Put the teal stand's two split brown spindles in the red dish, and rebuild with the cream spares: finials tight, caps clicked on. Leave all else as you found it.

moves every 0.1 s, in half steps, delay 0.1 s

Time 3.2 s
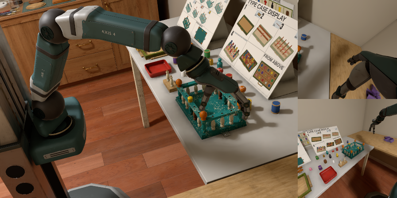C535 R530637420500600499593500464096t515488623i521606624m504606625e420577460

hold
R500496500
R500482500e500482500
R500466500e500464500
R500456500e500456500
R500448500e500458500
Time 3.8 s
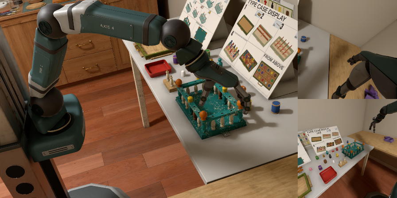C535 R530631420500600499593500464096t515488623i521606624m504606625e420574460

R500450500e500460500
R500460500e500460500
R500462500e500460500
R500462500e500460500
R500462500e500460500
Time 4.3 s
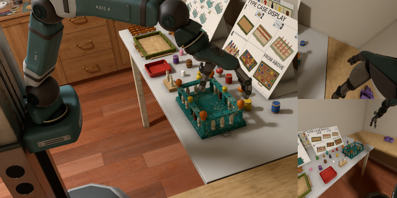C535 R530619420500600499593500464096t515488623i521606624m504606625e420562460

R500472500e500460500
R500488500e500476500
hold
hold
hold
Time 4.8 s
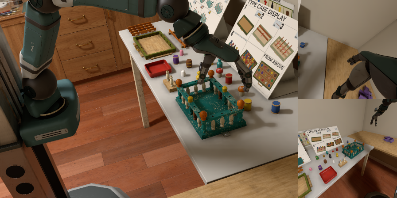C535 R530614420500600499593500464096t515488623i521606624m504606625e420555460

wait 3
Ri501500500m501500500
Ri502500500
Rm502500500
hold
hold
Ri501500500
hold
R499500503t500504501i500494501m500495500
R500502519504502501500t500511501i500485501m500488500
R503504544509504501500t500512501i500486501m500488500
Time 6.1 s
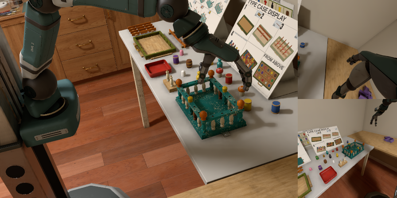C535 R530614420500600500593500464096t515490624i524602625m506604625e420555460

R506506576515508501500t500513500i500489500m500488500
R505508604522510501500t500511500i500489500m500488500
R504510619524512502500t500512500i500489500m500488500
R502512626524514502500t500513500i500489500m500488500
R498512628525514504500t500511500i500488500m500488500
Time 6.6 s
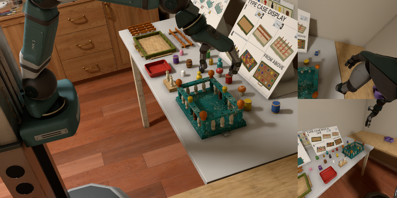C535 R531616446499598517589508456058t515509624i524581626m506584625e418553466

R493512630524514507500t500510500i500495500m500488500
R487512632524514507500t500509500i500494500m500495500
R482512629522516507500t500502500m500495500
R474510626522516509500t500503500
R468512626521516512500t500507499i500495499m500495499
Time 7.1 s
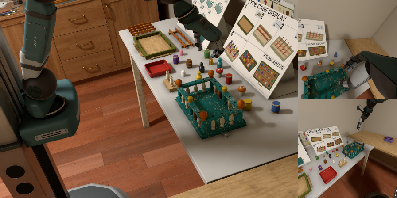C535 R527619481498592539582524447035t515522624i524571626m506571625e416551473

R460512627519516512500t500502500i500499500m500499500
R455512624519518512500
R447512620518520515500
R440514619516520516500t500499500
R434514614516520516500
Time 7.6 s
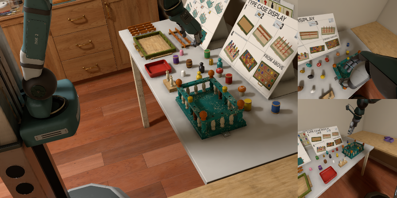C535 R515623514495583556567544440030t515524624i524569626m506569625e411550480

R428514608514520516500
R420516604512522517500
R414516600510522518500
R406516595509524518500
R400518588507524519500
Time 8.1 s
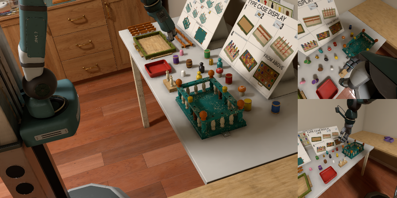C535 R494627542496575566546560434031t515524624i524569626m506569625e405549485

R393518582505524520500
R388520573502526518500
R383520565500528519500
R378520556498528518500
R373520543495528517500
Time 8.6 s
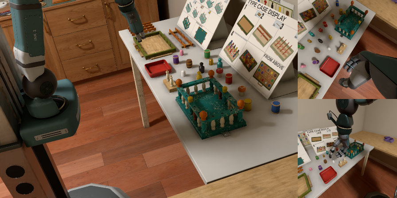C535 R465632562501573568517567428031t515524624i524569626m506569625e397547487

R373520530493528515500
R378520520490528514500
R384520513489526510500
R407516507492520507500
R437510501493514505500
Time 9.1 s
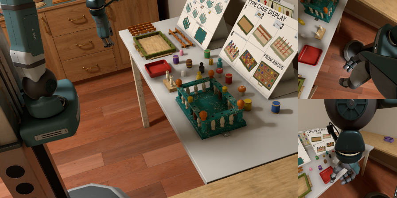C535 R432638568510578561489562422031t515524624i524569626m506569625e390546485

R468504499
hold
R500500500500500500500
hold
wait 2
B500500494
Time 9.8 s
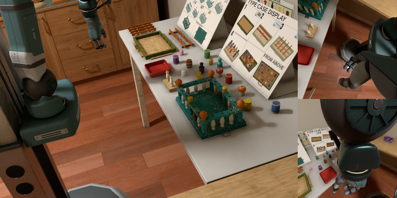C535 R426639568512580559484560422031t515524624i524569626m506569625e388546485

B500500483
B500500469
R502500499 B500500457
B500500447
R502500499 B500500438
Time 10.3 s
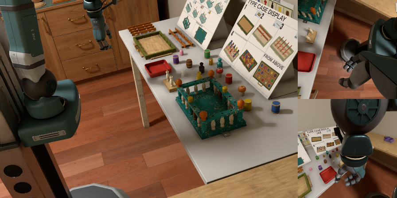C535 R434639563517580558478560423031t515524624i524569626m506569625e390546483

B500500432
B500500428
B500500426
R499500498 B500500426
B500500430
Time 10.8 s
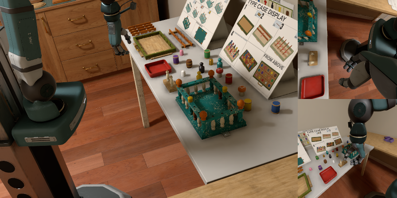C535 R456639543531580551459560432031t515524624i524569626m506569625e392546478

B500500436
B500500443
B500500452
B500500464
B500500477
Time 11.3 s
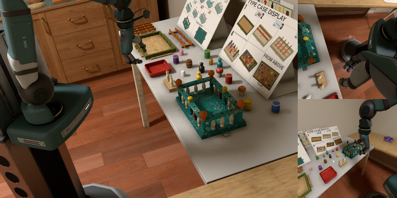C535 R470639520542580543444560443031t515524624i524569626m506569625e393546472

R499500503 B500500489
B507500498
B521500501
B536500501
R506502498 B546500500
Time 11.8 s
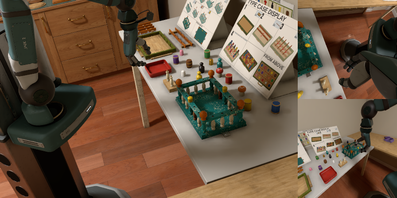C535 R475639515544580541442560446031t515524624i524569626m506569625e397546469

B548500500
B543500500
B532500500
B516500500
hold
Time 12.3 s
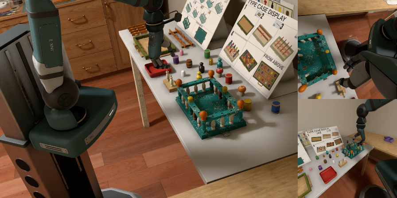C535 R498639506544580541441560446031t515524624i524569626m506569625e418546461

hold
hold
hold
R503516497
R504530492500502500500
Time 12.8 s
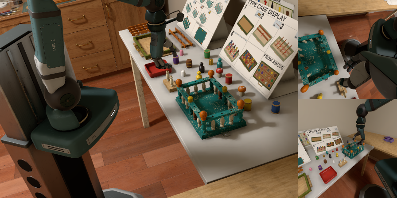C535 R498639505544580541441560446031t515524624i524569626m506569625e419546460

R506532492
R504526494500502500500
R503518497500502500500
R501510497
hold
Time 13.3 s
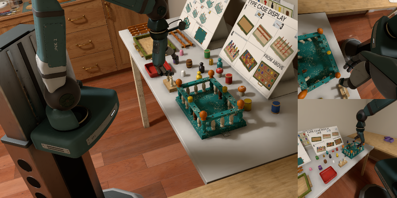C535 R499647504545580540440560447031t515524624i524569626m506569625e422547462

hold
hold
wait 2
R496518501
R496540506500498500500
R500558513500496500500
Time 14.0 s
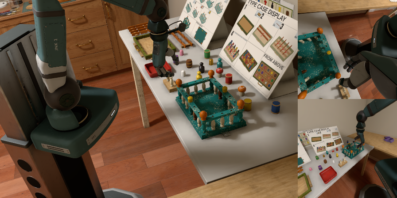C535 R499648504545580540440560447031t515524624i524569626m506569625e423547462

R506566517
R513560519500498500500
R517546519500498500500
R517532517
R513522512
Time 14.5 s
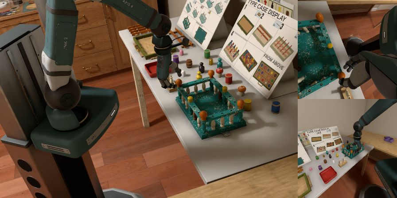C535 R501664508543580541442560445031t515524624i524569626m506569625e433550469

R506512506
hold
hold
Rt500505500i500496500m500495500
hold
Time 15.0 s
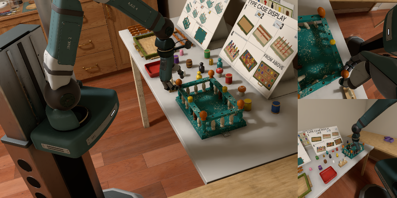C535 R503667510544580541442560445030t515524624i523568625m506569625e436552471

Ri500495500m500495500
Rt500504500i500495500m500495500
Rt500499500i501500500m500497500
Rt500506498i500498499m500497498
R500498500500498500500t501513496i499495498m500494497
Ri499494498
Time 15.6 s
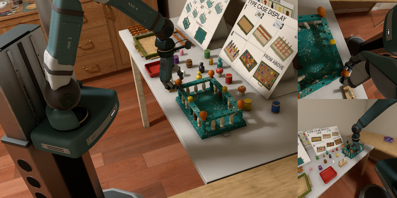C535 R503667510543580541442560445020t515529624i524564625m506564626e436552471

Ri499494498
hold
Rm500493497
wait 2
Rt501512497i499494498
Rt501513496i499493498
R499496498m500492497
hold
Rt501514496i498492498
Rt501516495m500491496
Ri498491497
R501496497502492499500
R504496494502454499500
R508496493500412500500
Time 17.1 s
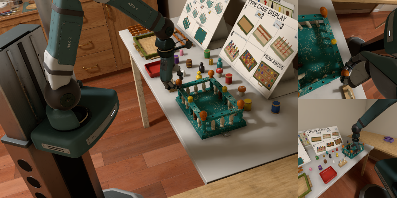C535 R503667510540580545447560440018t516531624i524563625m506564625e436552471

R510496492500394500500
R511496494502390499500
R512496498502390499500
R513496500502390499500
R511496502502390499500
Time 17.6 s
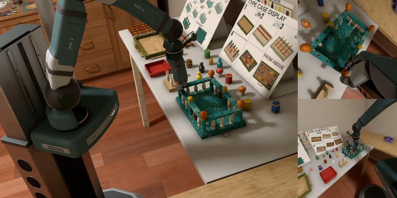C535 R504667510483580557521560423018t516531624i524563625m506564625e440553470

R510496505502390499500
R508496506501390497500
R507496508501390497500
R505496509502390499500t499515495
R503496509502390499500
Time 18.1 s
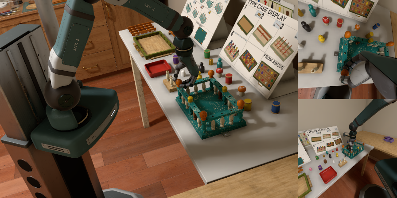C535 R504667511441580514577561481018t517530624i524563625m506563625e446556473

R500496511502390499500
R497496510502390499500
R495496510500390500500
R493496509500390500500
R491496505500390500500
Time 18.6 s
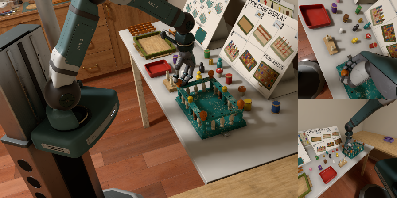C535 R504667511458580456555560558018t517531624i524563625m506564625e449559477

R491496503500390500500
R488498502500390500500
R489498500500390500500
R489496498500388500500
R490496495498390501500t498515495
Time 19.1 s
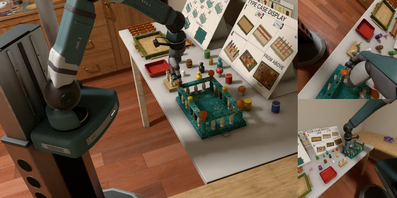C535 R503667511518580443477560577018t517531624i524564625m506564625e445557479

R491498493498390501500
R492498490498390501500
R493496487498390501500
R495498487498390501500
R500498487498390501500
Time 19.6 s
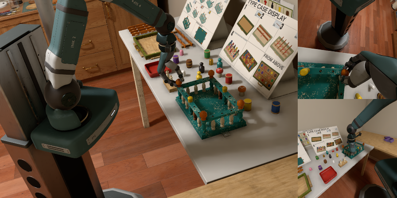C535 R503667511559580487422561518018t516531623i524564625m506564625e439554476

R500496487498398501500
R501498491498436501500
hold
R499498498500498500500
Rt498514496
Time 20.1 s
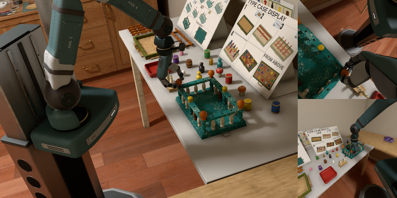C535 R503667511556580522426560470018t516531624i524563625m506564625e436552473

Rt499511497i499493498m500493497
Rt500504499i500498499m500498499
Rt500499500i500501500m500501500
Rt500497500i500503500m500503500
Rt500497500i500503500m500503500
R499498498
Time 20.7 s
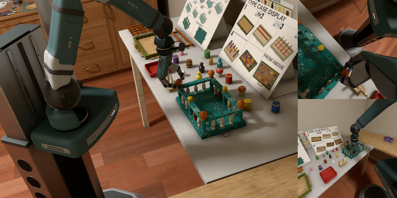C535 R503667510556580522426560471023t515529624i524566625m506566625e436552473

hold
hold
R498500501500508500500
R498498505500546500500t500499500i500501500
R499498509500588500500t500498500m500501500
R500500513500606500500
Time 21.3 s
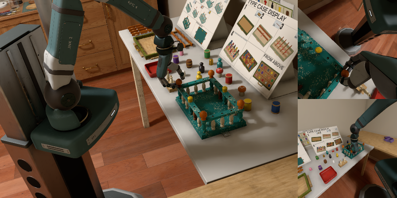C535 R503666510559580514422560482025t515527624i524567625m506568625e436552473

R502500512500610500500
R506500511500610500500
R507500508500608500500m501500500
R508500506500608500500
R510500505500610500500
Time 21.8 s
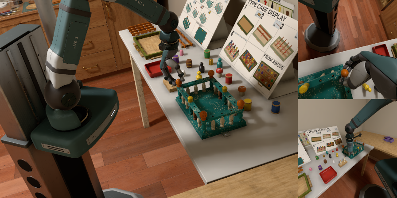C535 R503666511542580457445560558028t515526624i524568625m506568625e442555478

R511500502500610500500
R511500500500610500500
R510500499500610500500
R509498497501608497500
R510500492501610497500
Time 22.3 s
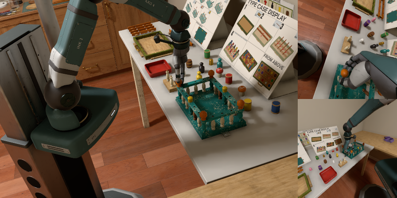C535 R504666511482580442522561576028t515525624i524568625m507568625e447558479

R507500491500610500500
R506500492500610500500
R503500490500608500500
R502498489500608500500
R500498489500610500500
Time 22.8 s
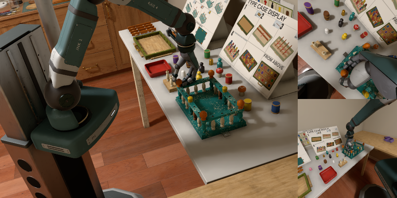C535 R504666511441580486577560518028t515525624i524568625m507568625e448558475

R498500488500610500500
R494500489500610500500
R493500492500608500500
R492500494500610500500
R490500495500608500500
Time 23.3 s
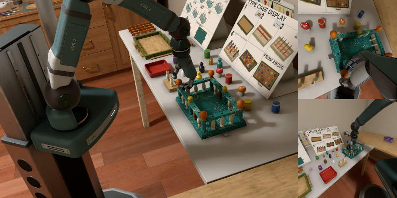C535 R504666510459580544554560442028t515525624i524568625m507568625e443554471

R490500495500602500500t500503500i500496500m500496500
R495500498500564500500
Ri500496500m500495500
Rt500503501i500495500m500495500
R500500500t500498501m500501500
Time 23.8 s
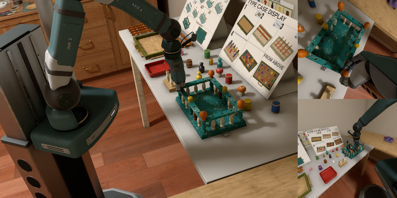C535 R504666510497580560504560420022t515528624i524565625m507565625e438552470

Rt500501500i499499500m500499500
Rt500506498i499498499m499497498
Rt501509497i499496498m499495498
R501500502500492500500t501507498
R505500502500454500500t501508499i499495499m500494499
R510498503500414500500t500507499
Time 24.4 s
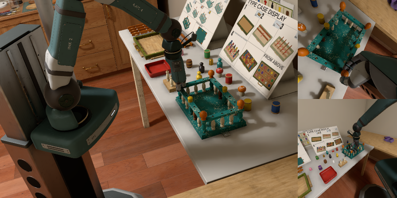C535 R504667510492580560510560421019t516529624i524564625m506564625e439552470

R510500505500394500500i499494499
R509500507500390500500m500495498
R507500508500390500500
R503500509502390499500
R501498510502390499500
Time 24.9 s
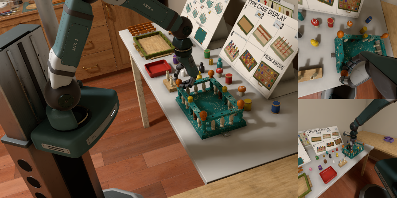C535 R504667510445580525572560466019t516529624i524563625m506563625e445555472

R500500511500390500500t499509497m500495498
R495500510500390500500t499510497i499494498m500494498
R493498509500390500500t499511497i499493498
R492498507500390500500t498511497m500493497
R491500505500392500500
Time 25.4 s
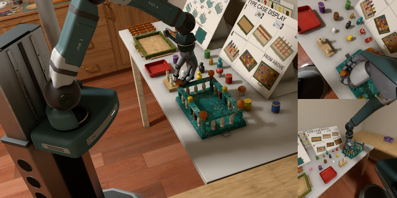C535 R504666511451580465565560546018t516530624i524563626m506563626e449558476

R489500504500392500500t498510497
R488498502500390500500
R487498500500390500500
R488500496500390500500
R489500493500390500500
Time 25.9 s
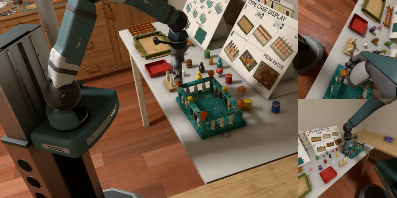C535 R503666512506580440493560580018t516530624i524563626m507563625e446558479

R490498491500390500500
R492498490500392500500
R494500489500400500500
R497500492500438500500
R501500496500478500500
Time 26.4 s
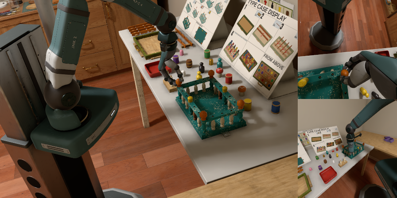C535 R503666511553580471430560539018t516530624i524563626m507564625e440554477

hold
hold
R500498494498456501500
R500498487498408501500
R501500485500392500500
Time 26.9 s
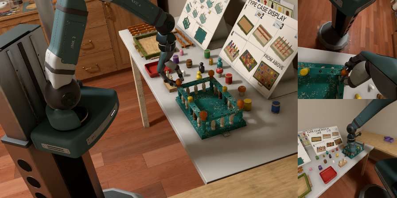C535 R503666511559580487422560517018t516530624i524563626m507564625e439554476

R504500488500400500500
R504500492500436500500
hold
hold
hold
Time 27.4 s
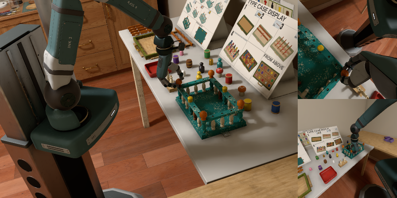C535 R503666510556580522426560470018t515530624i524563626m507564625e436552473

Rt499505499i499496499m500496499
Rt501500500i500499500m500499500
Rt500498500i500502500m500502500
Rt500496500i500504500m500504500
hold
Rt500499500
Rt500499500i500503500m500501500
Ri500502500m500501500
R498498501500524500500
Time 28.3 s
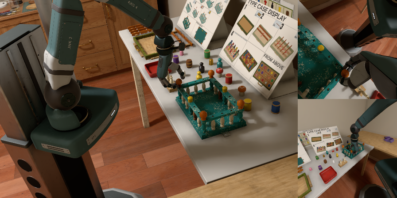C535 R503666510556580522426560471027t515526624i524568626m507568626e436552473

R498498507500568500500
R500500511500600500500t500499501
R502500512500610500500
R504500511500610500500
R505500509500610500500
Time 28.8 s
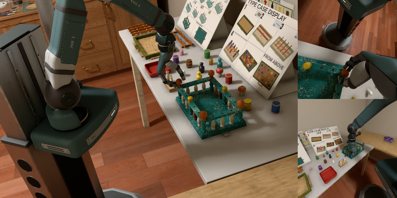C535 R503666511558580483423560523029t515525625i524569626m507569626e438553476

R506500506500608500500
R508500506500608500500
R510500503500610500500
R511500502500610500500
R513500500502610499500
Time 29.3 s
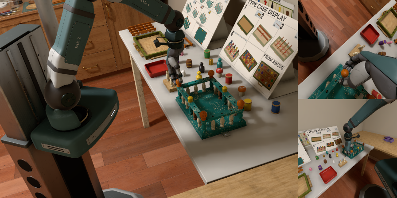C535 R503666511514580441481560577029t515525625i524569626m507569626e445557479

R511500496501608497500
R509500495500608500500
R508500493500610500500
R507500491500610500500
R505498490500610500500
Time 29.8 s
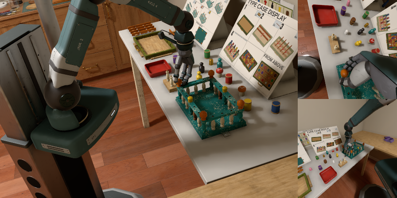C535 R504666511456580458558560555029t515525625i524569626m507569626e449559477

R502498489500610500500
R500500489500608500500
R499500490500608500500
R496500489499610498500
R492500490500610500500
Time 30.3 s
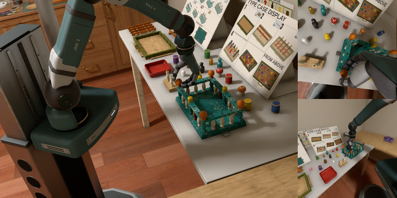C535 R504666510442580517576561477029t515525625i524569626m507569626e446556473

R491500493500610500500
R492500494500610500500
R490500495500608500500
R490502497500584500500t500507500i500494500m500494500
R496502499500540500500
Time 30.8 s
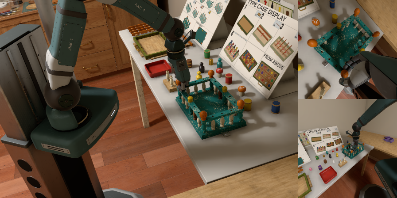C535 R504666510486580559519560422029t515525625i524569626m507569626e439552470

Ri500493500m500494500
Rt500501499i500493499m500499499
Rt501506498i499497499m500498499
R500500500500500500500t501511497i499496498m499495498
R500498500t502515496i499495498m499494498
Rt501512497m500495498
R504498499500476500500m500495498
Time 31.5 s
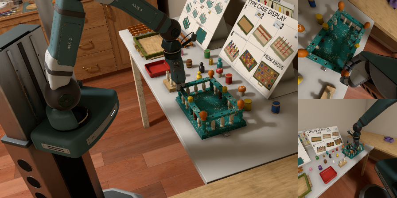C535 R504667510497580560505560420019t515530624i524563625m506564625e438552470

R509498501500430500500
R511498502500400500500
R510500505500392500500
R509500507500390500500t501512497m500494498
R507498508500390500500t501513497
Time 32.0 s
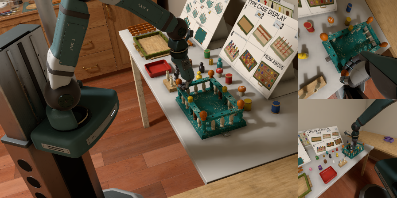C535 R504666510460580545552560440019t515530624i524563625m506564625e443554471

R503498509502390499500t501514496i498493498m500493498
R501498510502392499500
R500500511502390499500t500514496
R498500511502390499500t499514496
R495500510500390500500
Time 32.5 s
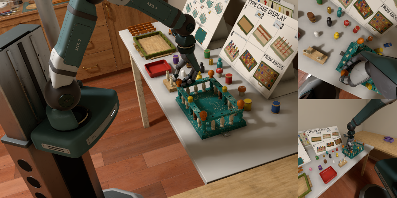C535 R504666511441580488578560515018t516530625i524564626m507564626e448558475

R492500507500392500500
R491500505500392500500
R489500504500390500500
R488500502500390500500
R489500498500392500500
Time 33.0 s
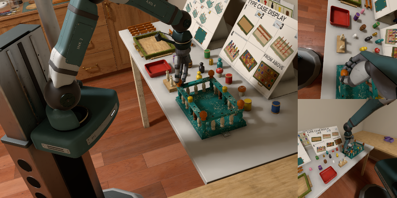C535 R504666511481580443526560576018t516530625i524564626m507564626e447558479

R488500496500390500500
R489500493498390501500
R490500491498390501500t498514496
R492500490498390501500
R495500491498416501500
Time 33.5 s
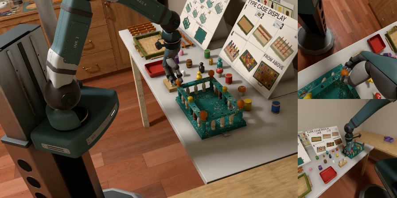C535 R503666511541580455447560560018t516530625i524564626m507564626e441555478

R498500494498460501500
hold
hold
R500500494500454500500
R500500487500408500500
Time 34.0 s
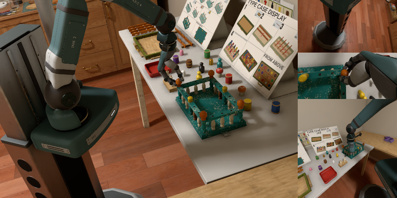C535 R503666511554580474429560535018t515530625i524564626m506564626e439554476

R501500485500392500500
R504500488498400501500
R504500492498438501500
R503500497500478500500
R501500497
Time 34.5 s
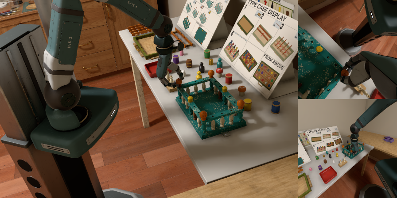C535 R503666511556580521425560472018t515530624i524564626m506564626e436552473

hold
Rt499510498i499494499m500494498
Rt500503499i500498499m500498499
Rt500499500i500501500m500501500
Rt500497500i500504500m500503500
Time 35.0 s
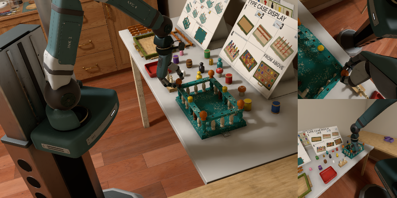C535 R503666510556580522426560470020t514529625i524564626m506564626e436552472

Rt500495500i500505500m500505500
Rt501495500i500505500m500505500
Rt501497500i500502500m500503500
Rm500500499
R501500502500508500500
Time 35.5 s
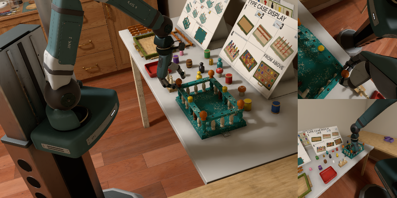C535 R503666510556580522426560471030t515524625i524569626m506570626e436552472

R499498504500546500500m500499500
R497498510500588500500t500501500
R500500513500606500500
R502500512500608500500
R505500509500610500500
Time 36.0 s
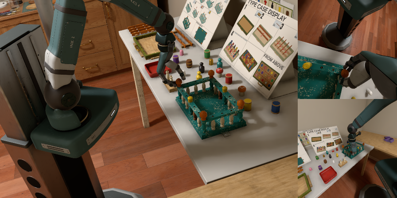C535 R503666511558580483423560522029t515525625i524569626m506569625e438553475

R507500508500610500500
R509500507500610500500
R510500505500608500500
R511500502500610500500
R511500500502610499500
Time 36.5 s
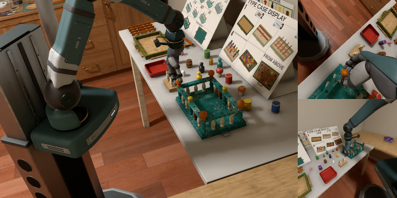C535 R504666511514580441481560577029t515525625i524569626m506569625e444557479

R509500497500608500500
R509498497500610500500
R511500494499610498500
R508500493499608498500
R505500490500608500500
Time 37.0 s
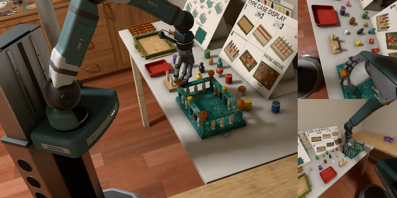C535 R504666511456580459558561554029t515525625i524569626m506569625e448559478

R503500490500608500500
R502500489499610498500
R500500489499610498500
R496500489500608500500
R494498489500610500500
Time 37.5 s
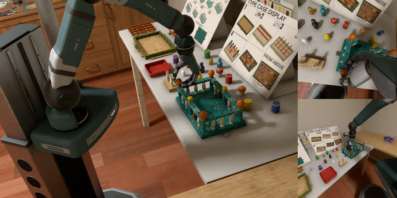C535 R504666510442580517576560477029t515525625i524569626m506569625e447556473

R492500490500610500500
R493500492500610500500
R492500494500610500500
R489500498500600500500t500506500i500494500m500495500
R494500500500562500500
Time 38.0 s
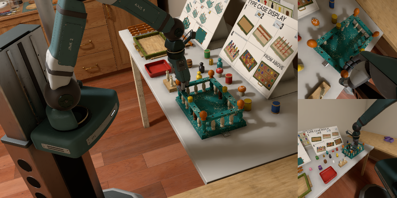C535 R504666510486580559519560422029t515525625i524569626m506569625e440553470

Rt500506500i500494500m500494500
Rt500501500i500498500m500494500
R500500500500500500500t501506498i499497499m500498499
Rt502511497i499495498m500496498
R503500501500492500500t502516496i499493498m500495497
R506500500500454500500t502514496i499493498m500494497
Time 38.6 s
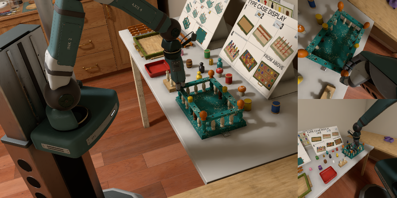C535 R503666510497580560504560420019t515529625i524564626m506564626e438552470

R510500503500412500500t502514496
R512500504500394500500i499492498m500493497
R511500507500390500500
R507500508500390500500
R505500509500390500500
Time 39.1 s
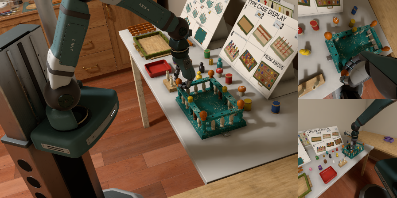C535 R504666510456580541558560446018t515530624i524563626m507564625e444554471

R504500511500390500500
R501500510500390500500
R498498511502390499500
R495500510502392499500
R494500508502390499500
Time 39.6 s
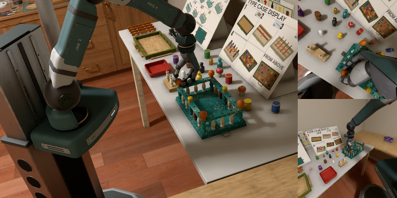C535 R504666511442580482576561523018t516530624i524563626m507564625e448558475

R492500507500390500500
R489500506500390500500
R488500502500390500500
R487500500500390500500
R489500498500392500500
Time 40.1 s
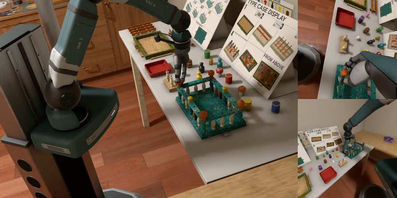C535 R504666511487580441517560578018t516531624i524563626m507564625e447558479

R488500496500390500500
R489500493500390500500
R490500491500390500500
R492500490498400501500
R497500492498438501500
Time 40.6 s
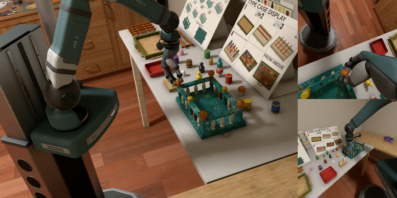C535 R503666511545580460441560554018t516531624i524563626m507564625e441555477

hold
R499500498500498500500
hold
hold
R500500494498454501500
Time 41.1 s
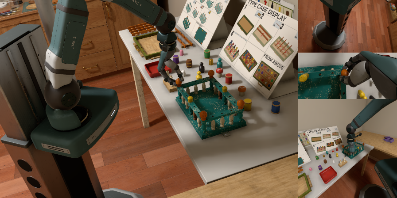C535 R503666511554580474429560536018t516531624i524563626m507564625e439554476

R498498488498408501500
R500498487500392500500
R502500489500398500500t500512497i499493498m499494498
R501500491500436500500t500513496
Rt500509497i499495498m500496498
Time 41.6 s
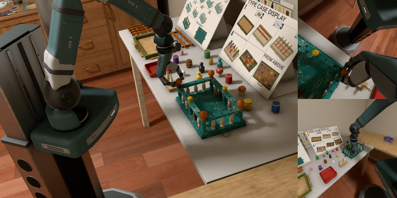C535 R503666511558580517423560478018t515530624i524563626m506564625e436552473

hold
Rm500496499
R500498500t501510498
R500490500
R500478500t501511498
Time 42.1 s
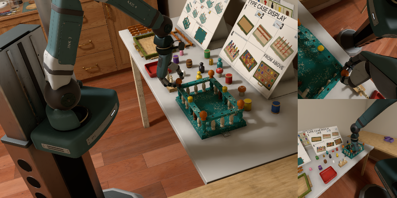C535 R503666510556580522426560471019t515530624i524563625m506564625e436552472

R502472499i499494499m500495498
R502474499t502511497
R500484500
Rt502512497
hold
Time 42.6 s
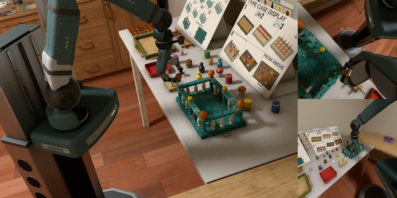C535 R503660510556580522426560471018t515530625i524563626m506564625e433550470

hold
Rt501513496i498493498m500494498
hold
R500502500
hold
hold
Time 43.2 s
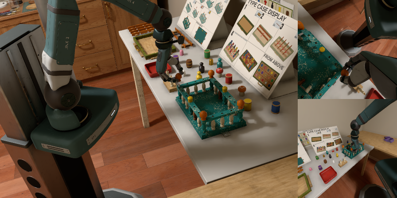C535 R503660510556580522426560471018t515531624i524563626m506564625e433550471

hold
R502486493500508500500
R507472483500522500500
R514476461500552500500
R522486441500580500500
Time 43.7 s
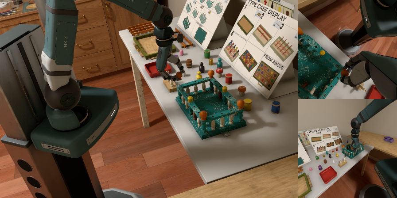C535 R504657507559580515423561481018t515531624i524563626m506564625e432550469

R530494430500596500500
R534498427500602500500
R533500425500606500500
R535500424500606500500
R536500422500608500500
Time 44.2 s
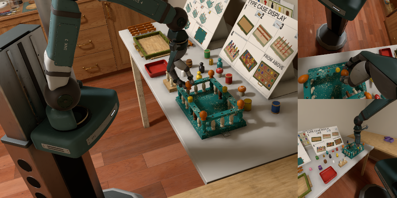C535 R512656485546580461439560552018t515531624i524563626m506564625e436551466

R538500421500608500500
R540500420500610500500
R539500418500610500500
R540500414499612498500
R537500413499610498500
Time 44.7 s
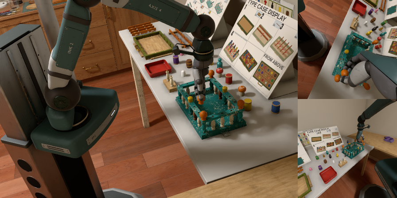C535 R520656462489580441514560578018t515531624i524563626m506564625e447555461

R537502413499610498500
R537508413500606500500
R530530424500592500500
R521554440499570498500
R511570466499540498500
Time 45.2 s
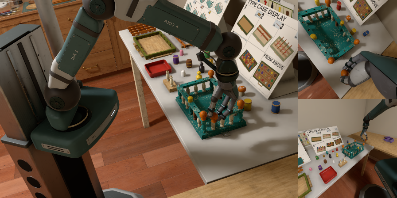C535 R528660441445579475572561533018t515531624i524563626m506564625e458561450

R504578488499516498500
R500580500
R498574501
R500556500
R500538500
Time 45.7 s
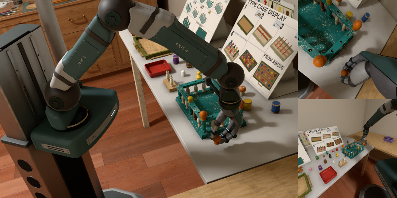C535 R529681438442580483576560523018t515531624i524563626m506564625e467568447

R499526503
R498520501
R500512500
hold
hold
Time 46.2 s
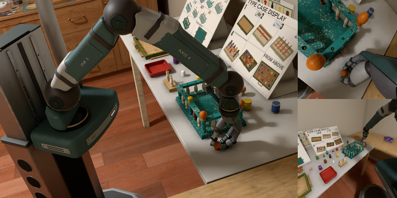C535 R529686438443580482576560523018t515530624i524563626m506563625e470571446

Rt500510497i500495498m500496498
Rt500504499i500498499m500499499
Rt500499500i500501500m500501500
Rt500497500i499504500m500504500
Rt500496500i499506500m500506500
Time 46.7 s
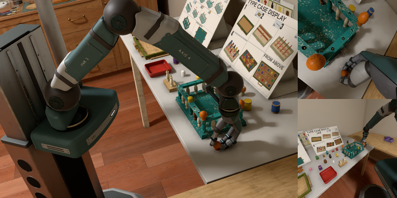C535 R529686438443580482577560523021t515528625i524563625m506563625e470571446

Rt500495500i500507500m500508501
Rt500497500i500504500m500509501
Ri501503501m500509502
Ri501503501m500509502
Rm500509502
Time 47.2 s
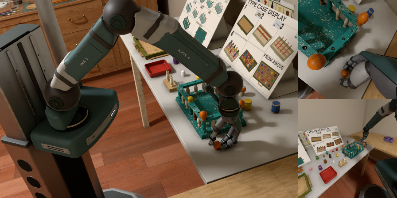C535 R529686438443580482577560523030t515523625i524568625m506568624e470571446

Ri501503500m500509502
Ri501503500
Ri501503500m501509502
R503502501i500503500
R512488504501498502500m501510502
R519468506
R517440505i500499500m499500500
R510416503i500498500m499494499
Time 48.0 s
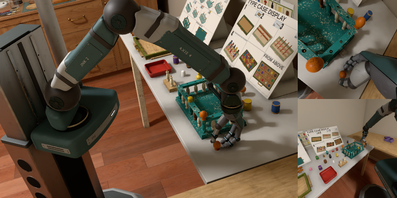C535 R531683439443580482576560524036t515523625i524572625m507577627e469571447

R504406501m500493499
R500408500500510500500m500495499
R492430503500544500500
R484456503501576502500
R482478504501594502500
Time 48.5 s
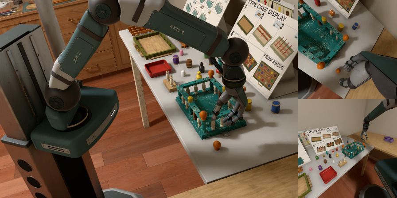C535 R532660440441580490579559513032t515523625i524570625m506571625e460563448

R480494505500600500500
R477500506500602500500
R473500507500602500500
R473500507501600502500
R474500509501596502500
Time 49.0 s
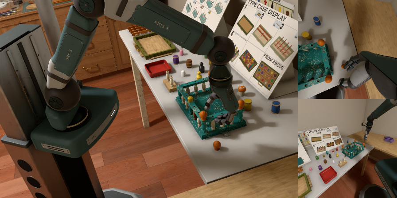C535 R526657444458580542557560444032t515523625i524570625m506570625e452557448

R472500512500596500500
R471500514500596500500
R471500514500594500500
R474500516500590500500
R472498518501590502500
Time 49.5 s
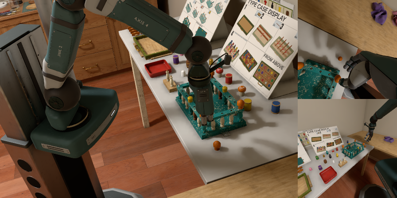C535 R521657448508580560490560421032t515523625i524570625m506570625e441552450

R472498518501590502500
R475500519500588500500
R478502521500586500500
R480508522501582502500
R491516522501574502500
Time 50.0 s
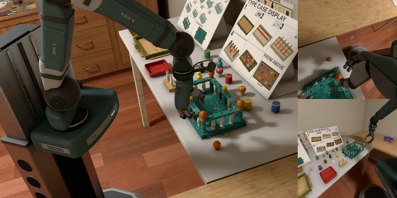C535 R515657452550580534434560455032t515523625i524570625m506570625e432549454

R512530517500546500500
R527542510500516500500
R528538507
R518526504t500505500i500495500m500495500
R509512501
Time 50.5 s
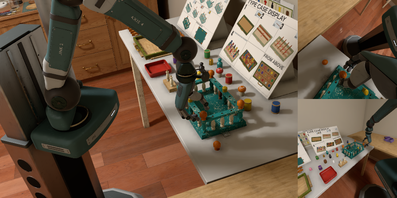C535 R518665455558580514422560482032t515523625i524570625m506570625e440551455

Rt500505500i500495500m500495500
R500500500t500505500i500495500m500495500
Rt500505500i500495500m500495500
Rt500501500i500499500m500499500
Rt501507498i499497499m500496498
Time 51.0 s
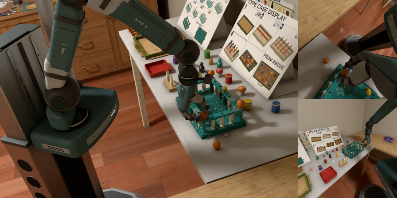C535 R519667456559580514422560481020t515529625i524563626m506565626e442552456

Rt501514496i498494498m500493497
Rt502518494i498491497m500491496
hold
Rt501518494i499490497m499489496
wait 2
R502500495500454500500i498491497
R506500492500406500500
R507500491500390500500
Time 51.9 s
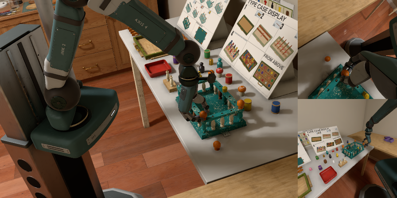C535 R520667455553580528429560463018t516531624i524563625m506564626e442552455

R508500493500390500500
R511500494499390498500
R511500496501390497500
R510498499499390498500
R511498500499392498500
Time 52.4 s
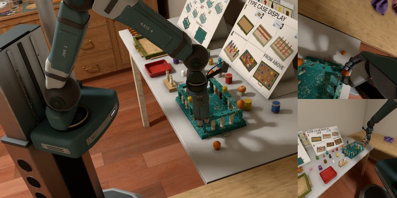C535 R520667455502580560497560420018t516530624i524562625m505564626e446554452

R510500503500390500500
R510500505500390500500
R509500507499390498500
R507498508501390497500
R503498509500390500500t499518494
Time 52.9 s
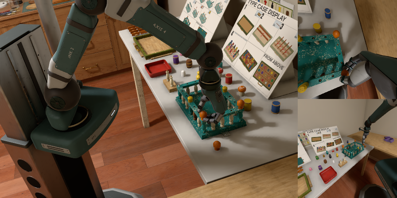C535 R521667456449580532568560458018t516530624i524562625m505564626e453557452

R501498510500390500500
R500500511500390500500
R497500510500390500500
R494498508500390500500
R494498508500390500500
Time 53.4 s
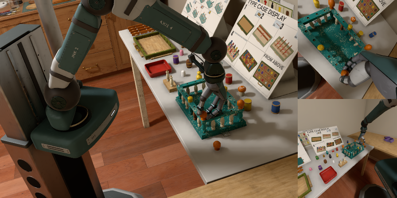C535 R521667456447580471570560538018t516530624i524563625m505563626e456559455

R492500507500390500500
R491500503500390500500t497518494i499492498
R490498501500390500500
R489498500500390500500
R490500497501390502500
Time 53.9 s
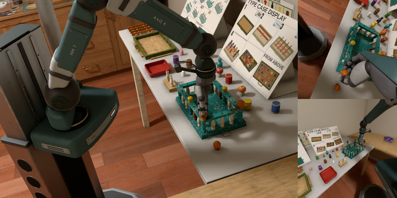C535 R520667456499580440502560580018t516531624i524563625m506564626e452557458

R492500494499390503500
R491500493500390500500
R493500492500390500500
R494500489500390500500
R498500488500398500500
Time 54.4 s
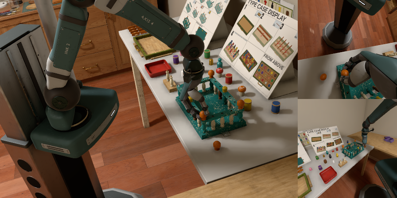C535 R520667456552580469432561541018t515530624i524563625m505564626e445553458

R500500494501438502500
R501500497501478502500
R500500500500496500500
hold
Rt498513496i499493498m500492497
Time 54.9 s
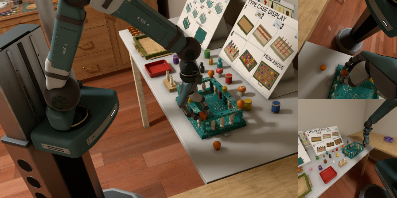C535 R520667456559580491421560511018t515531624i524563625m505564626e443552457

Rt499505499i500498499m500497499
Rt500499500i500501500m500501500
Rt500497500i500503500m500504500
Rt500495500i500505500m500505500
R500500500m500504500
Ri500503500
hold
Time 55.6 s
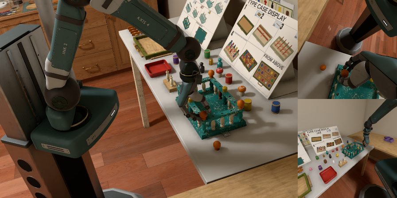C535 R520667456560580491421560512028t515525624i525568625m505569625e443552457

R500500500500508500500
R501500504500546500500
R503498509500588500500
R506500511500606500500
R509500507500610500500
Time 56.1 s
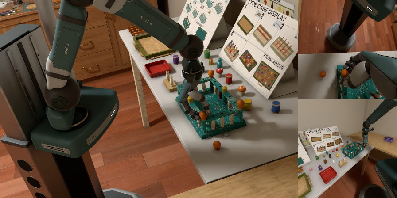C535 R520667456550580466434560545029t515525624i524569626m505569626e444553458

R510500505500610500500m501500500
R510500505500610500500
R511500502500610500500
R510502499500608500500
R511500496499608498500i499500500
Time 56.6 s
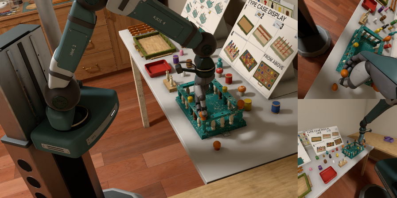C535 R520667456495580440506560580029t515525625i524569626m506569625e452557458

R509500495499610498500
R508500493500610500500
R507500491500610500500
R505500490500608500500
R502500489499608498500
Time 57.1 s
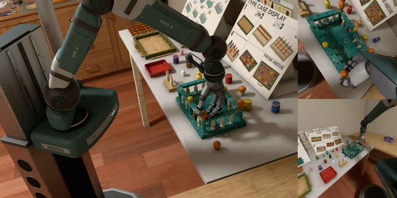C535 R521667456445580474572561534029t515525625i523569626m506568625e456559456

R500500489499610498500m500501500
R499500490500610500500
R497500491500610500500
R494500489500610500500
R493500492500610500500
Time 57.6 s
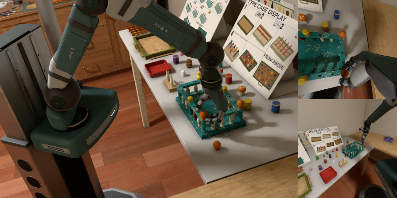C535 R521667455450580534565560455029t515525625i523569626m506569625e453558452

R491500493500610500500
R490500495500608500500
R489500498500608500500
R488500502500610500500
R489500504500602500500t500506500i500495500m500495500
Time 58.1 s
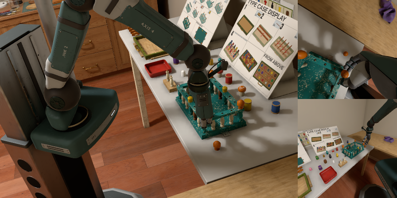C535 R520667455505580560493560420029t515525625i523569626m506569625e446554452

R494500502500562500500
R500500500500522500500i500494500m500495500
Rt500505500i500499500m500499500
Rt501503499i500498499m500498499
Rt501508497i500496498m500496498
Rt501512496i499493498m500493497
Rt501513496
R500500500500492500500t501508498i499496499m500495498
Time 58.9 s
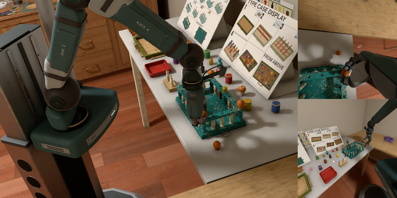C535 R520667455527580554464560429019t515530624i524563625m507565625e443553453

R506500498500454500500
R509500497500412500500
R512500498500394500500
R513500500500390500500
R511500502500390500500
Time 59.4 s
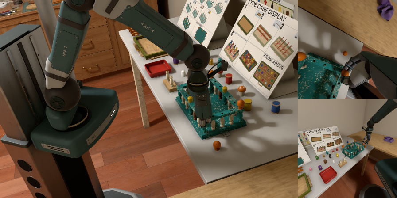C535 R520667455495580560506560420019t516530624i524563625m507564625e447554452

R510500505499390498500
R509500507499390498500t500510497
R505498509500390500500t500512497i499495499
R504500511500390500500t499510497i500496499
R502500512500392500500t499511497i499495499
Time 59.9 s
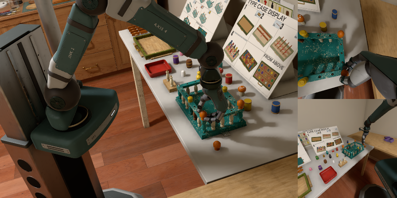C535 R521667455445580525572561467019t516530624i524564625m507564625e454558452

R500500511500392500500t499512497m500495499
R498500511500390500500t499510497m500496499
R495500510500390500500t499508498i500496499m500497499
R493500509500390500500
R491500505500392500500
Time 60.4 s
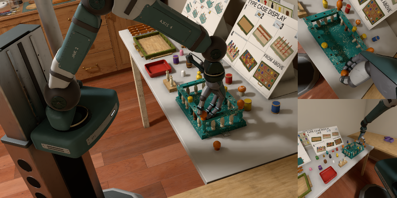C535 R521667456451580465565560546019t516530624i524563625m507564625e456559456

R491500503500392500500
R490500501500390500500
R489500500500390500500t499510498
R489500498500390500500t499511497i499495498m499495498
R490500495501398502500t499512496i499494498
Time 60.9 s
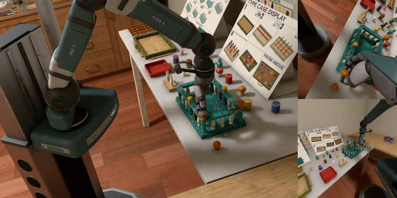C535 R520667456506580440493560580019t516530624i524563625m507564625e451556459

R495500498499438503500
R499500498500480500500
R500500500500496500500t499511497
hold
R500500500500494500500
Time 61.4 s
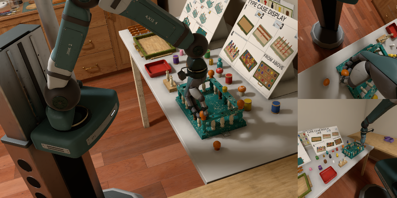C535 R520667456534580450456560567018t516531624i524564625m506564625e447555458

R497500497500454500500
R494500494500412500500
R495500491500394500500
R497500491501400502500
R498500494501438502500
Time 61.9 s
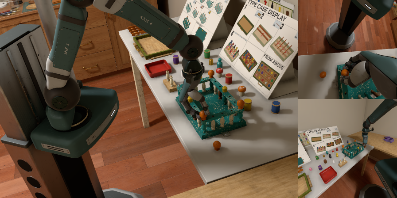C535 R520667456555579475428561533018t515531624i524563625m506564625e444553457

R499500498500478500500
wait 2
Rt499509498i499495499m500496499
Rt500503500i500498500m500499500
Rt500499500i500501500m500501500
Rt500497500i500503500m500503500
Rt500497500i500504500m500503500
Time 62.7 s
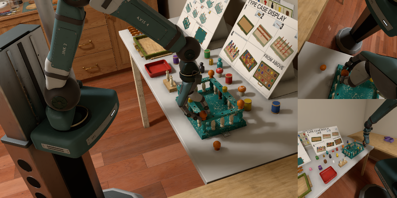C535 R520667456560580491421560512020t515530624i524564625m506565625e442552457

hold
Rt500498500
Rt500498500m500501500
R500500500500508500500
R501498504500546500500
R503498508500586500500t500499500i499501500
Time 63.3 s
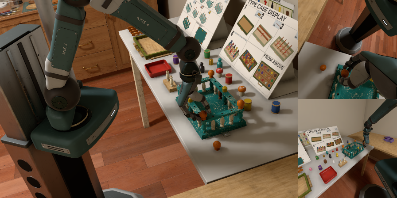C535 R520667456559580489422560514027t515526624i524568625m506568625e443552457

R506500511500606500500
R510500509500610500500
R508500506500610500500
R510500503500610500500
R511500502500608500500
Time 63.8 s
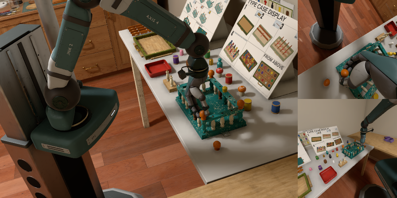C535 R520666456526580446466560572029t515525624i523569626m506568625e448555459

R511500500500608500500
R509500497500610500500
R509500495500610500500
R510500492499610498500
R507500491499608498500
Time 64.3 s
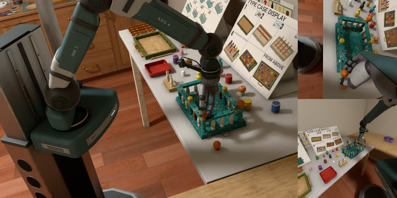C535 R521666456465580451545560566029t515525624i523569626m506568625e455559457

R505500490500608500500
R502500489500610500500
R500500489500610500500
R499500490499608498500
R497500491499608498500
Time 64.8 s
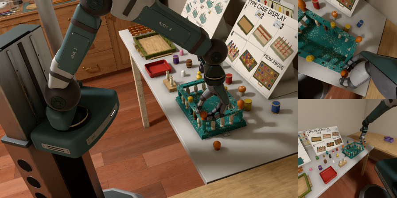C535 R521666456440579505579561493029t515525624i523569626m506568625e455559453

R494500489500610500500
R493498492500610500500
R489500493500610500500
R488500496500610500500
R489500498500608500500
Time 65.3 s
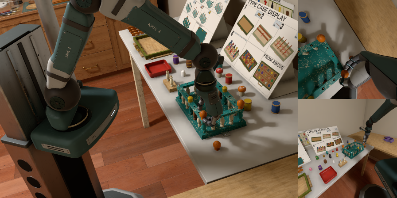C535 R521666455475580555534560428029t515525624i523569626m506568625e449555452

R490500501500608500500
R491502503500602500500t500505500i500495500m501495500
R494502502501564502500
Ri500494500
R500500500500502500500t500501500i500494500m499500500
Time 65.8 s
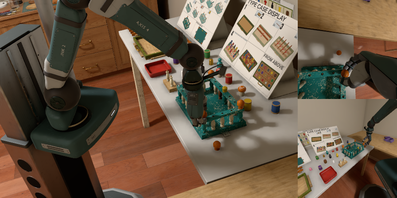C535 R520667455527580554465560428022t515528624i523566626m507565625e443553453

Rt500499500i500496500
Rt500505499i500498499m500497499
Rt501509498i499496498m500495498
R500500500t501506499i499497499m500497499
R500500500500492500500t501506499i499496499m500497499
R506500498500454500500t501507498m500496499
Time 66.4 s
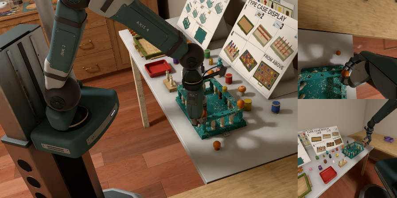C535 R520667455527580554464560428019t515529624i524563626m506564625e443553453

R509500497500412500500t500508498
R512500498500394500500
R513500500500392500500i500495498
R511498502500390500500
R510498505500390500500
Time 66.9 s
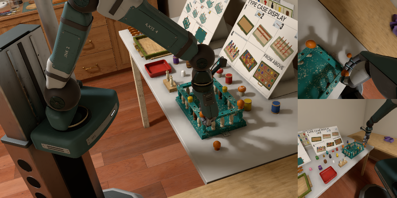C535 R521667455476580556530560426019t516529624i524563625m506563625e448555452

R509500507499390498500t499510497m500496498
R505498509501390497500t499508498i499496499
R503498509500390500500
R504500511500392500500t499509498
R500500511499390498500t499510497i499494498m500495498
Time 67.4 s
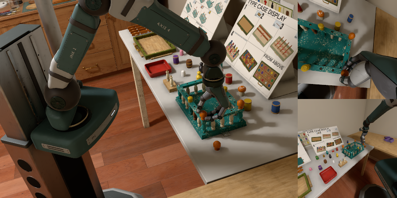C535 R521667456440579507579561490019t516529624i524563625m506564625e455559453

R497498510499390498500t499512496m500495498
R495498510500390500500
R494498508500390500500
R492498507500392500500
R491498505500390500500
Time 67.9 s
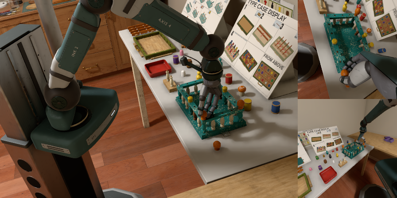C535 R521667456464580452548560564018t516530624i524563625m506564625e455559457

R491500503500390500500
R490498501500390500500
R489498498500390500500
R490498497499398503500
R493500498499438503500
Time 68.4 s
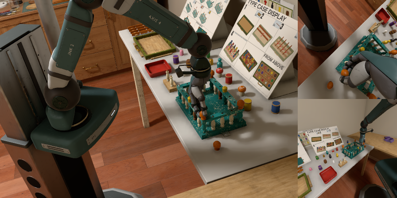C535 R520667456524580445469560573018t516530624i524563625m506564625e449555459

R497500499500480500500
hold
hold
R497498497501454502500
R493498492500408500500
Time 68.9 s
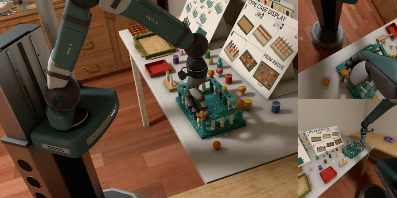C535 R520667456536580451453560564018t516530624i524563625m506564625e447555458

R492500490500392500500
R496500489500398500500t498510498m500493498
R497498492500436500500
hold
hold
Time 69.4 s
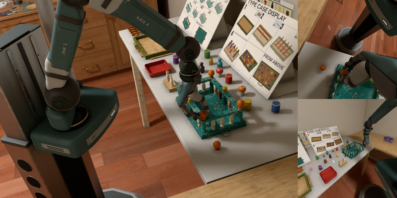C535 R520666456560579491421561512018t516530624i524563625m506564625e442552457

hold
hold
Rt498508497i499496499m500495498
Rt499503499i500499499m500498499
Rt500499500i500501500m500501500
Rt500497500i500503500m500503500
R500500500t500496500i500504500m500504500
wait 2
Rt500499500
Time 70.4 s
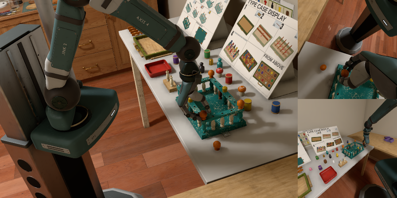C535 R520666456560580491421561512027t515526624i524568625m506568625e442552457

R500500500501506502500
R501500504501546502500
R503498509500588500500
R506500511500606500500
R507500508500610500500
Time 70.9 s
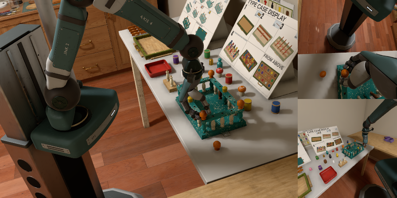C535 R520666456550580466434560545028t515525624i524568625m506568625e444553458

R508500506500610500500
R510500505500610500500
R511500502500610500500i499501500
R512500498499610498500
R511500496499610498500
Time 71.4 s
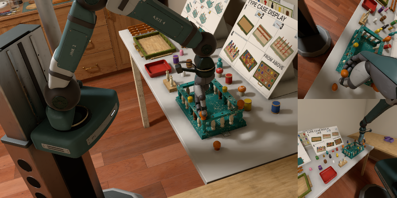C535 R520666456495580440506560580028t515525624i524569625m506568625e451557459

R509500495500608500500
R508500493500608500500
R507500491500610500500
R505500490500610500500
R503500490499610498500
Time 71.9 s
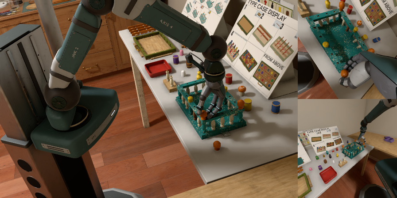C535 R521666456445579474572561534028t515525624i523569625m506568625e456559456

R500500489499608498500
R498498488500608500500
R496500489500610500500
R495500491500610500500
R491498493500608500500
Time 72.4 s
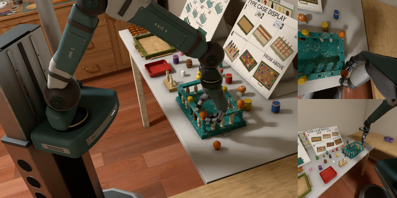C535 R521666455450580534565560454028t515525624i523569625m506568625e453558452

R489500493500610500500
R490500495500610500500
R489500500500608500500
R490500501500608500500
R490502501500602500500t500504500i500496500m500495500
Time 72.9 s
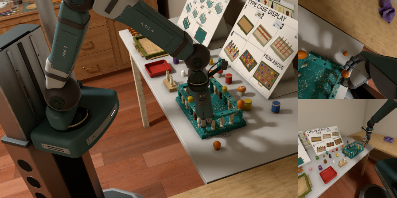C535 R520666455505580560493560420028t515525624i523569625m506568625e446554452

R494502502500564500500
Rt500504500
R500500500t500504500i500496500
Rt500499500m501500500
Ri500496500
Rt500503499i500500499m500498499
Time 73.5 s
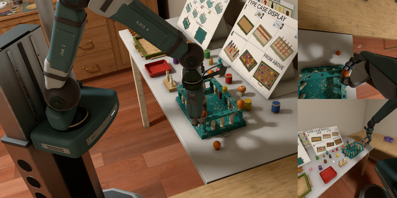C535 R520666455527580554464560429022t515528624i524564625m507565625e443553453

Rt501509498i500498499m499496498
R500500500500492500500t501510498i499497499m499495498
R506500498500454500500
R509500497500414500500t500508498
R512500498500394500500i500496499
R511500500500390500500
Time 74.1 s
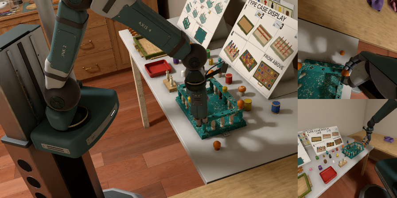C535 R520666455507580560490560421019t516530624i523564625m506564625e445554452

R511500502500392500500t499510498i500496499m500495499
R510500505500392500500t499510497m500495498
R509500507500390500500t499512497i499495499m500495498
R505500509499390498500
R503500509499390498500
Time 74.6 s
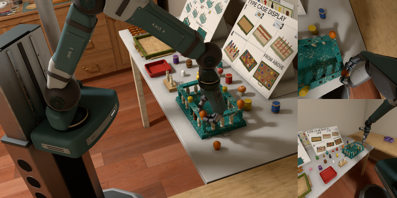C535 R521666455451579536563561452019t516530624i524563625m506564625e453557452

R501500510500390500500
R500500511500392500500
R497500510500392500500
R495500510500390500500
R494500508500390500500
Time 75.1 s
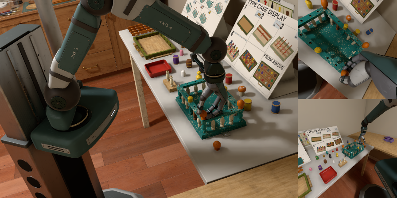C535 R521666456444580477574560531018t516530624i524563625m506564625e456559455

R491500505500390500500
R491500505500390500500
R490500501500390500500t497511496
R489500500500390500500
R489500498500390500500
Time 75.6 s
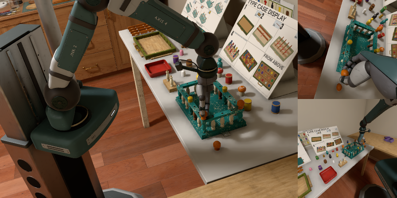C535 R520666456493580440510560579018t515530624i524563625m506564625e452557458

R490500495500398500500
R495500498500436500500
hold
Rt501510498m500493498
R500500500
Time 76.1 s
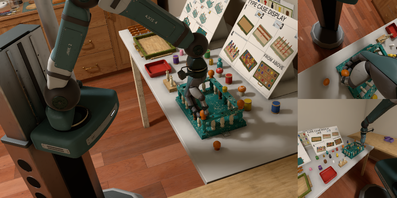C535 R520666456534580450456560567018t513531623i523563625m506565625e447554458

R499500498500494500500
R496500495500454500500
R493500492500412500500
R494500489500394500500
R496502489501400502500
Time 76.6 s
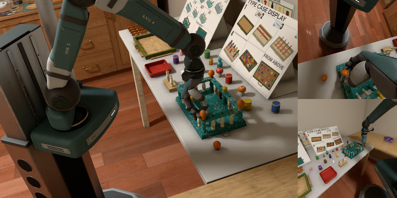C535 R520666456549580464436561547018t514530624i523563625m506564625e445553458

R498500494500438500500
R499500498500478500500
hold
hold
R500490500
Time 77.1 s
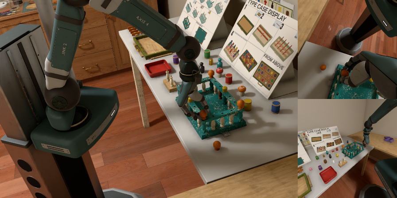C535 R520666456560580491421560512018t514530624i523563625m506564625e442552457

R500478500i499495498
R500472500t501511497
R499474498
R502484499
hold
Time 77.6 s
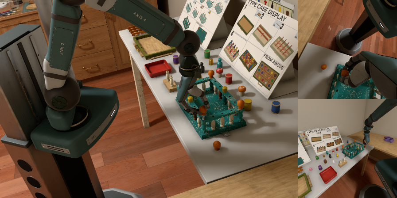C535 R520661456560580491421560512018t514530624i523563625m506564625e439551456

R500500500
hold
R500498500500504500500
R506494498500518500500
R511490496500536500500
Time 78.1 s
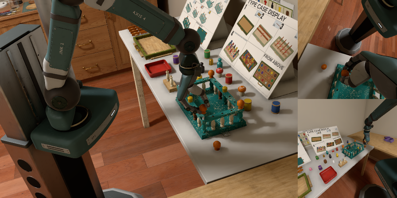C535 R520660456559580489421560514018t514530624i523563625m506564625e439551457

R519492493500562500500
R525498491500584500500
R530502489500594500500
R531502487500596500500
R533500484500598500500
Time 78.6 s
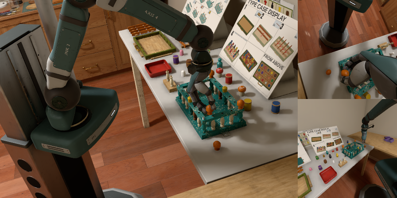C535 R525659452538580453449560562018t514530624i523563625m506564625e446554457

R535500484500600500500t502512497
R535500484499600498500
R534500482499602498500
R533500480499604498500
R533500478500602500500
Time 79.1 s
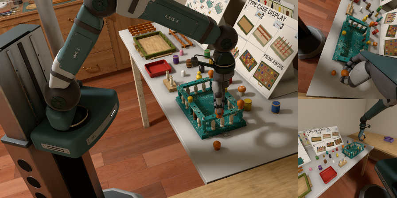C535 R533659447483580442522560577018t515530624i523563625m506564625e458561455

R532502476500602500500
R531510474499600498500
R524540477499586498500
R517570483500564500500
R510586492500534500500
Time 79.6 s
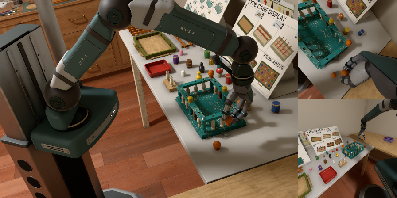C535 R539665442444580477573561531018t515530624i523563625m506564625e467568450

R501586497
R497570499
R500550500499500498500
R500536500
R498526501
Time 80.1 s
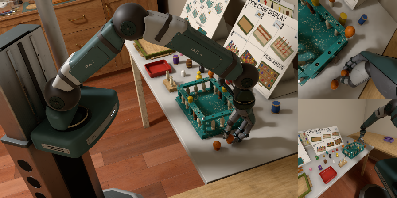C535 R540684441442580483576561523018t515530624i523563625m506564625e475576448

R500512500
hold
R498502501
hold
Rt500509497i500497499m500495498
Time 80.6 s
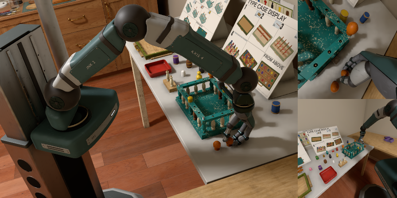C535 R540686442442580483576560523018t515530624i523563625m506564625e476578448

Rt500503499i500499499m500498499
Rt500499500i500501500m500501500
Rt500497500i500503500m500504500
Rt500496500i500505500m500506500
hold
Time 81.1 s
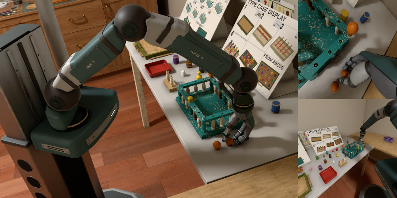C535 R540686442442580482576560523022t515527624i524565625m506564625e476578448

Ri500502500m500506501
Rm500506502
Rm500507502
Rm500508502
Rm500508502
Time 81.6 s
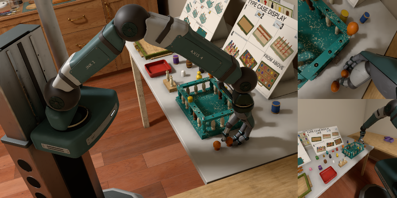C535 R540686442443580482576560523027t515525624i524568625m506566624e475578448

R502502499m501509502
hold
Rm501509502
R503500501m500509502
R510486505500498500500m500510502
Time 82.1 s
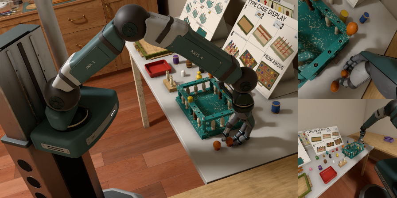C535 R540686441443580483577560523028t515525624i524568625m506568625e475578448

R519468506
R517440505t500499500m500501500
R510418503i500501501m500495499
R504406501m500494499
R503408501501508502500i500501500m500495499
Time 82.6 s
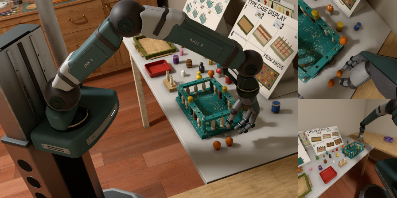C535 R543671443443580482577560524032t515524624i524568625m506573626e473574449

R502430506501542502500i500501500
R503456509501574502500
R503478509500592500500
R501494510500598500500
R498498513500598500500
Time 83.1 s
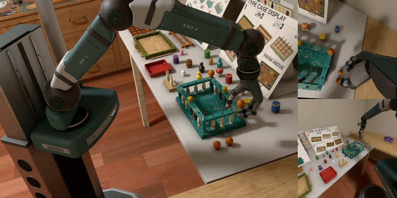C535 R544657446442580516577560478031t515524624i524570625m506570625e468569449

R498500513500596500500
R497500516500596500500
R495500517500596500500
R496500518500594500500
R496500518500592500500
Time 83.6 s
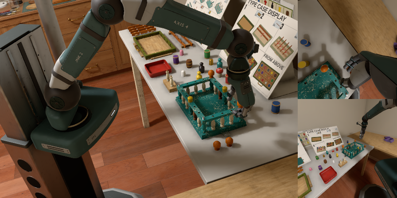C535 R544657452478580556529560426031t515524624i524570625m506570625e463565450

R495500521500592500500
R495500523500590500500
R495500523500588500500
R496500525501588502500
R496500525501588502500
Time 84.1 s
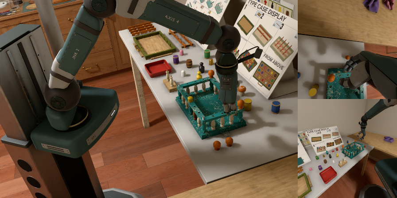C535 R545657458529580553462560430031t515524624i524570625m506570625e458561453

R499502526500586500500
R504508528500582500500
R512516528500574500500
R523532522500546500500
R531542515500516500500
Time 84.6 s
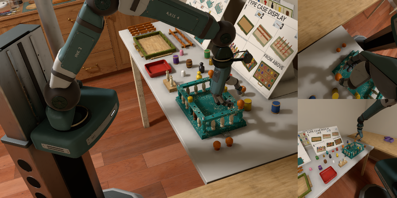C535 R548660464557580520425560474031t515524624i524570625m506570625e458561458

R527536510
R519526506t500504500i500495500m500495500
R509512501
Rt500504500i500495500m500495500
Rt500504500i500495500m500498500
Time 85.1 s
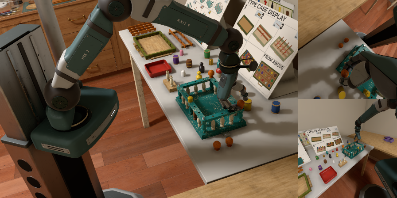C535 R553667466557580518424560476024t515527624i524566625m506566625e465567460

Ri500495500m500501500
Rt500499500i500499500m500499500
Rt501505499i499497499m500496499
Rt501512496i499493497m500492497
Rt502518494i499490496m500491496
Rt501516495i499491497
R500500500t501516495m499490496
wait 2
R502500495500454500500
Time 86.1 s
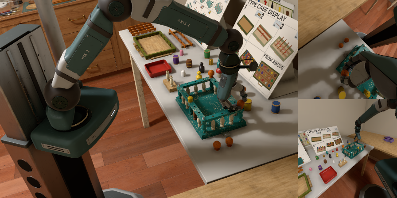C535 R553667466557580518424560476018t515530624i524563625m506564625e465567460

R506500492500406500500
R507500491500392500500
R510500492500390500500
R511498494500390500500
R511500496500390500500
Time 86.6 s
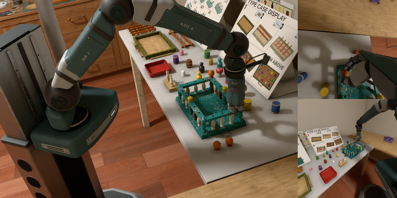C535 R554667465523580555469560426018t516530624i524562625m506563625e467568457

R513500500501390497500
R511498502501392497500
R510498505499390498500
R508500506500390500500
R507500508500390500500
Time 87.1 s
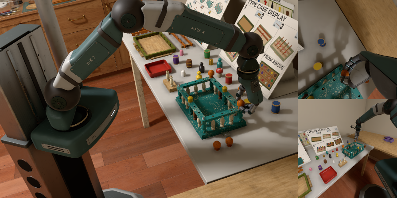C535 R554667466463580548549560437018t516530624i524562625m506563625e473574455

R505498509499390498500
R503498509501392497500
R501500510500390500500t499516495m500492497
R500500511500390500500
R497498510500390500500
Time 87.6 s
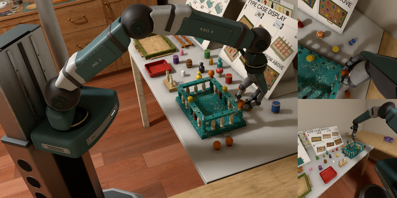C535 R554667466440580492579560511018t516530624i524562625m506563625e478581458

R494500508500390500500
R493500509500390500500
R491498505500390500500
R491500503500392500500
R490500501500392500500
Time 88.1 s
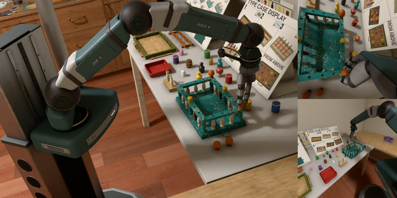C535 R554667467478580444530560574018t516530624i524563625m506563625e477580463

R489500500500390500500
R489498498500390500500
R490500495500390500500
R491500493499390503500
R492498490499390503500
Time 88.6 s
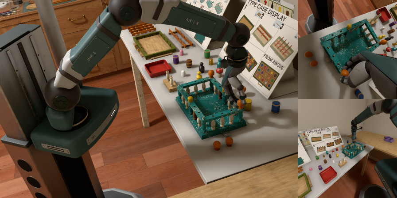C535 R553667466538580453451561563018t516530624i524563625m506563625e471573464

R496500489500390500500t498516495
R498500488500398500500
R499500492501436502500
hold
R500500500500498500500
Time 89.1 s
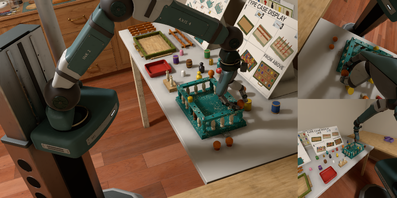C535 R553667466560580495420560507018t515530624i524563625m505563625e466568461

hold
Rt499512496i499494498m501493497
Rt499504499i500498499m500498499
Rt500499500i500501500m500501500
Rt500497500i500503500m499503500
Rt500496500i500504500m500504500
Rm500503500
Rt500499500i500503500
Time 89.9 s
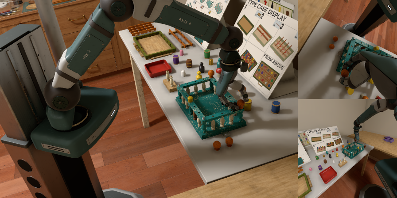C535 R553667466560580494421560507025t515527624i525566625m505567625e466568461

Rt500499500
R500500500500508500500i499501500m501501500
R501498504500546500500
R503498509500586500500
R506500511500606500500
R507500508500608500500
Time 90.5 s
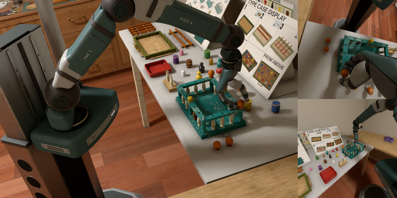C535 R553666466555580474428560534028t515525624i524568625m506569625e468569463

R508500506500610500500
R510500505500610500500
R510502503500608500500
R511502500500610500500
R512500498499608498500
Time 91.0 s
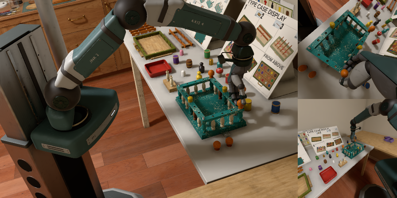C535 R554667467505580440493560580028t515525624i524568625m506569625e474577464

R511500494499608498500
R508500493500608500500
R507500491500610500500
R505500490500610500500
R502498489499608498500
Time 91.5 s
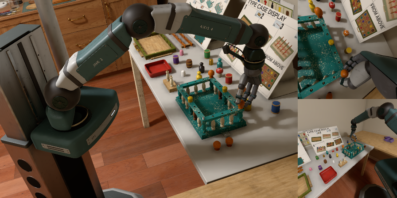C535 R554667466450580465565561546028t515525624i524568625m506569625e479582461

R502498489499608498500
R500500489500608500500
R497500491500610500500
R495500491500610500500
R492498490500608500500
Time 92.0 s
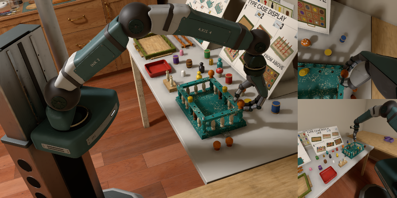C535 R554667466445580525572560467028t515525624i524568625m506569625e477579457

R491500493500608500500
R490500495500610500500
R489500498500610500500
R489500500500608500500
R490500501500600500500t500503500i500496500m500495500
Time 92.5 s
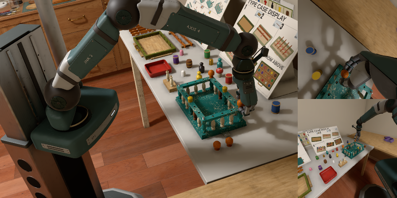C535 R554667465494580560508560421028t515525624i524568625m506569625e470571455

R494500502500562500500
R498500501500522500500i500496500
Rt500503500i500496500m499500500
Rt500503501i500496500m500501500
R500500500i500501500
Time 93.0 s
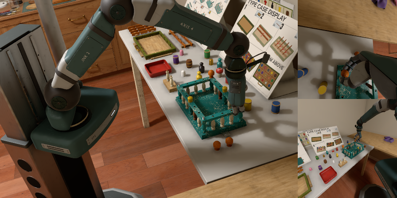C535 R553667465523580556470560426021t515528624i524564625m506565625e467568457

Rt500502499i499498499m500497499
Rt501507497i499496498m500495498
R500500500500492500500t501511496i499493498m500493498
R506500498500454500500t501509498i499495499m500495499
R509500497500414500500t500506499i500496499m500496499
R513500500500396500500t500507498i499495499
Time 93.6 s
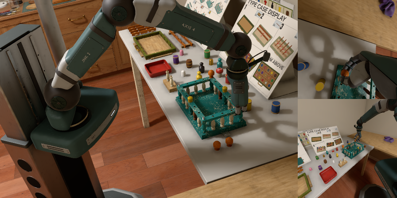C535 R554667465508580560489560421019t516530624i523564625m506564625e468569456

R511500502500390500500i500496499
R510498505500390500500t500509498
R509498507500392500500t499507498
R507500508501390497500
R506500511501390497500
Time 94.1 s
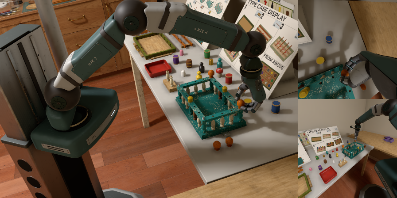C535 R554667466452579538562561450019t516530624i524563625m506564625e475576456

R504498511500392500500m500497499
R501500510500392500500
R500500511500390500500
R495498510500390500500
R494498508500392500500
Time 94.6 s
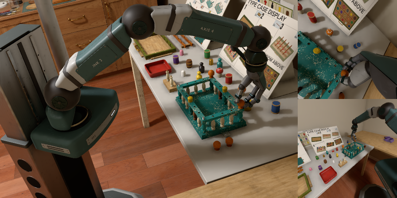C535 R554667466444580478574560529019t516529624i524563625m506564625e479582459

R492498507500392500500
R491500505500390500500
R489500504500392500500
R488498502500392500500t499508498i499495499m500496499
R489498500500390500500
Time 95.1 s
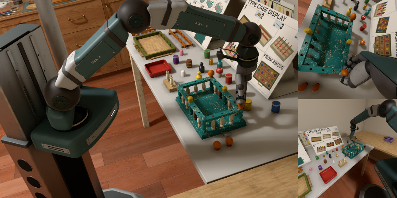C535 R554667467491580441513560579019t516530624i524563625m506564625e476579463

R489498498500390500500
R490500495499400503500
R494500496499438503500
R499500498500478500500
hold
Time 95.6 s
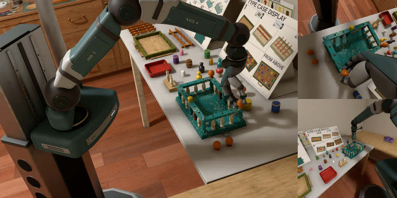C535 R553667467536580452452560564019t516530624i524563625m506564625e471572464

Rt499509498i499494499
R499500498501494502500t499511497i499493498m500494498
R496500495500454500500
R495500491500414500500t499512497i499493498m500493498
R496498489500396500500
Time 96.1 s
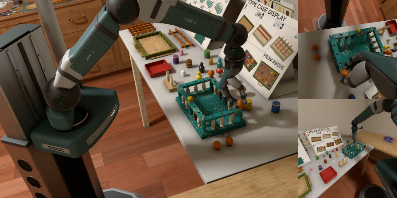C535 R553667466547580462438561550018t515530624i524563625m507564625e469571463

R498500488500398500500t499510497m500494498
R499500492500436500500t499511497m500493498
hold
Rt499512497
R502500499500500500500
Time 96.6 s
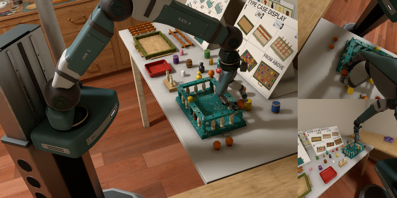C535 R553667466560580495421560507018t515530624i524563625m507564625e466567461

hold
Rt499509497i499495498m500495498
Rt500503499i500498499m500498499
Rt500499500i500501500m500501500
Rt500497500i500503500m500503500
Rt500496500i500504500m500505500
Rt500496500
Rt500498500i500503500
hold
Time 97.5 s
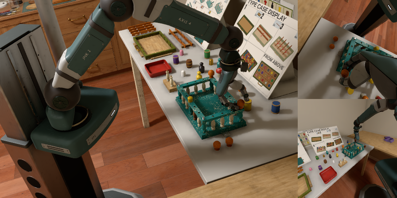C535 R553667466560580495421560507028t515525624i524567625m507568625e466568461

R500500500500508500500
R501498504500546500500
R503498508500588500500
R504500511500606500500
R506502511500608500500
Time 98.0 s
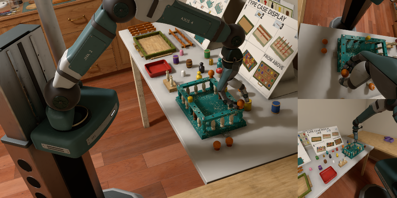C535 R553666466552580469432560541029t515525624i524569625m507569625e468569462

R509500507500608500500
R510500503500610500500
R511500500500610500500
R511500500500608500500
R510500499500608500500
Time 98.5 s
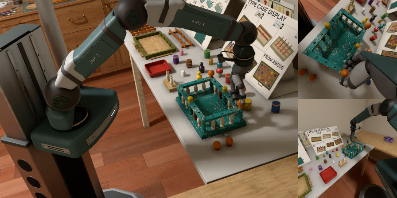C535 R554666466499580440501560580029t515525624i524569625m507569625e474576464

R511500496500610500500
R510500492500610500500
R507500491499608498500
R505500490499608498500
R502500489500608500500
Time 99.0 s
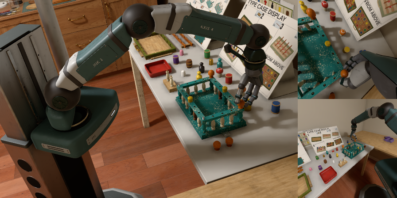C535 R554666466447580471570560539029t515525624i524569625m507569625e479582461

R500500489500608500500
R500500489499610498500
R497500491500610500500
R494500489500610500500
R492498490500608500500
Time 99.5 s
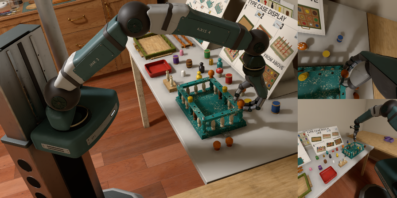C535 R554667466448580531569560459029t515525624i524569625m507569625e477579457

R491498493500608500500
R490500497500608500500
R490500497500610500500
R489500500500610500500
R490502501500602500500t500504500i499495500m500495500
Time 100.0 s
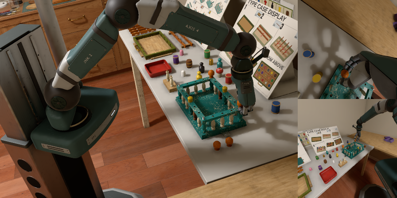C535 R554666465500580560500560420029t515525624i524569625m507569625e470571455

R494502502500562500500
R498500501t500504500i500495500m500495500
Rt500504500i500495500m500495500
R499500498500500500500t500499500i500495500m499500500
R500500500t500501500i500499500m500498499
Rt500507498i499498499m500496498
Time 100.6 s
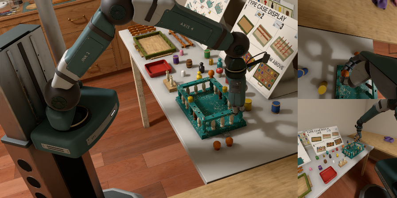C535 R553667465523580556470560426021t515528624i524563626m506564626e467568456

Rt501510497i499497498m500495498
R500500500500492500500t501509498
R506500498500454500500i499495499m500494498
R510498499500414500500t500508498
R513498500500396500500
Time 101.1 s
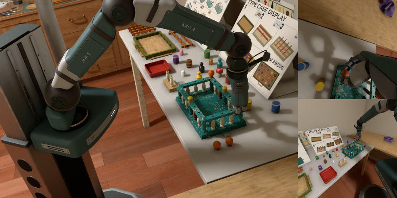C535 R554667465509580560488560421019t516529624i524563625m506564625e468569456

R511500502500390500500t499509498
R510500505500390500500t499510498m500494498
R509498507500390500500i500495498
R507500508501390497500t499511497
R505500509501392497500i499494498
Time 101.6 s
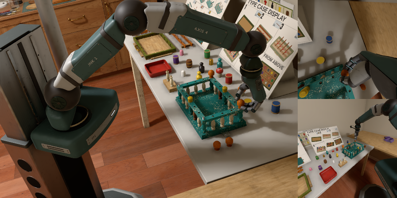C535 R554667466452579537562561450019t516529624i524563625m507564626e475576456

R503498509500392500500
R501500510500392500500t499511497m500493498
R498500511499390498500
R495500510500392500500t499513496
R494500508500392500500m499493497
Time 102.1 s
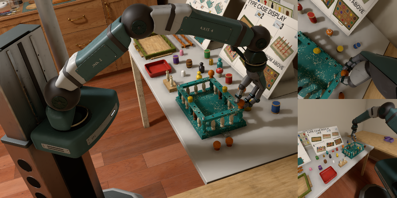C535 R554667466444580478575560529019t516529624i524563625m507563626e478581459

R493500509500390500500
R489500506500392500500
R491500503500390500500
R490498501500390500500
R489498500500392500500
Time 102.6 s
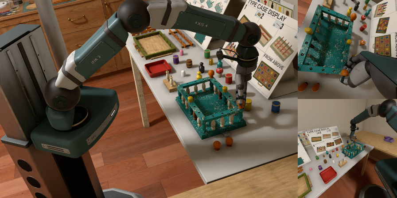C535 R554667467491580441513560579018t516530624i524563625m506563625e476578463

R489498498499392503500
R490500495499400503500
R494500496500436500500t498511497i499493498
R499500498500478500500
hold
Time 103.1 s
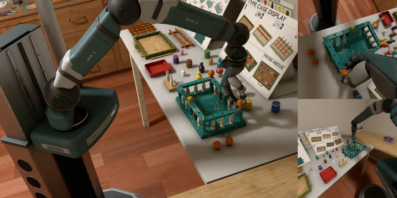C535 R553667466537580452453561564018t516530624i524563625m506563625e470572464

hold
R497500497500454500500
R495498491500408500500
R494498489500392500500
R496500489500400500500
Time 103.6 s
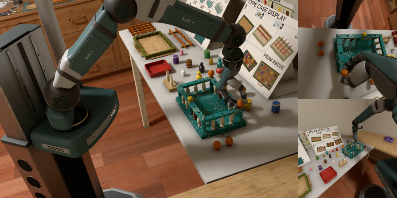C535 R553667466554580472429561537018t515530624i524563625m506563625e468570463

R499500492501438502500
R501498497501478502500
R500500500500496500500
hold
hold
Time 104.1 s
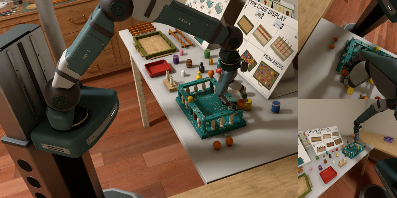C535 R553667466560580495421560507018t515530624i524563625m505563625e466568461

Rt499509498i499495499m501495499
Rt500503499i500498499m500498499
Rt500499500i500501500m500501500
Rt500497500i500503500m499503500
Rt500496500i500504500m500504500
hold
Ri500503500m500503500
Rm500502500
R500498500500508500500m501501500
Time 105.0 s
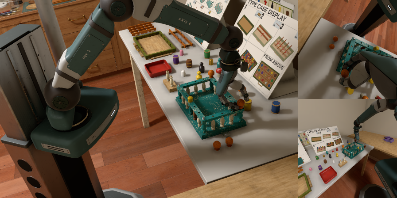C535 R553667466560580494421560507027t515525624i524567625m506568625e466568461

R501498504500546500500
R503500509500586500500
R506500511500604500500
R507500508500608500500
R506500506500610500500
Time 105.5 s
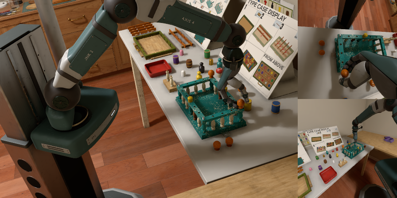C535 R553666466548580464436560548029t515525624i524569625m507569625e469570463

R510500505500610500500
R511500502500608500500
R511502500500608500500
R510500499500610500500
R511500494500610500500
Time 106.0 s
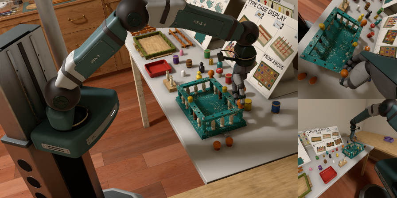C535 R554666467493580440509560579029t515525624i524569625m507569625e476578464

R510500492499610498500
R507500491499608498500
R505500490500608500500
R502500489500608500500
R500500489499608498500
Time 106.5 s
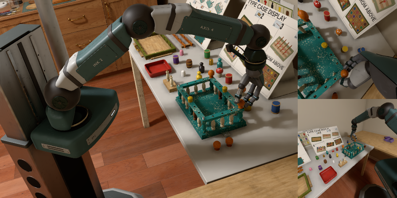C535 R554666466444580476573561531029t515525624i524569625m507569625e479582460

R499498490499608498500
R499498490500610500500
R497500491500610500500
R492500490500608500500
R491498493500608500500
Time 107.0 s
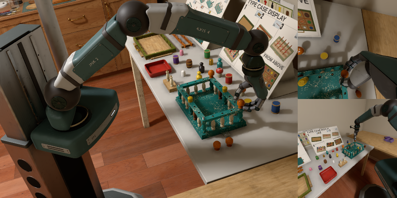C535 R554666466452580536564560452029t515525624i524569625m507569625e475577456

R490500495500610500500
R489500498500608500500
R489500500500608500500
R490502501500600500500t500504500i500495500m500495500
R494502502500562500500
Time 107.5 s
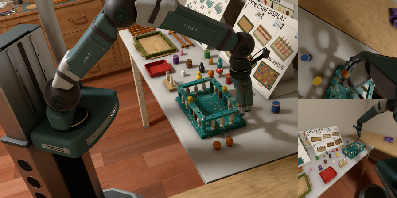C535 R554666465507580560491560421029t515525624i524569625m507569625e469570456

R498500501t500504500i500495500m500495500
R499500498501504502500t500504500i500494500m500494500
Rt500499500i500494500m500499500
Rt500503499i499498499m500498499
Rt501509498i499498499m500496498
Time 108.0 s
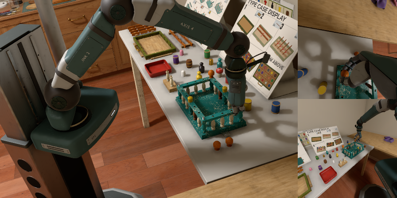C535 R553667465523580556469560426020t515528624i524562626m507563626e467568456

Rt501512497i499496498m499495498
R501498502500492500500t501509498i499497499m499496498
R506500500500452500500t501509498i499495499m500494498
R510500499500412500500
R513500500500396500500t500509498i499494498
R511500502499392498500t499511497i499494498m500493497
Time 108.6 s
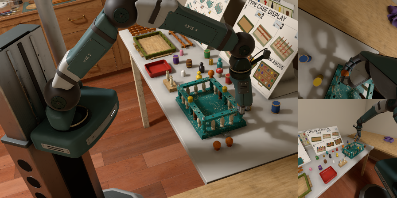C535 R554667465496580560504560420019t516529624i524563626m506563626e469570456

R510500505501390497500i499494498
R509498507500390500500t499513496
R508498510500392500500i499493498
R506500511501392497500
R504500511501390497500
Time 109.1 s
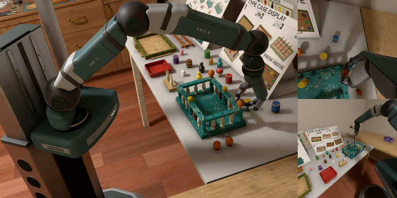C535 R554666466446579527571561464018t516530624i524563626m506563625e476578456

R501500510500390500500
R498500511500392500500
R495498510500392500500
R494498508500390500500
R492500507500390500500
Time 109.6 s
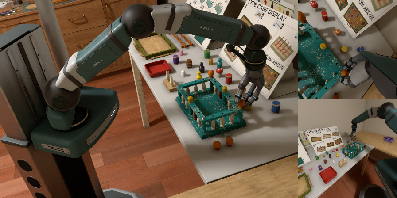C535 R554666466450580467567560544018t516530624i524562626m506563625e479582460

R491498505500392500500
R489500504500392500500
R488500502500390500500
R489500500499390503500
R490500497499390503500
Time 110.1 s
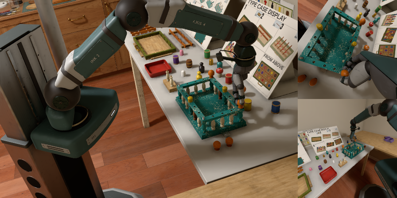C535 R554666467504580440496560580018t515530624i524562625m507563625e475577464

R490500495500400500500
R494500496500438500500
hold
R501500497501498502500
R499500498500500500500
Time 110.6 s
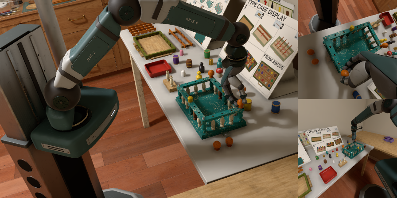C535 R553666467536580452452560564018t514530624i524562625m507564625e470572464

hold
hold
R498500494500454500500
R495500491500408500500
R494500489500392500500
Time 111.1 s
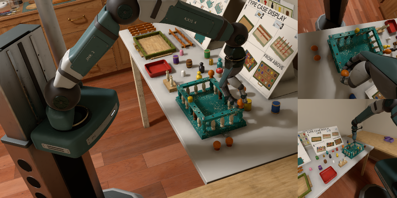C535 R553666466547580462439560551018t514530624i524562625m507564625e469571463

R498500488500398500500
R499500492500436500500
hold
hold
R502500499500500500500t502512497
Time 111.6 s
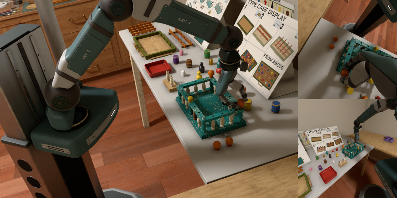C535 R553666466560580494421560507018t514530624i524562625m507564625e466567461

hold
hold
R502488499
R500478500
R499472498
R499474498
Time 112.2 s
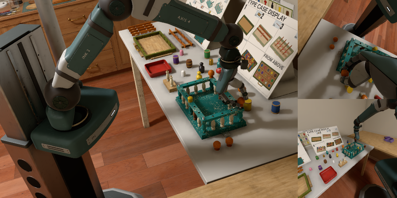C535 R553664466560580495421561507018t514530624i524562625m507564625e465567461

R500484500
hold
hold
hold
R501494496500518500500
R499490492500540500500
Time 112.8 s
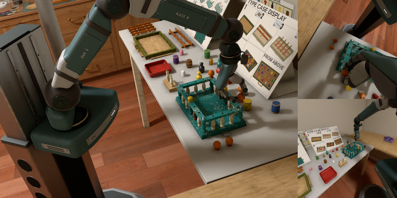C535 R553660466560580495421560507018t514530624i524562625m507564625e464566461

R500492487500566500500
R498496484500586500500
R500500481500594500500
R503502478500598500500
R505500477500600500500t503512497
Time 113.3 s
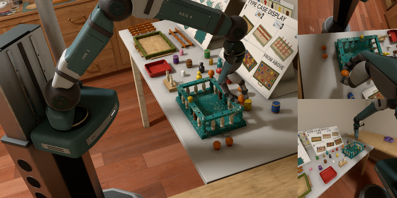C535 R552659461544580459442560554018t514530624i524562625m507564625e466568461

R505500477500600500500
R504500475500602500500
R505500473500604500500
R506500470500604500500
R504500469500604500500
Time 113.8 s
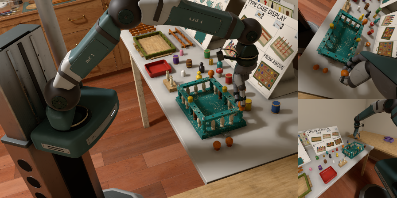C535 R552659453491580440512560579018t516530624i524562625m507563625e472573457

R503502467499604498500
R503510465499604498500
R502538470500588500500
R501568478500566500500
R499584490500536500500t501511497i499494498m499494498
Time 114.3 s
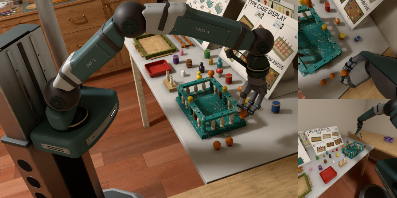C535 R551663446446580473571560536018t516529624i524562625m507563625e475577451

R499586496499512498500t501512497m499493498
R497572499
R500552500
R500536500500500500500t500511497m500495498
R500524500t500509498i500496499m500496498
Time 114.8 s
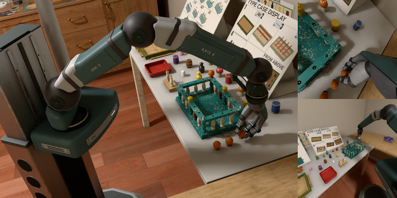C535 R550683445442580482576560523018t516529624i524562625m506563626e480584449

R500514500
hold
hold
Rt500505499i499498499m500498499
Rt500501500i499500500m500500501
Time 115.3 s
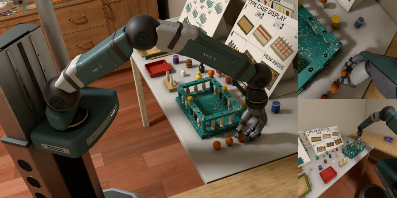C535 R551686445442580482576560523018t515529624i524562625m506563625e481586449

Rt500498500i500502500m500502500
Rt500496500i500504500m500505500
Rt500495500i500508500m500508500
Rt500495500i500506500m500509500
Rt500499500m501509501
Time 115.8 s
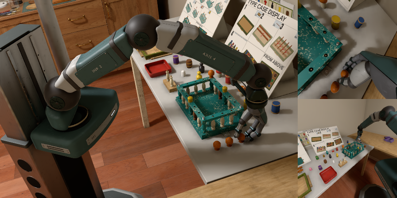C535 R550686445442580482576560523025t515525624i524566625m506564625e481586449

Ri500503500m501508501
Rm501508501
Rm501508502
Ri500502501m501508502
Ri500502501m501508502
Rm500508502
R505496502m500508502
R515480505m500508502
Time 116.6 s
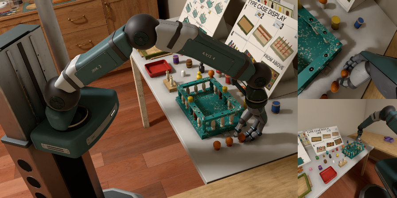C535 R551686445443580482577560523030t515524624i524569625m507569625e481585449

R519454506500498500500
R514428504500498500500i500499500m500497500
R507412502m500494499
R503404503501502502500
R495416515501522502500
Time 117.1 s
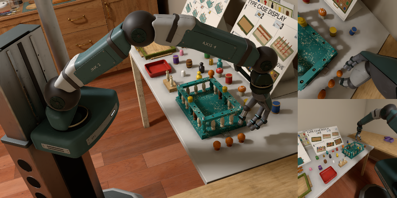C535 R554671446443580482576560524033t515524624i524570626m507573626e479582450

R487442536500552500500
R481468553500574500500m500499500
R477486561500584500500
R475496562501588502500
R474500564501586502500
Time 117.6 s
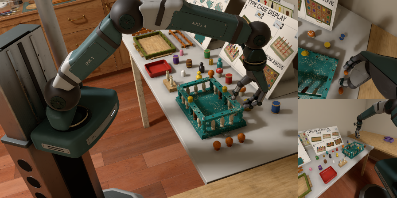C535 R550657458441580512578560483031t515524624i524570626m507570626e472573454

R472500565500586500500
R472500565500586500500
R470500566500584500500
R471500568500582500500
R469500568500580500500
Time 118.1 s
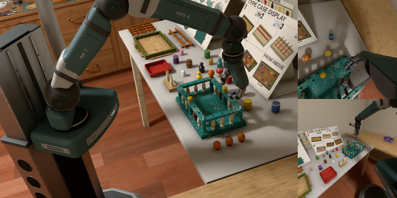C535 R544657477469580551541560432031t515524624i524570626m507570626e463565460

R469500568500578500500
R471498569500578500500
R470498572500578500500
R470500572501576502500
R471500574501576502500
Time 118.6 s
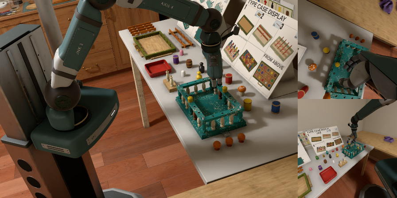C535 R537657497513580559484560422031t515524624i524570626m507570626e454559468

R473504575500574500500
R479512573500568500500
R494524561500550500500
R515538541500524500500
R524540526
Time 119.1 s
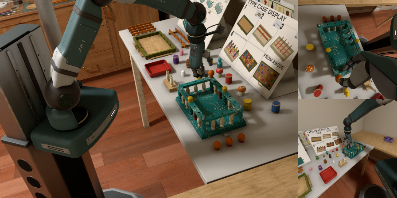C535 R532660516545580540440560447031t515524625i524570626m507570626e453561477

R519532517
R510518509500498500500t500505500i500493500m500494500
R503508503
Rt500505500i500493500m500495500
Rt500505500i500493500m500495500
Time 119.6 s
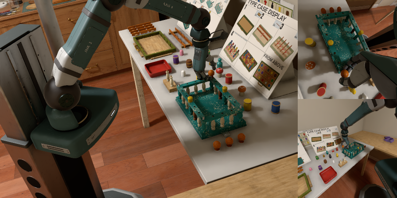C535 R536667520546580539439560448023t515527625i524565626m507565625e458566481

Rt500501499i500497499m500499499
Rt500507498i499495498m500496498
Rt501514496i499492497m499494497
Rt501518495i498490497m499492497
Rm499491497
Rt501517495i498489497m500490497
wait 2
Rm500491496
R503498497500476500500
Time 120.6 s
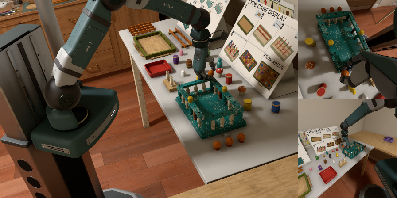C535 R536667520546580539439560448018t515530624i524562626m506563625e458566481

R507498495500430500500
R511498494502400499500
R513498495502392499500
R512498498502390499500
R513498500502390499500
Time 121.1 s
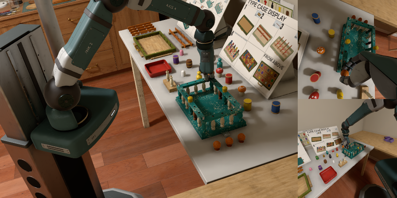C535 R537667520512580559483560422018t516530624i524562626m506563625e461567479

R511498502502390499500
R510498505502390499500
R509498507501390497500
R507498508501390497500
R506498511502390499500
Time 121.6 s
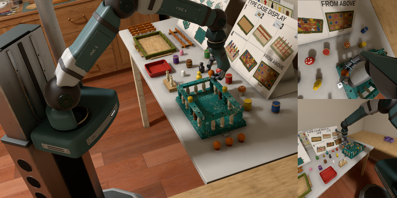C535 R537667520454580540559560447018t516530624i524562626m506563625e467573480

R504498511500390500500
R500498511502390499500
R498498511501390497500
R495498510502390499500
R493498509500390500500
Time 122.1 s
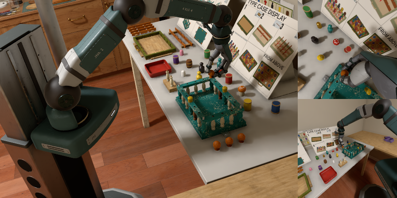C535 R538667521443580481576560526018t516530624i524562626m506563625e471580484

R490498508500390500500
R489498506500392500500
R488498502500390500500
R487498500500390500500
R489498498500390500500
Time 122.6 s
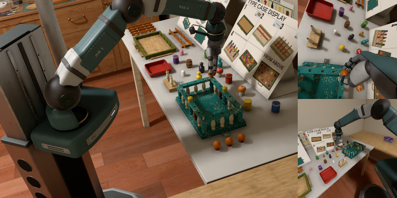C535 R537667522489580441516560579017t516530624i524562626m506563625e469579488

R488498496498390501500
R489498493498390501500
R492498490498390501500
R494498489498392501500
R496498489498392501500
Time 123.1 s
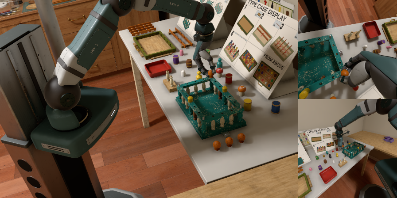C535 R536667521547580461440560552017t516530624i524562626m506563625e462572487

R498498488498390501500
R502498487498390501500
R502498489498416501500
R502498495500460500500
hold
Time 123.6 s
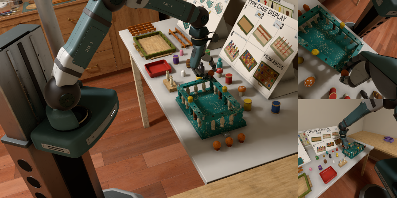C535 R536667521558580516423560479017t516530624i524562626m506563625e458567483

hold
Rt500513496i498492497m500493497
Rt500504499i499497499m500498499
Rt500499500i500501500m500501500
Rt500497500i500503500m500503500
Rt500495500i500504500m500505500
R499500498t500494500i500507499m500505500
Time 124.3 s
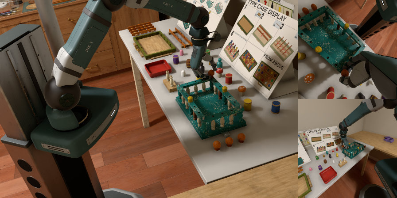C535 R536667521558580518424561476022t516528624i524565626m506566625e458567483

Rt500497500i500505499m500504500
Ri500502499
R500502500500508500500m500503500
R499500504500546500500t499501500i500499500m500503500
R500500511500586500500
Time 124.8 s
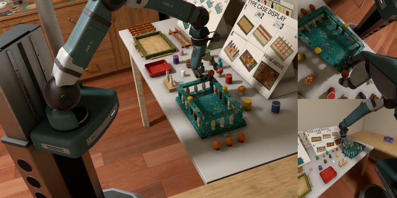C535 R536667520559580514423560482030t516524624i524570625m506569625e458567483

R501500515500606500500m500503501
R504500511500610500500m500499500
R505500509500608500500m500498500
R507500508500608500500
R509500507500610500500
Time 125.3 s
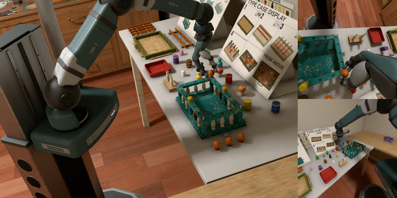C535 R537667521543580458442560555030t515525624i524569625m506570625e462573487

R510500503500608500500
R511500500500608500500
R511500500501608497500
R510500499499610498500
R511500494500610500500
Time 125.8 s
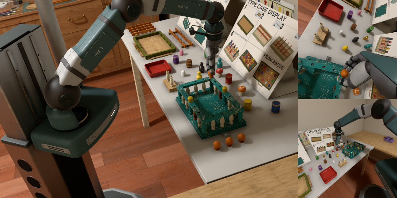C535 R537667522486580442519560578029t515525624i524569625m506569625e468579488

R510500492500608500500
R507500491500608500500
R505498490500610500500
R502498489499610498500
R500500489499608498500
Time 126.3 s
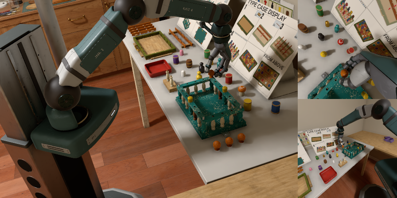C535 R538667521442579483576561522029t515525624i524569625m506569625e471580484

R500500489500608500500
R499500490500608500500
R495500491500608500500
R490498491500610500500
R491500493500608500500
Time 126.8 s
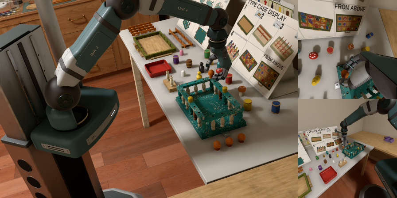C535 R538667521456580541558560445029t515525624i524569625m506569625e467573480

R490502495500608500500
R490502497500602500500t500505500i500496500m500496500
R493502498500564500500
Ri500496500m500496500
Rt500499500i500495500m500496500
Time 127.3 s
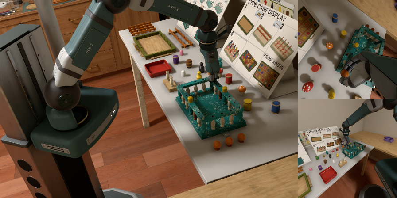C535 R537667520499580560501560420023t515528625i524566625m506565625e461568479

R500500500500500500500m500496500
Ri500495500m500501500
Rt501505499i499500500m500500499
Rt501510498i499497499m500497499
Rt501513497i499496498m500495498
Rt501509498m500496499
R502498499500492500500i499495498m500495498
R506498500500454500500t501509498
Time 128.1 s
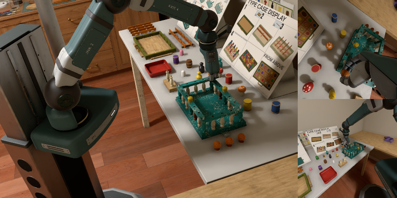C535 R537667520499580560501560420019t515529624i524563625m507564625e461568479

R510498503500414500500
R510500505500396500500i499494499
R511500507500390500500
R509498507500390500500t500510497
R505498509502392499500i499494498m499494498
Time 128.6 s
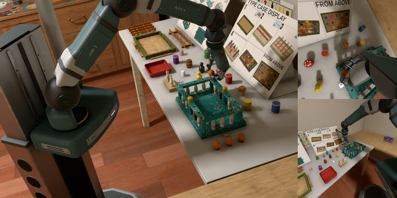C535 R537667520457580543556560443019t515530624i524563625m507564625e466572480

R503500509502390499500
R501498510502390499500
R500498511500392500500t500511497
R495498510500392500500t500512497i499493498
R494498508500392500500m500494498
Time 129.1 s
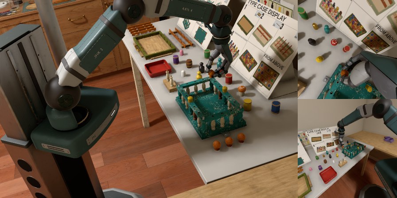C535 R538667521441580485577561520018t515530624i524563625m506563625e471579484

R492498507502392499500
R491500505500390500500
R489500504500390500500
R488498502500392500500
R489498500500390500500
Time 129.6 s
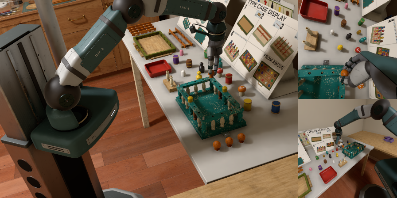C535 R537667522483580442522560577018t515530624i524563625m506563625e469580488

R489500498500392500500
R489498493500392500500t498511497
R491498493500392500500
R493500492498398501500
R495500493498438501500
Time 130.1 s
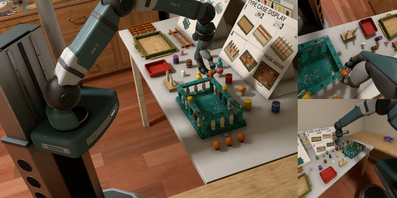C535 R536667521542580457445560558018t515530624i524563625m506563625e463573487

R499500498498478501500
hold
R502498499500500500500
R501498497500492500500
R500500494500454500500
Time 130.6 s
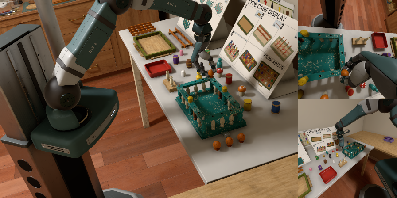C535 R536667521552580470431560540018t514530624i524563625m506563625e461571487

R499500490500414500500
R500498487500396500500
R502498489500398500500
R502500493500438500500
R501500497500480500500
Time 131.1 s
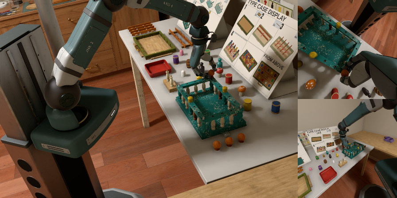C535 R536667521559580513422561483018t514530624i524563625m506563625e458567483

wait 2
R500500500500500500500t500506498i500497499m500496498
Rt501500500i500499500m500499500
Rt500498500i500502500m500502500
Rt500496500i500504500m500504500
Ri500504500m500504500
hold
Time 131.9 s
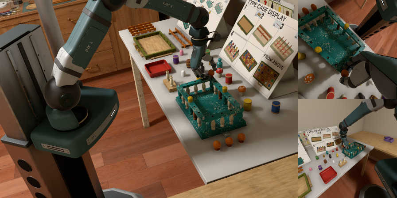C535 R536667521558580518424561476023t514528624i524565625m506565625e458567483

Ri500502500m500502500
Rm500502500
R501500502500524500500
R500498506500568500500m500502500
R500498511500600500500
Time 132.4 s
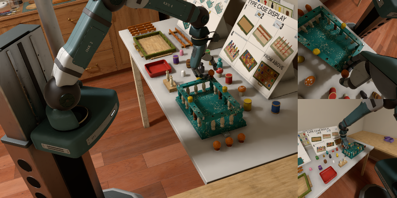C535 R536667521560580510421560488028t514525624i524568625m506568625e458567483

R502500512500608500500
R503500509500610500500
R507500508500608500500
R509500507500608500500t501499500m501500500
R508500506500610500500
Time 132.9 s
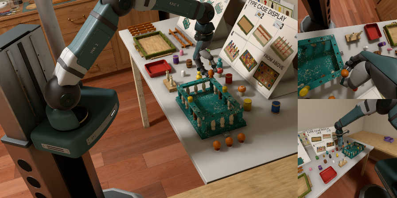C535 R537666521539580454448560561028t514525624i524568625m506569625e463573487

R510500503500610500500
R511500500500608500500
R512500498500610500500
R511500496501610497500
R509500495501608497500
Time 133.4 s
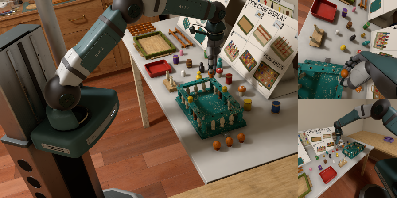C535 R537666522479580443527560575029t515524624i524568625m507569625e469580488

R507500491500608500500
R507500491500610500500
R505500490500608500500
R500498489500608500500
R500498489500608500500
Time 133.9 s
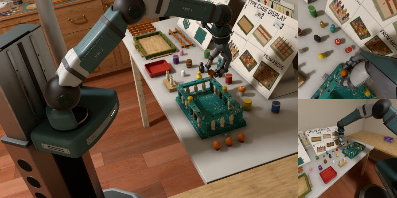C535 R538667521441580489578561515029t515524624i524568625m507569625e471579484

R498500488500610500500
R497500491500610500500
R493500492500608500500
R493500492500608500500
R491500493500610500500
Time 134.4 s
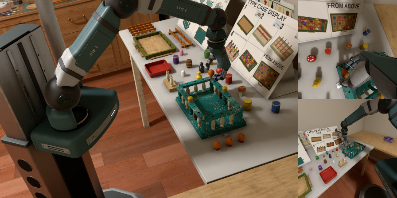C535 R537666520460580545552560440029t515524624i524568625m507569625e466572480

R488500496500610500500
R491500499500584500500t500504500i500495500m500496500
R496502499500538500500
Ri500495500m500496500
Rt500503500i500494500m500496500
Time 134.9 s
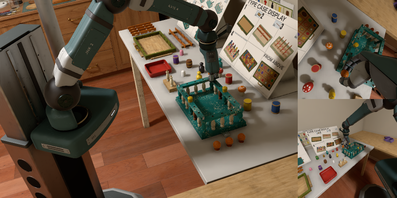C535 R537667520499580560501560420023t515527624i524564625m507565625e461568479

R500498500500500500500t500499500m500496500
Ri499499499m500496500
Rt500503500i499497499m500499500
Rt501509498i499495498m499497498
Rt501510498i499493498
Rm499496498
R503498501500476500500m500495498
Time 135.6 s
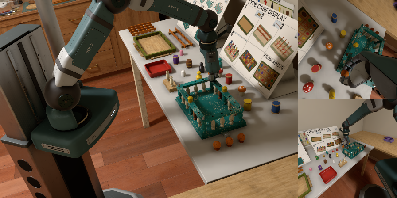C535 R537667520499580560501560420019t515529624i524562626m506563625e461568479

R507498502500430500500i499493498
R510500503500400500500t500508498
R510500505500392500500t500509498i498492498
R509498507500392500500
R507498508500390500500
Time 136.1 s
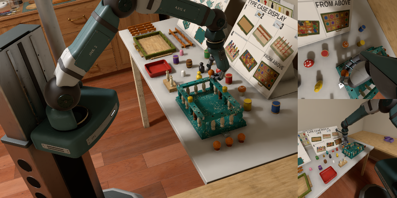C535 R538667520458580543555560443019t516529624i524562626m506563625e465572479

R503498509502390499500
R501500510502390499500
R500500511502392499500t499510497
R495498510502392499500t499512496i499491497m500494498
R494498508500392500500
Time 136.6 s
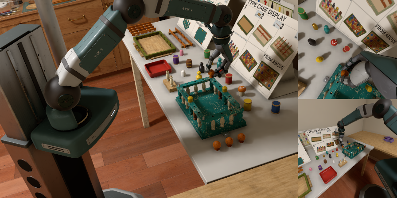C535 R538667521441580485577560519018t516529624i524562626m506563625e470579483

R493500509500390500500
R489500506500390500500t499512497
R489498504500392500500
R488498502500392500500t499511498i498492498m500495499
R489498498500390500500t499509498i498493498m500496499
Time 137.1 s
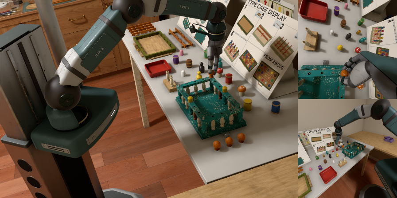C535 R537667522484580442523560577018t515529624i525561626m507563625e469580488

R488500496500390500500
R490500495498392501500t499509497i498491497m500495498
R491500493498392501500t499511497m500494498
R492500490498392501500t499512497i498490497
R495498491498416501500
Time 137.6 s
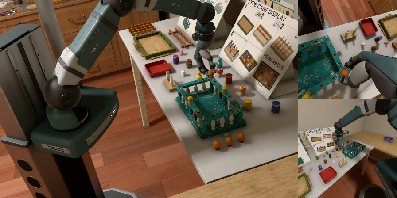C535 R536667522542580457445560558018t516529624i524562626m507563625e463574488

R500500494498460501500
R501500497
hold
hold
R500500494500454500500
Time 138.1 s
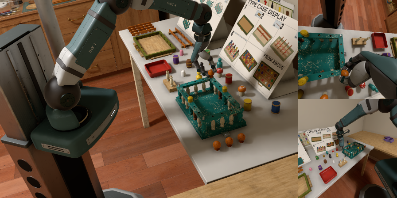C535 R536667521552580470431560540018t515529624i524562626m507563625e461571487

R500500487500408500500
R502498487500394500500
R504500488500400500500
R504500492500436500500
hold
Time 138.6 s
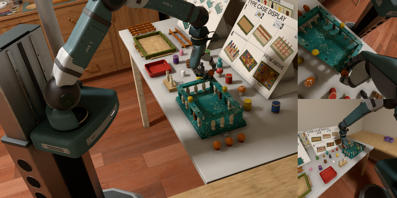C535 R536666521558580516423561479018t515529624i524562626m507563625e458567483

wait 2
Rt500506498i499495498m500497499
Rt501500500i500499500m500499500
R502500499500500500500t500498500i500502500m500502500
Rt500496500i500504500m500504500
Rt500495500i500505500m500505500
Rt500497500
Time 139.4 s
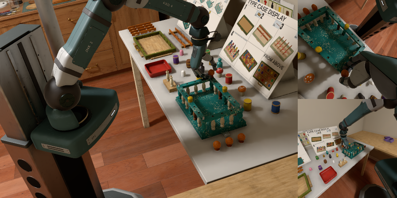C535 R536667521557580519424560475024t515526624i524565626m507566625e458567483

Rt500499500i500504500
hold
R499500503500526500500
R498498507500570500500
R501498510500598500500
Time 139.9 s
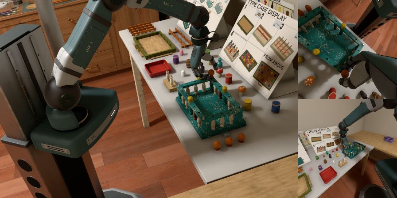C535 R536666521559580509421560488030t515524624i524569626m507569625e458567483

R504500511500608500500
R503500509500610500500i500500499
R505500509500610500500
R509500507500608500500i500499500
R510500505500608500500
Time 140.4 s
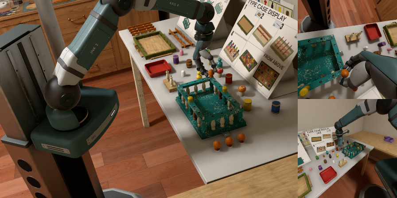C535 R537666521538580454449560561030t515524624i524569625m507569625e463573487

R510500503500608500500
R511500500499610498500
R512500498501610497500
R509500497500610500500
R509498495500610500500
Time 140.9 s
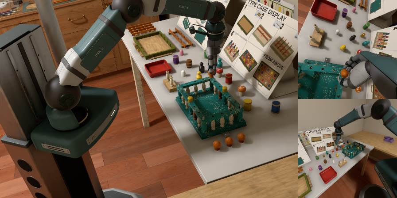C535 R537666521480580443527560575030t515524624i524569626m507569625e469580488

R508500493500608500500
R507500491500608500500
R505500490500608500500
R502500489499608498500
R500500487499610498500
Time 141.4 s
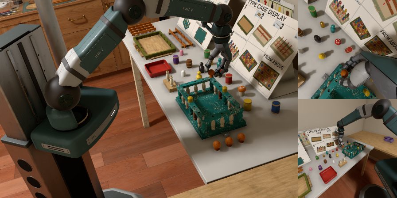C535 R538666521440579489578561514030t515524624i524569626m507569625e471580484

R498500488500610500500
R497498491500608500500
R493498492500608500500
R491500493500610500500
R491500493500610500500
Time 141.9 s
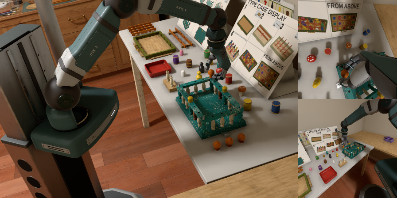C535 R537666520461580546552560439030t515524624i524569626m507569625e466572479

R490500495500608500500
R491502499500582500500t500505500i500494500m500495500
R496502499500540500500
R500500500t500505500i500493500m500495500
Rt499500500i499493500m500495500
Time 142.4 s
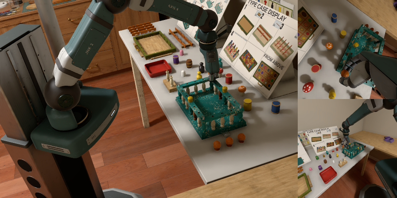C535 R537667520500580560501560420022t515527624i524564626m507565625e461567479

Rt500499500i499497500m500495500
Rt500505499i499497499m500498499
Rt501511498i499495498m499497498
Rt502515496i499493497m499495497
R503498501500474500500t501509498i499495498m500496498
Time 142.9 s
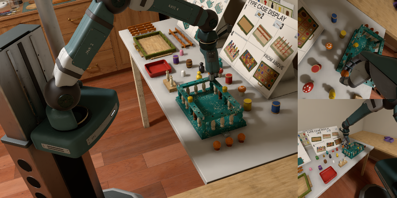C535 R537667520499580560501560420019t515529624i524562626m506564625e461568479

R507500502500430500500
R510500503500402500500i499494498
R510500505500392500500t500508498i499493498
R509500507500390500500
R507498508502392499500
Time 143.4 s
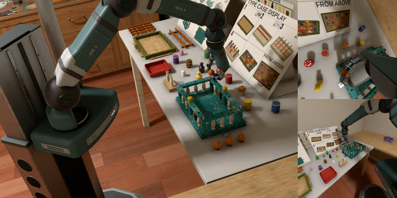C535 R537667520457580543556560443018t516529624i524562626m506563625e465572479

R505498509502392499500
R502500512502392499500
R500500511502390499500
R498498511502390499500
R495498510500392500500
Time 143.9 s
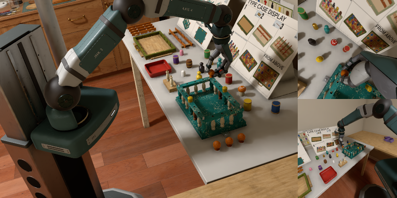C535 R538667521441580485577561520019t516529624i524562626m507563625e470579483

R493498509502392499500
R492498507500390500500
R489498504500392500500
R488500502500392500500
R487500500500390500500
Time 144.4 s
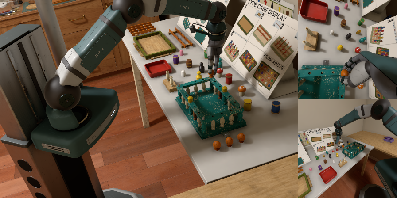C535 R537667522483580442522560577019t516529624i524562626m507563625e469580488

R489498498500390500500t499509497
R490498495500392500500t499508498i499495499
R489500493500392500500
R491500493498392501500t500509498i499494498
R495500493498416501500
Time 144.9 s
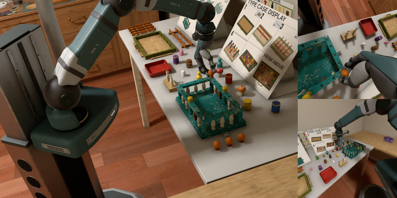C535 R536666521542580457445560558019t514529624i524562626m507564625e463574488

R499498496500460500500
hold
Rt502508498i499496499
hold
R499500496500474500500
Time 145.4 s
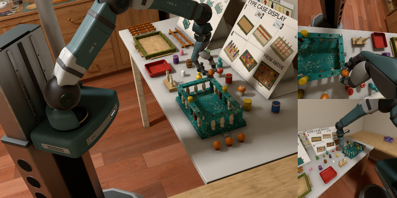C535 R536666521552580470431560540018t514529624i524561626m507564625e461571486

R497500492500430500500
R498500488498402501500
R500500487498394501500
R500500489500416500500
R501500496500460500500
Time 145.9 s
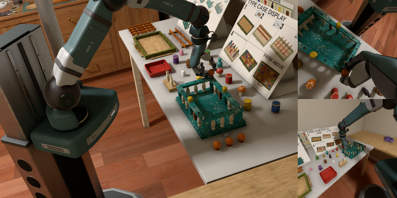C535 R536666521559580512422560484019t514529624i524562626m506563625e459568484

R502500499500490500500
hold
hold
R499488498i499495498
R499478498t502509498i499494498
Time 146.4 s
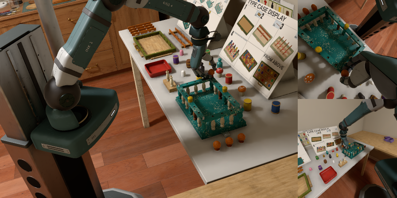C535 R536666521558580518424560476019t514529624i524562626m507564625e458567483

R500472500m500495498
R500472500t502510497
R500482500
hold
hold
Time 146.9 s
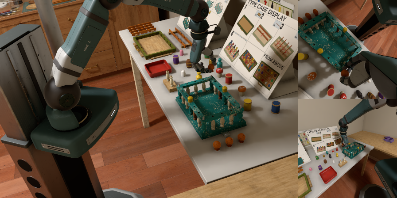C535 R536660521558580518424561476018t515529624i524561625m507563625e456565481

Rt501511497
R500498500i499494498m499495498
R502486493500508500500
R507474483500522500500t502512497i499493498
R514476461500552500500
R521486440500580500500m500495498
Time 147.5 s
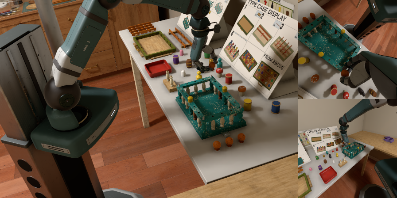C535 R537657518560580511422561486018t515529624i524561625m506563625e456564481

R528496429500594500500i498493498
R531500425500600500500
R533500425500602500500
R533500425500602500500
R534500422500604500500
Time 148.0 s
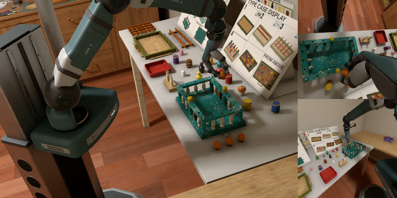C535 R545656496544580459441560554018t515529624i524562625m506563625e462567475

R536500422500604500500
R537500419500606500500
R538500416500606500500
R538500415499606498500
R538500415499606498500
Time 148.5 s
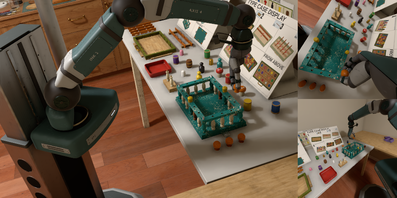C535 R553656473489580441514560578018t515529624i524562625m506563625e472575467

R535500413500606500500
R533506412500604500500
R529528420499592498500
R524550434499574498500
R514568461499546498500
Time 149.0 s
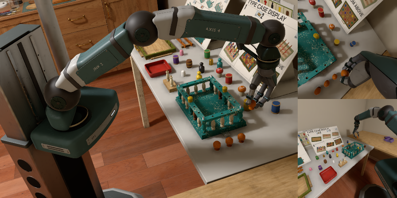C535 R560660451445580474572560534018t515529624i524562625m506563625e481585454

R506580487499518498500
R500582500
R498576501t500512497
R500558500
R500540500500500500500
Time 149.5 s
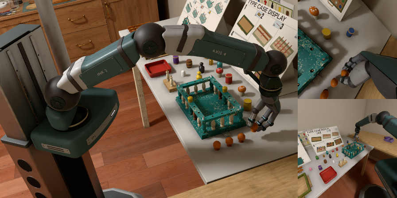C535 R561680448442580482576560523018t515529624i524561625m506563625e486593451

R498528501
R498520501
R500510500
hold
hold
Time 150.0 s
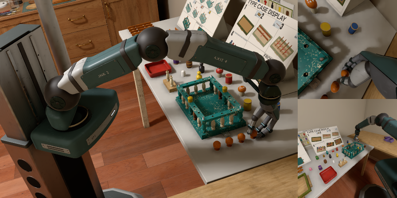C535 R561686448442580482576560523018t514529624i524561625m506563625e487596451

Rt501509498i499495499m500496499
Rt500503500i500498500m500499500
Rt500499500i500501500m500501500
Rt500497500i500503500m500504500
Rt500496500i500505500m500506500
Rt501495500i500508500m500507501
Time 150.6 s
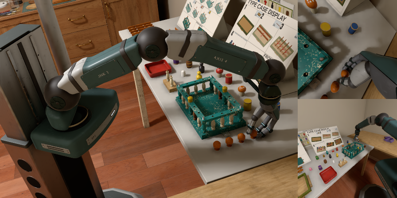C535 R561686448443580482576560523022t514526624i524563626m506564624e487596451

Rt501498500i500506500m500508501
Rm500508501
Ri500503500m501508501
Rm501508501
hold
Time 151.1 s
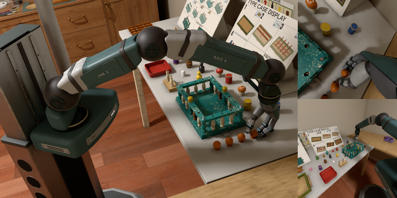C535 R561686448443580482577560523030t515524624i524569625m506568624e487596451

Ri500502500m501508502
Ri500502500
R503502501m500508502
R510488505m500508502
R519470506
R517444505500498500500i500499500m500499500
R510422503m500494499
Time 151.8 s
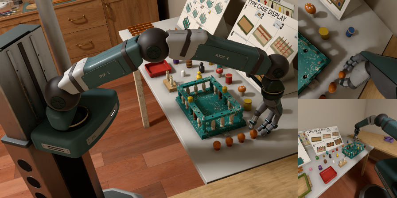C535 R564681449443580482576560523035t515524624i524571625m507577626e487597451

R503408503
R495408504500500500500t500501500i500498500m500494499
R470428517499502492500t501504499m500498499
R444450534500504481500t501500500i500501500
R423468546501506474500t501505499i500498499m500498499
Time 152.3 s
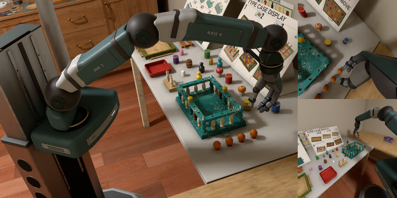C535 R561660452447583482580556523028t515526624i524569625m507569625e482586453

R412486552503506471500t501510498i499495499m500495499
R407498554505506471500t501514496i499493498m499493498
R405500557505504471500t499496501i500501501m500501501
R405500557507504472500
R405500557509502471500
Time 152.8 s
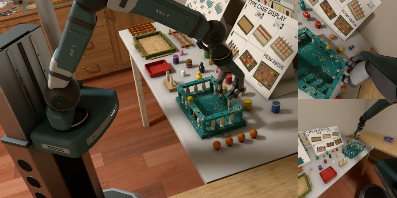C535 R537657466472595488593530521018t516532623i523566625m506566624e452557457

R408500558512500473500
R408502558512500474500
R418516550513498476500
R434532540510498481500
R461544527507498491500
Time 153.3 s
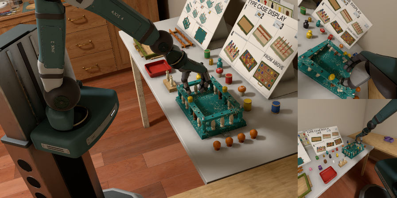C535 R515659480497600498597503522028t515525624i524568625m507568625e426547458

R488548513
R498542505
R501528502
R499514503
hold
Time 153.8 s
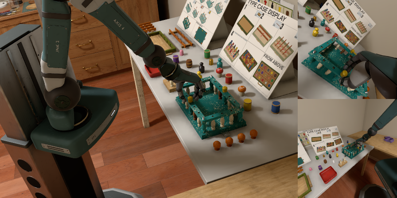C535 R512669483500600500597500523028t515525624i524568625m507568625e430548460

R500500500
Rt500505500i500495500m500495500
hold
Rt500505500i500495500m500495500
Rt500504500i500494500m500495500
Rt500504500i500495500m500495500
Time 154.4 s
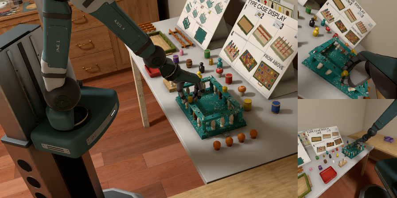C535 R512669483500600500597500523019t515530624i524564626m507564625e431548460

Rt500504500i500494500m500495500
Rt500499500i500499500m500495500
Rt501503499i500497499m500499499
Rt501510497i499495498m499497498
Rt502516495i498492497m499495497
Rt501516495i498492497m499493497
Ri498491497m500493497
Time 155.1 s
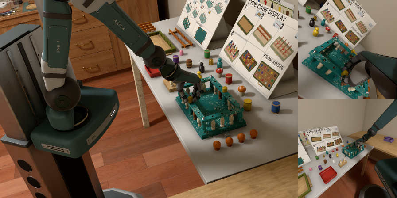C535 R512670483499600500597501523010t515533624i524559626m506559625e431548460

hold
hold
Ri499492497
hold
hold
R502496499
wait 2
R500494500
R500492500
R500492500
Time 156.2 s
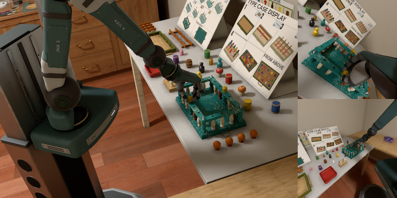C535 R512669483500600500597500523009t515534624i524558625m506558625e430548460

hold
hold
hold
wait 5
R500490500t502513496i498493498m500495498
R500480500t502511496i498494498m500496498
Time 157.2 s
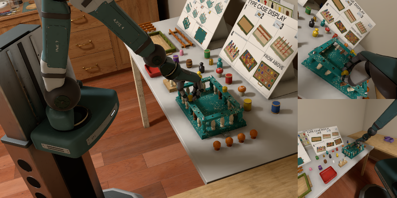C535 R512668483500600500597500523009t515534624i524558625m506558625e430548460

R497478499t502510497
R499480498t501510497i499494498
R500488500t501509498m500497499
Ri499495499
hold
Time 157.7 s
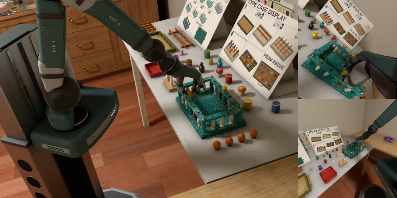C535 R512664483500600500597500523010t515533624i524558625m507558625e425547459

hold
R508488487500504500500i499494498
R517476469500508500500
R531482443500516500500
R544492421500522500500t501510497
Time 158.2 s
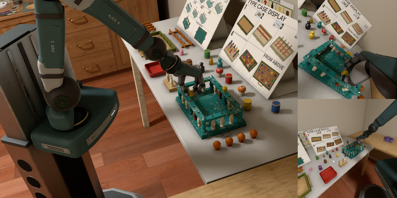C535 R513661480500600500598500520010t515533624i524558626m507558625e424547458

R550500408500524500500
R551500404499524498500
R552500401499524498500
R552500401500522500500
R550500402498520501500
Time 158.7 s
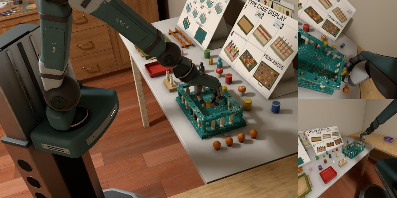C535 R527660457500600501600500498010t515534624i524558626m507558625e432549454

R550500402497520499500
R550506402499520498500
R548514407499518498500
R535542426497512499500
R523572450497508499500
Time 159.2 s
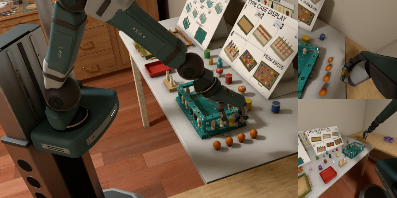C535 R540661433500600501598500480010t515534624i524558626m507558625e444553448

R512588473
R503588490
R497574497
R497554499500500500500
R500536500
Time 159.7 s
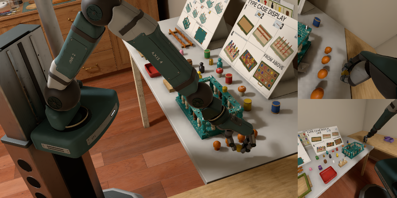C535 R544682426500600500597500477010t515534624i524558626m507558625e459563443

R500526500
R500514500
hold
hold
Rt501505499i499497499m500498499
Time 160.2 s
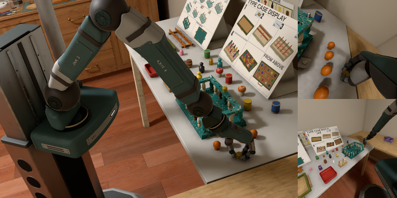C535 R544688426500600500597500476010t515534624i524558626m507558625e463566442

Rt500499500i500499500m500499500
Rt500498500i500502500m500502500
Rt500496500i500504500m500505500
Rt500492500i501512500m500510500
Rt501491500i500512500m500509500
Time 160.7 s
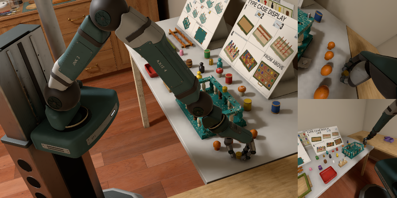C535 R544688426500600500597500477016t515530624i524560625m507562625e463566442

Rt501491500i499511499
Rt500496500i499507499m500502500
Rt500501500i499502500
Rt500502500i500497501
hold
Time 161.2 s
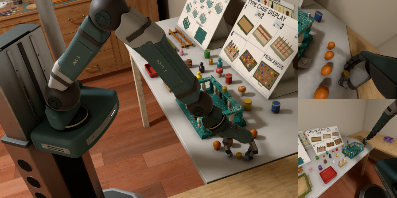C535 R543688426500600500597500477034t515522624i523573625m507569625e463566442

hold
Rt500502500m500499500
Rt500501500i500498500
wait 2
Ri500499499m500501500
R499492498
R499472498
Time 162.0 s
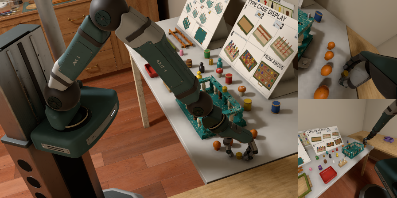C535 R543688426500600500597500476029t516525624i524568625m507569625e463566442

R500450500
R500432500
R500420500
R500412500
R500414513500498500500t500503500m500499500
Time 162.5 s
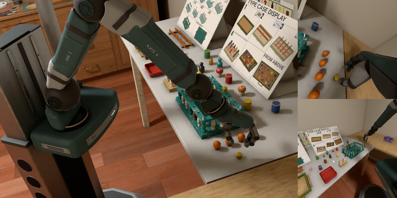C535 R543671426500600500597500476029t516525624i524568625m507569625e454559444

R501424534500494500500t500508499i500498500m500497499
R502446559500488500500t500503499i500500501m500499499
R501476582500482500500t499498500m500500501
R502496597501480502500i500501500m500501501
R504500602501480502500
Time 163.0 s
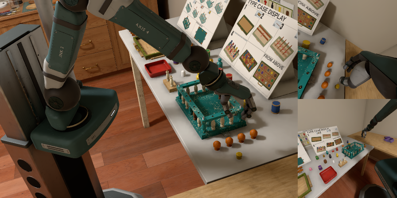C535 R544657441500600500599500487026t515527624i524568626m507568625e444553449

R505500604500478500500
R503500605500478500500
R503500605502480499500
R503500605502480499500
R501500606500478500500
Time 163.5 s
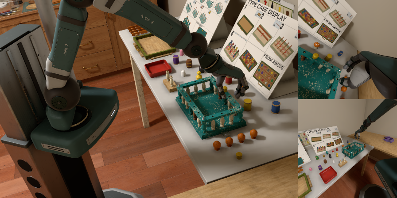C535 R545657468500600500600500507028t515526624i524568625m507568625e444553456

R502500608500480500500
R502510597502482499500
R500530578502486499500
R500542553502490499500
R500544525
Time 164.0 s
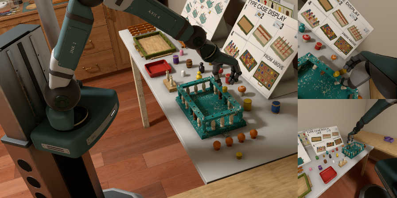C535 R545661491500600500597500524028t515526624i524568625m507568625e449556464

R498538507
R498532501
R498520501500500500500
hold
hold
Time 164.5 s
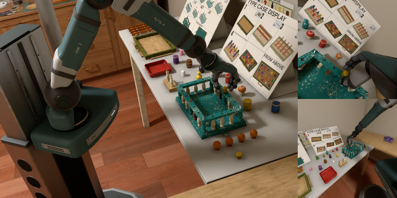C535 R545670493500600500597500525028t515526624i524568625m507568625e454559466

Rt500505500i500496500m500495500
hold
Ri500496500m500495500
Rt500504500i500496500m500494500
Rt500503500i500496500m500495500
Rt500503500i500496500m500494500
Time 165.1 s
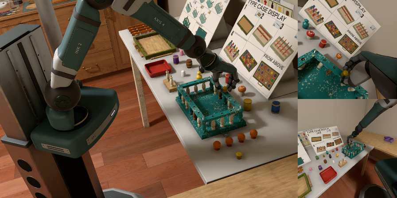C535 R545669493500600500597500525017t515531624i524564625m507562626e454559466

Rt500499500i500496500m500499499
Rm500500499
Rt501506498i500498499m499496498
Rt501512497i499496498m499493498
hold
hold
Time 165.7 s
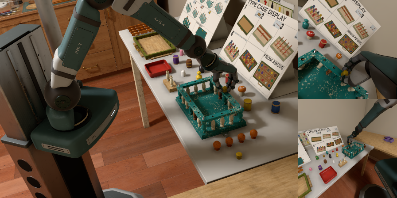C535 R545670493500600500597500525012t515533624i524560625m506558625e454559466

R500498500i499496499
R500496500
R500494500
R500492500t501510497i499495498m500494497
Rt501512496i499494498
Rm500494497
Rt500512496
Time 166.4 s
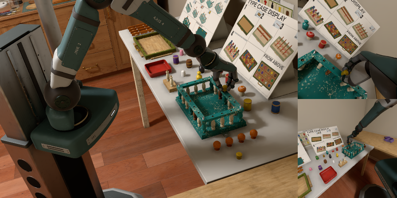C535 R545668493500600500597500525010t515534624i524560625m506557625e453559466

Ri499494498m500494497
R500500500t500512496
hold
R500498500
R500490500t500510497i499495499
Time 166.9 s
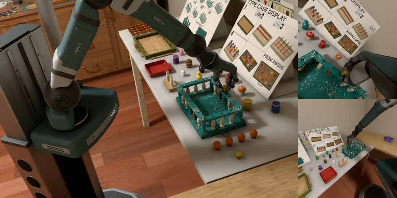C535 R545668493500600500597500525009t515534624i524560625m507557625e453559466

R500482500t500509497m499495498
R500478500i499496498
R500478500t499508497i499496498m500496498
R500486500t499508498
Rt499507498
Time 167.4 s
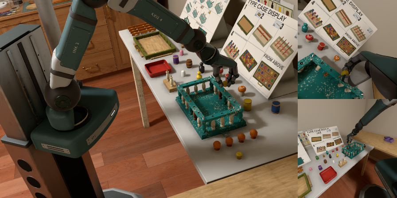C535 R545663493500600500597500525010t515534624i523560625m506557625e451557465

Rt500507498i500497499
Rm500497499
R499498496
R501488485500504500500
R505478466500508500500
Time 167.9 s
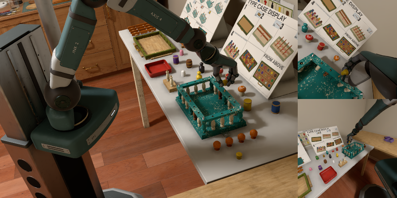C535 R545663493500600500597500525008t514535623i524560625m507556624e450557465

R510482437500512500500t502507498i499496499m499497499
R514494412500518500500
R518500400500520500500
R518498394500520500500
R515498393500520500500
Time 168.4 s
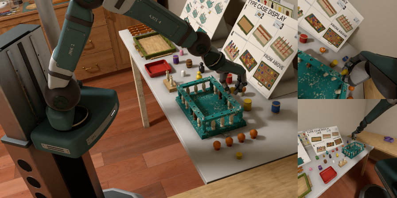C535 R549660473500600500600500510008t515535623i524560625m506555624e449556460

R515500393500522500500
R517502392500520500500
R517502392498520501500
R517504392498520501500i499494498
R515514399500518500500
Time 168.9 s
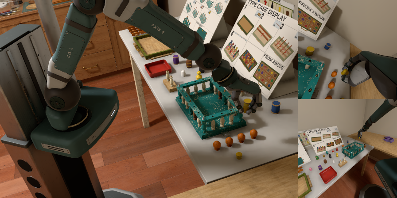C535 R553660444500600500599500490007t515535623i524560625m506555624e452557451

R511544422499514498500
R505570449499508498500
R501586474
R500588489
R499572496
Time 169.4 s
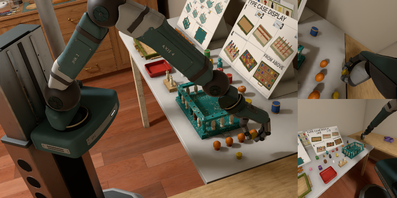C535 R555677430500600500598500481007t515535623i524560625m506555624e461564445

R499552498500500500500
R497536499
R500526500
R500512500
hold
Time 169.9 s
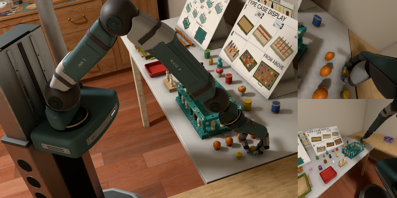C535 R555689430500600500598500481007t515535623i524560625m506555624e468570443

hold
R500500500
Rt501505499i499496499m500499500
Rt500502500i500499500
Rt500499500i500501500m500501500
Rt500497500i500503500m500503500
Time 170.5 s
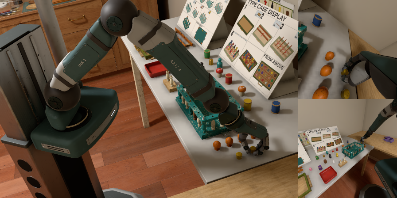C535 R555689430500600500598500481008t514534624i524560625m506555624e468571443

Rt500495500i500505500m500506500
Rt501491500i500509500m500513500
Rt501493501m500511501
hold
hold
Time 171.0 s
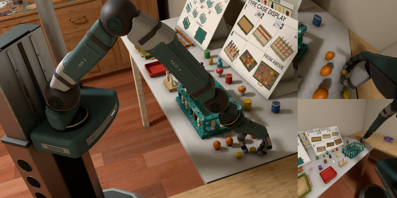C535 R555689430500600500598500481027t515526624i524569625m506568625e468571443

Ri499499500
Rt500498500
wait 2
R500482500
R500458500
R500436500
R498422501t500501500
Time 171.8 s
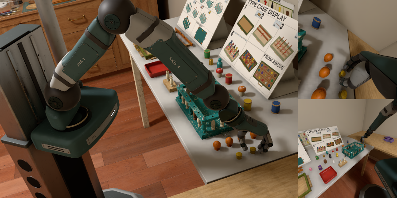C535 R555684430500600500598500481030t515524624i523569625m506569625e466568443

R497412503
R491412512500498500500i500501500
R470436536498492501500t500504499i500499500m500498499
R450464562498488501500t501500500i500502500m501500500
R440486576498484501500t500504499i500499500m500498499
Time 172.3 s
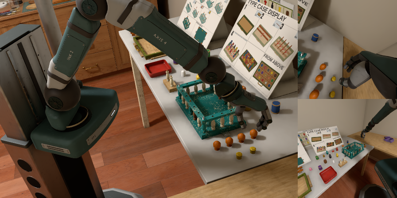C535 R552663433500600499599500483028t515526624i523569625m506568625e453558447

R438496581498482501500t501508498i500497499m500496499
R436502584498482501500t501512497i500494499m500495498
R434502585498480501500t500496501i500500501m500502501
R434500585499480503500t499492502
R435500587499478503500
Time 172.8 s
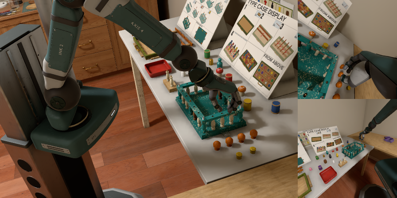C535 R535661454501600497600499500016t516534622i523566624m506564624e439551454

R435502587498478501500
R435502587500476500500
R436506584498476501500
R441516578501476502500
R462536554501486502500
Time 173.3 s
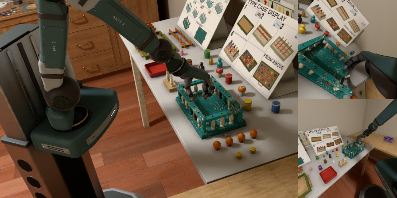C535 R517662476502600496597499522028t515526624i523568626m506568625e427547458

R484552527501494502500
R496550512
R498534507
R497516503
hold
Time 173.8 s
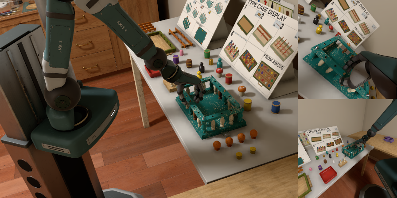C535 R512672483501600496596500529028t515525624i523568626m506568625e433549461

hold
Rt500505500i500494500m500495500
hold
Rt500505500i500494500m500495500
Rt500504500i500494500m500495500
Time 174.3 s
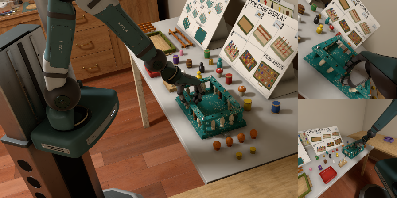C535 R512673483501600496596500529019t515529624i523563626m506564625e434549461

Rt500504500i500494500m500495500
Rt500499500i500499499m500495500
Rt500503499i500497499m500499499
Rt501508497i499495498m500498498
Rt501514496i499492498m500496497
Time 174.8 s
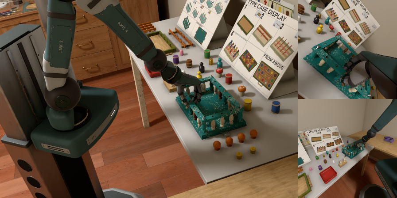C535 R512673483501600496596500529015t515530624i524560626m506561626e434549461

R500500500t501514496m500494498
hold
hold
hold
R500492500
R500484500
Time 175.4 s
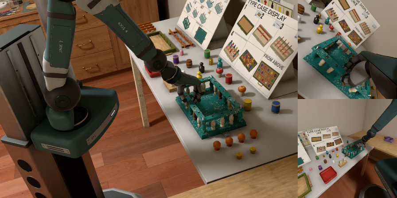C535 R512673483501600496596500529013t515532624i524560626m507560625e434549461

R500478500
R503474501
R512470504
R524470508
R538482512500500500500
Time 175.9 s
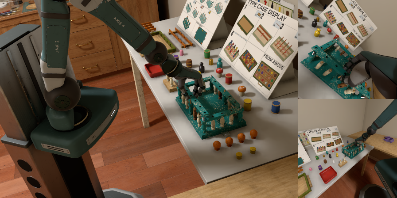C535 R514666484501600496596500529013t515532624i524560626m507560625e429548460

R552494516
R559502517
R555506517
R536518511
R515532505
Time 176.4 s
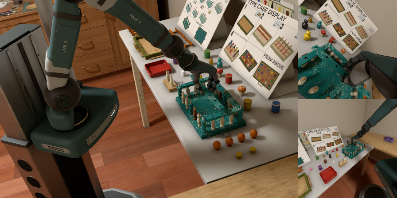C535 R528665488500600496596501529013t515532624i524560626m507560625e438551462

R505532502
R500524500
hold
R497504499
R500504500500500500500
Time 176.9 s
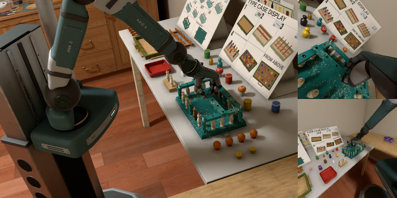C535 R529671488501600496596500529013t515532624i524560626m507560625e444553464

hold
Rt502510497i499494498m499496498
Rt501503499i500498499m500499499
Rt500499500i500501500m500501500
Rt500497500i500504500m500504500
Rt500496500i500506500m500505500
Rt500493500i500510500m500507500
Rt500497500i500506500
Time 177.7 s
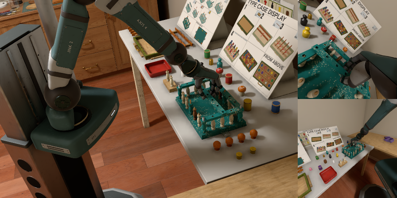C535 R529672488501600496596500529020t515528624i524563626m506564625e444554464

hold
hold
hold
R499480498
R503462501
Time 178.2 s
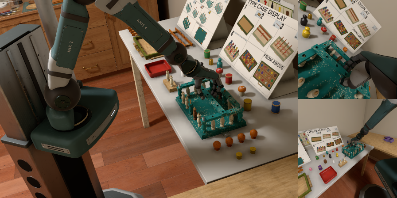C535 R529671488501600496596500529029t515525624i524569626m507569625e444554464

R522454507
R547458513
R569478520
R576506524
R555534517
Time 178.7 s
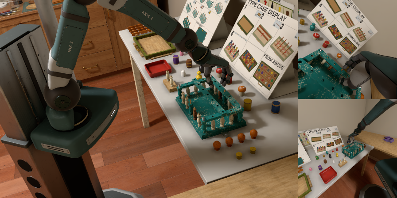C535 R540662492501600497596500529029t515525624i524569626m507569625e445554464

R524552507
R504546501
R498532501
R498516501
hold
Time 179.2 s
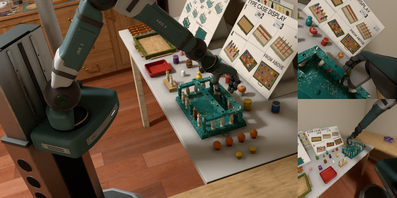C535 R545673494501600497596500529029t515525624i524569626m507569625e455560467

hold
Rt500505500i500494500m500495500
R500500500
Ri500494500m500495500
Rt500504500i499494500m500495500
Ri499494500m500495500
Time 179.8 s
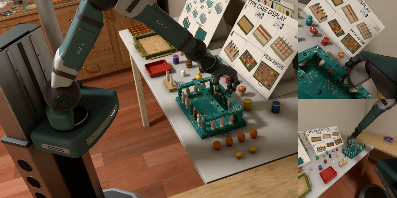C535 R545673493501600497596500529019t515530624i524563626m507564625e456560467

Rt500503500m500495500
Rt500502500i500497499m500499500
Rt501507498i500496498m500498499
Rt501512496i499494497m499496497
Rt501514495i499493497m499495497
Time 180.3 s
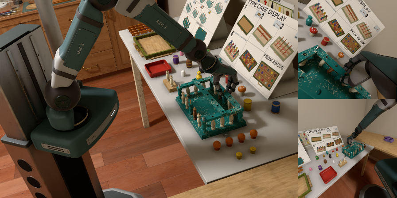C535 R545673493501600497596500529014t515531624i524560626m507560625e456560467

Rt501514496i498492498m500494498
hold
Rt501513497
hold
hold
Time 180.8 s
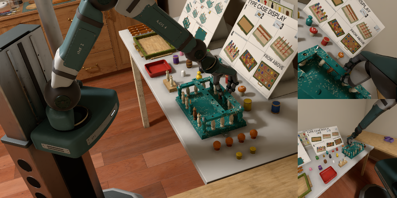C535 R545673493501600497596500529013t515532624i524560626m507560625e456560467

R500492500
R500482500
R500474500
R497470499
R483470495
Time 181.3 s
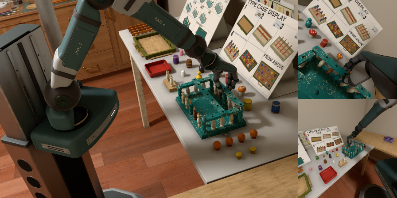C535 R545669493501600497596500529013t515532624i524560626m507560625e454559466

R464474489
R448484484
R441496483
R445506483
R454514484
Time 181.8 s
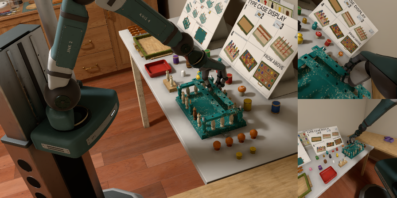C535 R534665490501600497596500529013t515532624i524560626m507560625e444553464

R473518490
R490520497
R500514500
hold
hold
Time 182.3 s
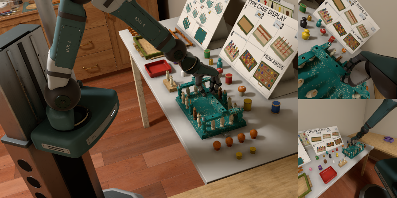C535 R529669488501600496596500529013t515532624i524559626m507560625e442553463

Rt502510497i499495498m499496498
Rt501503499i500498499m500498499
Rt500499500i500501500m500501500
Rt500497500i500503500m500503500
Rt500495500i500505500m500505500
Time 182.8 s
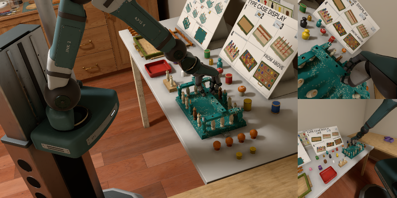C535 R529669488501600496596500529016t515530625i524560626m507561626e442553463

Rt500493500i500510500m500508500
Rt500496500i500507500m500506500
Rt500499500i500503500m500503500
hold
hold
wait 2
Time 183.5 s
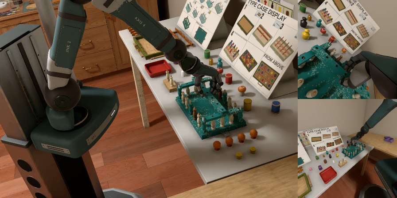C535 R529669488501600496596500529029t515525625i524568626m507569625e442553463

R500482500
R496468495t501503500i500498500m500499500
R475468477503506501500t501502500m500498500
R454478455504514501500i500499500
R443492440504518501500
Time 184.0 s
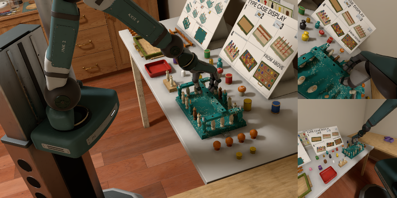C535 R525663485501600497597500526025t515527625i524567626m507567625e437550461

R440506438503518501500
R459520457503512501500
R482528479501506502500
R497522491
R500512494
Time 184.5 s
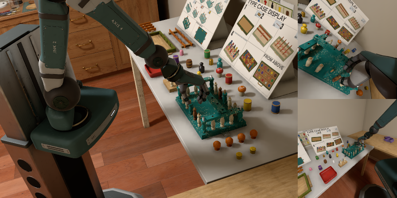C535 R515667475500600500599500515025t515527625i524567626m507567625e429548458

hold
hold
R500500500
hold
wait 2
R500518500
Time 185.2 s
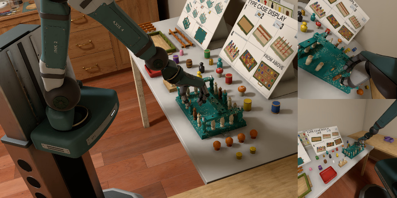C535 R514668474500600500599500515025t515527625i524567626m507567625e430548458

R500538500
R500548500
R500546500
R500538500
R500526500
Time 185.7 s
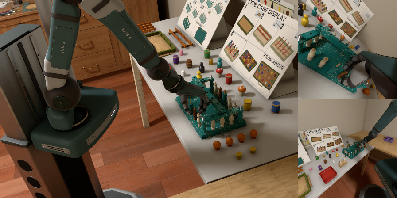C535 R514678474500600500599500515025t515527625i524567626m507567625e438551459

R500514500
hold
hold
Rt500505500i500494500m500495500
hold
Rt500505500i500493500m500494500
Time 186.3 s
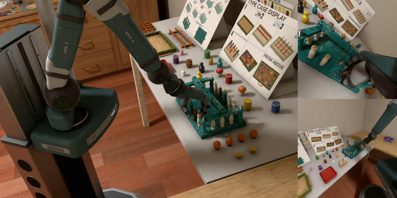C535 R515681474500600500599500515023t515528625i524566626m507566626e442552460

Rt500505500i500493500m500494500
Rt500505500i500493500m500494500
Rt500505500i500493500m500494500
Rt500502499i500497499m500499499
Rt500506498i499496498m499498498
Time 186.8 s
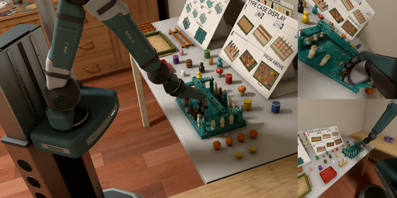C535 R515680474500600500599500515009t515533625i524557627m507557626e442552460

Rt501510496i499495497m499496497
Rt501511497
Rt501507498i499497499m500497499
hold
hold
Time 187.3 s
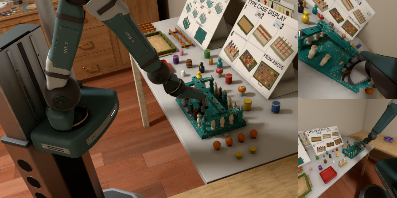C535 R514681474500600500599500515007t515535624i525555625m506557625e442552460

R499490498i499496498
R499480498
R500468500
R500456500i499496499
R500432500
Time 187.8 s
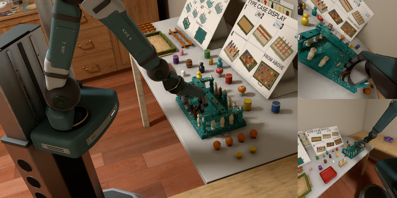C535 R514676474500600500599500515007t515535624i524556625m506558625e438551459

R498414505502500499500
R488424532506498498500
R478446563510494499500t501508498i499495499
R470474589514492497500i498495498m500495498
R463494604516490497500t501509497
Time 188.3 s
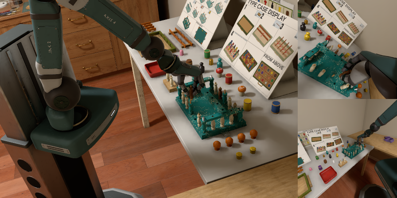C535 R512658481501600504599498517007t515535624i524556626m506558625e420546457

R461502611518488498500
R460504614519488500500
R460504616520488502500
R458504616520490502500
R458504616522490501500
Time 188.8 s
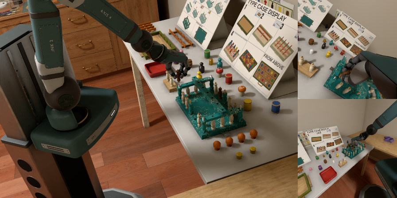C535 R502657510502598519596493526007t515535624i524556625m507557625e419546460

R458504615522490503500
R458504615521490505500
R458504615519490506500
R458504615521492505500
R458504615522494507500
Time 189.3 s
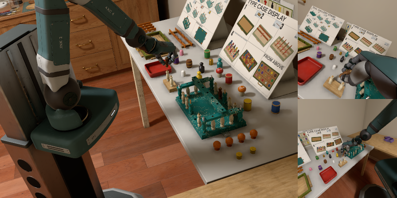C535 R492658540496593536594491533007t515535624i524556625m507557625e424548468

R458506615520494510500
R459508612520496510500
R461518605526502514500
R464532591534510520500
R478542557534516520500
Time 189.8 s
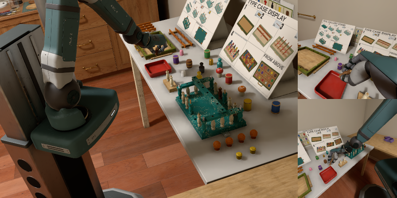C535 R482660570487583553594493534007t515535624i524556625m507557625e429553483

R489542523530518519500
R493530505520514514500
R496516501511506507500
hold
hold
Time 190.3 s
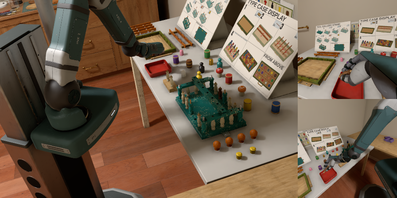C535 R478667578484567572598500522007t515535624i524556625m507557625e434559494

hold
R500516500
R500534500
R502548499
R502554499
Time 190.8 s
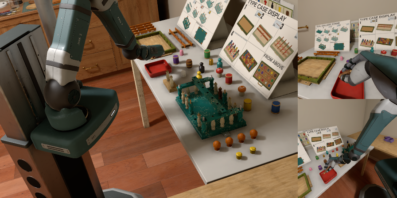C535 R478671579484567572598500522007t515535624i524556625m507557625e436561496

R500546500
R500534500
R499524498
R501520497
hold
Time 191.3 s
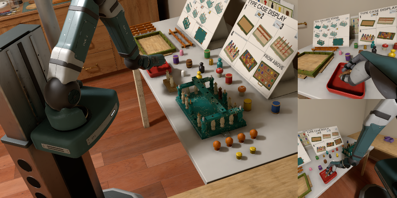C535 R478682579484567572598500522007t515535624i524556625m507557625e441568504

hold
R499500498
hold
R500500500t500507498i500496499m500497498
Rt500502500i500499500m500499500
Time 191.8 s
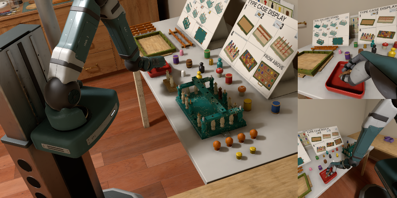C535 R479684578484567572598500521007t515535624i524556625m507557625e441569504

Rt500499500i500501500m500501500
Rt500497500i500503500m500503500
Rt500495500i500505500m500505500
Rt500493500i500510500m500509500
Rt500496500i499508500m500506500
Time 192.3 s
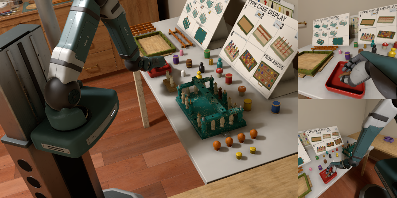C535 R479684578484567572598500522015t515531624i524560626m507561625e441569504

Ri500505500
Ri500501500
hold
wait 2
R501480496
R501456491500502500500
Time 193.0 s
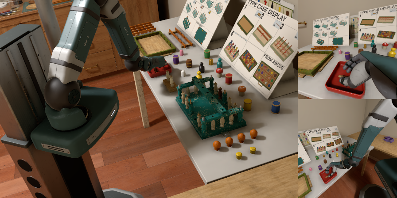C535 R479684578484567572598500521024t515527624i524566626m507566625e441569504

R502436487
R504422486500502500500t500499500i500501500m500501500
R508414487497502499500
R514418480495500498500
R534444458487502492500
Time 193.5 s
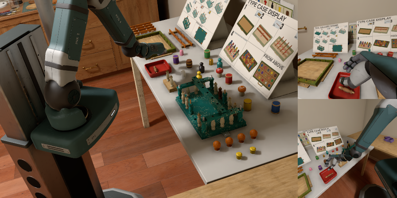C535 R480664575486568572598499520025t515527624i524567626m507567625e434558491

R558472435478502486500
R568490423474502486500
R571496420472502487500
R573498417470502487500
R574496416471500489500
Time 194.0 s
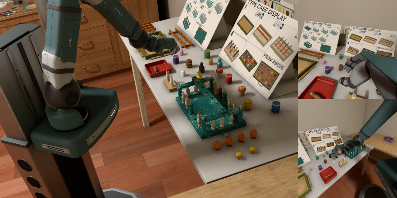C535 R496658556495583556598492519025t515527624i524567626m507567625e431552478

R575498418471500491500
R575498418472500493500
R574498416472500493500
R574498415473498495500
R576500414471496497500
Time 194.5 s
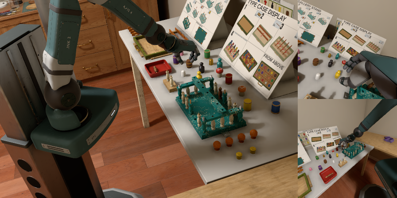C535 R516658533502595532597491522025t515527624i524567626m507567625e434551472

R576500416471496497500
R576500416474496499500
R574502416475494500500
R568516421477494502500
R559530433481494500500
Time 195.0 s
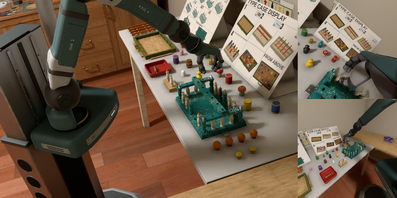C535 R536659511501600508596497529026t515527624i524567626m507567625e443554469

R537538455487496500500
R514536480
R504522492
R502512495
hold
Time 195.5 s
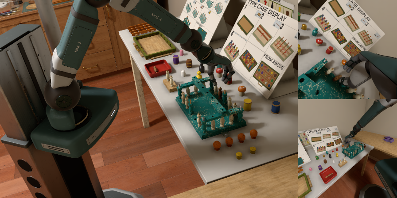C535 R542667503500600500595500531026t515527624i524567626m507567625e451558469

hold
hold
R498518501
R498538501498498501500
R500548500
R500546500500500500500
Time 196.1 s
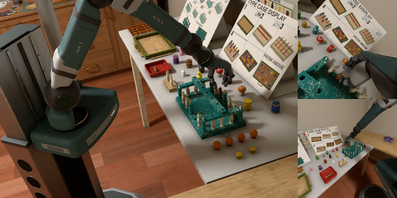C535 R542672502500600500595500531026t515527624i524567626m507567625e454560469

R500538500
R500526500
R500512500
hold
hold
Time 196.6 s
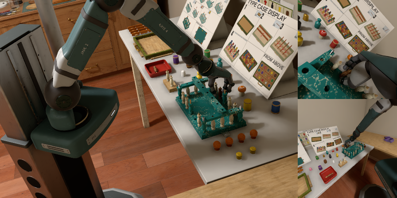C535 R542680503500600500595500531026t515527624i524567626m507567625e459563471

Rt500505500i500494500m500495500
hold
Ri500494500m500495500
Rt500504500i500493500m500495500
Rt500504500i500494500m500495500
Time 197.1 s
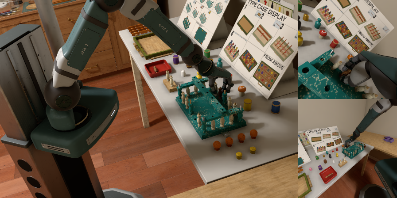C535 R542680503500600500595500531015t515531624i524561626m507562625e459563471

Rt500504500i500493500m500495500
Rt500502500i500493499m500494500
Rt500502499i499497499m500499499
Rt500507498i499497498m499498498
Rt501511496i498497498m499498497
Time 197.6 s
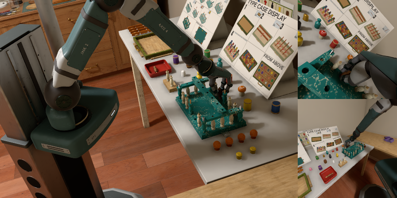C535 R542680503500600500595500531009t515532625i524555626m507557626e459563471

Rt501510497m499497498
Ri499495499m500495499
hold
Ri499494498m500495498
hold
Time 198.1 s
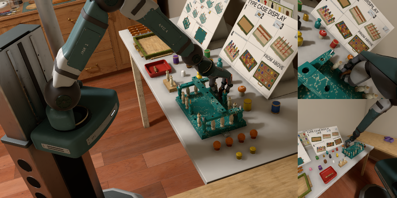C535 R542680503500600500595500531007t515535624i524555626m506558626e459563471

hold
R499492498
R499482498
R500472500
R500462500
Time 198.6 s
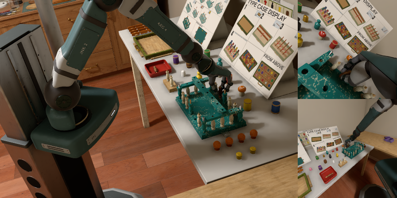C535 R542678502500600500595500531007t515534624i524554625m506558625e458563471

R500440500
R497422503
R485422518504500501500
R471434538508500499500
R453462559512500498500
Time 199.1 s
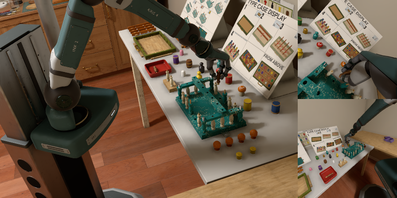C535 R540660505500600502595499531007t515534624i524554625m506558625e448556468

R440490576516500498500
R434502585519500500500
R431504588520500502500
R431502588520498502500
R431502588520496502500
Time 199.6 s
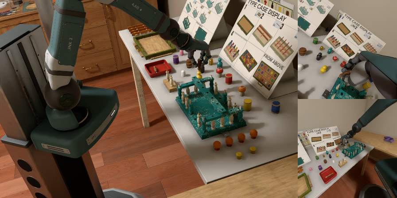C535 R524657527501598518595493531006t515534624i524554625m506558625e438552471

R429504588520496503500
R429504588521498505500
R432502590521496505500
R431504588521496505500
R431504588522496507500
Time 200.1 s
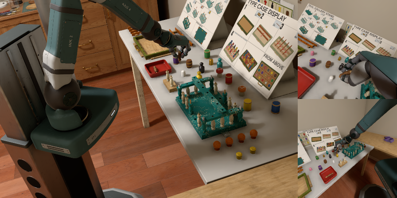C535 R506658550497593536594490533006t515535624i524554625m506558625e434552476

R429504588520496510500
R431504588520496510500
R434508585523498511500
R444534569529508517500
R456556549537516521500
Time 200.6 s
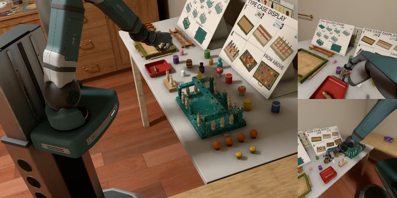C535 R488660574488583554594493532006t515535624i524554625m506558625e432554485

R476558528532516518500
R490544508522514514500
R497526499513510508500
R499512498508504504500
R500506500
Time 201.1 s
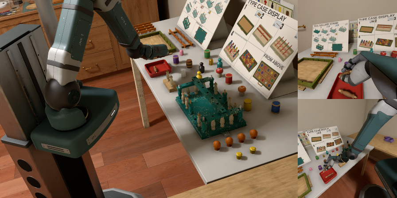C535 R483671579486568572598500520006t515535624i524554625m506558625e438562496

R500502500
R500500500500500500500
hold
R502502499
R503518501
R506536504
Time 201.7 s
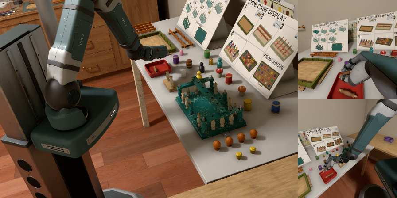C535 R483672579486567573598500519006t515535624i524554625m506558625e438563497

R506544504
R503544501
R499536498
R499524498
R500512500
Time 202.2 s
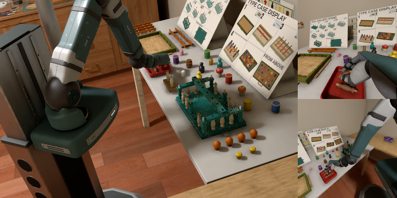C535 R484683580486567573598500519006t515535624i524554625m506558625e443570504

hold
hold
R501500497
hold
hold
Rt501504499i499498499m500498499
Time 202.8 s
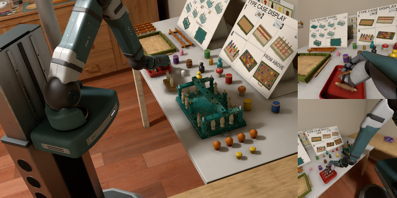C535 R484684580486567573598500519006t515535624i524554625m506558625e443571505

Rt499500500i500499500m500499500
Rt500498500i500502500m500502500
Rt500496500i500504500m500504500
Rt500493500i500513500m500508500
Ri500511500m500507500
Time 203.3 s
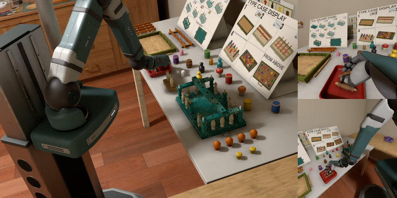C535 R484684580486567573598500519013t515531624i524557625m506561625e443571505

Rt500498500i500507500m500504500
hold
Ri500499500
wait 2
R501478496
R501452491500502500500
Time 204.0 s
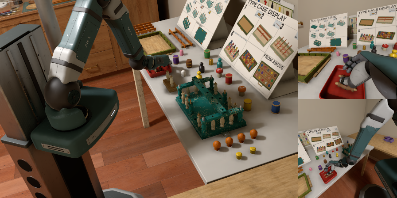C535 R484684580486567573598500519023t515528624i524566626m506566625e443571505

R502430487
R503418484497502499500t500499500i500501500m500501500
R506422470487496492500
R511434452473488484500
R518458432460480476500
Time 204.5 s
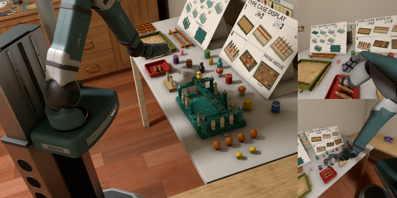C535 R485666575488570570598498519024t515527624i524566626m506567625e436558491

R523484415448474474500
R526494406445470475500
R527496403445466475500
R527498403444462479500
R528502410448464484500
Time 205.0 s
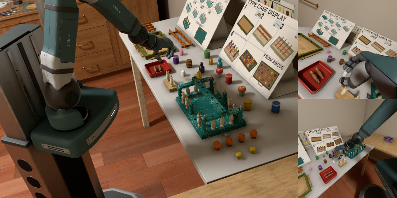C535 R491661551495596529588491546025t515527624i524566626m506567625e429550475

R520514438465474491500
R513524464482486496500
R509520482491494499500
R506512492496498499500
R502504495
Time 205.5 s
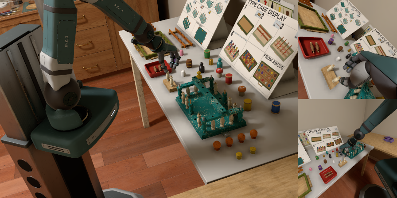C535 R496665535500600501576500565025t515527624i524566626m506567625e429550472

hold
hold
hold
hold
R502520499
R502540499
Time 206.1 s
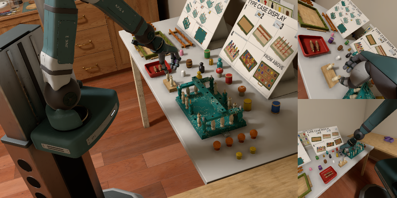C535 R496666535500600500576500565025t515527624i524566626m506567625e430550473

R502552499
R500552500
R499542498
R500528500
R500514500
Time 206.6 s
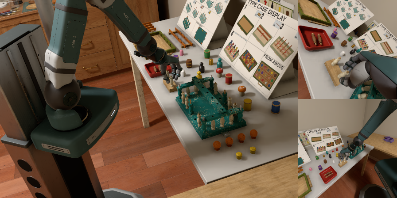C535 R496678534500600500576500565025t515527624i524566626m506567625e437554479

hold
hold
Rt500505500i500494500m500495500
hold
Ri499494500m500495500
Rt500504500i499494500m500495500
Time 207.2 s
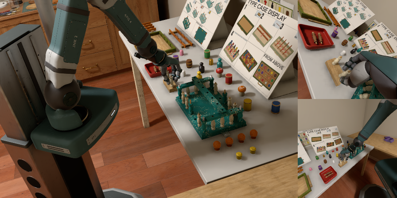C535 R496679535500600500576500565018t515530624i524562626m506563625e438555480

Rt500503500i500494500m500495500
Rt500504500i500494500m500495500
Rt500499500i500499499m500495500
Rm500495500
Rt501504499i499496499m500499499
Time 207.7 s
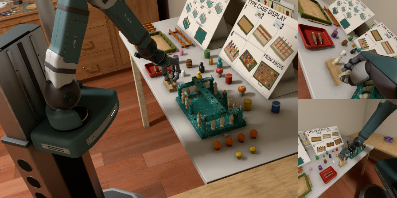C535 R496679535500600500576500565009t515533625i524556626m506557626e438555480

Rt501510497i499494499m500499498
Rt501510498
Rt501508498
hold
hold
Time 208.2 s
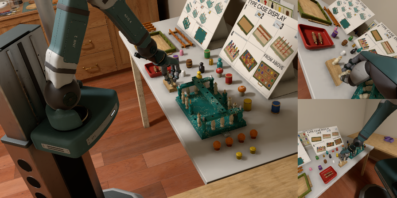C535 R496679535500600500576500565008t515534624i524556626m506556625e438555480

R500490500i499494498
R500478500
R499466498m500498499
R500454500t501508498
R500436500i498494498
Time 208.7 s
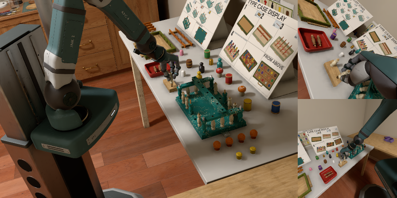C535 R496674534500600500576500565007t515534624i525556626m506556625e436553478

R501422496
R509428471500506500500t502508498
R517446445500514500500i498493498
R524472424500518500500t502509497i498493497m500497499
R528492410498522501500
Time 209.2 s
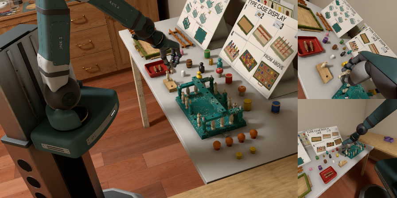C535 R499657527500600500580499560007t515534624i524556626m506556625e424548467

R531500402498524501500
R532500400500526500500
R532500400500526500500
R532502398498526501500
R533502395498526501500
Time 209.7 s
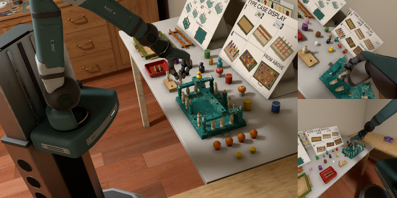C535 R506656501500600501592500539007t515534624i524556626m507556625e420546460

R533502395499528498500
R532506400499526498500
R529516407498524501500
R519542434498516501500
R511562464
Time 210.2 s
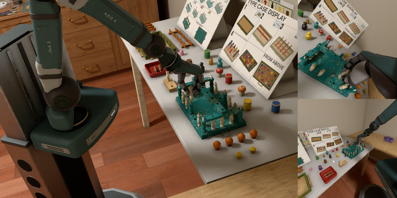C535 R514659477499600501599500517007t515534624i524556626m507556625e421546457

R505560483497502499500
R501544491i499492498m500498500
R499524496
R499512498
hold
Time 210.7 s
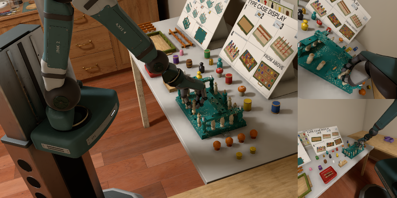C535 R514671474500600500599500515007t515534624i525555626m507556625e433549458

hold
hold
R503512501
R505524502
R505526502
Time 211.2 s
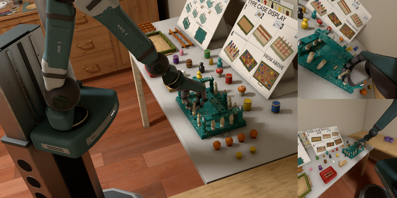C535 R515673474500600500599500515007t515534624i525555626m507556626e434549458

R503522501t503509498i497492497
R500518500
R500514500
R500508500
hold
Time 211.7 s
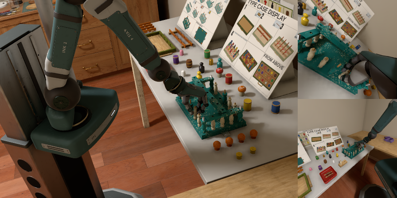C535 R515678475500600500599500515007t515534624i524555626m507556625e440551459

hold
R500502500
R500506500t502507498i499494497m500499499
Rt501502500i500498500m500499500
Rt500499500i500501500m500501500
Rt500497500i500503500m500504500
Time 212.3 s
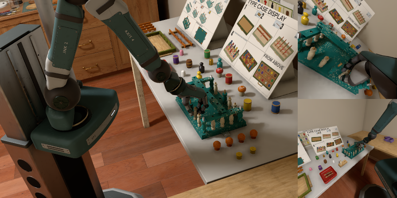C535 R515679475500600500599500515008t515533625i525556626m507556625e441552460

Rt500495500i500505500m500506500
Rt500491500i499514499m500511500
Rt500495500i499510499m500508500
Rt500499500i499506499m500504500
hold
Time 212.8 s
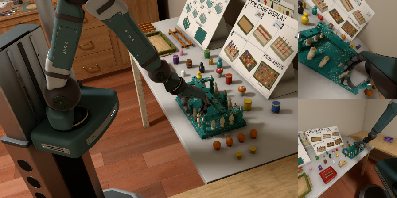C535 R515679475500600500599500515027t515525625i524567625m507566625e441552460

Ri500499500
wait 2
R500480500
R500458500
R498442501
R498434505500500500500m500501500
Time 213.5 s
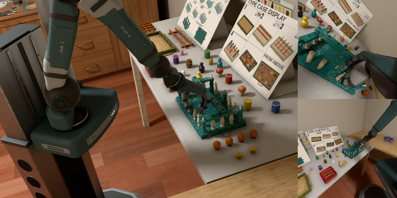C535 R515673475500600500599500515025t515527625i524566625m507566625e437550459

R492440526500494500500
R483452555500486500500
R477474578500478500500
R471492593500474500500
R469500598501474502500
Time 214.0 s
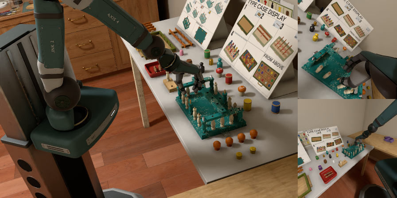C535 R511661487501600500596500528025t515527625i524566625m507567625e424547459

R468500600501474502500
R468500602502474499500
R467502605502474499500
R466502603501474502500
R466500603501474502500
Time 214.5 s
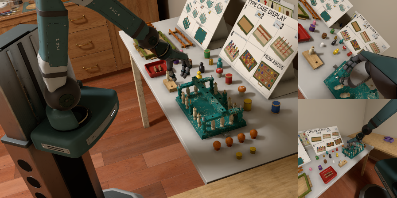C535 R503661513500600499586500550025t515527625i524566625m507567625e425547463

R464502604502476499500
R464502604502476499500
R466502601502478499500
R467506594503480501500
R475516566501486502500
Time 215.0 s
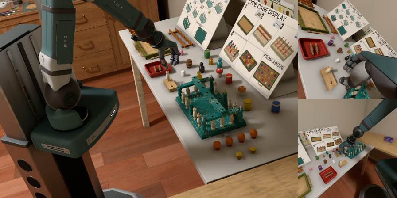C535 R495661539500600500573500568025t515527625i524566625m507567625e428549471

R485524537
R493520517502498499500
R494512508
hold
hold
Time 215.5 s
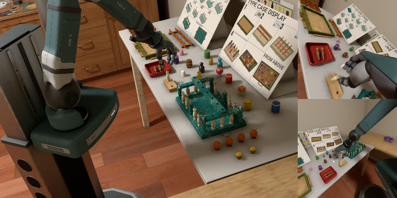C535 R493665546500600500570500572025t515527625i524566625m507567625e431552477

R500500500500500500500
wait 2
R498518501
R498540501
R501550502
R500552500
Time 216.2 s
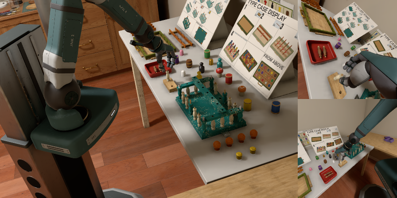C535 R492671547500600500570500572025t515527625i524566625m507567625e433553480

R500542500
R500528500
R500514500
hold
hold
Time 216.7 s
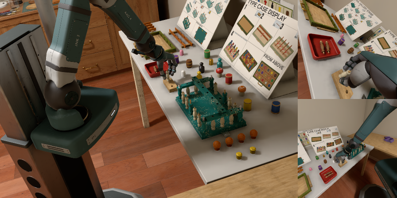C535 R493680547500600500570500572025t515527625i524566625m507567625e438557485

Rt500506500i500496500m500495500
hold
Rt500506500i500496500m500495500
Rt500506500i500495500m500495500
Rt500505500m500495500
Rt500505500i500495500m500495500
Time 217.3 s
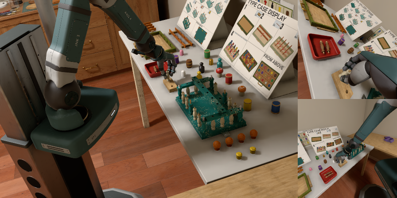C535 R493680547500600500570500572013t515533625i524562625m507561625e438557485

Rt500501500i500495500m500499500
Rt500505499i500499500m499498499
Rt501509497i499498499m499497498
Rt501511496m499496498
Rt501508497
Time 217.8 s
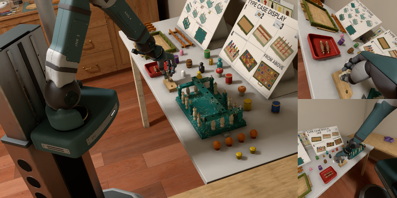C535 R493679547500600500570500572008t515535625i524559626m506559626e438557485

Rt501506498
Ri499496498
hold
hold
R500488500
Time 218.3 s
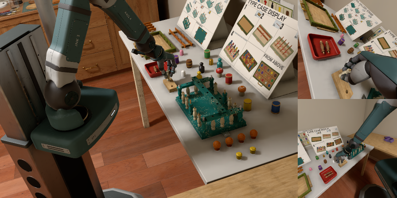C535 R493680547500600500570500572007t515537624i523560625m506558625e438557485

R500476500
R499464498
R500452500
R500432500
R505418496t500507498
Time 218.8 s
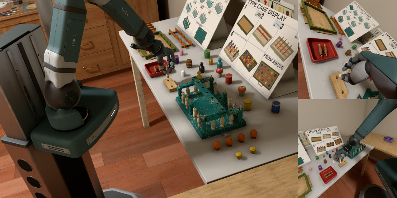C535 R493672547500600500570500572007t515537624i523560625m506558625e434554481

R526430476500508500500
R548452456500516500500
R567476443500520500500t500507498
R575492435500522500500t500508498i500495499
R577500430498522501500
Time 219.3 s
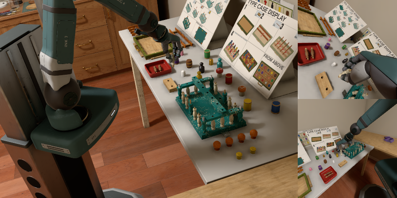C535 R502656539500600501576500564007t515537624i523559625m506558625e429550472

R580502427498522501500t500509497
R582502426499522498500m500496498
R580500427499522498500
R580500425499522498500
R580502425499520498500
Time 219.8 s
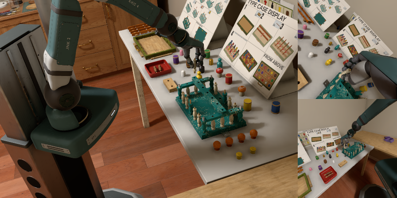C535 R523656521500600500588500547006t514537624i524559625m506558625e437551470

R578506428499518498500
R572516432500518500500
R551540452500512500500
R525562474
R509560488499502498500i498495498
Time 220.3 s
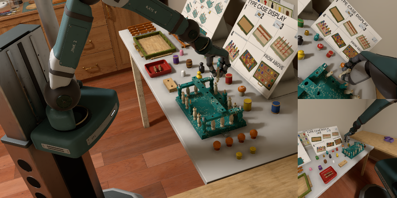C535 R541661504499600500595501532006t514537624i524559625m506558625e448556468

R502544495
R501526497
R499512498
R499504498
hold
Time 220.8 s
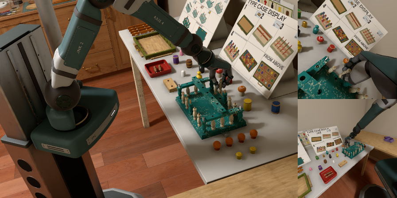C535 R542671503500600500595500531007t514537624i524559625m506558625e454560469

hold
hold
R500514500
R501526502
R503528501
R500524500
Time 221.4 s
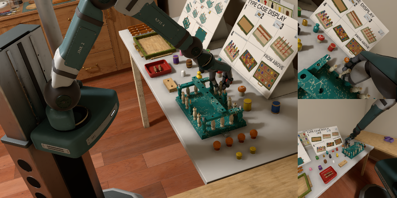C535 R542674503500600500595500531007t514537624i524559625m506558625e456561470

R500520500
R500516500
R500508500t502508498
hold
hold
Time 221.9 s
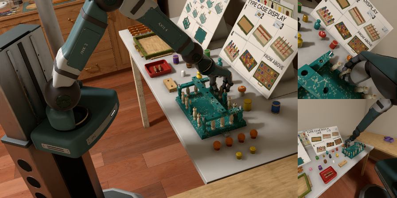C535 R543679503500600500595500531007t514537624i524559625m506558625e458563471

R500504500
R500506500t501507498i499496499m500498499
Rt500502500i500499500m500499500
Rt500499500i500501500m500501500
R500502500t500497500i500503500m500503500
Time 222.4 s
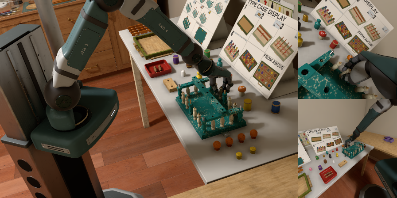C535 R542680503500600500595500531007t514536625i524559625m506558625e459563471

Rt500495500i500505500m500505500
Rt501491499i500508500m500509500
Rt501493500i500505500m500506500
Rt501496500i500502500
hold
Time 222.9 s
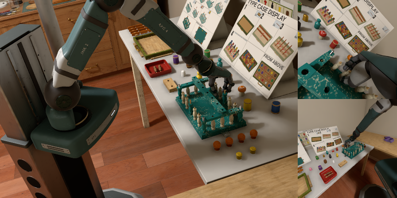C535 R542680503500600500595500531023t515528624i524567625m506566625e459563471

hold
R500480500m501500500
R500460500
R500444500
R497436497t500498500i500502500m500502500
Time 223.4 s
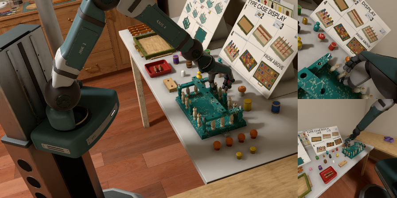C535 R542674503500600500595500531025t515527625i524566625m507567625e456561470

R486434486
R472440469497500499500
R456464452496502499500
R446486443496502499500
R454498453496502499500
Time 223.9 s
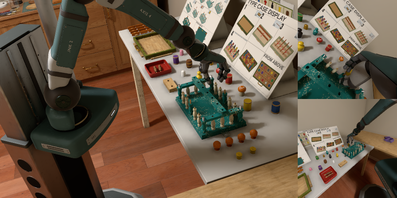C535 R535660495501600498595499530028t515525625i524568625m507569625e444553465

R470500468
R485502482
R494502489
R498500494
hold
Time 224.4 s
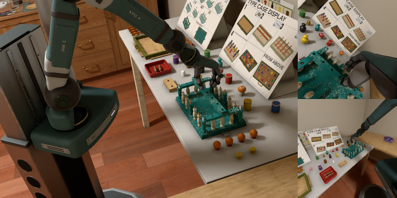C535 R529660489501600497596500529028t515525625i524568625m507569625e437550462

hold
R500500500500500500500
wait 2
R499512498
R499524498498498501500
R500526500
R498524501499498498500
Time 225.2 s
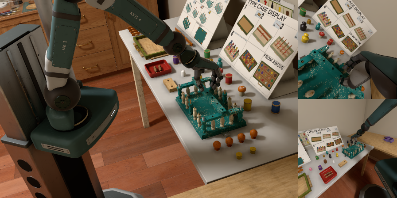C535 R529663488501600496595500530028t515525625i524568625m507569625e438551462

R498524501
R500520500
R500510500
hold
hold
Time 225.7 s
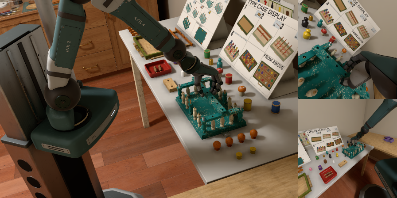C535 R529668488502600495595500531028t515525625i524568625m507569625e442552463

Rt500506500i500495500m500496500
hold
Rt500506500i500495500m500496500
Rt500505500i500495500m500496500
Rt500505500i500495500m500496500
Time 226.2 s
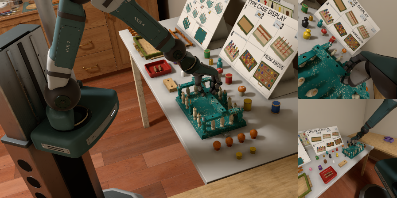C535 R529668488502600496595500531019t515530625i524564625m507565625e442552463

Rt500500499i500499500m500496500
Rt500502499i500498499m499500500
Rt500506498i499497499m500499499
Rt501511498i499495499m500498499
Rt501513496i499494498m500496498
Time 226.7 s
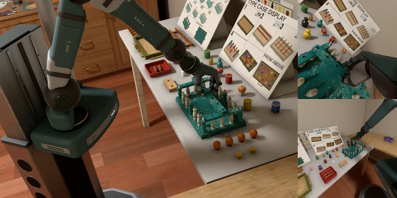C535 R529668488502600496595500531016t515531624i524561625m506562625e442552463

Rt501511497m500495498
hold
hold
R500490500
R504480501
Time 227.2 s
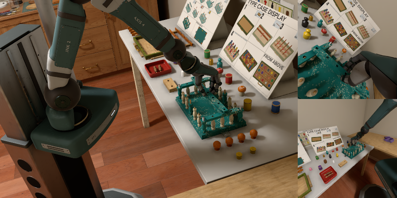C535 R529668489502600496595500531014t515533624i524561625m507562625e442552463

R525482506
R547490513501502502500
R559496517
R557500518502502499500
R545504514502502499500
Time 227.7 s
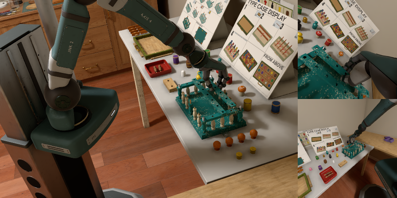C535 R537665491501600496595501530014t515533624i524561625m507562625e446554464

R531510510
R519508506
R510504503
hold
hold
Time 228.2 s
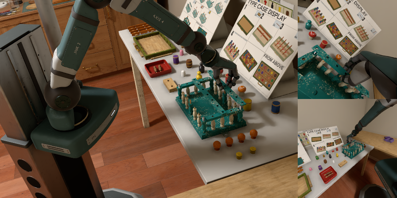C535 R545667494501600497596500529014t515533624i524561625m507562625e452558466

hold
R497502499504506501500
R497504499507508502500t502510497
R498502501504506501500
R500500500503504501500
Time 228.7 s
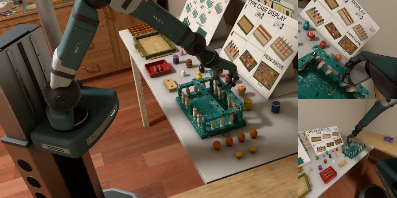C535 R545667494500600499597500526014t515533624i524561625m507562625e452558466

hold
hold
hold
R498506501
R498512501
R500512500
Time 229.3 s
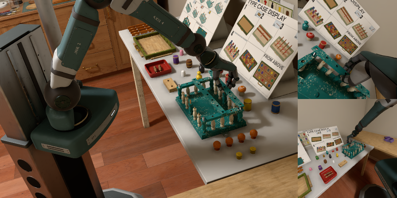C535 R545668494500600500597500525014t515533624i524561625m507562625e453558466

R500510500
R500506500
hold
R500500500
hold
hold
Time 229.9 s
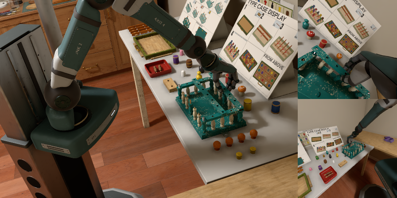C535 R545670494500600500597500525014t515533624i524561625m507562625e454559466

R500504500
R500508500
R500508500
R500508500
hold
hold
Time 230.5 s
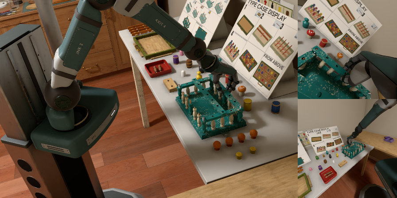C535 R545672494500600500597500525014t515533624i524561625m507562625e455560467

hold
R500504500
R500506500
R500504500
hold
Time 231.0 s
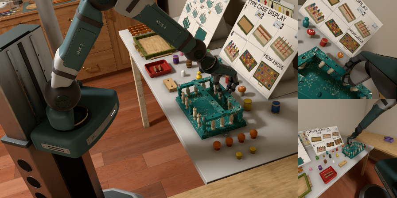C535 R545673494500600500597500525014t515533624i524561625m507562625e456560467

hold
Rt501505499i500497499m500497499
Rt500501500i500500501m500499500
Rt500498500i500502500m500502500
Rt500496500i500504500m500505500
Rt500494500i500506499m500506500
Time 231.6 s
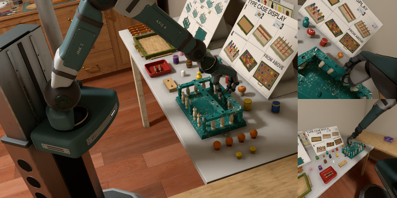C535 R545673494500600500597500525016t515531625i524562626m507563625e456560467

hold
Rm500502501
hold
hold
hold
R499484498
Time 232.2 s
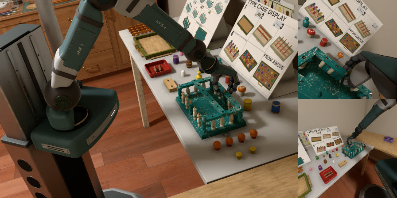C535 R545673494500600500597500524027t515526625i524568625m507568626e456560467

R497464499
R490446497
R481442494499498498500
R452460485497496499500
R429482478496494499500
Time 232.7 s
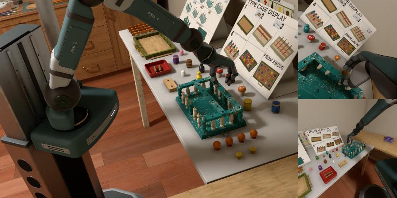C535 R542662493501600500597499525028t515526625i524568625m507568626e448556465

R436494480496494499500
R457500487496496501500
R476502493
R489500498
hold
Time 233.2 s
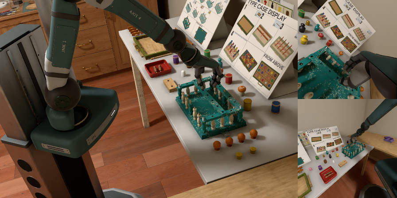C535 R529660489501600497596500529028t515526625i524568625m507568626e437550462

hold
hold
hold
hold
R500516500497498499500
R500532500497496499500
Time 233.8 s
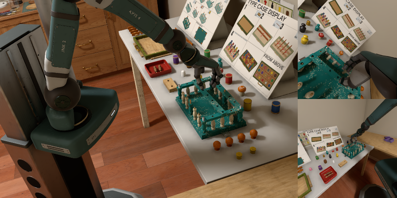C535 R529661489501600497596500529028t515526625i524568625m507568626e437550462

R500538500497496499500
R498538501497496499500
R497532499
R500526500
R500514500
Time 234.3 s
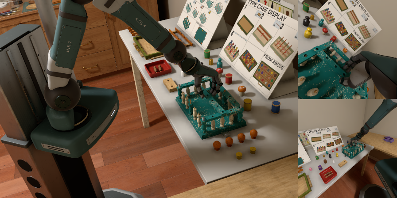C535 R529670489502600495595500532028t515526625i524568625m507568626e443553463

hold
hold
Rt500507500i500496501m499494500
hold
Ri500495500m500494500
Rt500506500i500493500m500494500
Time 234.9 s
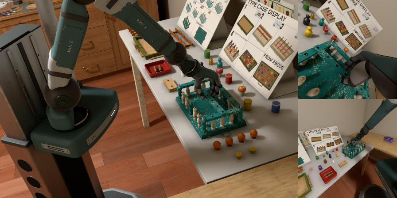C535 R529672489502600495595500532020t515530625i524566626m506564626e444553464

Rt500501500i500493500m500499500
Rt500502499i500498499m500498499
Rt501506498i499499499m500497498
Rt501511497i499498499m500495498
Rt501513496i499495498m500494497
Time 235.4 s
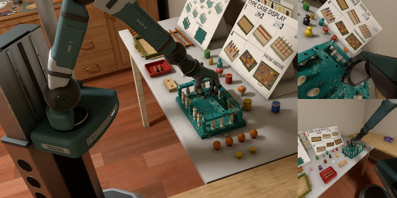C535 R529671489502600495595500532015t515531625i524561626m506561626e444553464

Rm500494498
Ri499494498
Rm499494498
Rt501511497
R500498500
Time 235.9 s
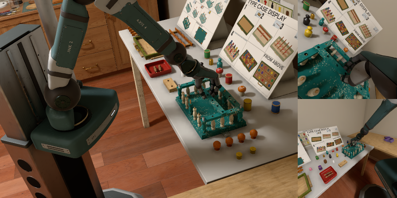C535 R529672489502600495595500532013t515533624i524562625m507561626e444553464

R500490500
R498482501
R493472498
R485466495
R469478490500502500500
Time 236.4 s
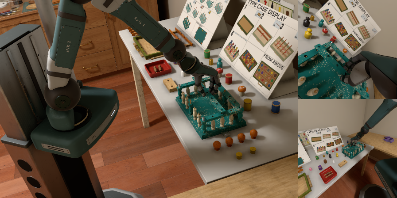C535 R528668489502600495595500532014t515533624i524561625m506561626e441552463

R452492485
R447498481501504502500
R447502481
R459506487500502500500
R474510492
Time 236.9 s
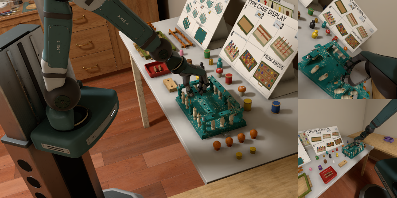C535 R516665485501600496595500530014t515533624i524561625m506561626e430548460

R485510495
R492506496
hold
hold
hold
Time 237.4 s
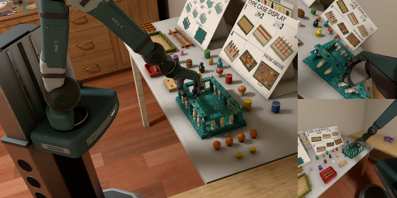C535 R512667483502600496595500530014t515533624i524561625m506561626e428548459

R500506500500498500500
R498514501497496499500
R498516501
R500512500
R500506500
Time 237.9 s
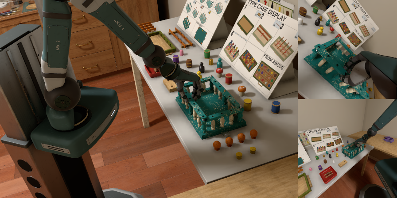C535 R512670483502600495595500532014t515533624i524561625m506561626e430548460

R500502500
hold
hold
R500504500
R500508500t500511497
R500508500
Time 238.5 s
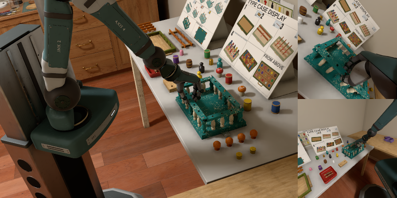C535 R512671483502600495595500532014t515533624i524561625m506561626e432549460

R500508500
hold
R500502500
hold
hold
R500504500
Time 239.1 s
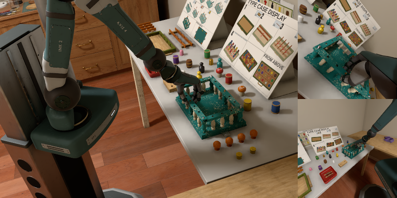C535 R512672483502600495595500532014t515533624i524561625m506561626e433549461

R500506500
hold
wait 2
R498500501
R498494501
hold
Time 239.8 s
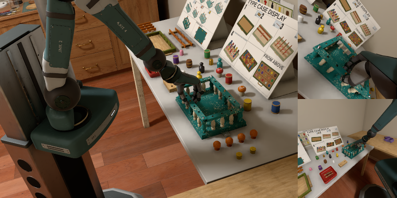C535 R512672483502600495595500532014t515532624i524561625m506561625e433549461

R499498503
hold
hold
hold
R500504500
R500510500
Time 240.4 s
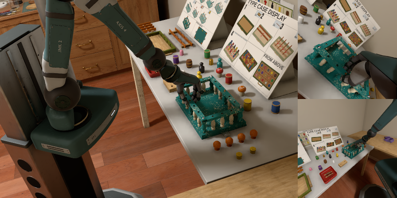C535 R512672484502600495595500532014t515533624i524561625m506561626e433549461

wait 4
Rt500509498i499496499m500496499
Rt500503500i500499500m500499500
Rt500499500i500501500m500501500
Rt500497500i500503500m500503500
Rt500495500i500505500m500505500
Rt500494500i500507500m500507500
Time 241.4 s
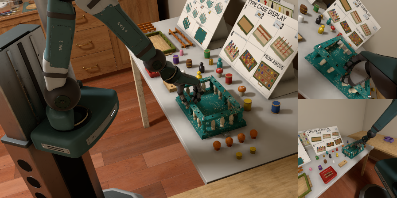C535 R512673484502600495595500532017t515531625i524563626m506562626e434549461

Ri500504500m500504500
Rt501498500
hold
hold
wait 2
R500482500
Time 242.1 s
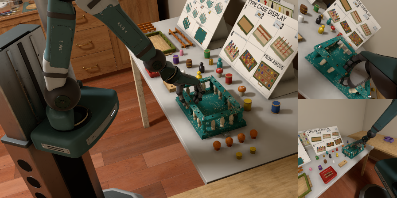C535 R512673484502600495595500532028t515525625i524568626m506568626e434549461

R500462500
R500444500
R507434495499500503500t500499500i500501500m500501500
R536444481493502511500
R566464464490506520500
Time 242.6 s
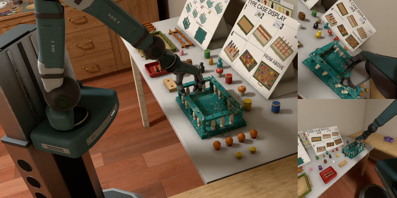C535 R513660483501600494595501531029t515525625i524569626m506568626e424547459

R586486455490506525500
R590496449490506527500
R590500447490504527500
R591502447492502526500
R591502447494502525500
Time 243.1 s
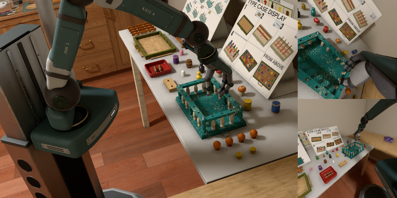C535 R535657470475596485593528526030t515525625i524569626m506569626e444553459

R591500445495502527500
R591500447497500527500
R590504449497498527500
R579514453498498524500
R568526459498498520500
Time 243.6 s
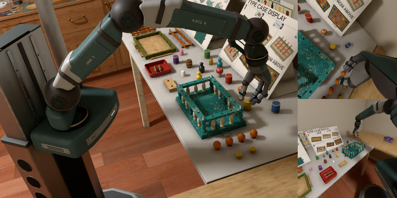C535 R559658456451585482582552524030t515525625i524569626m506569626e473574455

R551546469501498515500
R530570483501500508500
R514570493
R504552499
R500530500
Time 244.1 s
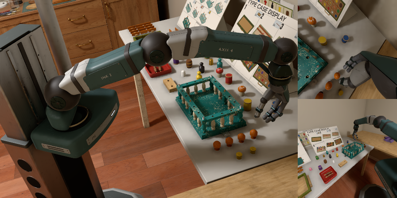C535 R568673450442580482576560524030t515525625i524569626m506569626e489601452

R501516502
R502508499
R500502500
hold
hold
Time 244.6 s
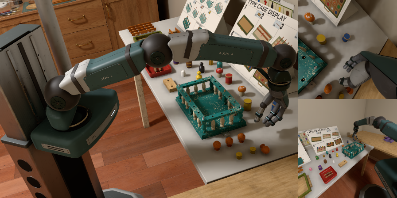C535 R568676450443580482576560524030t515525625i524569626m506569626e489602452

hold
hold
R505500479
R513500457
R515500442
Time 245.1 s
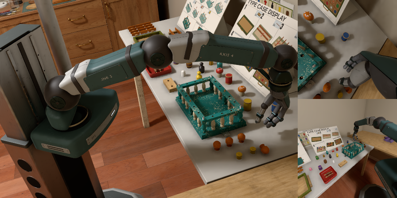C535 R569676447443580481576560524030t515525625i524569626m506569626e490603451

R517500439
R515500446
R509502459501498502500e513608476
R502500476500498500500
R500502487e500512494
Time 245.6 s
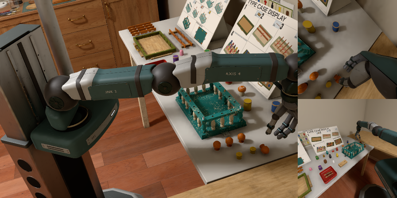C535 R573676434443580481576560525030t515525625i524569626m506569626e493622444

Re499488498
hold
R500500500
hold
hold
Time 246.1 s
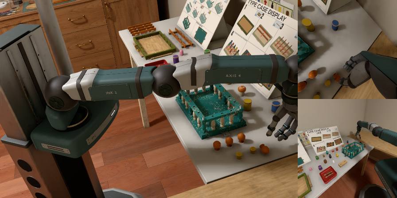C535 R573676433443580481576560525030t515525625i524569626m506569626e493623443

hold
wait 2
R504500499500498494500e492434501
R498502501498494488500
R488498502497492484500
R486500503498492482500t500499500i500501500m500501500
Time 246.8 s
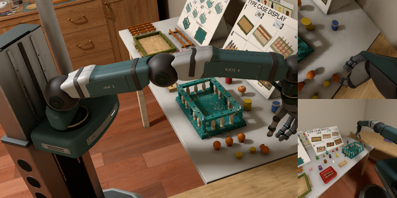C535 R573676432447582479578557526030t515525625i524569626m506569626e491610444

R487502500497492480500
R485502501496490476500
R482502502494488472500
R478504504493486468500
R478506504491486467500
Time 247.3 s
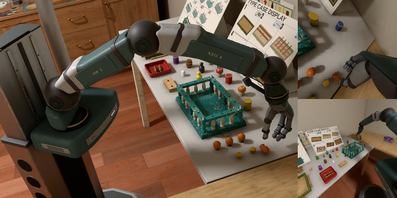C535 R570677433467590472586541532031t515524625i524570626m506570626e481586445

R478506504491486469500
R482506502491488474500
R486504503492490477500
R490504501495494485500
hold
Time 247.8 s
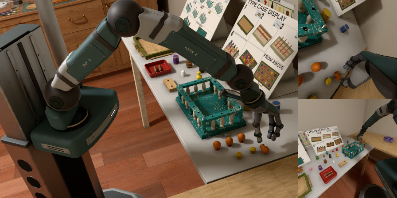C535 R565679433497592462590520540031t515524625i524570626m506570626e471573447

R498502501499500498500
hold
hold
hold
hold
R500512494
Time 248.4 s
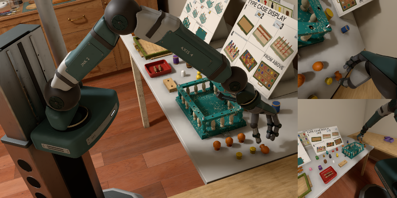C535 R565679433500592461590517541031t515524625i524570626m506570626e470572447

R500524489
R500528487500502500500
R500526487
R499522490500502500500
R500518494
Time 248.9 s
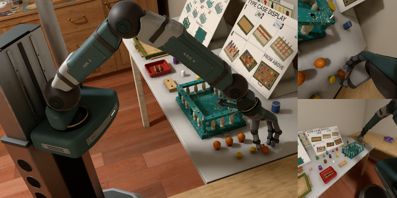C535 R565684431500592461590517540031t515524625i524570626m506570626e473574446

R501510496
hold
Rt500507499i500495500m500494499
hold
Ri500495500m500494500
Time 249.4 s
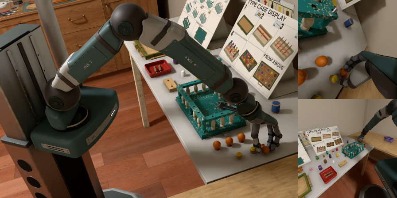C535 R565687430500592461590517539029t515525625i524569625m506569626e474576445

Rt500504500i500495500m500495500
Rt500498500i500495500m501500500
Rt500499500i500499500m500499499
Rt500504499i500499499m500498499
Rt501507498m499497499
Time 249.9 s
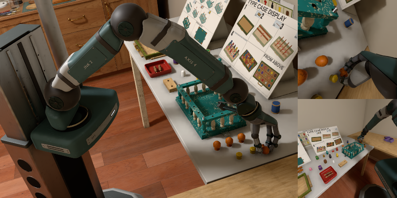C535 R565687430499592461590517539021t515528624i524562626m507564625e474576445

hold
R500500500t501505499m500497499
hold
hold
R500486500
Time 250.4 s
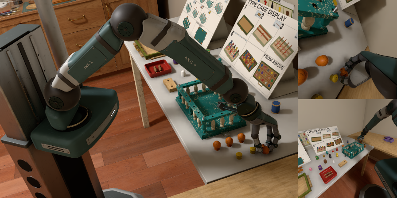C535 R565687429499592461590517539019t515529624i524563625m506563625e474576445

R500470500
R500464500
R500468500
R500480500
hold
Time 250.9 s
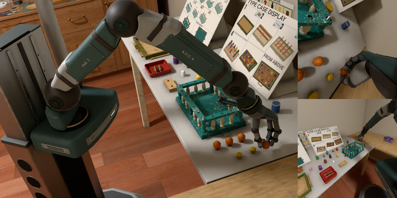C535 R565680430499592461590517539019t516529624i524563625m507563625e471573446

hold
hold
R497490497508514506500
R492480494519530510500
R486486490525544517500
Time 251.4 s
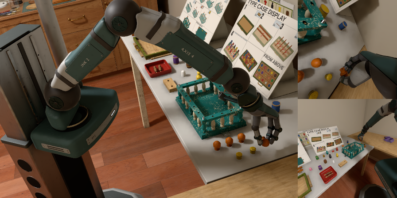C535 R564678429494594465593518533019t516529624i524563625m507563625e470572446

R481494488531556521500
R481500488531564521500
R481500488527566522500
R478500486525566523500
R476502485521568524500
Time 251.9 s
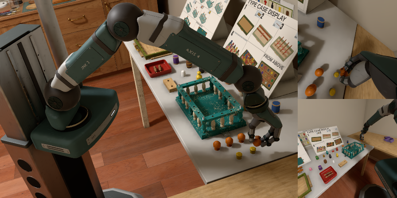C535 R558677428466594503593534486019t516529624i524563625m507563625e472574442

R476502487519568525500
R474502488515568524500
R474502488513568525500
R474500488509568526500
R473502490507568527500t499505499
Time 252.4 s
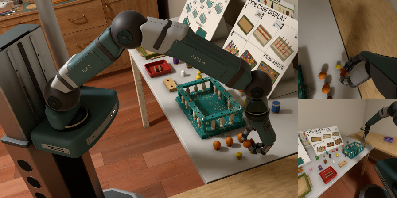C535 R551677426461582543557558442019t516529624i524563625m507563625e474578438

R471502491503568527500
R472502493501566527500
R472502493498564530500
R473502495496564531500
R473500495492564531500
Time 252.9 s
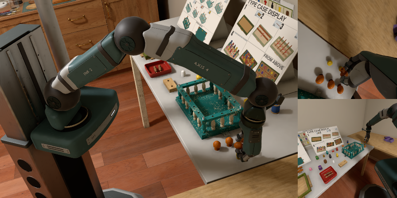C535 R543677425476572565495566425019t515530624i524563625m507563625e476581435

R471498495488562532500
R471500497487560534500
R474500499483558536500
R474498499480556534500
R475498500477554536500
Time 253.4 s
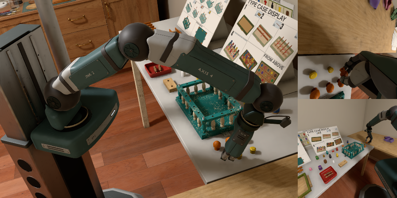C535 R536677423492576564435545438019t515530624i524563625m507563625e478585433

R475500500475552536500
R477504500473548537500
R478510499474542535500
R487524500483526523500
R496534499
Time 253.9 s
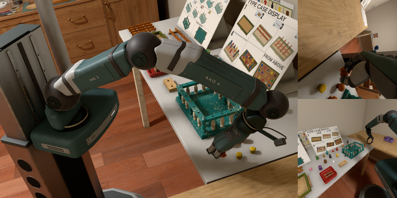C535 R530679422491588547405507469019t515530624i524563625m507563625e482592433

R500532500
R500526500
R500520500
R500516500
R500510500
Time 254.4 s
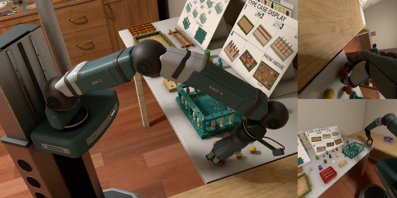C535 R529686422490588547405505470019t515530624i524563625m507563625e484597432

hold
hold
Rt501502499m500498499
Rt501500500i500501500m500499500
Rt500498500i500502500m500502500
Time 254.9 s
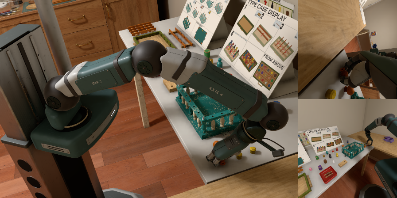C535 R529687422490588547405505470019t515529624i524563625m507563625e485598432

Rt500496500i500505500m500505500
Rt500494500i500506500m500508500
Ri500506500
Ri500505500m500503500
Ri500504501
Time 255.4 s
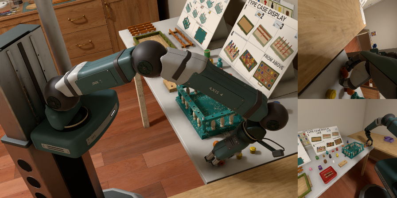C535 R529687422490588547405505470032t515523624i524569625m507571625e485598432

hold
hold
hold
R500490494500502500500
R502478487
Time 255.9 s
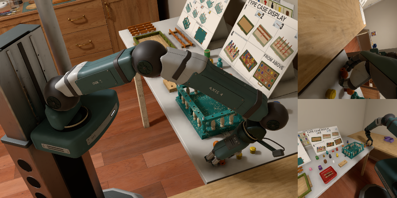C535 R529687422490588547405505470034t515522624i524572626m507571625e485598432

R503468484500504500500i500499500
R502462487
R502456489500502500500
R501452491500502500500
R500460494
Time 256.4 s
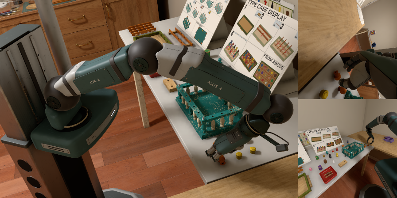C535 R530677419492588547404505473034t515522624i524571626m507571625e483595431

R501472496
R501484497
R501492497
hold
hold
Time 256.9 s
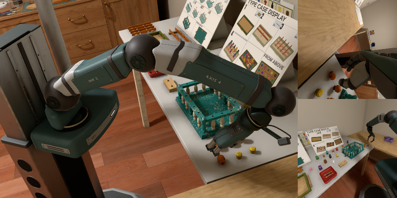C535 R530671418492588547404505473034t515522624i524571626m507571625e481592431

hold
R498502501508488487500t500499500i500501500m500501500
R497504503516474473500
R495506504524456460500
R498508505526440448500
R498508507523430445500
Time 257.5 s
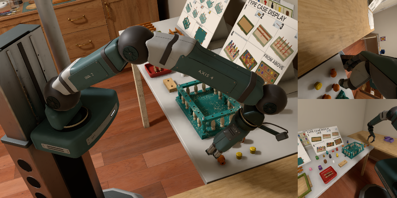C535 R530672418497583556414526457035t515522624i524572626m507572625e477584431

R497508510517424447500
R499508509512420449500
R501508510505418449500
R500506513498414452500
R498506513493414456500
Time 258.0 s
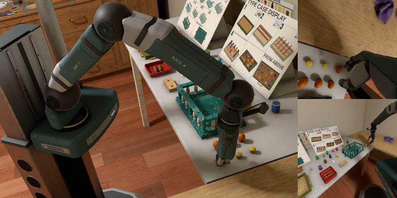C535 R530674421490575565484563424035t514522624i524572626m507572625e464569435

R500506513485412459500
R501504515479410459500
R498504518472410461500
R496506518466412463500
R495506517460414465500
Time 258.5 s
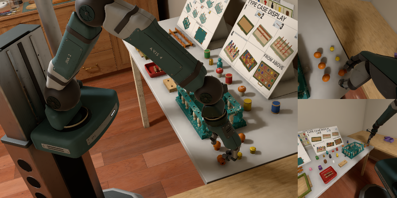C535 R529676424477591536569541440036t514522624i524572626m507572625e454560440

R494506519453414468500
R492508520448418467500
R492510520445426471500
R495508515456446477500
R498504511469466485500
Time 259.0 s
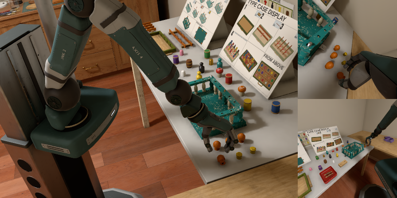C535 R527679426500598479600500503036t515521624i524572626m507572625e448555445

R498504507482480491500
R499502503490490497500
hold
hold
hold
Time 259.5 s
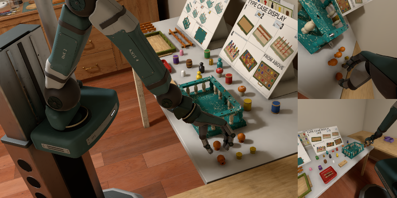C535 R527679427513593464597495522036t515522624i524572626m507572625e449555446

R502512495
R503524490500502500500
R505530490502504499500
R505528490
R503524490
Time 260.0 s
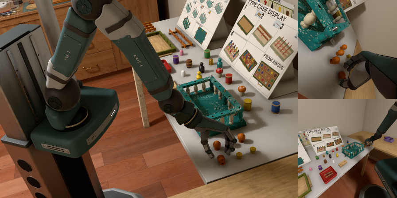C535 R528684425512593465598495520036t515522624i524572626m507572625e452558445

R501518491
R501508496499500498500
hold
R500500500500500500500
Rt501505500i500494500m500495500
hold
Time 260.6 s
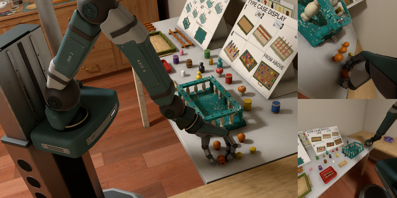C535 R529688424512593464598494519036t515522624i524572626m507572625e456560443

Ri500494500m500495500
Rt500504500i500494500m500495500
Ri500494500m500495500
Rt500503500i500494499m500495500
Rt500499500i500499499m500495500
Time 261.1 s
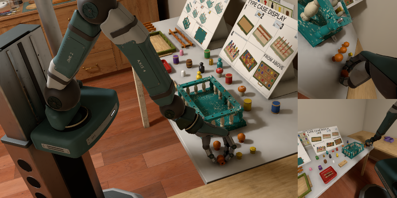C535 R529688424512593464598495519022t515527624i524564626m507564625e456560443

Rt500503499i499497499m500499499
Rt501507498i499497499
Rt501506499
hold
hold
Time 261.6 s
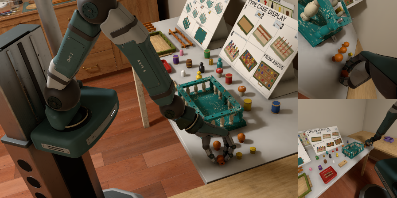C535 R529688424512593464598495519020t515527624i524562625m507563625e456560443

R500486500
R500470500
R500466500
R500468500
R500480500
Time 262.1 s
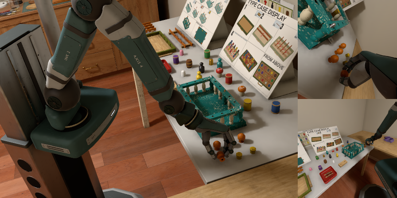C535 R529683424512593464598494519020t515527624i524562625m507563625e452558444

Rt500505499m500498500
hold
hold
R499500496511514494500
R496500495523528486500
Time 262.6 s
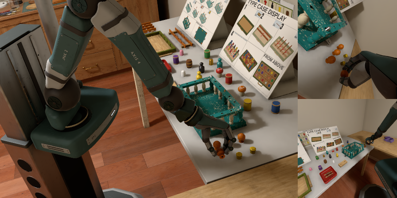C535 R529680424512593464598495519020t515527624i524562625m507563625e450556445

R494500494534542477500
R493500492545550471500t501506499
R493502492548552468500
R492504490550550468500
R490504491549548466500
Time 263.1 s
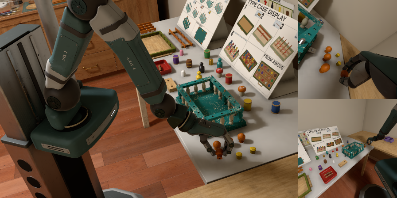C535 R528680424525597491593474475020t515528624i524562625m507563625e451557442

R488504491549544466500
R488506491553542464500
R488506491553540464500
R489508493555538464500
R490510495554534462500
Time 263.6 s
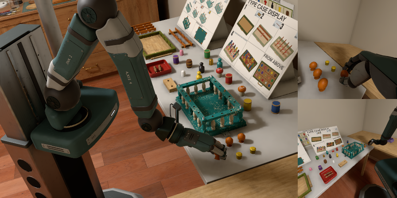C535 R526681423557580519562473427020t515528624i524562625m507563625e457562438

R492516494549528466500
R494520494541522471500
R495520498524512483500
R497518499508504493500
R499516498
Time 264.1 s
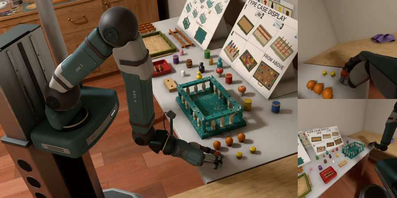C535 R525684422581551529538493408020t515528624i524562625m507563625e469574433

R499514498
R500508500
hold
hold
Rt500504499i500498500
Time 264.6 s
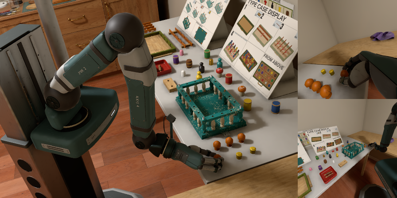C535 R525687422582549529537493407020t515528624i524562625m507563625e471577432

Rt500501500i500499500m500499500
Rt500499500i500501500m500501500
Rt500497500i500503500m500503500
Rt500495500i500505500m500506500
Rt500494500i499509500m500508500
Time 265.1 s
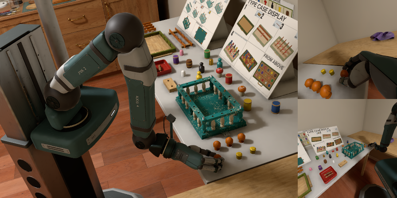C535 R525687422582550529537493407023t515526624i524564626m507564626e471577432

Rt500497500i499506500m500506500
Rm500503500
hold
hold
R497490499
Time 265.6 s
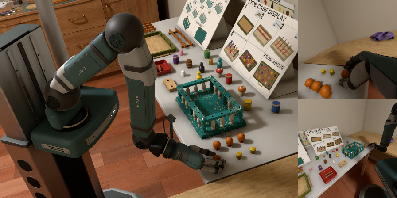C535 R525687422582550529537493407035t515522624i523571626m507572626e471577432

R495482498503502501500
R495476498
R497472497500500506500t500502500i500498500m500499500
R499464498500498519500t500506499i500496499m500497499
R504458501499494532500t500501500i500498500m500499500
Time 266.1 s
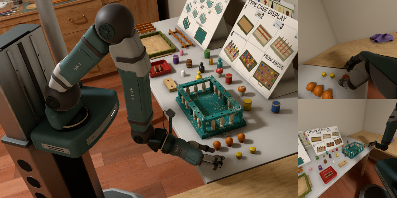C535 R524681421580553529537496407033t515523624i523570626m507571626e466571433

R512466504482480546500t500501500m500499500
R518480504467464556500
R523488505464454561500
R521490505466448561500
R521492505469442557500
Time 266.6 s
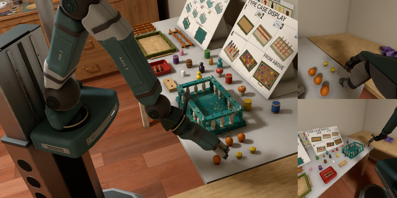C535 R527676422536588529563500422030t515525624i523569626m507570625e447555441

R522494507473438556500
R522498507478436552500
R520500508483436548500
R518502509487434547500
R518504509491432546500
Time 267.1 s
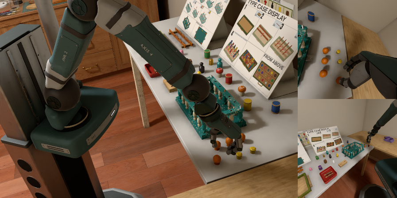C535 R530675423476597511591526468030t515525624i523569626m507570625e451557442

R519506510494432544500
R517506511499434540500
R511504507502446531500
R506502504503464520500
R503502503502478512500
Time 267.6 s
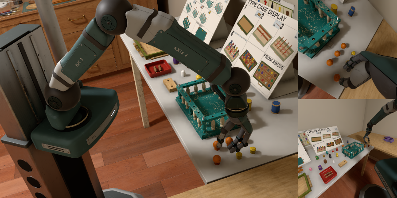C535 R533676424445582484580557519030t515525624i523569626m507570625e466568441

R503502501502490506500
R500500500501496502500
hold
R500500500
hold
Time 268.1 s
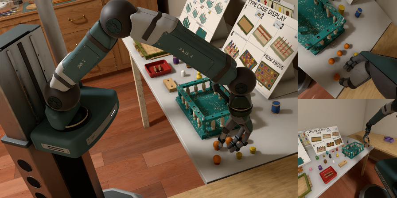C535 R534676424443580480576560526030t515525624i523569626m507570625e469571441

hold
hold
R493510498500502500500
R486522496
R481526494500502500500
R481526494500502500500
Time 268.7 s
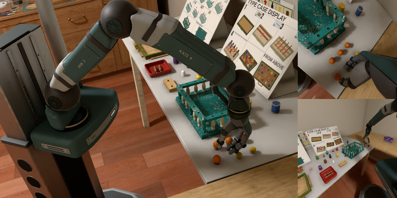C535 R532678424443580481576560525030t515525624i523569626m507570625e469571441

R482524496500502500500
R484520497500502500500
R486518496500502500500
R488516496500502500500
R490512497
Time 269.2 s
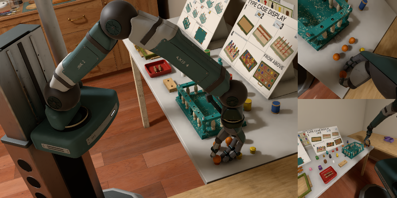C535 R528684423443580482577560524029t515525624i523569626m507569625e468571439

Rt500504500i500494500m500495500
Rm500495500
Rt500504500i500493499m499496500
Rt500499500i500493499m500501500
R500506500
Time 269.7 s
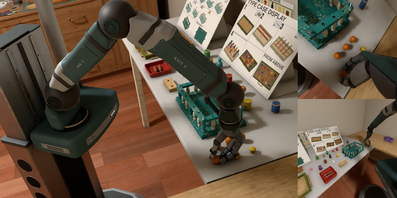C535 R527685423444581482577559523021t515527625i523564626m507561625e468571439

Rt500504499i500499500m500499500
Rt501510498m500498500
Rt501514497i500499499m499497499
Ri499498499
Rt501512497
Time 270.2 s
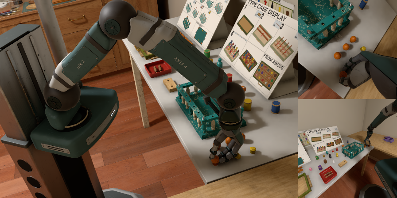C535 R527685423443580482577560523018t515527624i524561625m506559624e468571439

hold
Ri500498499
hold
R500496500t501513497i500497499m500498499
R500480500t501514497m500497499
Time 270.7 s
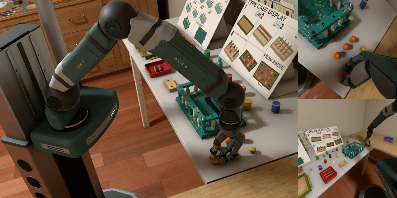C535 R526685423443580482577560523017t515527624i523560625m506559624e468571439

R502454499i499495499m500494498
R500428500m500492497
R500412500t500510497i499494498
R500406500
R502416518501482502500
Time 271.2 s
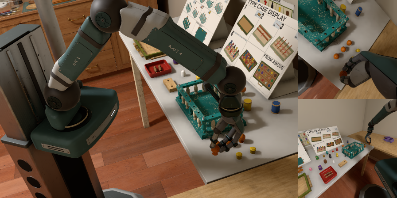C535 R527671423443580482577560523015t516530624i524561625m506561625e462565441

R503434552501452502500
R506458583500426500500
R504482601500410500500
R502496608501402502500
R503502609501400502500
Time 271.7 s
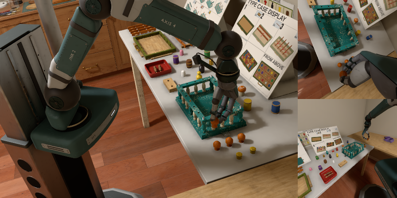C535 R528655438459580456555560558015t515530624i524560625m506561625e456559450

R502502608500400500500
R501502606500398500500
R500502602500400500500
R502502601500404500500
R503500599500404500500
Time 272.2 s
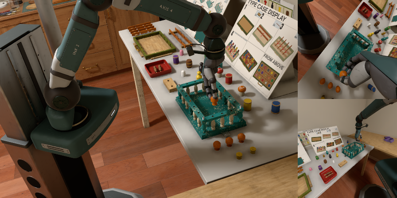C535 R531656467513580441483560578015t515530624i524560625m506561625e453558462

R505500598500406500500
R504500596500406500500
R506500595500408500500
R508500595500410500500
R508500595500412500500
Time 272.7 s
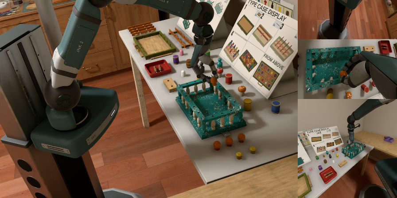C535 R534655495554580473428560535015t515530624i524560625m506561625e453559472

R510506590500416500500
R510514581500424500500
R507524561500444500500
R504530528501472497500i499496499m500492496
R502528506
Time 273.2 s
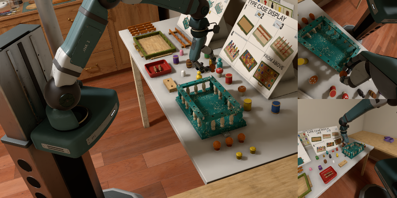C535 R536659520557580516422559479015t515530624i524560625m506561625e456565481

R499518498
R500508500
R500502500500500500500
hold
hold
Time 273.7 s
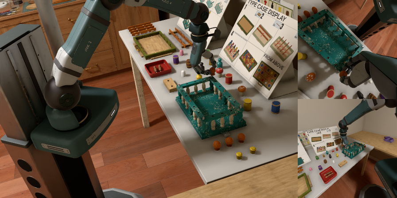C535 R536663521557580518424560476016t515530624i524560625m506561625e457566482

R502478495500508500500
R505460485500520500500t500509498i499497500m500493497
R514466461500548500500t500508498
R524480441500578500500t500507498m500494497
R531492432500592500500
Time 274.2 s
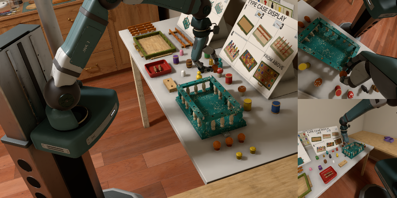C535 R539657514560580502420560497016t515530624i523560626m506561625e456564480

R532498429500596500500i500498499
R532500429500596500500
R534500429500598500500t500507498
R536500428500598500500
R538500427500598500500
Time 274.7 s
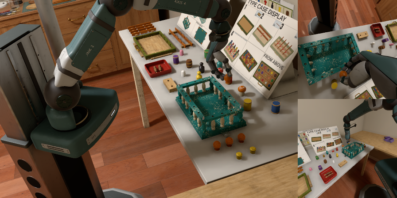C535 R547656493538580453450560562016t515529624i524560625m507561625e464568475

R537500425500600500500
R539500423500600500500
R538500421500600500500t501507499
R537500419499600498500
R539500418499600498500
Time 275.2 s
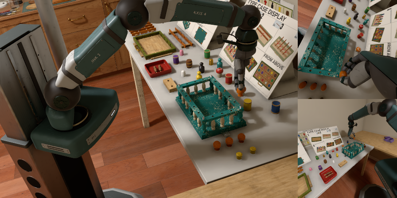C535 R555656471483580442522560577016t515529624i524560625m507561625e475577466

R537502417499600498500
R535510418500598500500
R530518424500590500500
R521540446499564498500
R511560471499534498500
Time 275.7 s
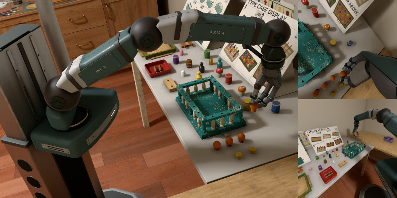C535 R563659451444580477573561531016t516529624i524560625m507561625e484589454

R504570488499514498500
R501570497
R498564501
R498560501
R500544500
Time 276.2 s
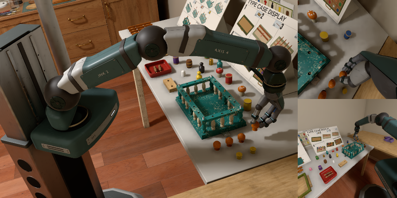C535 R564678449442580483577560523016t516529624i524560625m507561625e487595451

R500526500
R500518500
R500516500
R500510500
hold
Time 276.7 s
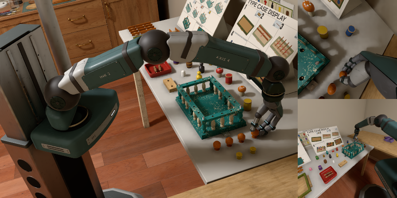C535 R564685448443580483577560523016t516529624i524560625m507561625e488599451

hold
R500502500
R500504500
hold
hold
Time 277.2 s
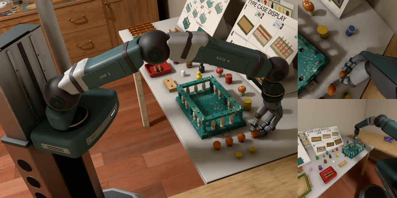C535 R564685449443580483577560523017t516529625i524560625m507560625e488599451

hold
R500502500
R500500500t500506499i500499500m500496499
Rt500502500i500499500m500499500
Rt500499500i500501500m500501500
Rt500497500i500503500m500503500
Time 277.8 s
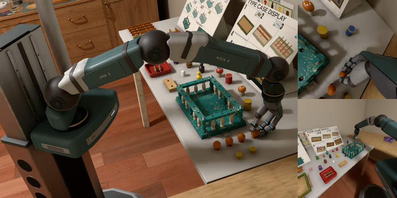C535 R564685449443580482577560523017t515528625i524560625m507560625e488599451

Rt500495500i500506500m500506500
Rt500494499i500509500m500509500
Rt500497499
Rt500500499m500504500
Rt500502500
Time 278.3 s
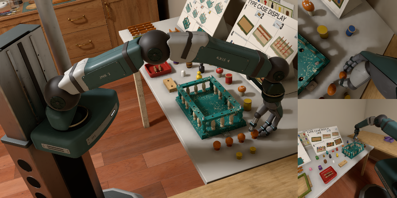C535 R564685449443580482577560523032t515522624i524569625m507569625e488599451

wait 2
R492504496t500502500i500499500m500499500
R487506494t500506499i500497500m500497499
R492504496t499500500i500500501m500500501
R497502499t500499500i500501500m500501500
Rm500502501
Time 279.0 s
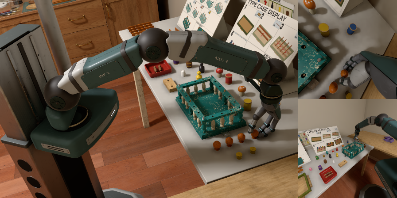C535 R562686448443580483577560523026t515527624i524568625m507568625e487597451

Rt500503500i500494499m500496500
Ri500495500
Rm500495500
Rt500503500i500496500m500495500
Rt500498500i500495500m499500500
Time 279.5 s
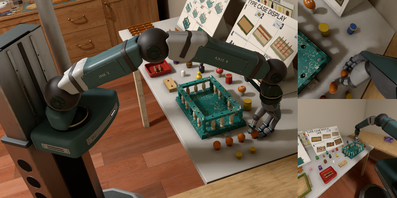C535 R562686448443580482577560523022t515528624i524565625m507564625e487597451

Rm500501500
Rt500504499i500500499m500498499
Rt501510498i499500499m500496499
hold
Rt501506499i499498500
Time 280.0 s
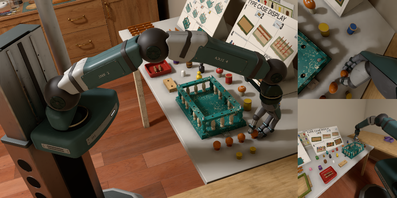C535 R562686448443580482577560523020t515528624i524563625m506563625e487597451

Rt500506499i500497499m500496498
Ri500496499
Rt500507499
Rm500496499
Rt500508498
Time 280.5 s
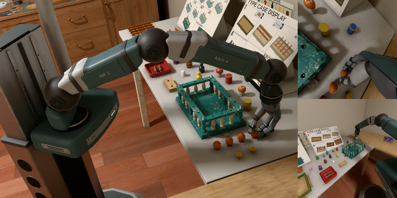C535 R562686448443580482577560523019t515528624i524563625m506563625e487597451

R500492500t500510497i499496499m500495498
R500478500
R500460500t501511497i499495499m499494498
R500442500
R500428500
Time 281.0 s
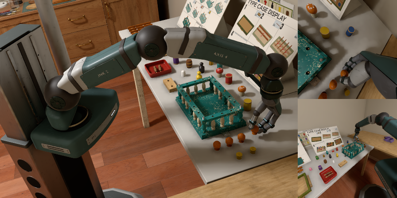C535 R562679448443580482577560523019t515529624i524563625m506562625e487595451

R498422501501500502500m500494498
R496420506501494502500t500512497i499494498
R493420517501480502500
R487438541500454500500t500513497m500493498
R475466568500422500500
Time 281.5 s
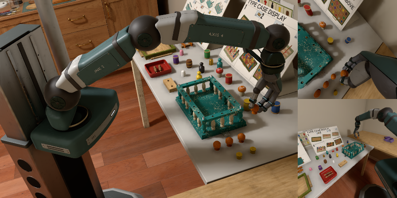C535 R561658450445580476573560532019t515529624i524562625m506562625e483588452

R466488584501402502500
R464496589501396502500
R463500587500396500500
R462500584500396500500
R462500584500394500500
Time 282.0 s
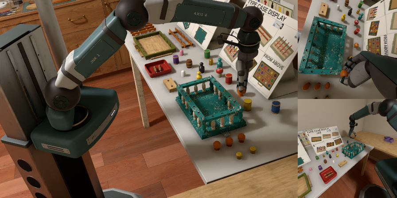C535 R554656472487580441518560578018t515529624i524562625m506562626e475577464

R461500582500396500500
R460498580499396503500
R463498577499396503500
R465500574500398500500
R465500574500400500500
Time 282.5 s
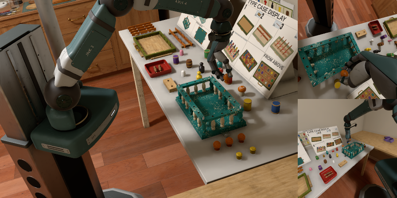C535 R545655495543580458443560556018t515529624i524562625m507562626e464568474

R466500573500400500500
R471500574500400500500
R473506567500410500500
R478520557500422500500
R486528539500446500500
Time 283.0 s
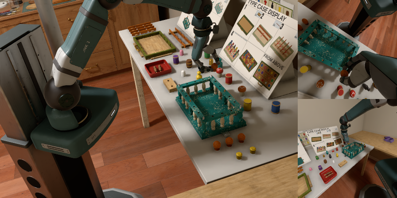C535 R538657517560580508421560490018t515529624i524562625m507562626e456564480

R493530517500476500500
R498524505500494500500
R500514500
R500506500
hold
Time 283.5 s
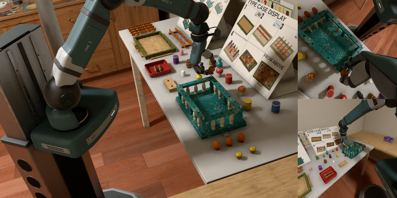C535 R536663521557580518424560476018t515529624i524562625m507562626e457566482

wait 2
R500500500
R500502500
R500504500
R500506500
R500506500
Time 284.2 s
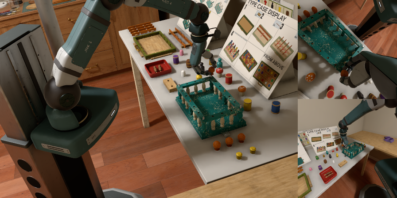C535 R536664521558580518424560476018t515529624i524562625m507562626e457566482

R500508500
R497508499
R497508499
R500504500
hold
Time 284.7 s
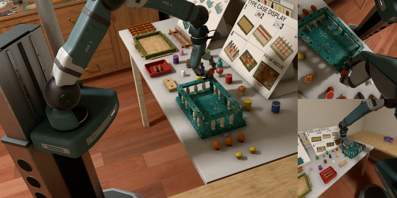C535 R536666521558580518424560476018t515529624i524562625m506562626e458566483

Rt501513496i499496499m499493496
hold
hold
R500502500
R500504500500506500500
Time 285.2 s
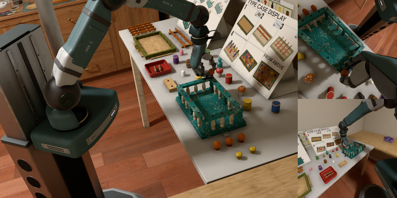C535 R536666521558580518424560476018t515529624i523562625m506562625e458567483

R499504504500546500500
R500502511500588500500
R502500512500606500500
R504500511500610500500
R508500510500610500500
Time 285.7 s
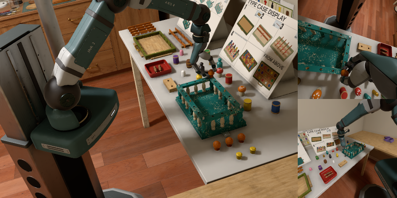C535 R536666521556580479425560528018t515530624i523563625m506563625e460570485

R510500509500610500500t500511497i499493498
R511500507500610500500
R512500504500610500500
R513500500499610498500
R512500498501610497500
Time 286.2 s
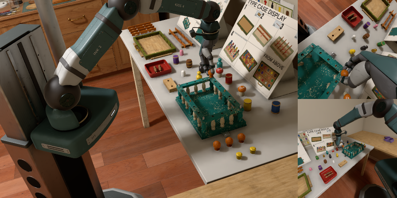C535 R537666522509580440486560579018t515530624i524563625m506563625e466577489

R513500495501610497500
R512500492500610500500
R509500490500610500500
R507500489500610500500
R505500485501610497500
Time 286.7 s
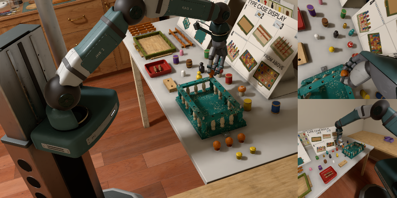C535 R538666522453580462562561550018t515530624i524563625m506563625e471581486

R504500486499610498500
R499500485500610500500
R497500486500610500500
R493500487500610500500
R492500488500610500500
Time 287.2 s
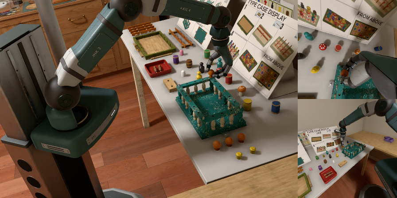C535 R538666521444580522574560471018t515530624i524563625m506563625e469576481

R490500491500610500500
R487500492500610500500
R485500495500610500500
R487500498500608500500
R485500501500610500500
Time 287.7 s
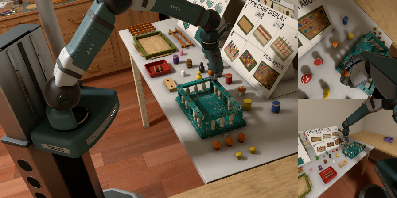C535 R537667520492580560512560421018t515530624i524563625m506563625e462568478

R486500503501610502500
R489500506501608502500
R490500508501600502500
R494500506501564502500
hold
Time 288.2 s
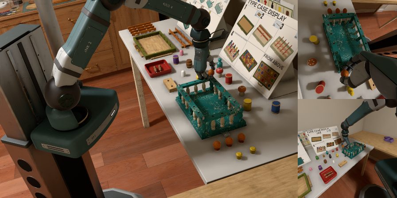C535 R536667520545579541441561446018t515530624i524563625m506563625e458566480

hold
R500500500500500500500
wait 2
Rt499509498i500495499m500494498
Rt500503500i500498500m500498500
Rt500499500i500501500m500501500
Rt500497500i499503500m500503500
Rt500497500i499504500m500504500
Ri500503500m500503500
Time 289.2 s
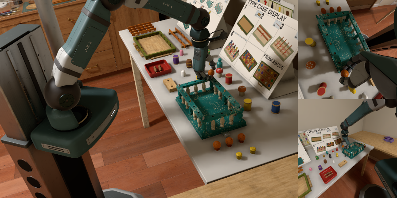C535 R536667521546580539439561449023t515527624i524565626m506565625e458566481

Rt500499500i500503500m500502500
Rm500502500
R500498500500492500500
R505498496500452500500
R510498492500410500500t500499500
R512498492500392500500
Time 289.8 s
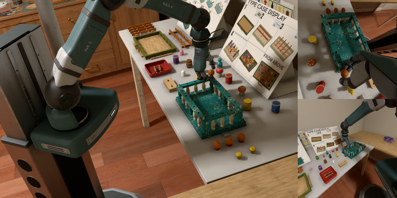C535 R536666521540580546448560440028t515526624i523568626m506568625e458566480

R511498496500388500500
R511500500500388500500
R511502502500388500500
R510500505500388500500
R509500507500388500500
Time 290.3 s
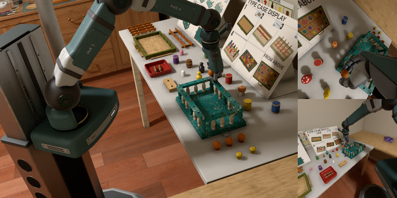C535 R537666520480580557527560425028t515525624i523568626m506569625e463569479

R507500508500388500500
R505500509502386499500
R503500509502386499500
R500500511500388500500
R498500511500388500500
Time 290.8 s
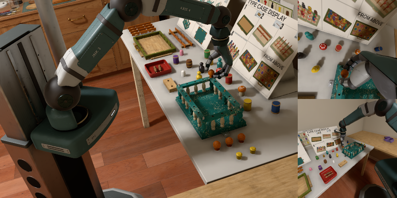C535 R538666521440580509579560488028t515525624i523568626m506569625e469577482

R495498510500388500500
R494500508500388500500
R493500509500388500500
R489500506500388500500
R489498504500388500500
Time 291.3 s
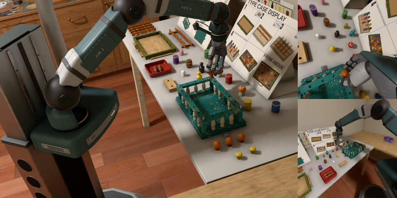C535 R537666522464580452548560564028t515525624i523568626m506569625e470581487

R487500500500388500500
R489500500500388500500
R489500498500388500500
R490498495500388500500
R490498491500388500500
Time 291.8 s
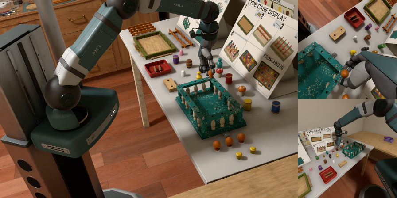C535 R537666522525580445467560573028t515525624i523568626m506569625e465576488

R492500490500388500500
R496500489498388501500
R499500490498396501500t500504500i500494500m501495500
R498500494500434500500
Ri500494500m500495500
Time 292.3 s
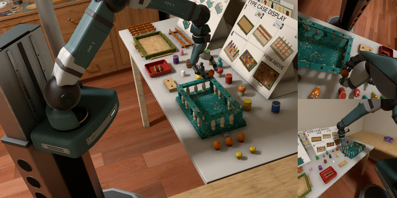C535 R536666521560580494421560508027t515526624i523567626m506568625e459569485

R500500500t500503501i500499500m499500500
Rt500502500i500497499m500498499
Rt501507498i499495498m500496498
Rt501511496i499492497m500493497
Rt501511497
R500498500500508500500t501512497i499492498
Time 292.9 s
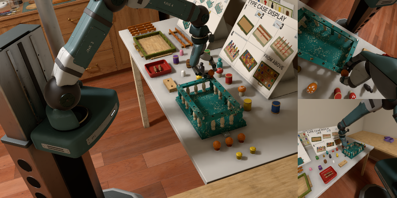C535 R536667521560580500420560500019t515530624i524563625m506564625e459568484

R501498504500548500500
R503498508500590500500
R504500511500608500500m500493498
R506500511500612500500
R509498507500612500500
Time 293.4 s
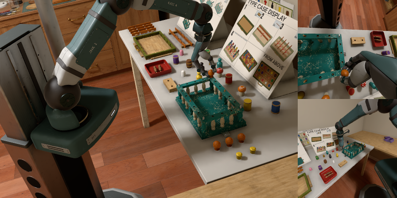C535 R536667521547580463437560550018t514530624i524563626m506564625e462572487

R510498505500612500500
R511500502500612500500
R511500500499612498500
R511500496501612497500
R511500494499612498500
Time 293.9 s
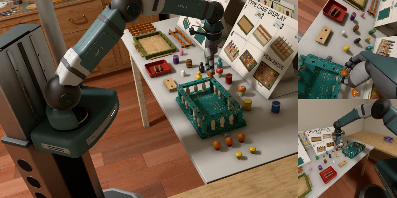C535 R537667522489580440513560579018t514530624i524563626m506564625e468579488

R510498492500614500500
R507500491500612500500
R505498490499612498500
R502498489499612498500
R500500487500612500500
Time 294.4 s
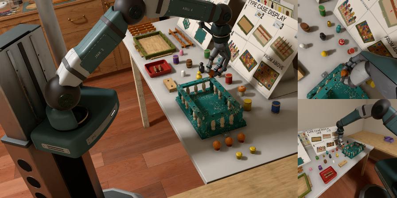C535 R538667521443580481576561525018t514530624i524563626m507564625e471580485

R498498488500612500500
R496498489500614500500
R494500489499604498500
R495498493500564500500t503512497m500494498
R499498498500522500500
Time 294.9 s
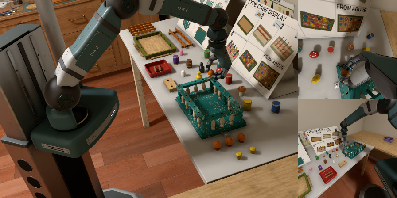C535 R537667520453580538562560450018t515530624i524563626m507563625e467573480

hold
R500498500
R500500500500508500500
R497500497500548500500
R492498494500590500500
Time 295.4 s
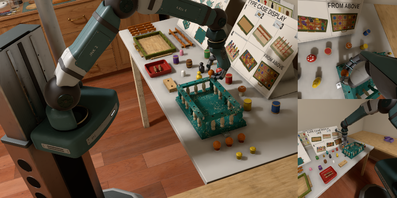C535 R537667520458580543556560443018t515530624i524563626m507563625e466572480

R490498495500608500500
R489500498500612500500
R487500500500614500500
R488498502500612500500
R489500506500612500500
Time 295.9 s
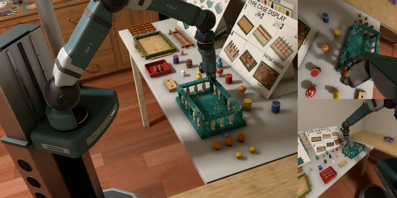C535 R537667520516580558480560423018t515530624i524563626m507563625e460567479

R492500507501606502500
R495498504499566503500
R498498501500522500500
R500500500500504500500
hold
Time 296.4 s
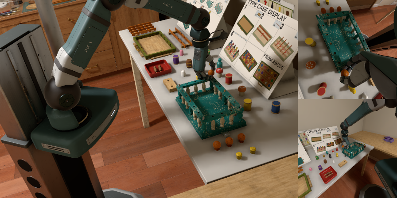C535 R536667521547580539439561449018t515530624i524563626m507563625e458566481

hold
Rt502509497i499494498m500496498
Rt501503499i500498499m500499499
Rt500499500i500501500m500501500
Rt500497500i500503500m500503500
R499498498t500495500i500504500m500504500
hold
Rt500498500i500504500
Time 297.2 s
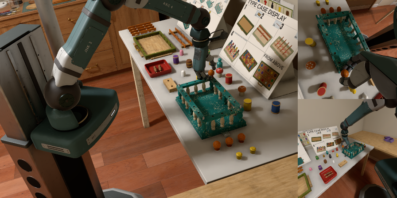C535 R536667521546580539439560449026t515526624i524567626m507567625e458566481

R500500500i499502500m500501500
R502500499500492500500
R505500496500452500500
R508498493500410500500m500501500
R511498494500390500500
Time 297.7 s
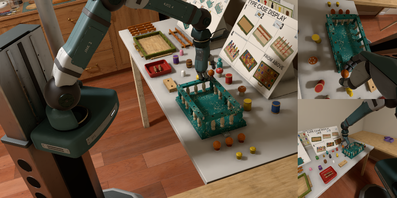C535 R537667520535580549453560435029t515525624i524569626m507568625e459566480

R511500496500388500500
R511500500500388500500
R511500502500386500500
R510500503502386499500
R508500506502388499500
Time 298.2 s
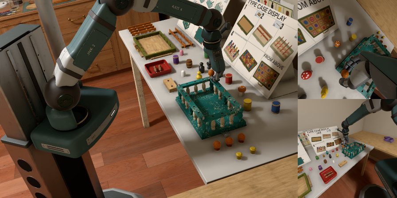C535 R537666520473580554535560428029t515525624i524569626m507569625e463569479

R507500508502388499500
R506500511502388499500
R502500512500388500500
R500500511500388500500
R498500511500388500500
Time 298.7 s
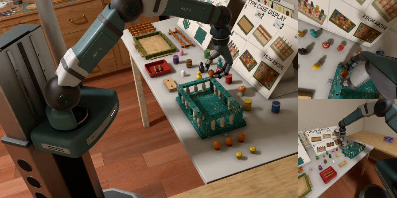C535 R537666521440580502580561496029t515525624i524569626m507569625e469577482

R497500510500388500500
R494500508500388500500
R493498509500388500500
R489500506500388500500
R489500504500386500500
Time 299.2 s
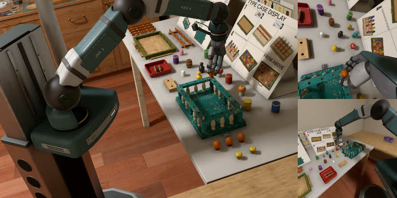C535 R537666522469580448541560568029t515525624i524569626m507569625e470581487

R487500500500386500500
R489498500500388500500
R489498498500390500500
R489500493500388500500
R490500491500388500500
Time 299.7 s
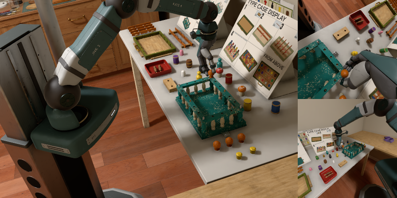C535 R536666522531580448460560569029t515525624i524569626m507569625e465576488

R493500492500388500500
R495500491498388501500
R498500488498396501500t500504500i500494500m500495500
R499500492500434500500
Ri500494500
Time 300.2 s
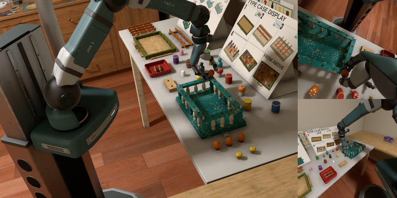C535 R536667521560580498420560503025t515526624i524566626m507567625e459569485

Rt500503500i500494499m499500500
Rt500503500i500499499m500501500
Rt500502499i500497499m500498499
Rt500506498i499495498m500495498
Rt501511497i499492498m500493498
R500500500500508500500i499492498
R501498504500546500500
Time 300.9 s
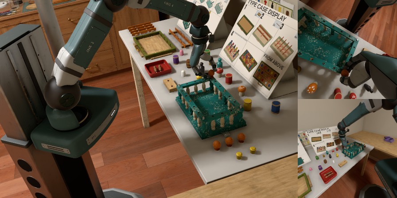C535 R536667521560580500420560500019t515530624i524563625m507564625e459568484

R503498509500590500500
R504500511500610500500
R508500510500612500500m499494498
R509500507500612500500
R510500505500614500500
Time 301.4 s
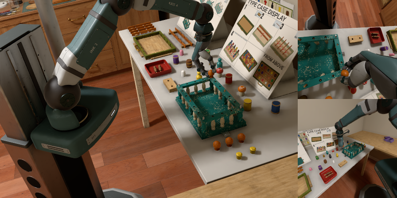C535 R536667521543580458443560556019t515530624i524563625m507564625e463573488

R512500504500614500500
R513500500501614497500
R514500497501612497500
R511498496500612500500
R510498492500612500500
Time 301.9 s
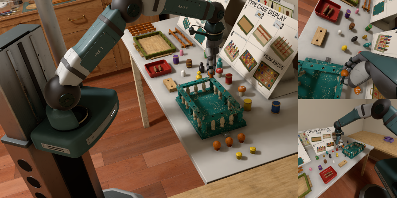C535 R537667522483580442523560576018t515530624i524563625m506564625e469580488

R509500490499610498500
R507498489499612498500
R504498488500612500500
R502500487500612500500
R499498485501612497500
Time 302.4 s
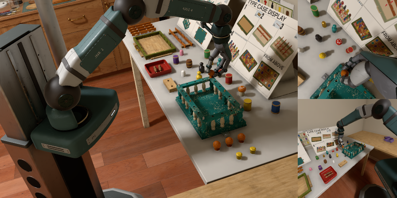C535 R538667521441579487578561517018t515530624i524563625m506564625e471579484

R495498487499612498500
R494500489500604500500
R495498493500566500500
hold
hold
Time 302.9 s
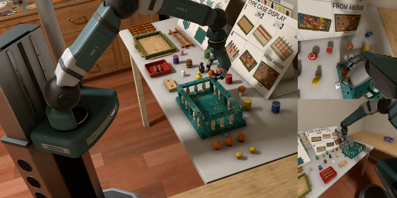C535 R537667521455580539561560448018t515530624i525563626m506564625e466573480

R500498500500500500500
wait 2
Rt503510497
hold
R499498498t502506498i498494498m500497499
hold
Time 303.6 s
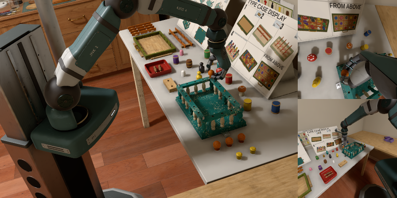C535 R537667521455580540560560447018t515530624i525563626m506564625e466573480

hold
R496496495500548500500
R491496493500596500500
R487496494500610500500t502508498
R488498496500612500500t502509498i499493498m500496498
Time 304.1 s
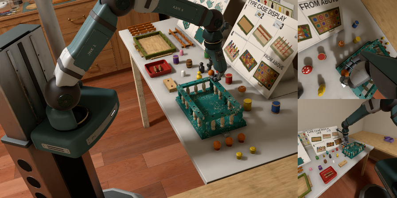C535 R537667520478580556530560426019t516530623i524563625m506564625e464570479

R487498498500612500500t502510498i499492498m500495498
R488496502500612500500
R489498504501612502500
R489498506501606502500
R495498504501566502500i498491497
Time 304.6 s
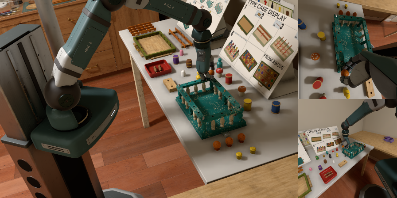C535 R536667520538580547450561438018t516530624i524563626m506564625e459566480

R498498501500522500500
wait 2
Rt501507498i499494498m500496498
Rt500502499i500498499m500499499
Rt500499500i500501500m500501500
Rt500497500i500503500m500503500
Rt500496500i500503500m500504500
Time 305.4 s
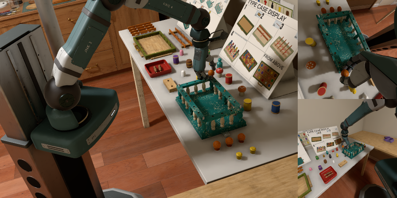C535 R536667521546580539439561449021t515529624i524565626m506565625e458566481

hold
Rt500499500m500501500
hold
R500500500500492500500
R503500497500454500500
R508498493498414501500
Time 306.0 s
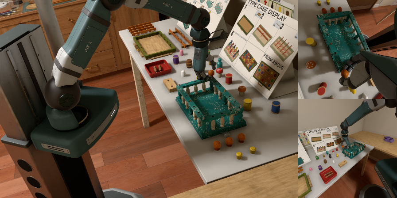C535 R536667521545580540440561447026t515526624i524567626m506568625e458566481

R510498492500394500500
R511500496500392500500t500499500i499502500m500501500
R511500500500390500500
R511500502500390500500
R510498503500390500500t500499501
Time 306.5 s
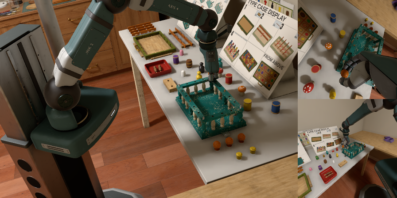C535 R537666520494580560508560420028t515526624i524569626m506569625e462568479

R508500506500390500500
R507500508500390500500
R507500508502390499500
R503500509502392499500
R500500511502392499500
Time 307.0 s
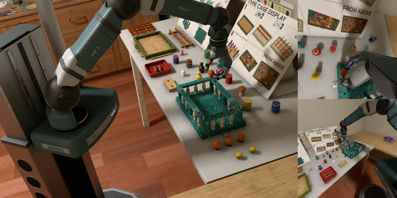C535 R538666521445580524573560467029t515525625i523569626m506569625e468575481

R500500511500392500500
R498500511500392500500
R495500510500390500500
R493498509500390500500
R489500506500392500500
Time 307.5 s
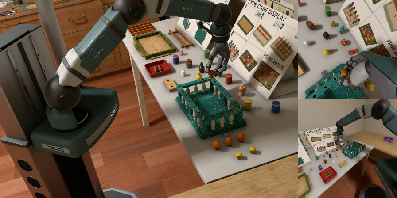C535 R537666521451580465565560547029t515525625i523569626m506569625e471580485

R491500503500392500500
R488500502500390500500
R489500500500390500500
R489498498500392500500
R490498495500392500500
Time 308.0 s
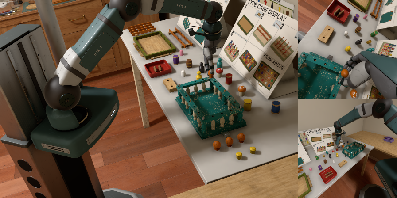C535 R537666521506580440492560579029t515525625i523569626m506569625e467578488

R492500494500392500500
R491500493500390500500
R492500490498390501500
R496498489498392501500
R499500490500390500500
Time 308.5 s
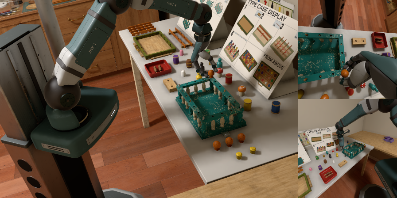C535 R536666521555580475428560533029t515525625i523569626m506569625e461570486

R500500489500400500500t500506500i500494500m500496500
R500500494498438501500
R501500497500478500500t500506500i500494500m500496501
Rt500505500i500499500m500501500
Rt500505499i500496499m500498499
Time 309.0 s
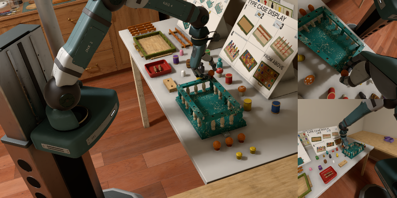C535 R536666521558580516423560478021t515529625i524565626m506566625e458567483

Rt501509497i499494498m500496498
Rt501513495i499491497m500493497
Rt500508497i499494498m500496498
hold
Rm500497499
hold
R498498501500508500500
R498498505500546500500
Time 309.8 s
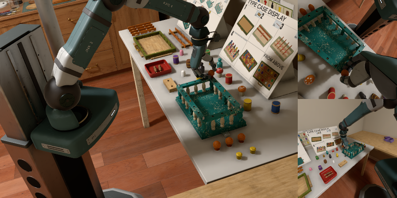C535 R536667521558580516423560479019t515531624i524564625m506566625e458567483

R499498509500586500500
R502498512500604500500
R504500511500608500500t502510498m500496499
R506498511500610500500i499494498m500495498
R508498510500610500500t502511497i499493498m500494498
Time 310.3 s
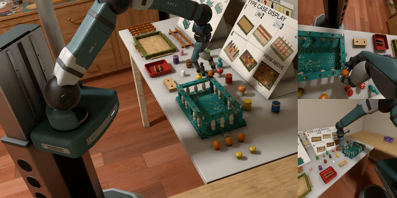C535 R536667521550580466434560544019t515531624i524564625m507566625e461571486

R509500507500608500500t502511497i499492498
R510500505500608500500
R511500502500610500500
R513500500501610497500
R511500496501608497500
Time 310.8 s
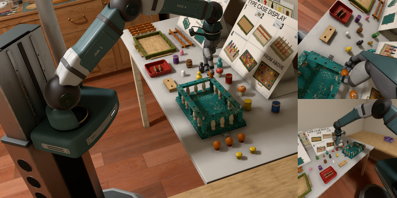C535 R537667522495580440505561579018t515531624i524564625m507565625e468579488

R511498494500608500500
R510500492500608500500
R507500491499608498500
R505498490499610498500
R504500488500608500500
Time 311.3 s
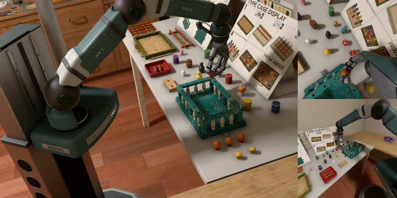C535 R537667521446580473571561536018t515532624i525564625m507565625e471580485

R502498489500602500500t504511497m499494498
R500498489499594498500
R498498488499592498500
R497498491500592500500
R495498493500592500500t507512497
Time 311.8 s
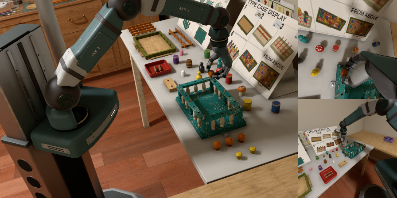C535 R537667520446580527571560464018t513532624i525564626m506565625e468575481

R495498493500592500500
R494498494500592500500
R494498496500586500500
R495500498500554500500
R499500498500520500500t508512496i498492497
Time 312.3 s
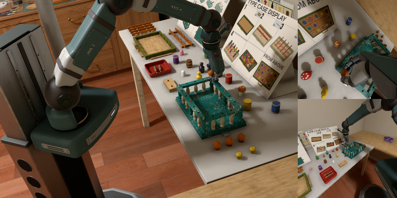C535 R537667520483580558522560423018t513531624i525564626m506564624e463569479

hold
hold
R498498501500530500500t509513497i498492498m500497499
R496498499500562500500
R494498500500572500500
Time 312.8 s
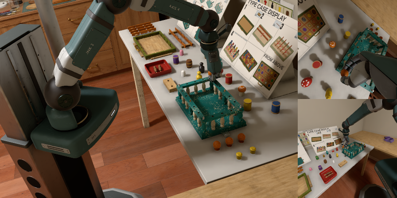C535 R537667520495580560507560420018t515531624i524564625m506564624e462568479

R494500500500568500500
R494500500501542502500
R496498499499516503500t502512496m500494498
hold
R497498499500500500500
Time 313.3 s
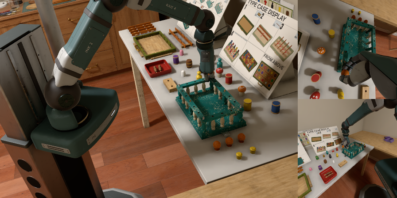C535 R537667520519580557475560424018t518532624i524563626m506565625e460566479

hold
hold
R499498498500476500500t502509497i499494498m500496498
R501498497500456500500t501503499i499498499m500499499
R501498497500466500500t499499500i500501500m500501500
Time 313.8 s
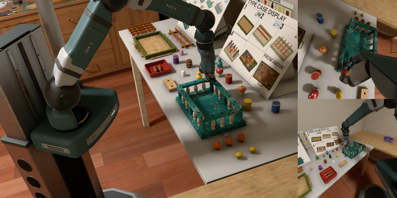C535 R537667520513580559484560422018t519532624i524564626m506565625e460567479

Rt499497500i500503500m500504500
Rt498495500i500504500m500505500
Rt499496500
Rm500499500
Rt499498500i500502500m500499500
Rt498498500i500501500
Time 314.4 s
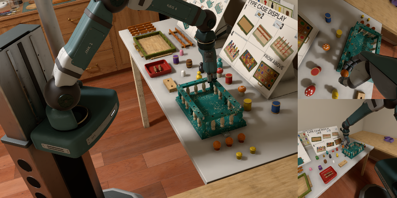C535 R537667520507580560492560421028t518526624i524569626m506569625e460567479

hold
hold
R500502500
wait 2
R498484488500502500500
R500466475
R507454459500486500500m500500501
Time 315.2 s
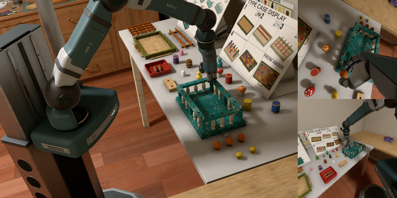C535 R537665519507580560491560421030t516525624i524569625m506569625e460566478

R515454446500468500500
R525472427500450500500
R531490413499434503500t499500500
R535500407498426501500
R536500409500426500500
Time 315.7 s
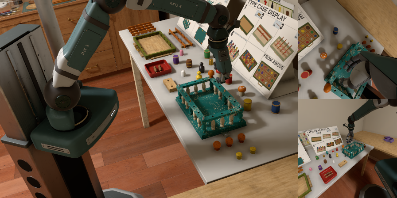C535 R542657499481580557525560424030t515525624i524569625m506569626e460564470

R534500410500424500500
R532500410500422500500
R533500412500420500500
R531500413500420500500
R531502413500418500500
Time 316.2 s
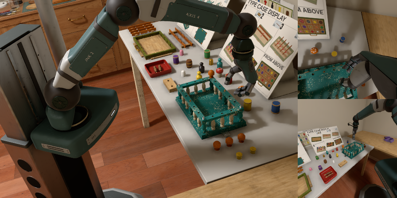C535 R550657474447580529570561461030t515524624i524569625m506569626e470571460

R529502413499418498500
R528512416499418498500
R524528424500424500500
R517556445500446500500
R509578471500470500500
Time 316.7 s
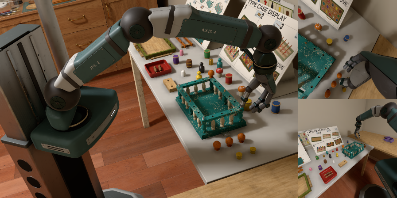C535 R557661450441580487578560518030t515524624i524569625m506569626e479581452

R502568489500488500500
R499548498
R498526501
R500514500
hold
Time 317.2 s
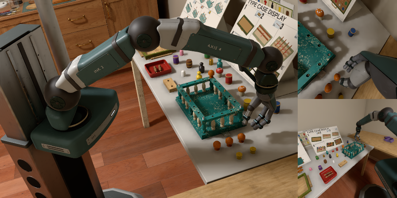C535 R558675447443580481576560525030t515524624i524569625m506569626e483588451

hold
hold
hold
hold
R490512497
R481524494
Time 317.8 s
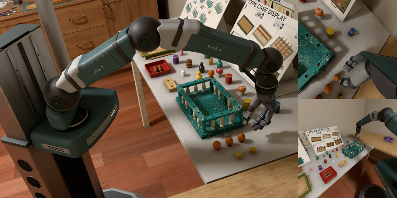C535 R558676447443580482576560524030t515524624i524569625m506569626e483588451

R480528492
R480526492500502500500
R483522493
R486518496
R488518496
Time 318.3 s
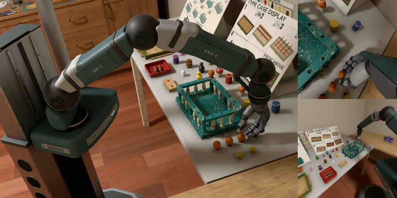C535 R552683445442580482576560524030t515524624i524569625m506569626e482586450

R488516496500502500500
hold
R498502501
hold
Rt500504500i500495500m500495500
Rm500495500
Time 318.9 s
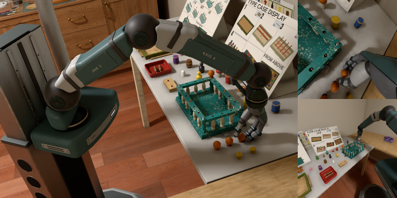C535 R550686445442580483577560523029t515524624i524569625m506568625e481585449

Rt500504500i500494500m500495500
Rt500504500i500494500m500494500
Rt500499500i500494500m500497500
Rt500502499i499499499m500499499
Rt501507498i499498499m500498498
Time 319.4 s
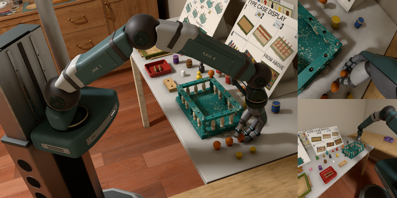C535 R550686445442580483576560523020t515527625i524562626m506562626e481585449

Rt501512497i499498498m500497498
Ri499496498m500496498
Rt501510498i499495499m500495498
hold
hold
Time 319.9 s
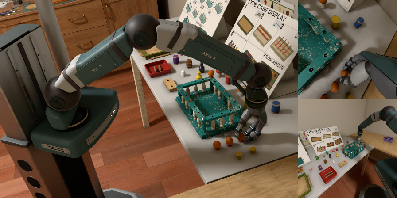C535 R550686445442580483576560523019t515529624i524563625m506563625e481585449

hold
R499484498t501511497i499494498m500494498
R499464498t501512497
R500442500
R501426502
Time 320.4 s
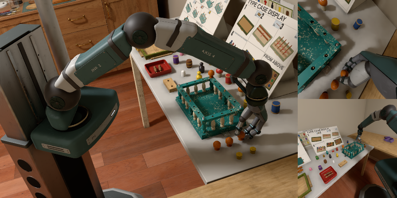C535 R550682444442580483576560523019t515529624i524562625m506563625e480584449

R501416502500496500500
R501412504500488500500
R499432515500456500500
R499458526501420502500
R499482532501404502500
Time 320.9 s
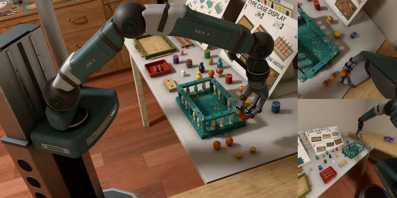C535 R550661446447580473572560535019t515529624i524562625m507563625e474576451

R497494535500398500500
R494498532500396500500
R494500530501398502500
R495500527501400502500
R496500525500400500500
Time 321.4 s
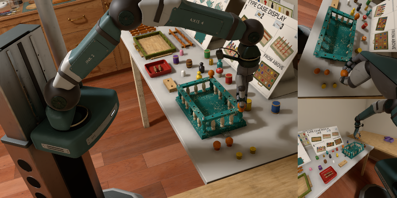C535 R551659453491580441512560579019t515529624i524562625m507563625e472573457

R495500523500402500500
R495500523500402500500
R497500522500404500500
R498500520501406502500
R498500520501406502500
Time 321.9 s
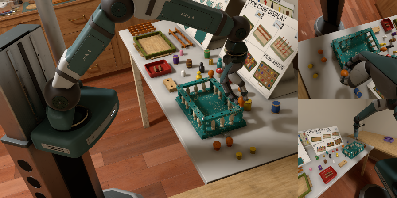C535 R552659461543580457444560556019t515529624i524562625m507563625e466568461

R500502517500414500500
R501514510500440500500
R502522506500468500500
R501520504500484500500
R501510502
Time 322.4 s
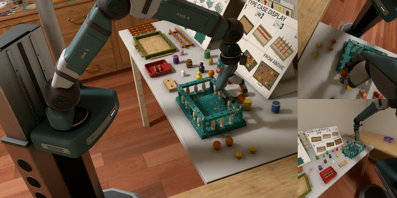C535 R553661466559580492421560510019t515529624i524562625m507563625e465566461

R497504499500498500500
hold
R500500500
hold
hold
hold
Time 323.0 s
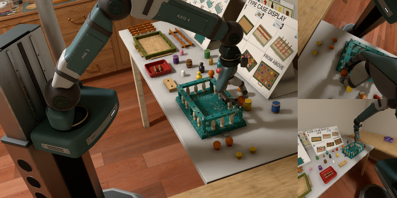C535 R553663466560580494420560508019t515529624i524562625m507563625e465566461

R500500500
R501502502
R501504502
R500506500
R499506498
R499508498
R500508500
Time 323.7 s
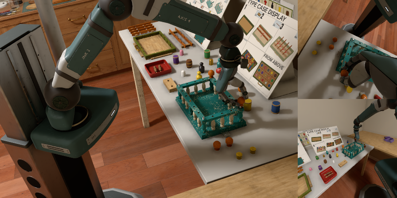C535 R553664466560580494420560508019t515529624i524562625m507563625e465567461

R500506500
R500504500
R500502500500498500500
hold
hold
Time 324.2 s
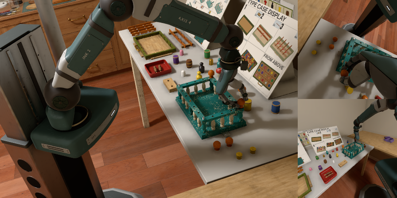C535 R553666466560580494420560507019t515529624i524562625m507563625e466567461

R500502500
R500504500500508500500
R503502503500548500500
R505502509500588500500m499493497
R508502510500606500500
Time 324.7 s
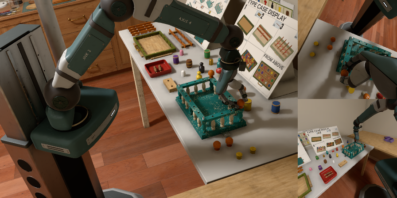C535 R553666466558580485422560519018t515530624i524563626m507563626e467568462

R509500507499610498500
R513500506500612500500
R514500504500612500500
R513500500499610498500
R512500498499608498500
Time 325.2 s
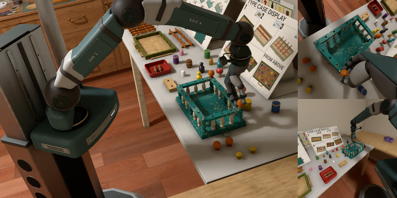C535 R554666467516580442477560577018t515530624i524563626m506563625e473575464

R511502496500610500500
R510500492500610500500
R509500490499610498500
R507500489499610498500
R504500488499610498500
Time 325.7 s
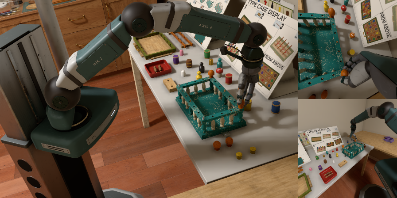C535 R554666466458580456555561558018t515530624i524563626m506563625e478581462

R502500487499610498500
R500500487499610498500
R497500486500610500500
R493500487500610500500
R492500490500610500500
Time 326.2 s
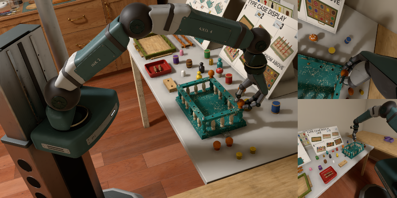C535 R554666466441580514577560481018t515530624i524563626m506563625e477579457

R490500491500610500500
R489500493499610498500
R488500496500610500500
R487500498500608500500
R488500502500610500500
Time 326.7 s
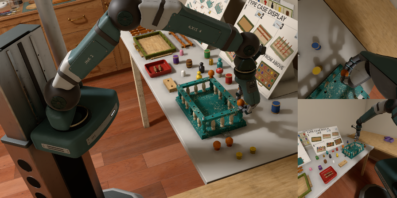C535 R554666465484580558522560423018t515530624i524563626m506563625e471572455

R489500504500610500500
R489500506500610500500
R490500508501610502500
R493500511501610502500
R495500510501602502500
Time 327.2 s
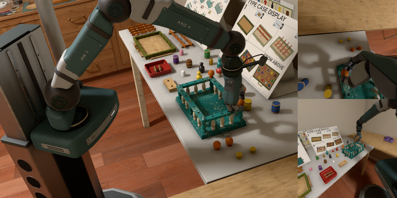C535 R553666466543580543444561443018t515530624i524563626m506563625e465567458

R498500507500562500500
R501500502500522500500
hold
hold
Rt500508498i500495498m500495498
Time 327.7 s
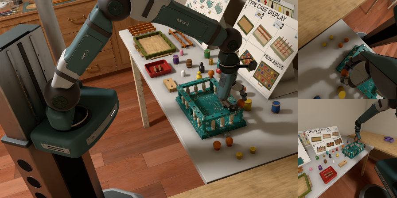C535 R553667466558580518424561477018t515530624i524563626m506563625e465566460

Rt500503499i500498499m500498499
Rt500499500i500501500m500501500
Rt500497500i499503500m500503500
Rt500496500i499504500m500504500
hold
Ri500503500m500503500
hold
R500500500500492500500i500501500
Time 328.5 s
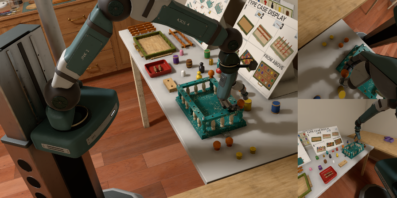C535 R553666466558580518424561476028t515526624i524569625m506568625e465567460

R502498495500452500500
R504498488500410500500
R506498487500392500500
R508500493500388500500
R511500496500388500500m501500500
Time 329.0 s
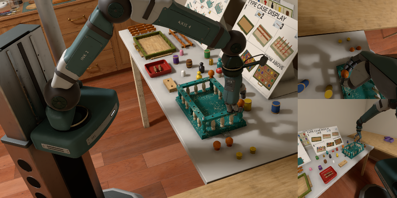C535 R553666465534580550455560434028t515526624i524569625m506569625e466567457

R512500498500388500500
R511500500500388500500t500499501
R510500503500388500500
R510500505499388498500
R508500506499388498500
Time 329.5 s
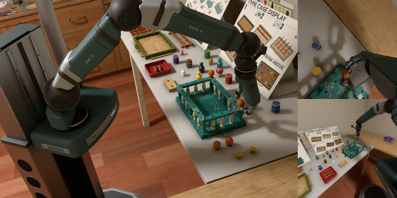C535 R554666465472580553536560429029t515525625i524569625m507569625e472573455

R507500508500386500500
R506500511500388500500
R504500511500388500500
R500498511500388500500
R498498511500388500500
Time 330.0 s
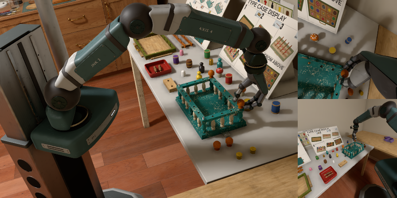C535 R554666466440580500580560499029t515525625i524569625m507569625e478580458

R495500510500388500500
R493500509500388500500
R490500508500388500500
R489500506500388500500
R491500503500388500500
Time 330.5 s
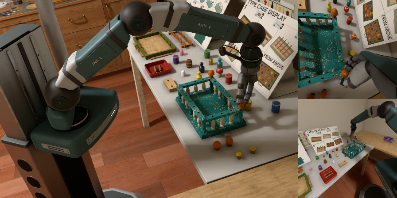C535 R554666467471580447539560570029t515525625i524569625m507569625e477580462

R490498501500388500500
R489500498500388500500
R488500496500388500500
R490500495501388502500
R491500493499388503500
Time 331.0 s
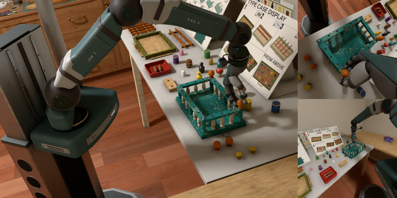C535 R553666466533580449457560567029t515525625i524569625m507568625e471573464

R493500492500396500500t500506500i500495500m500495500
R496500495500436500500
R499500498500478500500t500506500i500495500m500495500
Rt500506500i500495500m499500500
Rt500502500i500499500m500499500
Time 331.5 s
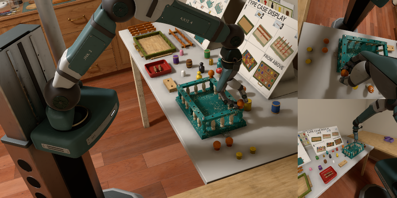C535 R553666466556580477426560530021t515529625i524565626m507565626e467569462

Rt501507498i500498499m500496499
Rt501511496i499495498m500493497
Rt502515495i499493498m499493497
R500500500500508500500
R501500504500548500500m500493497
R505500509500590500500
R509500507500610500500m500493498
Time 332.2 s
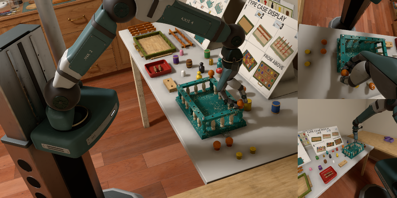C535 R553667466552580469432560541018t514530624i524563625m506564625e468570463

R510500505500612500500
R510500503500612500500
R511500500500612500500
R512500498499612498500
R511500496499612498500
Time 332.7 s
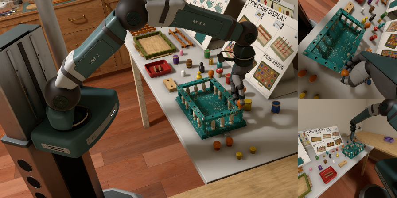C535 R554666467497580440502560580018t515531624i524564625m506564625e475577464

R511500494499614498500
R507500491500612500500
R507500489500612500500
R504500488499612498500
R502500489499612498500
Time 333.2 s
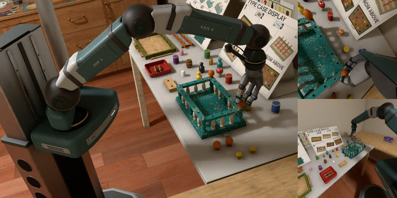C535 R554667466445579473571561535018t515531624i524564625m506564625e479582460

R500500487500614500500
R498500488500612500500
R494500489500612500500
R492500490500612500500
R493500492500604500500
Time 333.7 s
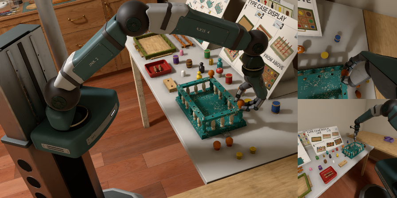C535 R554667466451580535565560454018t515531624i524564625m506564626e475577456

R494500496500564500500
R499500498500522500500
hold
hold
R495500498500546500500
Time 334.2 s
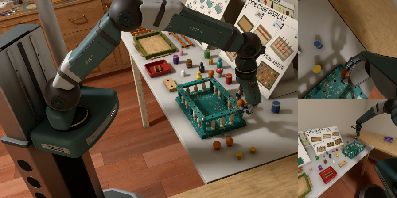C535 R554667465474580554534560428018t515530624i524563625m506564626e472573455

R490500497500594500500
R489498500500612500500
R488498502500612500500
R489500504500612500500
R491500505500612500500t501514496i499493498m500493497
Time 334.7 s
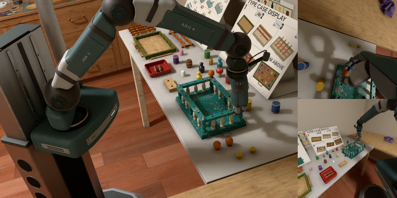C535 R553667465520580557474560425018t515530624i524563625m506564626e467568456

R492500507501612502500
R494500508501604502500
R498500505500564500500
R499500503500524500500
hold
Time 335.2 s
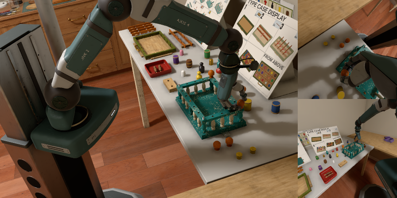C535 R553667466558580519424561475018t514530624i524563625m506564625e465567460

hold
Rt501510497i499495498m500495498
Rt500503499i500498499m500498499
Rt500499500i500501500m500501500
Rt500497500i500503500m500503500
Rt500495500i500505500m500505500
Rt500496500
hold
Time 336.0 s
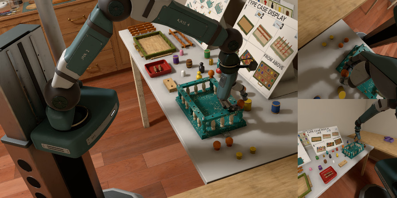C535 R553667466558580518424560477024t514527624i524566625m506566625e465567460

R499500498
R499500498500492500500
R502500495500452500500m500502500
R506498492500410500500m500502501
R507498491500392500500
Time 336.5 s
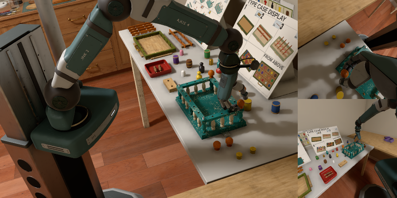C535 R553667466554580527428560465029t514525624i524569625m506568625e465567459

R510500492500388500500
R511500494500388500500m500499500
R512500498500386500500
R511500500499386498500
R510500503499388498500t501500500
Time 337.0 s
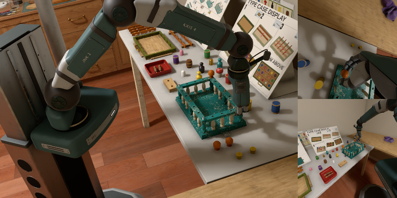C535 R554666465503580560495560420030t514524624i524569625m506569626e469570456

R510500505500388500500i499500500
R509500507500388500500
R507500508500388500500
R505498509500388500500
R504500511500386500500
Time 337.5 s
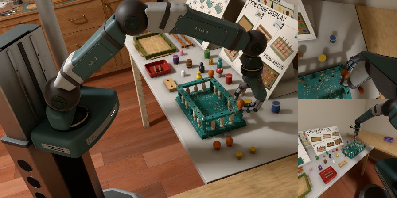C535 R554666466448580532568560458030t515524624i524569625m506569626e476578456

R500502511500388500500
R498500511500388500500
R495498510500388500500
R493500509500388500500
R492500507500388500500
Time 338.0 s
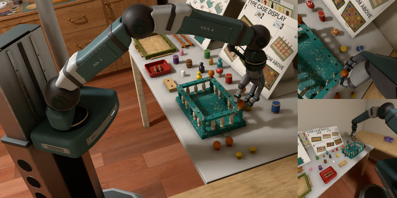C535 R554666466448580470569560540030t515524624i523569625m506569626e479582460

R489500506500388500500
R489500504500388500500
R490498501500388500500
R489498498500388500500
R488498496500386500500
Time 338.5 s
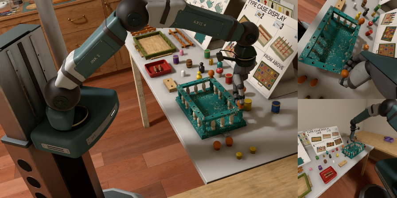C535 R554667467502580440498560580029t515524624i523569625m506569626e474577464

R490500495500388500500
R491502493501388502500
R493502492499396503500t500505500i500496500m500494499
R496502495500436500500m500495500
R499500498500478500500t500505500i500496500m500495500
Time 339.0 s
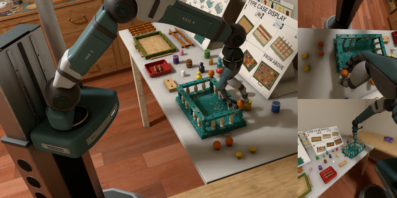C535 R553667466553580472429560538028t515525624i523568625m506567625e468569463

Rt500505500i500496500m500501500
R502500499500500500500t500499500i500496500m500501500
Rt500504499i500499500m500496499
R500500500t500509497i499497498m500494498
Rm500494498
R500498500500508500500t501510498i499495499m500494498
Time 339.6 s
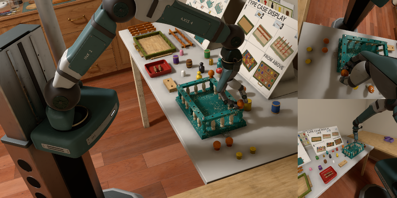C535 R553667466556580477426560530019t515530624i523564625m506564626e467569462

R501498504500548500500
R505500507500590500500
R509500507500608500500m500493498
R511500507500612500500t501511497i500495498
R511500502500612500500
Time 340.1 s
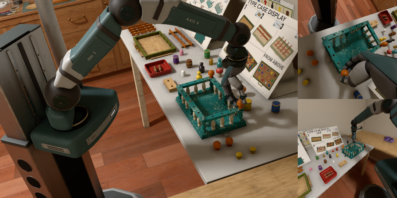C535 R553667467529580447461560570019t515530625i523564626m507564626e471573464

R511500500500612500500t501513496i499494498m499492497
R512500498499614498500
R511500496499612498500
R511500494499612498500
R509500490500612500500
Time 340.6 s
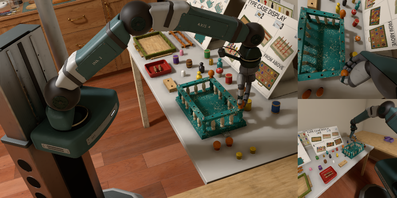C535 R554667467467580449543560567018t515530624i524564625m506564626e477580463

R507500489500612500500
R504500488499614498500
R502498489499614498500
R500500487500612500500
R498500488500610500500
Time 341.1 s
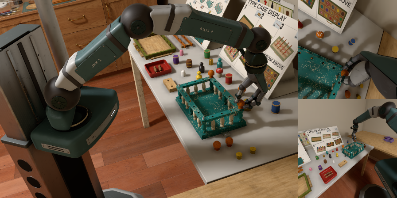C535 R554667466440580505579560494018t515530624i524564625m506563626e478581458

R494500489500612500500
R492498490500614500500
R491498493500604500500
R494500496500564500500
R497500499500522500500
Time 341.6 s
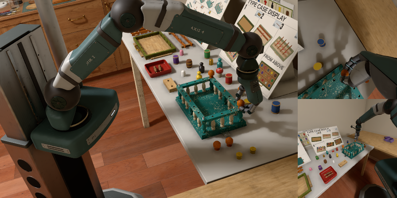C535 R554667465472580553538560430018t515530624i524564625m506563626e473574455

hold
hold
R495498498500546500500
R490500497500596500500
R487500500500610500500
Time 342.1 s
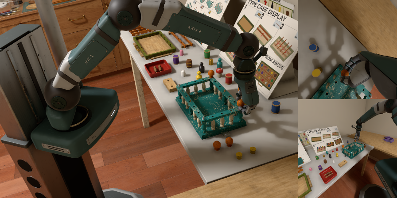C535 R554667465488580559516560422018t515530624i524564625m506563626e471572455

R488498502500612500500
R489498504500612500500
R489500506500612500500
R493500509501612502500
R494500508501604502500
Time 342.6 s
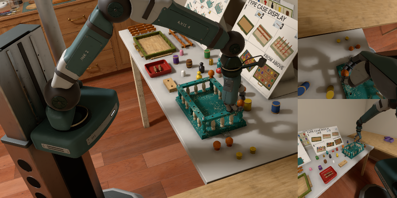C535 R553667466547580539439561449018t515530624i524564625m506563626e466567458

R498500505500564500500
R499500503500524500500
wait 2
Rt501509498i499495499m500494498
Rt500503499i500498499m500498499
Rt500499500i500501500m500501500
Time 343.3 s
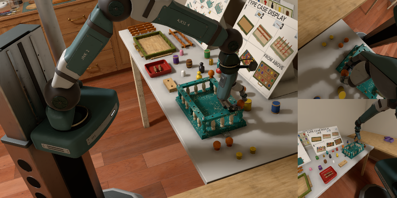C535 R553667466558580518424560477019t515529624i524564625m506563626e465567460

Rt500497500i500503500m500504500
Rt500496500i500505500m500505500
hold
Ri500501500
Rm500503501
R501500497500492500500m500503501
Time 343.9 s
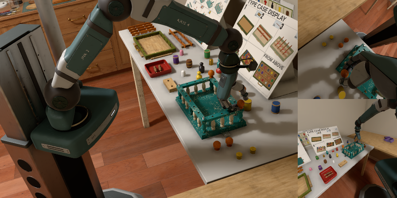C535 R553667466558580518424560477027t515525624i524568625m506567625e465567460

R502500495500454500500m500504501
R505500490500412500500
R507500489500394500500
R510500492500392500500
R511500496500390500500
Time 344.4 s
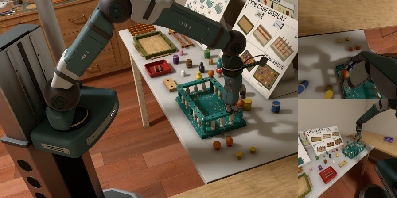C535 R553667465534580549453560435028t515525624i524568625m506569626e466567458

R510500499499390498500
R511500500501390497500m500501500
R511500502500390500500
R510500505500390500500i500501500m500500499
R508500506499390498500m501499499
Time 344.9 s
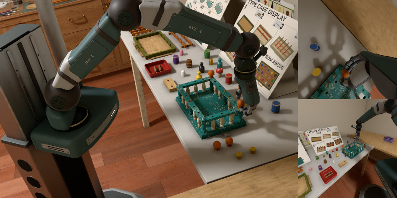C535 R554667465474580555533560428029t515525624i524568625m506570626e472573455

R507498508499390498500
R506498511500390500500
R504500511500392500500
R501500510500392500500
R499500509500390500500
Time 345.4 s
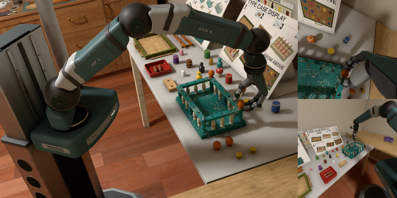C535 R554667466440580506580560493029t515525624i524569625m507569625e477580457

R497502510500390500500
R495500510500392500500
R493498509500392500500
R489498506500392500500
R489500504500390500500
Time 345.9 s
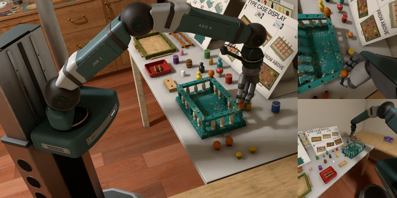C535 R554667467465580451546560565029t515525624i524569625m507569625e478581462

R488500502500390500500
R489500500500390500500
R489500498500390500500
R490500497499392503500
R489500493499392503500
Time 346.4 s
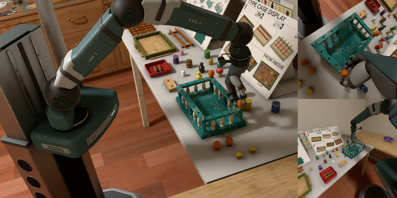C535 R553667466526580445467560572028t515525624i524569625m506568625e472574464

R493500492500390500500m500501501
R494502489500390500500
R497502491500398500500t500505500i500495500m500496501
R498500494500438500500m500495500
R499500498500480500500t500505500i500495500m500495500
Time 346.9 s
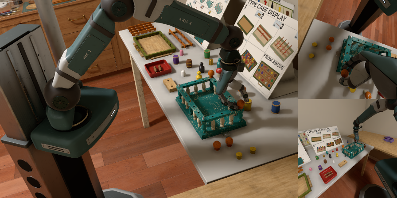C535 R553667466560580490421560513024t515527624i524566625m506567626e467568462

Rt500499500i500495500m500494500
R500500500500500500500t500503499i500499499m500498499
Rt501508498i499497499m500497498
R502498499t501514496i499495498m500495497
hold
Ri499494499m499493498
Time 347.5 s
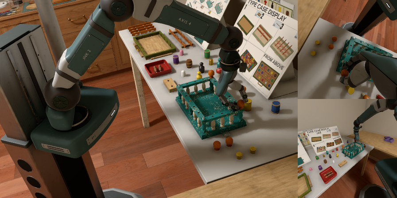C535 R553667466560580492421560510019t515530624i524564625m507564625e466568462

Ri499494498
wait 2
R499500504500546500500t501518494i499491497m500491496
R503500509500592500500t502521493i498489497m500489495
R506500511500608500500t503522493i498489497
R507498508500608500500
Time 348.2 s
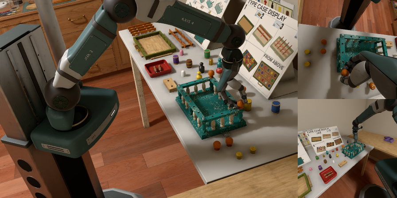C535 R553667466551580467433560544018t515531624i524563625m506564625e468569463

R509498507500608500500
R510500505500610500500
R510500503500608500500
R511500500500608500500
R510500499499610498500
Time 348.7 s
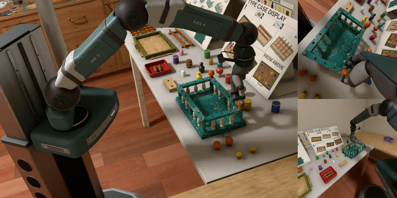C535 R554667466497580440503560580017t515531624i524564625m506564625e475577464

R509500497499608498500
R511500494499610498500
R507500491500610500500
R507500489500608500500
R505500490499608498500
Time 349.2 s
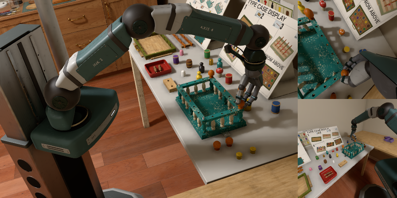C535 R554667466446579472570561537017t515531624i524563625m506564625e479582461

R502500489499608498500
R500500487500608500500
R496500489500602500500
R495498491500596500500
R493500492500592500500
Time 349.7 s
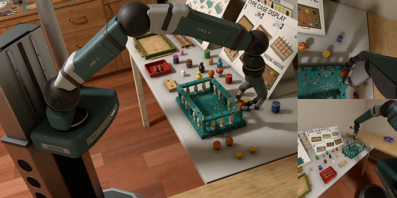C535 R554667466447580530569560461017t511532624i524563625m506564625e477578457

R493500492500592500500t509521493i498489496m500488495
R492500494500594500500
R492498496500594500500t511517494i498490496m499491496
R491498499500592500500t513519494i498489496m499490496
R494500500500586500500t514519494i497488496
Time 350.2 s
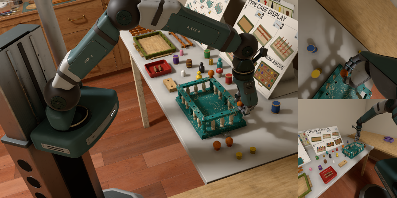C535 R553667465489580559513560421014t507534623i524563625m506562624e471572455

R501500502500554500500t515519494i497487496
Ri497486495m500496498
Rt516518494m500497499
hold
R507500502499506498500t517518493
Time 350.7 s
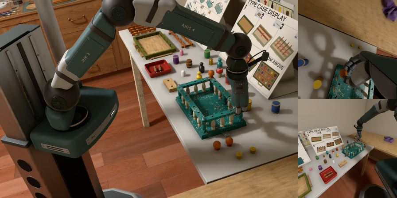C535 R552667465509580559487560421011t508535622i524563625m506558623e468569456

R505500502499532498500
R503500503499558498500t518518493i497485494
R502502506500570500500
R504502505500570500500
R509502501500544500500
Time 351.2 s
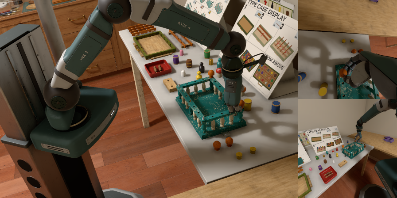C535 R552667466533580550456560433008t508538621i523564625m506557623e466567457

R510502499500516500500
Rt509513496i499489496m500496498
hold
R511502496499496498500
R513502495499476498500t510506499i498493498m500500499
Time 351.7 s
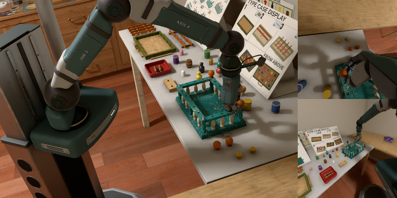C535 R552667466539580546447560439006t507539620i524564625m506557623e466567458

R515502495499460498500t509495502i499500499m500507501
R513502495499470498500t508486503i500504500m500512502
Rt509486504i500505500m500512503
R508500499500496500500t510488503i500505501m500508502
Rt505494501i500502500m500503501
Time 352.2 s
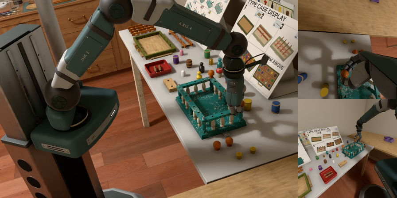C535 R553667465529580552461560430028t514526624i524568625m506568625e466568457

R500500500t501499500
Rt498502500
Rt498502500
hold
R496492495500502500500
R491476486
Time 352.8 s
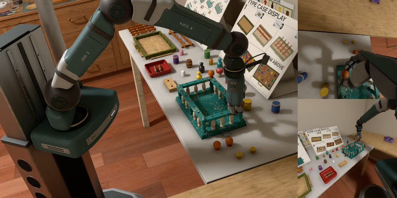C535 R553667465529580553461560430031t515524625i524569625m506569625e467568457

R491460480500492500500
R494454477500472500500m500499500
R498462475500450500500
R500482475500428500500
R501496474500416500500
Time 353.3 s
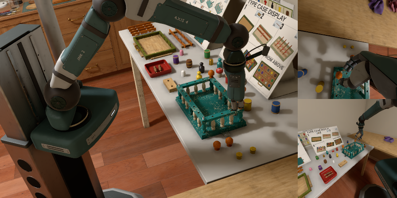C535 R551657460518580557476560424031t515524625i524569625m506569625e463564454

R502500476500410500500
R502500476500410500500
R501500478500410500500
R500502481500408500500
R498500482500404500500
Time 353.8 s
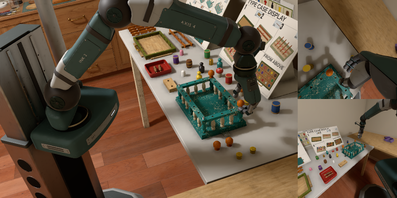C535 R550657453469580552541560431031t515524625i524569625m506569625e467568450

R498500482500404500500
R498500484500404500500
R495506485500404500500
R492516484500404500500
R493540486500420500500
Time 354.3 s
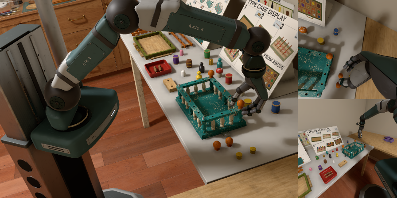C535 R548657447440580507579560490031t515524625i524569625m506569625e471572449

R497570491500448500500
R499576496500474500500
R497560499
R498536501
R500520500
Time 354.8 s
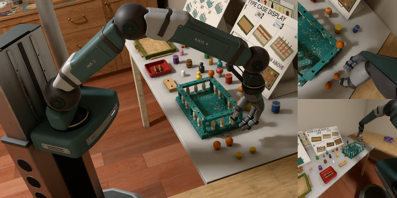C535 R547673444442579481575561525031t515524625i524569625m506569625e476577449

R500510500
hold
hold
hold
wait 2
R490512497
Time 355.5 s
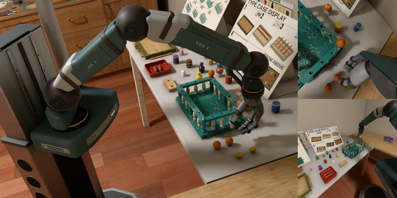C535 R547676444443580481576560525031t515524625i524569625m506569625e476578449

R483524493
R480526492
R480526492500502500500
R483524493
R485518495
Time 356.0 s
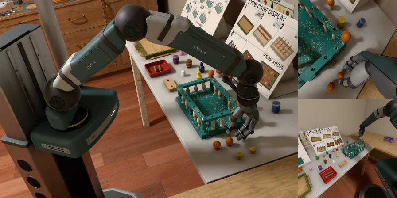C535 R543681442442580482576560524031t515524625i524569625m506569625e476578448

R488516496
R488516496500502500500
hold
hold
Rm500501500
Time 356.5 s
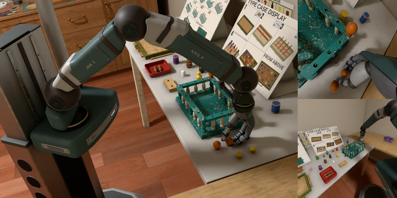C535 R540686441442580482576560523030t515524625i524569625m506568625e475577448

Rt500506500i500496500m500495500
hold
Rt500506500
Rt500505500i500496500m500495500
Rt500500499m500499500
Ri500496500
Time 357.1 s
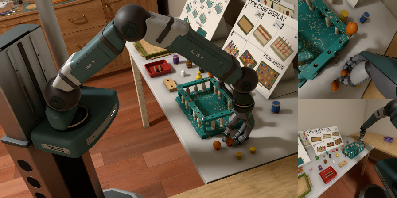C535 R540686441442580482576560523021t515529625i524565625m506564626e475578448

Rt500506499i499500500m500498499
Rt501511498i499499499m500496498
hold
Ri500497499
Rt500508498m500495498
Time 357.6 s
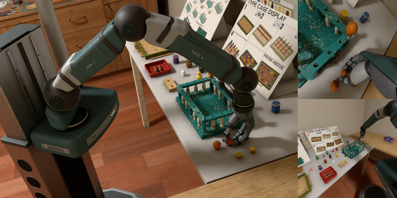C535 R540686441442580482576560523019t516530624i523565625m506564626e476578448

hold
hold
R500484500t500510497i499496499m500494498
R500466500t500511497i499495499m499493498
R500444500
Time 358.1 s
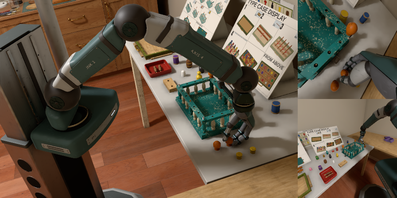C535 R540684441442580482576561523019t516531624i524565625m507564626e475577448

R500426500
R500414500500498500500m500493497
R497414503500488500500t501512497
R487432511500456500500t501513496i499494498m500492497
R478458521500424500500
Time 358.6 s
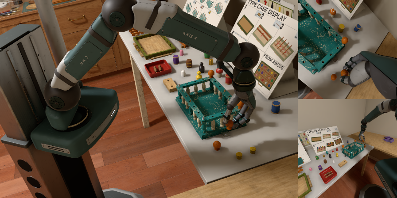C535 R539664441443580480576560526019t515531624i523565625m506564626e468569449

R473480525500406500500
R468494524501400502500
R467500522499400503500
R467500522501400502500
R467500520500400500500
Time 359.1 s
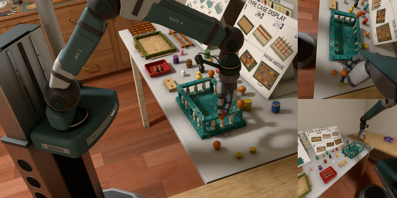C535 R533659446478580444529560574018t516531624i523565625m506564626e459562454

R465500516500402500500
R467500516501404502500
R469500513501404502500
R469500513500406500500
R469498513500406500500
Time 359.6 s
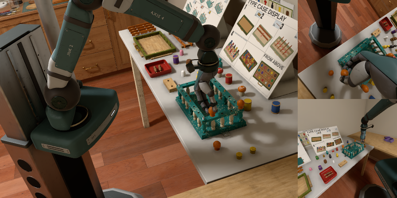C535 R526659451533580449457560567018t516531624i523565625m506564626e448555457

R470500511501408502500
R475504509501416502500
R483512506500440500500
R491522503500468500500
R498518501500486500500
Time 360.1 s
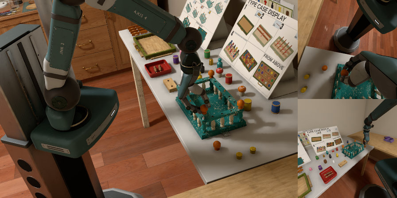C535 R520660455559580487422560517018t516531624i523565625m506564626e439551457

R500510500501494502500
R498504501
R498502501500500500500
hold
Rt500512497
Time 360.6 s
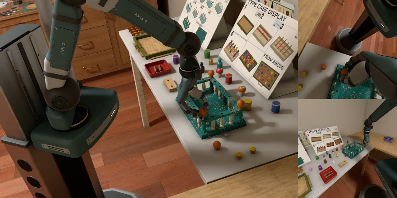C535 R519663456559580491421560512018t516531624i523565625m506564626e440551457

hold
hold
R503502501
hold
R503504501
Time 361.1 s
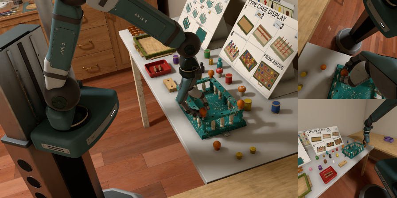C535 R520663456559580491421560512019t515530624i523564625m506564626e441551457

R500506500
R500506500
R500506500
R500508500
R500508500
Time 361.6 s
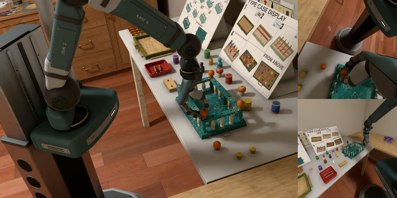C535 R520665456559580491421560512019t515530624i523564625m506564626e442552457

hold
Rt500514496i500497499
hold
hold
R499496498
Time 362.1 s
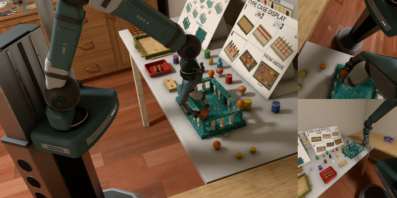C535 R520665456560580491421560512018t515529625i523562624m506562625e442552457

R497488499
R500486500
R500492500
hold
hold
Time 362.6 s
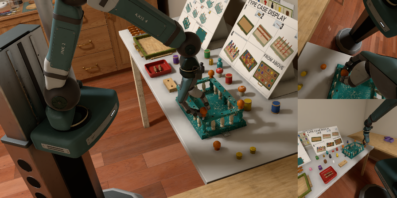C535 R520663456559580491421560512018t515530625i524563624m506563625e441551457

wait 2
R500502500
R500504500
R500506500
R500506500
R498506501
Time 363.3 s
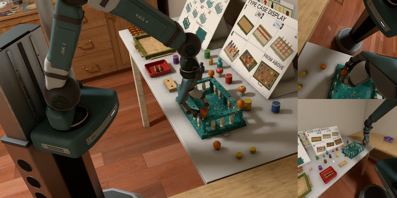C535 R520664456559580491421560512018t515530625i524563624m506563625e441552457

R497508499
R499508498
hold
Rt501514496
hold
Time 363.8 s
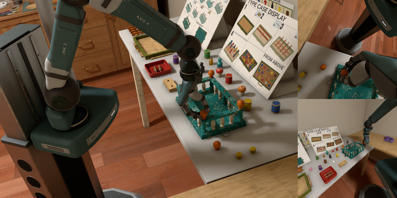C535 R520666456559580491421560512018t515530625i524563624m506563625e442552457

hold
R500502500
R501504502500508500500
R502504506500546500500
R505502507500586500500
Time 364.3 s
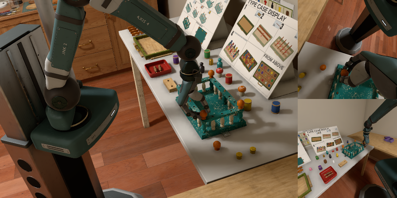C535 R520666456559580490421560514018t515530624i524564624m506563625e443552457

R507502508500606500500
R509502507500610500500
R510502505500610500500
R511502502500612500500
R513500500500610500500
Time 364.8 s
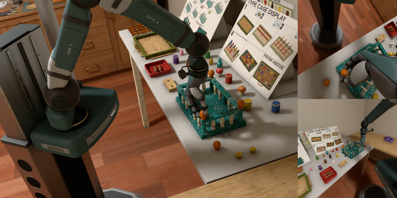C535 R520666456526580446465560572018t515531624i524565625m506563626e449555459

R512502498500610500500
R511502494499610498500
R510500492499610498500
R507500491500610500500
R507502489500610500500
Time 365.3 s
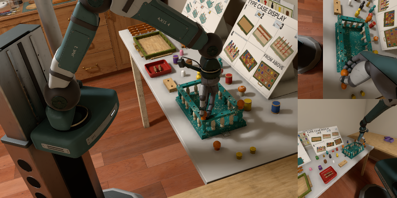C535 R521666456465580451546560565018t515531624i524565625m506563626e455559457

R504502488499610498500
R502500489499610498500
R498500488499610498500
R496500489499610498500
R494500489500610500500
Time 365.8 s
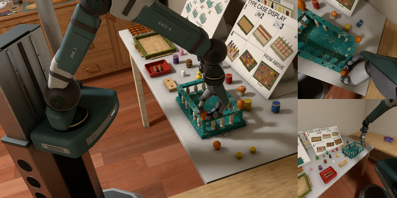C535 R521666455440580506579560493018t515531624i524565625m506563626e455558453

R493502492500610500500t501512497i499494499m500492496
R491502493500610500500
R490500495500608500500
R489500498500610500500
R489500500500610500500
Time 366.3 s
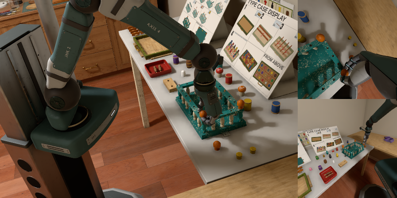C535 R520666455475580555533560427018t515531624i524564625m506563625e449555452

R490500501500610500500
R489500504500610500500
R491500505500610500500
R492502507501610502500
R494500508501610502500
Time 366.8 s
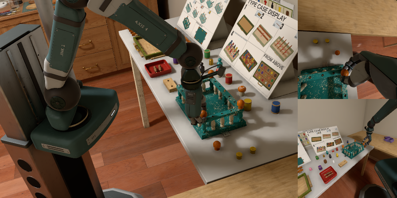C535 R520666456536580549454560435018t515531624i524564625m506563625e442552454

R497500510501602502500t503512497
R498500507501562502500
R501500502500522500500
hold
hold
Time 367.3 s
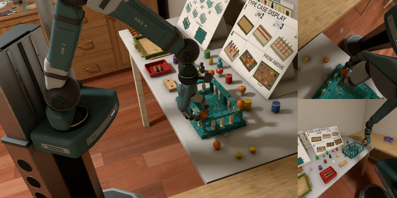C535 R520666456559580514423560481018t515531624i524564625m506563625e441552456

hold
R500500500
Rt501506498i499497499m500496498
Rt499500500i500499500m500499500
Rt500498500i500502500m500502500
Rt500496500i500504500m500504500
Rt500496500i500504500m500504500
Ri500503500m500503500
Rt500498500i500501500
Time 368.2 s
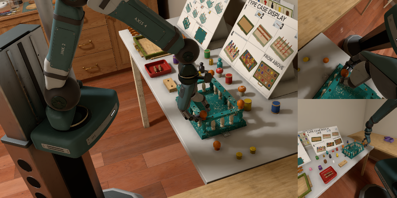C535 R520666456559580515423560481027t515526624i524569625m506568625e441552456

hold
R501500496500476500500t500499500
R503498490500430500500
R504498488500398500500
R507498489500390500500
R510500492500388500500
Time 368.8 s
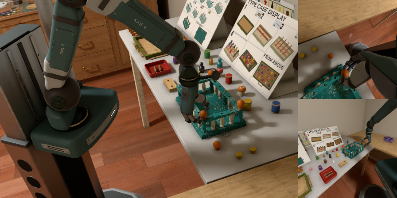C535 R520666455546580539439560449029t515525624i524569625m506569625e442552454

R511500496500386500500
R510500499500386500500
R511500500500388500500
R511500502500388500500
R510500505499386498500
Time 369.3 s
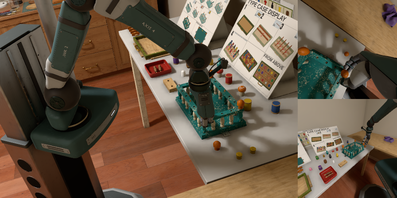C535 R520666455487580559516560422029t515525624i524569625m506569625e447555452

R509500507499388498500
R506500511500388500500
R506500511500388500500
R502500512500388500500
R500498511500388500500
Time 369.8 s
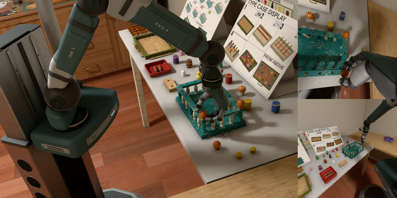C535 R521666456442580517577560478029t515525624i524569625m506569625e454558453

R497500510500388500500
R495500510500388500500
R493500509500386500500
R490500508500388500500
R489500506500388500500
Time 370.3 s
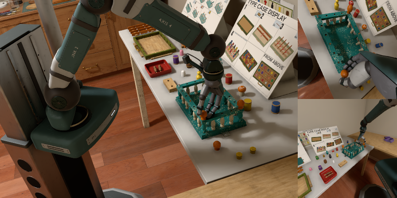C535 R521666456458580457556560557029t515525624i524569625m506569625e455559457

R490500501500388500500
R489500500500388500500
R489500498500388500500
R488498496500386500500
R489500493501388502500
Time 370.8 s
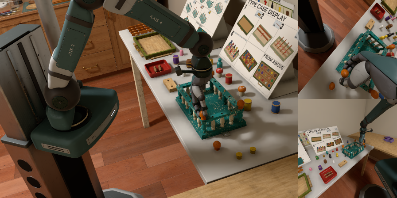C535 R520666456518580443477560576029t515525624i524569625m506569625e449555459

R491502493499388503500
R495500493500414500500t500505500i500495500m500495500
R499500496500460500500
Rt500505500i500495500m500495500
Rt500502500i500495500m500500499
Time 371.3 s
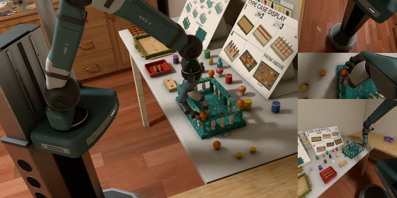C535 R519666456555580474428560534022t515528624i524566625m506566626e444553457

R500500500500500500500t500499500i500495500
Rt500504499i499498499m500497499
Rt501509498i499497499m500494499
Rt501508498i499498499m500495499
R503498503500526500500t501509498i499497499
R505500507500572500500m500495498
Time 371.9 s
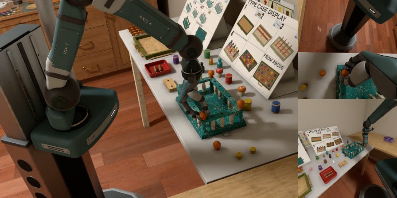C535 R519666456554580473429560536019t515530624i524563626m507565625e444553457

R507500508500602500500i499496499
R511500507500612500500
R512500504500614500500t501510497i499495498m499494498
R511500502500612500500t501511497i499494498m499493498
R513500500499612498500t501512496
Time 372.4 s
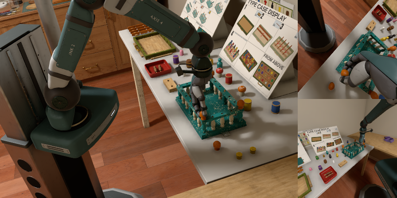C535 R520666456507580440490560579019t515530624i524564625m506564625e450556459

R511500496499614498500
R511500494500612500500m500493497
R510500492500612500500
R507500491499612498500
R505498490499612498500
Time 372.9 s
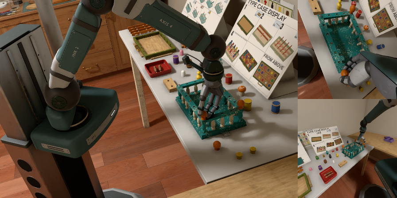C535 R521667456450580465565561546019t516530624i524563625m506564625e456559456

R502498489500612500500
R500500487500612500500t499512497
R498498488500614500500
R496498489500614500500
R494500489500612500500
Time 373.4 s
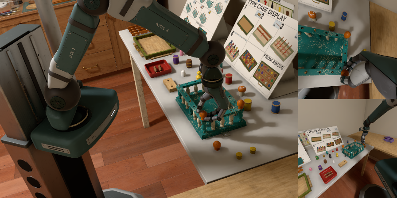C535 R521667456446580527571560464019t515530624i524563625m506564625e454558453

R490500491500612500500
R492498494500586500500
R497498497500540500500
hold
hold
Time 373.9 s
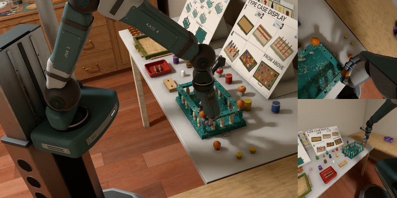C535 R520667455477580556530560426019t515530624i524563625m506564625e449555452

R495500498500548500500
R489500498500596500500
R487498498500610500500
R488500502500612500500
R489500504500614500500
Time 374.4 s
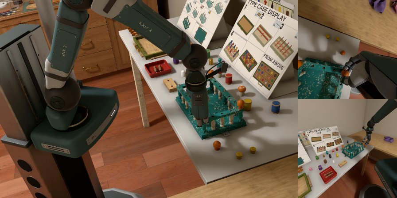C535 R520667455517580558477560423019t514530624i524563625m506564625e445553452

R490498508500612500500
R493500509501612502500
R493500509501604502500
R496500506500566500500
hold
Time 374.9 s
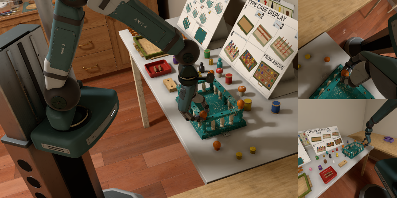C535 R520667456558580517423560478019t514530624i524563625m506564625e441552455

hold
hold
R500498500500500500500t501506499i500497500m500496499
Rt500499500i500499500m500499500
Rt500498500i500502500m500502500
Rt500496500i500504500m500504500
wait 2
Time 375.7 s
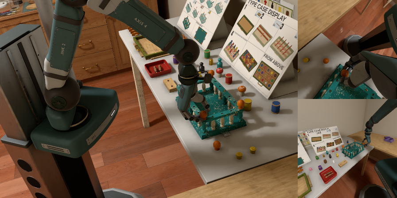C535 R520667456559580514423560481025t514527624i524566626m506567625e441552456

Rt500498500i500502500
Rt501499500
R501500497500474500500
R504500492500428500500
R505498490500398500500
R507498491500390500500
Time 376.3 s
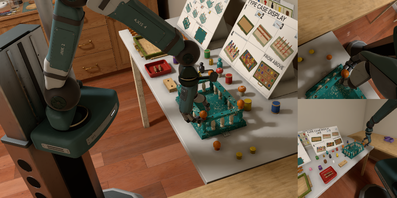C535 R520666455550580534434560455029t515525624i524569626m506569625e441552455

R509500495500388500500
R511500496500386500500
R512500498500386500500
R511500500500388500500
R510500503500388500500
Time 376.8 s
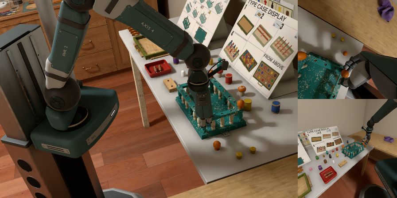C535 R520666455493580560508560421029t515525624i524569626m506569625e446554452

R510500505499388498500
R509500507499386498500
R505500509500388500500
R505500509500388500500
R504500511500388500500
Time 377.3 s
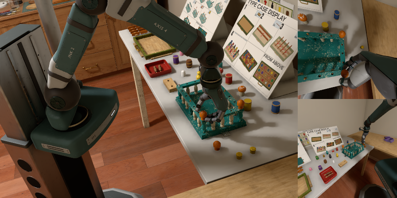C535 R521666456444580523574560469029t515525624i524569626m506569625e453558452

R500500513500388500500
R496500512500388500500
R493500511500388500500
R492500507500388500500
R491500505500386500500
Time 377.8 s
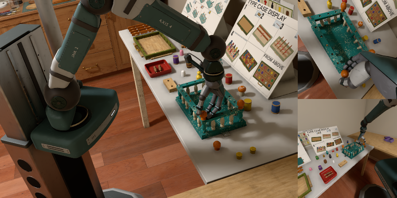C535 R521666456453580462562560550029t515525624i524569626m506568625e455559456

R491500505500388500500
R489498504500388500500
R487498500500388500500
R489500498500386500500
R490500495501388502500
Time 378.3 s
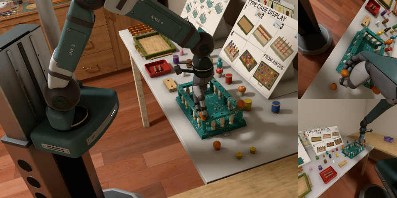C535 R520666456512580441485560578029t515525624i524569626m506568625e450556458

R491500493499388503500
R491502493500388500500
R494502494500414500500t500505500i499494500m500495500
R499500496500460500500
Rt500505500i500493500m500495500
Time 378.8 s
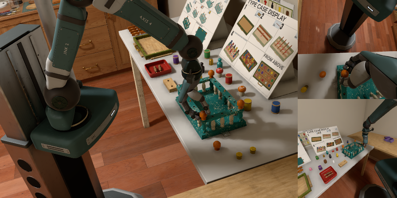C535 R519667456554580473428560535024t515527624i524566626m506566625e444553458

Rt500504500m500499500
Rt500503499i500497499m500498499
Rt500508498i499495498m500496498
Rt501512496i498493497m500493497
Rt501510497m500494498
R501498502500526500500i499494498
R505498507500570500500
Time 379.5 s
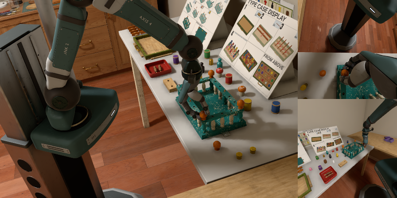C535 R520667456554580473429560536019t515530624i524563625m506565625e444553457

R507500508500602500500
R509500507500612500500t501510497i499493498
R510500505500612500500t501511497m499493497
R511498502500612500500
R513498500500614500500
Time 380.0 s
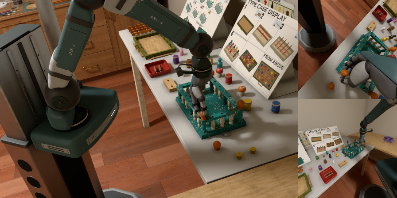C535 R520667456507580440490560579018t516530624i524563625m506564625e450556459

R511498496499612498500m500494498
R511498494499612498500
R510500492500612500500
R507500491500612500500
R505498490499614498500
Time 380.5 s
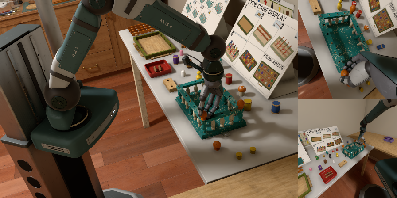C535 R521667456450579465565561546018t516530624i525563625m506564625e456559456

R502498489499612498500
R500498487500612500500
R498500488500612500500
R496500489500612500500
R492498490500614500500
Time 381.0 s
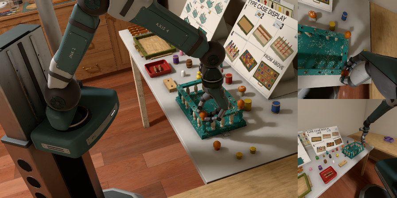C535 R521667456446580527571560464018t516530624i525563625m506564625e454558453

R490498491500612500500
R492498494500586500500
R497498497500540500500
hold
hold
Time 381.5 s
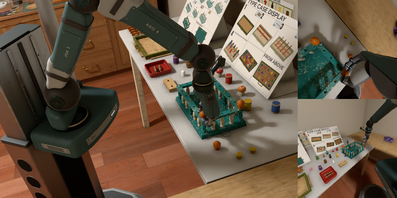C535 R520667455477580556530560426018t516530624i525563625m506564625e449555452

R495498498500548500500
R490498497500596500500
R487498500500610500500
R488500502500612500500
R489500504500612500500
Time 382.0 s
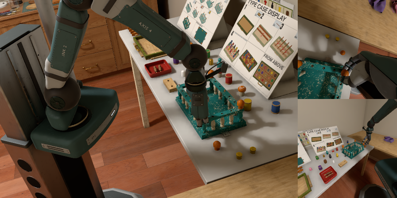C535 R520667455517580558477560423018t515530624i525563625m506564625e445553452

R489498506500612500500
R493498509501614502500
R494498508501606502500
R498500505500566500500
hold
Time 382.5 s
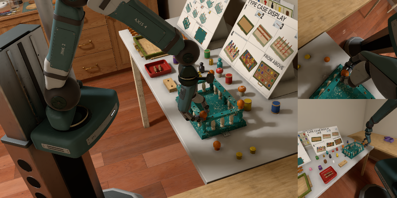C535 R520667456558580516423560478018t515530624i525563625m506564625e442552455

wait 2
Rt500506499i499496499m500497499
Rt499500500i500499500m500499500
Rt500498500i500502500m500502500
R500498500t500496500i500504500m500505500
Ri500504500
hold
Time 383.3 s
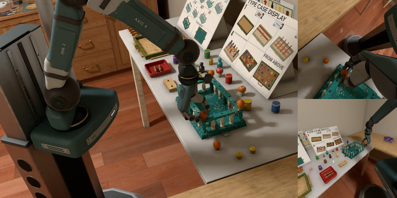C535 R520667456559580514422560481024t515527624i525566626m506567625e442552456

Ri500502500
Rt500499500
R501500497500476500500i499501500
R502500493500432500500
R505498490500400500500
R507498491500390500500
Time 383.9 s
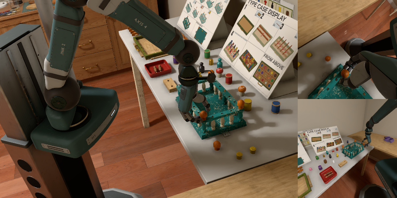C535 R520667455553580528429560463028t515525624i524569626m506569625e442552455

R508500493500390500500
R511500496500392500500
R510500499500392500500
R511500500500390500500
R511500502500390500500
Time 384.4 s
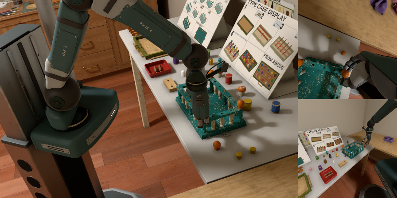C535 R520667455503580560496560420029t515525624i524569626m506569625e446554452

R510500505499390498500
R508500506499390498500
R507500508500390500500
R505500509500392500500
R501500510500390500500
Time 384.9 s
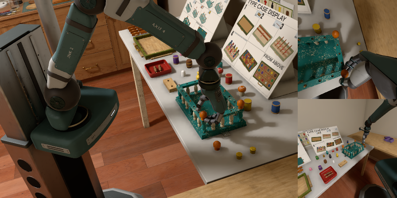C535 R521667455449580532567560457029t515525624i524569626m506569625e453557452

R500498513500390500500
R500500511500390500500
R497500510500392500500
R493500509500392500500
R491500510500390500500
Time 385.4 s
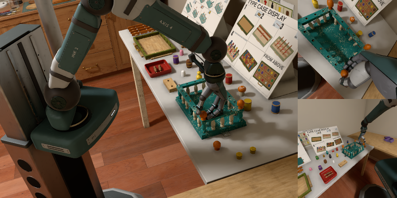C535 R521667456447580472571560537028t515525624i524569626m506568625e456559455

R489500506500390500500
R491500503500392500500
R490500501500390500500
R489500500500390500500
R489500498501392502500
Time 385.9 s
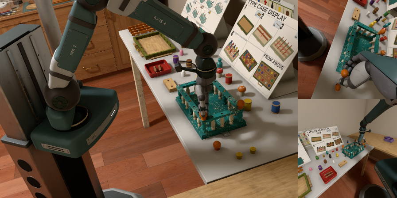C535 R520667456498580440504560580029t515525624i524569626m506569625e451557458

R490500495501392502500
R491500493500392500500
R492500490500390500500
R494500489500390500500m501501501
R497502492500416500500t500505500i500494500m501496500
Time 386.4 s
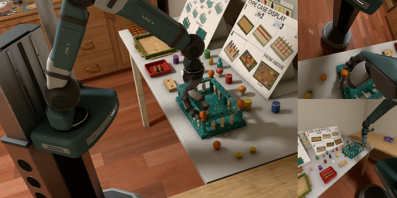C535 R520667456551580468433560543028t515525624i524569626m506569625e445553458

R499500498500460500500m500495500
R500500500t500505500i500494500m500494500
Rt500504500i500498499m500498500
Rt500503499i500496499m500499499
Rt501508498i499494498m500497498
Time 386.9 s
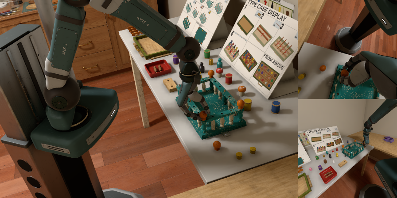C535 R519667456560580489422561514020t515529624i524564626m507565625e443552457

Rt501512496i499492498m499494497
hold
Rt501512497i499492498m500494498
Rm500494498
hold
Ri498492498
hold
R501500502500524500500
R503500508500570500500
R505500509501600502500
R507500508500608500500
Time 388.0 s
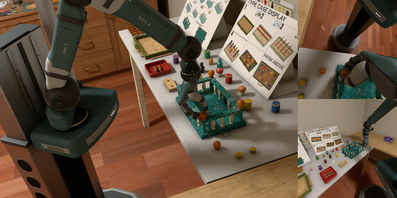C535 R520667456555580475428560533018t515531624i524563626m506564625e444553457

R509500507500610500500
R510500505500610500500
R511500502500610500500
R513500500500610500500
R512500498500610500500
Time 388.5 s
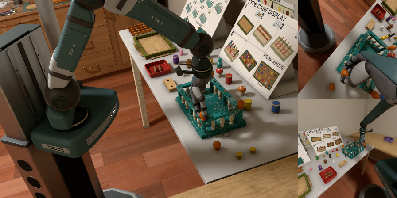C535 R520667456505580440492560579018t515531624i524563626m506564625e451557459

R511500496499610498500
R510500492499608498500
R509500490499610498500
R507500489499610498500
R504500488499610498500
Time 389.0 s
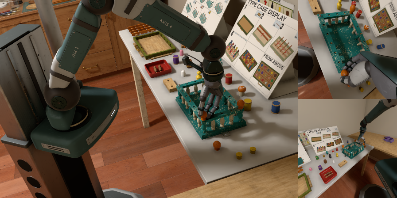C535 R521667456451580465565561546018t515530624i524563626m506564625e456559456

R502500489500610500500
R500498487500608500500
R496498489500604500500
R494500489499598498500
R494500489499594498500
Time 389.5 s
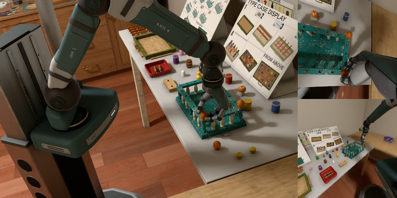C535 R521667456445580524573561468018t514531624i524563626m506564625e454558452

R493498492500592500500t504512496
R492498494500592500500
R492500494500592500500
R490498497500594500500t507511498m500495499
R491498499500592500500t508512497i498492497
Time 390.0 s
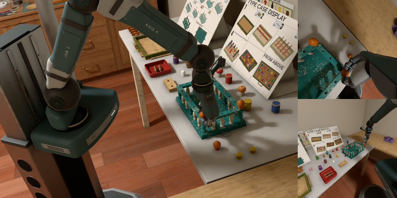C535 R520667455484580558521560423017t511531623i524563626m506563625e448555452

R494500500500570500500t509512497
R497500499500534500500
Rt509512497
hold
hold
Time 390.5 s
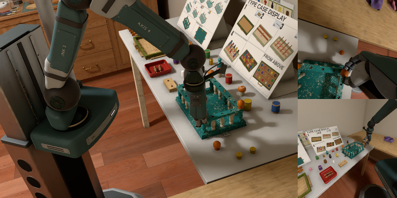C535 R520667455514580558482560422017t512531624i524563626m507563625e444553452

R500498500501532502500
R496498501500562500500
R495498504500572500500t511513496i499491497
R495500504501568502500
R498500501500542500500
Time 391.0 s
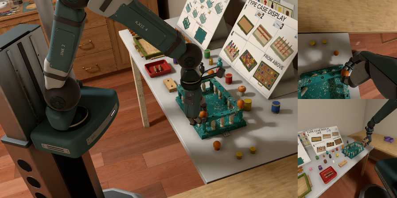C535 R520667455538580547451560437018t514531624i524563626m507564625e443552453

R499500498500514500500t505512497m499494498
hold
hold
R501498497500478500500t501506498i499496499m500497499
R503498497500458500500t500500499i500501500m501500500
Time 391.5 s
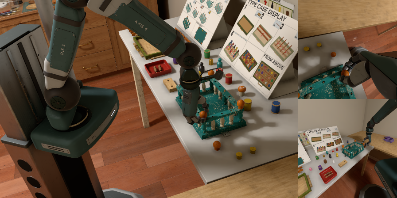C535 R520667455542580543445560443018t518530624i524562625m506564625e442552454

R501498497500468500500t500498500i500502500m501503500
Rt499496500i500504500m500505500
Rt499496500i500504500m500505500
Rm500503500
Rt499498500i500503500
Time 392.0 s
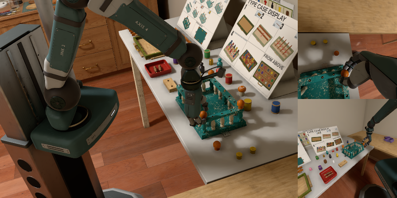C535 R520667455533580550456560433028t518526624i524568626m506569625e443552453

hold
R499496498t498499501
R494484489500502500500
R490468482i499500500
R497456480500484500500t499500500
R509454482500460500500
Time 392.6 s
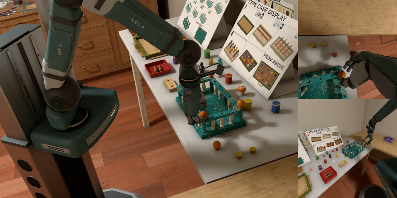C535 R518662453533580551457560433030t516524625i524570626m506569625e440551453

R521472482500436500500
R530492483501418502500
R535500484500410500500
R533500484500408500500
R531500485500406500500
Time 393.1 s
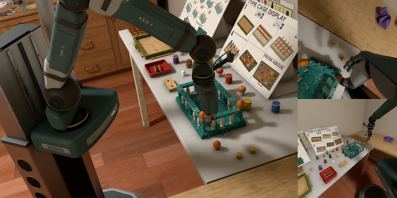C535 R524657448492580560510560421030t515524625i524570626m506569625e444553450

R530500489500404500500
R531500491499404498500
R529500492499402498500
R527500493500400500500
R527502493500400500500
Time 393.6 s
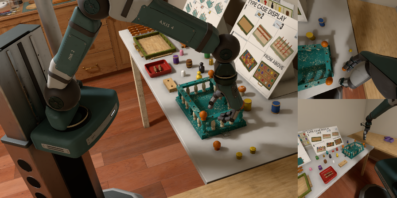C535 R530657444447580530569560461030t515524625i524569626m506569625e455559448

R525510493500400500500
R521524493500404500500
R513556495500432500500
R508580497499462498500
R504572499499484498500
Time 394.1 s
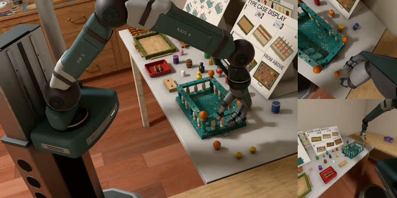C535 R536666441442580483576561522030t515524625i524569626m506569625e465567448

R500548500
R500526500500500500500
R499514498500500500500
hold
hold
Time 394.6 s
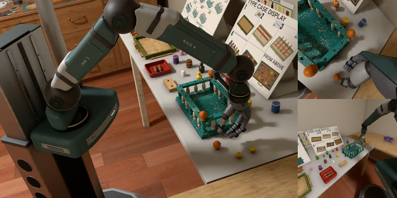C535 R536676440443580481576560525030t515524625i524569626m506569625e470571448

hold
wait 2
R491512499
R483524495500502500500
R481528494
R481526494
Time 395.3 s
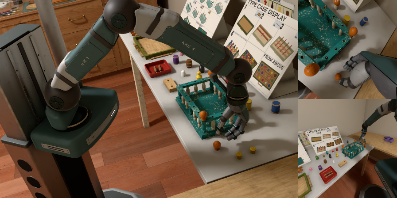C535 R534678440443580481576560525030t515524625i524569626m506569625e470571448

R483524493500502500500
R485520495
R488518496
R488514496
R493508498
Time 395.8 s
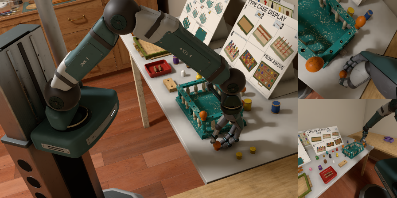C535 R530685439442580482576560524030t515524625i524569626m506569625e470571447

hold
hold
Rt500506500i500495500m500496500
R497502499
Rt500506500i500494500m500495500
Rt500505500i500494500m500495500
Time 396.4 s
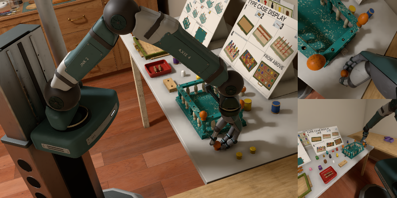C535 R529686438443580482576560524023t515528625i524566626m506566625e470571446

Rt500501500i500499500m501500500
Rt500506498i500498499m500499499
Rt501510497i499497499m500498499
Rt501512496i499495498m499495498
hold
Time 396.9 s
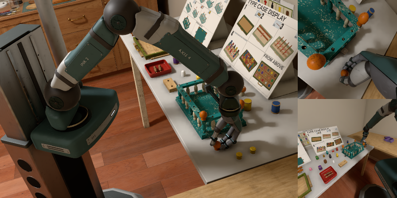C535 R529686438442580482576560524019t515530624i524564626m507565625e470571446

Rt501510497i499493498m500494498
hold
hold
R500486500t501513497i499493498
R500470500m499494498
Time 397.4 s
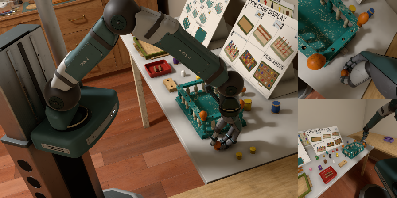C535 R529686438442580482576560524018t515530624i524564625m507564625e470571446

R500452500
R500438500
R500426500t501513496
R499420503
R497420510500490500500
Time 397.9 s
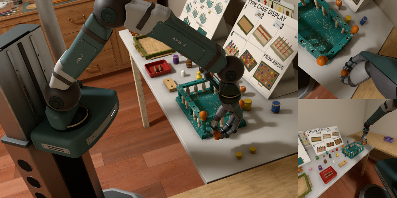C535 R529672438443580482576560524018t515531624i524564625m506564625e464565447

R493426522500474500500
R482450551501442502500
R470476576501410502500
R465492589500394500500
R462498590500390500500
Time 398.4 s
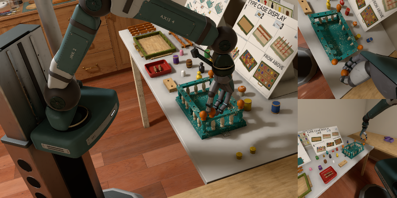C535 R526656448456580460560560553018t515531624i524564625m506564625e454558453

R460500586501390502500
R460500584499390503500
R460500584500390500500
R461502582500392500500
R460502580500392500500
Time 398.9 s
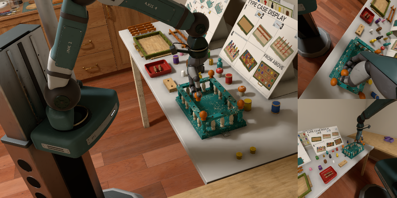C535 R517655471513580441483560578018t515531624i524564625m506564625e443553463

R461502577500394500500
R465500574500394500500
R466500573499396503500
R468500573499398503500
R470502572500400500500
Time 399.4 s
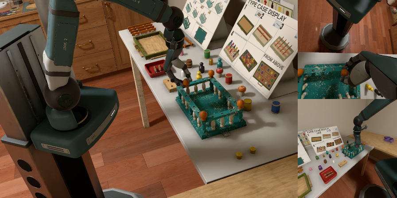C535 R509655494557580480425560526018t515531624i524564625m506564625e434550467

R475514562500414500500
R483526548500432500500
R492530526500462500500
R496526508500488500500
R498518501
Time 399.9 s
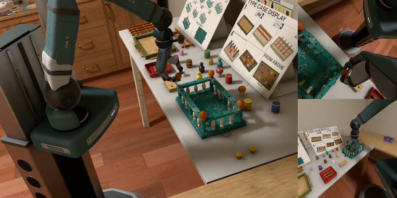C535 R503660510556580521425560471018t515531624i524564625m506564625e433550471

R500510500
hold
hold
R499500498
hold
hold
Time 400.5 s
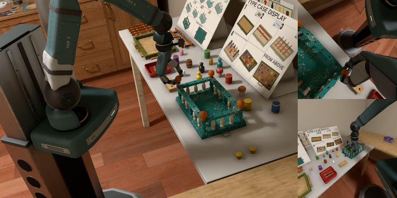C535 R503663510556580522426560471018t515531624i524564625m506564625e434551472

R501500502500498500500
R503502503
R503504501
R500506500
R500508500
R500508500
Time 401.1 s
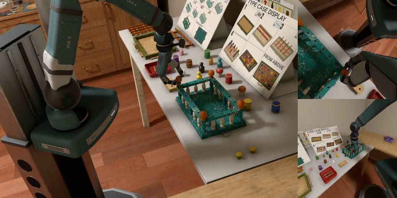C535 R503664511556580522426560470018t515531624i524564625m506564625e435551472

R500508500
R499506498
R500504500t500513496
hold
hold
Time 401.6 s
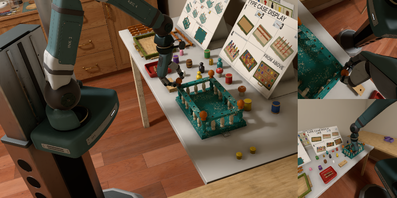C535 R503666511556580522426560470018t515531624i524564625m506564625e436552473

hold
R499500498
R500504500500508500500
R499504504500546500500
R499502509500588500500
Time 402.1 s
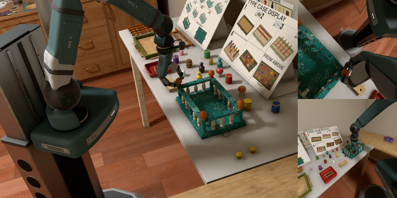C535 R503666511556580521425560472018t514531624i524563625m506564625e436552473

R501500510500608500500
R503500509500610500500
R505500509500610500500
R507500508500610500500t502511497i499492498m500493497
R508502506500610500500
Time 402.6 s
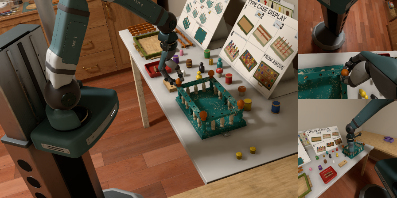C535 R503666511549580466434560545018t514532624i524564625m506564625e441555477

R510500503500610500500
R509500501500610500500
R510500499501608497500
R509500497501610497500
R509500495500610500500
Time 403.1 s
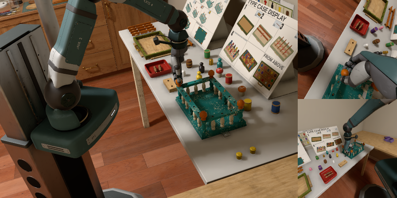C535 R504666511495580440506560579017t515531624i524564626m506564625e446558479

R508500493500610500500
R506500492500610500500
R503500490500610500500
R502500489499610498500
R500500487499610498500
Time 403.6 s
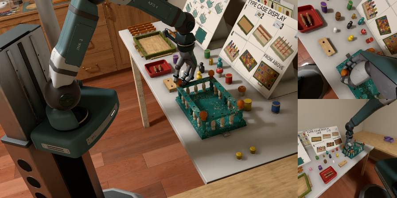C535 R504666511445579474572561533017t515531624i524564626m506564625e448558476

R496500489499608498500
R496500489500610500500
R493500492500610500500
R491500493500610500500i498491497
R489500493500610500500
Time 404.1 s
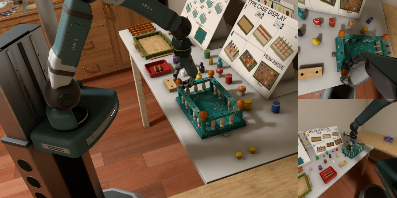C535 R504666510451580535565560454017t515531624i524564626m506564625e444555472

R490500495500608500500
R489500498500608500500
R487500500500610500500
R489500504500612500500
R491500505500610500500
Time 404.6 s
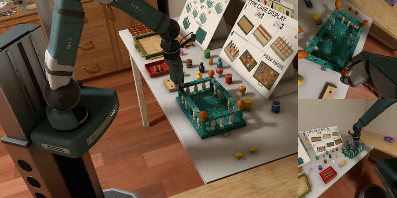C535 R503667510506580560492560421017t515531624i524563625m506563625e437552470

R491500505501602502500
R495500504499562503500
R499500503499522503500
R500500500500504500500
hold
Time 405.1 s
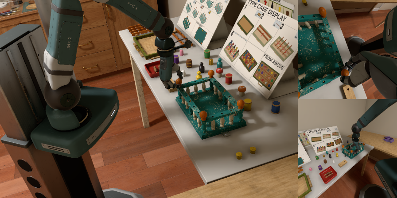C535 R503667511543580542442560445017t515531624i524563625m506563625e436551471

hold
Rt502509498i499494498m500495498
Rt501503499i500498499m500498499
Rt500499500i500501500m500501500
Rt500497500i500503500m500503500
Rt500496500i500504500m500505500
hold
Rt500497500m500502500
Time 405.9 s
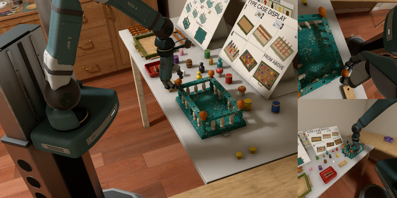C535 R503667511544580542443560445023t515528624i524566625m506566625e436551471

hold
R500500500500492500500i499501500
R502498495500452500500
R507496491500410500500
R510498492500392500500m501500500
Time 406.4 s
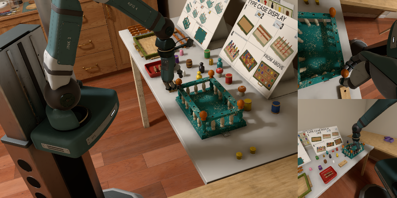C535 R503666511531580551459560432028t515525624i524569625m506568625e436551471

R511500496500388500500
R511500500500388500500
R510500503500388500500
R510500505500388500500
R509498507500386500500
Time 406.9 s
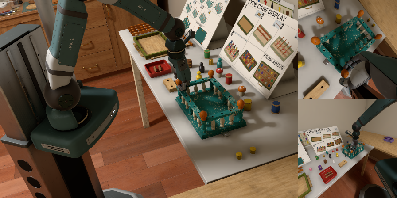C535 R504666510470580552539560430028t515525624i523569625m507568625e441553470

R507500508500386500500
R506500511502388499500
R502500512502388499500
R500500511500388500500
R497500510500386500500
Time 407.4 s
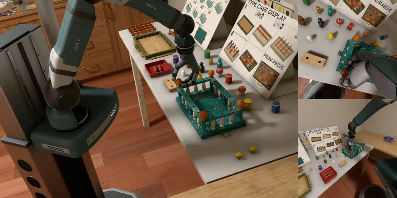C535 R504666511440580498580560502028t515525624i523569625m507568625e447557474

R495500510500388500500
R493498509500388500500
R492500507500388500500
R489500506500388500500
R488500502500386500500
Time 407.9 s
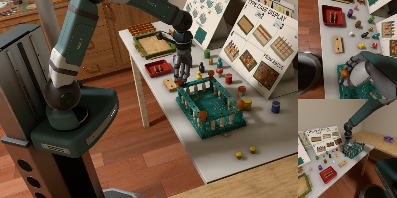C535 R504666511473580446536560571028t515525624i523569625m507568625e448558478

R489500500500388500500
R489498498500388500500
R490498495500388500500
R489500493500388500500
R491500493500386500500
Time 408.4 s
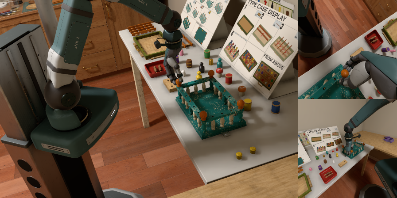C535 R503666511535580451454560566028t515525624i523569625m507568625e443556478

R495500491500388500500
R496502489498388501500
R498502488498394501500t500504500i500495500m500496500
R499500492500436500500
R499498498500478500500t500504500i500495500m500496500
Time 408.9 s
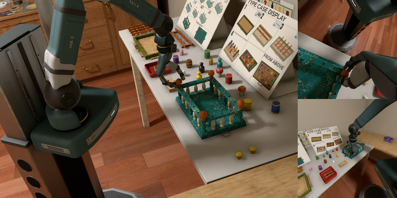C535 R503666511560580503420560496025t515527624i523567625m507567625e437553474

Rt500504500i500495500m499500500
Rt500499500i500499500
Rt500504499i500498499m500498499
Rt501509497i499496498m500495498
Rt501507498i499497499m500496499
R500500500500508500500t500507498i499496499
R499500504500548500500t500507498m500496499
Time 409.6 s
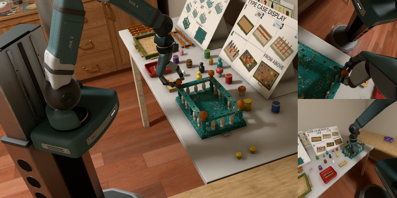C535 R503666511560580505421560493020t515530624i524564625m506565625e437552474

R501500510500590500500t501508498i500495499
R504500511500608500500
R506500511500612500500t502510498i499495499m500495499
R507500508500612500500t502511497i499494498m500495498
R509500507500612500500m500494498
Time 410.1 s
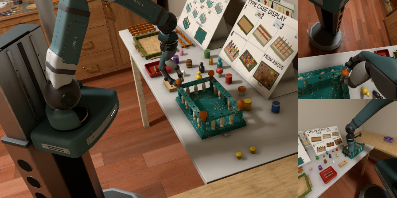C535 R503666511546580461439560551019t515530624i524564625m506564625e441555478

R510500505500614500500
R511500502500614500500
R512500498499612498500
R511500496499614498500
R511500494499614498500
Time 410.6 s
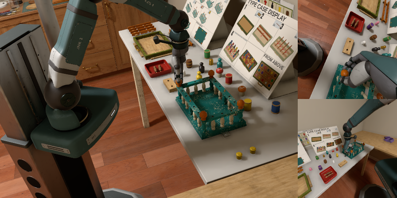C535 R504667511487580441516561578019t515530624i524563625m507564625e447558479

R507500491500612500500
R507500489499612498500
R504500488499612498500
R502500489500612500500
R500500487500612500500
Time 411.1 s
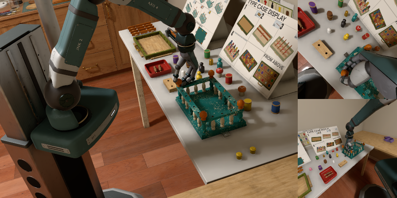C535 R504667511442580483576560522019t515530624i524563625m507564625e448558475

R496500489499612498500
R494500489500606500500
R495500493500566500500
hold
R500500500500502500500
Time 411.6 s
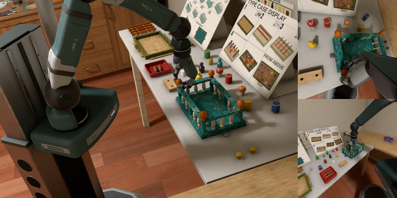C535 R504667510452580536564560452018t516530624i524563625m507564625e444555472

hold
R499500498500508500500
R496500495500548500500
R492500494500590500500
R490498495500608500500
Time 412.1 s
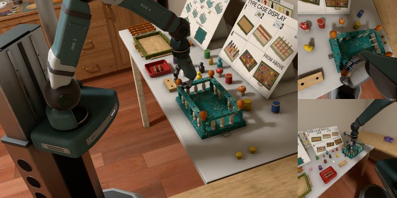C535 R504667510459580544555560442019t515530624i524563625m507564625e443554471

R488500496500612500500
R487500498500612500500
R488500502500612500500
R489500504500612500500
R491500505500606500500
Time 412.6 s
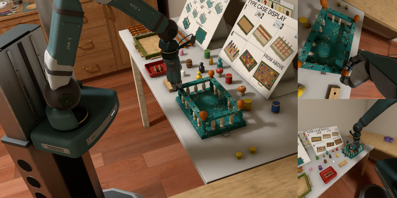C535 R503667510518580558477561424019t516530624i524563625m507564625e437551470

R495500504501566502500
hold
hold
R500500500500500500500
hold
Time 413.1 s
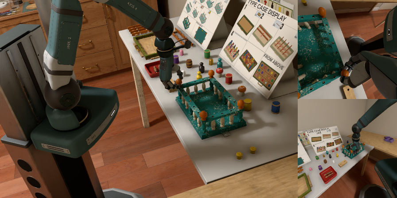C535 R503667510544580542443560445019t516530624i524563625m507564625e436551471

hold
Rt501508498i499495499m500496498
Rt500503500i500498500m500499500
Rt500499500i500501500m500501500
Rt500497500i500503500m500503500
Rt500497500i500503500m500503500
hold
Ri500502500m500502500
Rt500499500
R499498498500492500500t500499500i499502500
R503498497500452500500m500501500
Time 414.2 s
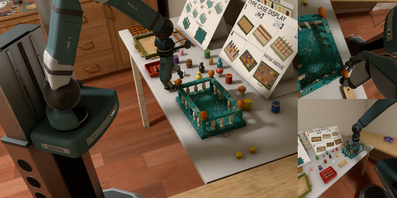C535 R503667510543580542443561444027t515526624i525568625m507568625e436551471

R509498495500410500500t500499500
R511500494500392500500
R511500496500388500500
R513498500500388500500
R511498502500388500500
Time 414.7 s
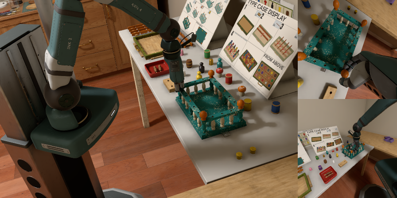C535 R503666510495580560507560420029t515525624i524569625m507569625e438552470

R510500505500388500500
R507500508500386500500
R505500509500388500500
R506500511502388499500
R504500511500386500500
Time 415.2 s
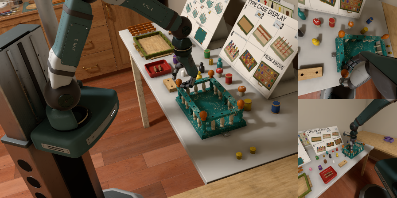C535 R504666511444580524573560468029t515525624i524569625m507569625e445555472

R500500511500388500500
R498500511502388499500
R495500510500388500500
R493500509500388500500
R489500506500388500500
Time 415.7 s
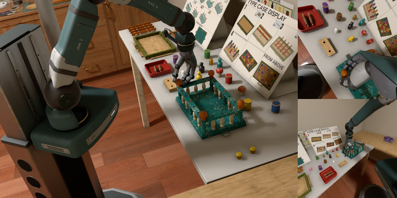C535 R504666511453580462562560550029t515525624i524569625m507569625e449558477

R489500504500386500500
R489500504500388500500
R490500501500388500500
R489498498500388500500
R490498495500388500500
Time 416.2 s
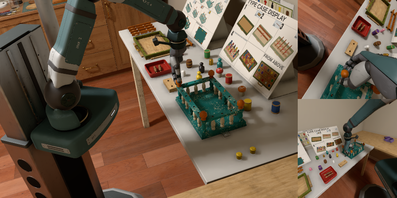C535 R503666511511580441485560579029t515525624i524569625m507569625e445557479

R489500493500388500500
R491500493500388500500
R494500489500388500500
R496500489498388501500
R498500488498396501500t500504500i500495500m500496500
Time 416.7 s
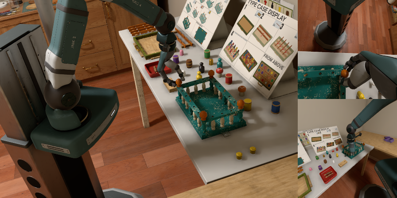C535 R503666511558580482424560525029t515525624i524569625m507569625e439554476

R500502494500436500500
R499500498500476500500i500495500m500495500
R500500500t500503500i500494500m500495500
Rt500499500i500499500m499500500
Rt500504499i500498499m500499499
Rt501509498i499496498m500497498
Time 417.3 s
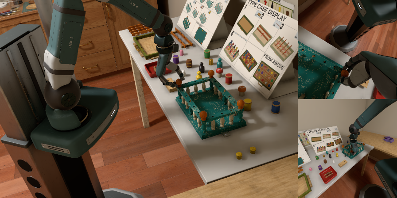C535 R503667511560580506421560493021t515528624i524564626m506565625e437552474

Rt501513497i499493498m500494498
R500500500500508500500t501511497
R499500504500548500500t501511497i499493498m499494498
R501500510500590500500i499493498m500493498
R504500511500610500500
R506500511500612500500m500494498
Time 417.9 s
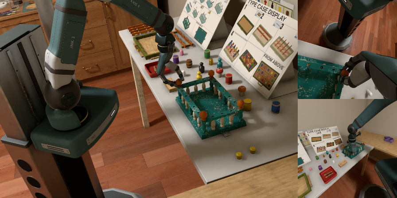C535 R503667511558580484423560521018t515530624i524563625m506564625e439553476

R507500508500614500500
R510500505500614500500
R511500502500612500500
R511500500500612500500
R512500498500614500500
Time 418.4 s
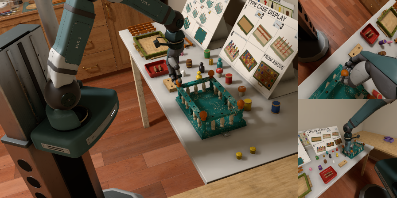C535 R503667512513580441482560578018t515530624i524563625m506564625e445557479

R511500496499614498500
R508500493501612497500
R507500491499612498500
R507500489500612500500
R504500488500612500500
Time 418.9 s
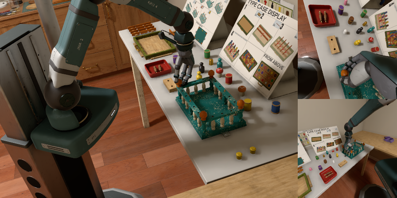C535 R504667511454580461560560552018t515530624i524563625m506564625e449559477

R502500487500612500500
R500500487500612500500
R496500489499612498500
R494500489500604500500
R495500493500564500500
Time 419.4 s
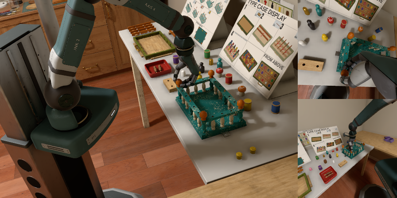C535 R504667511444580521575560472018t515530624i524563625m506564625e446556473

R497498497500522500500
hold
R500500500500500500500
hold
R497500499500506500500
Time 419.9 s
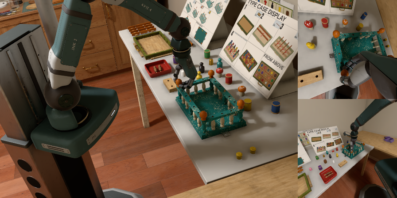C535 R504667510452580537563560451018t515530624i524563625m506564625e444555472

R494500496500546500500
R492500494500590500500
R490500495500610500500
R488500496500612500500
R487498498500612500500
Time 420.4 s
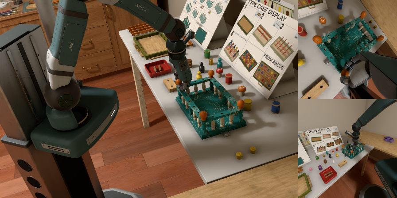C535 R504667510480580557527560425018t515530624i524563625m506564625e440553470

R488500502500612500500
R489500504500614500500
R489500506501606502500
R495500504499564503500
R498500501500522500500
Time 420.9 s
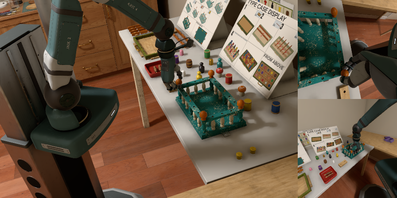C535 R503667510540579546448561440018t515530624i524563625m506564625e436551471

R500500500500504500500
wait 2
Rt501509498i499494499m500496499
Rt500503499i500498499m500499499
Rt500499500i500501500m500501500
Rt500497500i500503500m500503500
Rt500496500i500504500m500504500
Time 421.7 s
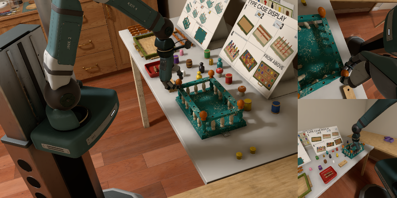C535 R503667510544580542442560445021t515529624i525564625m507565625e436551471

hold
Ri500503500
hold
R499498498500492500500i499503500
R503498497500454500500
R509498495500412500500
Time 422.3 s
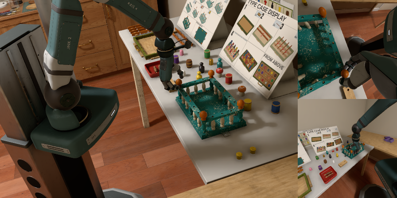C535 R503667510542580543444560443028t515525624i524568625m507568625e436551471

R511500494500394500500
R511500496500392500500i501500500
R511500500500390500500
R510500503500390500500
R510500505500392500500
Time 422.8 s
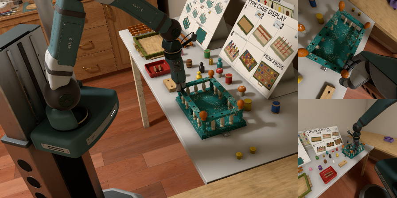C535 R503667510489580559514560421029t515525624i524569625m507568625e439552470

R509500507502392499500
R507500508500390500500
R505500509500390500500
R504500511502390499500i499500500
R500500511502390499500
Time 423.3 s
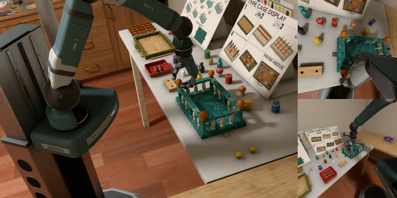C535 R504667511443580521575561472029t515525624i524569625m506568625e446556473

R498500511500390500500
R497500510500392500500
R494500508500392500500
R490500508500390500500
R489500506500390500500
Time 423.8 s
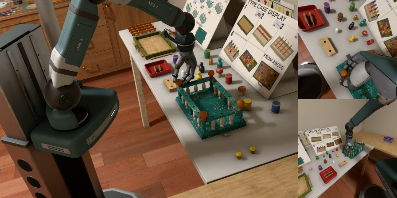C535 R504667511454580461561560551028t515525624i524569625m506568625e449558477

R491500503500392500500
R490500501500392500500
R489500500500390500500
R489498498500392500500
R490500495500392500500
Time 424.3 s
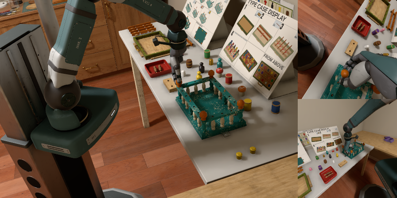C535 R503667511511580441486560579029t515525624i524569625m506568625e445557479

R491500493500392500500
R492500490500390500500
R494498489500390500500
R496500489498390501500
R500500489498392501500
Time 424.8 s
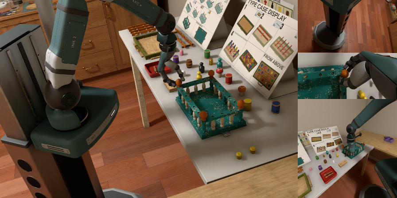C535 R503667511557580480425560528029t515525624i524569625m506568625e439553476

R503500490500398500500t500504500i500496500m500496500
R500502494500436500500
Ri500495500m500496500
Rt500503500i500495500m500496500
Rt500498500i500495500m500495500
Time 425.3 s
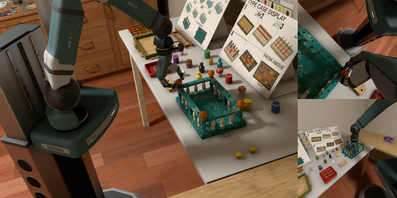C535 R503667510557580521425560473022t515528624i524565625m506565625e436552473

R500498500500500500500t500499500i500499500m499500500
Rt500505499i500498499m500498499
Rt501511498i499496498m500496498
Rt501513497i499494498m500494498
Rm500494497
Rt501511497i499492498m499493497
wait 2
R499500504500546500500t501518494i498490497m500490496
R499500509500594500500t502521493i498488496m500489496
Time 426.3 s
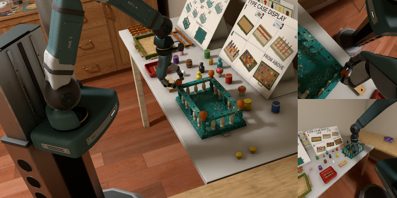C535 R503667511557580521425560473018t515530624i524563625m506563625e436552473

R500500513500608500500m500488495
R504500511500610500500t503521493
R506500511500610500500
R507500508500610500500
R508500506500610500500
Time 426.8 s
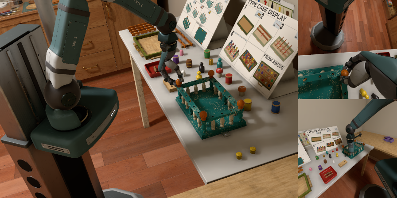C535 R503667511548580464435560547018t515530624i524563625m506563625e441555478

R510500503500610500500
R511500500500608500500
R510500499500610500500
R511500496499610498500
R511500494499610498500
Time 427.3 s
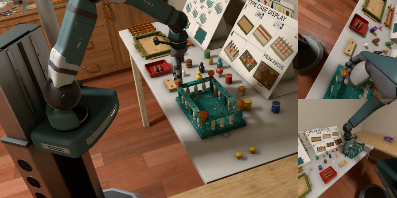C535 R503667512493580440508561579018t514530624i524563625m506563625e447558479

R509500490500610500500
R507500489500610500500t505522492
R506500487500612500500
R504500486500610500500
R499500485500602500500t508522492
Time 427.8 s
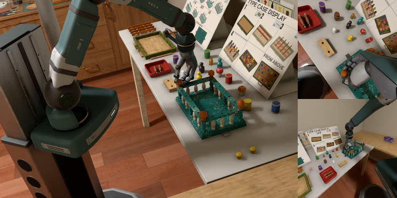C535 R504667511445580476573560532018t511531624i524562625m507564625e449558476

R497500486500596500500t510522492
R495500487500594500500t513522493m498486495
R495500491500594500500
R495500493500592500500
R494498496500592500500t514520493i497487495m500489495
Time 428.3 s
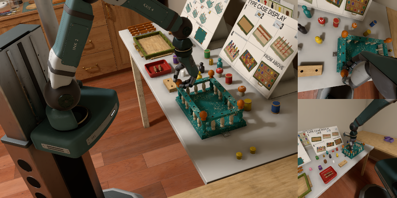C535 R504667510448580530569560461015t509533623i524563625m506562625e445555472

R495500498500594500500
R496500499500588500500t516519494i497486495m500492497
R499500504500554500500
Rt517517494i498485495m500497499
hold
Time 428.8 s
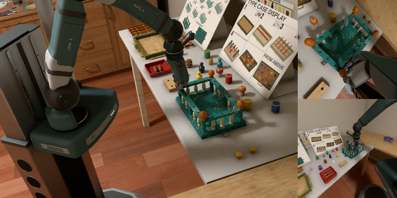C535 R502667509482580557524560424009t508537622i524564625m506557623e440553470

Rt518516494i497483494
R508502506501506497500
R506502504501532497500
R502502506500558500500
R500502506500570500500t509515495i499488496m500496498
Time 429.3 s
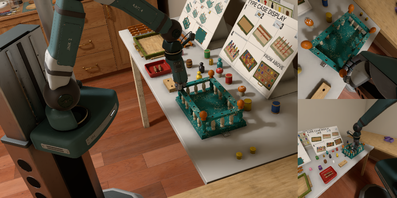C535 R502667509489580559515560422008t508537621i523564626m506557623e439552470

R503502508500568500500t509516495i499486496m500494498
R506502506500544500500
hold
hold
hold
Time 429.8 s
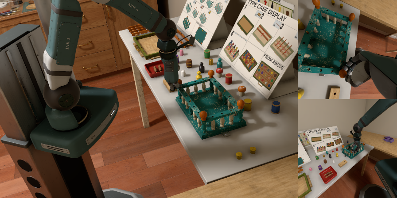C535 R502667509515580558479560423003t505542620i525563626m506557624e437551470

R512502504501476497500
R514500504501458497500t511511497
R514500504501468497500t511505500i497491497m500498499
Rt509493503i499500499m500507501
Rt508485504i499505500m500513502
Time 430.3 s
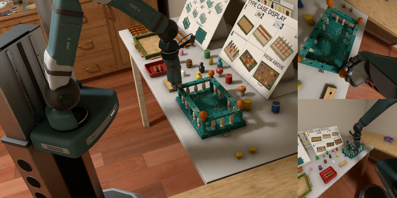C535 R502667509504580560494560420004t506541620i525563626m506556624e437552470

Rt509483504i500506500m500513502
Rt512485503i500505500m500509501
Rt507492501m500503500
Rt501499500i500501500
Rm500499500
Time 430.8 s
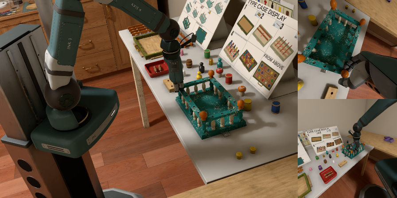C535 R503667510504580560495560420033t517522625i524569626m506570626e438552470

Rt498503500
hold
Ri500500499
hold
R499498498
R499484490500502500500i500500501
R501470478t500501500i500502501m500499500
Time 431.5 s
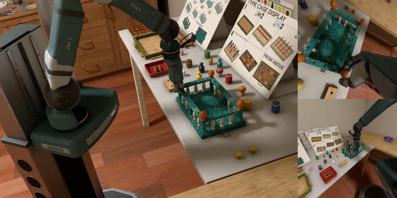C535 R503666510504580560496560420030t516524625i524569625m506569626e438552470

R509460465501498497500i500499501
R524456453502490493500i500498500
R539470437504476488500
R552490424502468482500
R558500418499464479500
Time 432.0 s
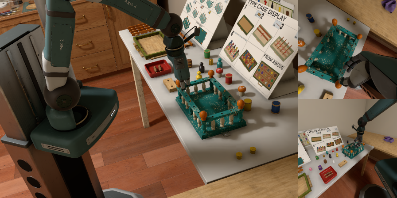C535 R510657497502578562509562422028t516525625i524568626m506568626e432549463

R560500417496462478500
R559500415492460477500
R557500414489460476500
R557500414486460477500
R559498415482458479500
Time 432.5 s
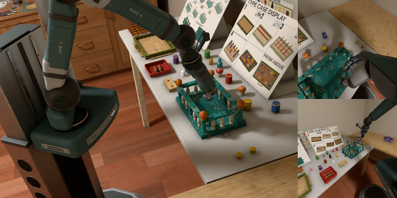C535 R525657475496582556549551429028t516525625i524568626m506568626e436550458

R559500415479456478500
R559500415476456479500
R557498416474456480500
R558500418470456481500
R556500419468456482500
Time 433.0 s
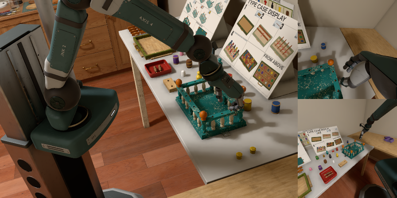C535 R541657452493594534582525449028t516525625i524568626m506568626e444553452

R556504419464456483500
R553518426465458485500
R545540435468464488500
R528564458478478491500
R512578481490490495500
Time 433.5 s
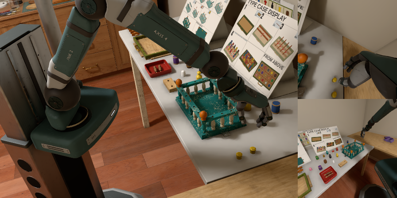C535 R555663432498600503598502479028t516525625i524568626m506568626e454559447

R504568492
R501546497
R497526499
R497512499
R500506500
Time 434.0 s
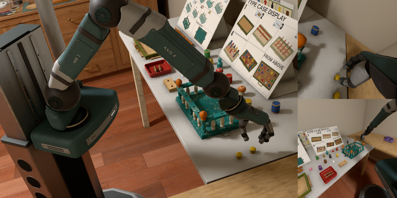C535 R556676430499600500598501481028t516525625i524568626m506568626e462565445

hold
hold
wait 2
R498516501
R498534501
R500540500
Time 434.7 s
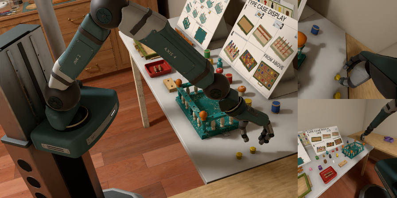C535 R556678431499600500598501481028t516525625i524568626m506568626e463566444

R500536500499500498500
R500530500
R500526500
R500514500
hold
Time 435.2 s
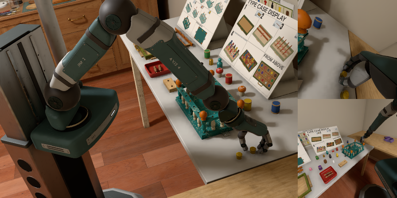C535 R556687431500600500598500481028t516525625i524568626m506568626e468570443

hold
Rt499506500i500494500m500494500
hold
Rt500506500i500494500m500494500
Rt500506500i500494500m500494500
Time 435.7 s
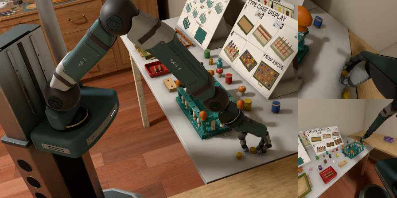C535 R556688431500600500598500481020t515529625i524564626m506564626e468570443

Rt500506500i500494500m500494500
Rt500501499i500497499m500494499
Rt500505498i499497498m500498498
Rt501510497i499496499m500497498
Rt501511497i499497499m500498498
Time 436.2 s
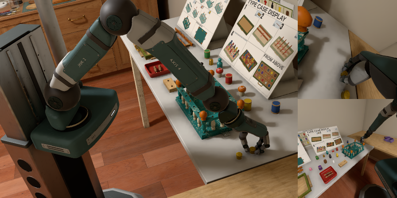C535 R556688431500600500598500481013t515531625i524559625m506559626e468570443

Ri499496499
hold
Ri499495498m500496498
hold
R500498500
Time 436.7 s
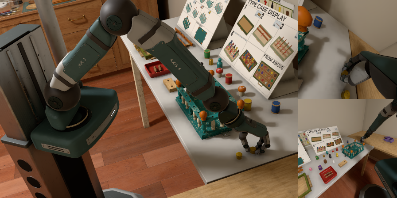C535 R556688431500600500598500481012t515533624i524560626m506560625e468570443

R500484500
R500464500
R500438500t501510497
R500418500
R500408500
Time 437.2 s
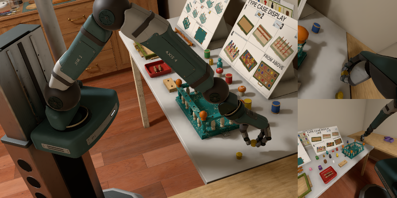C535 R556678431500600500598500481011t515533624i524560625m506560625e464566444

R500408506501498502500
R494422532501494502500
R489442559500488500500
R487468583500484500500
R484490599500482500500
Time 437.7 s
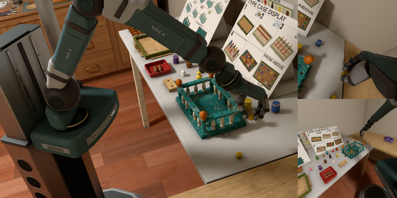C535 R554657440500600500599500488011t515534624i524560625m506560625e452557448

R484500605500480500500
R483500608501480502500
R481500608501480502500
R483500608500478500500
R484500610500478500500
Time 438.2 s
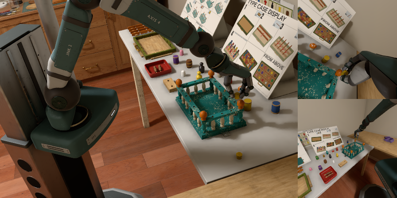C535 R549657467500600499600500507011t515534624i524560625m506560625e448555456

R481502608502480499500
R482512600502482499500
R486524586501484502500
R491532552501490502500
R497534520
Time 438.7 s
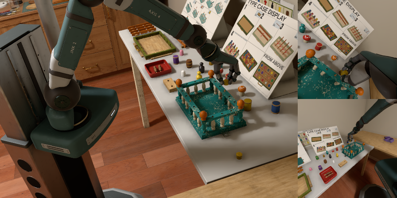C535 R545660492500600499597501524011t515534624i524560625m506560625e449556464

R498524507
R499512504
hold
hold
R499500498
hold
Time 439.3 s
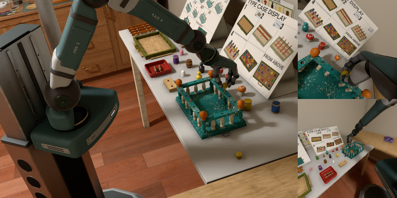C535 R545665493500600500597500525011t515534624i524560625m506560625e451557466

hold
R500510500
R502520499
R502520499
R500512500
R499508498
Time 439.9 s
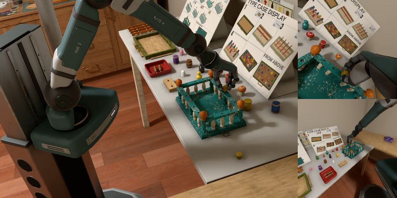C535 R545668493500600500597500525011t515534624i524560625m506560625e453558466

hold
R500500500
hold
Rt501507498i499496499m500497499
Rt500502500i500499500m500499500
Rt500499500i500501500m500501500
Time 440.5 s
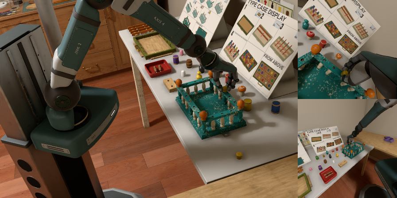C535 R545669493500600500597500525011t515533624i524560625m506560625e453559466

Rt500497500i500503500m500503500
Rt500495500i500505500m500505500
Rt500494500i500507500m500507500
Ri500505500m500505500
Rt500498500m500502500
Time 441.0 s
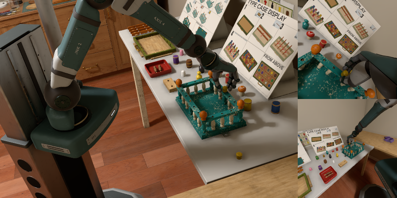C535 R545669493500600500597500525022t515528625i524565626m507565625e454559466

hold
hold
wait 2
R500484500
R502470499
R510472503
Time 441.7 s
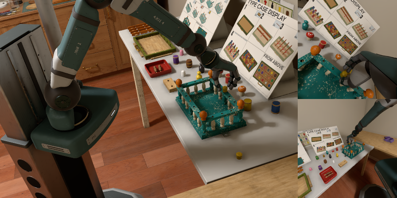C535 R545667493500600500597500525026t515526625i524568626m507567625e453558466

R520480508
R522494509
R520504508499498498500
R512508504
R503510501
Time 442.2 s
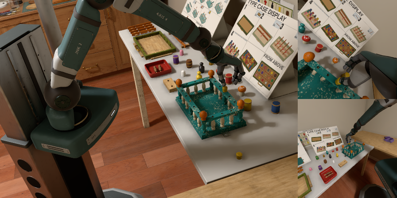C535 R550664495500600500597500526026t515526625i524568626m507567625e454559466

R500512500
R500516500
hold
hold
hold
R497504499t501501500
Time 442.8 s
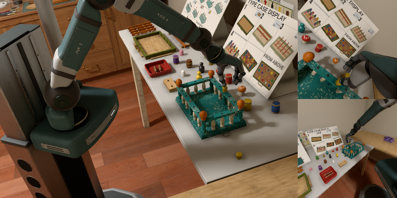C535 R550664495500600500597500526027t515526624i524568626m507567625e455560467

R495492498
R483492493
R468496488502502499500
R475510490
R490522495500500500500
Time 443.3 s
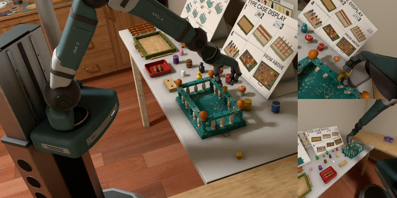C535 R546664494500600500597500525026t515527624i524568626m507567625e451557466

R497528499
R500522500
R500512500
hold
hold
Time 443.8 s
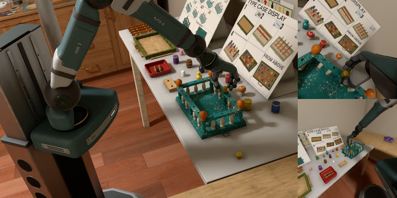C535 R545669493500600500597500525026t515527624i524568626m507567625e453559466

Rt500505500i500494500m500495500
hold
Rt500505500i500494500m500495500
Rt500505500i499494500m500495500
Ri500494500m500495500
Rt499500500i500494500m500499500
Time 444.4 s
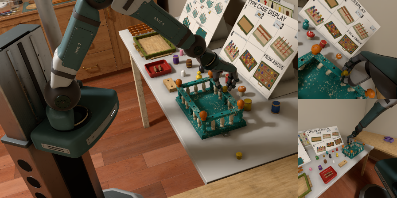C535 R545669493500600500597500525015t516532625i524561626m507562625e453559466

Rt500505498i499497498m500498498
Rt501512496i498496497m499495497
Rt501515495i498495497m499494497
Rt501511497i499495498m500495498
Rt501510497
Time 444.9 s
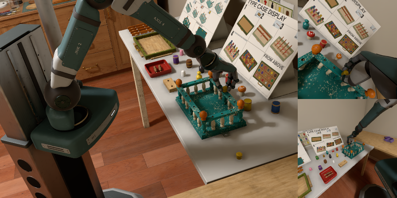C535 R545669494500600500597500525011t515534624i524559625m506560625e453559466

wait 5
R502496499t501511496
hold
Rt501512496i499494498m499494498
Rt501514496i499493498
hold
R500494500t501515495
hold
R502494499
hold
hold
R500496500
R500498500t500511497i498495498m500496498
R502498499t500504499i499498499m500498499
Rt500499500i500501500m500501500
Rt500497500i501503500m500504500
Rt500496500i501505500m500506500
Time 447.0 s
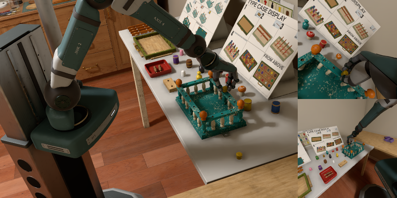C535 R545669493500600500597500525013t516532624i524560625m506560625e453559466

Rt500494500i500509500m500507500
Rt500494500i499507500
Rt500497500i499504500
hold
Rm501500500
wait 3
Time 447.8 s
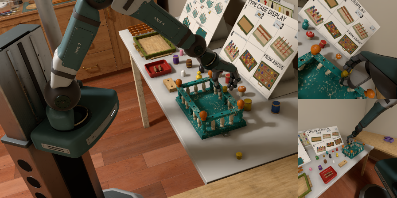C535 R545669493500600500597500525028t516525624i524568625m507568625e453559466

hold
R498502501
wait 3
Rm500501500
hold
Rt500505500i500495500m500495500
Rm500495500
Ri500495500
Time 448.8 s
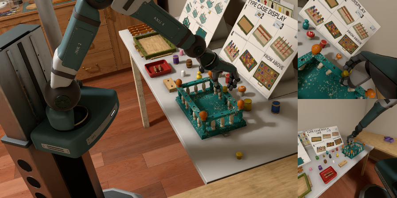C535 R545669494500600500597500525024t516528624i524566625m507566625e453559466

Rt499504500i500495500m500495500
Rt499504500i500495500
Rt500504500i500495500m500495500
Rt500499500i500495500m499500500
Rt500504499i499498499m499498499
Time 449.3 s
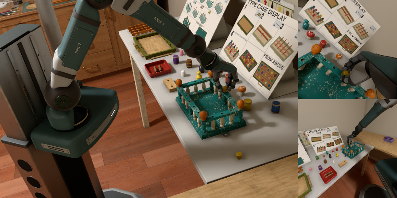C535 R545669494500600500597500525013t515532625i524559626m507561626e453559466

Rt501510497i499497498m499495498
Rt501515495i498495497m500493497
Rt501511497i499495499m500495498
Ri499495499m500495498
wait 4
Rt500511497i499494498
R500496500
R500494500t500512496m500494498
R500492500t501512496
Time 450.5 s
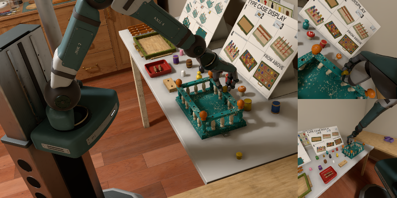C535 R545669494500600500597500525011t515534624i524559625m506560625e453559466

Rt501514495i498493497m500493497
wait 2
Rt502521492i498489496m499489495
R500492500t502524491i498488496m499488494
R500490500t502525490i498487495m499487494
R502488499
R502486499
R500486500
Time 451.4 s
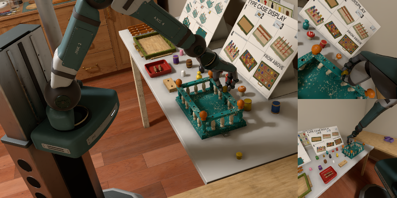C535 R545669494500600500597500525009t515534624i525558625m506559625e453559466

R500484500
hold
R499484498
hold
R500486500
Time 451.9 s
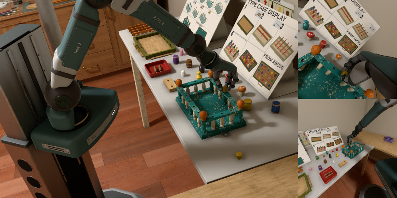C535 R545668494500600500597500525009t515534624i525558625m505559625e453558466

hold
hold
R500494500
R500498500t501519493i497491497m500491496
R499498498t500507498i499497499m500497499
Rt500499500i500501500m500501500
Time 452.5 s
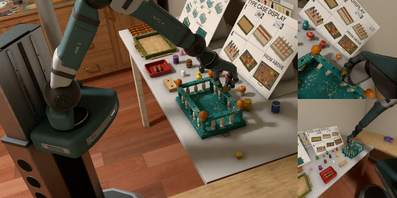C535 R545668494500600500597500525009t515534624i525558625m505558625e453558466

Rt500497500i501503500m500503500
Rt500496500i500505500m500506500
Rt500492500i500510500m500510500
Rt500494500i499508500m501507500
hold
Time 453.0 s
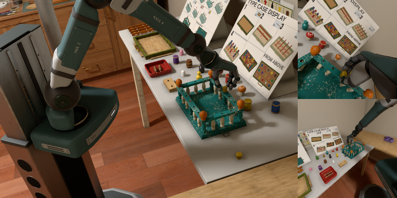C535 R545668493500600500597500525024t515527625i525565625m505566626e453558466

R498502501t500500499
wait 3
Rt500500501
hold
hold
R500504500
R500508500t500506500i499495500m500495500
R500506500
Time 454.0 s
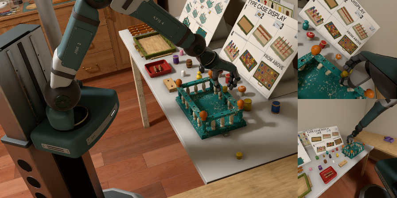C535 R545668494500600500597500525028t515525625i524569625m506568626e453558466

Rt500506500m500494500
Rt500506500i500495500m500494500
Rt500505500m500494500
Ri500495500m500494499
Rt500500499i500495500m500500499
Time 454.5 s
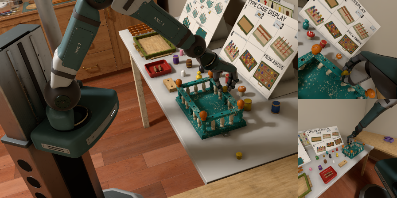C535 R545669494500600500597500525014t515533625i524561625m506561626e453559466

Rt500504499i500499500m500497499
Rt501510497i499498499m500495498
R499500498t501516495i499496498m500492497
Rt501514496
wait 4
R502498499
hold
Rt501513496i499495498
Rt501515495m499492497
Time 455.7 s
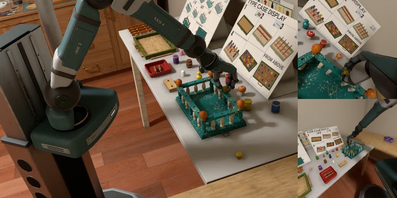C535 R545669493500600500597500525010t515534625i524559625m506559626e454559466

Rt501517495i499494498
Rt501517494m499491496
R502494499
R502492499
R502492499
R502490499
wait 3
R502490499t502524490i498490496m499488494
Rt503529488i497487495m499486493
R502488499
R502484499
hold
R502482499
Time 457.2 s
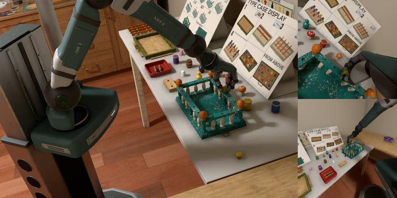C535 R545669493499600500597501525009t516535625i524560625m505558626e453559466

R502480499
hold
R500498500t502521491i498490496m500490495
Rt501519493i499491497
hold
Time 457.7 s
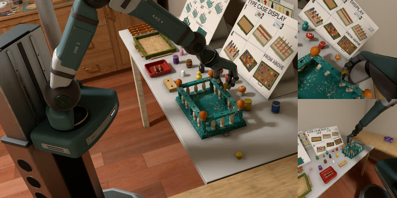C535 R545666493500600500597500525007t516537624i523560625m505558625e452558466

Rt500519493
hold
hold
Rt500520492i497489496
hold
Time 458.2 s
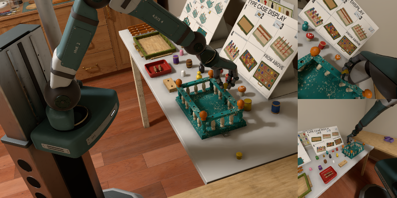C535 R545666493500600500597500525007t517537624i525560625m505558625e452558466

hold
Rt500521492
hold
hold
R500488500t499516494i499491497m501491496
R500478500t498513495i499492498m501493497
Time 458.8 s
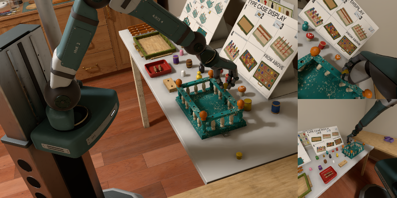C535 R545666493500600500597500525007t517537624i524560625m505558625e452558466

R497482499t498511496i499494498m501494497
Rt498510497m500494498
R500500500t498510497m500494498
Rt499509497i499495498m500495498
Ri499496499
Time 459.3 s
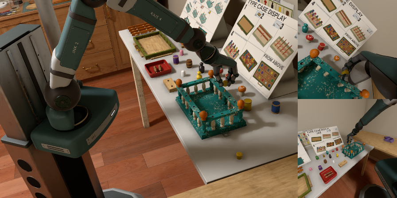C535 R545663493500600500597500525009t515536625i524560625m506559626e450557465

R500506500t500509497
R500512500
R500510500t500508498
hold
hold
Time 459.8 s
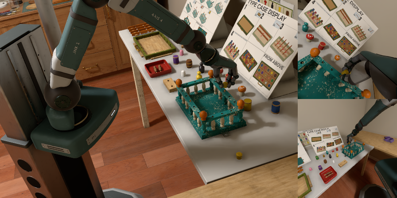C535 R545665494500600500597500525009t515535624i524560625m506559626e451557466

hold
hold
R499514498
R499524498t500509497
R501522497
R500516500
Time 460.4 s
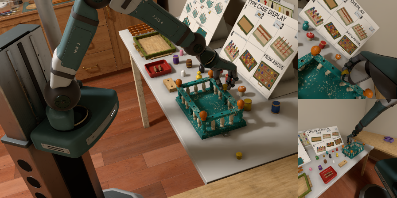C535 R545668493500600500597500525009t515535625i524560625m506559626e453558466

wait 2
R500502500
hold
Rt501508498i499497499m500497499
Rt500503500i500499500m500499500
Rt500499500i500501500m500501500
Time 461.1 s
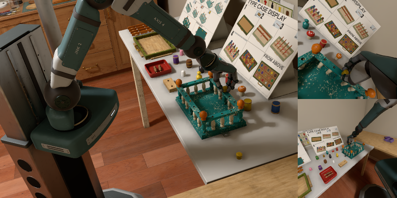C535 R545670493500600500597500525009t516535624i524560625m506558625e454559466

Rt500497500i500503500m500504500
Rt500495499i500505500m500506500
Rt500492499i500509499m500510500
Ri500505500m500509501
Rt500496500m500504500
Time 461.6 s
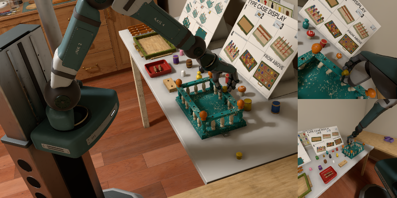C535 R545670493500600500597500525020t516530624i524565625m506564625e454559466

hold
Rm500499500
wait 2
R499484498
R502470499
R510468505
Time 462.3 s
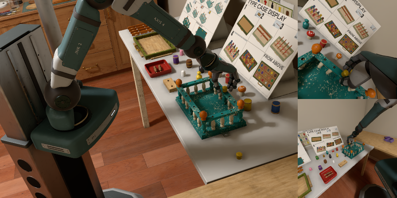C535 R545669493500600500597500525027t515526624i524568625m506568625e453558466

R520478508
R524490508
R522500509
R513506506
R503510501
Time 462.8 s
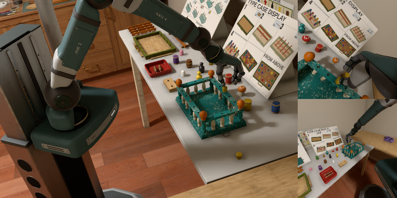C535 R550664495500600500597500525027t515526624i524568625m506568625e454559466

R500510500
R500516500t499501500
hold
hold
hold
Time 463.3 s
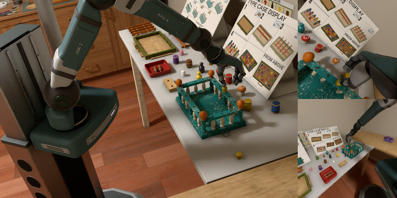C535 R550665496500600500597500525027t515525624i524568625m506568625e455560467

R499500498t500502500
R495490498
R480488492
R468494488t500499500
R475512490t500499500
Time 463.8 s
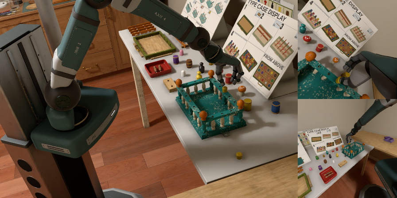C535 R547663494500600500597500525025t515527624i524568625m506568625e453558466

R490524495
R497526499
R499522498
R499514498
hold
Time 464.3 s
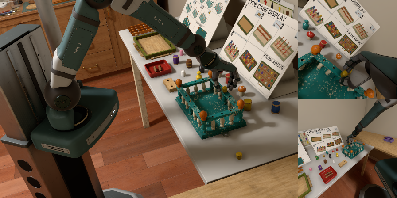C535 R545669493500600500597500525026t515526624i524568625m506568625e453558466

hold
Rt500504500i500495500m500495500
hold
Rt500504500i500495500m500495500
Rt500504500i500495500m500495500
Ri500495500m500495500
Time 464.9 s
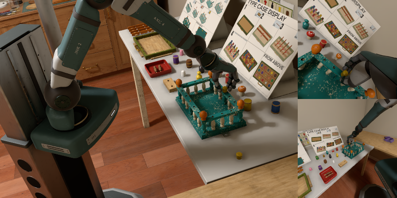C535 R545669493500600500597500525018t515530624i524563625m506563625e453559466

Rt500504500i500494500m500495500
Rt500499500i499499500m500499500
Rt501506498i499497498m500497498
Rt501512496i498494497m500494496
Rt502515495i498492497m500492496
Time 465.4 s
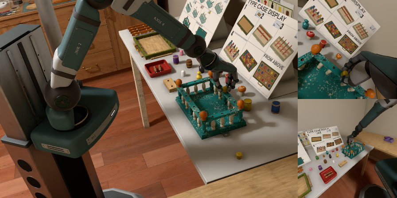C535 R545669493500600500597500525013t515532624i524560626m506560626e453559466

hold
hold
R500496500t501513496
hold
R500496500
hold
R500496500
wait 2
R500498500
R500500500t501510497i499494498m500495498
Rt500503499i500498499m500498499
R500500500t500499500i500501500m500501500
Rt500497500i500504500m500503500
Rt500495500i500506500m500505500
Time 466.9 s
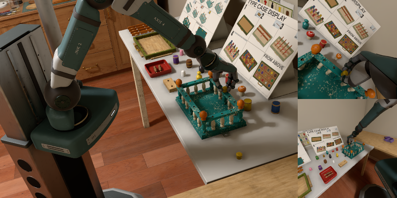C535 R545669493500600500597500525013t515532624i524560625m507560625e454559466

Rt500493500i500508500m500509500
Rt500496500i500505500m500507500
Rm500503500
hold
hold
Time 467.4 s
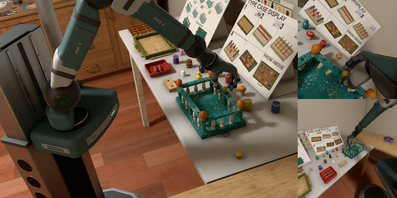C535 R545669493500600500597500525027t515526624i524567625m507568625e454559466

R500482500
R499462498t501499500i500501500m500501500
R499448490500502500500
R498444477500504500500
R498460446500510500500
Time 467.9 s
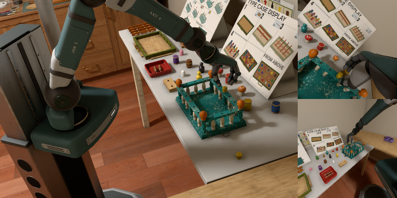C535 R545661492500600500597500524028t515525624i524568625m507568625e450556465

R498484416500518500500
R499496401500520500500
R500500398500520500500
R499500396500520500500
R497500395498520501500
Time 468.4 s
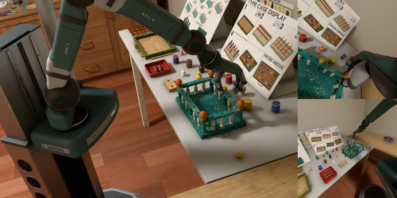C535 R545657469501600500600499507029t515525624i524568625m507569625e445553458

R497500395498520501500
R499500394500522500500
R499500394500522500500
R498502397498520501500
R497518401498518501500
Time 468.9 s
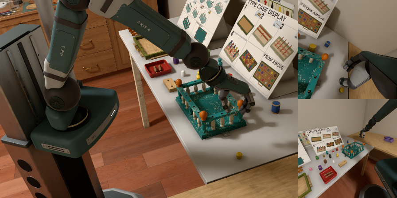C535 R544657442500600500599500487029t515525624i524568625m507569625e444553451

R497540414500516500500
R499566443500512500500
R499578473
R498566488
R498544494
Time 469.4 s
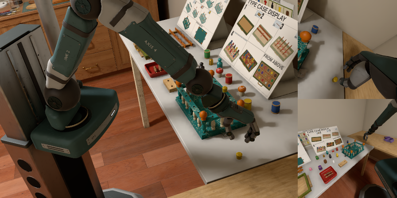C535 R544672427500600500597500477029t515525624i524568625m507569625e452558445

R497526499
R500512500
hold
hold
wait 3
R499518498
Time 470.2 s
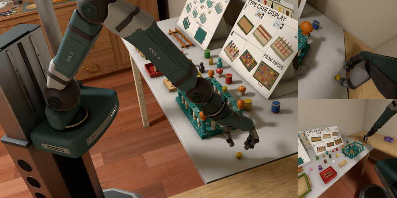C535 R544677426500600500597500477029t515525624i524568625m507569625e456560444

R499534498
R501538497
R500536500
R500532500
R500526500
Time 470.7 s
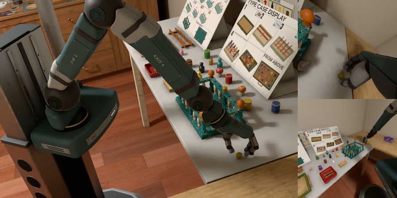C535 R544684426500600500597500477029t515525624i524568625m507569625e460564442

R500514500
hold
hold
Rt500503500i500496500m500495500
hold
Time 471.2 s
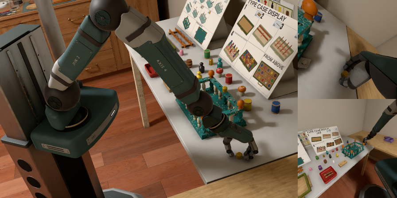C535 R544688426500600500597500477029t515525624i524568625m507569625e463566442

Rt500503500i500496500m500495500
Rt500503500i500495500m500495500
Rm500495500
Rt500503501i500495500m500495500
Rt499503501i500495500m500495500
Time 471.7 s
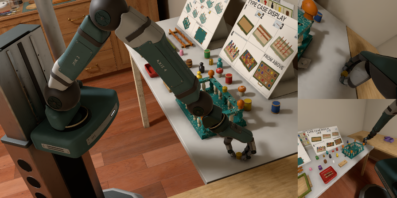C535 R544688426500600500597500477016t516529624i524561625m507560625e463565442

Rt499504500i500495500m500495500
Rt500502500i500499500m500499500
Rt501506498i499499499m500498498
Rt501510497i499497498m499497497
Rt501510497m499496498
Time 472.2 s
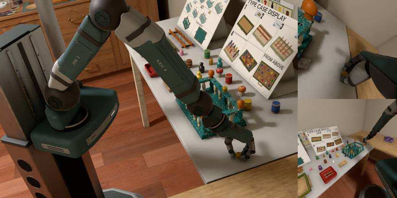C535 R544688426500600500597500477013t515531625i524559625m507558625e463565442

Rt501510497i499495498m499495498
Rt501509498i499495499
hold
hold
R499482498
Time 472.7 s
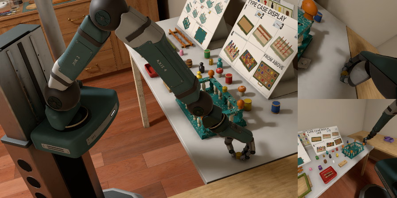C535 R544688426500600500597500477011t515532624i524559626m506557625e463565442

R499462498
R500438500
R500418500
R500406500
R498404505
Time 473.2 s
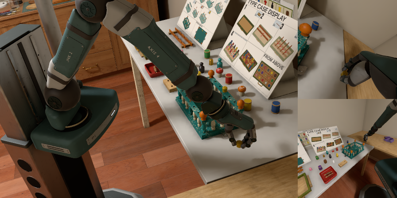C535 R544673426500600500597500477011t515532624i524559626m506557625e455559444

R483422529500496500500
R467446556500490500500
R457470577501486502500
R452490591501482502500
R449500596500480500500
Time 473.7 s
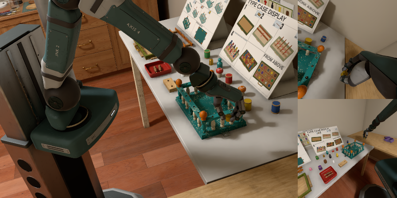C535 R536657439500600500599500485011t515532624i524559626m506557625e439551450

R447502597500478500500
R448502599501478502500
R448502599501478502500
R449502601501476502500
R448502599501476502500
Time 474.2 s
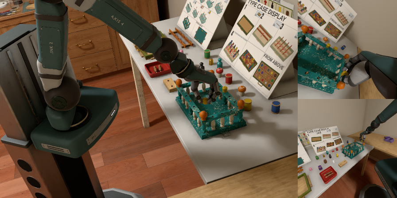C535 R522657464500600499600500506011t515532624i524559626m506557625e427547455

R450512594503476501500
R458524580502480499500
R474534552503486501500
R490536525t500509497i499494498m501496499
R497526510
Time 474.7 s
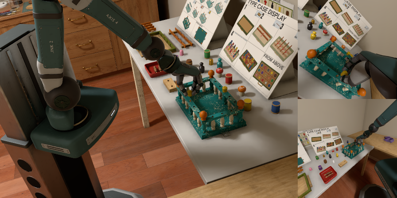C535 R512662482500600500597500523011t515532624i524559626m506557625e423547458

R499514504
hold
hold
hold
R501508502
R501516502
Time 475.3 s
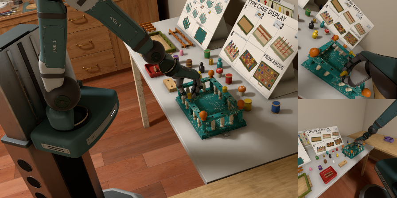C535 R511665483500600500597500523011t515532624i524558625m507558626e427547459

R502518499
R499512498
R499506498t502509498m499496498
R500504500500500500500
hold
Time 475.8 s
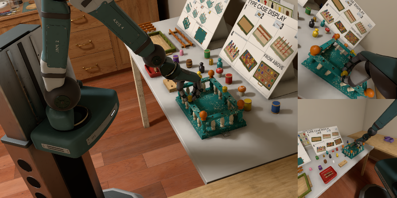C535 R512668483500600500597500523011t514532624i524558625m507558625e430548460

hold
Rt502507498i499496499m500497499
Rt500502500i500499500m500499500
Rt500499500i500501500m500501500
Rt500497500i500503500m500503500
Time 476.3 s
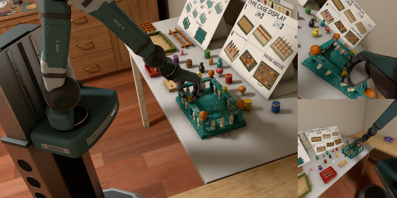C535 R512669483500600500597500523012t515531624i524559626m506558626e430548460

Rt500495500i500505500m500505500
Rt500493500i500509500m500510500
Rt500497500i500506500m500508500
Rm500504500
hold
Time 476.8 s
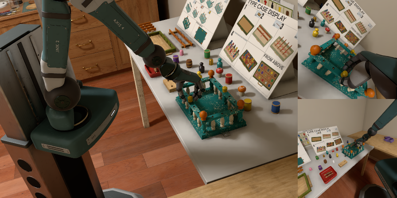C535 R512669483500600500597500523027t515525625i524567626m506567626e430548460

Rt500501500
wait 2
R500484500
R500470500
R510472503
R522482507500498500500
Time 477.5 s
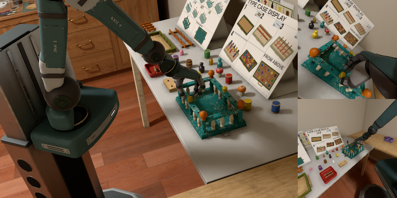C535 R512665483500600500597500523026t515526624i524567626m506567626e427547459

R524496508
R520506508
R510510503
R503510501
R500512500
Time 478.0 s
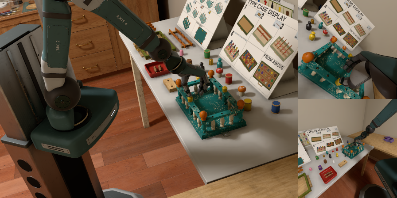C535 R517664485500600500597500524027t515526624i524567626m506567626e430548460

R500514500
R499514498
R499514498
Rt501501500
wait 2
R499500498
R495490498
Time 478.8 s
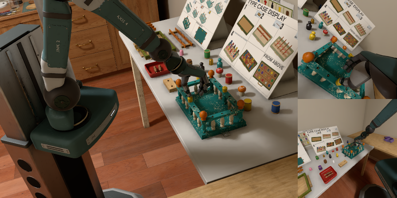C535 R517665485499600500597501524027t515526624i524567626m506567626e431548460

R480488492
R468496488
R478510491
R490522495
R497526499500500500500
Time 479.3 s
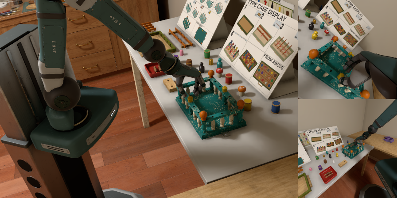C535 R512664483500600500597500524026t515527624i524567626m506567626e426547459

R500524500
R500514500
hold
hold
Rt500504500i500494500m500494500
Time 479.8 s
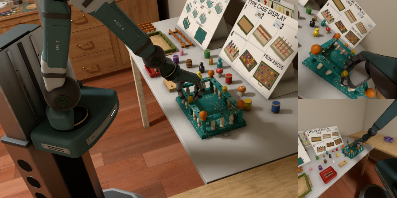C535 R512669483500600500597500524026t515527624i524567626m506567626e430548460

hold
Rt500504500i500494499m500494499
Rt500504500i499493499m500494499
Rm500495500
Rt500504500i500501500m500501500
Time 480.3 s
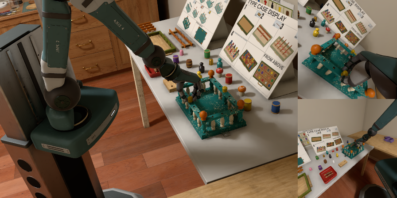C535 R512669483500600500597500524014t516531624i524560625m506560625e430548460

Rt500503499i500499500m500499499
Rt500509497i499496498m500496497
Rt501513495i498492497m499492496
Rt501513495
Rt501513496i499493498m499492497
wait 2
R499498498
R499496498
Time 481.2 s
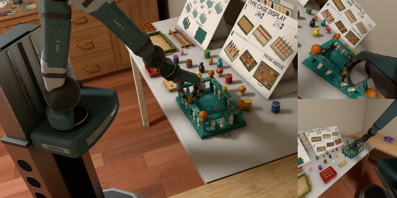C535 R512669483500600500597500524011t515534624i524559625m506559625e430548460

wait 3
R500500500
R500502500t501510497i499494498m500495498
Rt500503499i500498499m500498499
Rt500499500i500501500m500501500
Rt500497500i500504500m500503500
Rt500495500i500506500m500505500
Rt500493500i500508500m500508500
Rt500495500i500506500
Ri499503500m501503500
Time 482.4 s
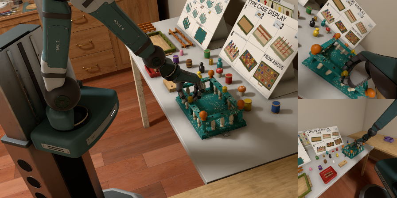C535 R512669483500600500597500524022t515528624i524565625m506564625e430548460

hold
hold
R500482500
R500462500
R499446498
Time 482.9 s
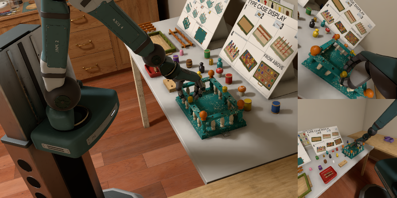C535 R512667483500600500597500524027t515525624i524568625m507568625e429548460

R503434497500502500500t500493500i500507500m500507500
R511426490500504500500t500491500i500509500m500509500
R517424483500506500500
R516440484
R512462485500504500500
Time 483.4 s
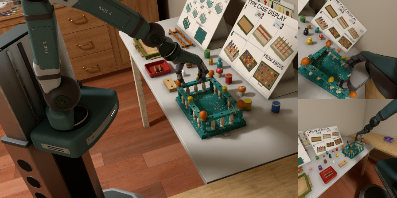C535 R514648481501600500598499521044t515518624i524576625m507576625e416546456

R509478490
R504490494
hold
hold
hold
R500500500501500502500
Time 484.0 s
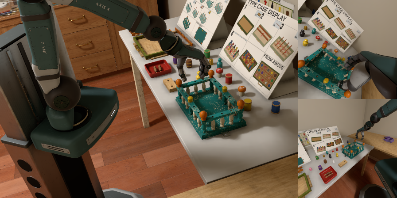C535 R515644479501600500598499519045t515517624i524577625m507577625e414545456

hold
R500500500500500500500
hold
hold
hold
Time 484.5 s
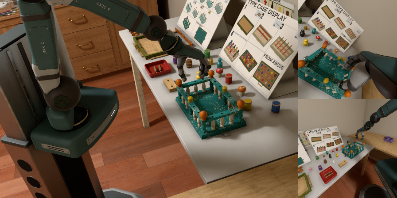C535 R515644479500600500598500519045t515517624i524577625m507577625e414545456

hold
hold
hold
hold
hold
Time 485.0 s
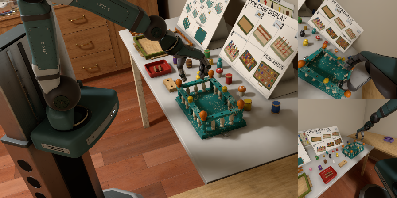C535 R515644479500600500598500519045t515517624i524577625m507577625e414545456

done
